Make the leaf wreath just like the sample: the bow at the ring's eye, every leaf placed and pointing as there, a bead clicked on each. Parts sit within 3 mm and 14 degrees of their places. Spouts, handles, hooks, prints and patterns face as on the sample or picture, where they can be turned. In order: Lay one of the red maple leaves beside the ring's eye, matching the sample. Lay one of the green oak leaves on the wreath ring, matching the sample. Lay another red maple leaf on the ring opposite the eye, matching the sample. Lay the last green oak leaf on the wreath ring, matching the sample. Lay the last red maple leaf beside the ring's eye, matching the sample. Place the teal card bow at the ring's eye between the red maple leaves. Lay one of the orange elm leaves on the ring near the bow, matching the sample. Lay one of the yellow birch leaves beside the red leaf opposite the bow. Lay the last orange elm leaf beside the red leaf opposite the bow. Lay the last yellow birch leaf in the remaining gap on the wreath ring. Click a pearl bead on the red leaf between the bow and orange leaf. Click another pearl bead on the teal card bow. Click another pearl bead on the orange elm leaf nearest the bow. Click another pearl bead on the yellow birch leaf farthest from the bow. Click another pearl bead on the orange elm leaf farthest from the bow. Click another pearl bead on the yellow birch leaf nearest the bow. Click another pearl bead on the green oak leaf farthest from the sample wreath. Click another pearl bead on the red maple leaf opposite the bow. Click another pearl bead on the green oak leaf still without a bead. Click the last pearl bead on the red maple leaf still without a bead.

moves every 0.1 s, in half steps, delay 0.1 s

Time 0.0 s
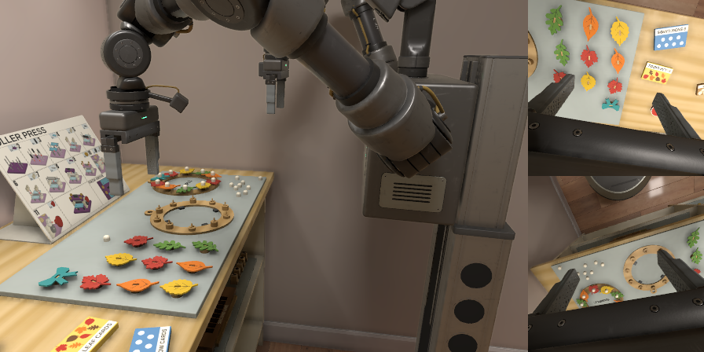C517 R505536519500600500477500403110e556446561 L442555419500600500477500403110e490476380

hold
B502500494
B508500479
L498500502 B514500462
R495502507 L495502507 B517499453
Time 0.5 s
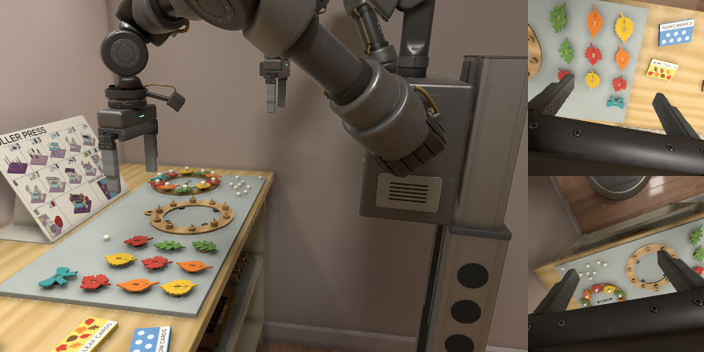C517 R506536524500600500472500404110e558446564 L437555427500600501472500404110e482476386

B515499456
B510500471
hold
R507496489 L507496489
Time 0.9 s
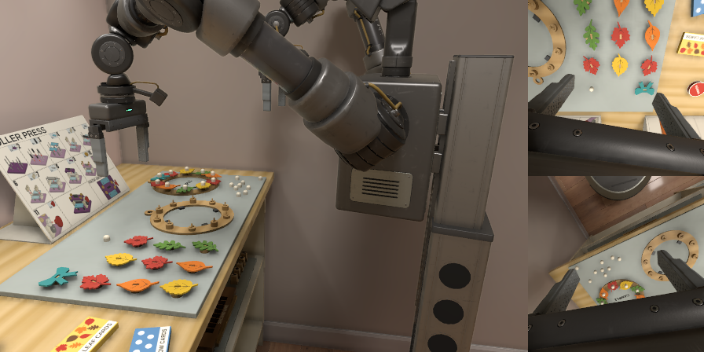C517 R506536534500600500463500407110e562446568 L428555444500600499463500407110e470476398

hold
hold
hold
hold
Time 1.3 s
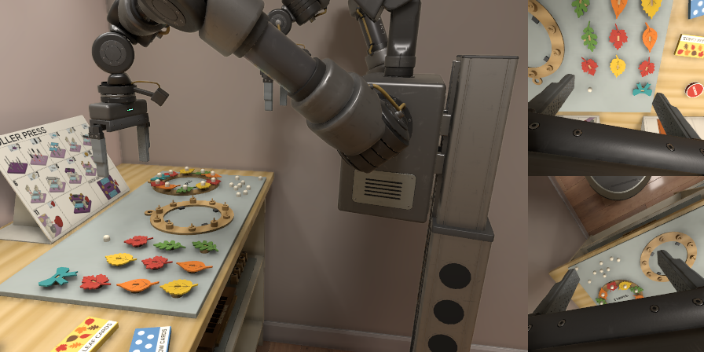C517 R506536533500600500464500407110e562446567 L428555443500600500464500407110e471476397

hold
hold
hold
hold
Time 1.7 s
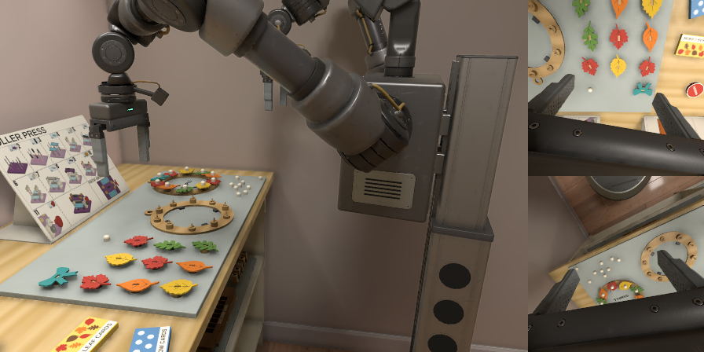C517 R506536533500600500463500407110e562446567 L429555442500600500464500407110e470476397

hold
R499500509500512500500e494506515 L499508504500514500460
R496500518500526500500e486516532 L499516509500530500460
R491500535500548500500e478528554 L497530516500554500460
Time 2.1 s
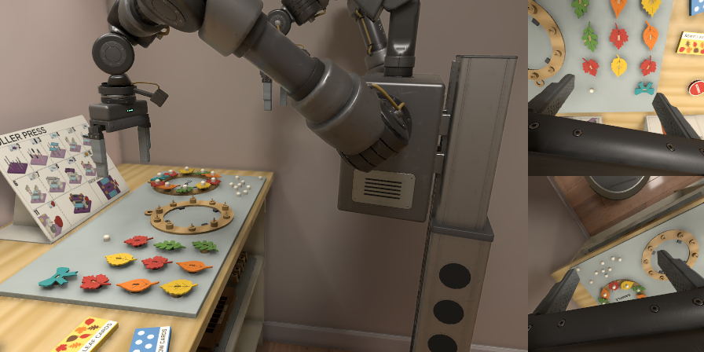C517 R506536534500600500456500410110e561447570 L429557443500600500455500411108e470477398

R487500549500564500500e475534564 L493540523500572500460
R488500557500574500500e484530556 L494548525500584500473
R488502557500578500500e495520540 L494550525500588500500e476528517
R488500557500582500500e493524541 L496550525500590500500e472536516
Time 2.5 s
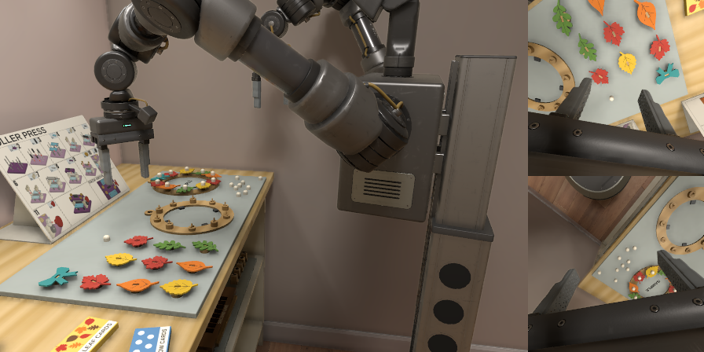C517 R503536545500600499419500441110e557453581 L427566448500600500415500447067e467480402

R486500558500582500500e491526541 L493550523500592500500e471540514
R485500560500582500500e493522536 L492552526500592500500e474536517
R485502560502580499500 L493552528500592500500e474538517
R488500557502578499500 L495550527501592502500e478532522
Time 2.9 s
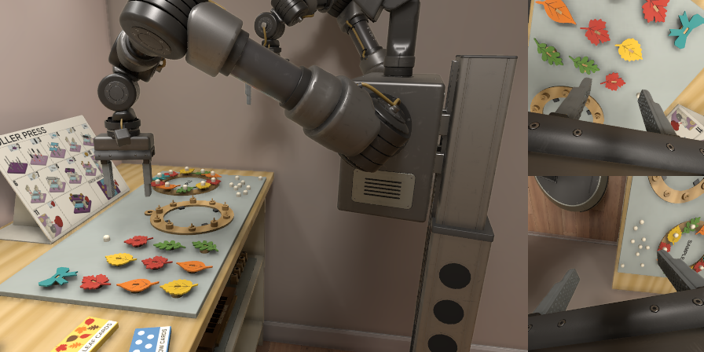C517 R500536557500600499400500494110e556457589 L426576453501600499400501507067e461488405

R490498550502572499500 L494550525501592502500e479538518
R492498539500556500500 L494550525500590500500e480536522
R495500527500536500500 L494550525500590500500e478542522
R496500514501518502500 L494552525500590500500e481538524
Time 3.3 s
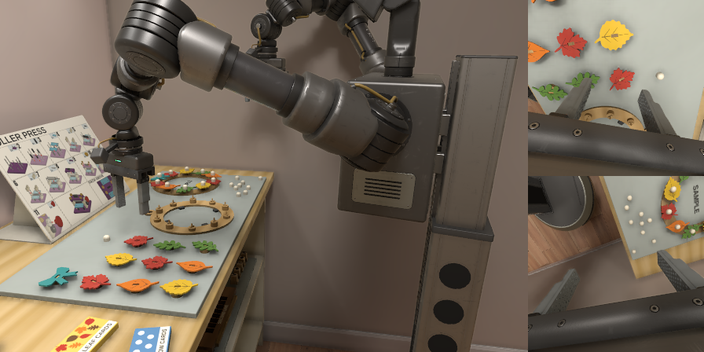C517 R498536565500600499406501534110e557459592 L425586459500600500424500565067e457495410

R499500504 L494554525500588500500e481544524
L495554523500578500500e484540522
L496550518502560499500
R500500500 L497536510500538500500
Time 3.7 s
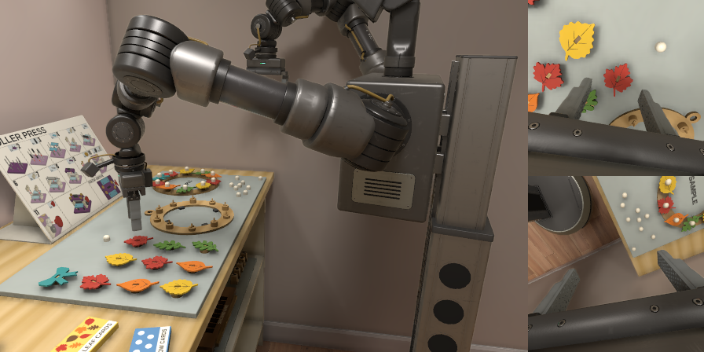C517 R498536565500600500407500536110e557459592 L424597463501600500468500595067e453503415

L499520503501518502500
L501508502
hold
hold
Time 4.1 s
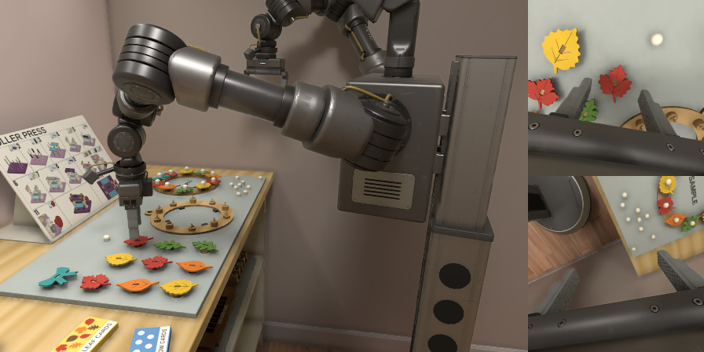C517 R498536565500600500407500536110e557459592 L424600464500600500476500597067e453505415

hold
L502506499
L501512497e495516498
L501520497e492526496
L499524498e492528496
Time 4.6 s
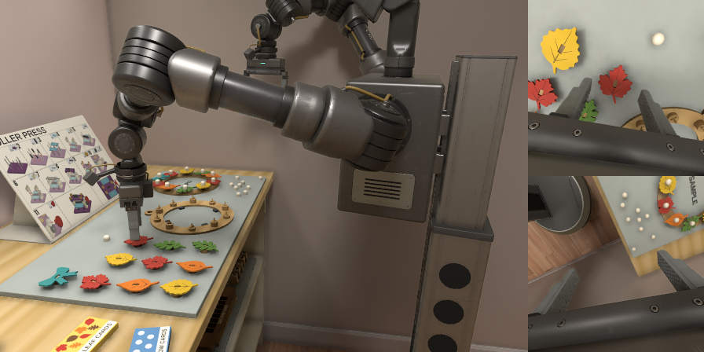C517 R498536565500600500407500536110e557459592 L424601464500600500476500597067e452507415

L500526500
L500520500
L502512499
L500506500500500500484
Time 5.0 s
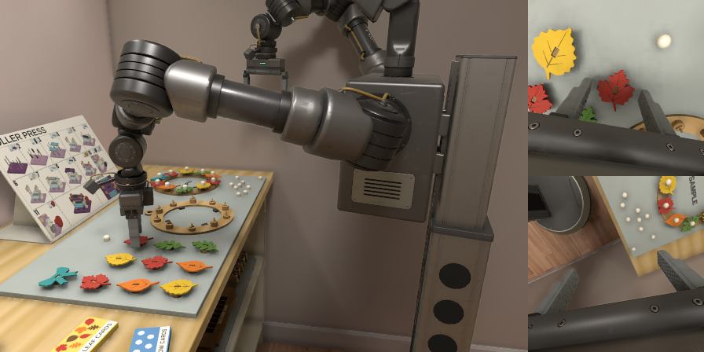C517 R498536565500600500407500536110e557459592 L424606463500600500476500597067e451511415

L500502500
hold
hold
L500498500
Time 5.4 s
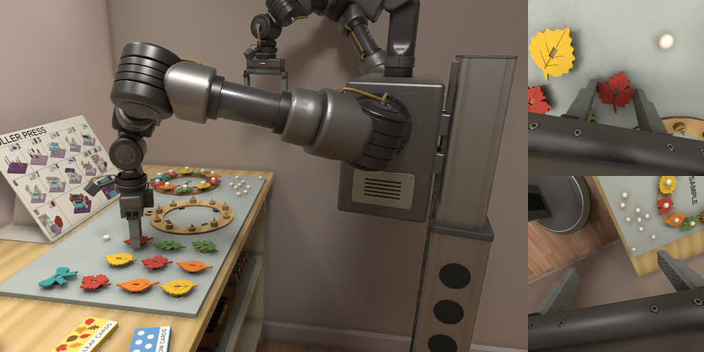C517 R498536565500600500407500536110e557459592 L424607463500600500476500597051e451511415

L500492500
L501482502
L502470512500506500500
L505460526500516500500
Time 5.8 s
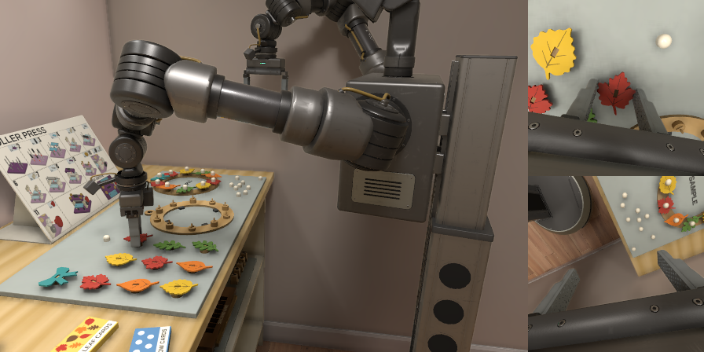C517 R498536565500600500407500536110e557459592 L424604464500600500476500597051e452509415

L506458555500532500500
L509462581500546500500
L512480602499558498500
L512496608500562500500
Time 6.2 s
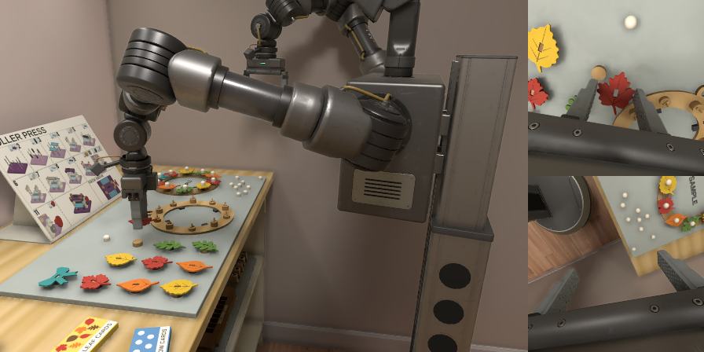C517 R498536565500600500407500536110e557459592 L425597476500600500500500600051e453504428

L511512598500556500500
L510518577500546500500
L506520547500528500500
L503514520501512502500
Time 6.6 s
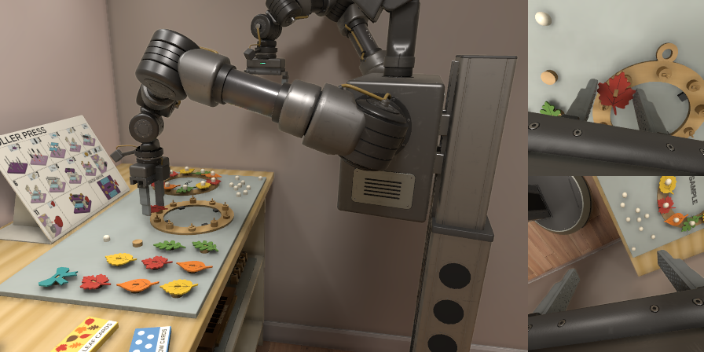C517 R498536566500600500407500536110e557459592 L427599494500600500536500593051e455506444

hold
L500502500
hold
hold
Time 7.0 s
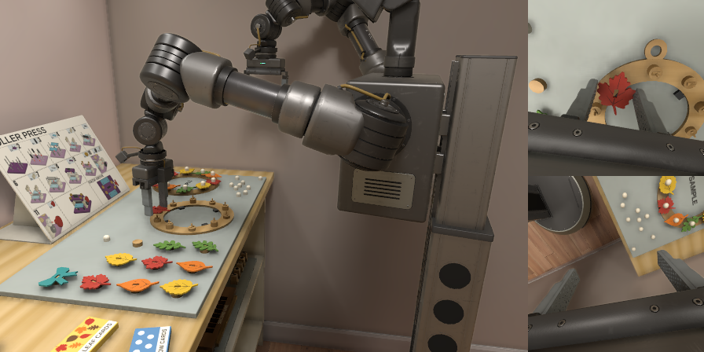C517 R498536565500600500407500536110e557459592 L427600495500600500539500592051e455507445

hold
L501508497500502500500
L501514497
L501520497
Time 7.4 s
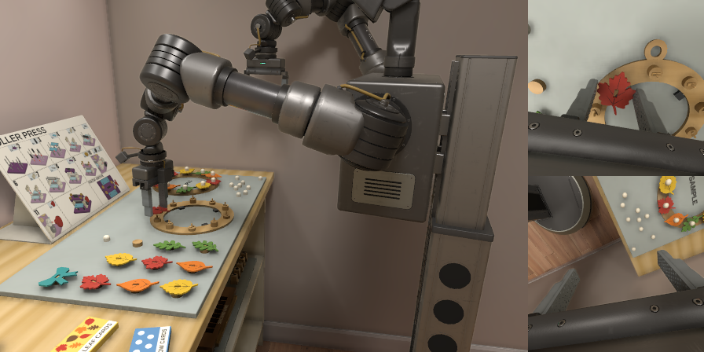C517 R498536565500600500407500536110e557459592 L427602495500600500539500592051e455508445

L500522500
L500520500
L500516500
Le501498504
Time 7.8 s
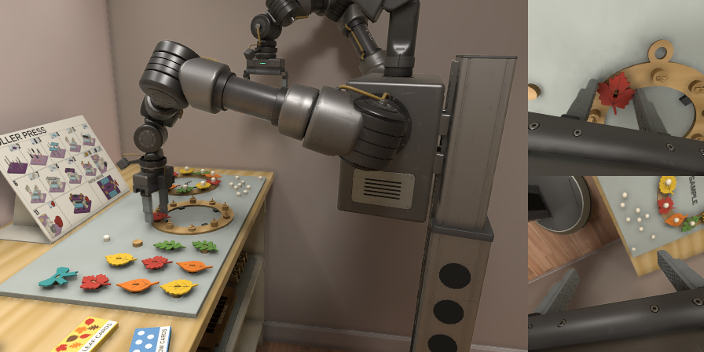C517 R498536565500600500407500536110e557459592 L427606495500600500539500592051e454510445

L500504500500500500509
hold
hold
hold
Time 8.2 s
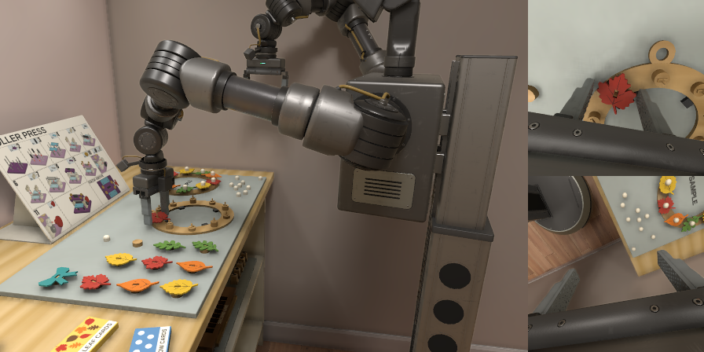C517 R498536565500600500407500536110e557459592 L427606495500600500539500592060e455510445

hold
hold
hold
hold
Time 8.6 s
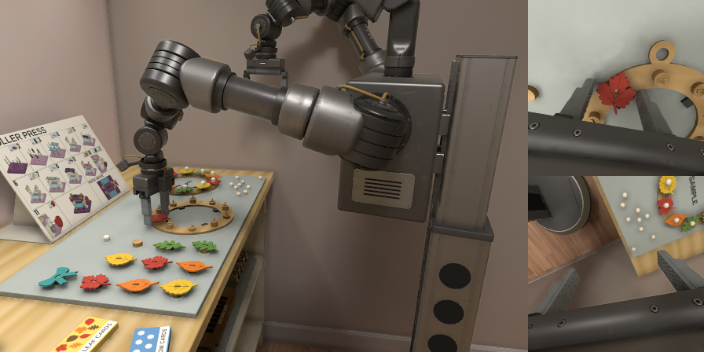C517 R498536565500600500407500536110e557459592 L427606495500600500539500592060e455510445

hold
hold
L500492500
L501482497
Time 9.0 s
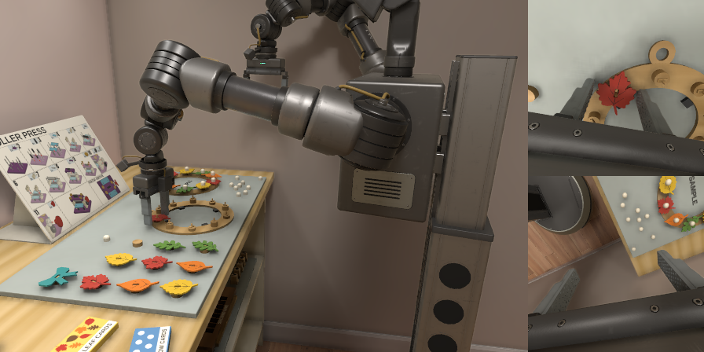C517 R498536565500600500407500536110e557459592 L427606495500600500539500592060e455510445

L505470490502498499500
L511462477502494499500
L520458453500488500500
L531464432499482498497
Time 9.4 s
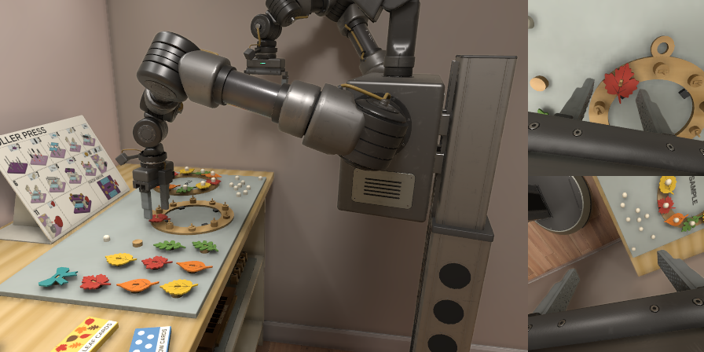C517 R498536566500600500407500536110e557459592 L429599491500600500535500593060e454504439

L538476415499478498500
L543490405499476498500
L544500402500476500500
L543506405500476500500
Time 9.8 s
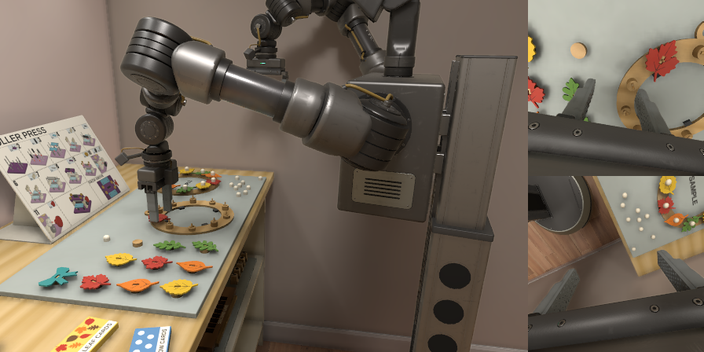C517 R498536565500600500407500536110e557459592 L438596473500600500520500598057e454501418

L539510417500480500500e507500417
L530516435499484498500
L520516459499490498500
L509514482
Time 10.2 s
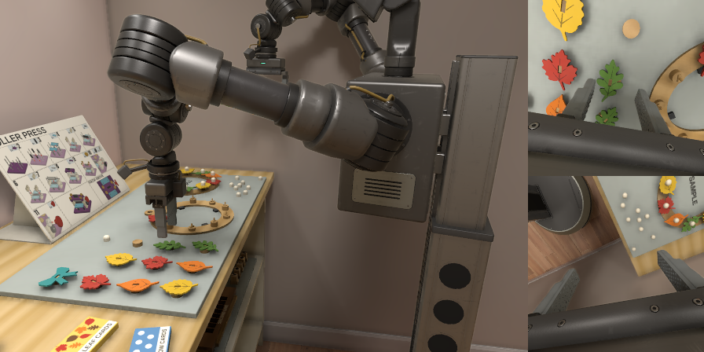C517 R498536565500600500407500536110e557459592 L444599459500600501509499600057e455502404

hold
hold
hold
hold
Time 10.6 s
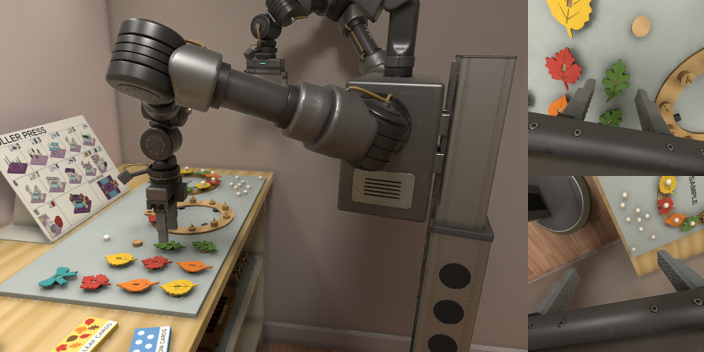C517 R498536565500600500407500536110e557459592 L444600458500600501508499600057e455503404

L502506499498498501500
L502514499
L503522501
L501526502
L500524500
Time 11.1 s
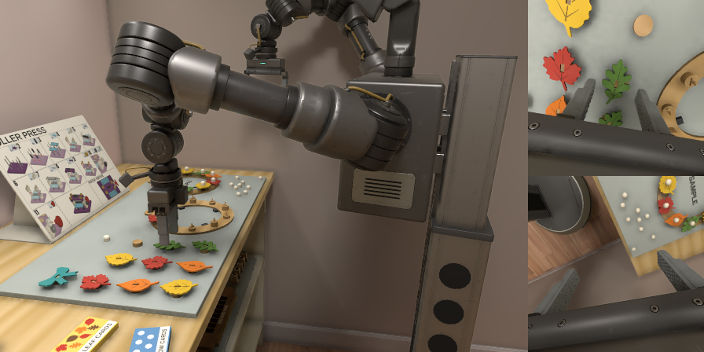C517 R498536565500600500407500536110e557459592 L444603459500600500507500600057e454505405

L499520498
L499512498
L500508500500500500485
hold
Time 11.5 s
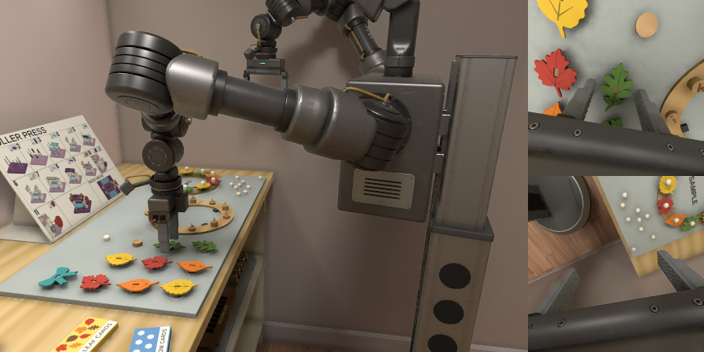C517 R498536565500600500407500536110e557459592 L444606458500600500507500600057e453508406

hold
hold
L500498500
L500490500
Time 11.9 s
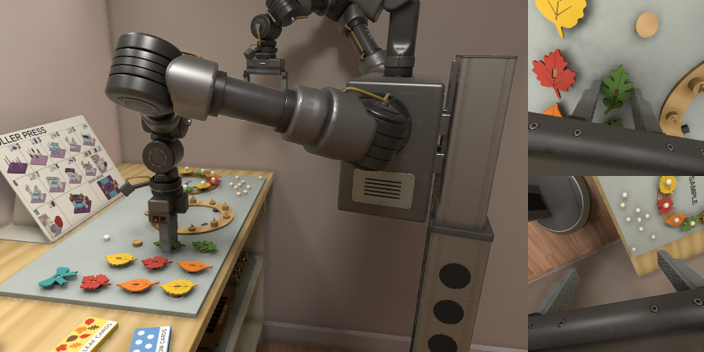C517 R498536565500600500407500536110e557459592 L444607458500600500508500600043e453508406

L500482500
L502470506500494500500
L505460515500484500500
L511458532500466500500
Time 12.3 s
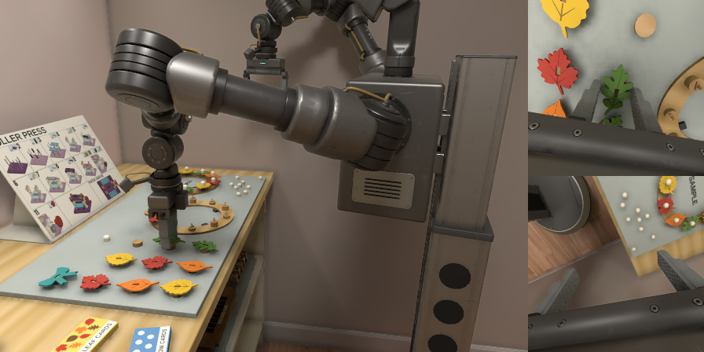C517 R498536565500600500407500536110e557459592 L444602459500600500505500600043e454505406

L518464545500450500500e504474535
L521476556500438500500
L523488560500432500500
L523500562500430500500
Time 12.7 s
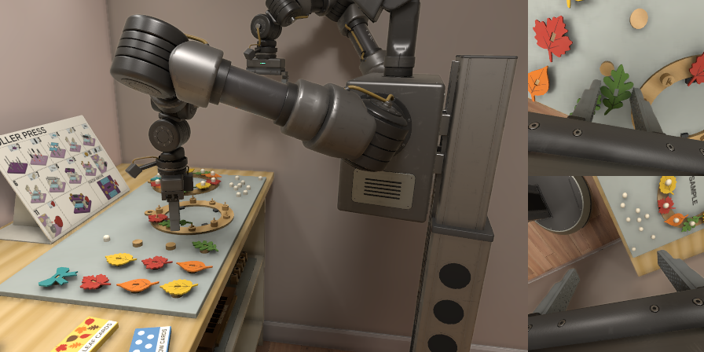C517 R498536565500600500407500536110e557459592 L448596468500600500470500595043e454501414

L521508560500430500500
L519514555500438500500
L517520543500452500500
L511518526500470500500
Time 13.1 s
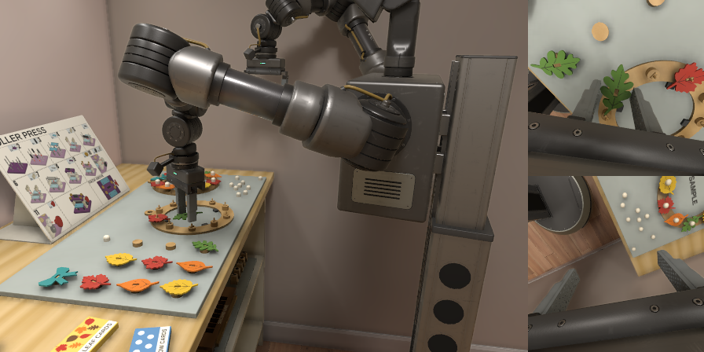C517 R498536565500600500407500536110e557459592 L452598480500600500431500573043e453505425

L504514511502486499500
L501508502
hold
L500500500500500500500
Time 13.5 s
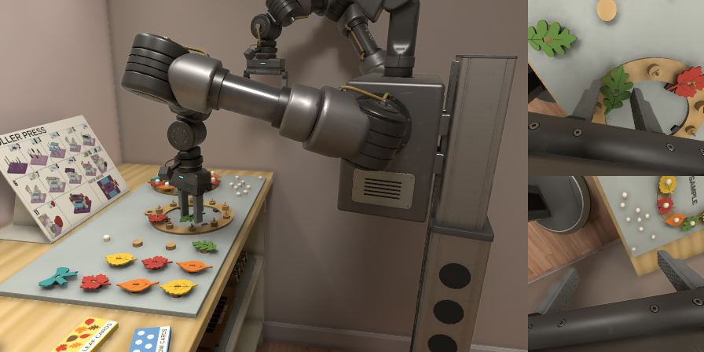C517 R498536565500600500407500536110e557459592 L453600482500600500424500565043e452507426

hold
hold
L502506499
L502514499
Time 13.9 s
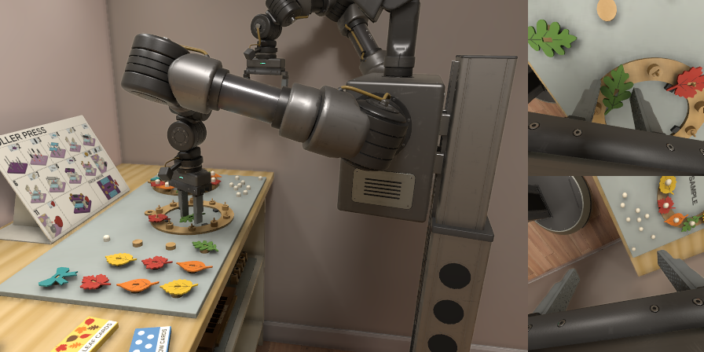C517 R498536566500600500407500536110e557459592 L453600482500600500424500565043e452507426

L502520499
L501522502e499508509
L501520502
L500516500
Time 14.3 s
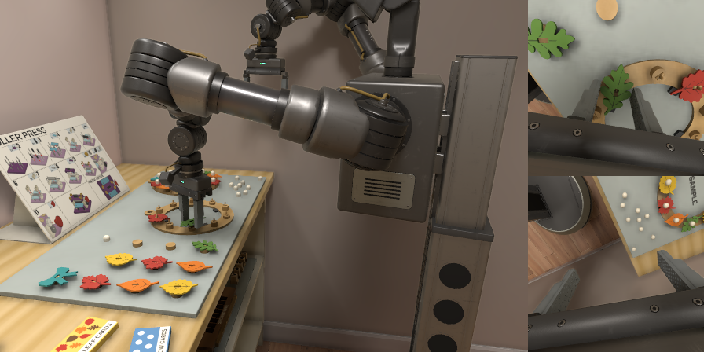C517 R498536565500600500407500536110e557459592 L453604482500600500424500565043e452509427

hold
L499504498500500500509
hold
hold
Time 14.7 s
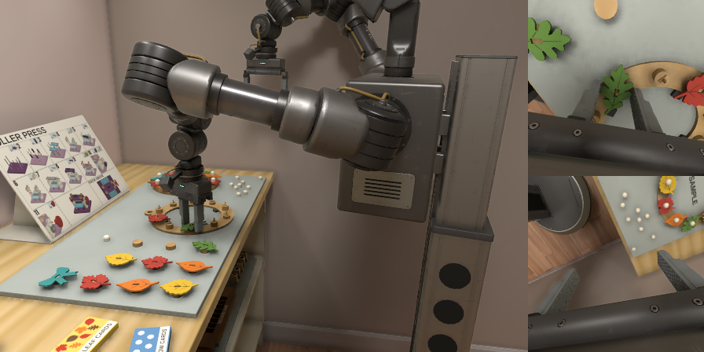C517 R498536565500600500407500536110e557459592 L453606482500600500424500565043e451510427

L501500502
hold
hold
hold
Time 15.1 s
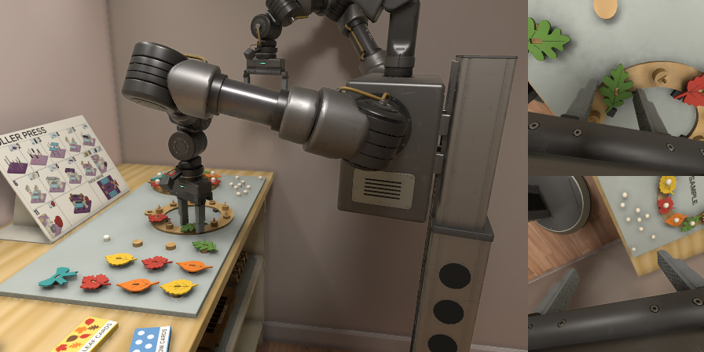C517 R498536565500600500407500536110e557459592 L453606482500600500424500565052e451510428

hold
hold
hold
hold
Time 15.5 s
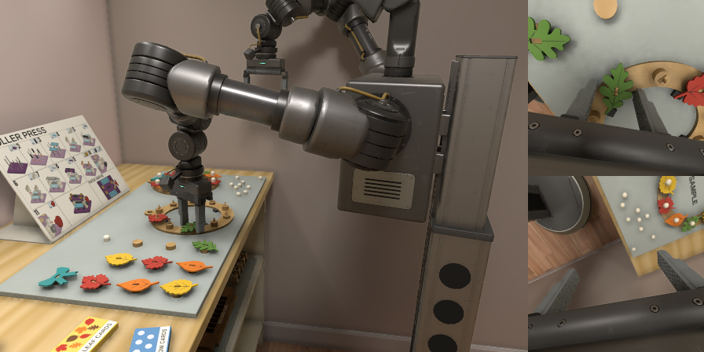C517 R498536565500600500407500536110e557459592 L453606482500600500424500565052e451510428

hold
hold
hold
hold
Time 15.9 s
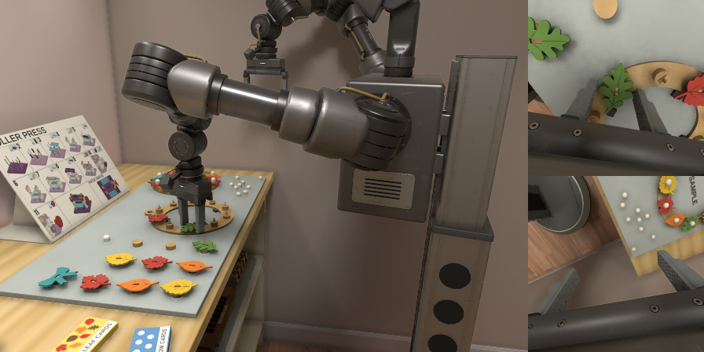C517 R498536565500600500407500536110e557459592 L453606482500600500424500565052e451510428

hold
hold
hold
hold
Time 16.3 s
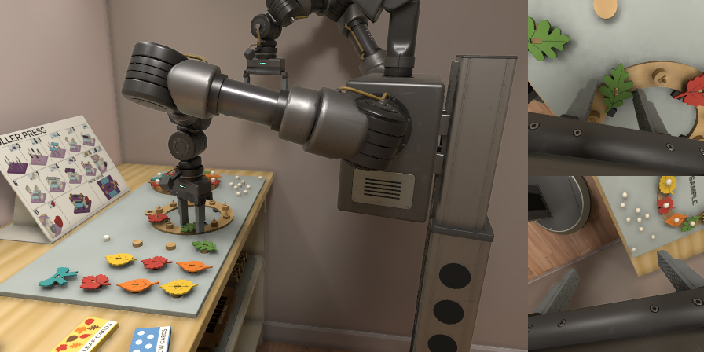C517 R498536565500600500407500536110e557459592 L453606482500600500424500565052e451510428

hold
L500492500
L499482498501498502500
L494468489501490502500
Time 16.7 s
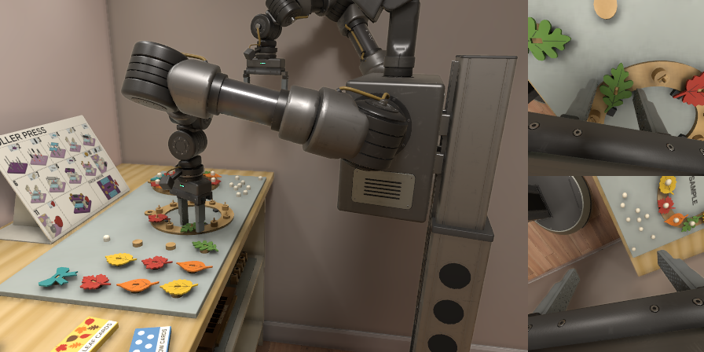C517 R498536565500600500407500536110e557459592 L453605482500600500424500565052e452509427

L487462475500478500500
L469460447500456500500
L454464423500436500514
L443476403500422500500
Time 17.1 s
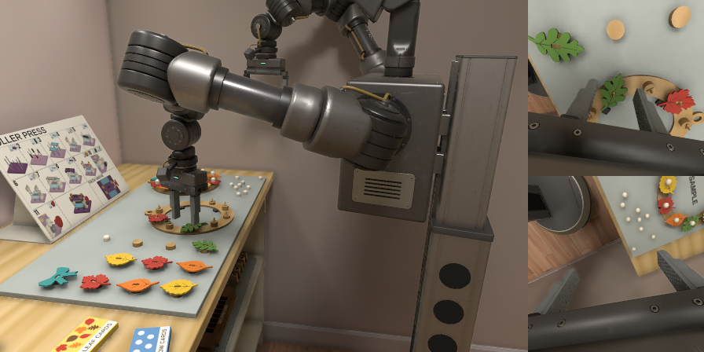C517 R498536566500600500407500536110e557459592 L447597473499600500409499542052e453506416

L439488396500414500500e510502406
L437498391500410500500e515500410
L437498393500408500500e521490419
L437498391500408500500e521500425
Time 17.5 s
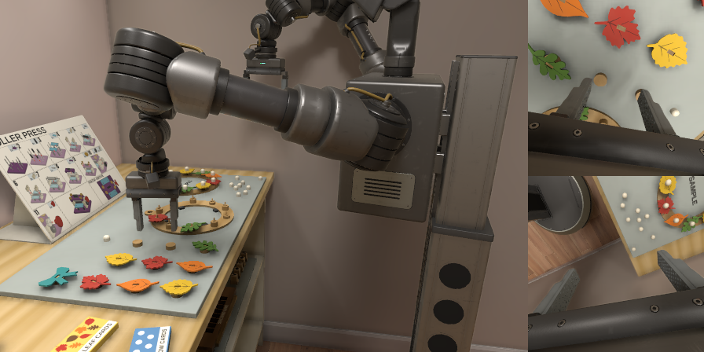C517 R498536565500600500407500536110e557459592 L435596452500600500402500482066e455505398

L437498391500408500500e518510430
L437504393500410500500e516518437
L439508396500414500500
L447512408498424501500
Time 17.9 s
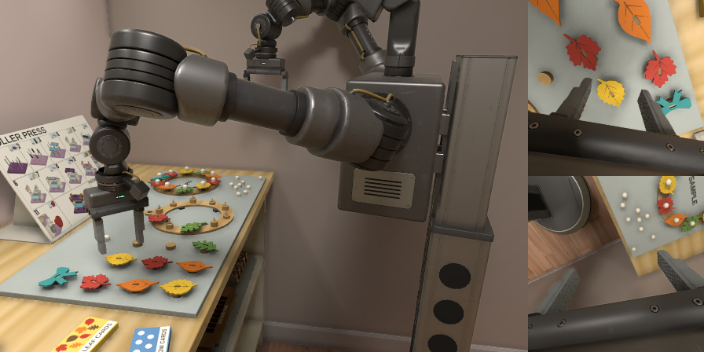C517 R498536565500600500407500536110e557459592 L422596430500600501432500427066e459508385

L460516427498440501500
L474514456498462501500
L489512481500482500500
L497506497
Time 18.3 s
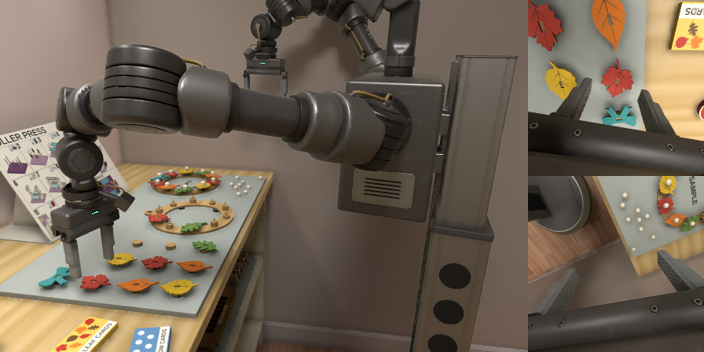C517 R498536565500600500407500536110e557459592 L416599420500600500457500410066e460512381

hold
hold
hold
L500506500
L500514500
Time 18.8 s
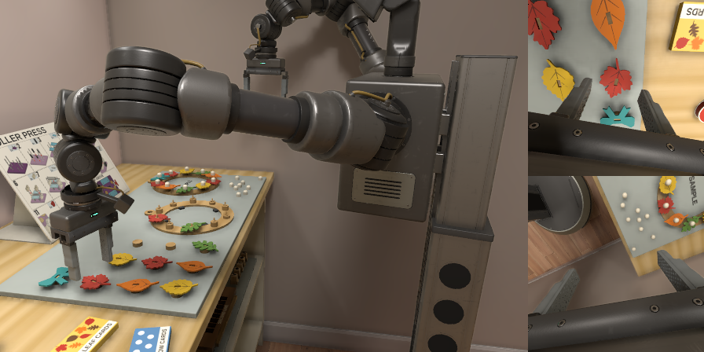C517 R498536565500600500407500536110e557459592 L416600420500600500457500410066e460512381

L500522500
L500526500
L500526500
L500522500
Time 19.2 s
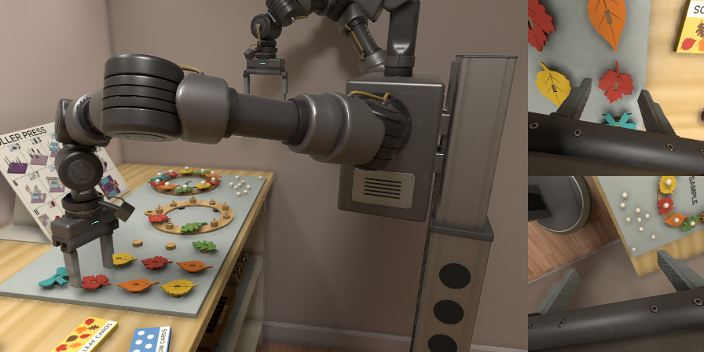C517 R498536565500600500407500536110e557459592 L416604420500600500457500410066e459515381

L500514500
L500506500500500500484
hold
hold
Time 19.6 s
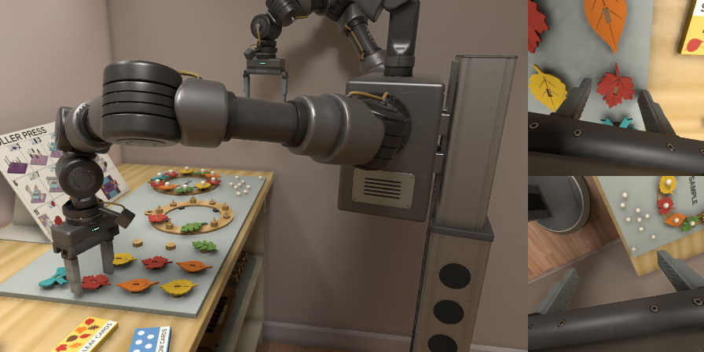C517 R498536565500600500407500536110e557459592 L416606420500600500457500410058e459516381

hold
hold
L500492500
L501482502500502500500
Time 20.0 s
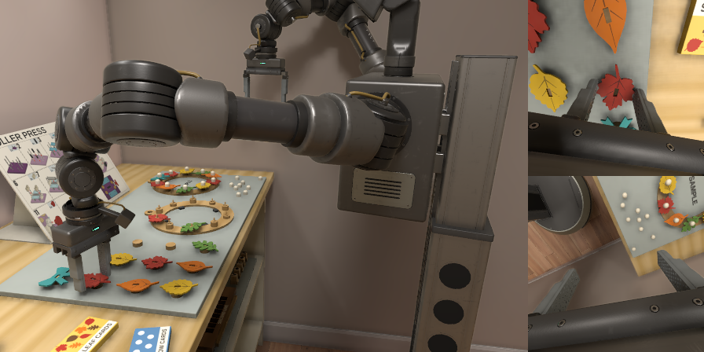C517 R498536565500600500407500536110e557459592 L416606420500600500457500410050e459516381

L505468509500510500500
L512460517500522500500e506468504
L524458534500544500500
L536464549498564501500
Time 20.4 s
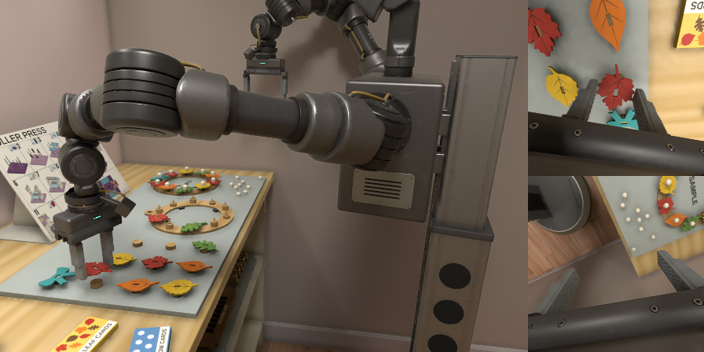C517 R498536565500600500407500536110e557459592 L418599423500600500443500418050e460511382

L543476563498580501500
L547486568500586500500
L548496570499590498500e491480535
L549500568499590498500e491478541
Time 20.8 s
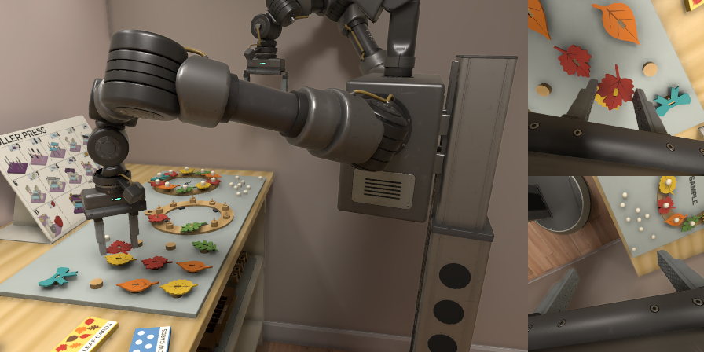C517 R498536565500600500407500536110e557459592 L428596436499600500407499463050e458506388

L548500570500590500500e490480546
L548500570500590500500e490484546
L548500570500590500500e490484550
L549500568499590498500e490486552
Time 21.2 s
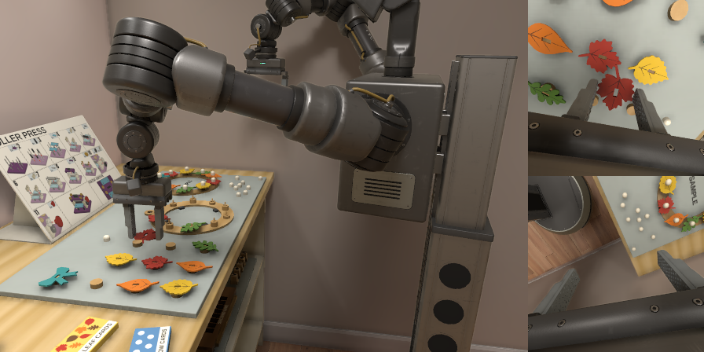C517 R498536565500600500407500536110e557459592 L437596450499600499403499525050e456503397

L549500570499590498500e492486556
L549500570500590500500e494486561
L548500570500590500500e494488563
L548498570500590500500e498486566
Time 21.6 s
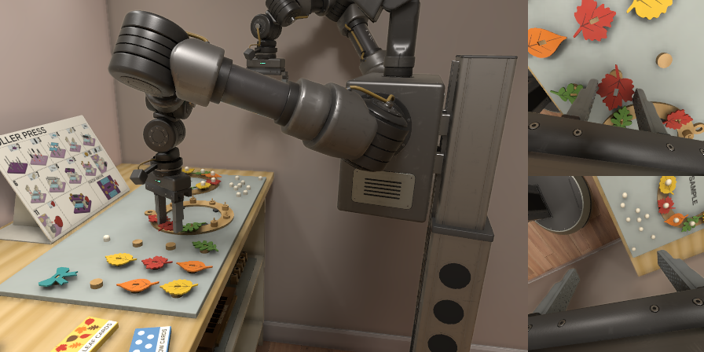C517 R498536565500600500407500536110e557459592 L447596464499600500436500577050e455500410

L548500570499590498500e499488570
L549500570499592498500e501488571
L549500570499590498500e504490573
L549500568500590500500e508488573
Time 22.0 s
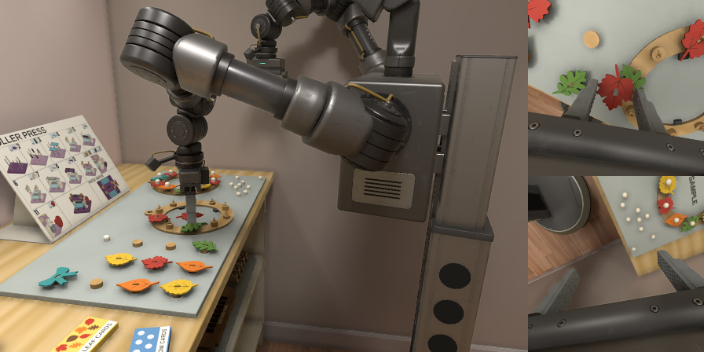C517 R498536565500600500407500536110e557459592 L457596478500600499495501600050e455497425

L548500570502590499500e513486574
L548500570502590499500
L547504568500590500500
L546508567500588500500
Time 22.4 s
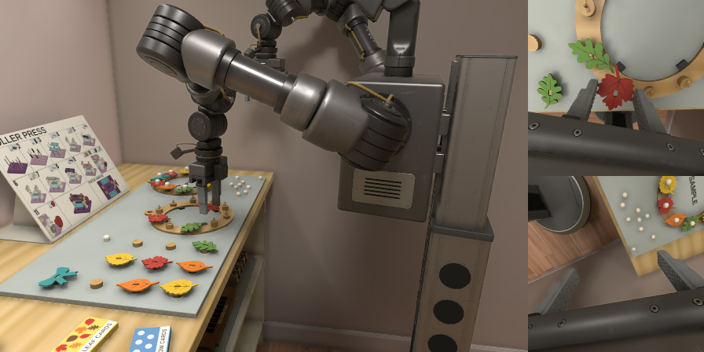C517 R498536565500600500407500536110e557459592 L466596492499600500554501584050e458495440

L541516558500576500500
L533520546500560500500
L518518528500536500500
L508514512502516499500
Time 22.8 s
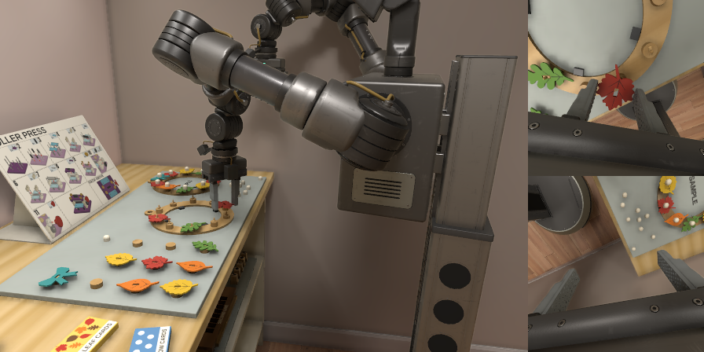C517 R498536566500600500407500536110e557459592 L473600502499600499584501554050e461497451

L501508502502504499500
hold
L500500500500500500500
hold
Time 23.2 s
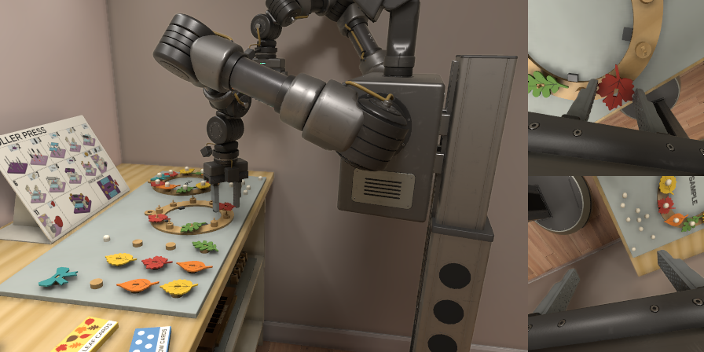C517 R498536565500600500407500536110e557459592 L473601502500600500586500552050e460498451

hold
L500506500e504496505
L500512500e499506504
L500518500e498512505
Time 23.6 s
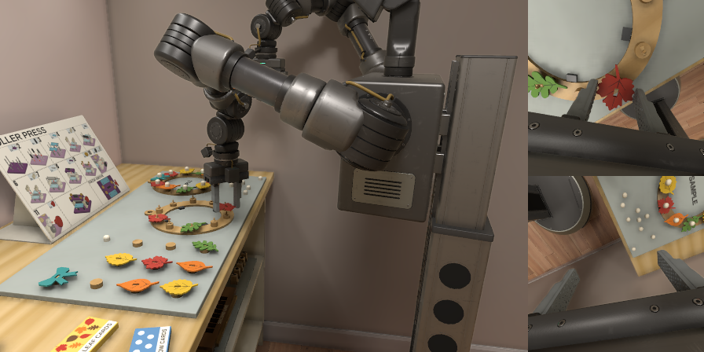C517 R498536565500600500407500536110e557459592 L473602502500600500586500552050e461498452

L500522500e496516506
L500520500
L500516500
hold
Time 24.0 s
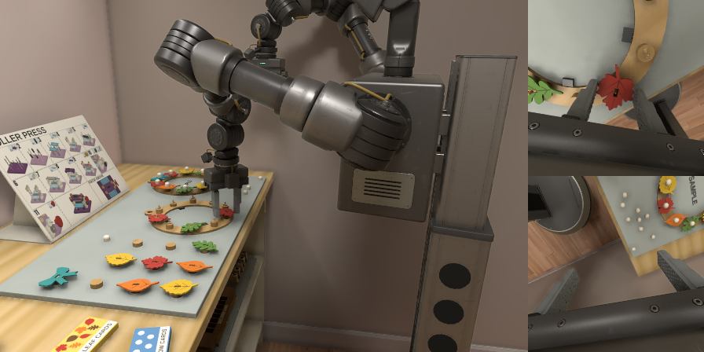C517 R498536565500600500407500536110e557459592 L473606502500600500585500552050e460501453

L500504500500500500510
hold
hold
hold
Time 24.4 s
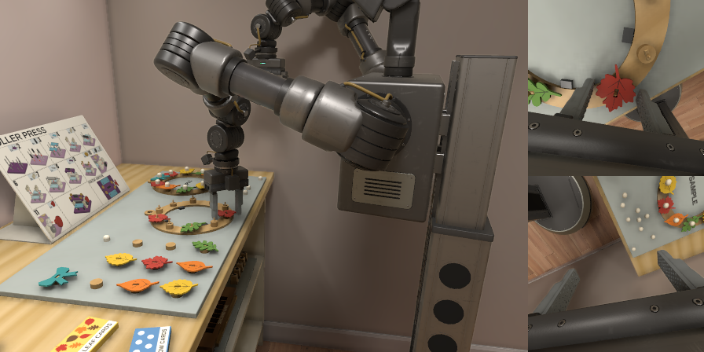C517 R498536565500600500407500536110e557459592 L473606502500600500585500552060e460501453

hold
hold
hold
hold
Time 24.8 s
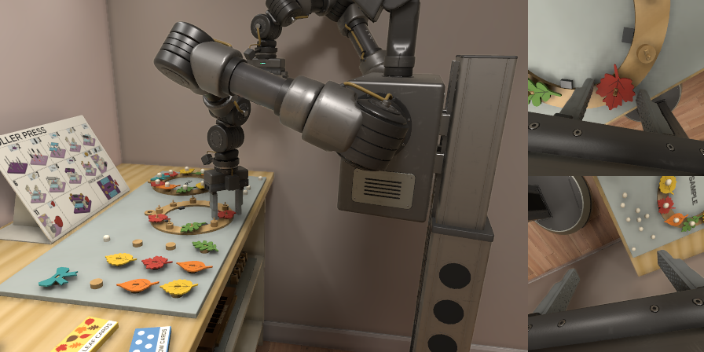C517 R498536565500600500407500536110e557459592 L473606502500600500585500552060e460501453

hold
L502492499
L501482497
L498470488500496500500
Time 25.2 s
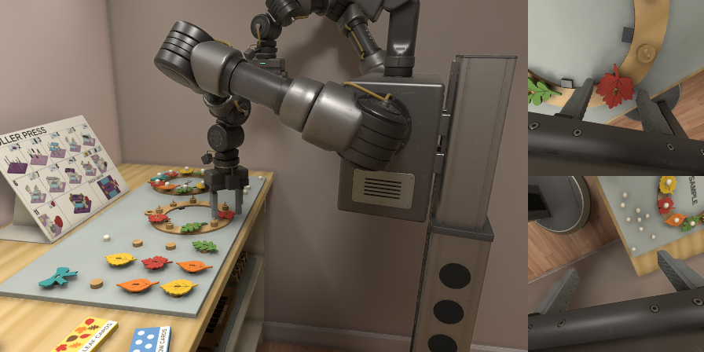C517 R498536566500600500407500536110e557459592 L473605502500600500586500552060e460500453

L495462472500490500500
L489460444500482500500
L484464417500474500497
L481476396499466498500
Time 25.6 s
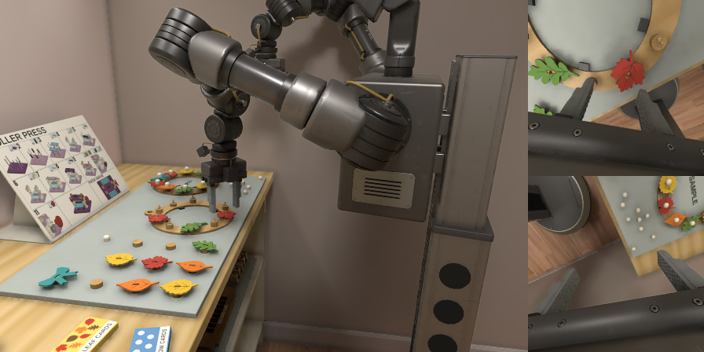C517 R498536566500600500407500536110e557459592 L471597493499600500579500561060e459495442

L479490384499462498500e487488388
L478500383500462500500e492496386
L480506388500464500500e496504389
L483512402500468500500e498512403
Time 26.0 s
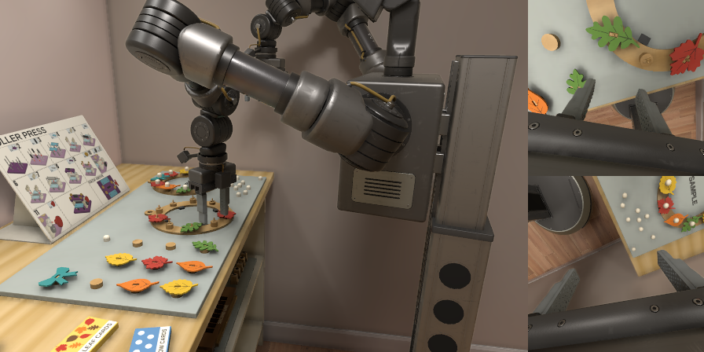C517 R498536565500600500407500536110e557459592 L467596470500600501561500580057e457494418

L486516422498474501500
L492516452498484501500
L495512479
L498506494499498498500
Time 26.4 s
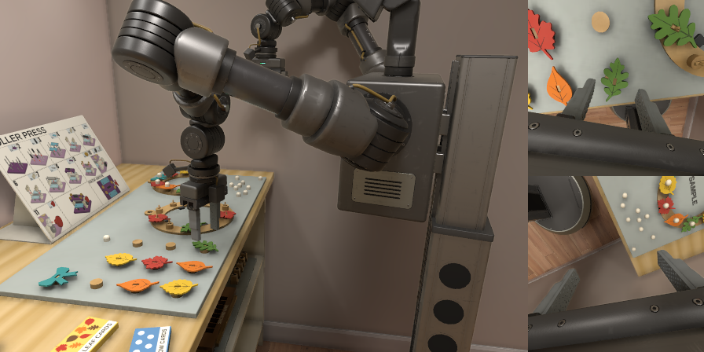C517 R498536565500600500407500536110e557459592 L465599458500600500550500587057e457496408

L500502500
hold
hold
L501506502501496502500
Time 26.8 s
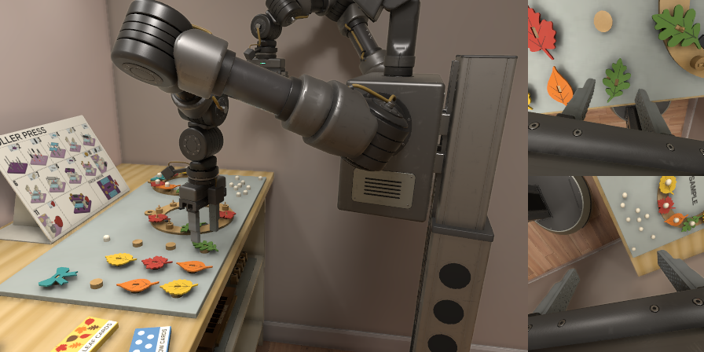C517 R498536565500600500407500536110e557459592 L465600458500600500550500587057e456497407

L501512502501494502500
L503522501
L500526500e491528503
L500526500e489534499
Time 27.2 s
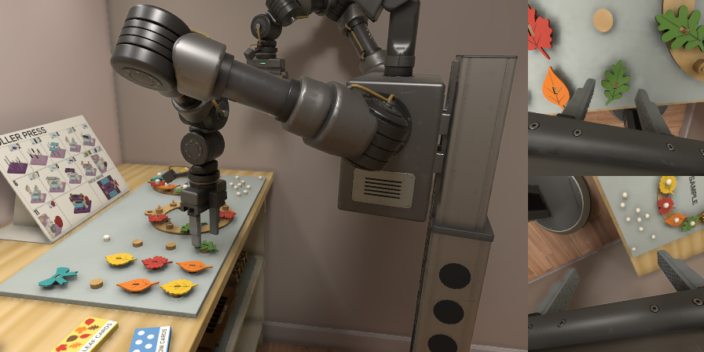C517 R498536565500600500407500536110e557459592 L465603459500600500547500588057e455500408

L500520500e490532497
L500512500e493522498
L500506500500500500485
hold
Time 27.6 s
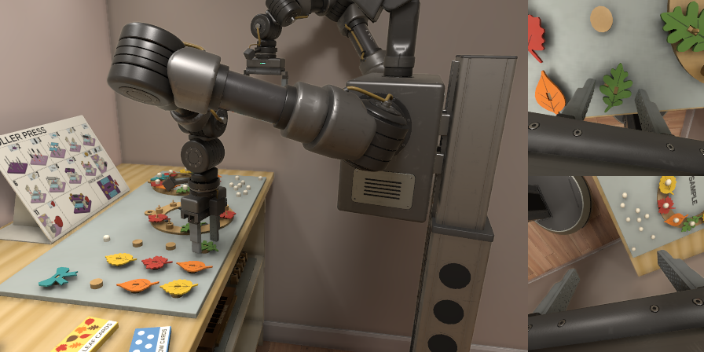C517 R498536565500600500407500536110e557459592 L465606459500600500547500588057e454505408

hold
hold
hold
L500492500
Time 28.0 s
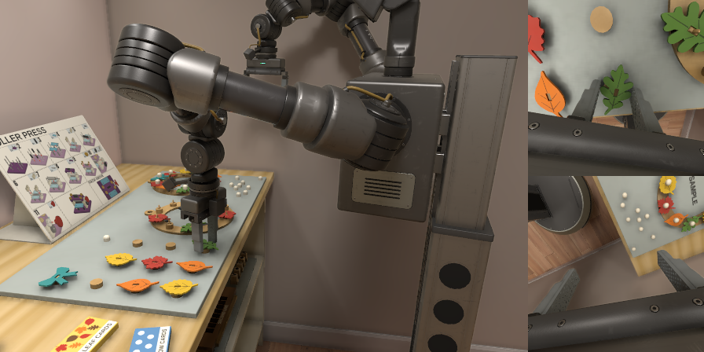C517 R498536565500600500407500536110e557459592 L465606458500600500547500588043e454505408

L501482502
L501470508500508500500
L498460520500520500500
L498458543500544500500
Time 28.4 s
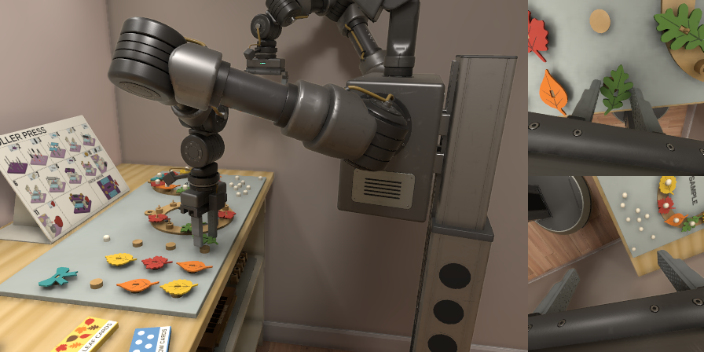C517 R498536565500600500407500536110e557459592 L465601460500600500552500585043e455501408

L495462565498564501500
L494476580498580501500e503476577
L494488587500586500500e505484583
L495496589500588500500e506490585
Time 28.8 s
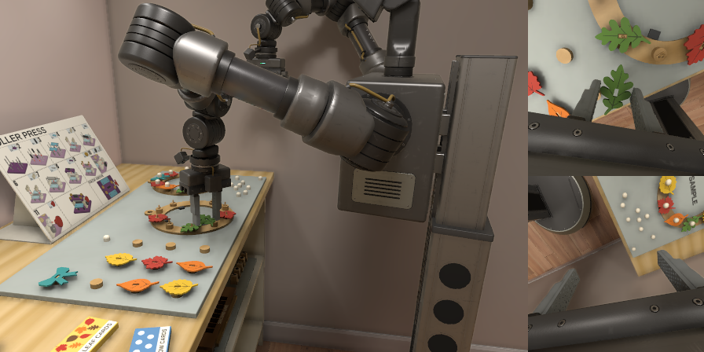C517 R498536566500600500407500536110e557459592 L464596475500600500587500549043e456496422

L495498589500588500500e508496584
L493500589500590500500e512496585
L495500589500592500500
L493500589500590500500
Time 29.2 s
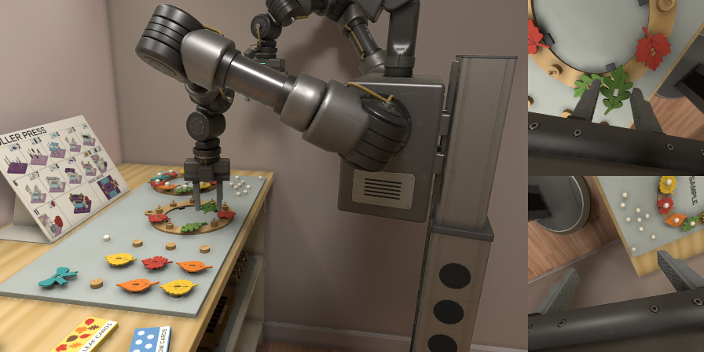C517 R498536565500600500407500536110e557459592 L463596492500600499599500489043e458495439

L495500589500590500500
L495500589500590500500
L494500587500590500500
L492504587502588499500e540496584
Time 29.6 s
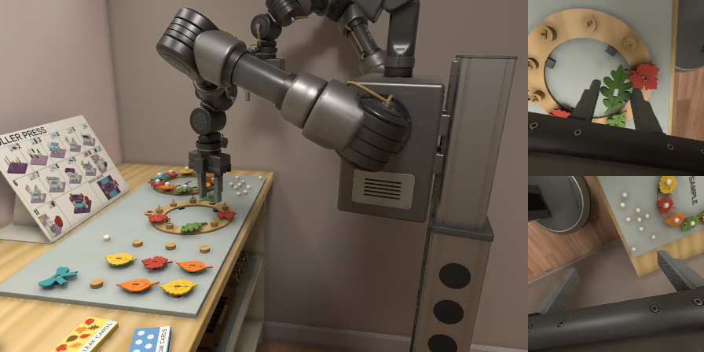C517 R498536565500600500407500536110e557459592 L461596510500600499574500433043e464495456

L494508587502588499500e541502581
L496514573501576502500
L497520560501562502500
L497518535500536500500
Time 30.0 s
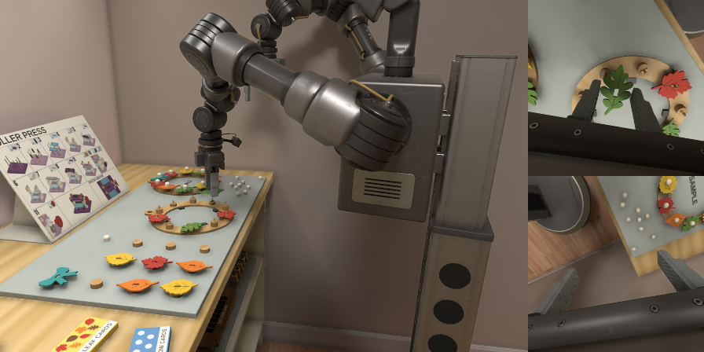C517 R498536566500600500407500536110e557459592 L460598526500600500530500405043e471497471

L497514516502516499500e500518513
Le494512500
hold
L500500500500500500500
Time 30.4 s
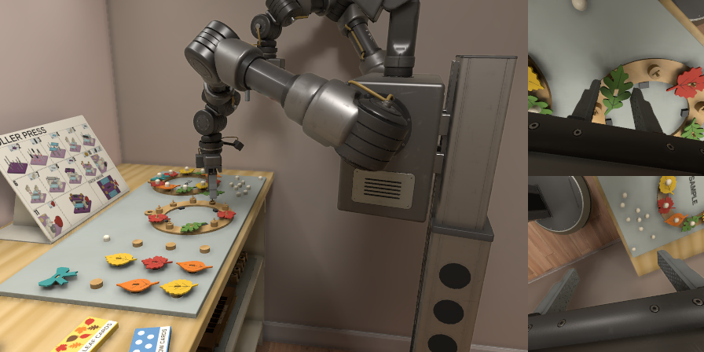C517 R498536565500600500407500536110e557459592 L460600528500600500523500403043e471499473

hold
hold
L499506498
L499514498
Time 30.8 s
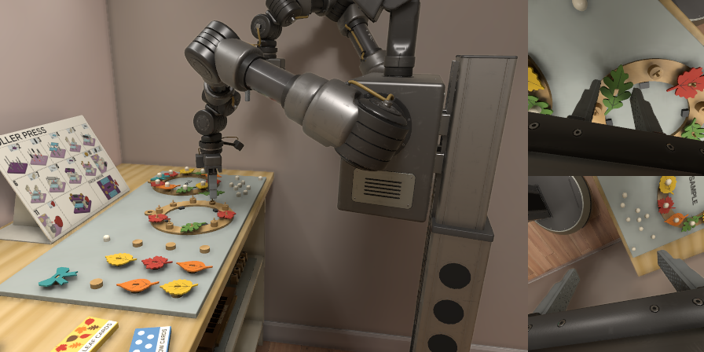C517 R498536566500600500407500536110e557459592 L460601528500600500523500403043e471500473

L499520498
L500522500
L500520500
L500516500
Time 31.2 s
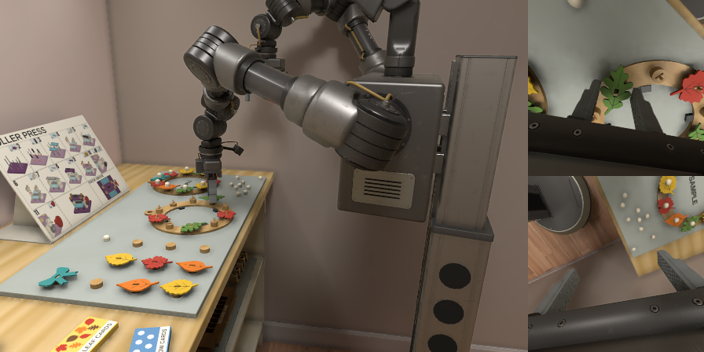C517 R498536566500600500407500536110e557459592 L460605528500600500523500403043e470502474

L500510500
L500504500500502500509
hold
hold
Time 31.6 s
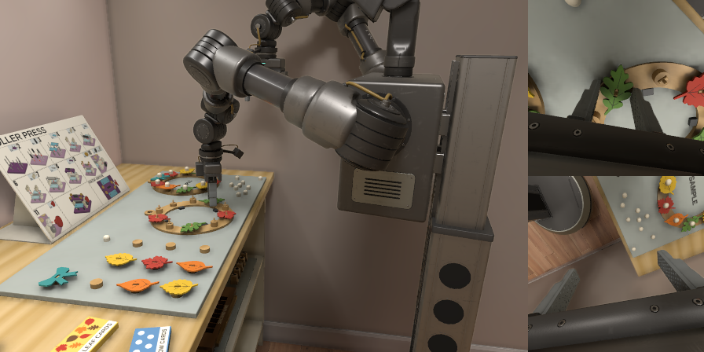C517 R498536565500600500407500536110e557459592 L460606528500600500522500402048e470503474

hold
hold
hold
hold
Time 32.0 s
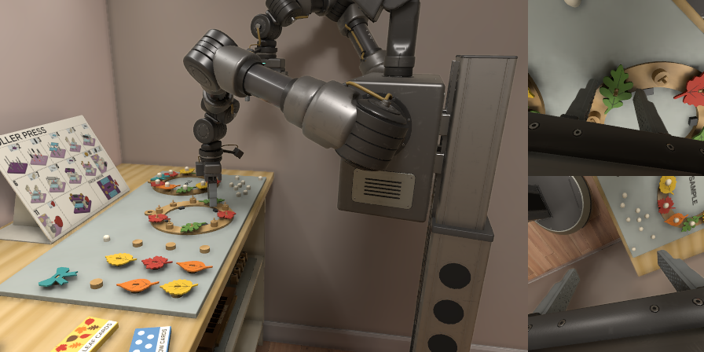C517 R498536565500600500407500536110e557459592 L460606528500600500522500402052e470503474

L500492500
L499482498500498500500
L499470490500490500500
L496462476500478500500
L489460451500456500500
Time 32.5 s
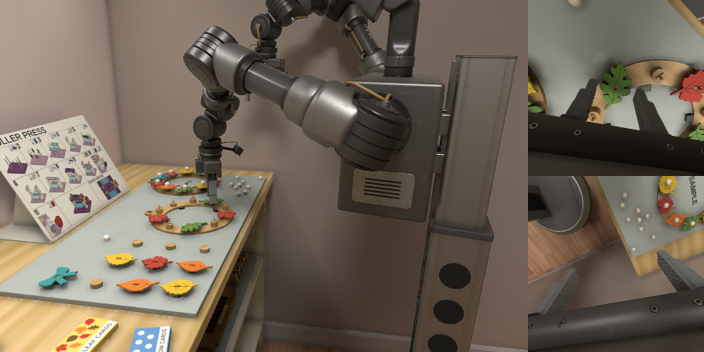C517 R498536566500600500407500536110e557459592 L460602527500600500526500404052e470500471

L485464427500436500514
L481476409500420500500
L479488402500414500500
L478496400500410500500
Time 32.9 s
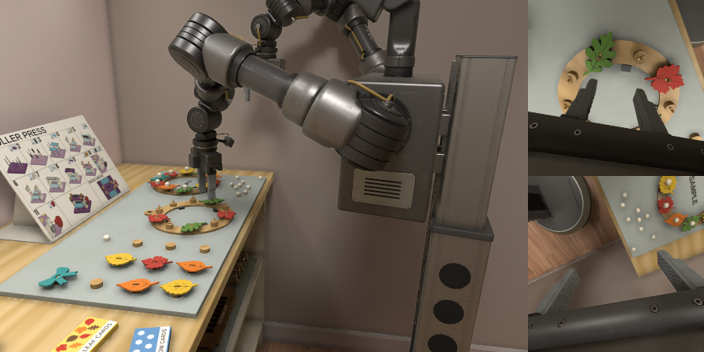C517 R498536565500600500407500536110e557459592 L457596512499600500566500425052e462496454

L478500400500410500500
L478500400500408500500
L477500398500408500500
L479500397500408500500e484506400
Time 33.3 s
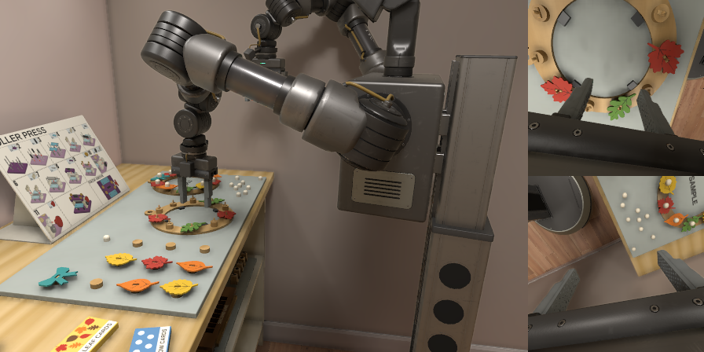C517 R498536566500600500407500536110e557459592 L452596492499600500598501479066e456498434

L479500397499408498500e491504401
L478500400499408498500e496506402
L478500400500410500500e500510401
L478500400500410500500e506510401
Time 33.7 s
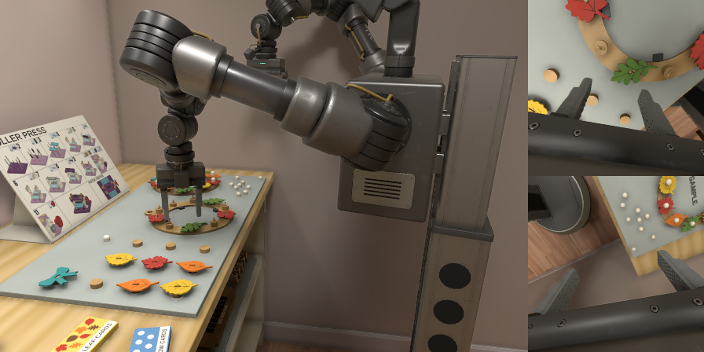C517 R498536565500600500407500536110e557459592 L448596471500600500591500541066e455500413

L479500397500408500500
L480502399500410500500
L479506403500412500500
L481512415498424501500
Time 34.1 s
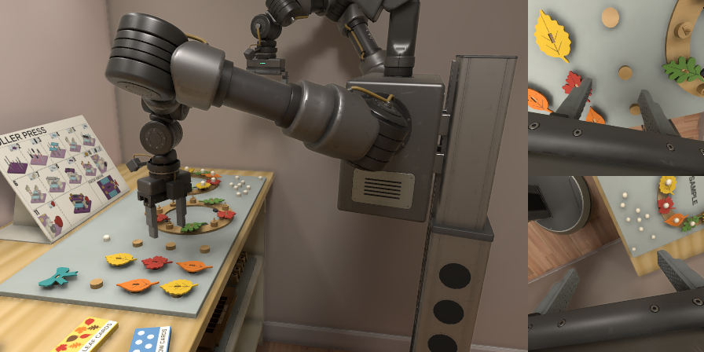C517 R498536565500600500407500536110e557459592 L443596451500600501549500587066e457503393

L485516433497440499500
L492516458499462498500
L496512482500482500500
L499506496
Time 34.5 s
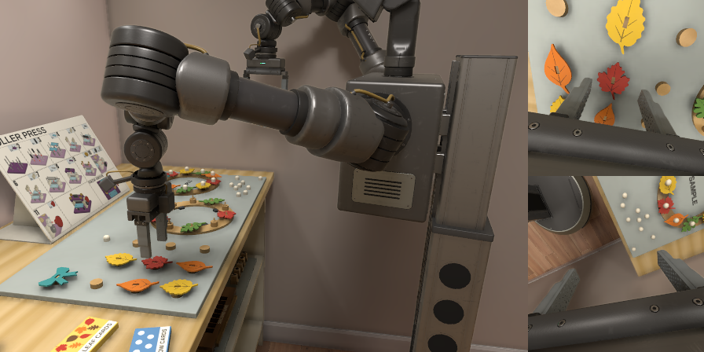C517 R498536565500600500407500536110e557459592 L441599439500600500514500599066e459507385

hold
hold
hold
L500506500
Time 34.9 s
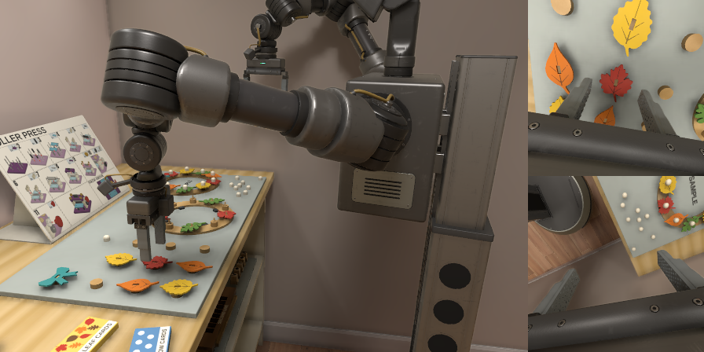C517 R498536565500600500407500536110e557459592 L441599439500600500513500599066e459507385

L500514500
L500522500e496506506
L500526500
L500524500
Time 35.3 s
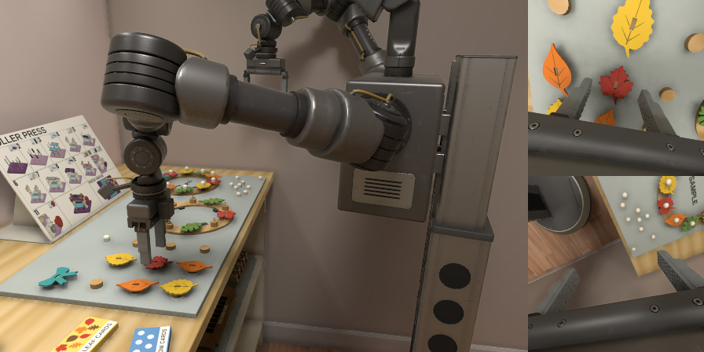C517 R498536565500600500407500536110e557459592 L441603439500600500514500599066e458508386

L500522500
L500514500
L500506500500500500484
hold
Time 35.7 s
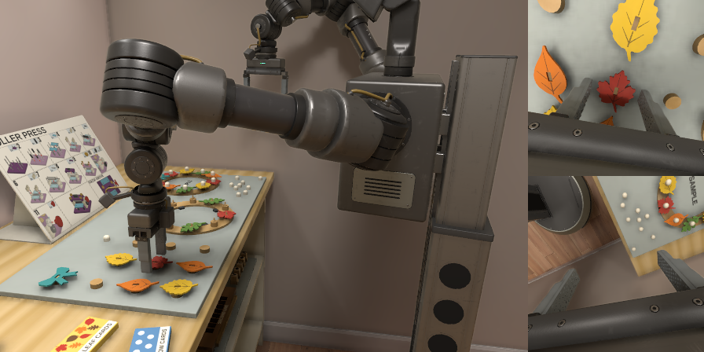C517 R498536565500600500407500536110e557459592 L441607439500600500514500599066e458510387

hold
L500500500
L500500500
L500492500
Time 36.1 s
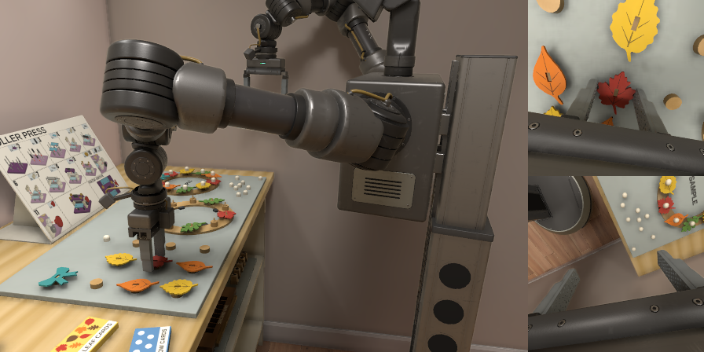C517 R498536565500600500407500536110e557459592 L441606439500600500514500599051e458510387

L501482502500502500500
L500470513500506500500
L499462528500514500500
L494458561500530500500
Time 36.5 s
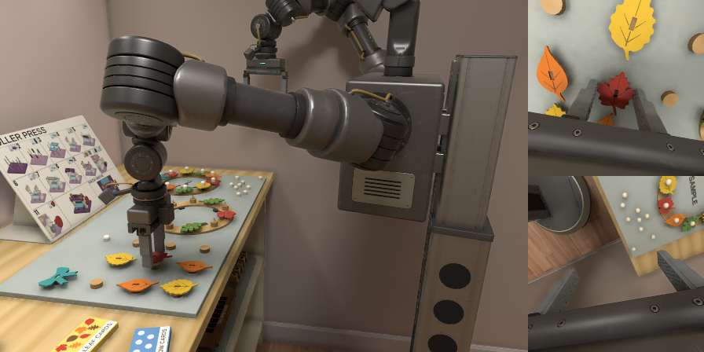C517 R498536565500600500407500536110e557459592 L441602440500600500516500599051e458507388

L491462590500546500500
L488474612500558500500e481472610
L487486623500562500500
L488496625500564500500
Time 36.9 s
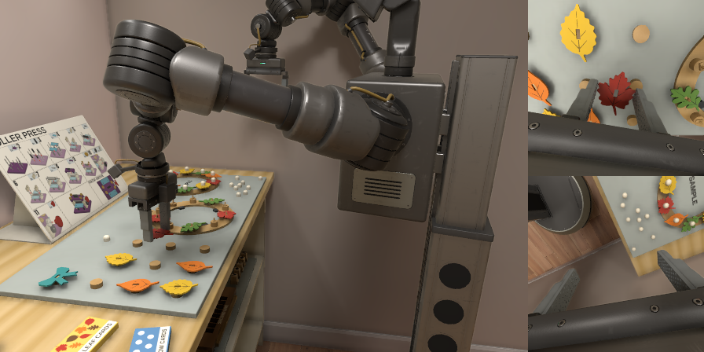C517 R498536565500600500407500536110e557459592 L439596458500600500547500588051e454502408

L490500624500564500500
L488500625500564500500
L486498625501564502500
L488500625501564502500e521498628
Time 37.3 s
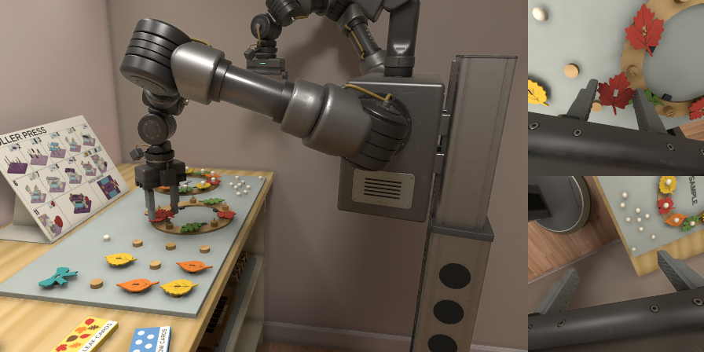C517 R498536565500600500407500536110e557459592 L436596484500600500581500559051e454502433

L488500625500564500500
L487502623500564500500
L489508620503562501500
L489516603503554501500
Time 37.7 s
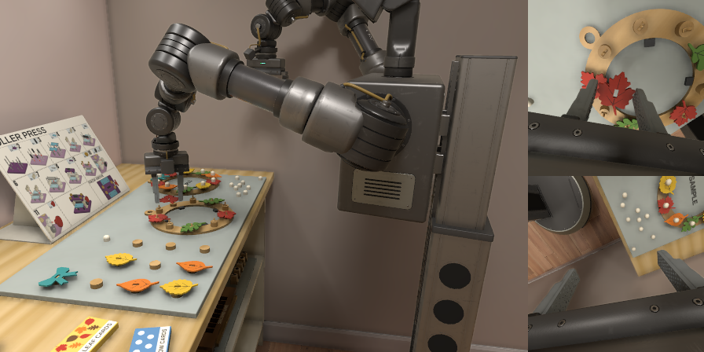C517 R498536566500600500407500536110e557459592 L434596509500600499598500519051e461504459

L491520584501544502500e536544593
L492518551501526502500e522540558
L497514522500512500500e509528526
L497508503
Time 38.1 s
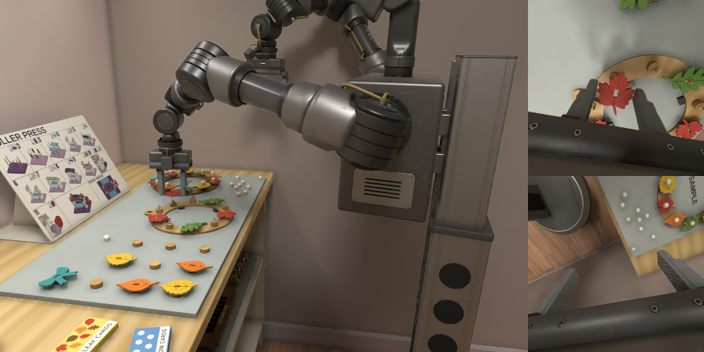C517 R498536566500600500407500536110e557459592 L432600523500600500600500492051e467511473

hold
hold
hold
L500506500
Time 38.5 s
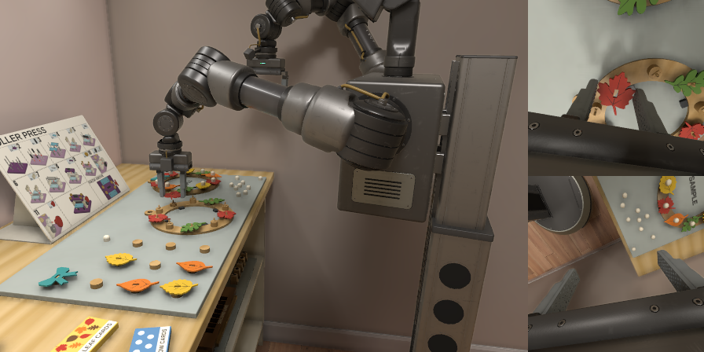C517 R498536565500600500407500536110e557459592 L432600523500600500600500492051e467512473

L500514500
L499520498
L500522500
L502520499
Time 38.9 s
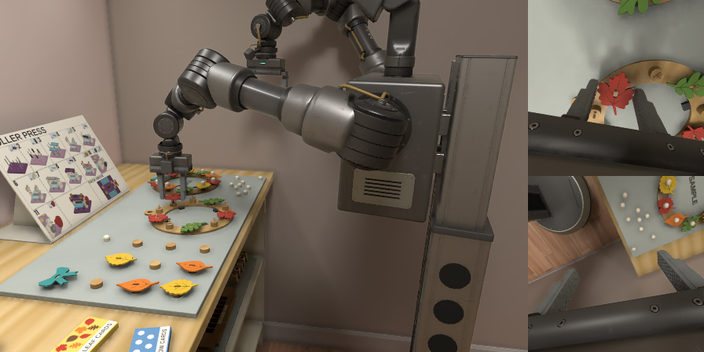C517 R498536565500600500407500536110e557459592 L432603523500600500600500492051e466514473

L502516499
L500508500e494514496
L500506500502500499510e494514496
Le497508499
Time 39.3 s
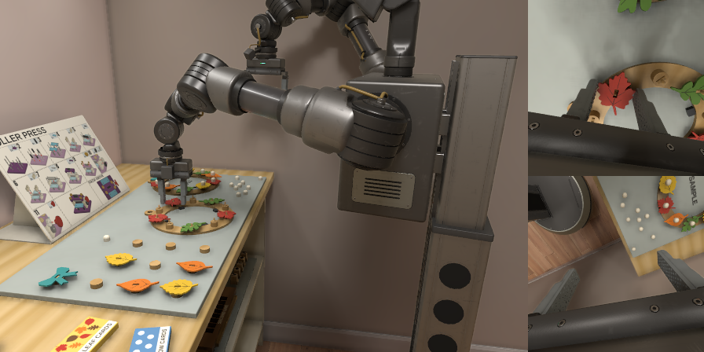C517 R498536565500600500407500536110e557459592 L432606524500600500600500492051e466517473

hold
L500498500
hold
hold
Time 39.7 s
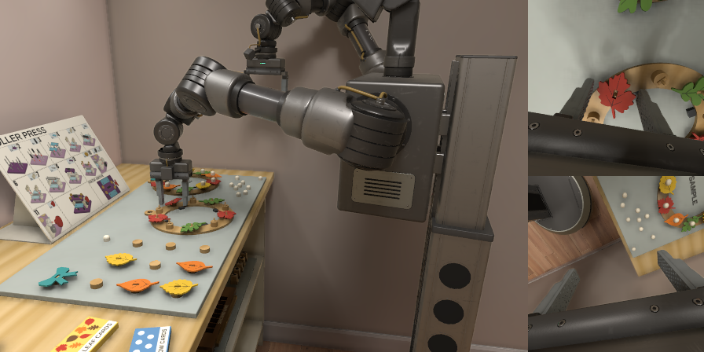C517 R498536566500600500407500536110e557459592 L432606523500600500600500492061e466517473

hold
hold
hold
hold
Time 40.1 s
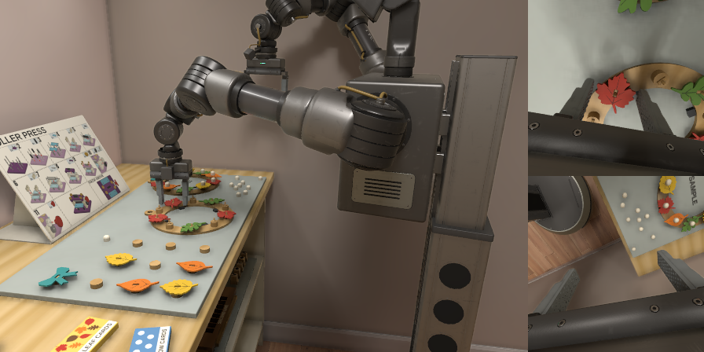C517 R498536565500600500407500536110e557459592 L432606523500600500600500492061e465517473

hold
hold
hold
hold
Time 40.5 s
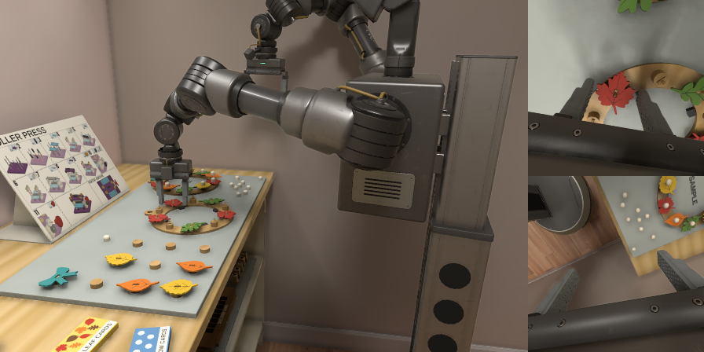C517 R498536565500600500407500536110e557459592 L432606523500600500600500492061e465517473

hold
L500492500
L499482498
L495468487501496502500
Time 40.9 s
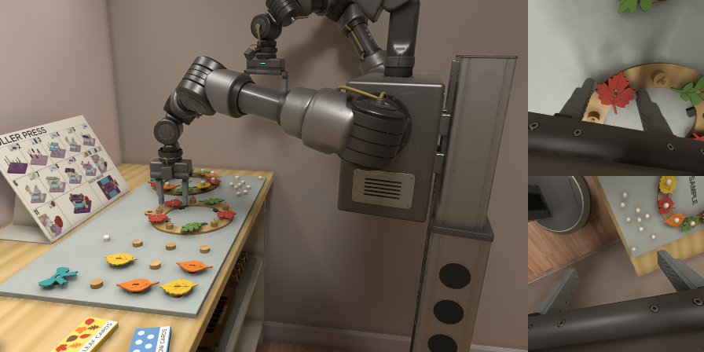C517 R498536565500600500407500536110e557459592 L432605523500600500600500492061e466516473

L490462470499488503500
L478460438500474500500
L468466407499462498520
L458476383500452500500
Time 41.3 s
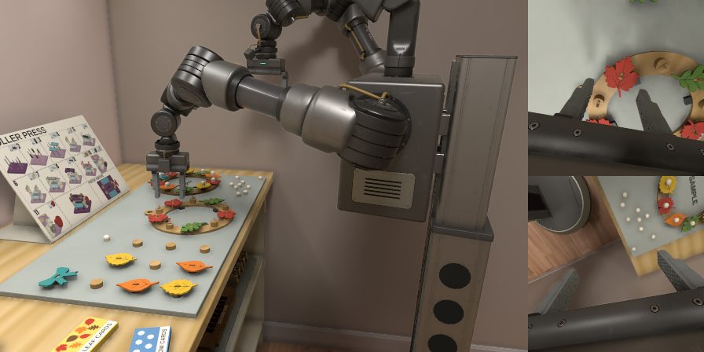C517 R498536566499600500407500536110e557459592 L429598515499600500600501504061e461510461

L455488376500448500500
L454496372500446500500
L454498372500446500500
L454500372499444498500
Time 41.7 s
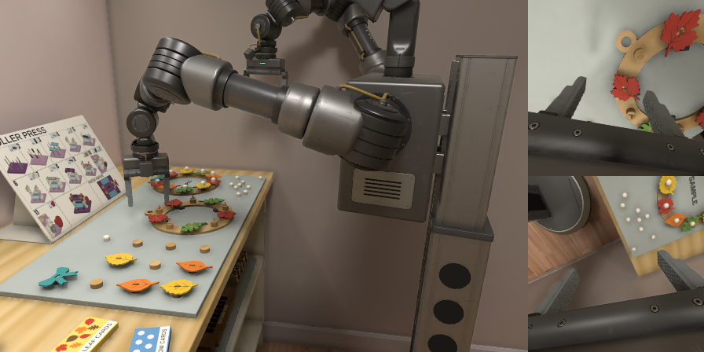C517 R498536565500600500407500536110e557459592 L420596490499600500592501539081e453508438

L454500372499446498500
L454500372500446500500
L454500372500446500500
L454498372500444500500
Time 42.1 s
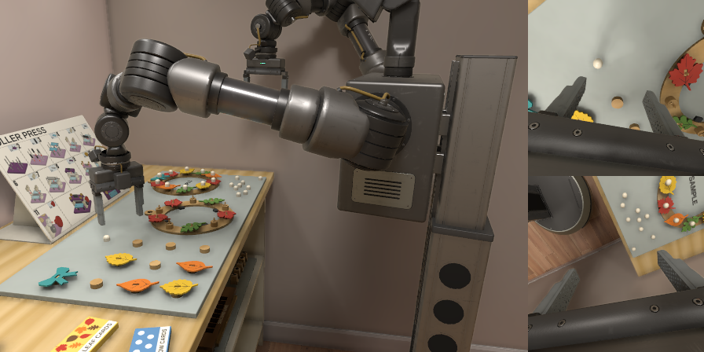C517 R498536565500600500407500536110e557459592 L410596465499600500571500571081e451510419

L454500372500444500500
L454502372500446500500
L456506378500450500500
L461512393498456501500
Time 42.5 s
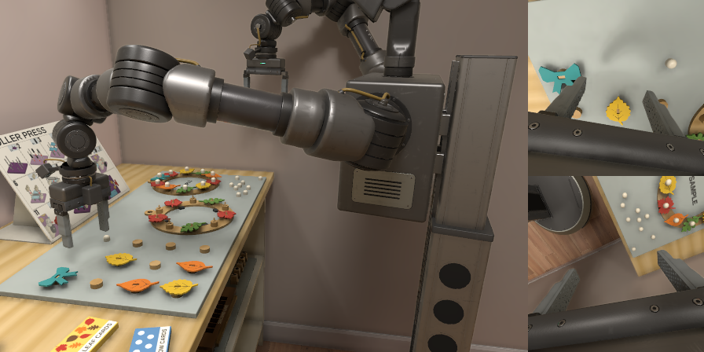C517 R498536565500600500407500536110e557459592 L401596439500600501539499592081e452513406

L470516413498462501500
L482516449498478501500
L492512477500490500500
hold
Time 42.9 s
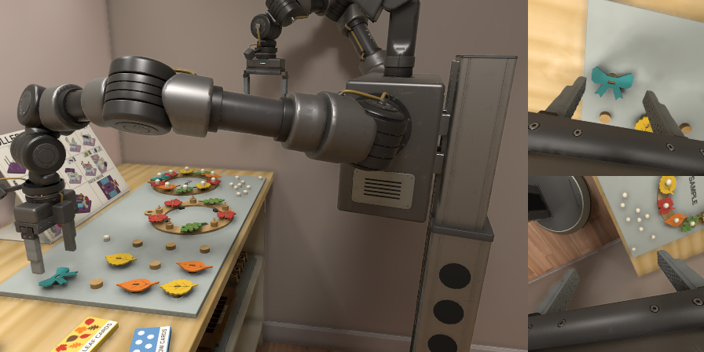C517 R498536565500600500407500536110e557459592 L396599424500600500518500598081e452516402

L500502500
hold
hold
L498506501
L498512501498498501500
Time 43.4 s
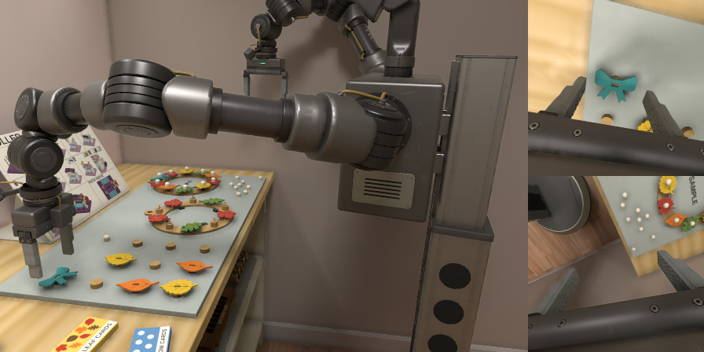C517 R498536565500600500407500536110e557459592 L396600424500600500518500598081e452517402

L500522500
L500526500
L499526498
L500520500
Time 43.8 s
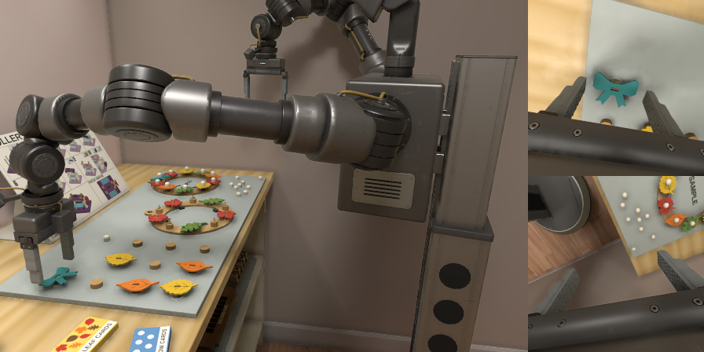C517 R498536565500600500407500536110e557459592 L396604424500600499517501599081e451520403

L500512500
L501506502500500500484
L500502500
hold
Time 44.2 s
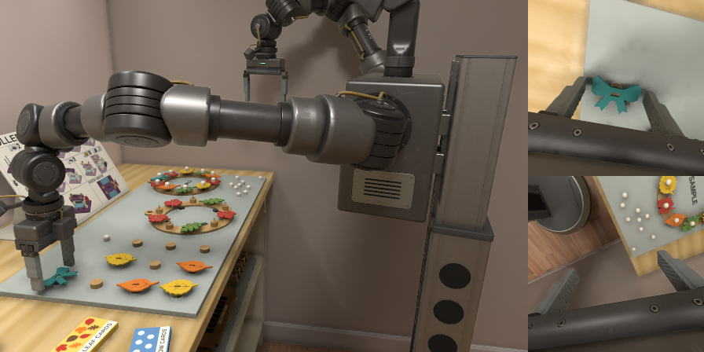C517 R498536565500600500407500536110e557459592 L395606424500600499517501599075e451521403

hold
hold
L500492500
L501482502
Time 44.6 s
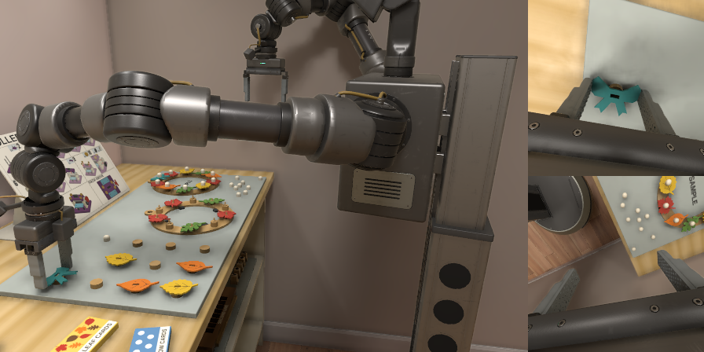C517 R498536565500600500407500536110e557459592 L395606424500600499517501599065e451521403

L505468513
L510460530
L521458560e503466516
L531464591e503458533
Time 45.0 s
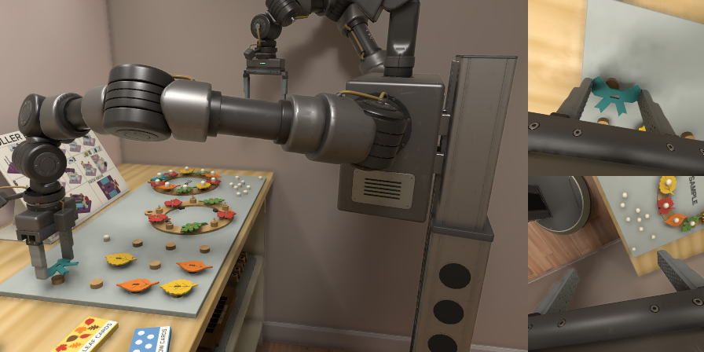C517 R498536565500600500407500536110e557459592 L397600428499600500517501599065e451516404

L537474614e501466546
L541486625
L543496629e498488568
L542500627e501488576
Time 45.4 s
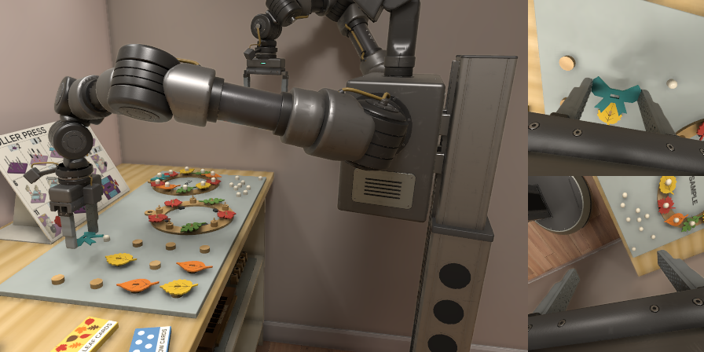C517 R498536566500600500407500536110e557459592 L404596450499600499517501599065e451511416

L541500625502498499500e502492584
L543500629
L544500627
L544502627
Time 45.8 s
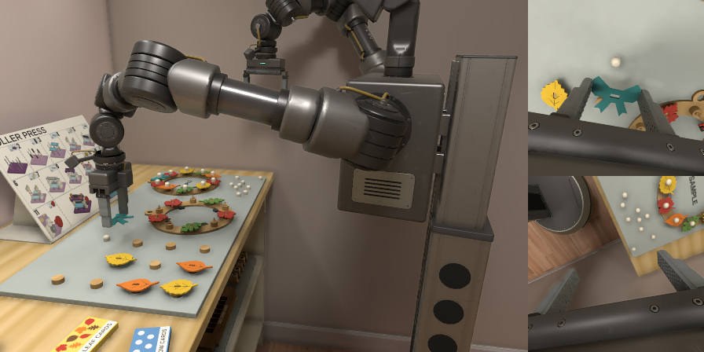C517 R498536565500600500407500536110e557459592 L412596476500600500516500599065e452510433

L542504627e522504607
L541508624e530502610
L535514608e531510601
L527520584e527516578
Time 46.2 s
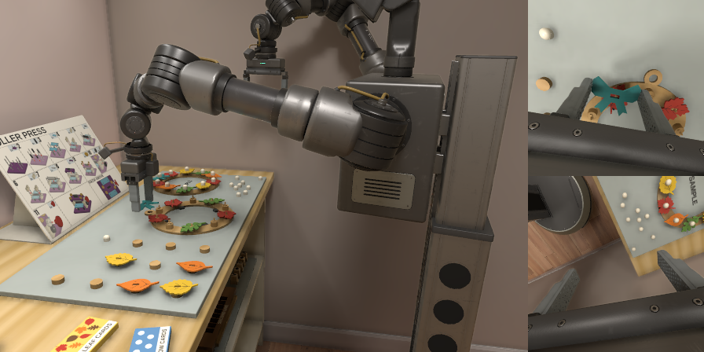C517 R498536565500600500407500536110e557459592 L421597501500600500516500599065e457512455

L517520549500498500500e517520549
L505514521
L500506506
hold
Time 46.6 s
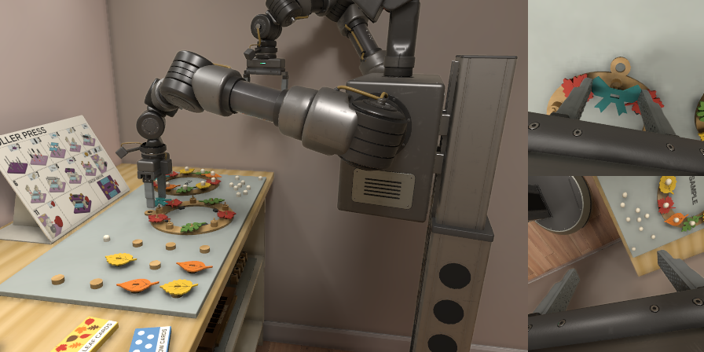C517 R498536566500600500407500536110e557459592 L424600510500600500515500599065e460515462

L502500499
hold
hold
L499504498
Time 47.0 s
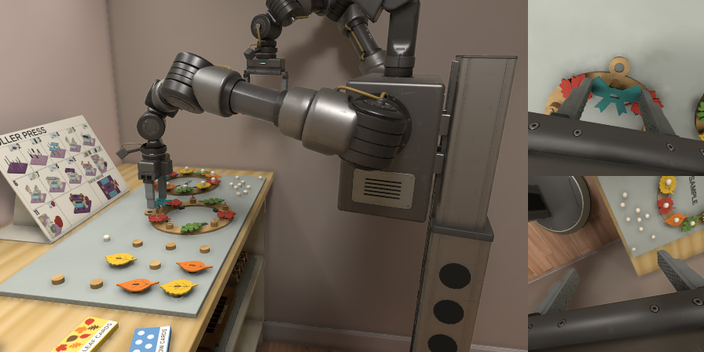C517 R498536566500600500407500536110e557459592 L424600510500600500515500599065e460515462

L500510500
L500514500
L500514500
L500512500
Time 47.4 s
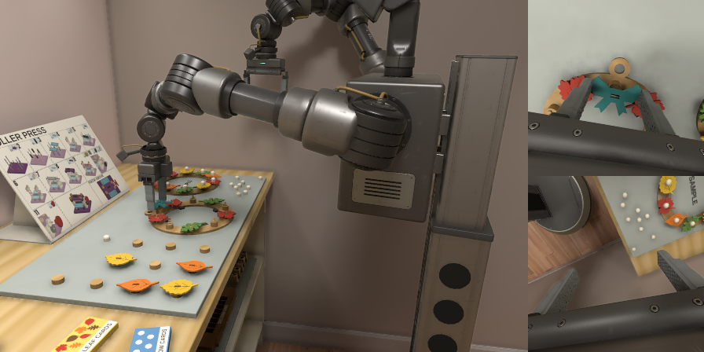C517 R498536565500600500407500536110e557459592 L424603510500600500515500599065e459516462

L500510500
L500506500
L500502500500502500509
hold
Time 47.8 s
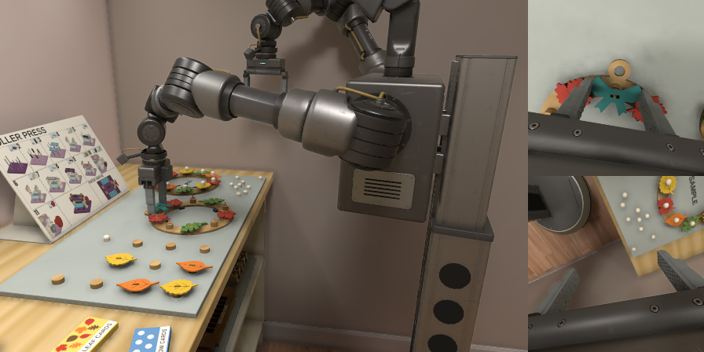C517 R498536565500600500407500536110e557459592 L424604510500600500515500599065e459517462

hold
L499500498
hold
hold
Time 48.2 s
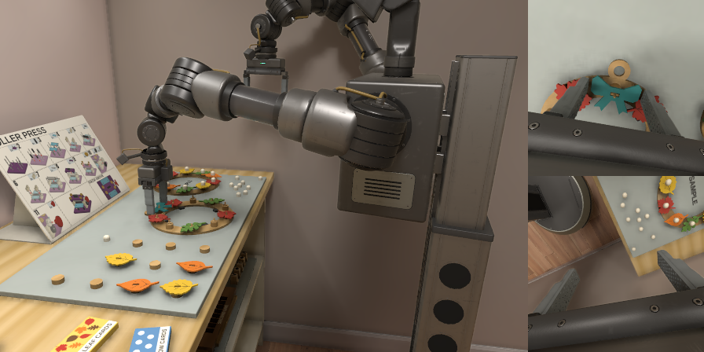C517 R498536565500600500407500536110e557459592 L424604510500600500516500599074e459517462

hold
hold
hold
hold
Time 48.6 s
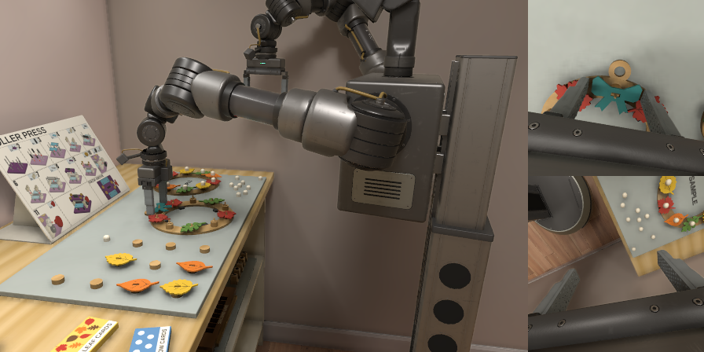C517 R498536565500600500407500536110e557459592 L424604510500600500516500599074e459517462

L500492500
L502484499
L507472489
L514464474
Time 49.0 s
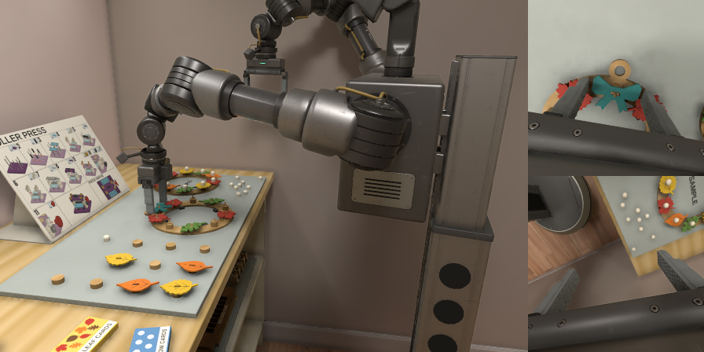C517 R498536566500600500407500536110e557459592 L424603510500600500516500599074e459515460

L526464447502502499500
L540472420500504500481
L550484400500504500500
L556494392500504500500
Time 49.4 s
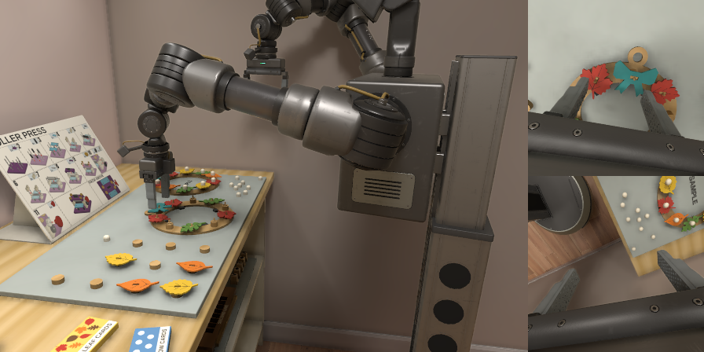C517 R498536566500600500407500536110e557459592 L430596498499600500518500598066e454508441

L557500389499504498500e486486374
L557500389499504498500e495486381
L558500387499504498500e502490383
L558502387499506498500e512484388
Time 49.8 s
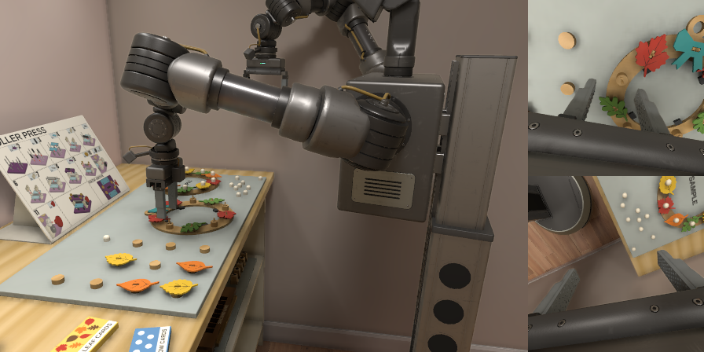C517 R498536566500600500407500536110e557459592 L441596476499600500520500598055e452506417

L558502387e520476394
L558502387499504498500e525482396
L559502389499504498500
L555508394499504498500
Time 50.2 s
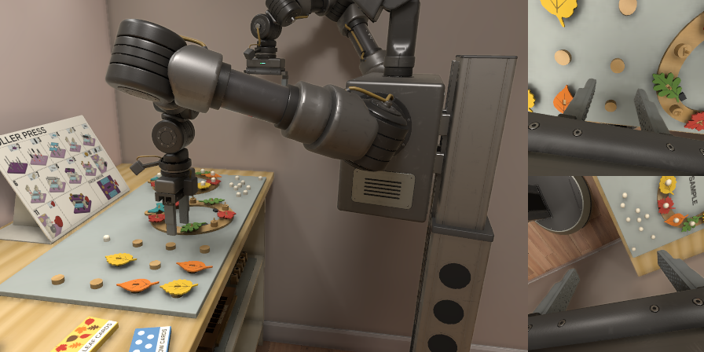C517 R498536565500600500407500536110e557459592 L452596454499600501523500597055e457503395

L548514407499504498500
L540518425
L524516454498502501500
L512512479
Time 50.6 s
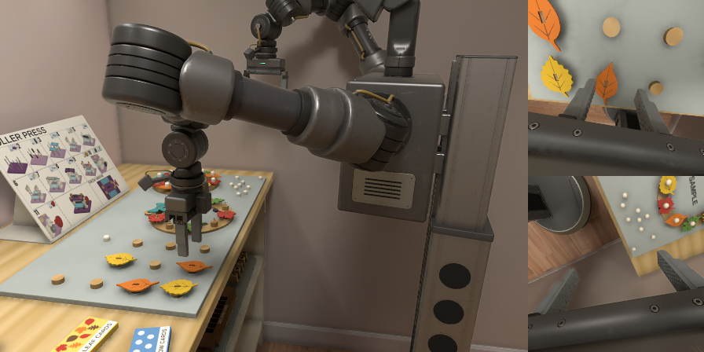C517 R498536565500600500407500536110e557459592 L461599437500600501525499597055e462507380

L502506495
L500502500499500498500
hold
hold
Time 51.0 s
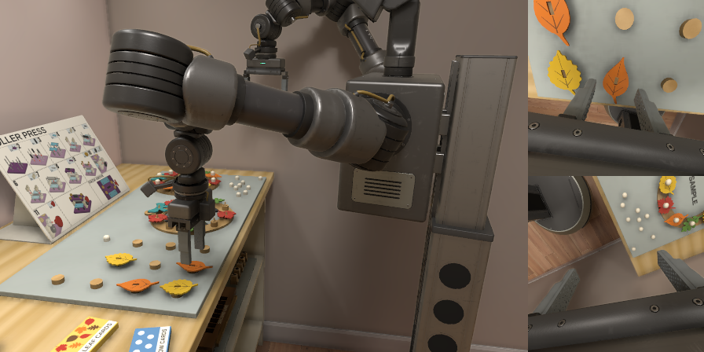C517 R498536566500600500407500536110e557459592 L462600435500600500526500597055e462507379

L500506500
L500514500500498500500
L500522500
L500526500500498500500
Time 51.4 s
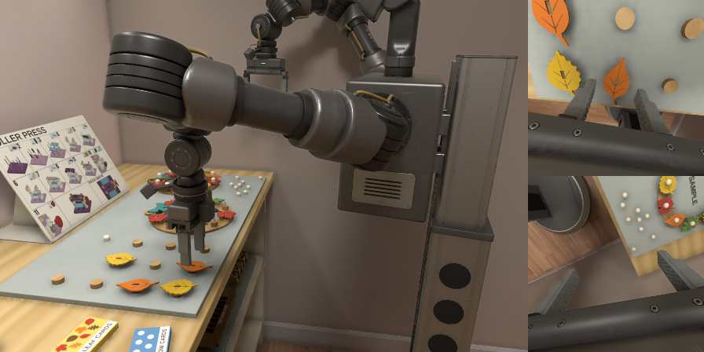C517 R498536565500600500407500536110e557459592 L462602435500600500525500597055e461509380

L500524500
L502520499
L500512500
L500506500
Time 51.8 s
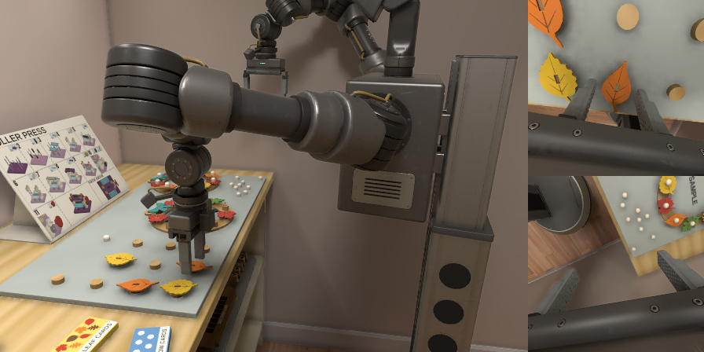C517 R498536565500600500407500536110e557459592 L462606435500600500525500597055e460512380

hold
hold
L500500500500500500484
hold
hold
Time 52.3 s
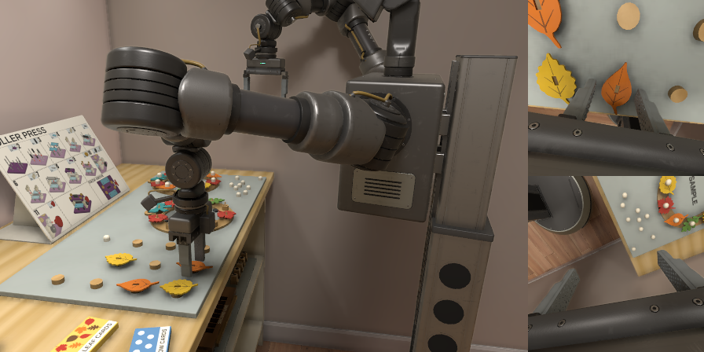C517 R498536565500600500407500536110e557459592 L462607435500600500525500597054e460512380

hold
hold
hold
L500496500
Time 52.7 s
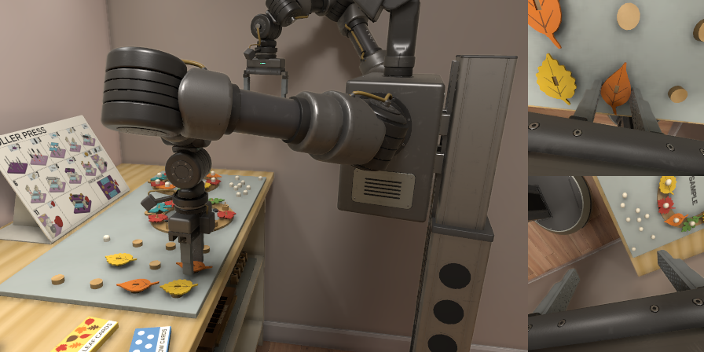C517 R498536565500600500407500536110e557459592 L462607435500600500525500597040e460512380

L500488500
L498476507500498500500e504476505
L495464516500496500500
L483458538500490500500
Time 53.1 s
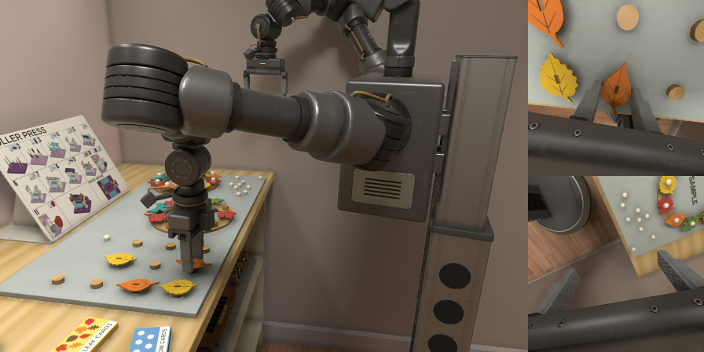C517 R498536565500600500407500536110e557459592 L462604436500600500524500597040e461508381

L470460561500484500500
L461468583500478500500
L456482598500472500500
L453492603500470500500
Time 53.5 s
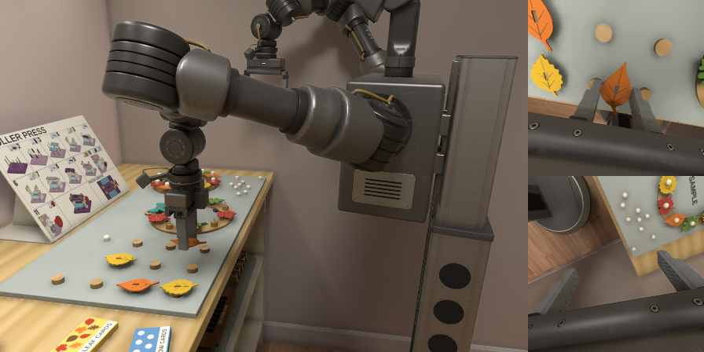C517 R498536565500600500407500536110e557459592 L456596449500600500512500599040e457503395

L451498604500472500500
L451500604500472500500e483500605
L453506603501472502500e488502601
L457512595501474502500
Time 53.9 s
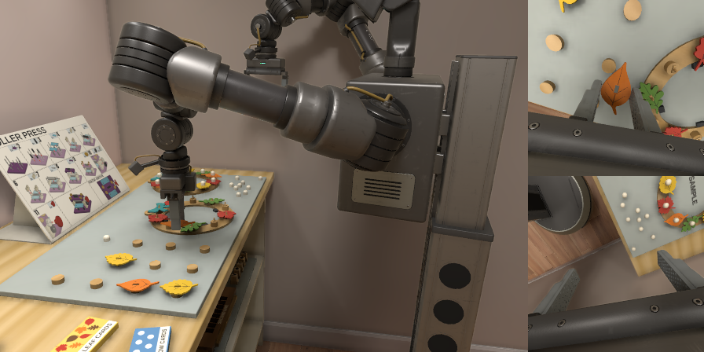C517 R498536565500600500407500536110e557459592 L446596470500600500492500600040e453504416

L462518579501478502500
L473520556500484500500
L485518529
L494510508503496501500
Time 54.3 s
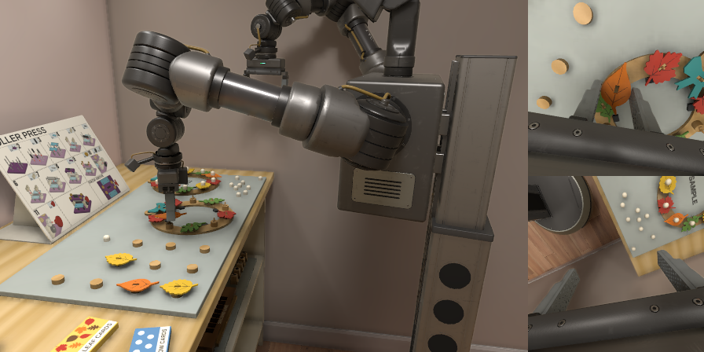C517 R498536566500600500407500536110e557459592 L439599484500600499478501598040e452507430

L500504500
hold
L500500500
hold
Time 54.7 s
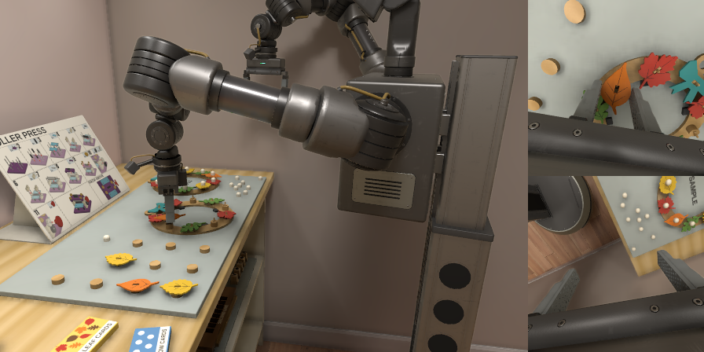C517 R498536565500600500407500536110e557459592 L439600485500600501477499597040e452508429

hold
L500504500
L500508500
L500514500
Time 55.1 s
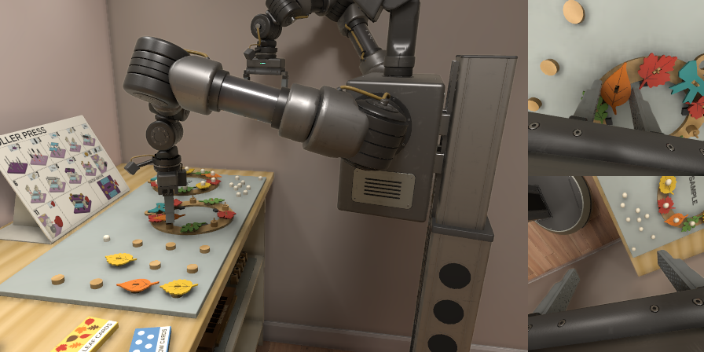C517 R498536565500600500407500536110e557459592 L439601485500600501477499597040e452509429

L500516500498500501500
L500514500
L500510500
L500506500
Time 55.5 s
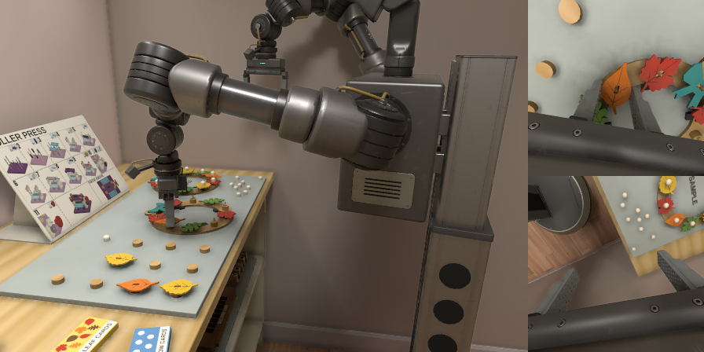C517 R498536566500600500407500536110e557459592 L439604485500600500477500597040e452510430

L502504499500500500509
hold
hold
hold
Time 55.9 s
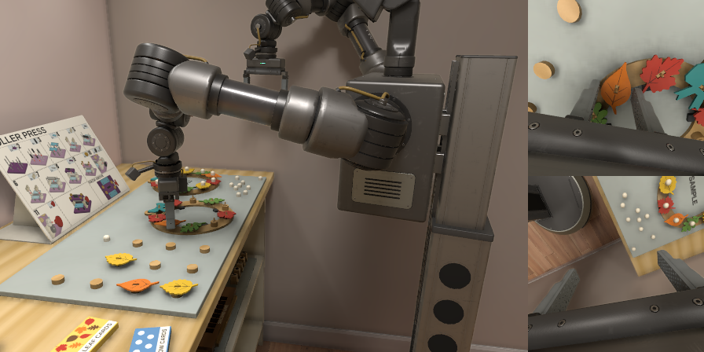C517 R498536565500600500407500536110e557459592 L439604485500600500477500597049e451511430

hold
hold
L500492500
L499482498
L502470489
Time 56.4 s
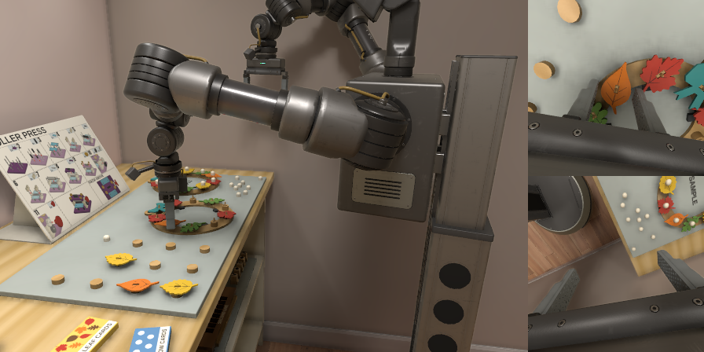C517 R498536565500600500407500536110e557459592 L439604485500600500477500597049e452510430

L507466472500502500500
L516466444500506500500
L524472416500508500514
L531484394502508499500e511480392
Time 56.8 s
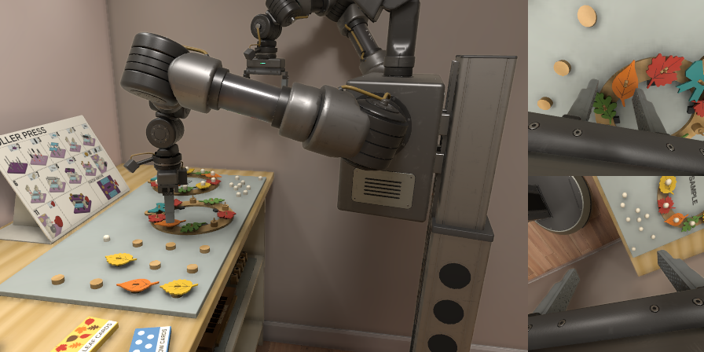C517 R498536566500600500407500536110e557459592 L441597477499600500479500598049e453505419

L532494385501508497500
L535498380499510498500
L535500380497510499500
L533500381500510500500
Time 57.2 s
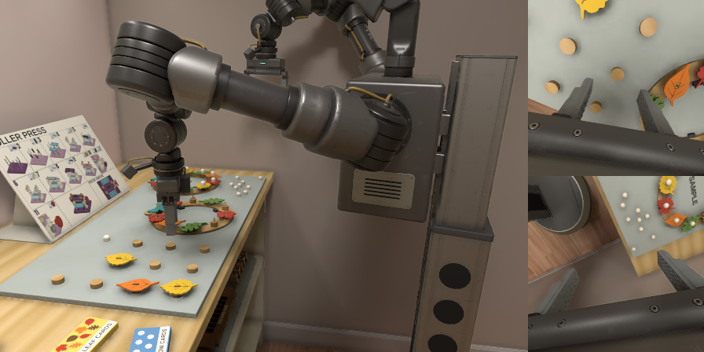C517 R498536565500600500407500536110e557459592 L447596454500600500486500599063e457504395

L533500381500510500500
L535502380500510500500e552512387
L534506385497510499500
L529512401497508499500
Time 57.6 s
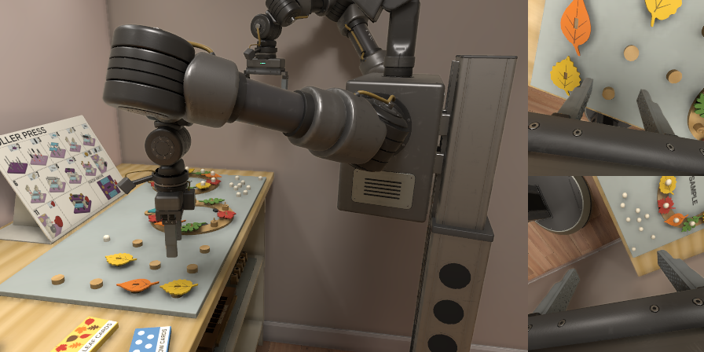C517 R498536565500600500407500536110e557459592 L454596430499600501493499600063e467507371

L524518422499506498500
L513516453
L505512477
hold
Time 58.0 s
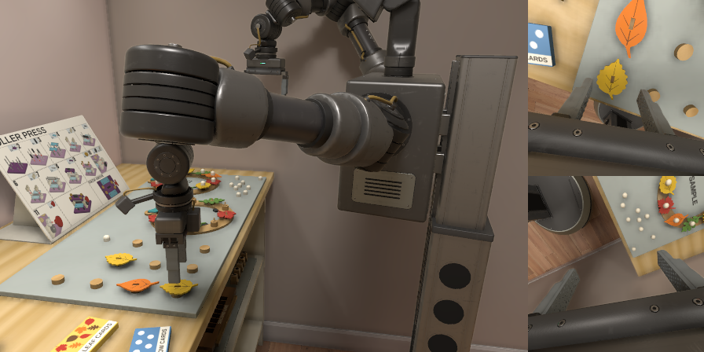C517 R498536565500600500407500536110e557459592 L458599416500600501496499600063e473512360

L500502500498500501500
hold
hold
hold
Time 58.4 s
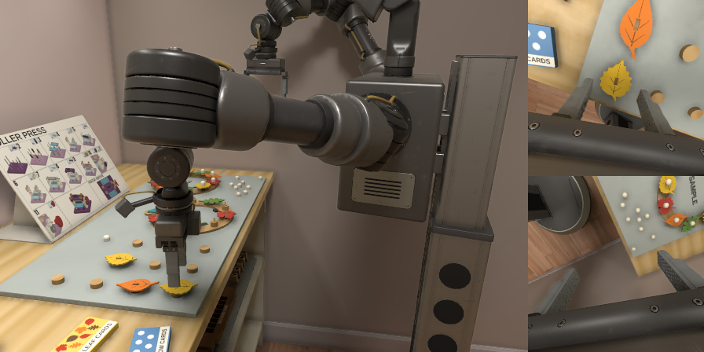C517 R498536566500600500407500536110e557459592 L458600416500600500496500600063e473512361

L500506500
L502514499500498500500
L502522499
L502526499500498500500
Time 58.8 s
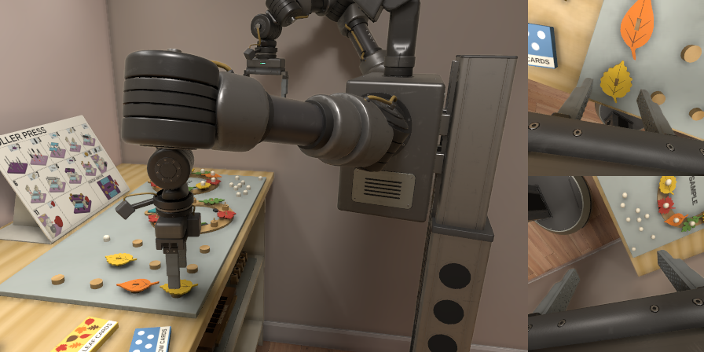C517 R498536565500600500407500536110e557459592 L459601416500600500496500600063e472513361

L500526500
L500520500
L500512500
L501506502500500500484
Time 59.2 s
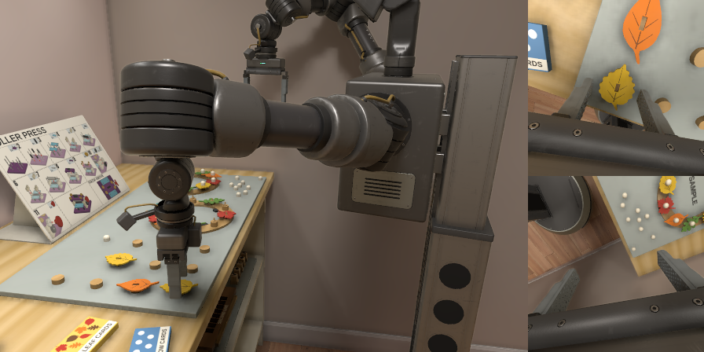C517 R498536565500600500407500536110e557459592 L459606416500600500495500600063e471515361

hold
hold
hold
hold
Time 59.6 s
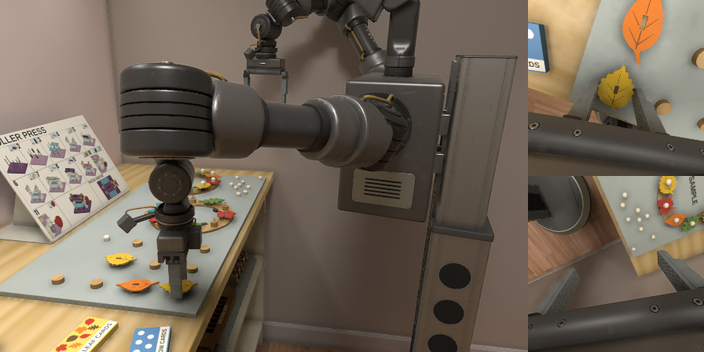C517 R498536565500600500407500536110e557459592 L459607416500600500495500600048e471516362

L500492500
L501482502
L502470512500492500500
L503462528500484500500
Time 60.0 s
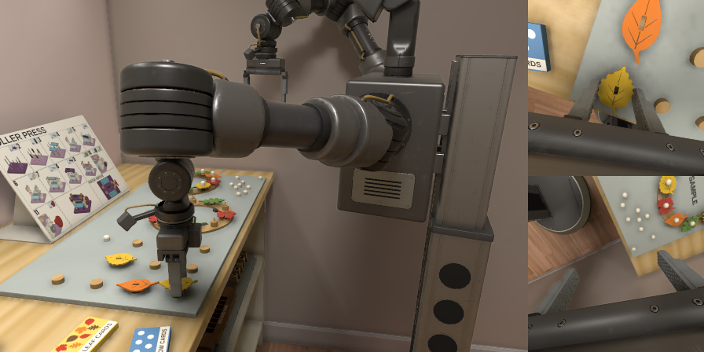C517 R498536565500600500407500536110e557459592 L459604416500600500495500600048e471514362

L506458561500466500500e473458550
L509462592500450500500e457450583
L512474614500438500500e446452614
L513488624500432500500
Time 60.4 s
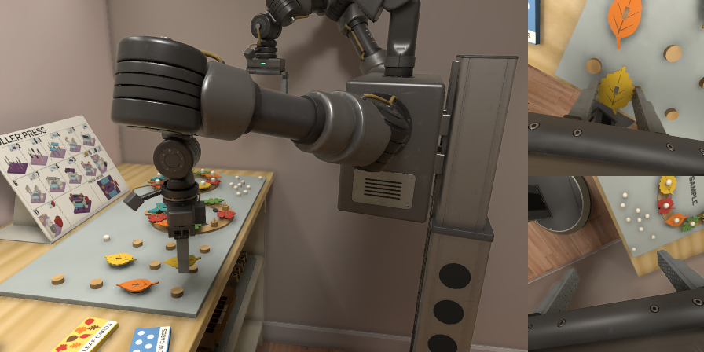C517 R498536565500600500407500536110e557459592 L460597430500600500469500595048e464505377

L515496628502428499500
L514498626502426499500
L515500628502426499500e471486635
L513500629502428499500
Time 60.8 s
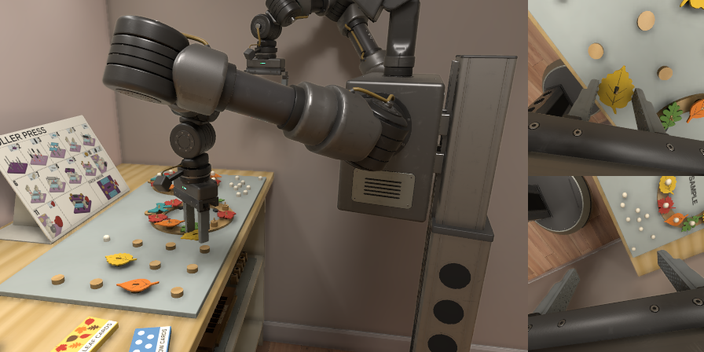C517 R498536565500600500407500536110e557459592 L463596455500600500427500569048e455502404

L512502627500428500500
L513508623500430500500
L511516606502440499500
L510520585502452499500
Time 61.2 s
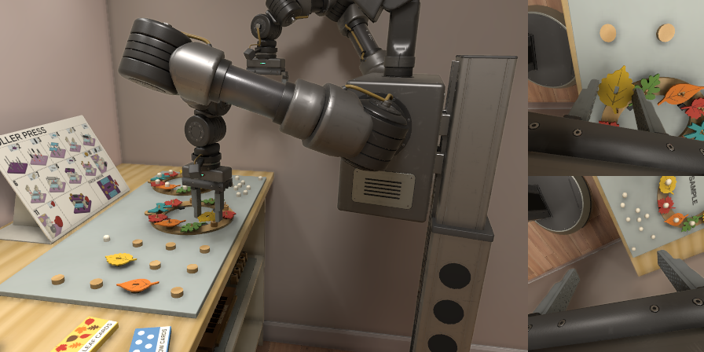C517 R498536566500600500407500536110e557459592 L465597480500600499404500527048e453503428

L506518553503468501500
L502514523
L499508504500496500500e500500506
hold
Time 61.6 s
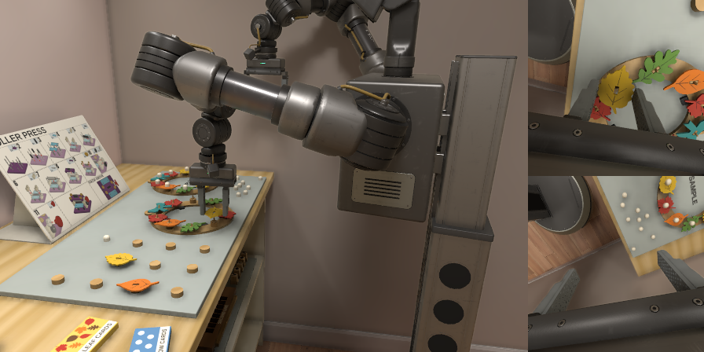C517 R498536566500600500407500536110e557459592 L466600490500600500400500509048e453506436

L500500500500500500500
hold
hold
L499504498
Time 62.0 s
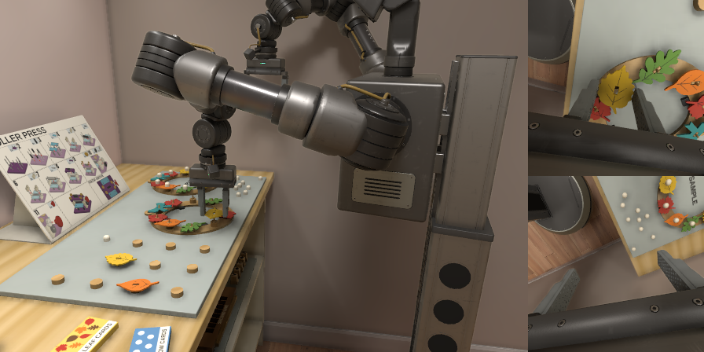C517 R498536566500600500407500536110e557459592 L466600490500600500400500509048e454506436

L499508498
L500512500
L500514500
L500514500
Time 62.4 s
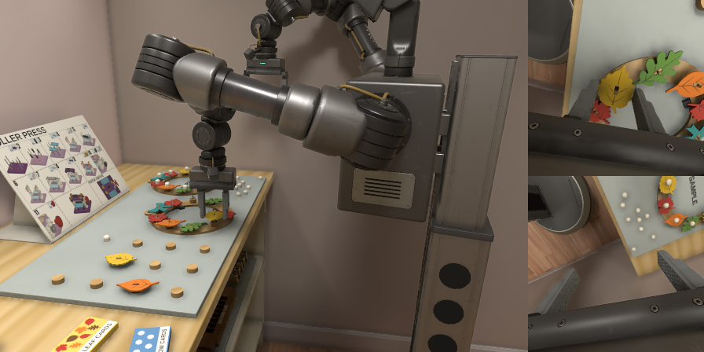C517 R498536565500600500407500536110e557459592 L466603490500600500400500509048e453507436

L500510500
L500506500
L500502500500500500510
hold
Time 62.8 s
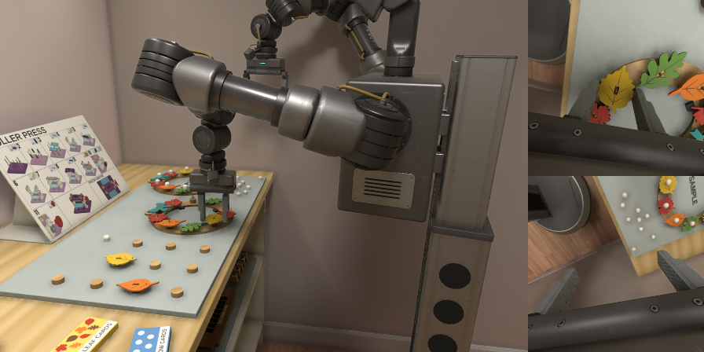C517 R498536565500600500407500536110e557459592 L466604490500600500400500509052e453508437

hold
hold
hold
hold
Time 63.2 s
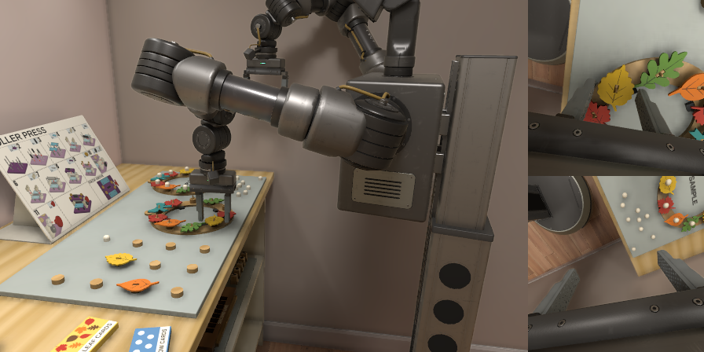C517 R498536565500600500407500536110e557459592 L466604490500600500400500509058e453508437

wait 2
L502494499
L501484497
L495472487500492500500
L488466470500480500500
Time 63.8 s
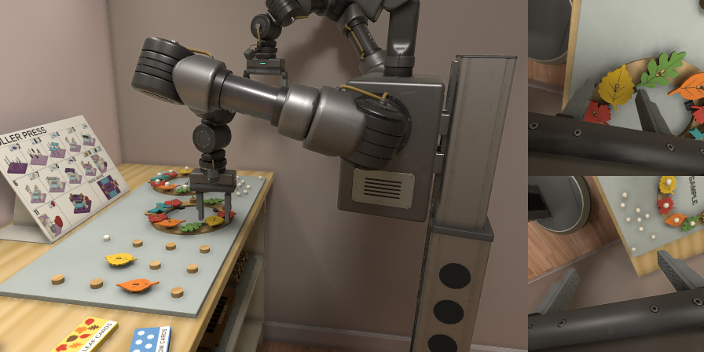C517 R498536566500600500407500536110e557459592 L466602490500600500400500508058e453506435

L477466440500460500500
L467474410502440499497e499484399
L457484388502424499500
L453494377500418500500
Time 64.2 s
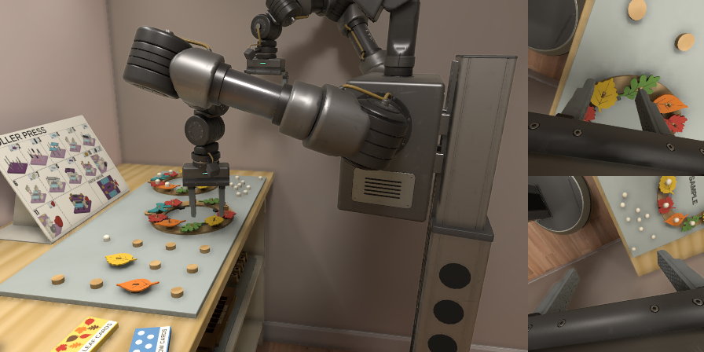C517 R498536566500600500407500536110e557459592 L461596476500600501403500477055e453503417

L452498373500416500500
L452500375500416500500e524512373
L452500375499416498500e534504383
L452502375497414499500e539496393
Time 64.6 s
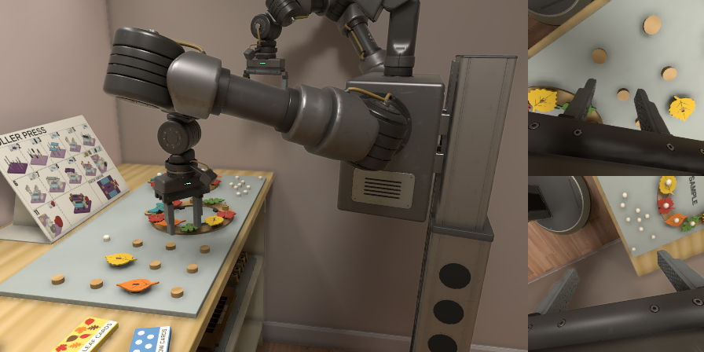C517 R498536565500600500407500536110e557459592 L451596451500600501432501427055e457506391

L452502375498414501500e543504398
L454506380498418501500e541518405
L460512395500430500500e536524422
L469516416500444500500
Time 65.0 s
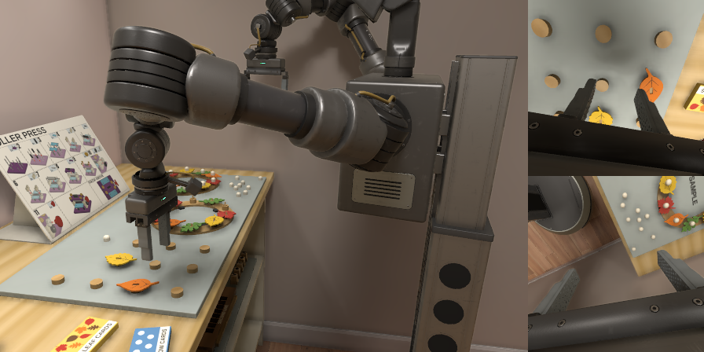C517 R498536565500600500407500536110e557459592 L442597427500600501483501401055e466509372

L480516448498464501500
L490512478498484501500
L496506495
L500502500
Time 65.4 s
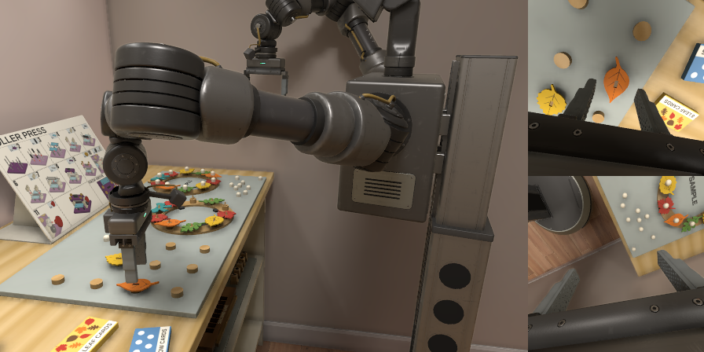C517 R498536565500600500407500536110e557459592 L438600417500600501505501400055e468511368

hold
hold
hold
L500506500
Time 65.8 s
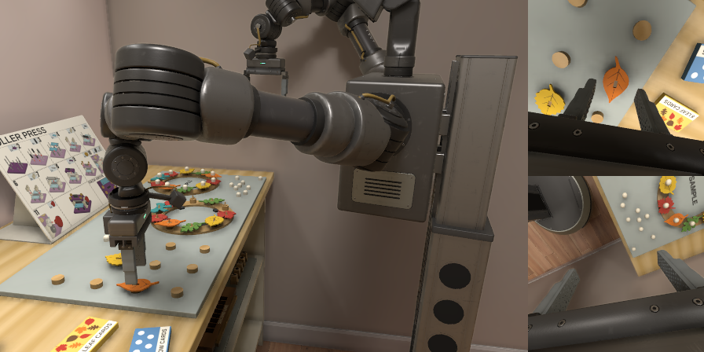C517 R498536565500600500407500536110e557459592 L438600417500600500505500400055e468511368

L500512500
L500522500
L500526500
L500526500
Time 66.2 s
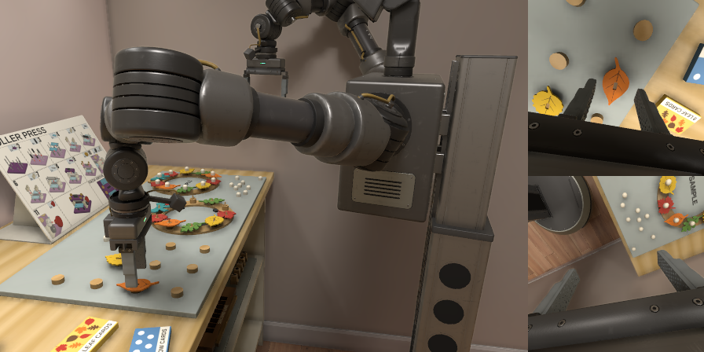C517 R498536565500600500407500536110e557459592 L438603417500600500505500400055e467513368

L500520500
L501512502
L501506502500500500484
hold
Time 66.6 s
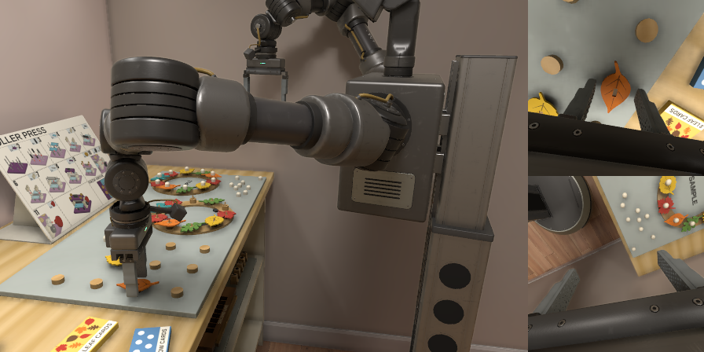C517 R498536565500600500407500536110e557459592 L438607417500600500505500400055e466515368

hold
hold
hold
hold
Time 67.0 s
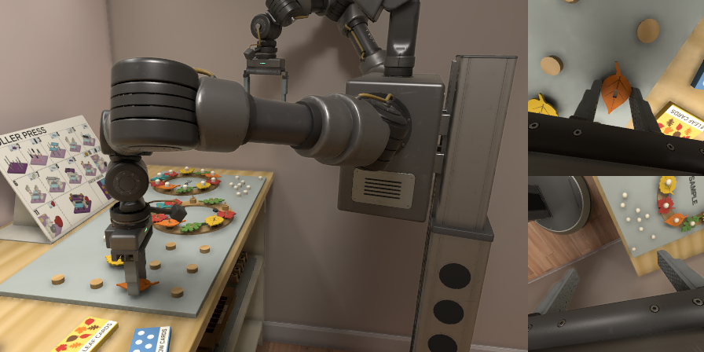C517 R498536565500600500407500536110e557459592 L438607417500600500505500400040e466515368

L500498500
L500492500
L501482502
L503470508500508500500
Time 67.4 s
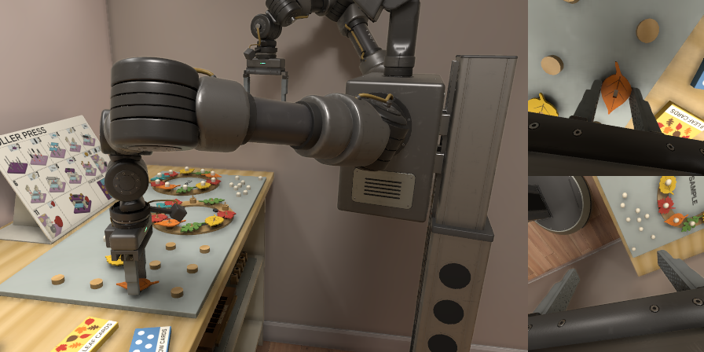C517 R498536565500600500407500536110e557459592 L438606417500600500505500400040e467514368

L507460519500520500500
L514458542500542500500e492466526
L520462563500562500500e483462544
L524476576500578500500e477468557
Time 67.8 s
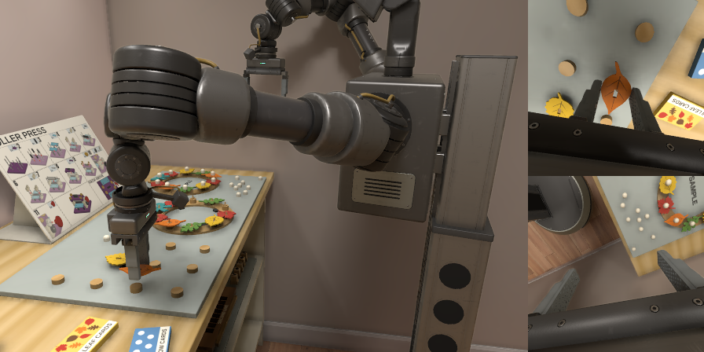C517 R498536565500600500407500536110e557459592 L440598423500600501485500401040e465508373

L526488582500584500500e474476560
L527496584500588500500e472480571
L527498584500588500500
L527500584500588500500
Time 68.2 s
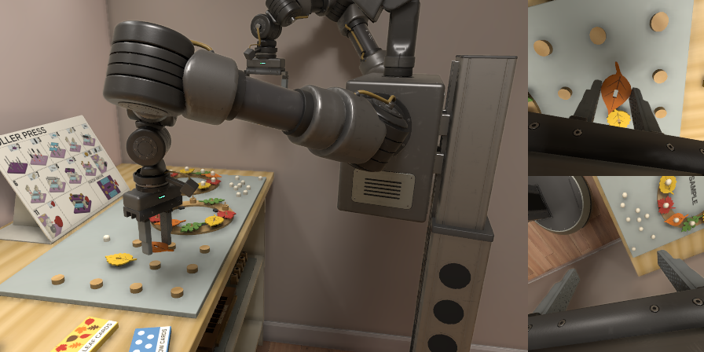C517 R498536565500600500407500536110e557459592 L445596439500600500433500426040e460504387

L528500586500586500500
L528500586500586500500
L527500584500586500500e484484584
L527498584500588500500e490482586
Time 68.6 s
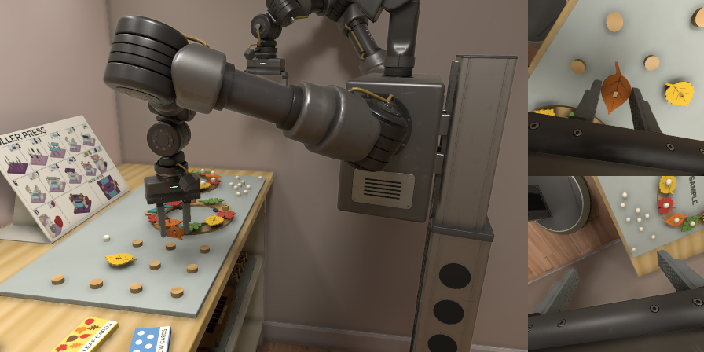C517 R498536565500600500407500536110e557459592 L451596456500600500403500478040e455502403

L528498586500588500500e492486587
L528500586500588500500e496490586
L525500584500588500500e500490585
L527500584500588500500e504490585
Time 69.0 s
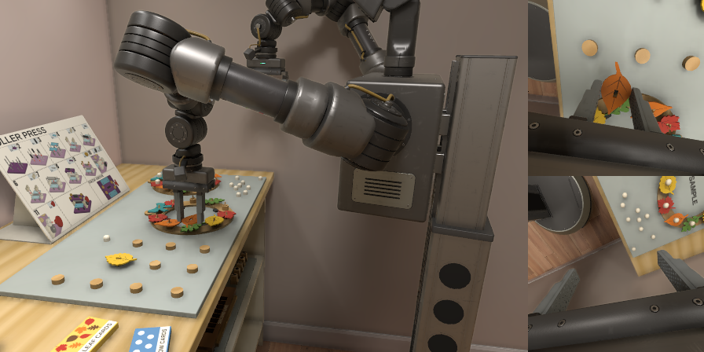C517 R498536565500600500407500536110e557459592 L456596473500600500408500538040e455499421

L528498586502586499500e508492584
L528500586502588499500e512492585
L527500584500588500500
L528500586501588502500
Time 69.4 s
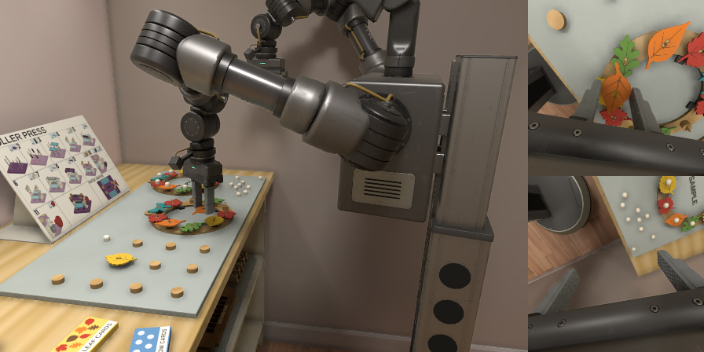C517 R498536565500600500407500536110e557459592 L461596490500600500446500584040e457497438

L528500586501588502500
L527504584500588500500
L526508580500584500500e532496580
L522514569500572500500e530500570
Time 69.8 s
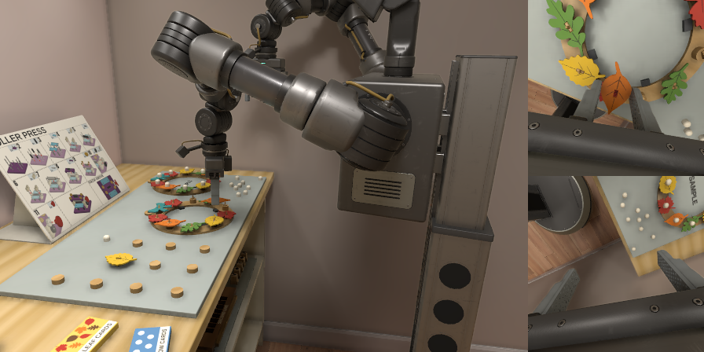C517 R498536565500600500407500536110e557459592 L467596507500600500504500600040e462497455

L518518557502560499500e524508557
L510518535502536499500e514510535
L505514515502516499500e506508517
L501508502e499506504
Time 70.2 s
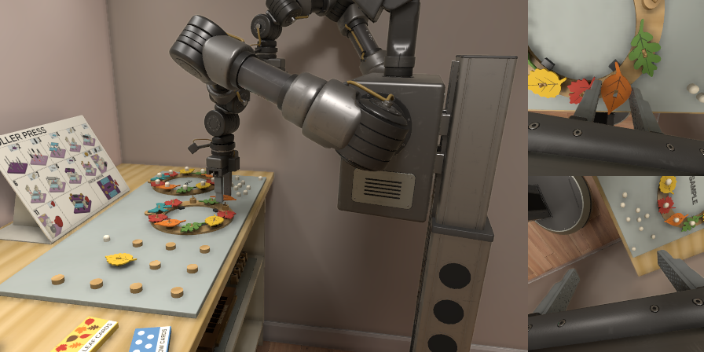C517 R498536566500600500407500536110e557459592 L470600517500600500538500593040e466498464

hold
L499500498501500502500
hold
hold
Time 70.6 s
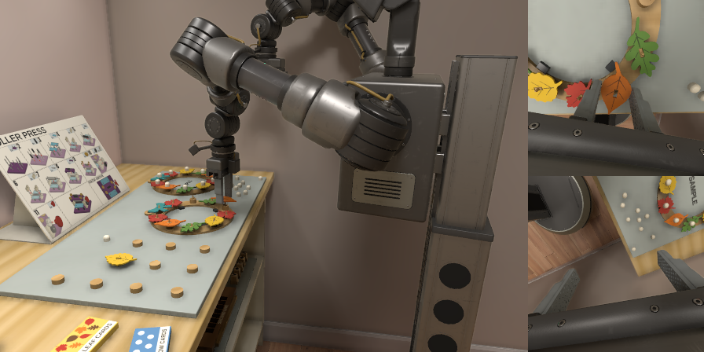C517 R498536565500600500407500536110e557459592 L470600517500600500539500592040e466498464

L500504500
L500508500
L500514500
L500514500
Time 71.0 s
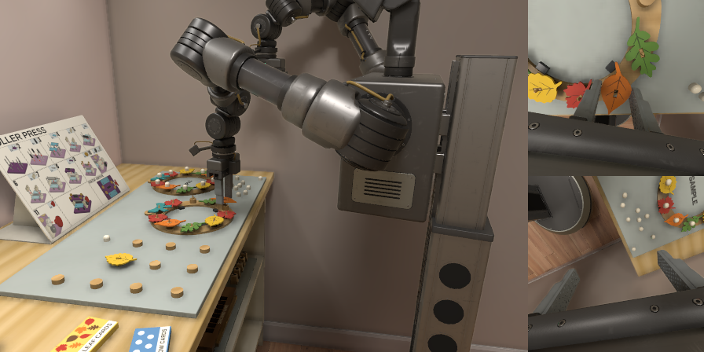C517 R498536565500600500407500536110e557459592 L470601517500600501539500592040e466499464

L500514500
L500510500
L500506500
L500504500500500500509
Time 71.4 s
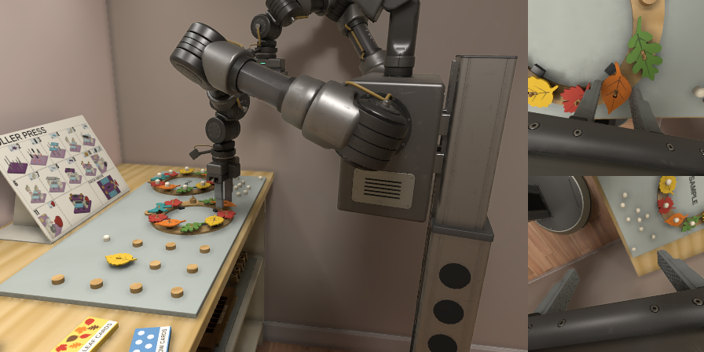C517 R498536565500600500407500536110e557459592 L470604517500600500539500592040e465501465

hold
hold
hold
hold
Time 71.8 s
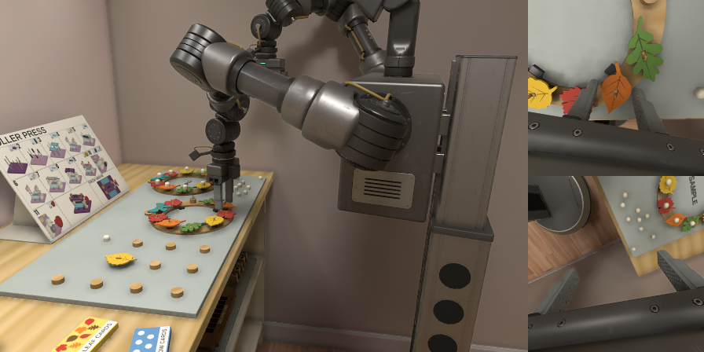C517 R498536565500600500407500536110e557459592 L470604518500600500539500592049e465501465

hold
L500492500
L499482498
L494472487
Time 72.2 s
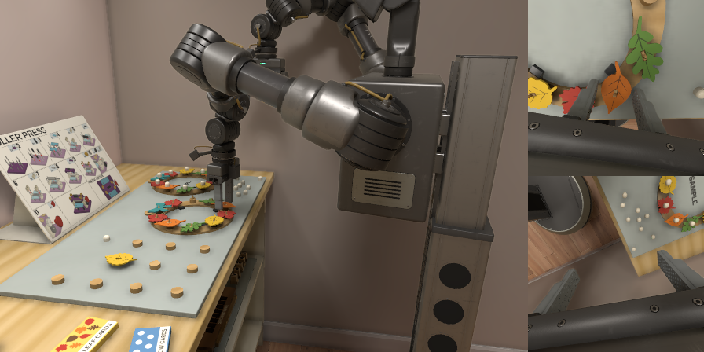C517 R498536565500600500407500536110e557459592 L470603518500600500539500592049e465500464

L485466474
L467466446500496500500
L449472420499494498514
L436484400499492498500e474480405
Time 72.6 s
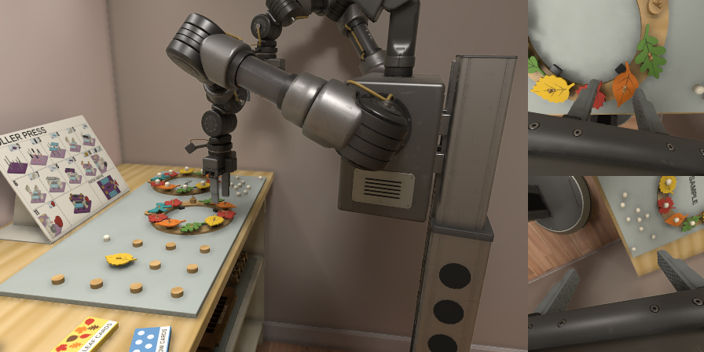C517 R498536566500600500407500536110e557459592 L465597510499600500537500593049e462495454

L430492391500492500500
L429498387500492500500
L428498389500492500500e476508394
L427500388498492501500e478520393
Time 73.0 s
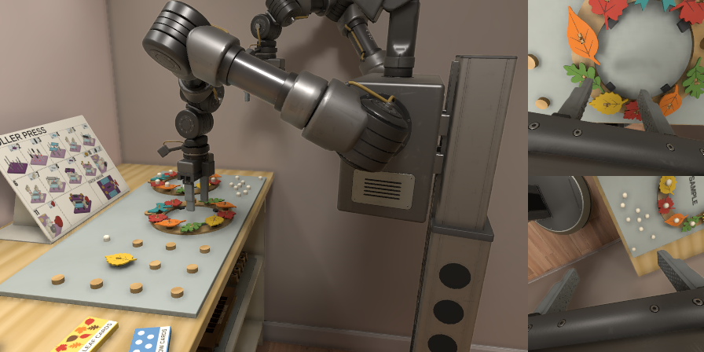C517 R498536565500600500407500536110e557459592 L451596489500600501532499595063e457494432

L427500388498492501500e482528392
L430502389500492500500e489528396
L429500387500492500500e495530400
L430502389498492501500e500532409
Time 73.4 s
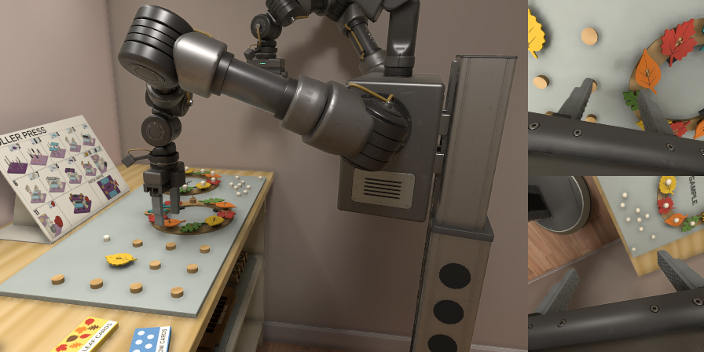C517 R498536565500600500407500536110e557459592 L437596466500600501527499596063e455500411

L431506393498492501500e505526422
L441512408
L453514425500496500500
L472516455
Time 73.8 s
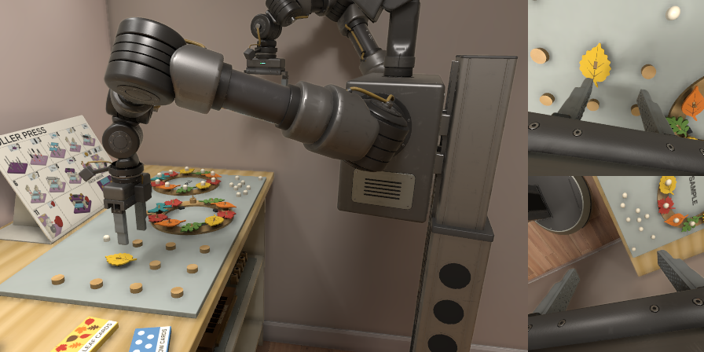C517 R498536565500600500407500536110e557459592 L424597446500600500523500597063e456504398

L486512479
hold
hold
hold
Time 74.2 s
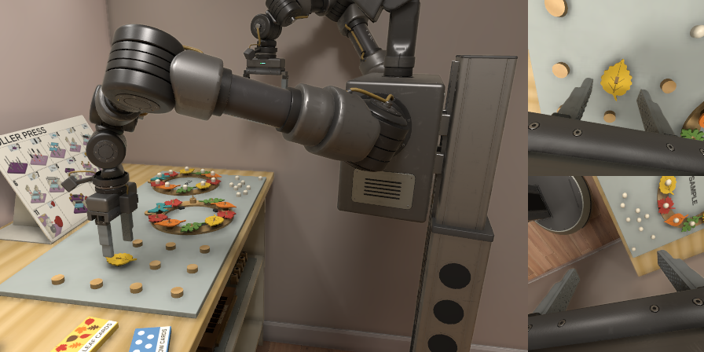C517 R498536565500600500407500536110e557459592 L421599442500600500522500598063e456506396

L500500500
hold
L500504500500498500500
L500510500
L500518500e495520498
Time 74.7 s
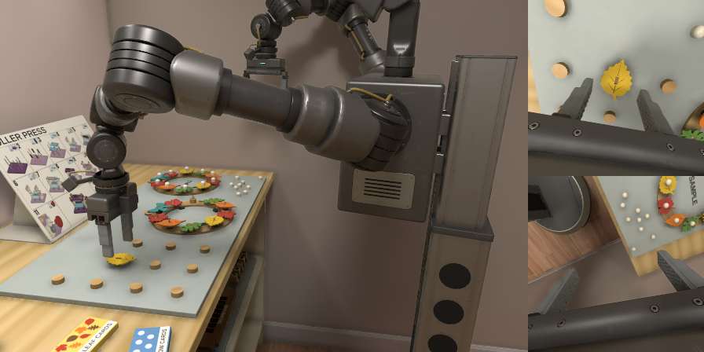C517 R498536565500600500407500536110e557459592 L421600442500600500521500598063e455506397

L500524500e492530496
L500526500
L500524500
L501518502
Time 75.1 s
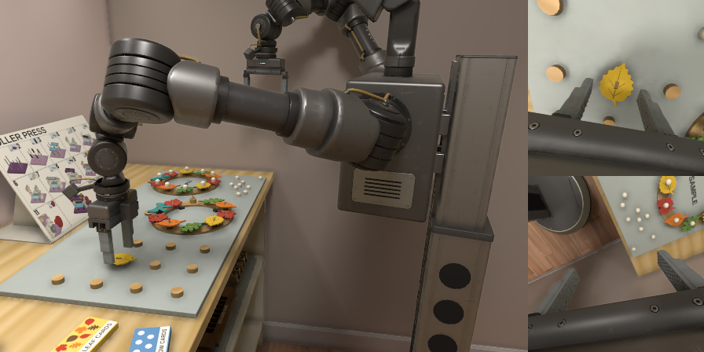C517 R498536565500600500407500536110e557459592 L421605442500600500521500598063e454511396

hold
L500504500499500503484
hold
L500500500500500500500
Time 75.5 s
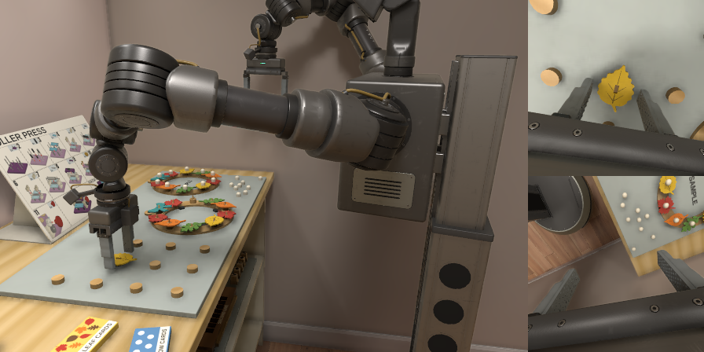C517 R498536565500600500407500536110e557459592 L421606442499600500521500598054e454512396

hold
L500496500
L500488500
L503476508500504500500
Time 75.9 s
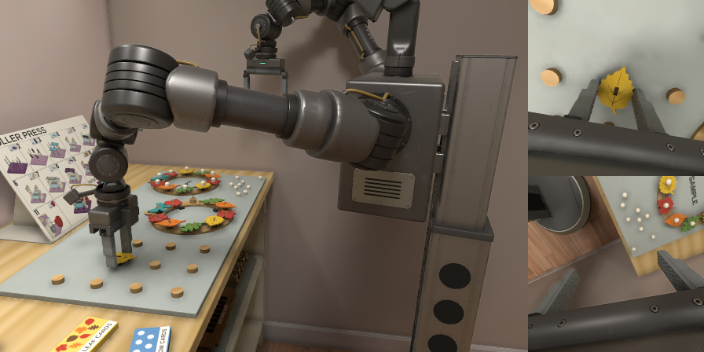C517 R498536565500600500407500536110e557459592 L421606442500600500521500598048e454511396

L507464519500514500500
L513458544500532500500
L520460578500552500500
L528468607500570500500
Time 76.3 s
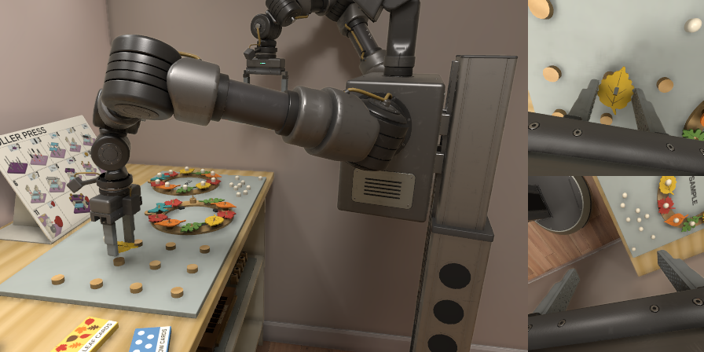C517 R498536565500600500407500536110e557459592 L423599448500600500535500594048e454506402

L532480622500580500500
L534492628500586500500e498478611
L534498630500588500500
L534500630500588500500
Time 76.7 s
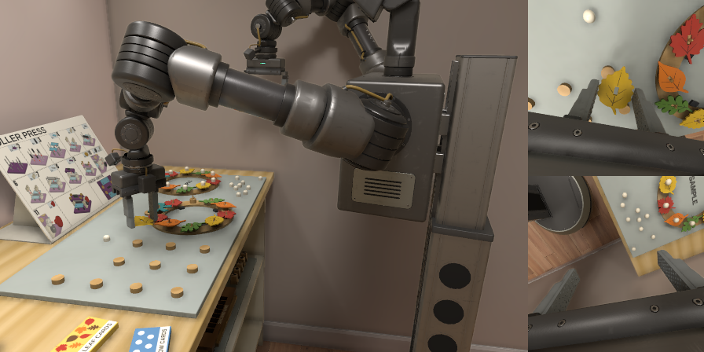C517 R498536565500600500407500536110e557459592 L429596472500600500580500560048e454502423

L536500629500588500500
L534500630500588500500
L534500630500588500500
L534502628500586500500
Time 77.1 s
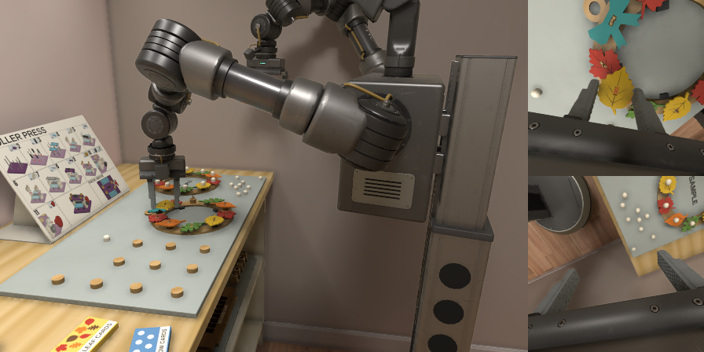C517 R498536565500600500407500536110e557459592 L436596498500600500600500503048e458501448

L535506625500586500500
L532512616500580500500
L526518601502570499500e543530593
L518520570503548501500e525536559
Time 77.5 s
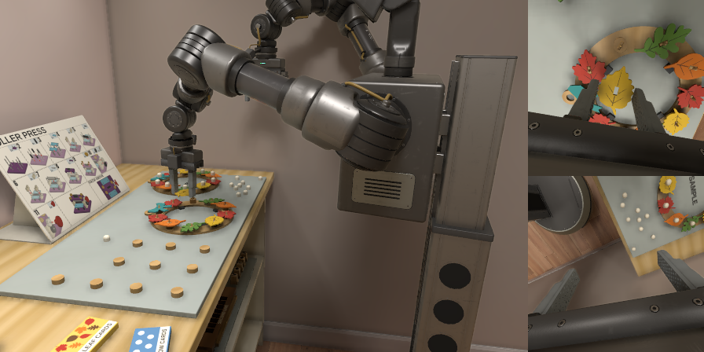C517 R498536566500600500407500536110e557459592 L443597522500600499586500448048e468504471

L509516537503526501500e510530530
L502510512
L500504500
L502502499500500500500
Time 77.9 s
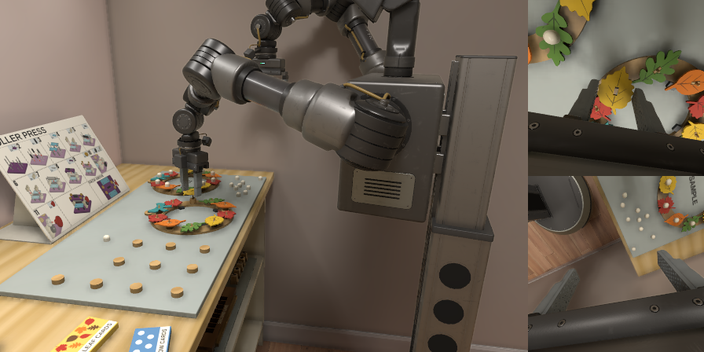C517 R498536565500600500407500536110e557459592 L444600530500600500576500435048e469508475

L500500500
L500500500
hold
L501504497
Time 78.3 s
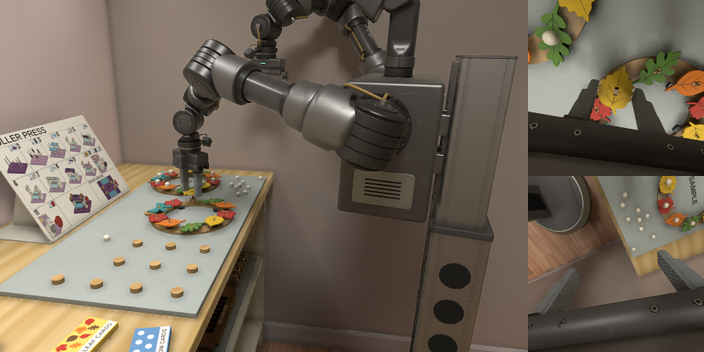C517 R498536566500600500407500536110e557459592 L444601530500600500576500434048e469508475

L501508497
L502514499
L500514500
L500514500
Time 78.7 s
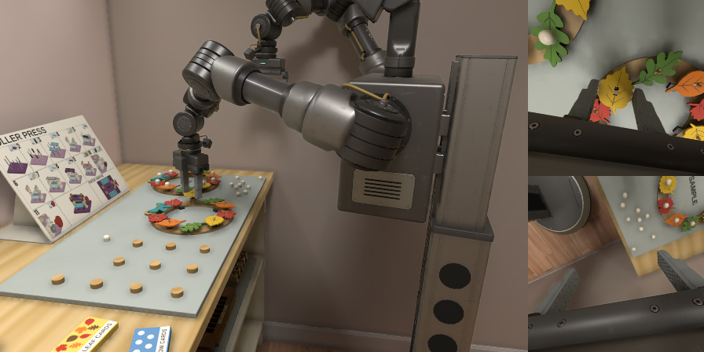C517 R498536565500600500407500536110e557459592 L445602529500600500576500435048e469510475

L500510500
L500506500
L500502500500500500510
hold
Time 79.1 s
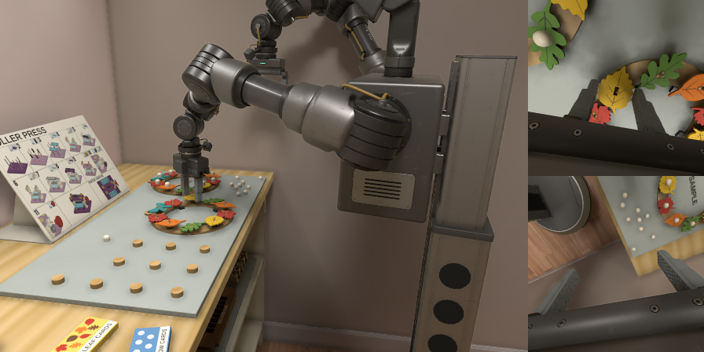C517 R498536565500600500407500536110e557459592 L445604530500600500576500435048e469511475

hold
hold
hold
hold
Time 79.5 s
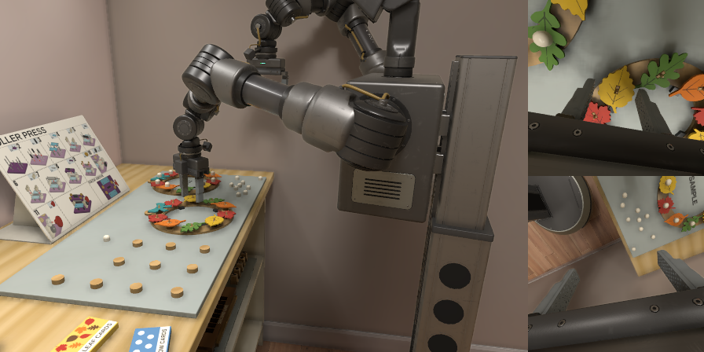C517 R498536565500600500407500536110e557459592 L445604530500600500576500434058e469511475

hold
hold
hold
hold
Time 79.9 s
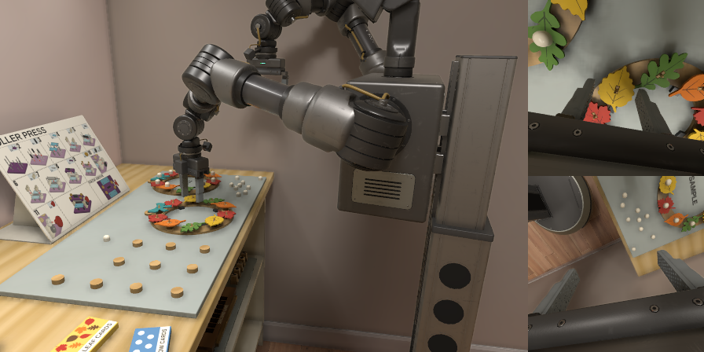C517 R498536565500600500407500536110e557459592 L445604530500600500576500434058e469511475

hold
L500494500
L499484498500498500500
L492472490500496500500
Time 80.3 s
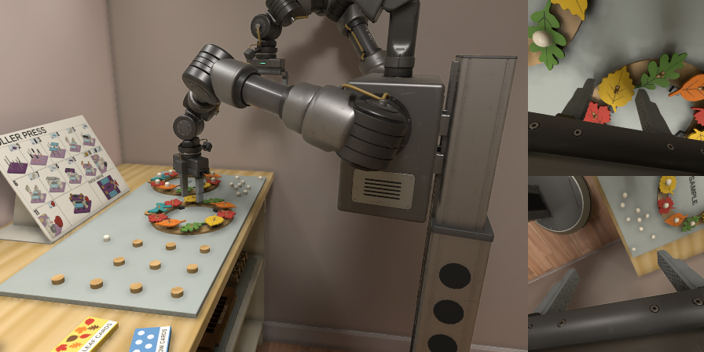C517 R498536565500600500407500536110e557459592 L445604530500600500576500435058e469510475

L483464474500490500500
L465466449500482500500
L450472424500472500471
L436484406500464500500
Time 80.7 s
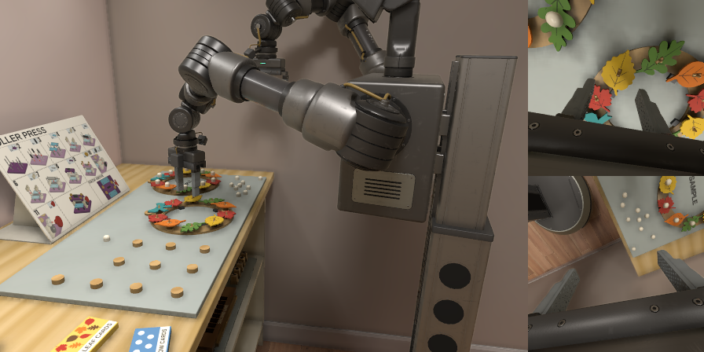C517 R498536566499600500407500536110e557459592 L440597523500600500581500442058e465505467

L431492397500462500500
L430500395500462500500
L429500393500460500500
L430500395500460500500
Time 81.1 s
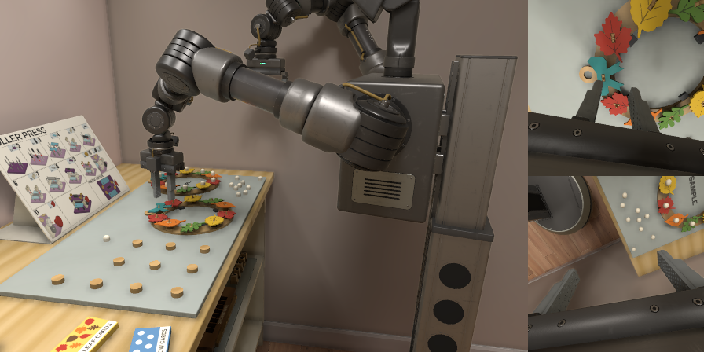C517 R498536565500600500407500536110e557459592 L426596502500600500594500465029e457505450

L430500395500460500500
L428506396500460500500
L431512397500462500500
L440520413500468500500e482534455
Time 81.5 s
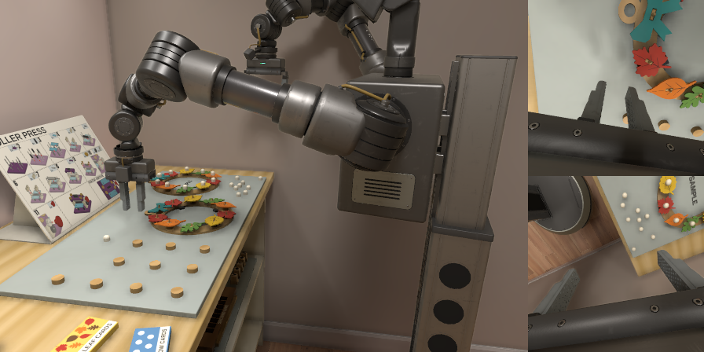C517 R498536565500600500407500536110e557459592 L412597481500600500600500492029e453508437

L452524430500474500500e484538467
L472524457498484501500
L486516479498492501500
L497508497
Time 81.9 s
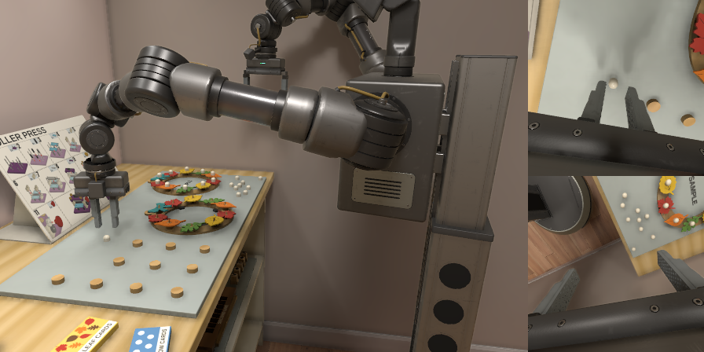C517 R498536565500600500407500536110e557459592 L404601469500600500600500508029e451513432

L500502500
hold
hold
hold
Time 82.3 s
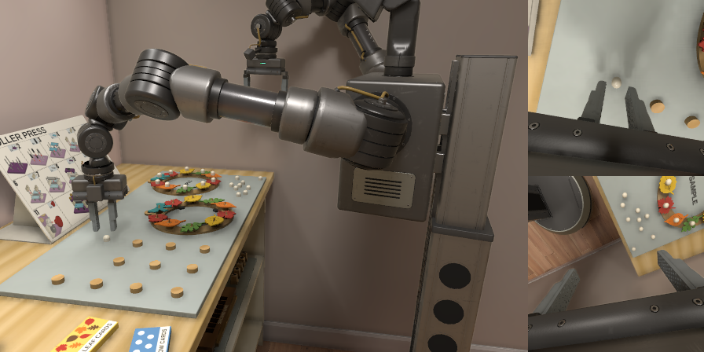C517 R498536565500600500407500536110e557459592 L403602469500600500600500509029e451514433

L501506502
L503512501
L503520501
L500524500
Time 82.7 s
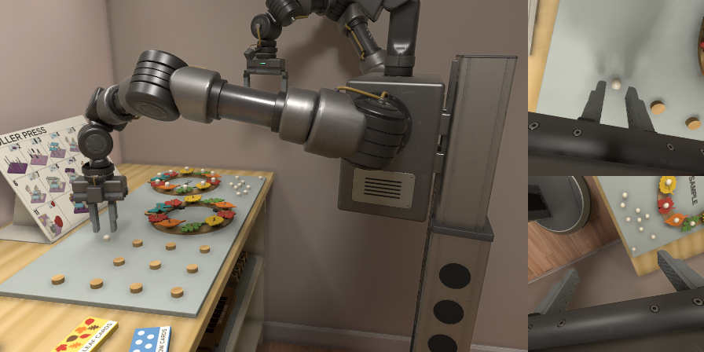C517 R498536566500600500407500536110e557459592 L404603469500600500600500509029e451515433

L500524500
L500520500
L500512500
L500506500500500500471
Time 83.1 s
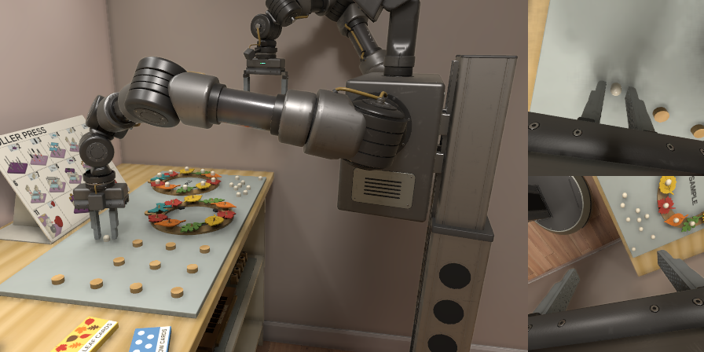C517 R498536565500600500407500536110e557459592 L404608469500600500600500509029e450518433

hold
hold
hold
L500498500
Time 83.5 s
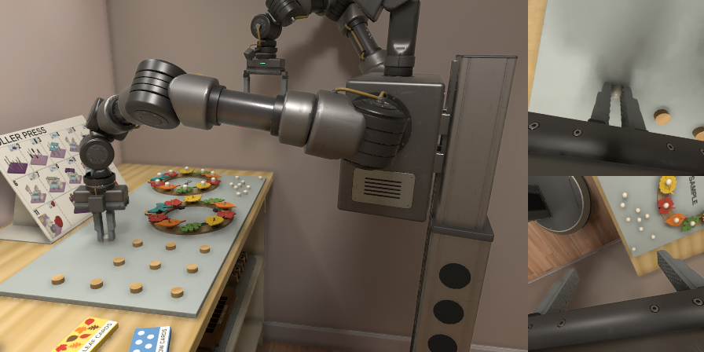C517 R498536565500600500407500536110e557459592 L404608469500600500600500508014e450518433

L500490500
L503482501
L509468507500504500500
L520458521500510500500
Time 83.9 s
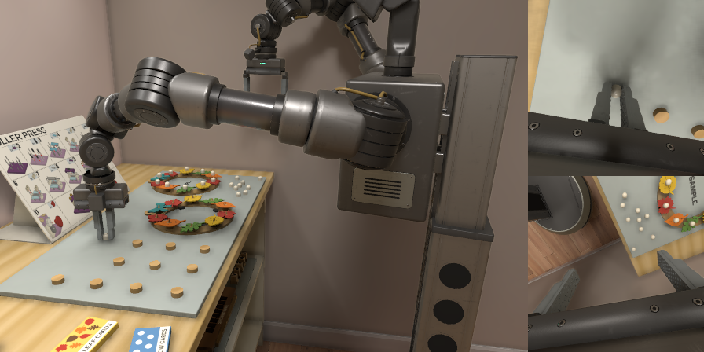C517 R498536565500600500407500536110e557459592 L404606469500600500600500508014e451515433

L541454545500520500500
L561456568500530500500
L577472583500538500500
L581490588500540500500
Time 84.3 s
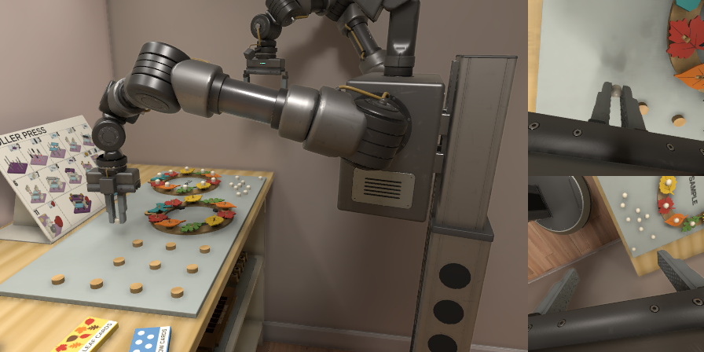C517 R498536565500600500407500536110e557459592 L413597479500600500600500493014e453508436

L572508579500538500500
L558516564501530497500
L535518539501518497500
L517514519502508499500
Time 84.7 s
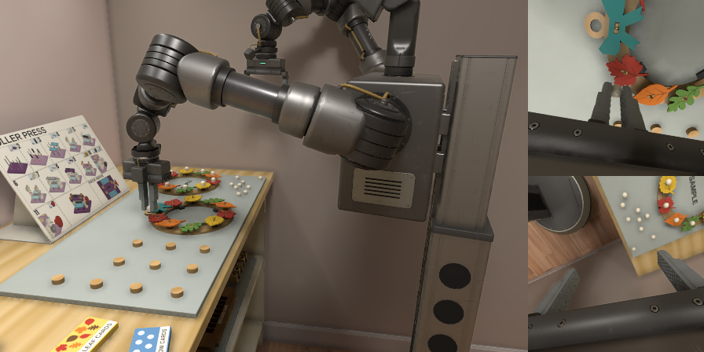C517 R498536566500600500407500536110e557459592 L426599494500600500595500469014e454508443

L504508505
hold
hold
hold
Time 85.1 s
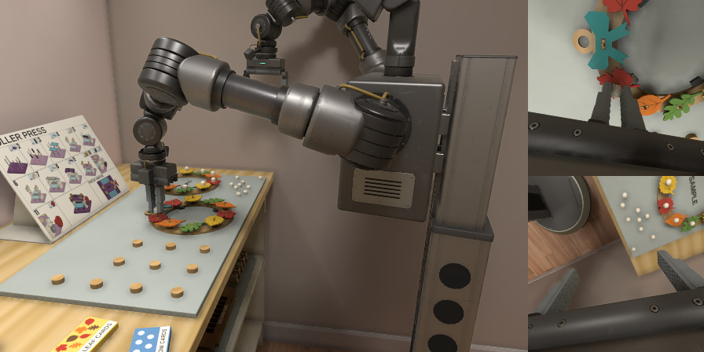C517 R498536565500600500407500536110e557459592 L427600495500600501595500467014e454508443

L502504499498500501500
L502506499
L502510499
L499510498
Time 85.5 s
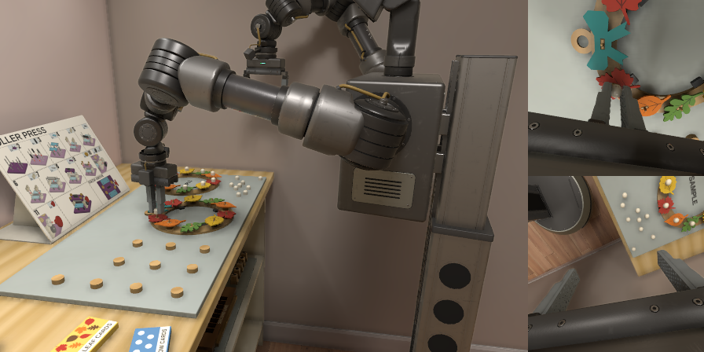C517 R498536565500600500407500536110e557459592 L428601495500600500594500467014e454509444

L499512498
L500512500
L500514500
L500516500
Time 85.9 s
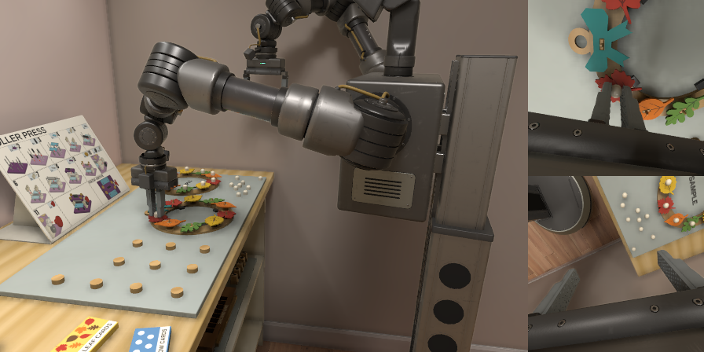C517 R498536565500600500407500536110e557459592 L428604495500600500595500467014e454511444

L500518500
L500522500
L500524500
L500522500
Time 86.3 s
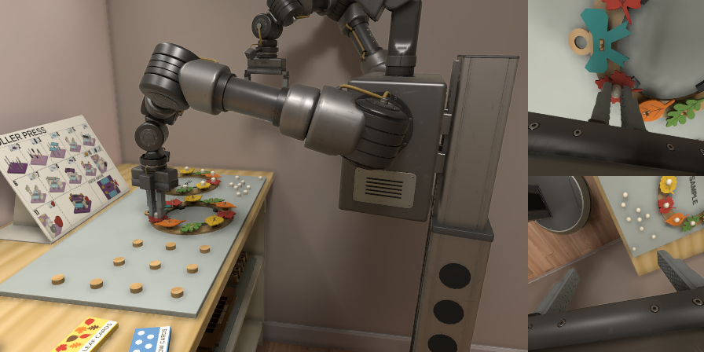C517 R499536565499600500407499536110e557459592 L428604495499600500595501467014e454511444

L500514500
L500504500
L500502500
hold
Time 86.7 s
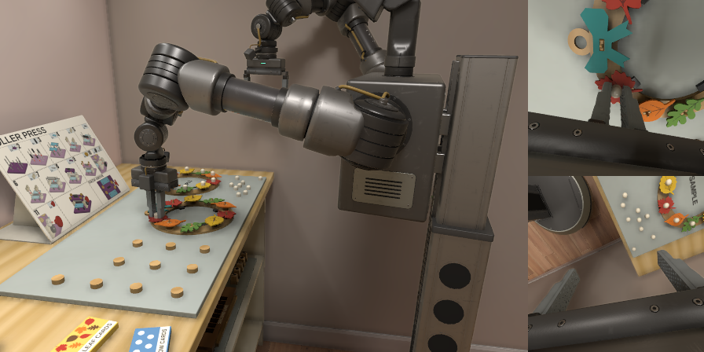C517 R498536565500600500407500536110e557459592 L427604495500600500595500467014e454511444

hold
R494512506501512497460 L500502500500500500510
R488528515503526497460 L500500500500500500509
R479552524507544495460 L500494500
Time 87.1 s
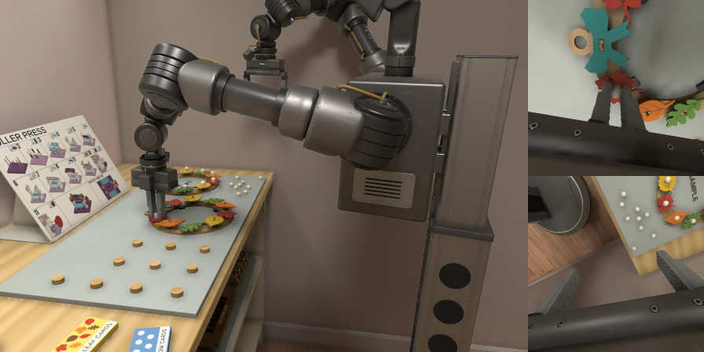C517 R497539567501600501410501544093e555460593 L428604495500600500595500467024e454511444

R473568533509560495460 L499484498
R469580538510570492460 L497470486500494500500
R468582541509574490465 L493460468500486500500
R468584541509576490500 L485456438500470500500
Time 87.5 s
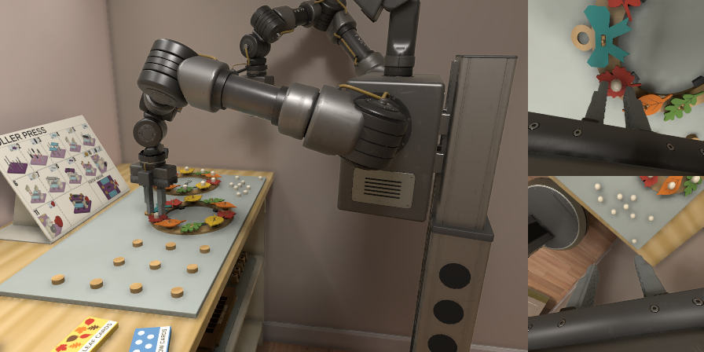C517 R491554574508600505439501579036e543469594 L427599492499600500596500471023e454508441

R469584538507576489500 L478458406502456499540
R468586536504576488500 L471464381502446499540
R468584536504576488500 L469470369500442500540
R467584535502574489500 L469478367499440498540
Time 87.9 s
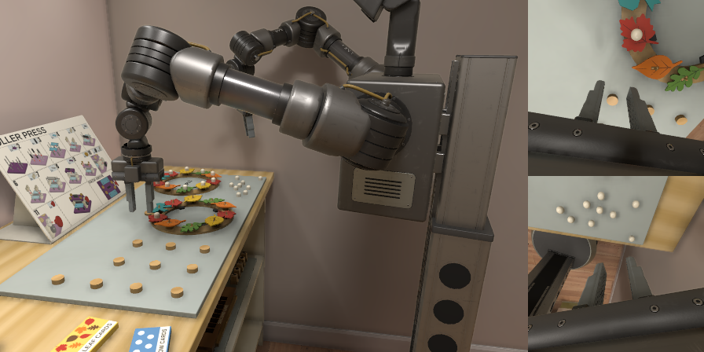C517 R485571581519598502487501599029e530483596 L422592471499600501600501505047e453504420

R468586536501576489500 L471478366499438498528
R467590535498574488500 L471478368500438500500e518486405
R467592533498572488500 L469478369498438501500e524478416
R470590529497564491500 L470478371498440501500e524482424
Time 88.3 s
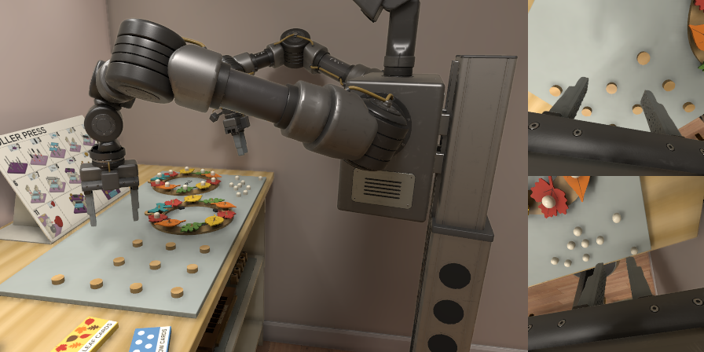C517 R478588588525596489538500592029e520500597 L416587444500600500588500547075e456502400

R474580524497552492500 L471478381500446500500
R486558513497532497500 L481484407500458500500
R493532505 L487490437500472500500
L493494468498486501500
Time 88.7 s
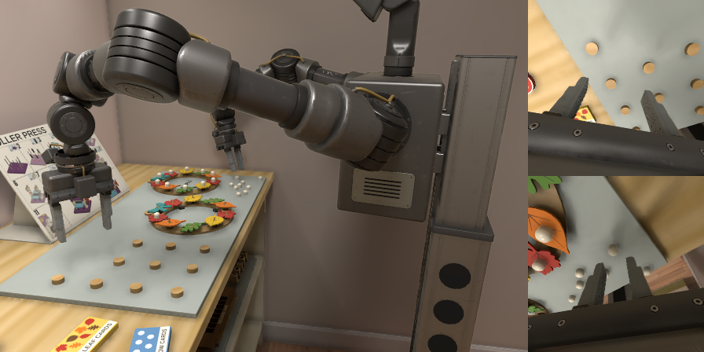C517 R475601592525595481560500580029e517512598 L411584425500600501570500571075e460501389

R501502502501500502500
hold
R501500502500500500500 L501500502500500500500
hold
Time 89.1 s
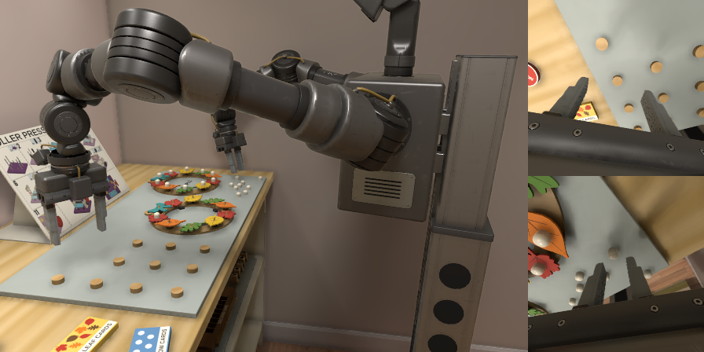C517 R475601592524595481561500580029e517512598 L411584423499600500568500573075e460501388

hold
R499506496
R499512496
R499520496
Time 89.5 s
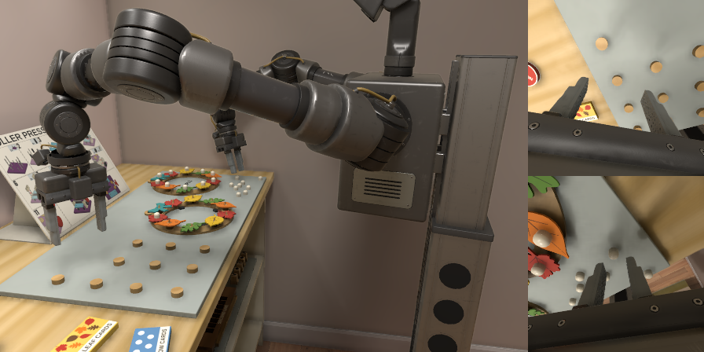C517 R475602591525595481560500580029e516513598 L411584423499600500568500573075e460501388

R499524498
R501524497
R502518499
R500512500
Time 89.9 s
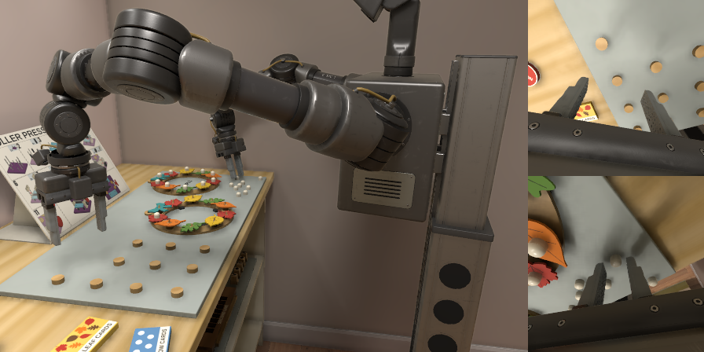C517 R475607591525595481560500580029e516516598 L411584423499600500568500573075e460501388

R500506500502500499471
R500502500
hold
hold
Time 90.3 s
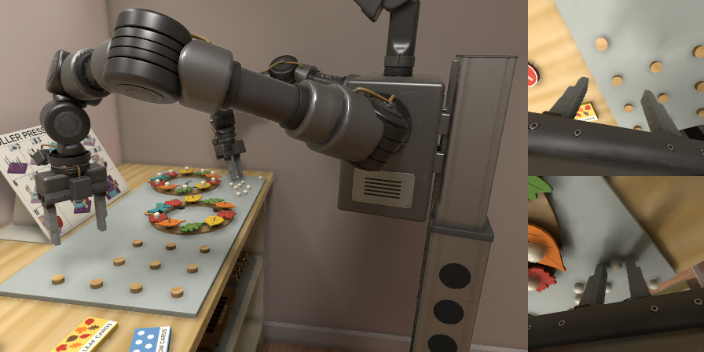C517 R474607591525595482560499580015e516517598 L411584423499600500568500573075e460501388

hold
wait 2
R500492500
R499482498500502500500
R494468487500508500500
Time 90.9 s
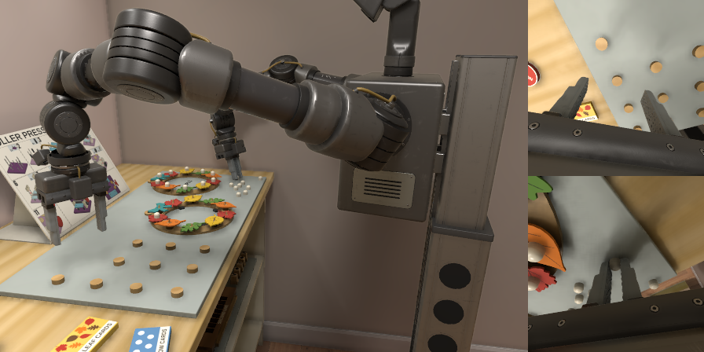C517 R474607591525595482560499580014e516516598 L411584423499600500568500573075e460501388

R484458472500518500500
R465454440500536500500e495480485
R448458412500552500500e490480478
R436470389498564501500e485494475
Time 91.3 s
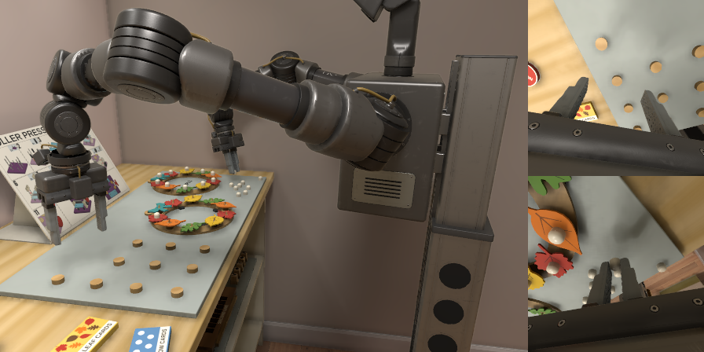C517 R470599583521595478574499568014e515512595 L411584424499600500568500573075e460501388

R428482379498572501500
R425494376498576501500
R424498378500578500500
R424500378500578500500
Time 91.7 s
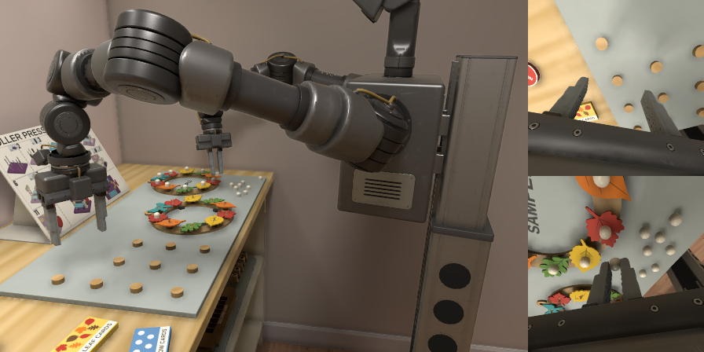C517 R455595559508595470597500525014e510516588 L411584423499600500568500573075e460502388

R427500379501576502500
R426500377501576502500
R427500379501576502500
R425502382498576501500
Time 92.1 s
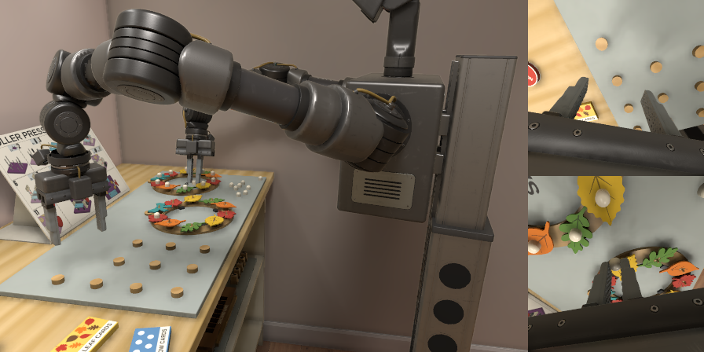C517 R440595535492595471596500473014e502522574 L411584424499600500568500573075e460502388

R430506389498574501500
R439510403501564502500
R452514421503552501500
R469514454501532502500
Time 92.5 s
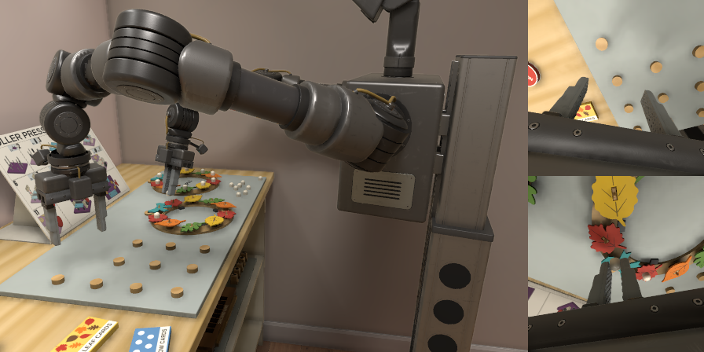C517 R427597513479595477573500432014e497526551 L411584423499600500568500573075e460502388

R485510482501516502500
R496506499
hold
hold
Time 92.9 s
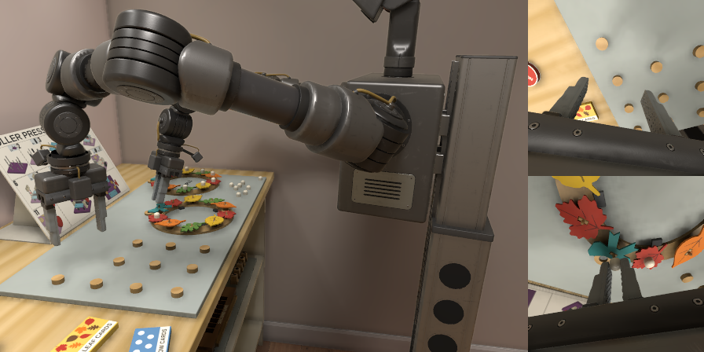C517 R424599509476595480565500424014e496527547 L411584424499600500568500573075e460502388

hold
R500502500
R500506500
R500508500
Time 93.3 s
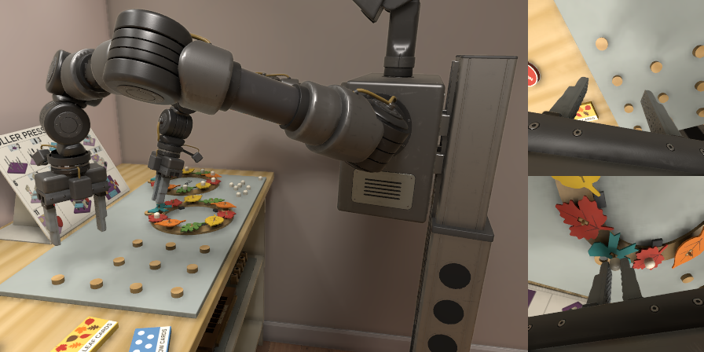C517 R424599509476595480565500424014e496528547 L411584423499600500568500573075e460502388

R500510500
R500510500
R500512500
R500514500
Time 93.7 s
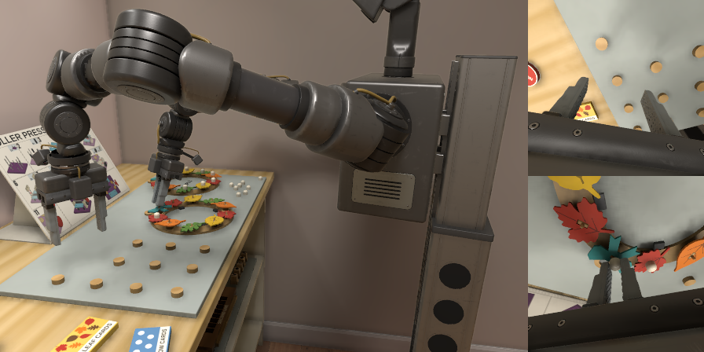C517 R424601509476595480565500424014e496529547 L411584423499600500568500573075e460502388

R500516500
R500518500
R500522500
R499524498
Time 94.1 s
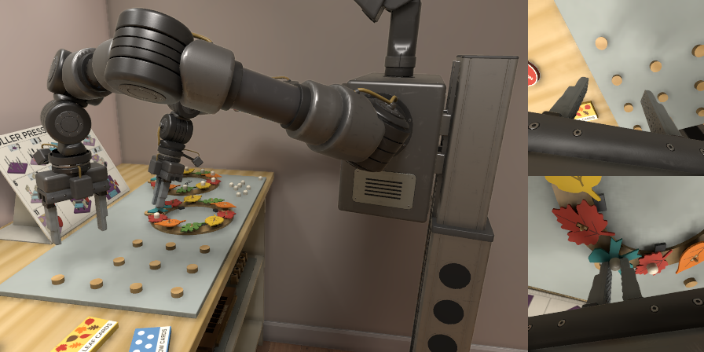C517 R424602509475595480565501424014e496530547 L411583423499600500568500573075e460502388

R499522498
R500514500
R500506500
R500504500
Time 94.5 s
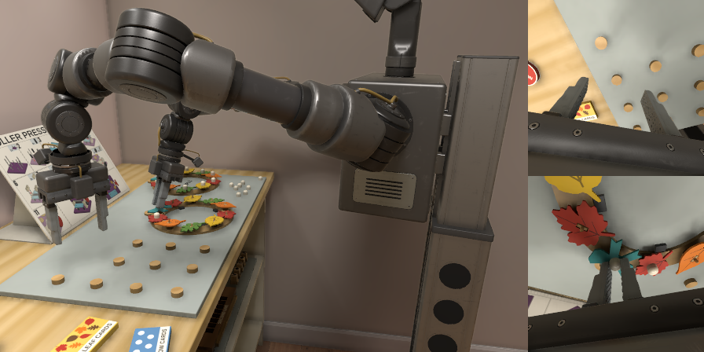C517 R424602509476595480565501424014e496530547 L411584423499600500568500573075e460502388

hold
hold
hold
hold
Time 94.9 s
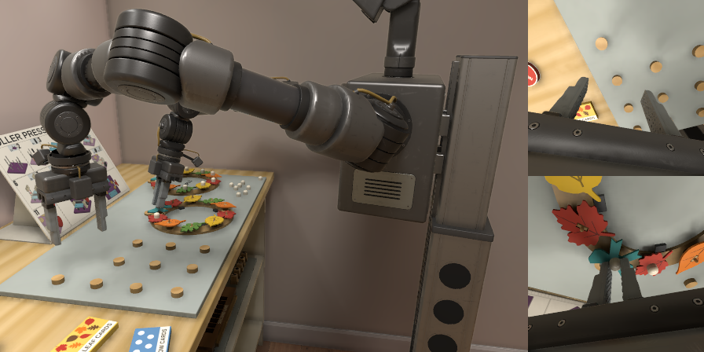C517 R424602509476595480565500424014e496530547 L411584423499600500568500573075e460502388

R500500500
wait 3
R500500500500500500510
R500500500500500500508
hold
hold
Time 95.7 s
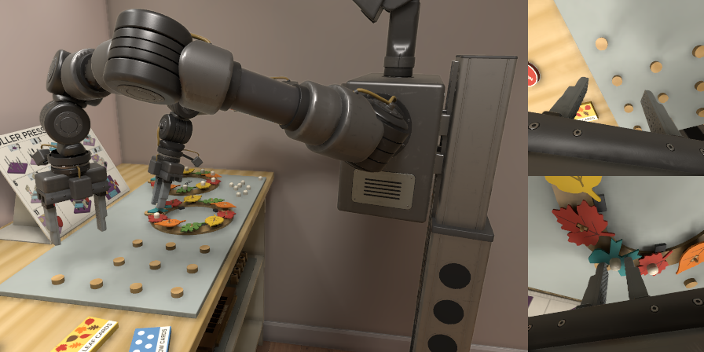C517 R424602509477595480565500424022e496530547 L411584423499600500568500573075e460502388

R500498500
R500492500
R504484505
R513474514501498497500
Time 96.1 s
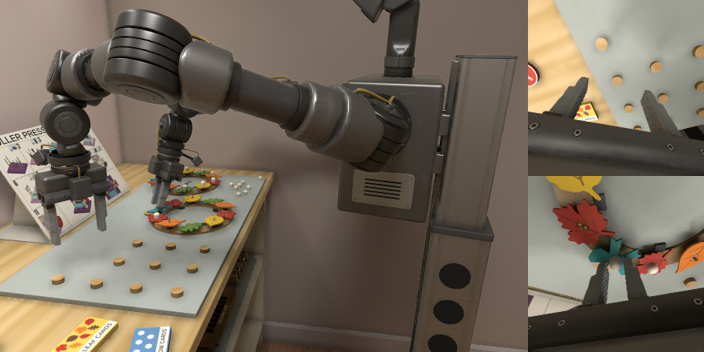C517 R424601509477595480565500424022e496529547 L411584423499600500568500573075e460502388

R528470533504496494500e506466540
R550474559509492490500e511460568
R571484583513488487507e517452587
R585492600514486485500e526444595
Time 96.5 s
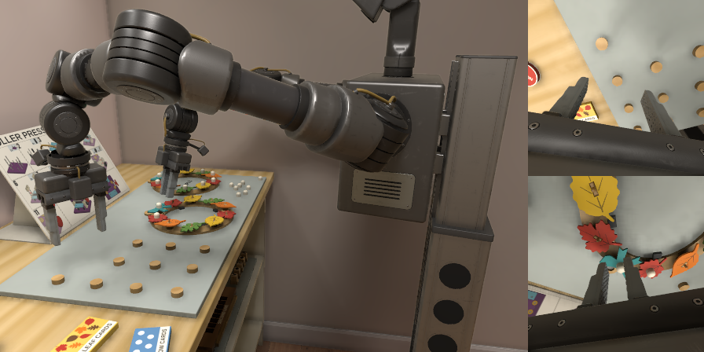C517 R433596519483597485569501428024e498521559 L411584423500600500568500573075e460501388

R593498605515484482500e533442588
R597500608517484481500e537446582
R595500609518484483500e538448574
R593502610518484483500e538458567
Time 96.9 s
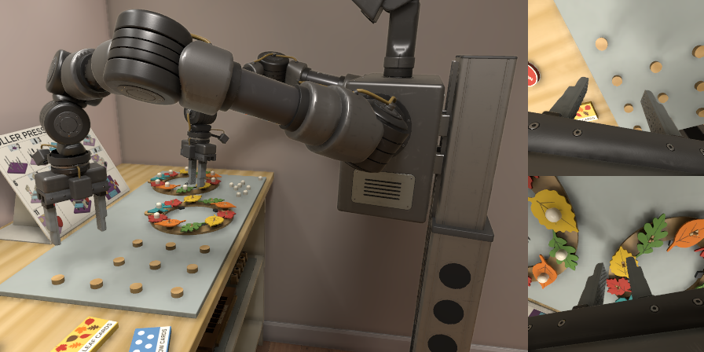C517 R451595541494600494576501435029e505510577 L411584423500600500568500573075e460502388

R594500612519484483500e540458560
R593500610520484485500e542456553
R593498610520484485500e543462551
R592498608518484485500e545470552
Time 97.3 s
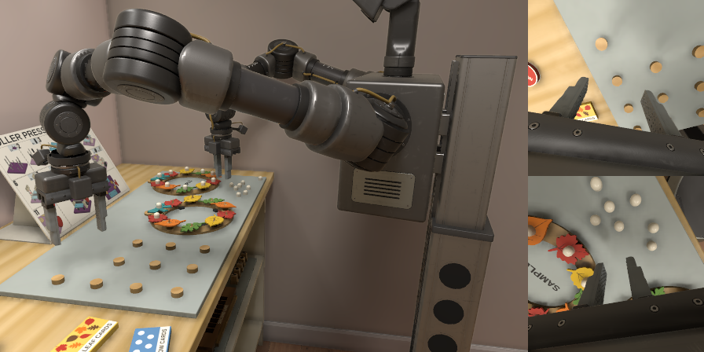C517 R470596562505600507583500444029e514502589 L411584423500600500568500573075e460502388

R591500610521484486500e545478552
R589508611521484488500e543486551
R584514602519486489500e540494548
R572520587518488490500e533502539
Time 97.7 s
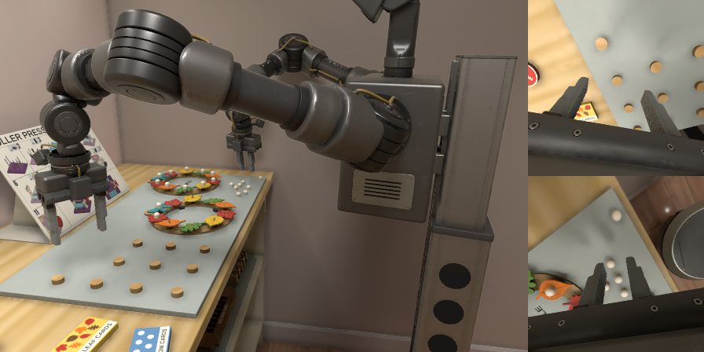C517 R488597584511597521588500453029e523499599 L411584424499600500568500573075e460502388

R554522566513490494500e522508528
R529518536507494495500
R512512515
hold
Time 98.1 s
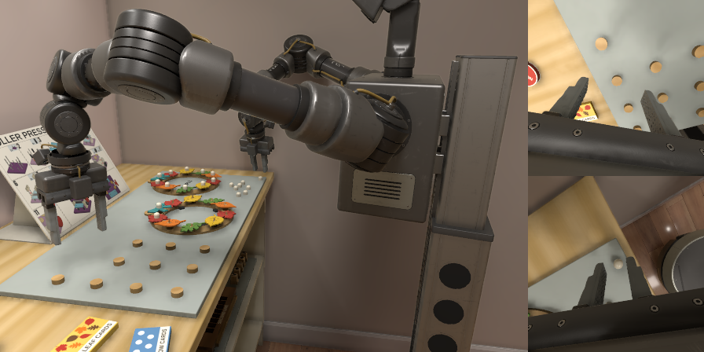C517 R495601593513595528591500458029e526500604 L411584424499600500568500573075e460502388

R500502500
hold
hold
R499506498
R499512496
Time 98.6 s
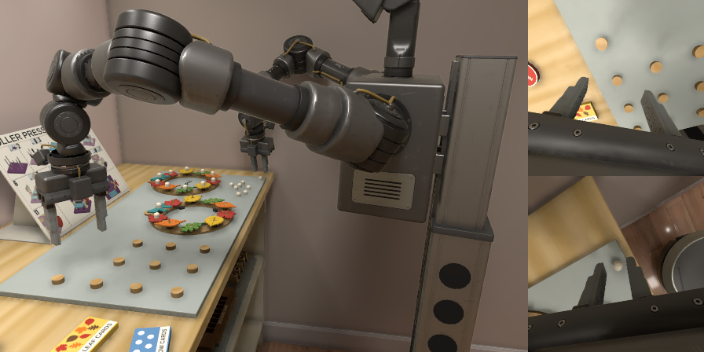C517 R495601593513595528591500457029e526501604 L411584423499600500568500573075e460502388

R499522498
R500526500
R502524499
R500518500
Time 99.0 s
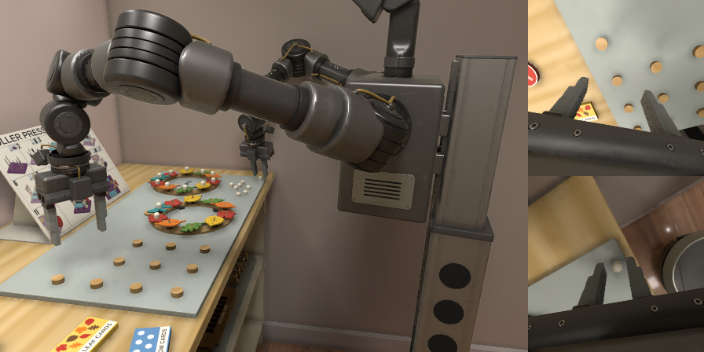C517 R495606593513595528591500457029e525504604 L411584423499600500568500573075e460502388

R500512500
R500506500502500499471
hold
hold
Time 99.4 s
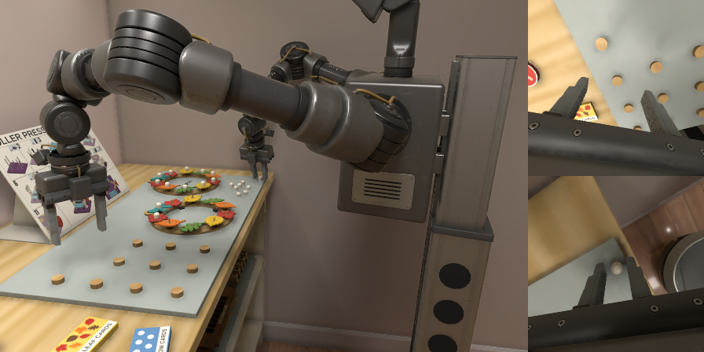C517 R495607593514595528591500457028e524505603 L411584423499600500568500573075e460502388

hold
hold
hold
hold
R500492500
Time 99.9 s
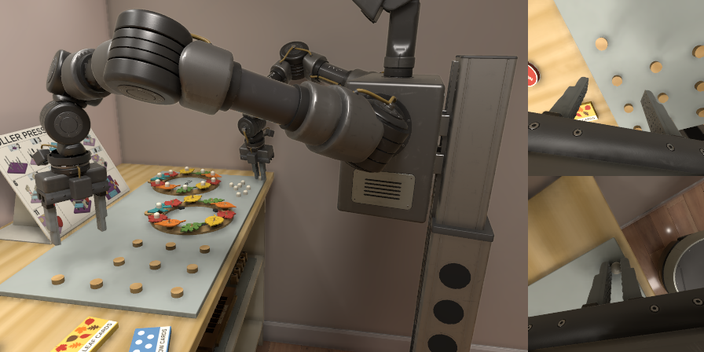C517 R495607593514595528591500457014e524505603 L411584423499600500568500573075e460502388

R499482498500498500500
R494468487500492500500
R485460474500480500500
R468456443500458500500
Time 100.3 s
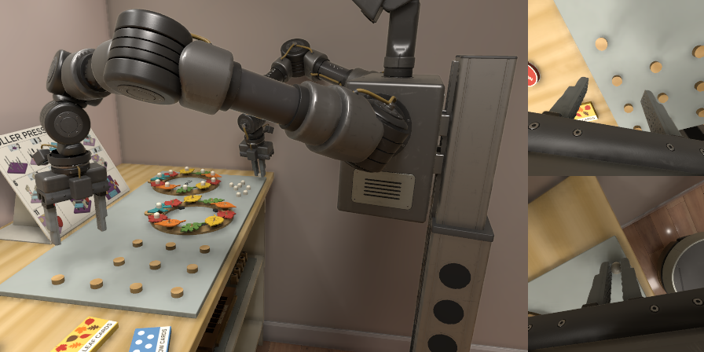C517 R494602590512595529593500463014e524502602 L411584424499600500568500573075e460502388

R452458415500436500500e470458438
R437470393500422500500e459466423
R432482382500414500500e457476418
R430492378500410500500e457488420
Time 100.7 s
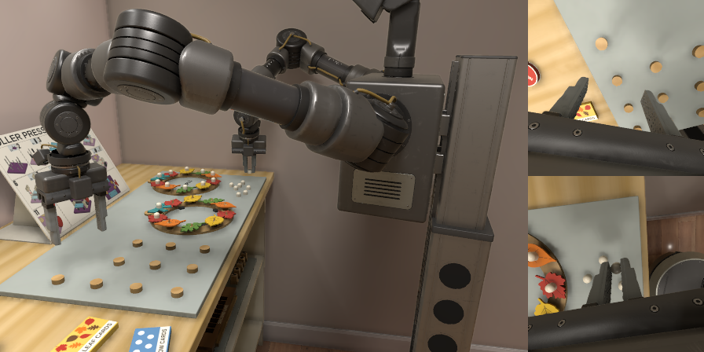C517 R482596571497595532599500512014e516495587 L411584423499600500568500573075e460502388

R430498378498410501500e463494424
R430500378498412501500e467498429
R432502376498410501500e470504432
R433500375500410500500e475502433
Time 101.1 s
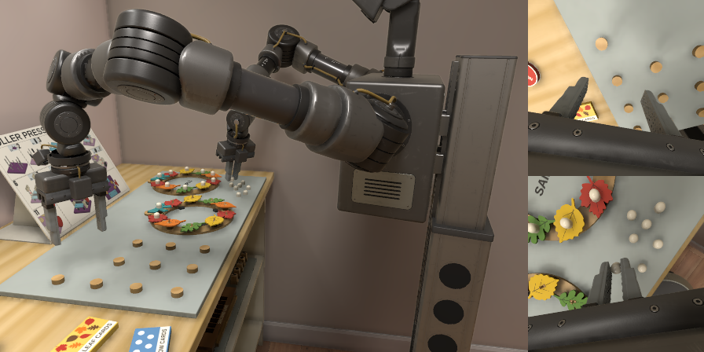C517 R469595546480595523573499568014e509494572 L411584424499600500568500573075e460501388

R433500375498410501500
R433500373498410501500
R433500373498410501500
R435500374498412501500e482514436
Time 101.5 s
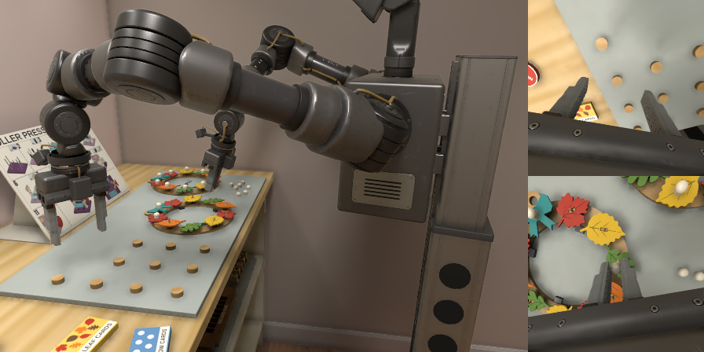C517 R455596521470595507520499598014e505497559 L411584423499600500568500573075e460502388

R437500374498410501500e483516434
R438502375498412501500e482526430
R441504379498414501500e479546433
R449508395498424501500e479558440
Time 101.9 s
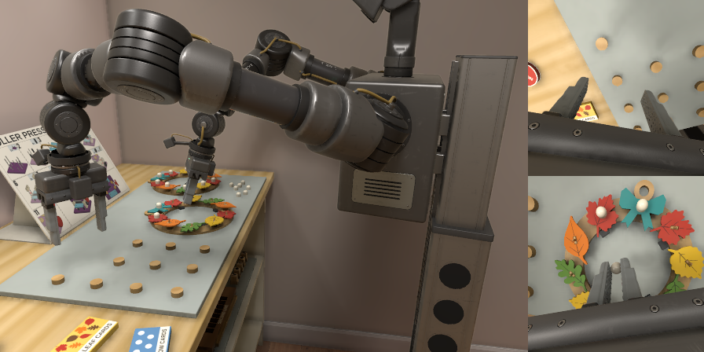C517 R443596496472595488460500592014e501502545 L411584423499600500568500573075e460502388

R459514417498440501500e485554444
R475514452498464501500
R488510479500484500500
R497504497
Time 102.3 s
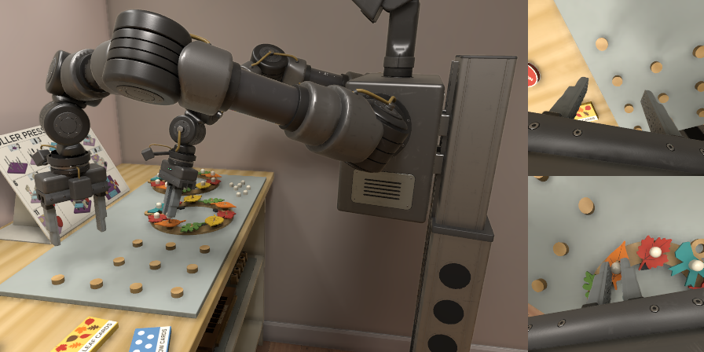C517 R437598484477595480435500576014e499510536 L411584423500600500568500573075e460502388

hold
R501500502499500503500
hold
R501500502500500500500
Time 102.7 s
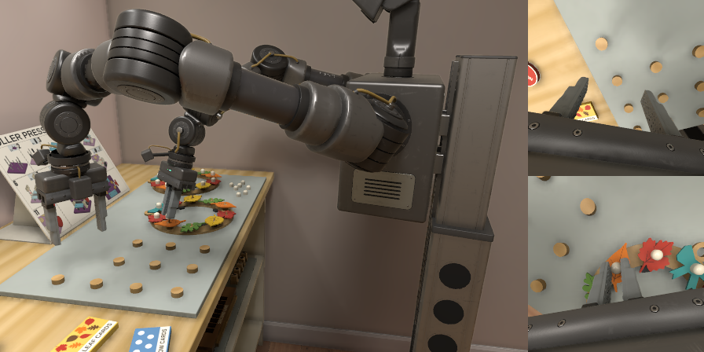C517 R437599484476595480435500576014e499510536 L411584423499600500568500573075e460502388

R501502502
R501504502
R501508502
R501508502
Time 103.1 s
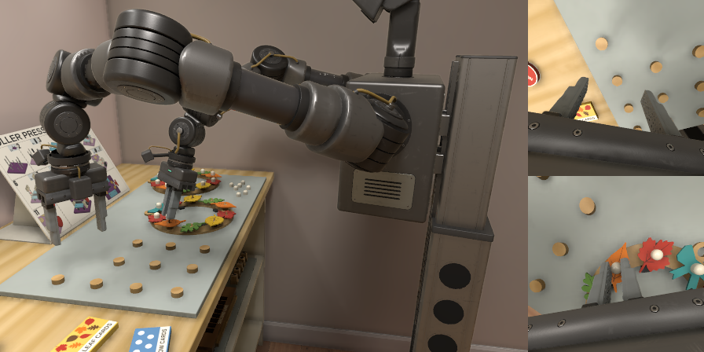C517 R437600484477595480435500576014e499510536 L411584423499600500568500573075e460502388

R501510502e496516506
R500510500e496518508
R500512500e496520506
R500514500
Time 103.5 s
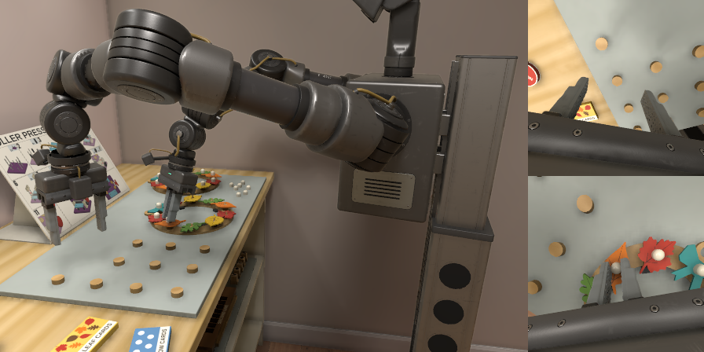C517 R437602484477595480435500576014e498513537 L411584423499600500568500573075e460502388

R500518500
R499522498
R499526498
hold
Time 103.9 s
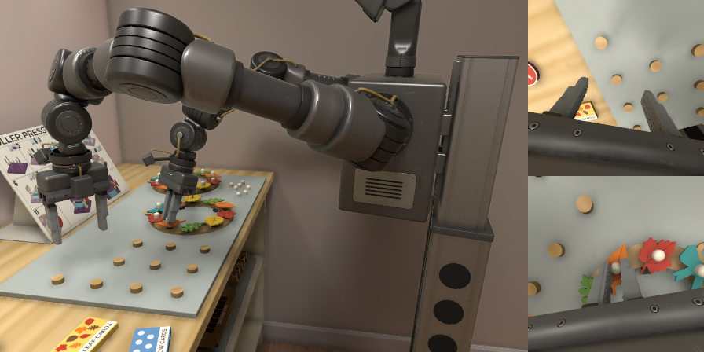C517 R437602484476595480435499576014e498514537 L412583423499600500568501573075e460502388

R500520500
R500510500
R500506500
R500504500
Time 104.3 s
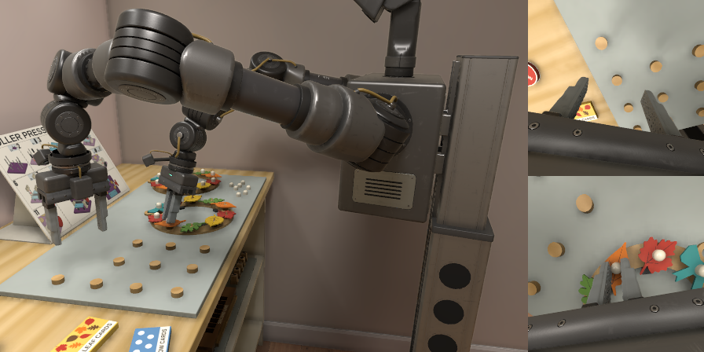C517 R437602484476595480435500576014e498514537 L411584423499600500568500573075e460502388

hold
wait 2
R500500500
hold
hold
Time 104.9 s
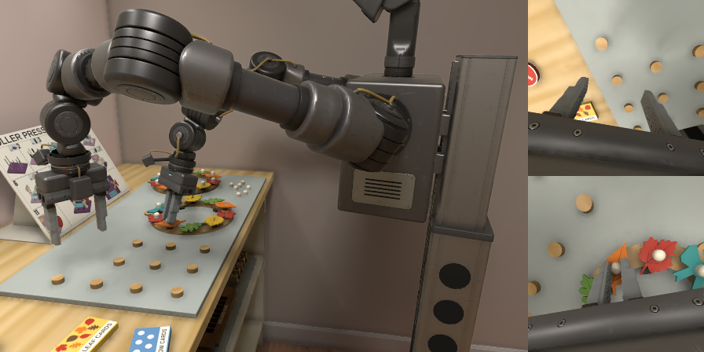C517 R437602484477595480435500576014e498514537 L411584423499600500568500573075e460502388

hold
R500500500500500500510
R500500500500500500508
hold
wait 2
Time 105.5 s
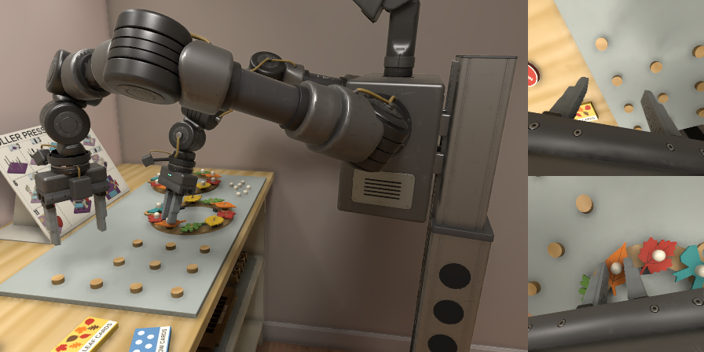C517 R437602484477595480435500576022e498514537 L411584423499600500568500573075e460502388

R500496500
R503490501
R507480508
R514472521501500497500
R528470545505502496500
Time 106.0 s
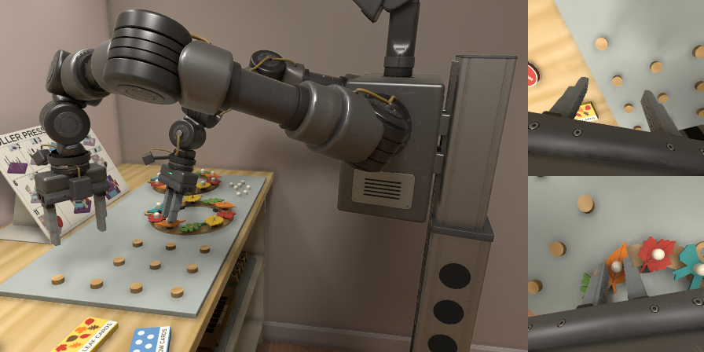C517 R438599485477595480435500576022e498511539 L411584423500600500568500573075e460502388

R545478569506504494507
R559488590507504491500
R564496600507504489500
R568500606509504489500
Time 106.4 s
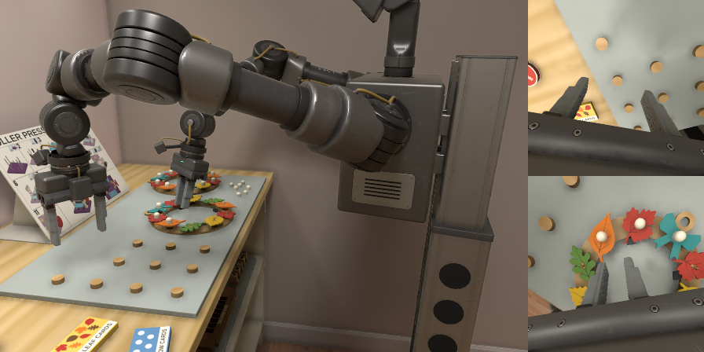C517 R447596499481597485436499577029e501504554 L411584423500600500568500573075e460502388

R568500606509504489500
R568500606509504489500
R568500606509504489500e533476577
R568502606508504487500e536476572
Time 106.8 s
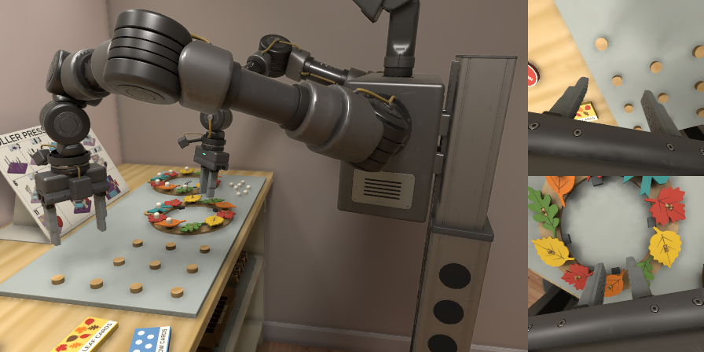C517 R461595520487599491439499579029e507500571 L411584423500600500568500573075e460502388

R570502605508506487500
R568506604509506489500
R567512602509504489500
R559518592507504489500
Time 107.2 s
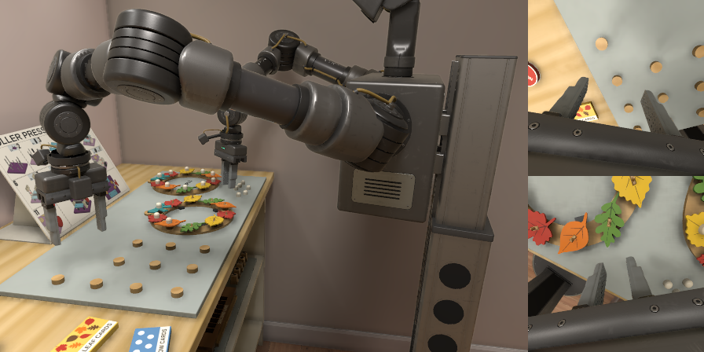C517 R474596540494600496441500581029e515497586 L411584423500600500568500573075e460502388

R549524574506502492500
R532524548504502494500
R516518522
R505510507
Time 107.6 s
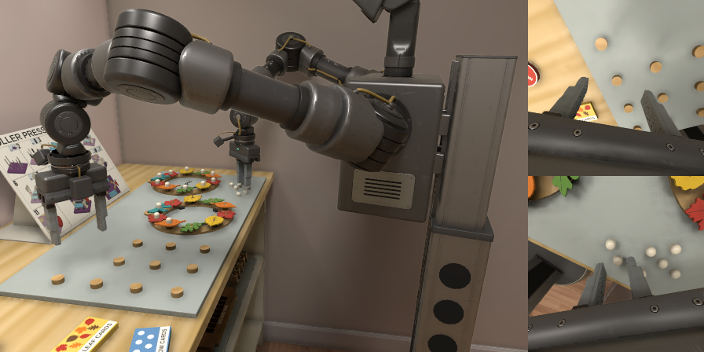C517 R483601554499600500443500582029e518499593 L411584424499600500568500573075e460502388

hold
hold
hold
R501506497
R501512497
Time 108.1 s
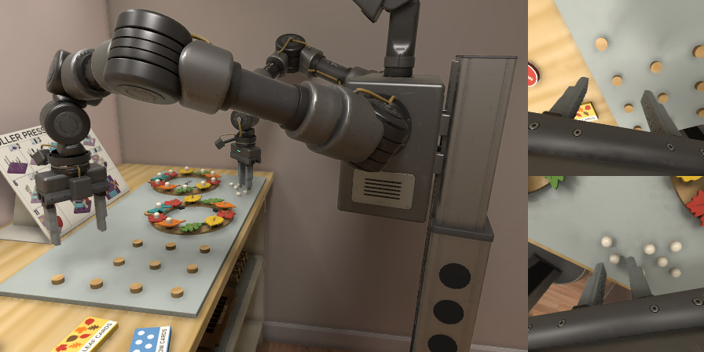C517 R483602554500600500443500582029e518500594 L411584423499600500568500573075e460502388

R501520497
R500524500
R500524500e492512494
R500520500
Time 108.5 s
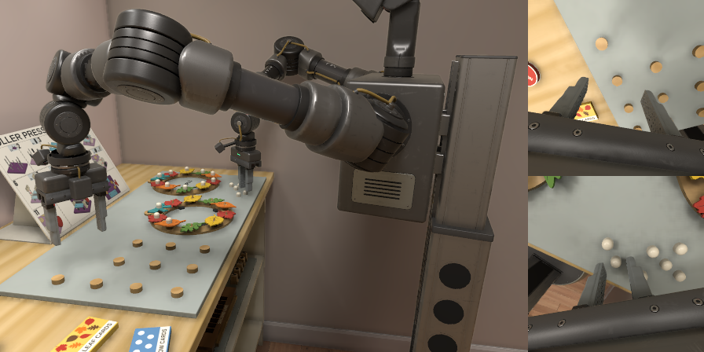C517 R483606554500600500443500582029e517503593 L411584423499600500568500573075e460502388

R500512500
R500506500500500500470
R500502500
hold
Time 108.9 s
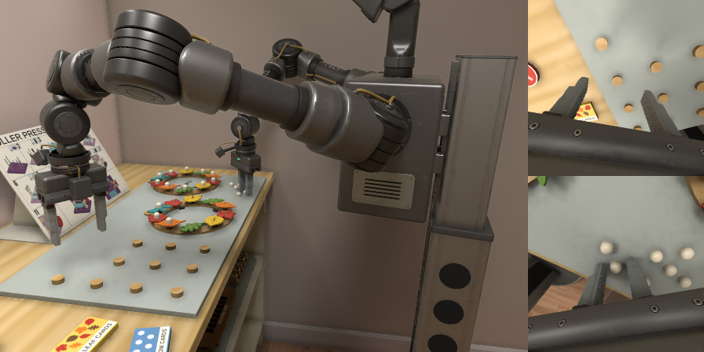C517 R483608554500600500443500582029e516504593 L411584423499600500568500573075e460502388

hold
hold
hold
R500498500
R500492500
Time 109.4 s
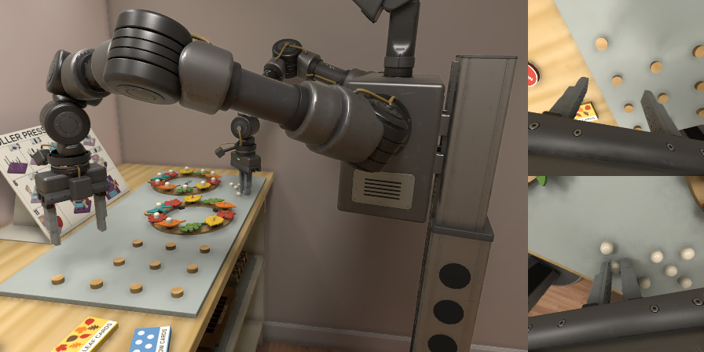C517 R483608554500600500443500582014e516504593 L411584423499600500568500573075e460502388

R499482498
R498468488
R494458470500498500500
R484454436500494500500
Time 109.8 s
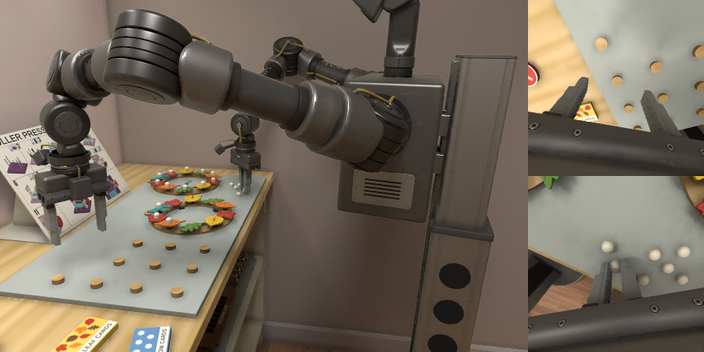C517 R483604552500600500443500582014e517500591 L411584424499600500568500573075e460502388

R475458403500490500500
R468470378501488497500
R464482366502488499500e453490383
R464492364500488500500e456502380
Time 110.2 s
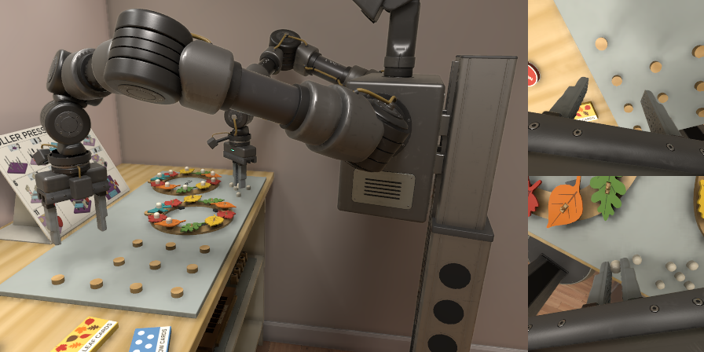C517 R478596533501600501437500578014e509496573 L411584423499600500568500573075e460502388

R464498364498486501500e464506377
R464502366498488501500
R465506368498488501500
R471510385500490500500
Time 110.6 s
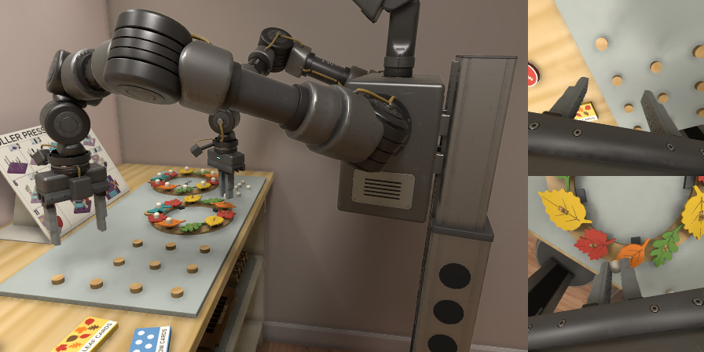C517 R470596506501600500431500572014e502499548 L411584424499600500568500573075e460502388

R477514409501490502500
R485514446
R493512475
R498506494498500501500
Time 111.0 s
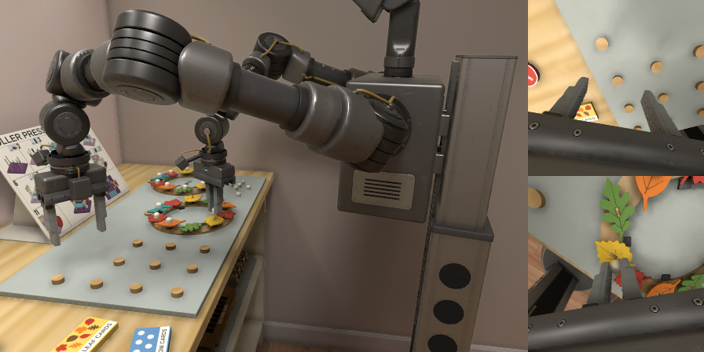C517 R466599489500600501427499568014e501503534 L411584423499600500568500573075e460502388

hold
hold
hold
R501504502
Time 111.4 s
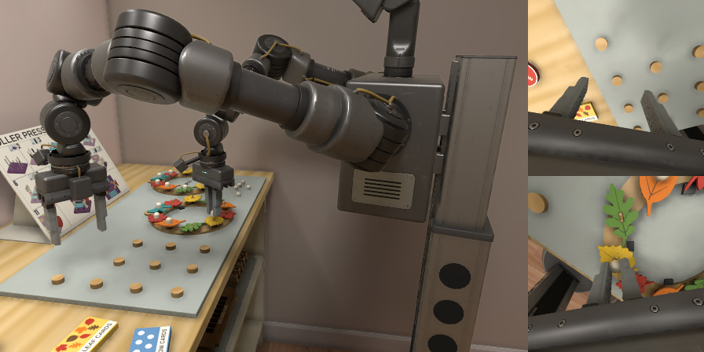C517 R466599489500600500427500568014e501503534 L411584423499600500568500573075e460502388

R501506502
R501508502
R500510500
R500512500
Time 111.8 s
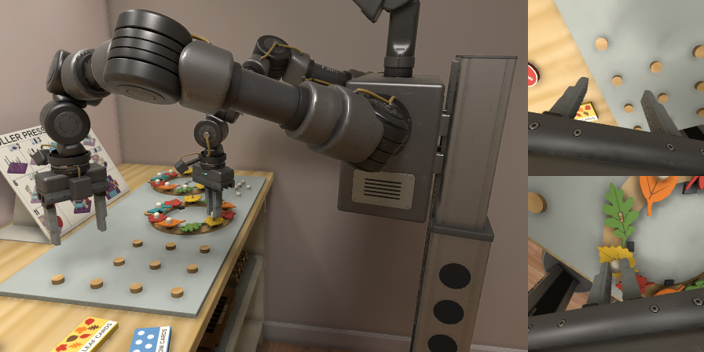C517 R466600489500600500427500568014e501504534 L411584423499600500568500573075e460502388

R500512500
R500514500
R501516502
R501518502
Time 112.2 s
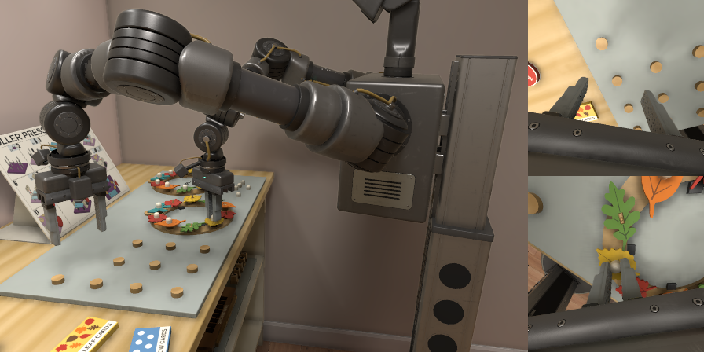C517 R466602489500600500427500569014e500505534 L411584423499600500568500573075e460502388

R501524502
hold
hold
R500514500
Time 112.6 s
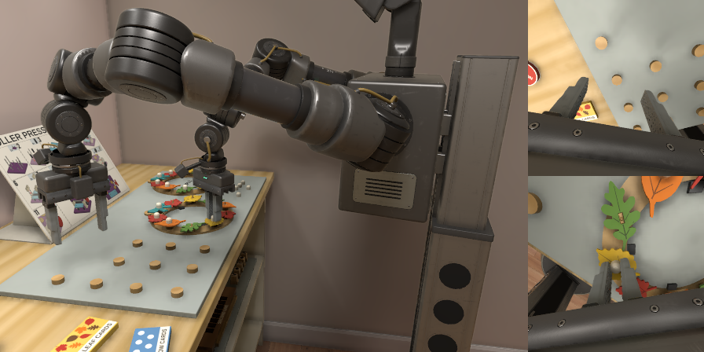C517 R466603489499600500427500569014e500506534 L411584423499600500568500573075e460502388

R500506500
R500504500
hold
hold
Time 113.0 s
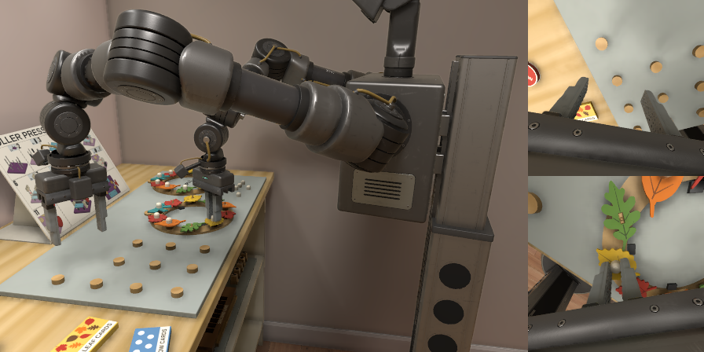C517 R466603489500600500427500569014e500506534 L411584423499600500568500573075e460502388

hold
hold
R500500500
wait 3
R500500500500500500510
R500500500500500500509
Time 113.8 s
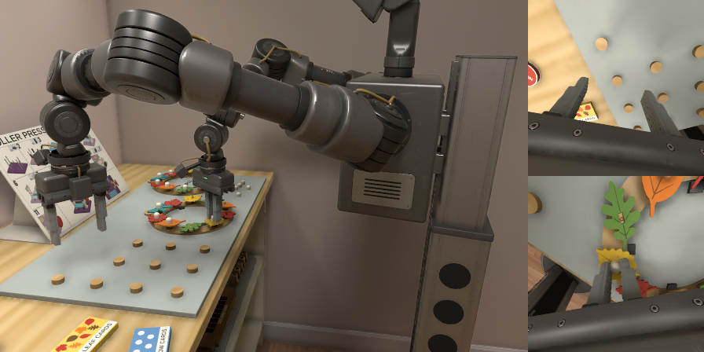C517 R466603489500600500427500568014e500506534 L411584423499600500568500573075e460502388

hold
hold
R500498500
R500492500
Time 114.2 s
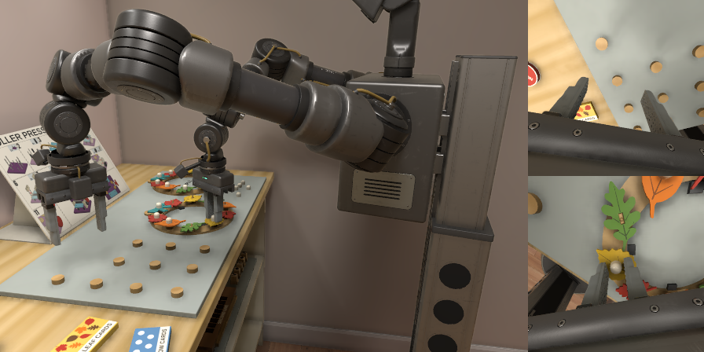C517 R466603489500600500427500568023e500506534 L411584423499600500568500573075e460502388

R502484506500504500500
R504474518498512501500
R507470540499526503500
R510474573497548503500
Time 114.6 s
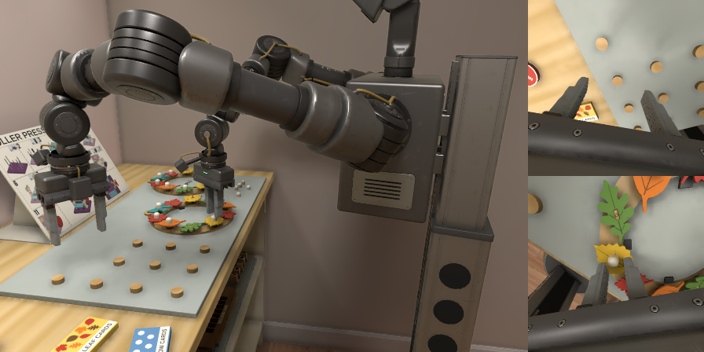C517 R467598492499600500433500574023e501503539 L411584423500600500568500573075e460502388

R514482603498568505506
R517490623498580505500
R520496631498586507500
R519500633498588507500
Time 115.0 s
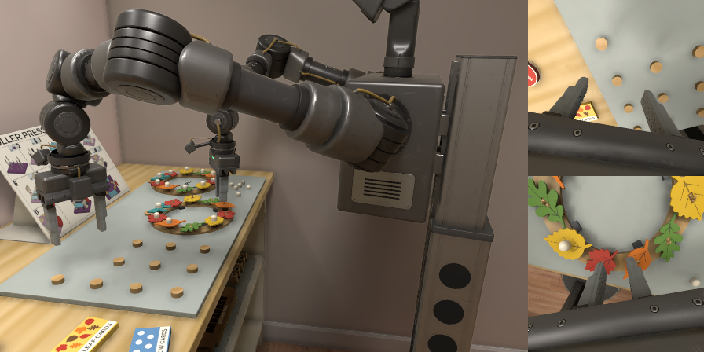C517 R470596515495600499479499598029e504502564 L411584424500600500568500573075e460502388

R520500631500588506500e537502612
R520500633502590506500e542500602
R519498635503590508500e545502592
R519500635505590507500e547506587
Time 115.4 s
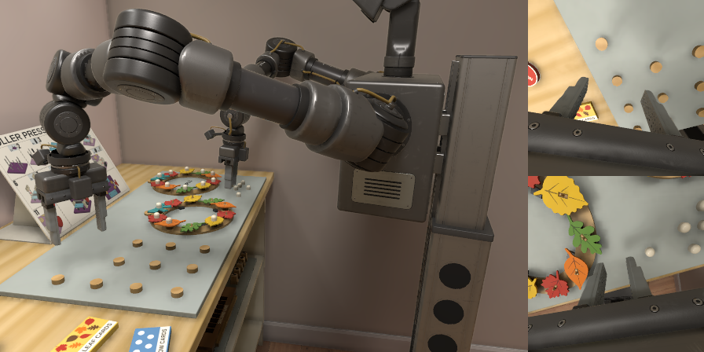C517 R474596542491599504540500592029e512503585 L411584423500600500568500573075e460502388

R521502634504588505500e548494572
R523508634506588504500e548486560
R520512626506582504500e541496551
R518520608508570504500e530512543
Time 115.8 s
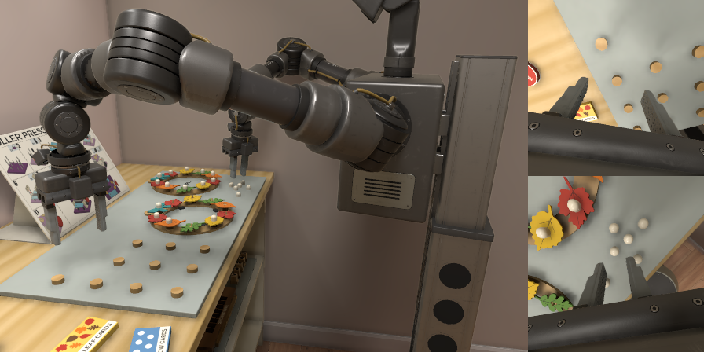C517 R478597569492599513585500552029e521502599 L411584423499600500568500573075e460502388

R513524580505552502500e519518531
R509522545503530501500
R504514518502514499500
hold
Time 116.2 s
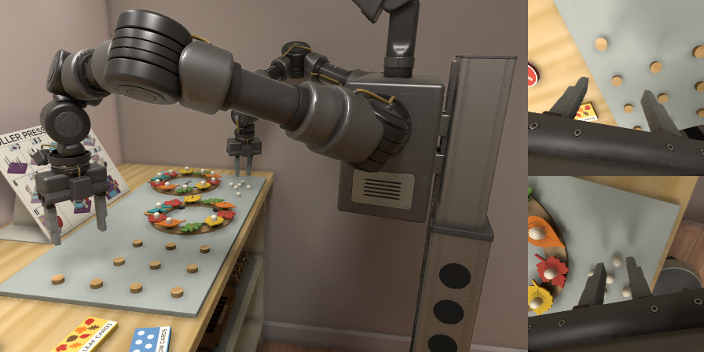C517 R480601580495599516596500529029e524505604 L411584424499600500568500573075e460502388

hold
R500500500
hold
hold
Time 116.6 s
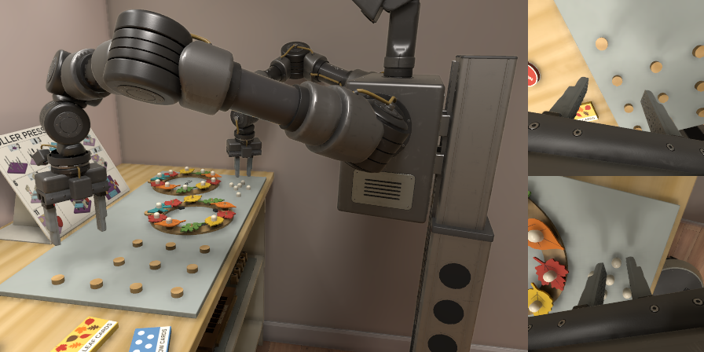C517 R480601580495598517596500529029e524505603 L411584423499600500568500573075e460502388

R499504498
R499510498
R499520498
R500526500
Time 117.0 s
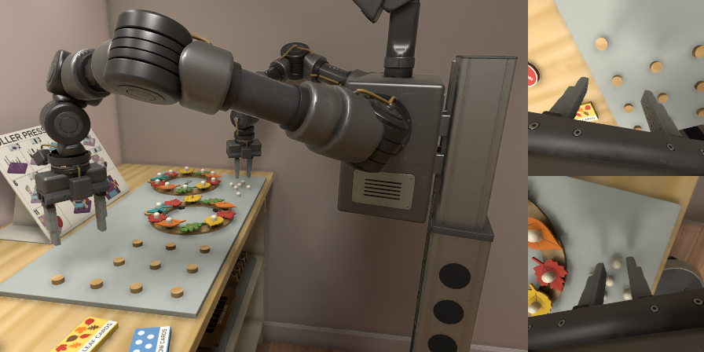C517 R480603580495598517596500529029e523507603 L411584423499600500568500573075e460502388

R500524500
R500518500
R502514499
R502508499500500500471
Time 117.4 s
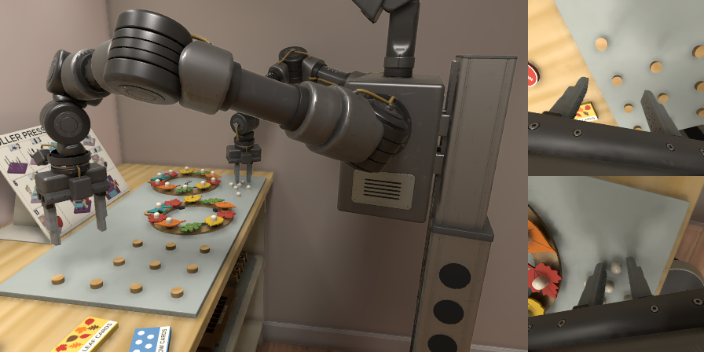C517 R480607580495598517596499529029e522510603 L411584423499600500568500573075e460502388

R500502500
hold
hold
hold
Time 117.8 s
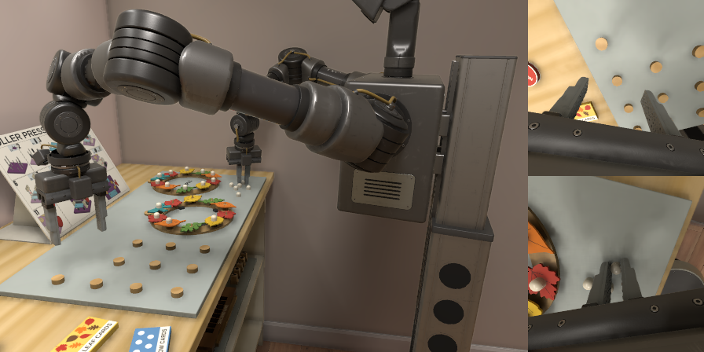C517 R480608580495598517596499529014e522510603 L411584423499600500568500573075e460502388

R500494500
R499484498
R499470490500498500500
R498460475500494500500
R494456445500488500500
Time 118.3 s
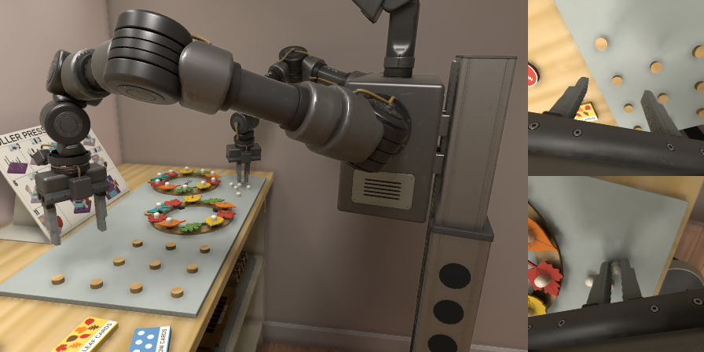C517 R479604578495598517596500530014e522507602 L411584424499600500568500573075e460502388

R487456413500484500500
R482466388500480500500e457466426
R480478374500476500500e454456404
R480490369500474500500e451470396
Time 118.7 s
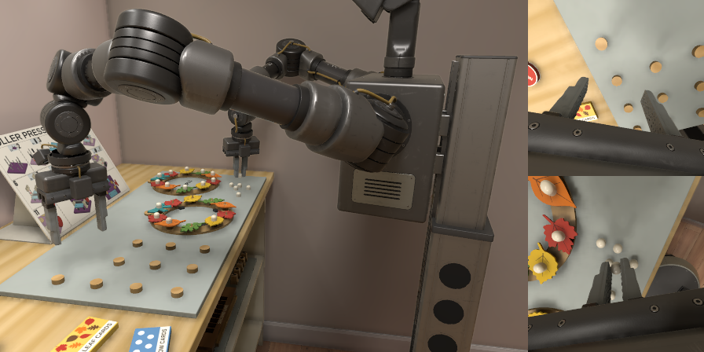C517 R477596561493598516591500541014e515499588 L411584424499600500568500573075e460502388

R480498369500474500500e455486399
R480502369498474501500e457500401
R482506373498476501500e464504400
R484508387498478501500
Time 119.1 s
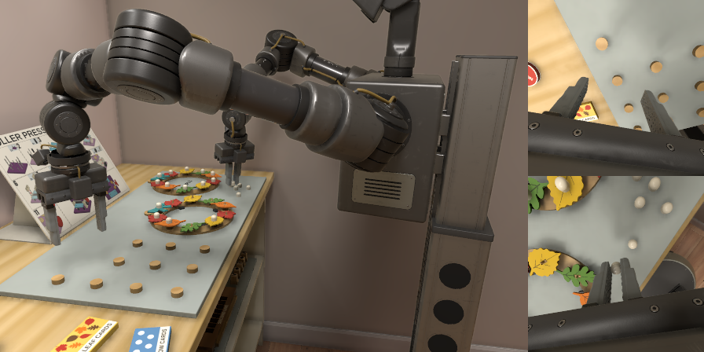C517 R473596534490598515582500557014e506498567 L411584423499600500568500573075e460502388

R487512407500482500500
R492514439500488500500
R497512472
R498506494
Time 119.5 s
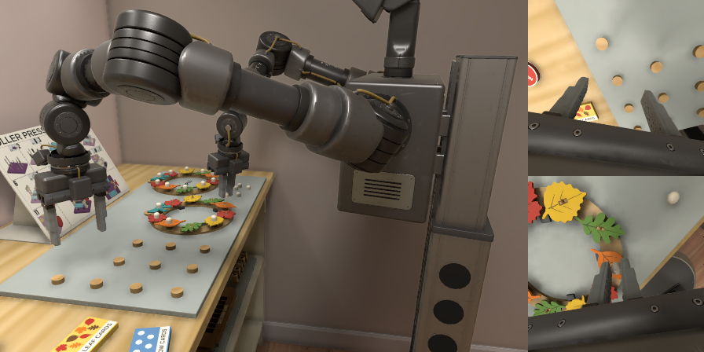C517 R470598518489598514576499565014e503501556 L411584423499600500568500573075e460502388

R500502500
hold
hold
R500504500
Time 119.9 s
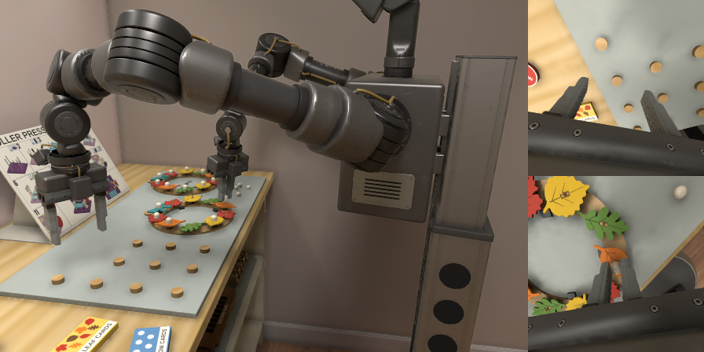C517 R470599517489598513576500565014e503501556 L411584423499600500568500573075e460502388

R500508500
R501510502
R500508500
R500510500
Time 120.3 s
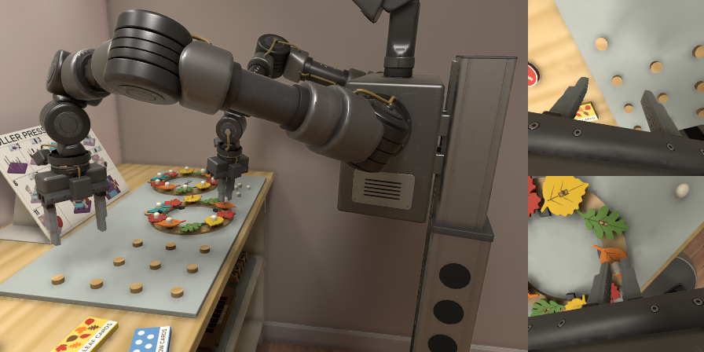C517 R470600518489598514576500565014e502502556 L411584423499600500568500573075e460502388

R500512500
R500514500
R500516500
R501518502
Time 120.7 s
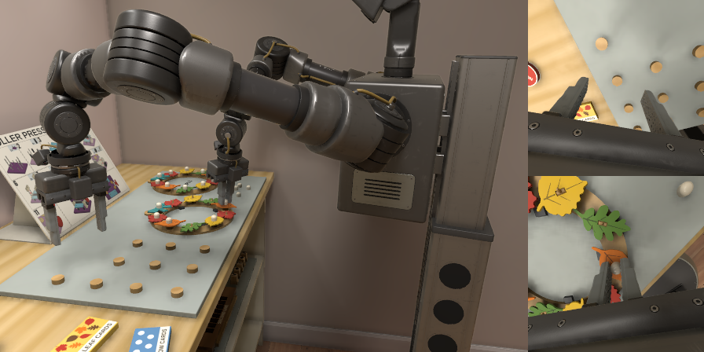C517 R470602517488598514576500565014e502504555 L411584423499600500568500573075e460502388

R499522503
R499524503
hold
R501512502
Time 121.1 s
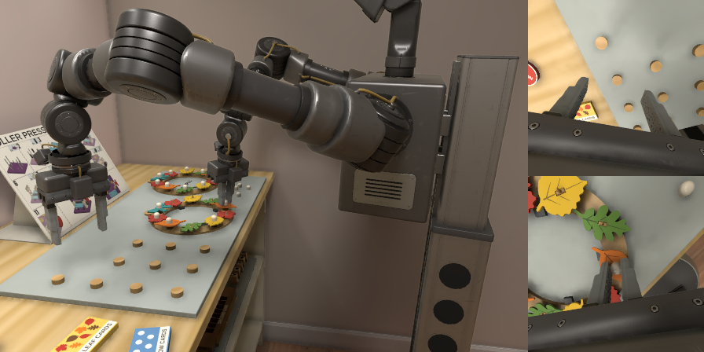C517 R470602517488598514576500565014e501504555 L411584423499600500568500573075e460502388

R500504500
R500502500
hold
hold
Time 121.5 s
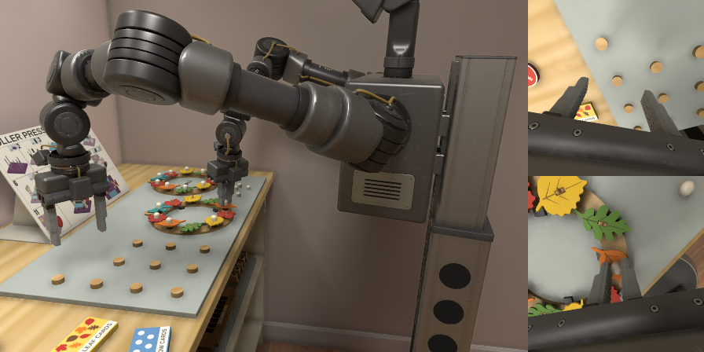C517 R470602517489598514576500565014e502504556 L411584423499600500568500573075e460502388

R500502500500500500510
R500502500500500500509
hold
hold
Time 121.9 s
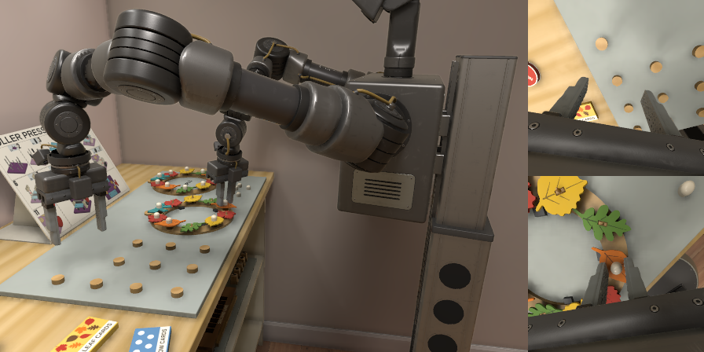C517 R470603517489598514576500565023e501504555 L411584423499600500568500573075e460502388

R501496502
R501490502
R500480506
R501470516497498499500
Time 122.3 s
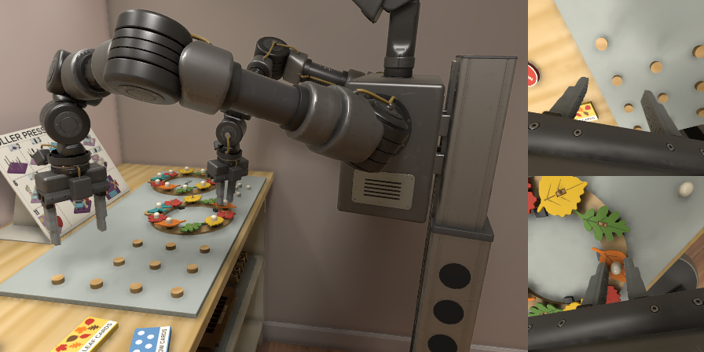C517 R470601518489598514576500565023e502503556 L411584423499600500568500573075e460502388

R501468540497496497500
R501474570494496496500e524476568
R501486595494496494506e530484587
R500494610492494494500e536492598
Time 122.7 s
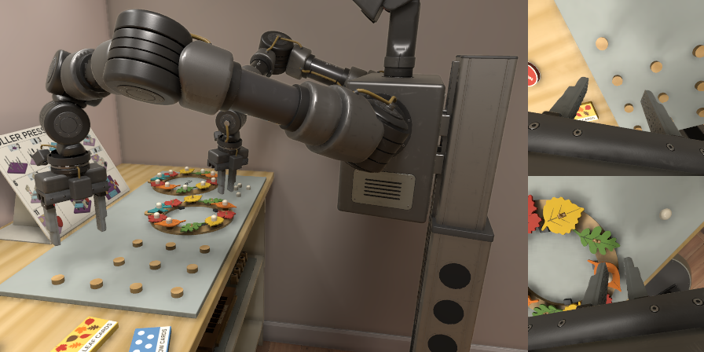C517 R470596530491599510574500567023e506498568 L411584423499600500568500573075e460502388

R500500616493494492500
R500500616493494492500
R501504614493494492500
R501510614494494494500
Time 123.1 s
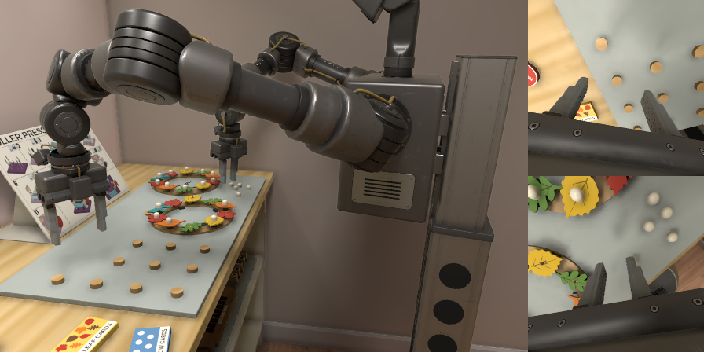C517 R470596553496600504571500570029e514499587 L411584423499600500568500573075e460502388

R501516606494494494500
R502522590494494494500
R501524563
R501520534
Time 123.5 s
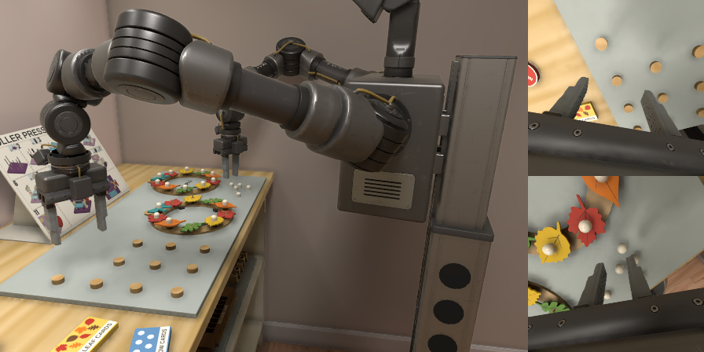C517 R470600571500600500568500573029e520503597 L411584424499600500568500573075e460502388

R499512511
R500504500500500500500
hold
R500500500
hold
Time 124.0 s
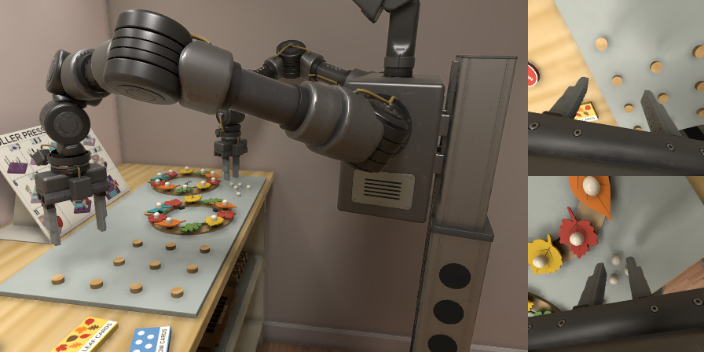C517 R470602573500600500568500573029e520504598 L411584423499600500568500573075e460502388

hold
R502506499e499496496
R502512499
R501520497
R500524500
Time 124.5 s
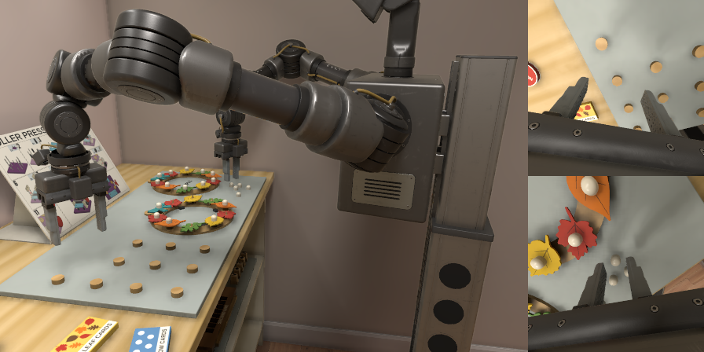C517 R470603573500600500568500573029e519505598 L411584423499600500568500573075e460502388

R500524500
R500520500
R500512500
R500506500500500500471
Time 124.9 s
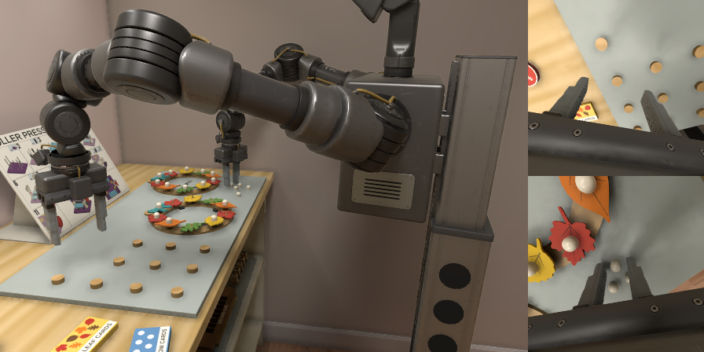C517 R470608572500600500568500573029e518508598 L411584424499600500568500573075e460502388

hold
hold
hold
hold
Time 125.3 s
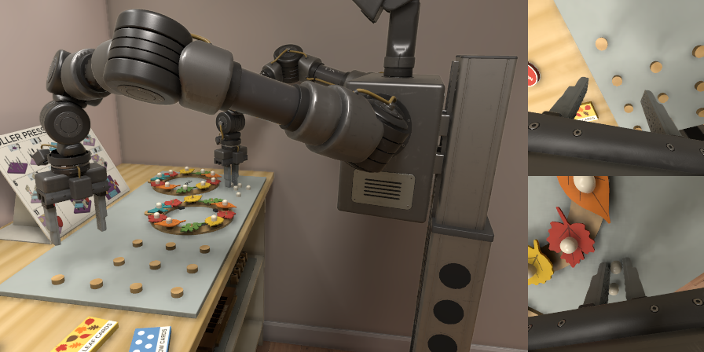C517 R470608572500600500568500573015e518508598 L411584423499600500568500573075e460502388

hold
R500498500
R500492500
R499482498
R494468489
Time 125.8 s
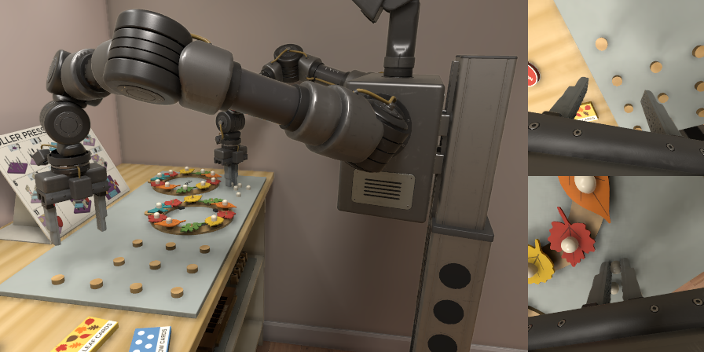C517 R470607572500600500568500573014e519507598 L411584423499600500568500573075e460502388

R485458475500498500500
R469454447502496499500
R453456419502494499500
R439468398500492500500
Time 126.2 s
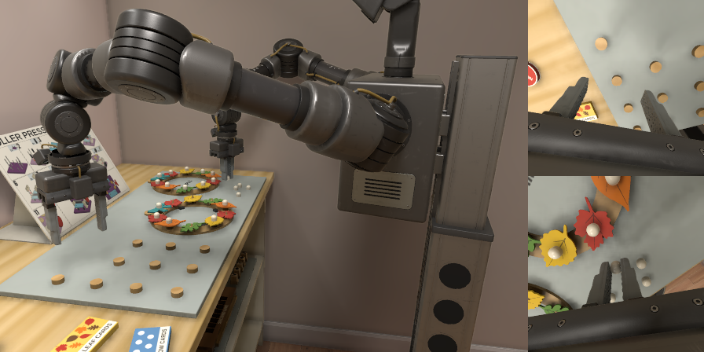C517 R465598563500600500567500575014e514502589 L411584424499600500568500573075e460502388

R434482389500492500500
R434496388500492500500e447510385
R437502391501492502500e453514381
R443510403501494502500e463522394
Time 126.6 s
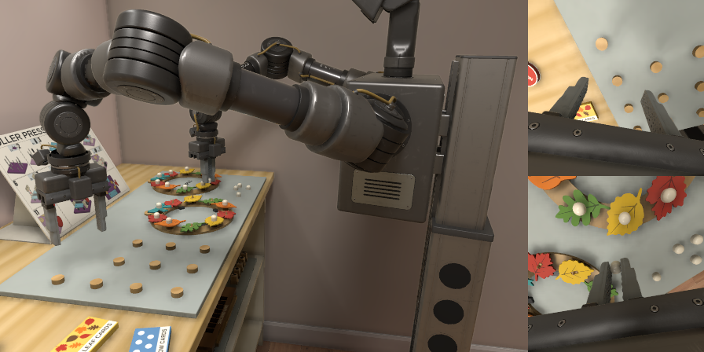C517 R452596541501600501562499578014e504504567 L411584423499600500568500573075e460502388

R454516423499494503500
R472516455498496501500
R487510481
R497506497
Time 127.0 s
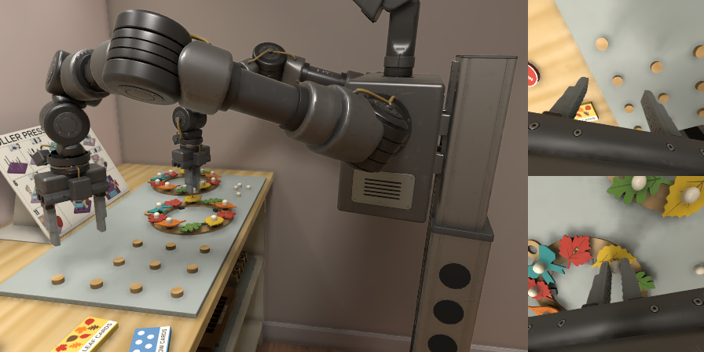C517 R445599530500600500560500580014e500508554 L411584423500600500568500573075e460502388

hold
hold
hold
R501502502
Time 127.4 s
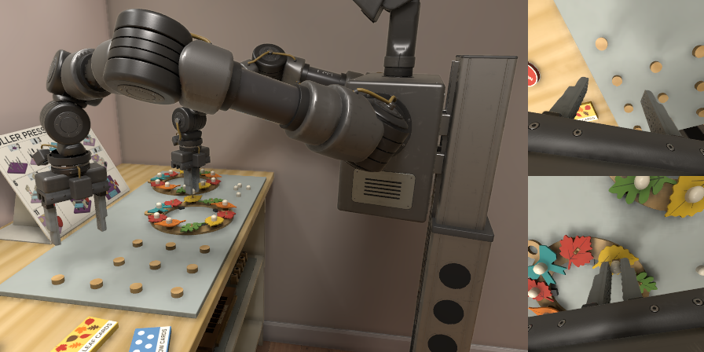C517 R445599530500600500560500580014e500509554 L411584423499600500568500573075e460502388

R501506502
R503508501
R500508500
R500510500
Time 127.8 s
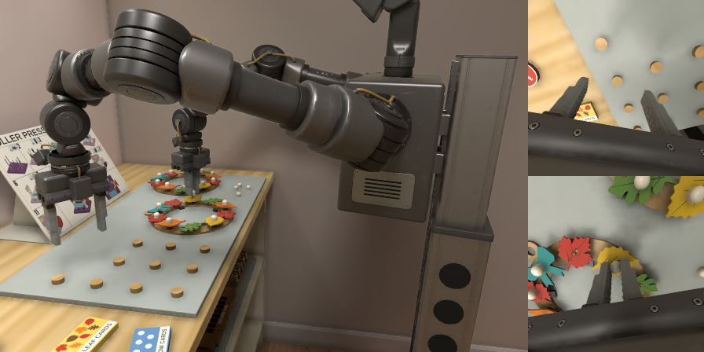C517 R445600530500600500560500580014e500510554 L411584423499600500568500573075e460502388

R500512500
R500516500
R500518500
R502516499
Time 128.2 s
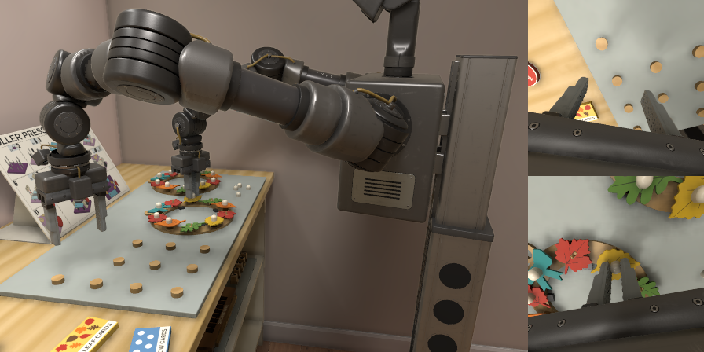C517 R445602530500600500560500580014e499511554 L411584423499600500568500573075e460501388

R502522499
hold
hold
R502512499
R502504499
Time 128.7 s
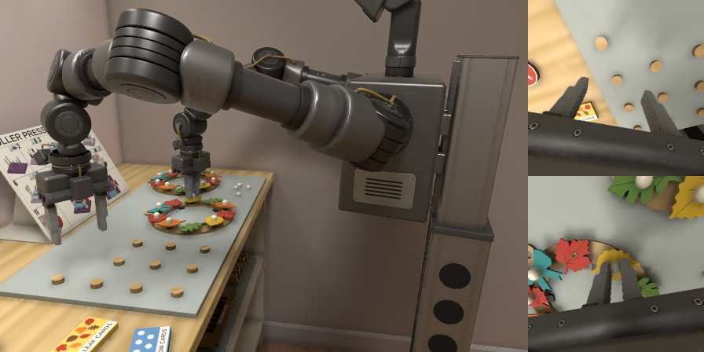C517 R445603530499600500560500580014e499511554 L411584423499600500568500573075e460502388

R502502499
hold
hold
hold
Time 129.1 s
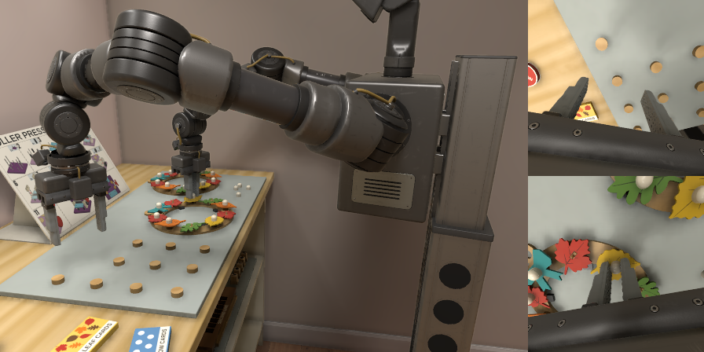C517 R445603530500600500560500580014e499511555 L411584423499600500568500573075e460502388

hold
R502502499500500500510
R502502499500500500508
hold
hold
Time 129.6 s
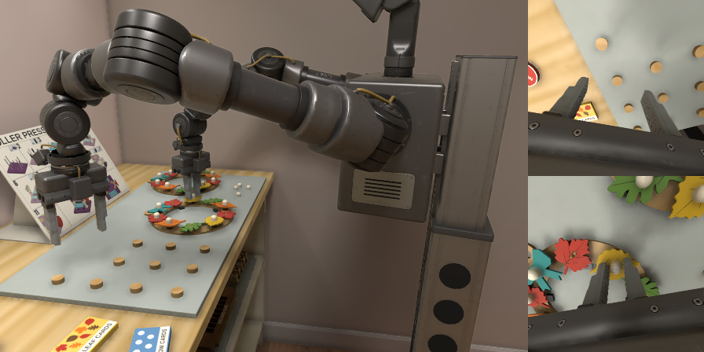C517 R445603530500600500560500580024e499511555 L411584423499600500568500573075e460502388

R501496502
R500488500
R503478503500496500500
R513470508503488501500
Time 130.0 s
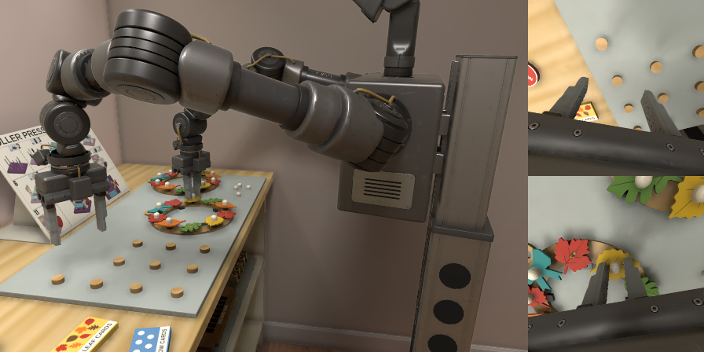C517 R445602530500600500560500580022e500510555 L411584423499600500568500573075e460502388

R532470519503472503500
R551474531505452507500
R570482544503436509506
R580492548502426512500e549446593
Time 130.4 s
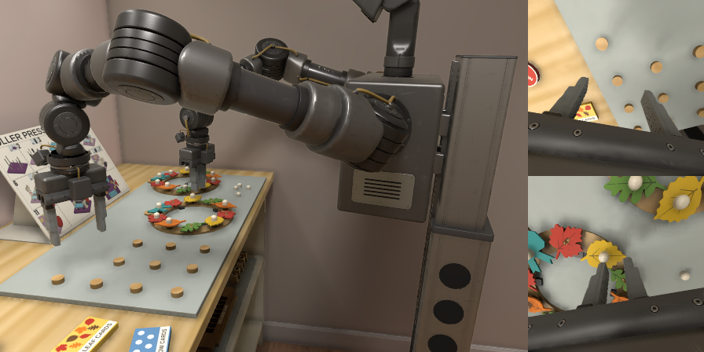C517 R452596534496600502539499592022e505500567 L411584423500600500568500573075e460502388

R585500549502422512500
R587508548500422513500
R580516542499428511500
R570524537498438507500
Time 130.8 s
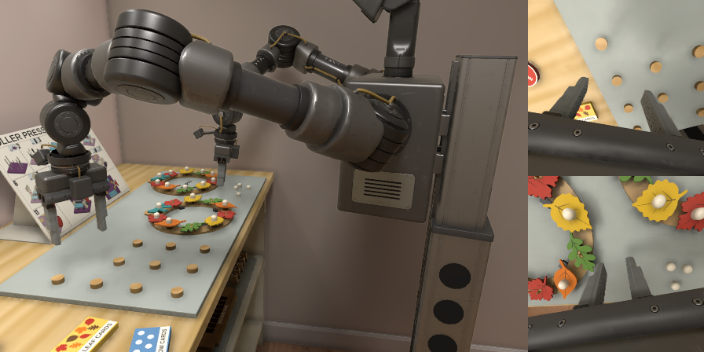C517 R469597544486599499487500599028e516494585 L411584423500600500568500573075e460502388

R549524525498456505500e529520560
R526520514499478503500e514528542
R510512503498492501500
R502506499
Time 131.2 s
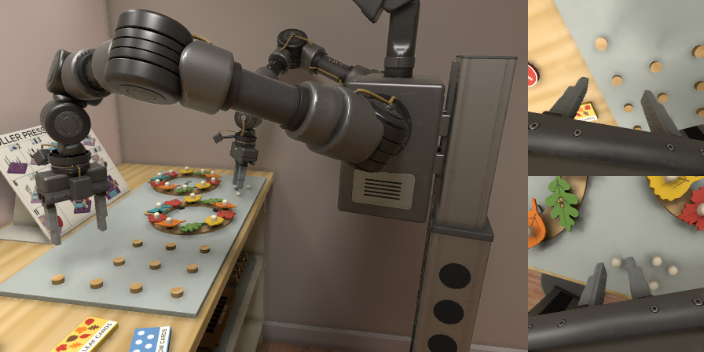C517 R478601549483598494462499592028e520498594 L411584424499600500568500573075e460502388

hold
hold
R500506500
R500512500
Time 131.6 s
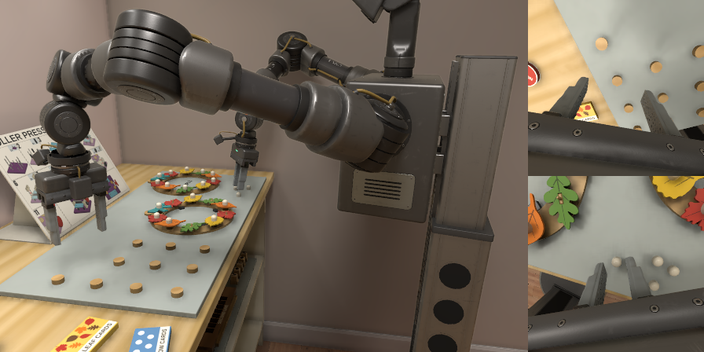C517 R478602549484598493461500592028e520498594 L411584423499600500568500573075e460502388

R500520500
R500524500
R500524500
R500520500
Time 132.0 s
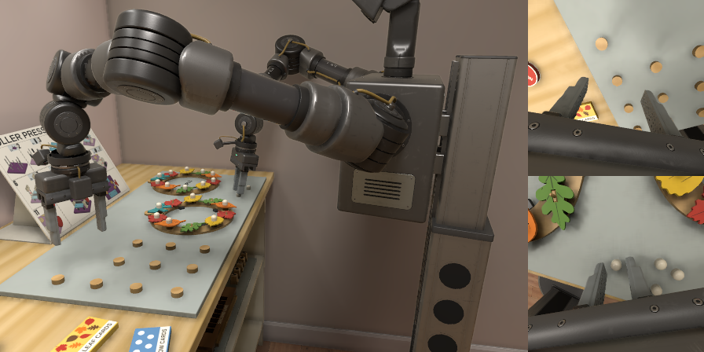C517 R478606549484598493461500592028e518502594 L411584423499600500568500573075e460502388

R500512500
R500506500500500500471
R500502500
hold
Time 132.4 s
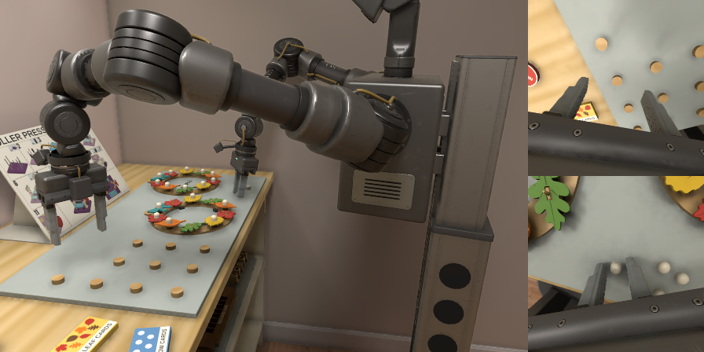C517 R477608548484598493461500592028e517503594 L411584423499600500568500573075e460502388

hold
hold
hold
hold
hold
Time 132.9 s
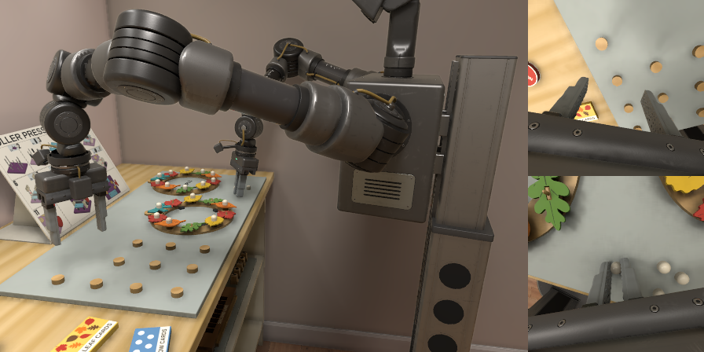C517 R478608548484598493461500592014e517503594 L411584423499600500568500573075e460502388

R501498502
R500492500
R499482498
R498468488500498500500
R493458473500496500500
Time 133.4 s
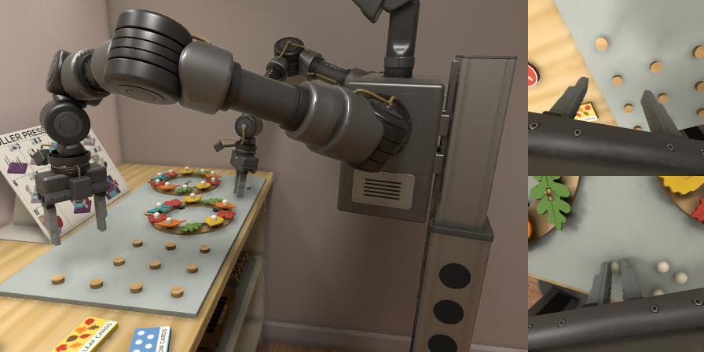C517 R477606548484598493461500592014e518501594 L411584424499600500568500573075e460502388

R479454444502492499500
R469458417502488499500
R460470395500486500500e459482411
R459482387500486500500e457494405
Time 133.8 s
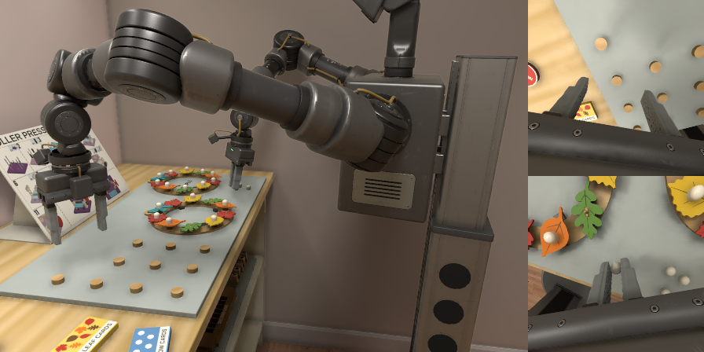C517 R473597536485599493456500590014e513496582 L411584424499600500568500573075e460502388

R458494385500484500500e457502399
R458498385498484501500e460510397
R456500384498484501500
R456500384499484503500
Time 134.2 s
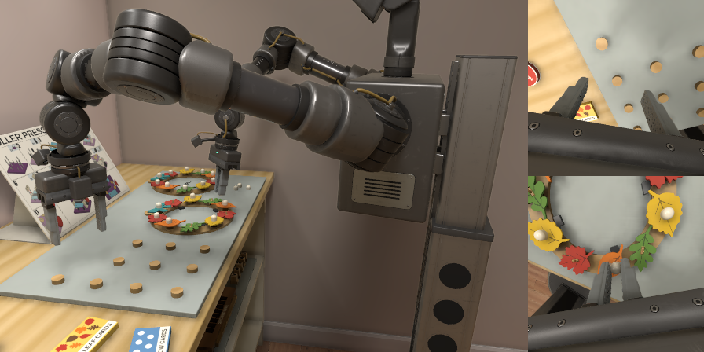C517 R464596513486599491446500584014e505497561 L411584423499600500568500573075e460502388

R458504385501484502500
R460508389501486502500
R464514402500488500500
R471518423498490501500
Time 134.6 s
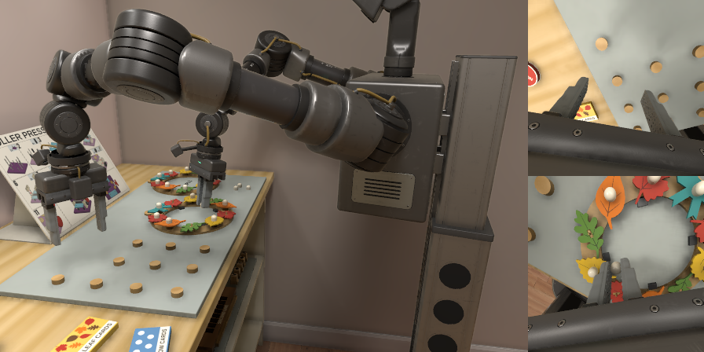C517 R456597490487599490438500578014e501502539 L411584423499600500568500573075e460502388

R482518453
R492514482
R497506497501498502500
hold
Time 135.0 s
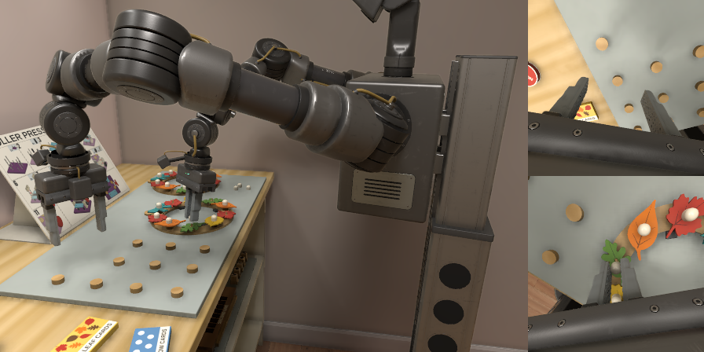C517 R452600482487599489435500576014e500506533 L411584423499600500568500573075e460502388

hold
hold
R501504502
R501506502
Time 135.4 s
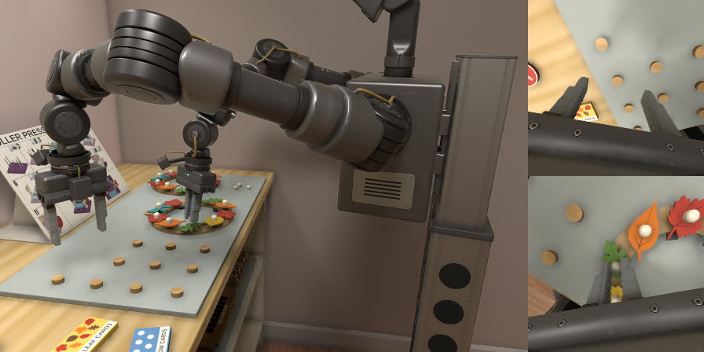C517 R452600482487599489434499575014e500506533 L411584423499600500568500573075e460502388

R501508502e496514506
R500510500e494520508
R500512500e496516506
R500512500
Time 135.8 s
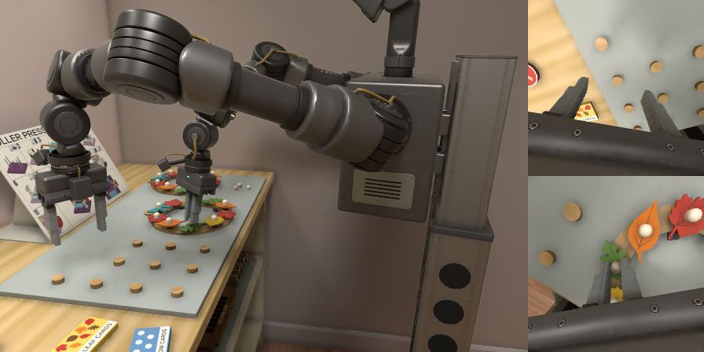C517 R453602482487599489434500575014e499509533 L411584423499600500568500573075e460502388

R500514500
R500516500
R500518500
R500524500
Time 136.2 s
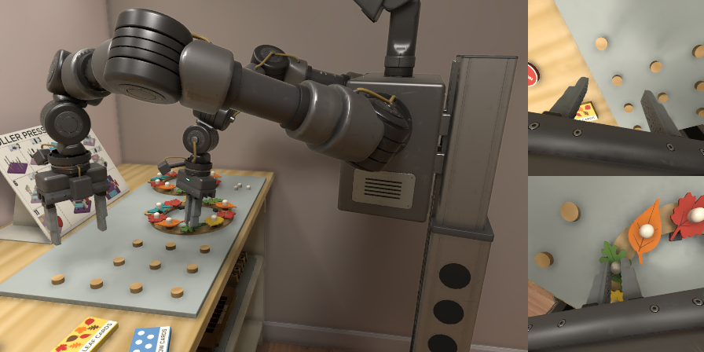C517 R452603482486598489434499575014e499510533 L411583423499600500568500573075e460501388

R500524500499500498500
hold
R500516500
R500508500
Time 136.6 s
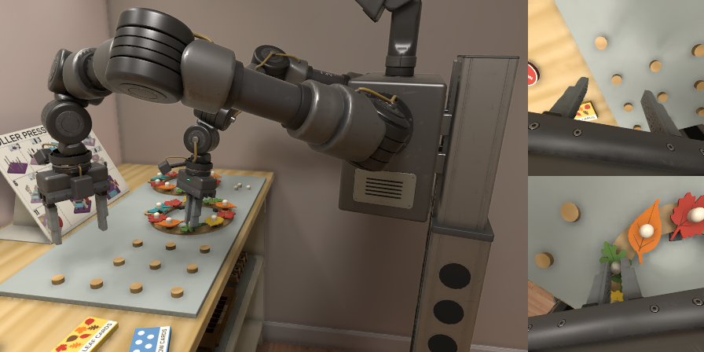C517 R452603482486598488435500576014e499510534 L411583423499600500568500573075e460502388

R501506502
hold
hold
R500512500
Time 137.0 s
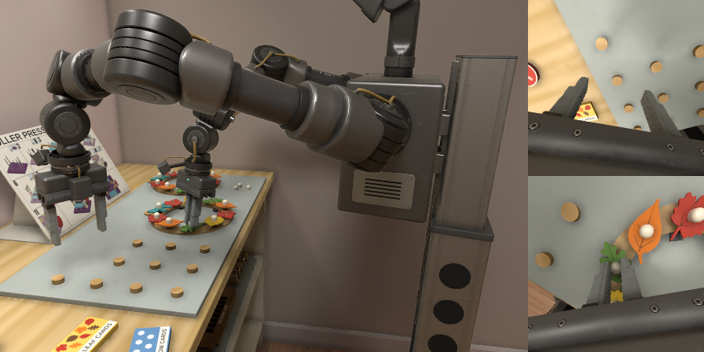C517 R452603482487598488434500576014e499510534 L411584423499600500568500573075e460502388

R500518500
R500526500
R500532500
hold
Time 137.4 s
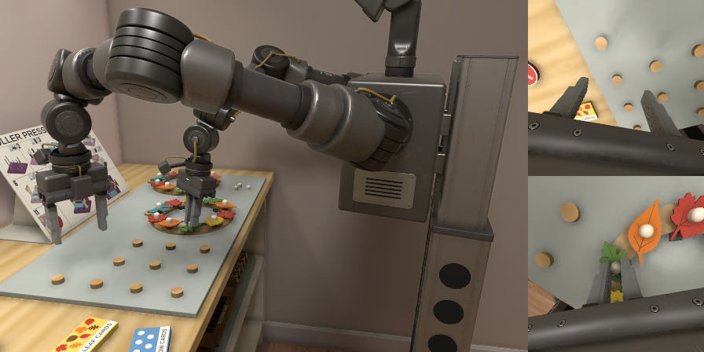C517 R452603482486598488435500576014e499510534 L411583423499600500568500573075e460501388

hold
R500518500
R501506502
R501504502
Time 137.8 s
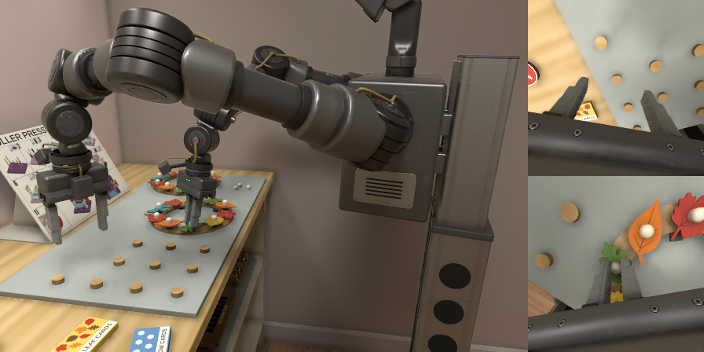C517 R452604482486598488435500576014e499510534 L411584423499600500568500573075e460502388

hold
hold
hold
hold
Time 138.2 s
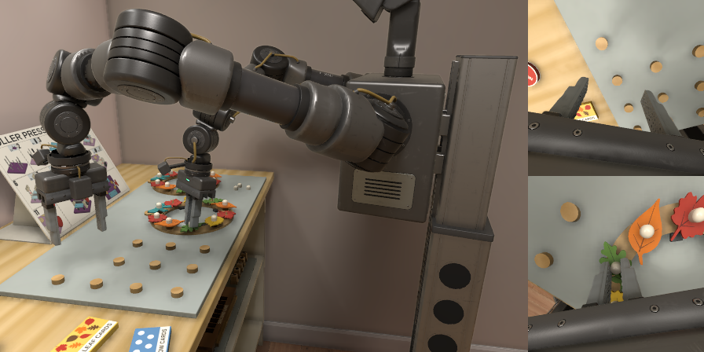C517 R452604482486598488434500576014e499510534 L411584423499600500568500573075e460501388

R500500500500500500500
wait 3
R500500500500500500510
R500500500500500500508
hold
hold
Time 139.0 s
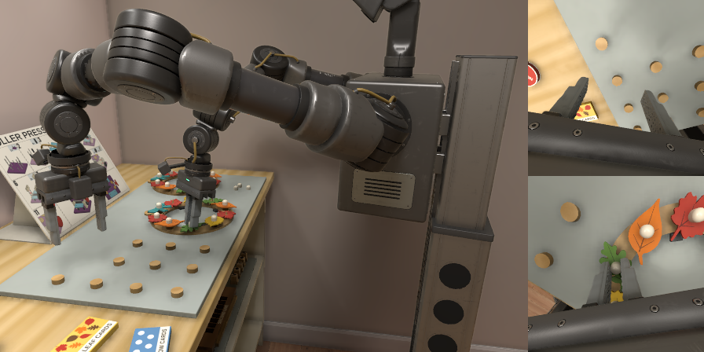C517 R452604482486598488434500576022e499510534 L411584423499600500568500573075e460501388

R501498502
R501492502
R504482505502502499500
R508472516502508499500
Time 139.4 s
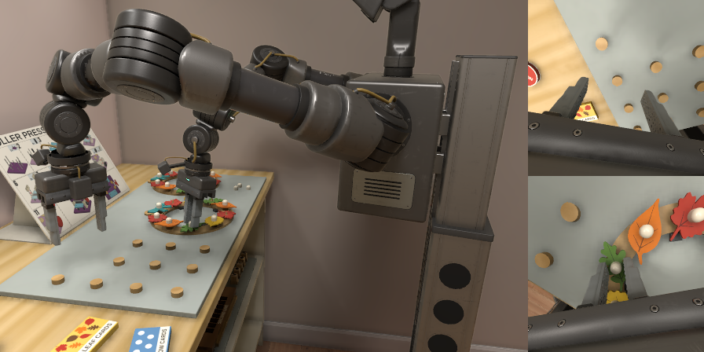C517 R452603482486598488434500576022e499509534 L411584423499600500568500573075e460501388

R515466537500518500500
R526468569500534500500
R536476598500548500506
R544488616499558498500
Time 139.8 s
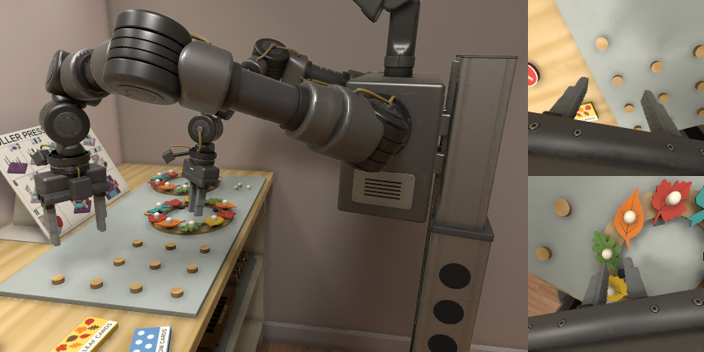C517 R456597491485598492448499585022e501503547 L411584423500600500568500573075e460502388

R546496622499560498500
R548500625500562500500e524490606
R548500625500562500500e531490601
R550500627500564500500e536490598
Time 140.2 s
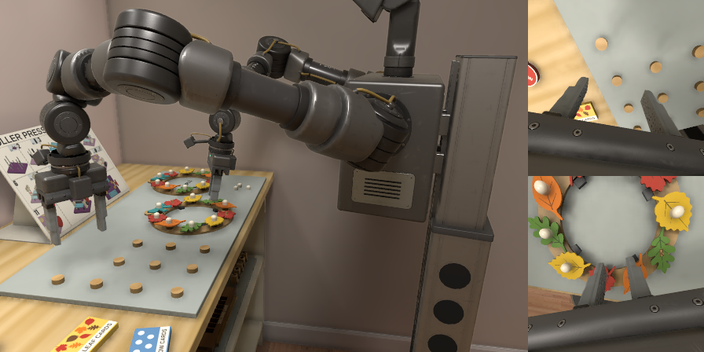C517 R465595516482598498487500599028e505501569 L411584423500600500568500573075e460502388

R550500627499564498500
R549500625501562497500
R549504625502562499500
R549508625502562499500
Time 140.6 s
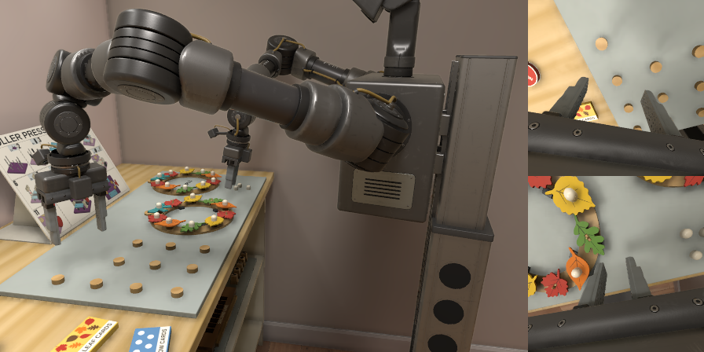C517 R475596541483598505531500595028e514501588 L411584423499600500568500573075e460502388

R546514615500558500500
R540522598499550498500e543512563
R530526574500538500500
R516520541502522499500
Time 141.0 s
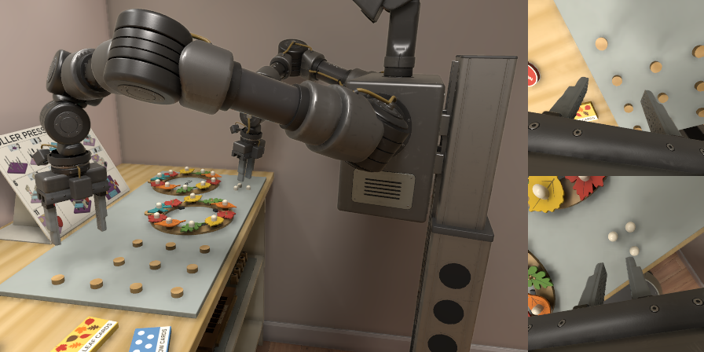C517 R484599563487599511564500577028e523504602 L411584424499600500568500573075e460502388

R508514516
hold
hold
hold
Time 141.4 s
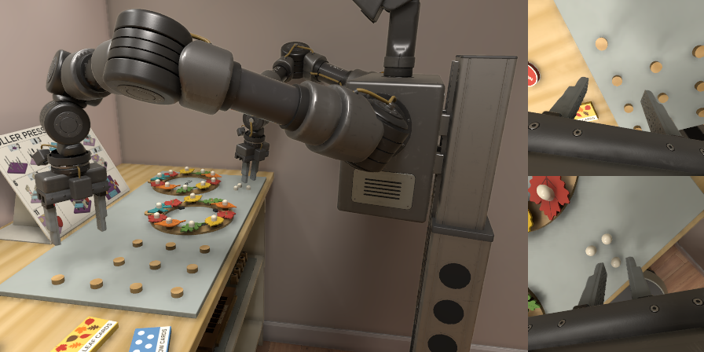C517 R485601566487598512569500573028e523505603 L411584423499600500568500573075e460502388

R500506500
R499512498
R499520498
R500524500
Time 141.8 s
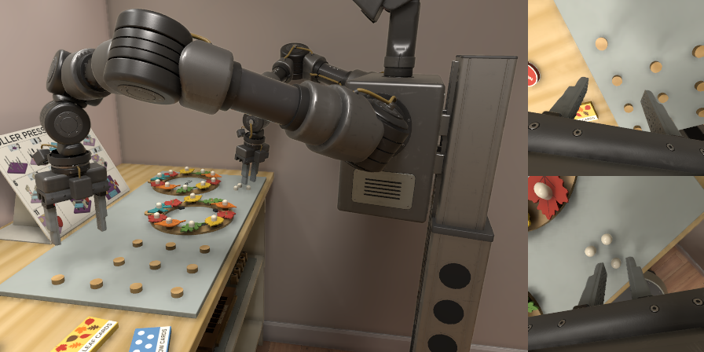C517 R485603566487598512568500573028e522507602 L411584423499600500568500573075e460502388

R500524500
R500520500
R500512500
R500506500498500501471
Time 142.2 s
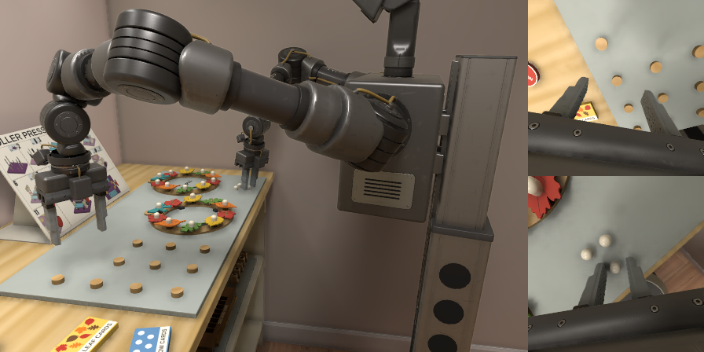C517 R485608566488598512568499573028e521510603 L411584423499600500568500573075e460502388

hold
hold
hold
hold
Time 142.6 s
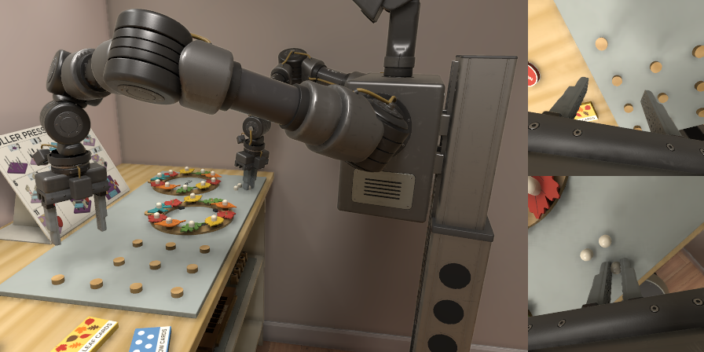C517 R485608566487599512568500573014e522510603 L411584423499600500568500573075e460502388

hold
R500498500
R500492500
R499482498
R497468486500498500500
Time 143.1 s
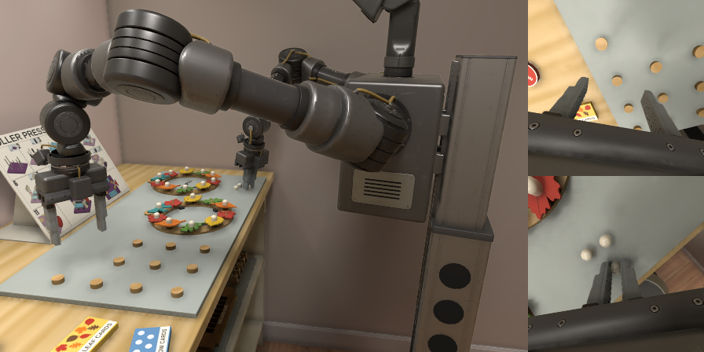C517 R485606566487599512568500573014e522509603 L411584424499600500568500573075e460502388

R496458470500494500500
R489454436502488499500
R483458407502482499500e460460427
R476470381500478500500
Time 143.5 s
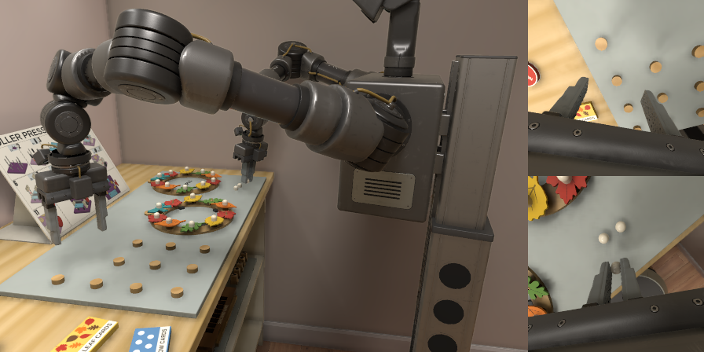C517 R483598555487598511563500578014e518502595 L411584424499600500568500573075e460502388

R474482369500476500500
R473494366500474500500
R473500367500474500500
R476504369498476501500e460504389
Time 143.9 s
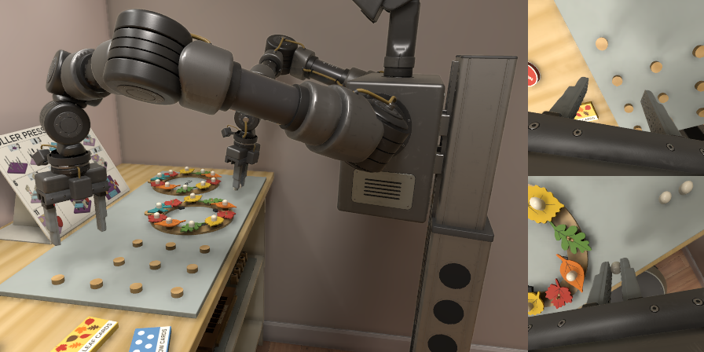C517 R477596529485598509548499587014e507501573 L411584423499600500568500573075e460502388

R477506372498476501500e467506391
R478512387498478501500e474512401
R482518411498482501500
R490520446
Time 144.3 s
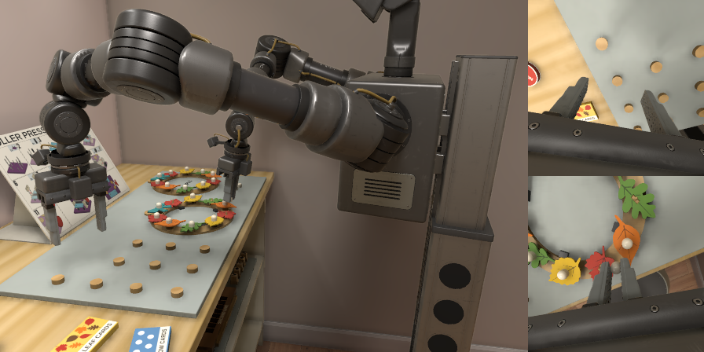C517 R473598506484599506535500594014e501503553 L411584423499600500568500573075e460502388

R496514476500496500500
hold
R500502500
hold
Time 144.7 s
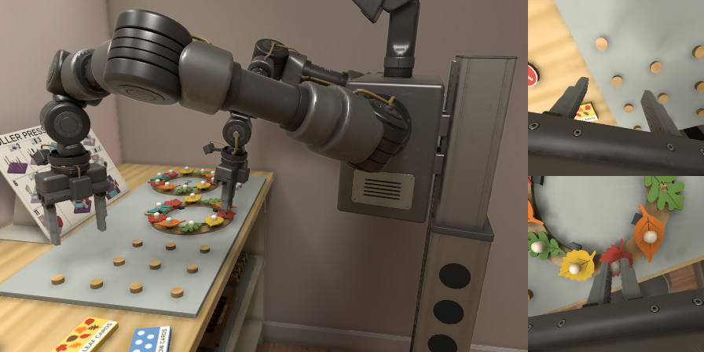C517 R472600502484599506533500594014e501505550 L411584423499600500568500573075e460502388

hold
R500502500
R500506500499500503500
R500508500
R501510502
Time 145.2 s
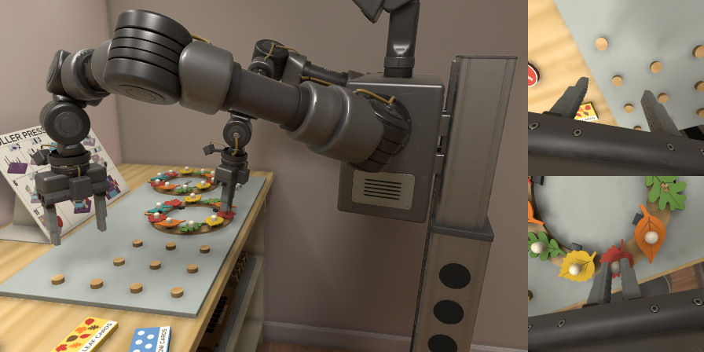C517 R472601502483598506533500594014e500506551 L411584423499600500568500573075e460502388

R501510502
R500512500
R500516500
R500518500
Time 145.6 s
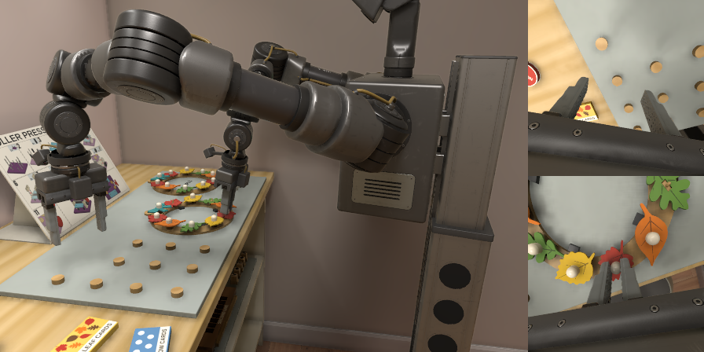C517 R472603502483598506533500594014e500507550 L411584423499600500568500573075e460502388

R500518500
R498522501
hold
hold
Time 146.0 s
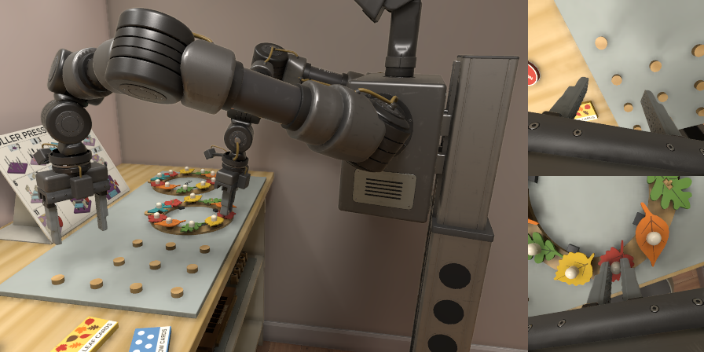C517 R472604502482598506533500594014e500508550 L411583423499600500568500573075e460502388

R500514500
R500506500
R500504500
hold
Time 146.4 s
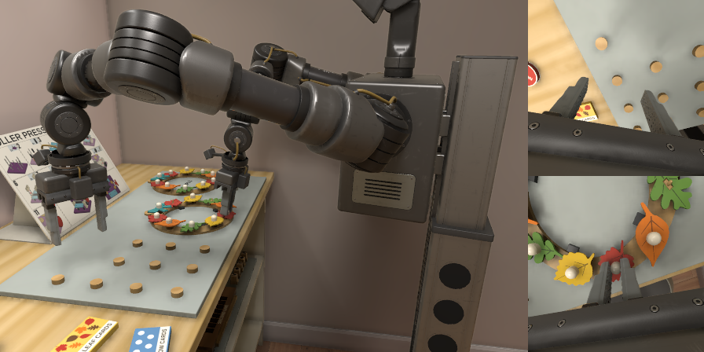C517 R472604502483598506533500594014e500508550 L411584423500600500568500573075e460502388

hold
hold
hold
R500500500
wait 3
R500500500500500500510
R500500500500500500509
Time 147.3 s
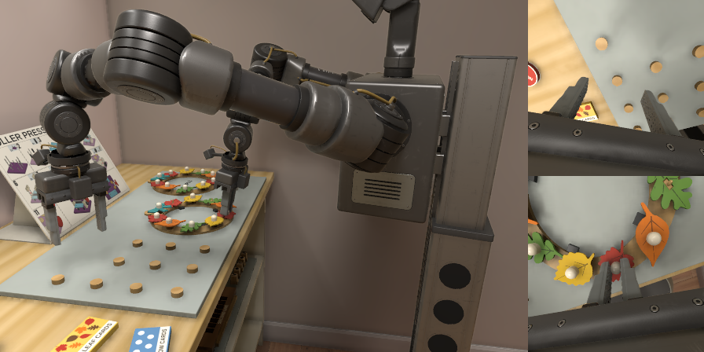C517 R472604502483598506533500594014e500508550 L411584423499600500568500573075e460502388

hold
hold
R500498500
R501492502
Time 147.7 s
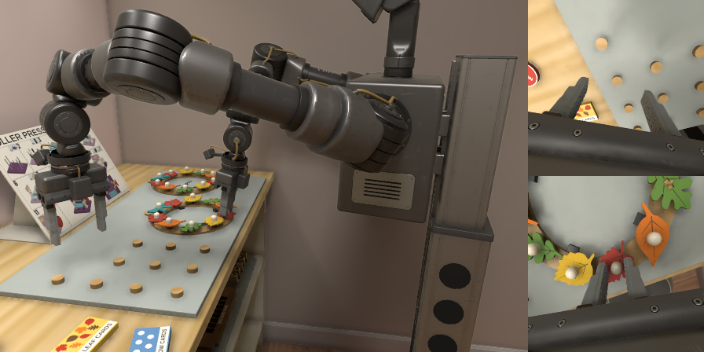C517 R472604502483598506533500594023e500508550 L411584423499600500568500573075e460502388

R502484506500502500500
R501472516499508498500
R503466539499516496500
R504468573498530494500
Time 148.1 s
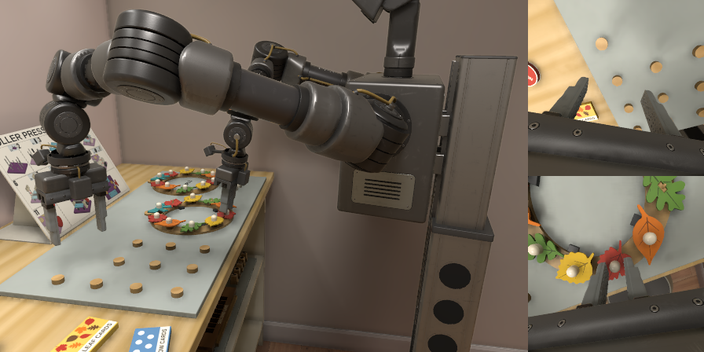C517 R472600504484599506536500593023e501504554 L411584423499600500568500573075e460502388

R506478602495542493506e524476581
R504488621495552491500e531474591
R505496630493556492500e536486598
R506500629493558492500
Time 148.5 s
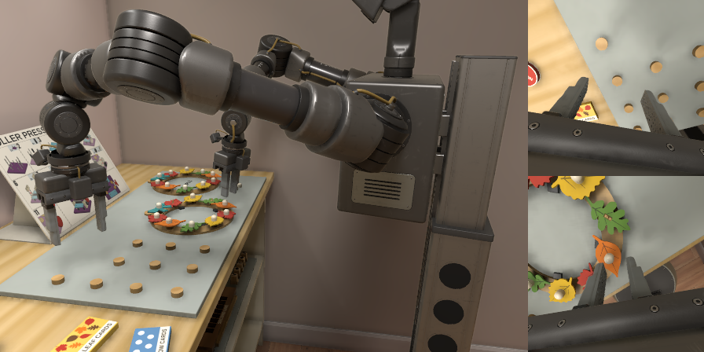C517 R473596525491599507562500578029e507500572 L411584424500600500568500573075e460502388

R506502629493556492500
R505508630492556494500
R504516621492552494500
R504524604492546496500
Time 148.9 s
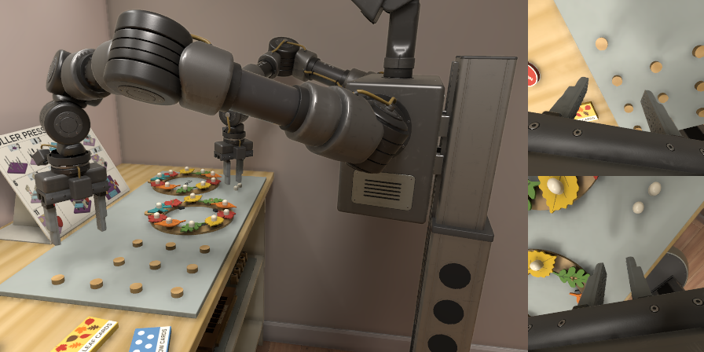C517 R474597551497600503588501548029e516504592 L411584423499600500568500573075e460502388

R503524577495534498500
R502520542497520499500e515512526
R500514517
hold
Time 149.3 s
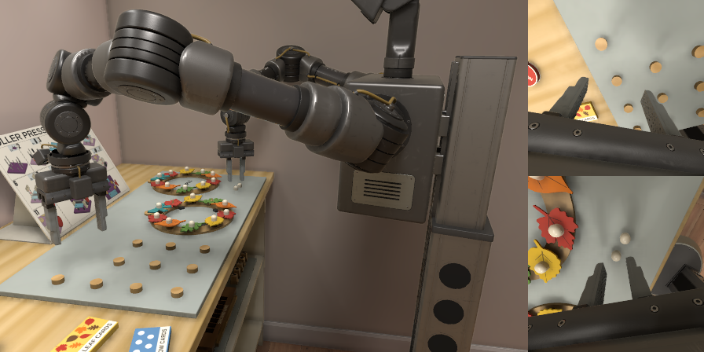C517 R475601564500600500596500529029e519508599 L411584424499600500568500573075e460502388

hold
hold
R502506499
R501512497
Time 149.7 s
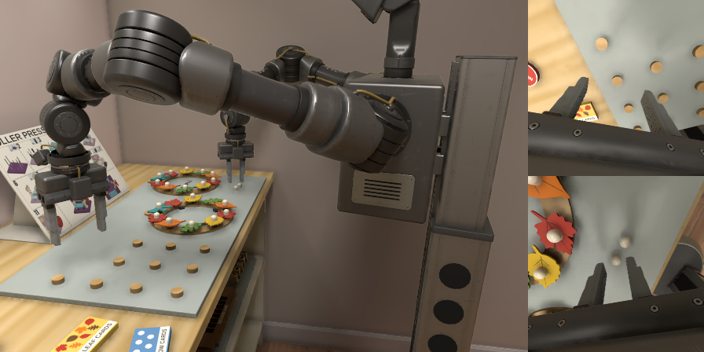C517 R475602564500600500596500529029e519508599 L411584423499600500568500573075e460502388

R501520497
R499524498
R500524500
R500520500
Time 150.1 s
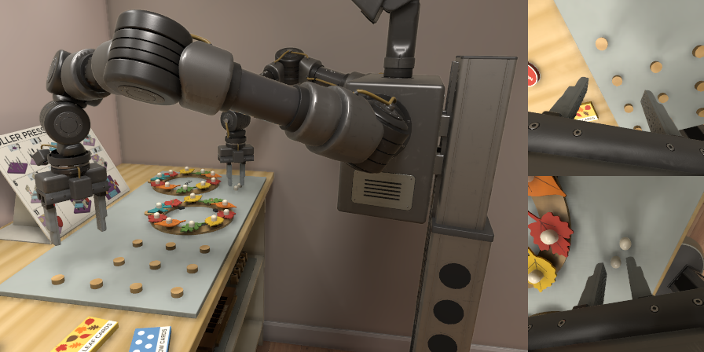C517 R475606564500600500596500529029e518511599 L411584423499600500568500573075e460502388

R500512500
hold
hold
R500500500500500500471
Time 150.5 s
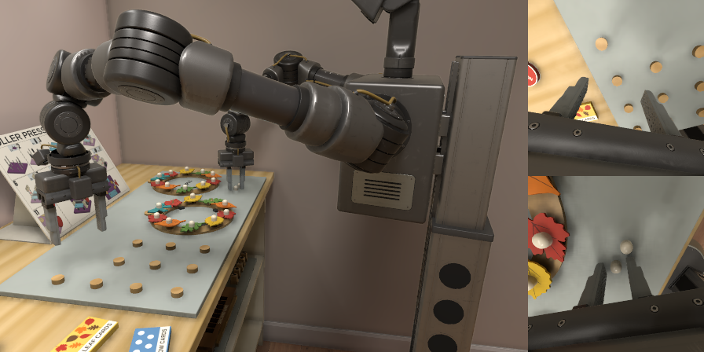C517 R475608564500600500596500529029e518512599 L411584423499600500568500573075e460502388

hold
hold
hold
hold
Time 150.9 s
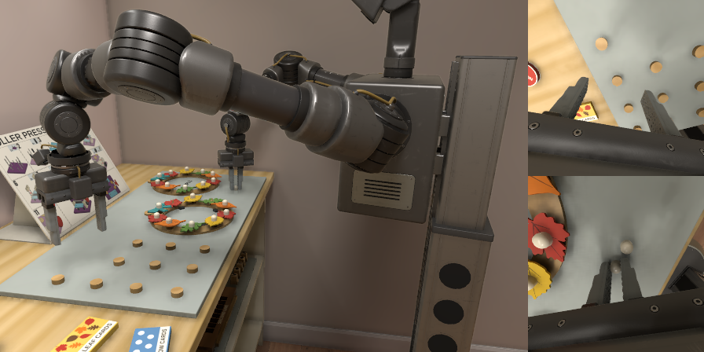C517 R475608564500600500596500529014e518512599 L411584423499600500568500573075e460502388

R500492500
R500482500
R497468491
R492458477500498500500
R482454453500492500500
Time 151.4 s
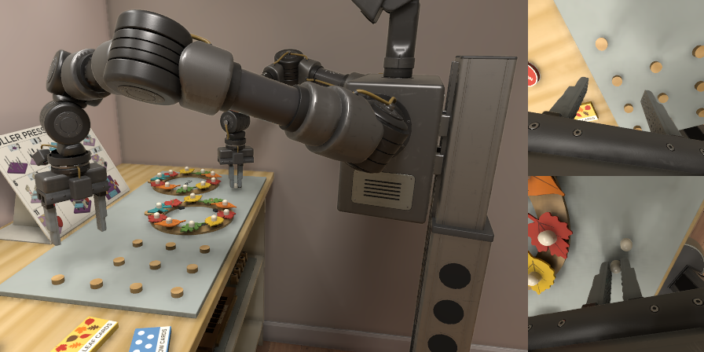C517 R474604563500600500596500529014e518509598 L411584424499600500568500573075e460502388

R472456431500488500500
R466470412500486500500
R461482406500484500500e456486416
R460496404500484500500e457492411
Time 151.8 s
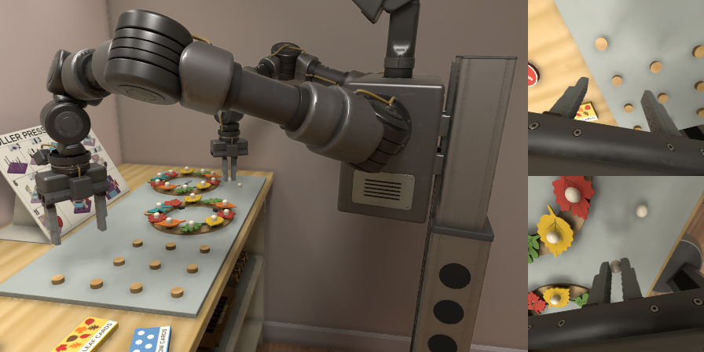C517 R469596549500600500593500537014e511505585 L411584423499600500568500573075e460502388

R462504407500484500500
R467516418500486500500
R473520435500490500500
R484520461501494502500
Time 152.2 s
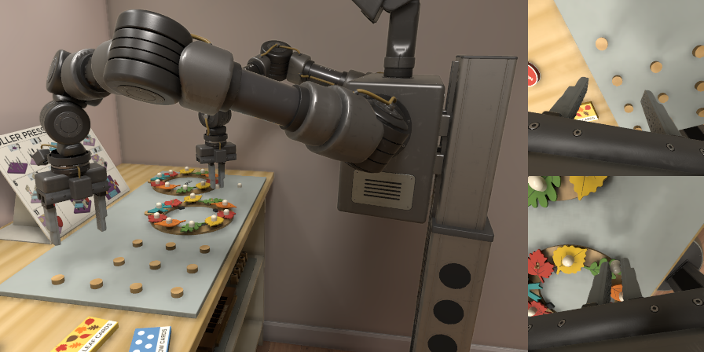C517 R461598531500600500589500546014e503507568 L411584423499600500568500573075e460502388

R494514483
hold
R500502500
hold
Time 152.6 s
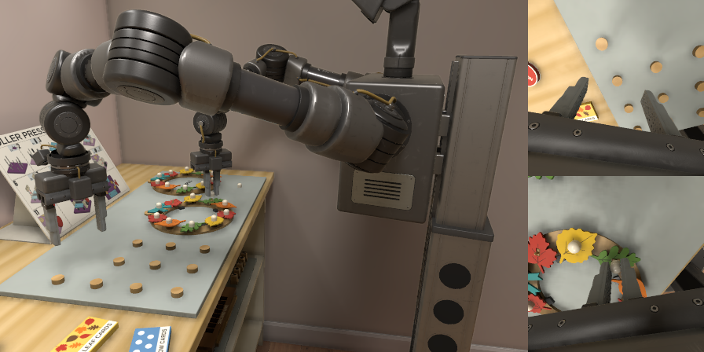C517 R460600528499600501588500548014e503508566 L411584424499600500568500573075e460502388

hold
R500502500
R501506502
R501510502
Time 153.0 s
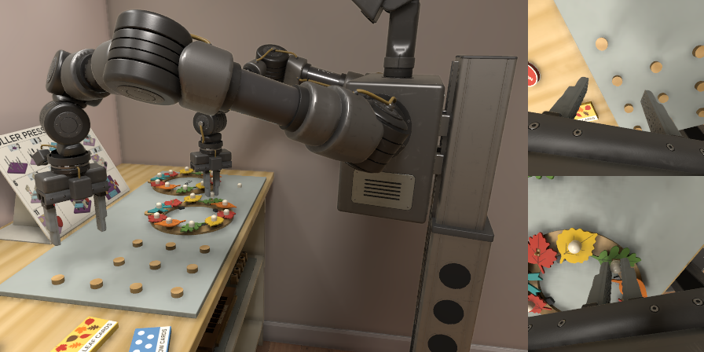C517 R460601527499600501588500548014e502509566 L411584423499600500568500573075e460502388

R500510500
R500510500
R502512499
R502514499
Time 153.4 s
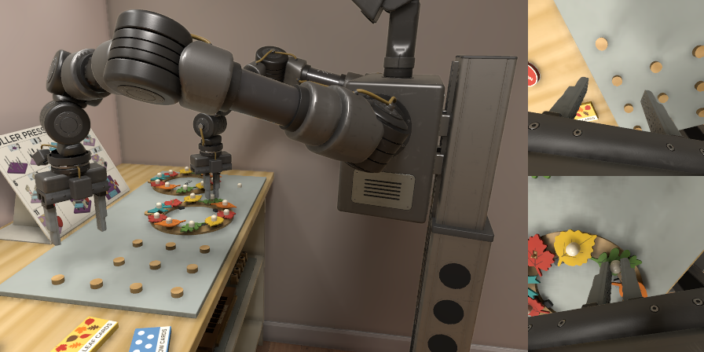C517 R460603528499600501588500548014e502510566 L411584423499600500568500573075e460502388

R500516500
R500520500
R500524500499500498500
hold
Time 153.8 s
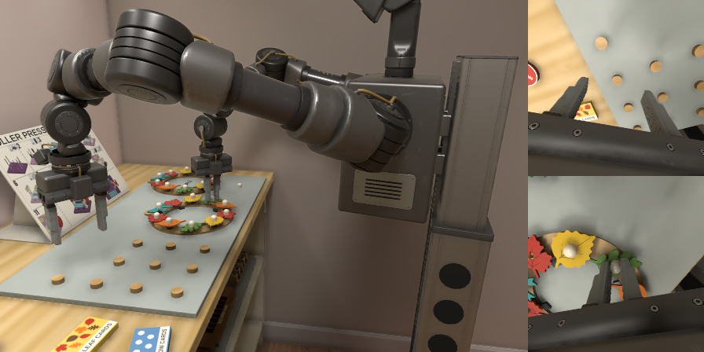C517 R460604528499600501588501548014e502511566 L411583423499600500568500573075e460502388

hold
R500514500
R500506500
R500504500
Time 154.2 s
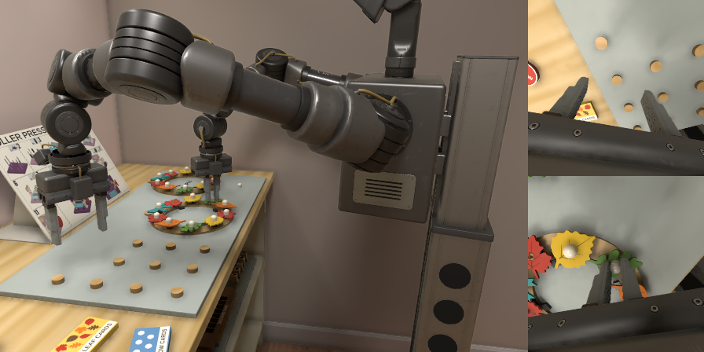C517 R460604528500600500588500548014e502511566 L411584423499600500568500573075e460502388

hold
hold
R500500500
hold
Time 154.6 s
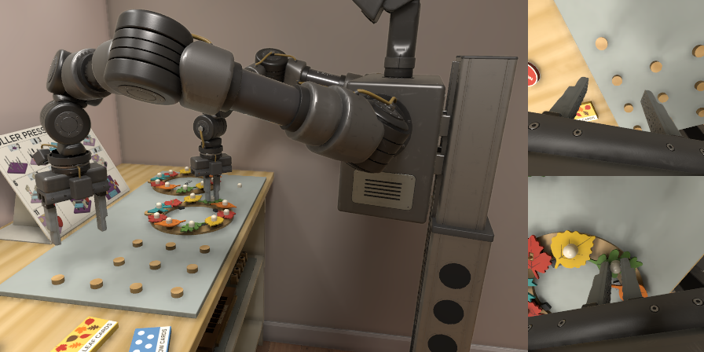C517 R460604528500600500588500548014e502511566 L411584423499600500568500573075e460502388

hold
hold
R500500500500500500510
R500500500500500500508
hold
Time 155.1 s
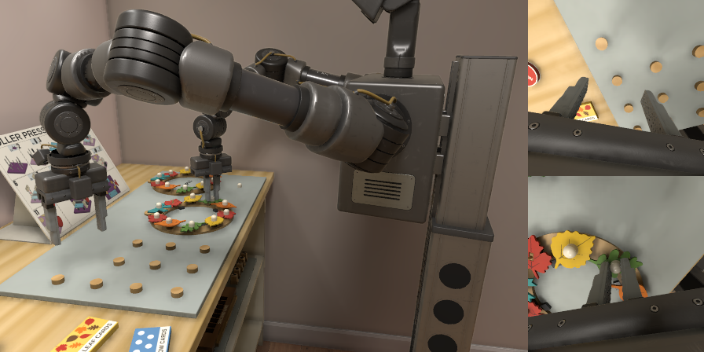C517 R460604528500600500588500548024e502511566 L411584423499600500568500573075e460502388

hold
hold
R500494500
R501488502
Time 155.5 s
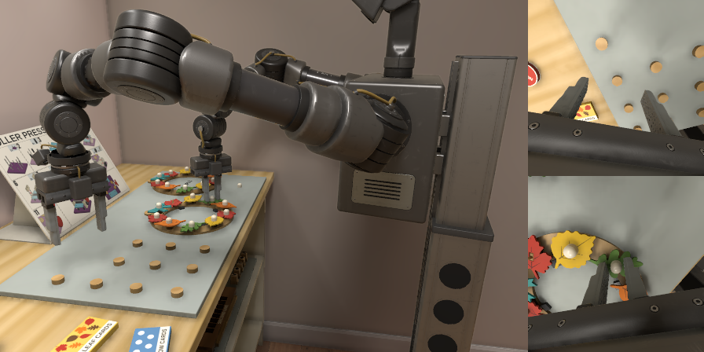C517 R460604528500600500588500548022e502511566 L411584423499600500568500573075e460502388

R505478509500498500500
R510468522503494501500
R520466550505490502500
R532470580508484506506
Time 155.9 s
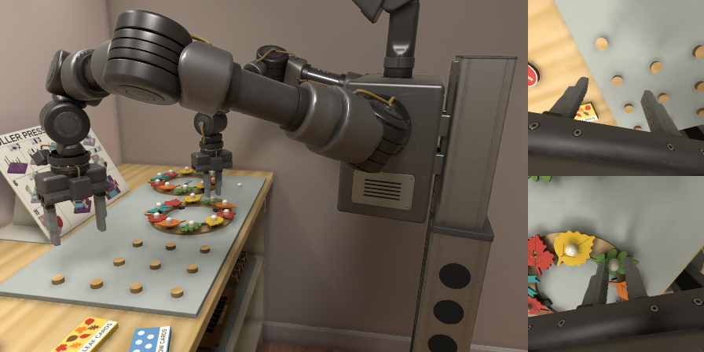C517 R461599530499600501587500550022e504506570 L411584423500600500568500573075e460502388

R540482603509480507500
R544492614509478507500
R547504617511476507500e554482589
R546510615511476507500e557488584
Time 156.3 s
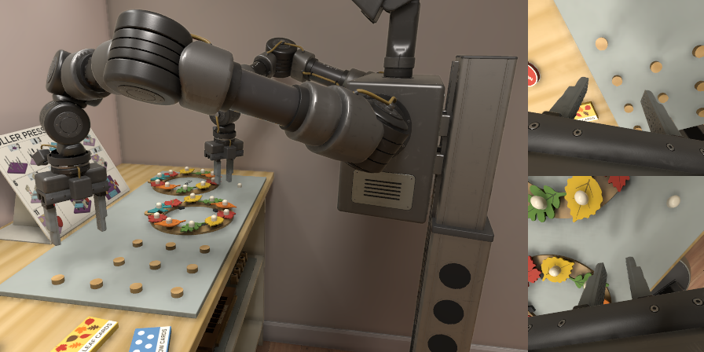C517 R469596551494600507579501562028e514502588 L411584424500600500568500573075e460502388

R541518600509478507500e553498575
R534524586506482506500e546508565
R521524556
R509518526503496501500
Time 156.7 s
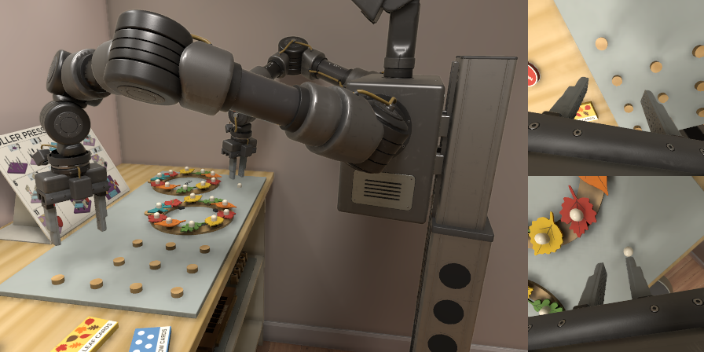C517 R476600570488599511569500572028e523502601 L411584423499600500568500573075e460502388

R502510506
hold
R500500500
hold
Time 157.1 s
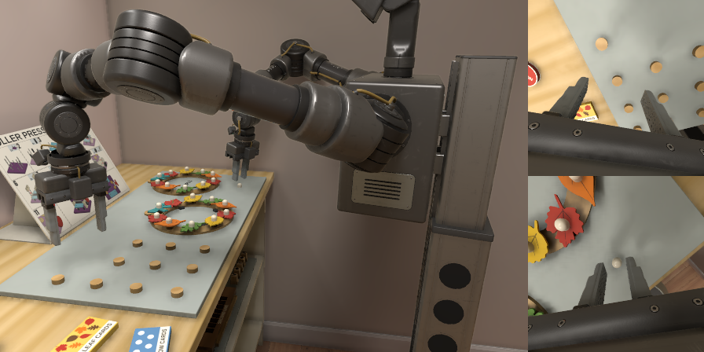C517 R477601572487598512568500573028e523503601 L411584423500600500568500573075e460502388

hold
R502506499
R501512497
R501520497
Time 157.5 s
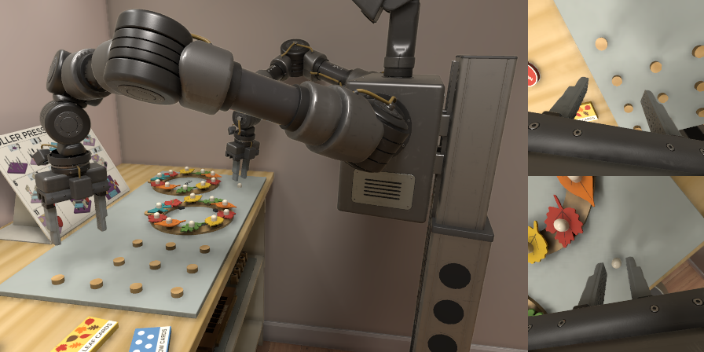C517 R477602572487598512569500573028e523504602 L411584423499600500568500573075e460502388

R500524500
R501524502
R501520502
R500512500
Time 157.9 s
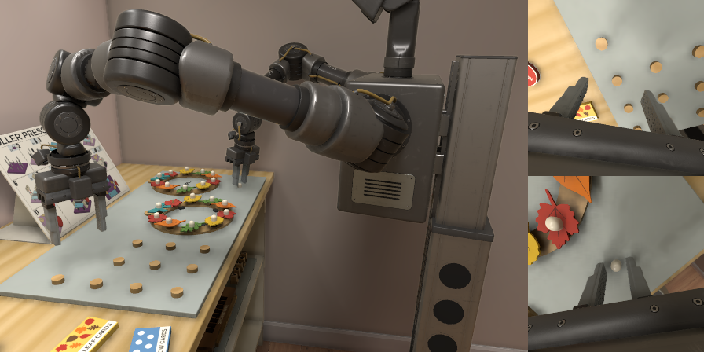C517 R477607572487599512569500573028e522507602 L411584423499600500568500573075e460502388

R500504500500500500471
hold
R500500500
hold
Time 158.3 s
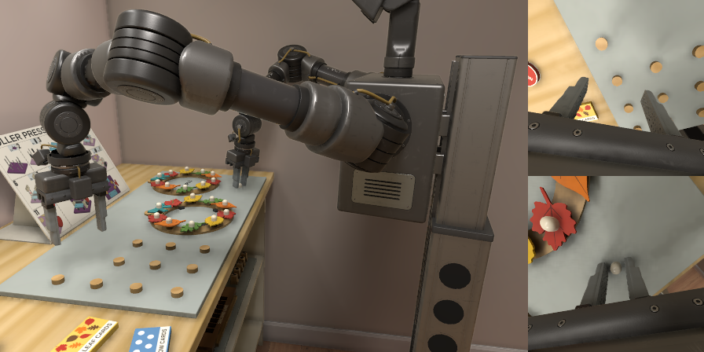C517 R477608572488599512569500573015e521508602 L411584423499600500568500573075e460502388

hold
R500492500
R499482498
R492468490500496500500
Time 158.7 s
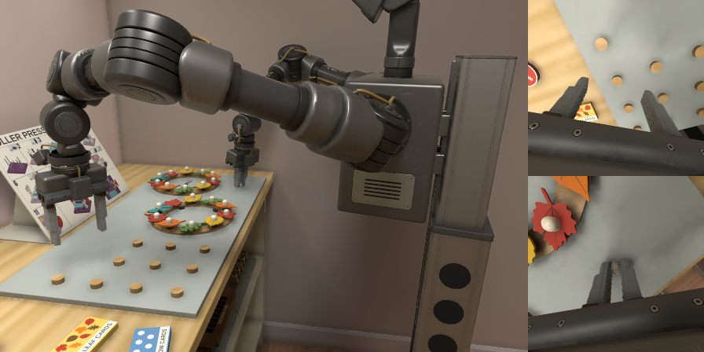C517 R477606572487599512569500573014e522507602 L411584423500600500568500573075e460502388

R480458477500490500500
R453454451500482500500
R430458427500474500500
R413470407500466500500e447482408
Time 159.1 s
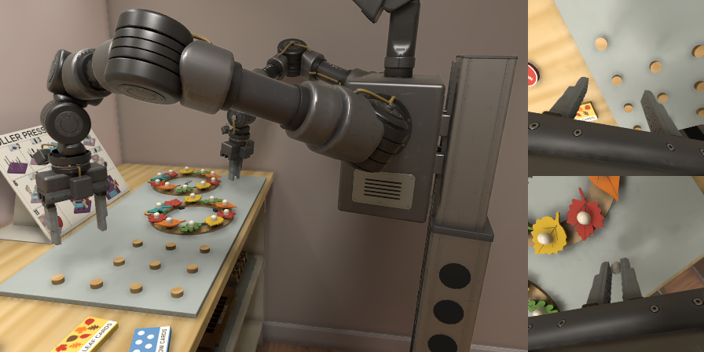C517 R469598563486599510560500580014e517502594 L411584424499600500568500573075e460502388

R407482401501462502500
R405492397501462502500
R405498397501462502500
R406504399500462500500
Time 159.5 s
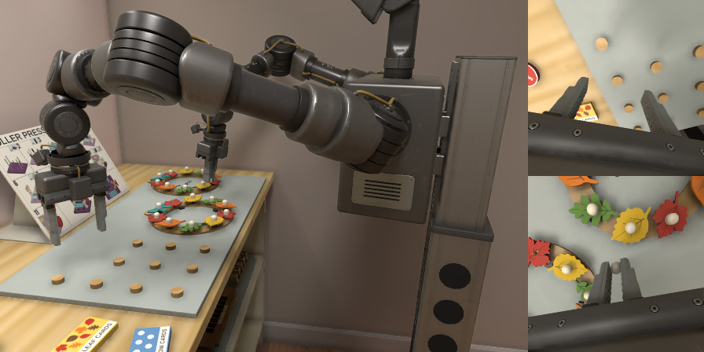C517 R450596543484599507537500593014e506503572 L411584423499600500568500573075e460502388

R407508401500464500500
R417514414499468503500
R434520432499474503500
R461518461501484502500
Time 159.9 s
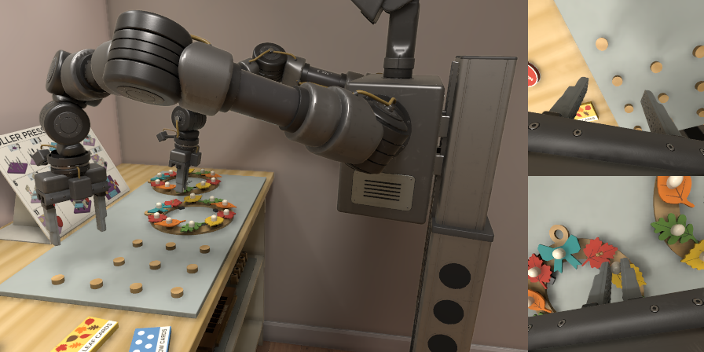C517 R434598525483599503515500599014e499510550 L411584423499600500568500573075e460502388

R481514483
R495508498
hold
hold
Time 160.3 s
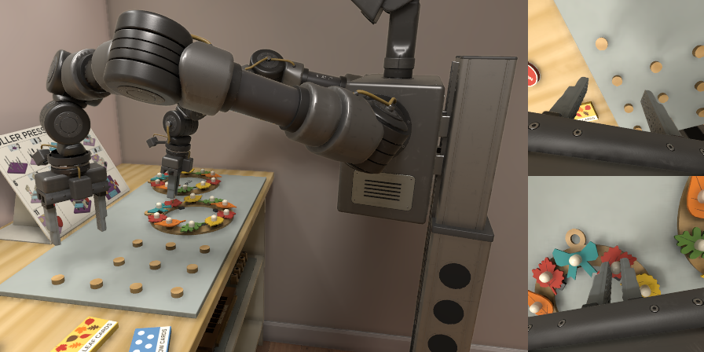C517 R431600523483598503513500599014e498513546 L411584423499600500568500573075e460502388

hold
R501502502
R501506502
R501510502498500501500
R501510502
R500510500
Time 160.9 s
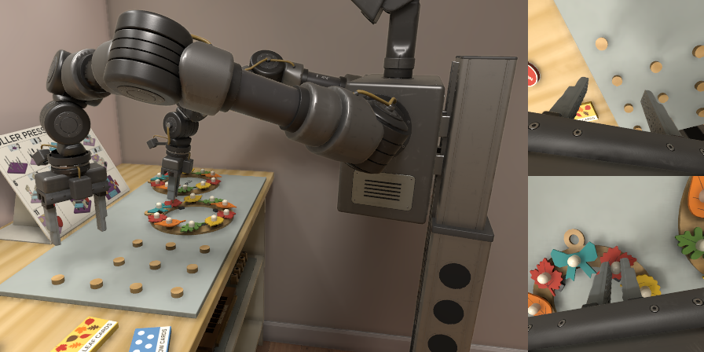C517 R431601523483598502513500599014e498514547 L411584423499600500568500573075e460502388

R500510500
R500514500
R500518500
R500518500
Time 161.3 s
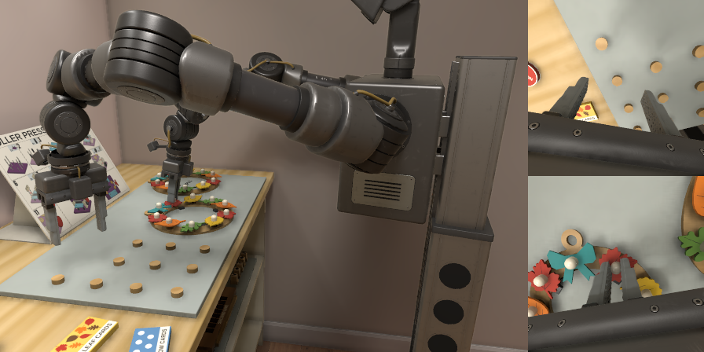C517 R431603523482598502513500599014e498515547 L411584423499600500568500573075e460502388

R500524500
hold
hold
R500514500
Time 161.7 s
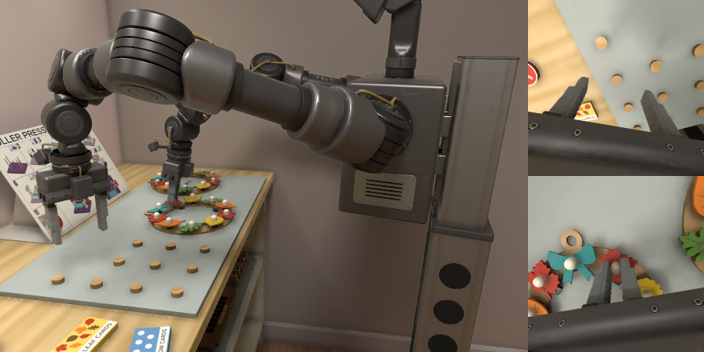C517 R431604523481598502513500599014e498515547 L411583423499600500568500573075e460502388

R502506499
R502504499
hold
hold
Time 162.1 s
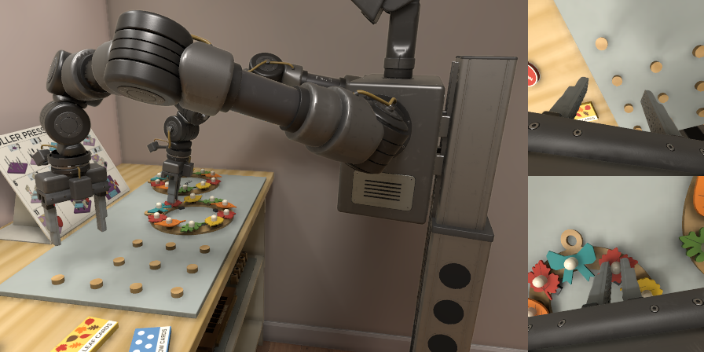C517 R431604523482598502513500599014e498515547 L411584423500600500568500573075e460502388

R500500500
hold
hold
hold
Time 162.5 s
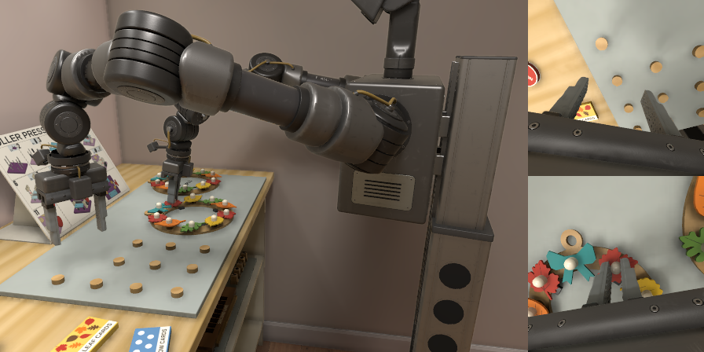C517 R431604523483598502513500599014e498515546 L411584423499600500568500573075e460502388

R500500500500500500510
R500500500500500500508
hold
hold
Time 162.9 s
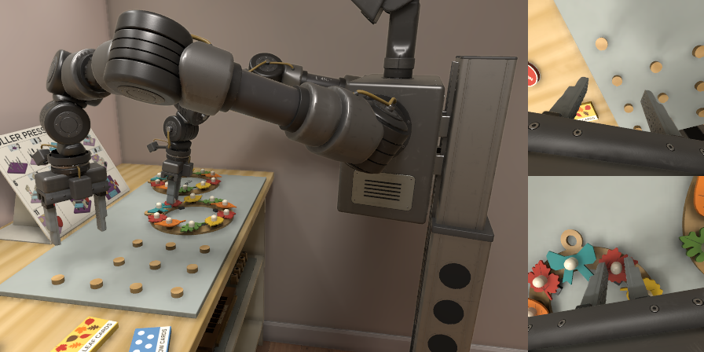C517 R431604523483598502513500599022e498515546 L411584423499600500568500573075e460502388

hold
R503494501
R503488501
R505474509500502500500
R509460520499504498500
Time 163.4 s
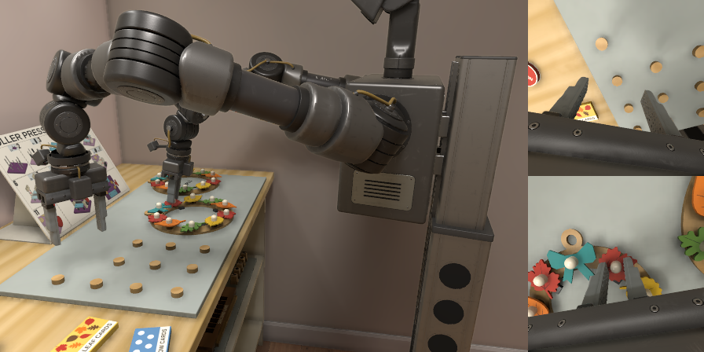C517 R431602523483598502513500599022e498513547 L411584423499600500568500573075e460502388

R521446548499512496500
R532440576500520494540
R544442597500524494540
R549448606497526492540
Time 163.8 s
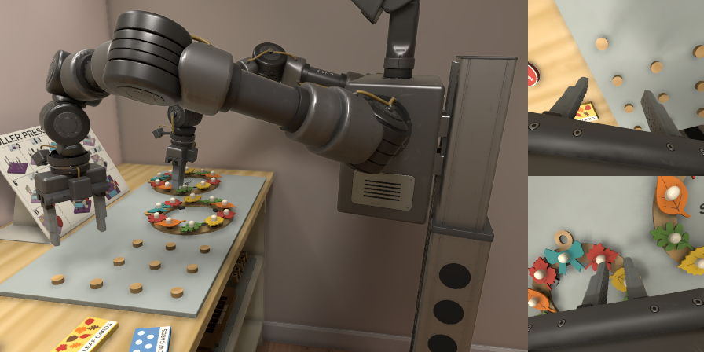C517 R436591534485599503522500598026e502504559 L411584423500600500568500573075e460502388

R551454609497528492540
R549454610497530491527
R551454609497528491500
R550454608497528492500
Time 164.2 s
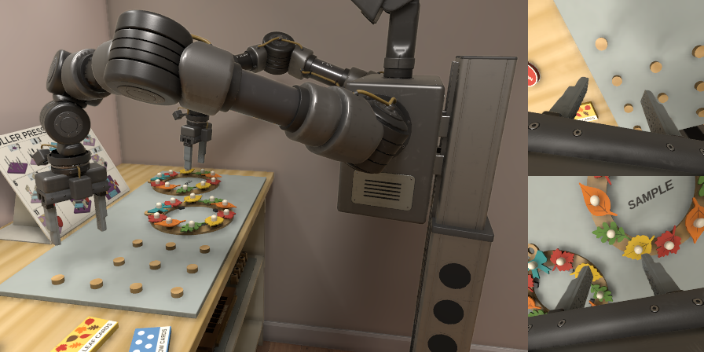C517 R446582556491600504541500591074e510497576 L411584423500600500568500573075e460502388

R551454609497528492500e548468564
R548454608495528493500e547470556
R547456604495528493500
R545458599495526493500
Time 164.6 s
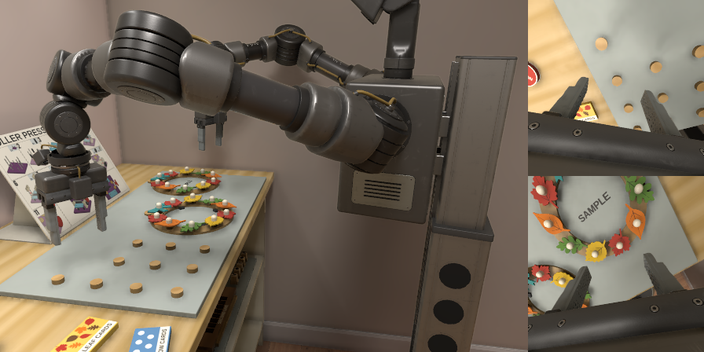C517 R456573578496600502558501582074e520492589 L411584423499600500568500573075e460502388

R536466579496520495500e532474525
R525474555499514496500e523474511
R514486529499508498500e511484502
R506496511
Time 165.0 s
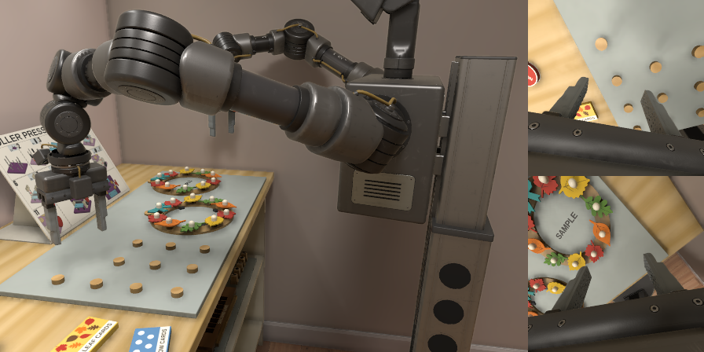C517 R462566592499600500568500574074e525487593 L411584424499600500568500573075e460502388

hold
hold
hold
hold
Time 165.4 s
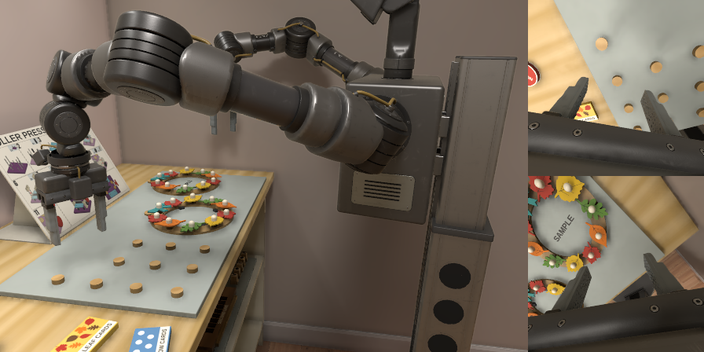C517 R463566593499600500568501573074e525487593 L411584423499600500568500573075e460502388

hold
hold
hold
hold
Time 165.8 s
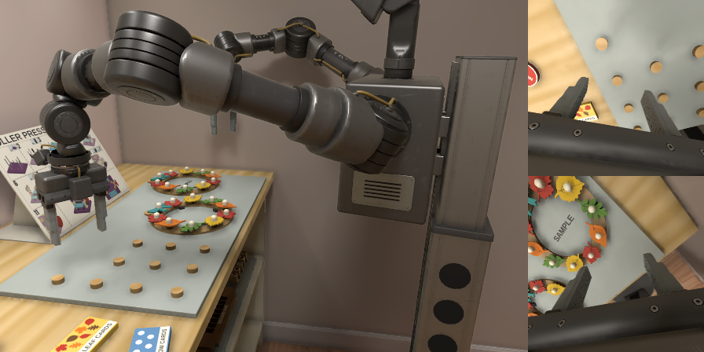C517 R463566593500600500568500573074e525487593 L411584423499600500568500573075e460502388

hold
hold
hold
hold
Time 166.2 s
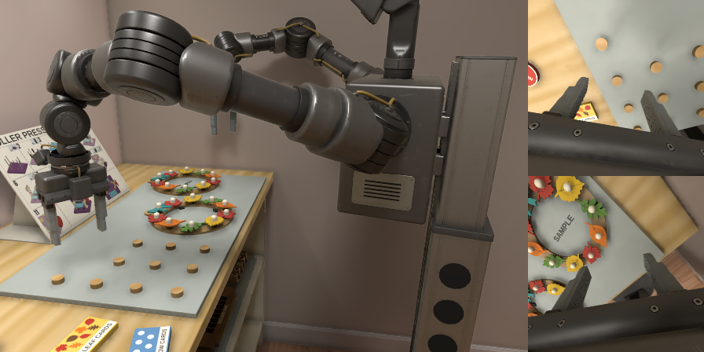C517 R463566593499600500568501573074e525487593 L411584423499600500568500573075e460502388

done
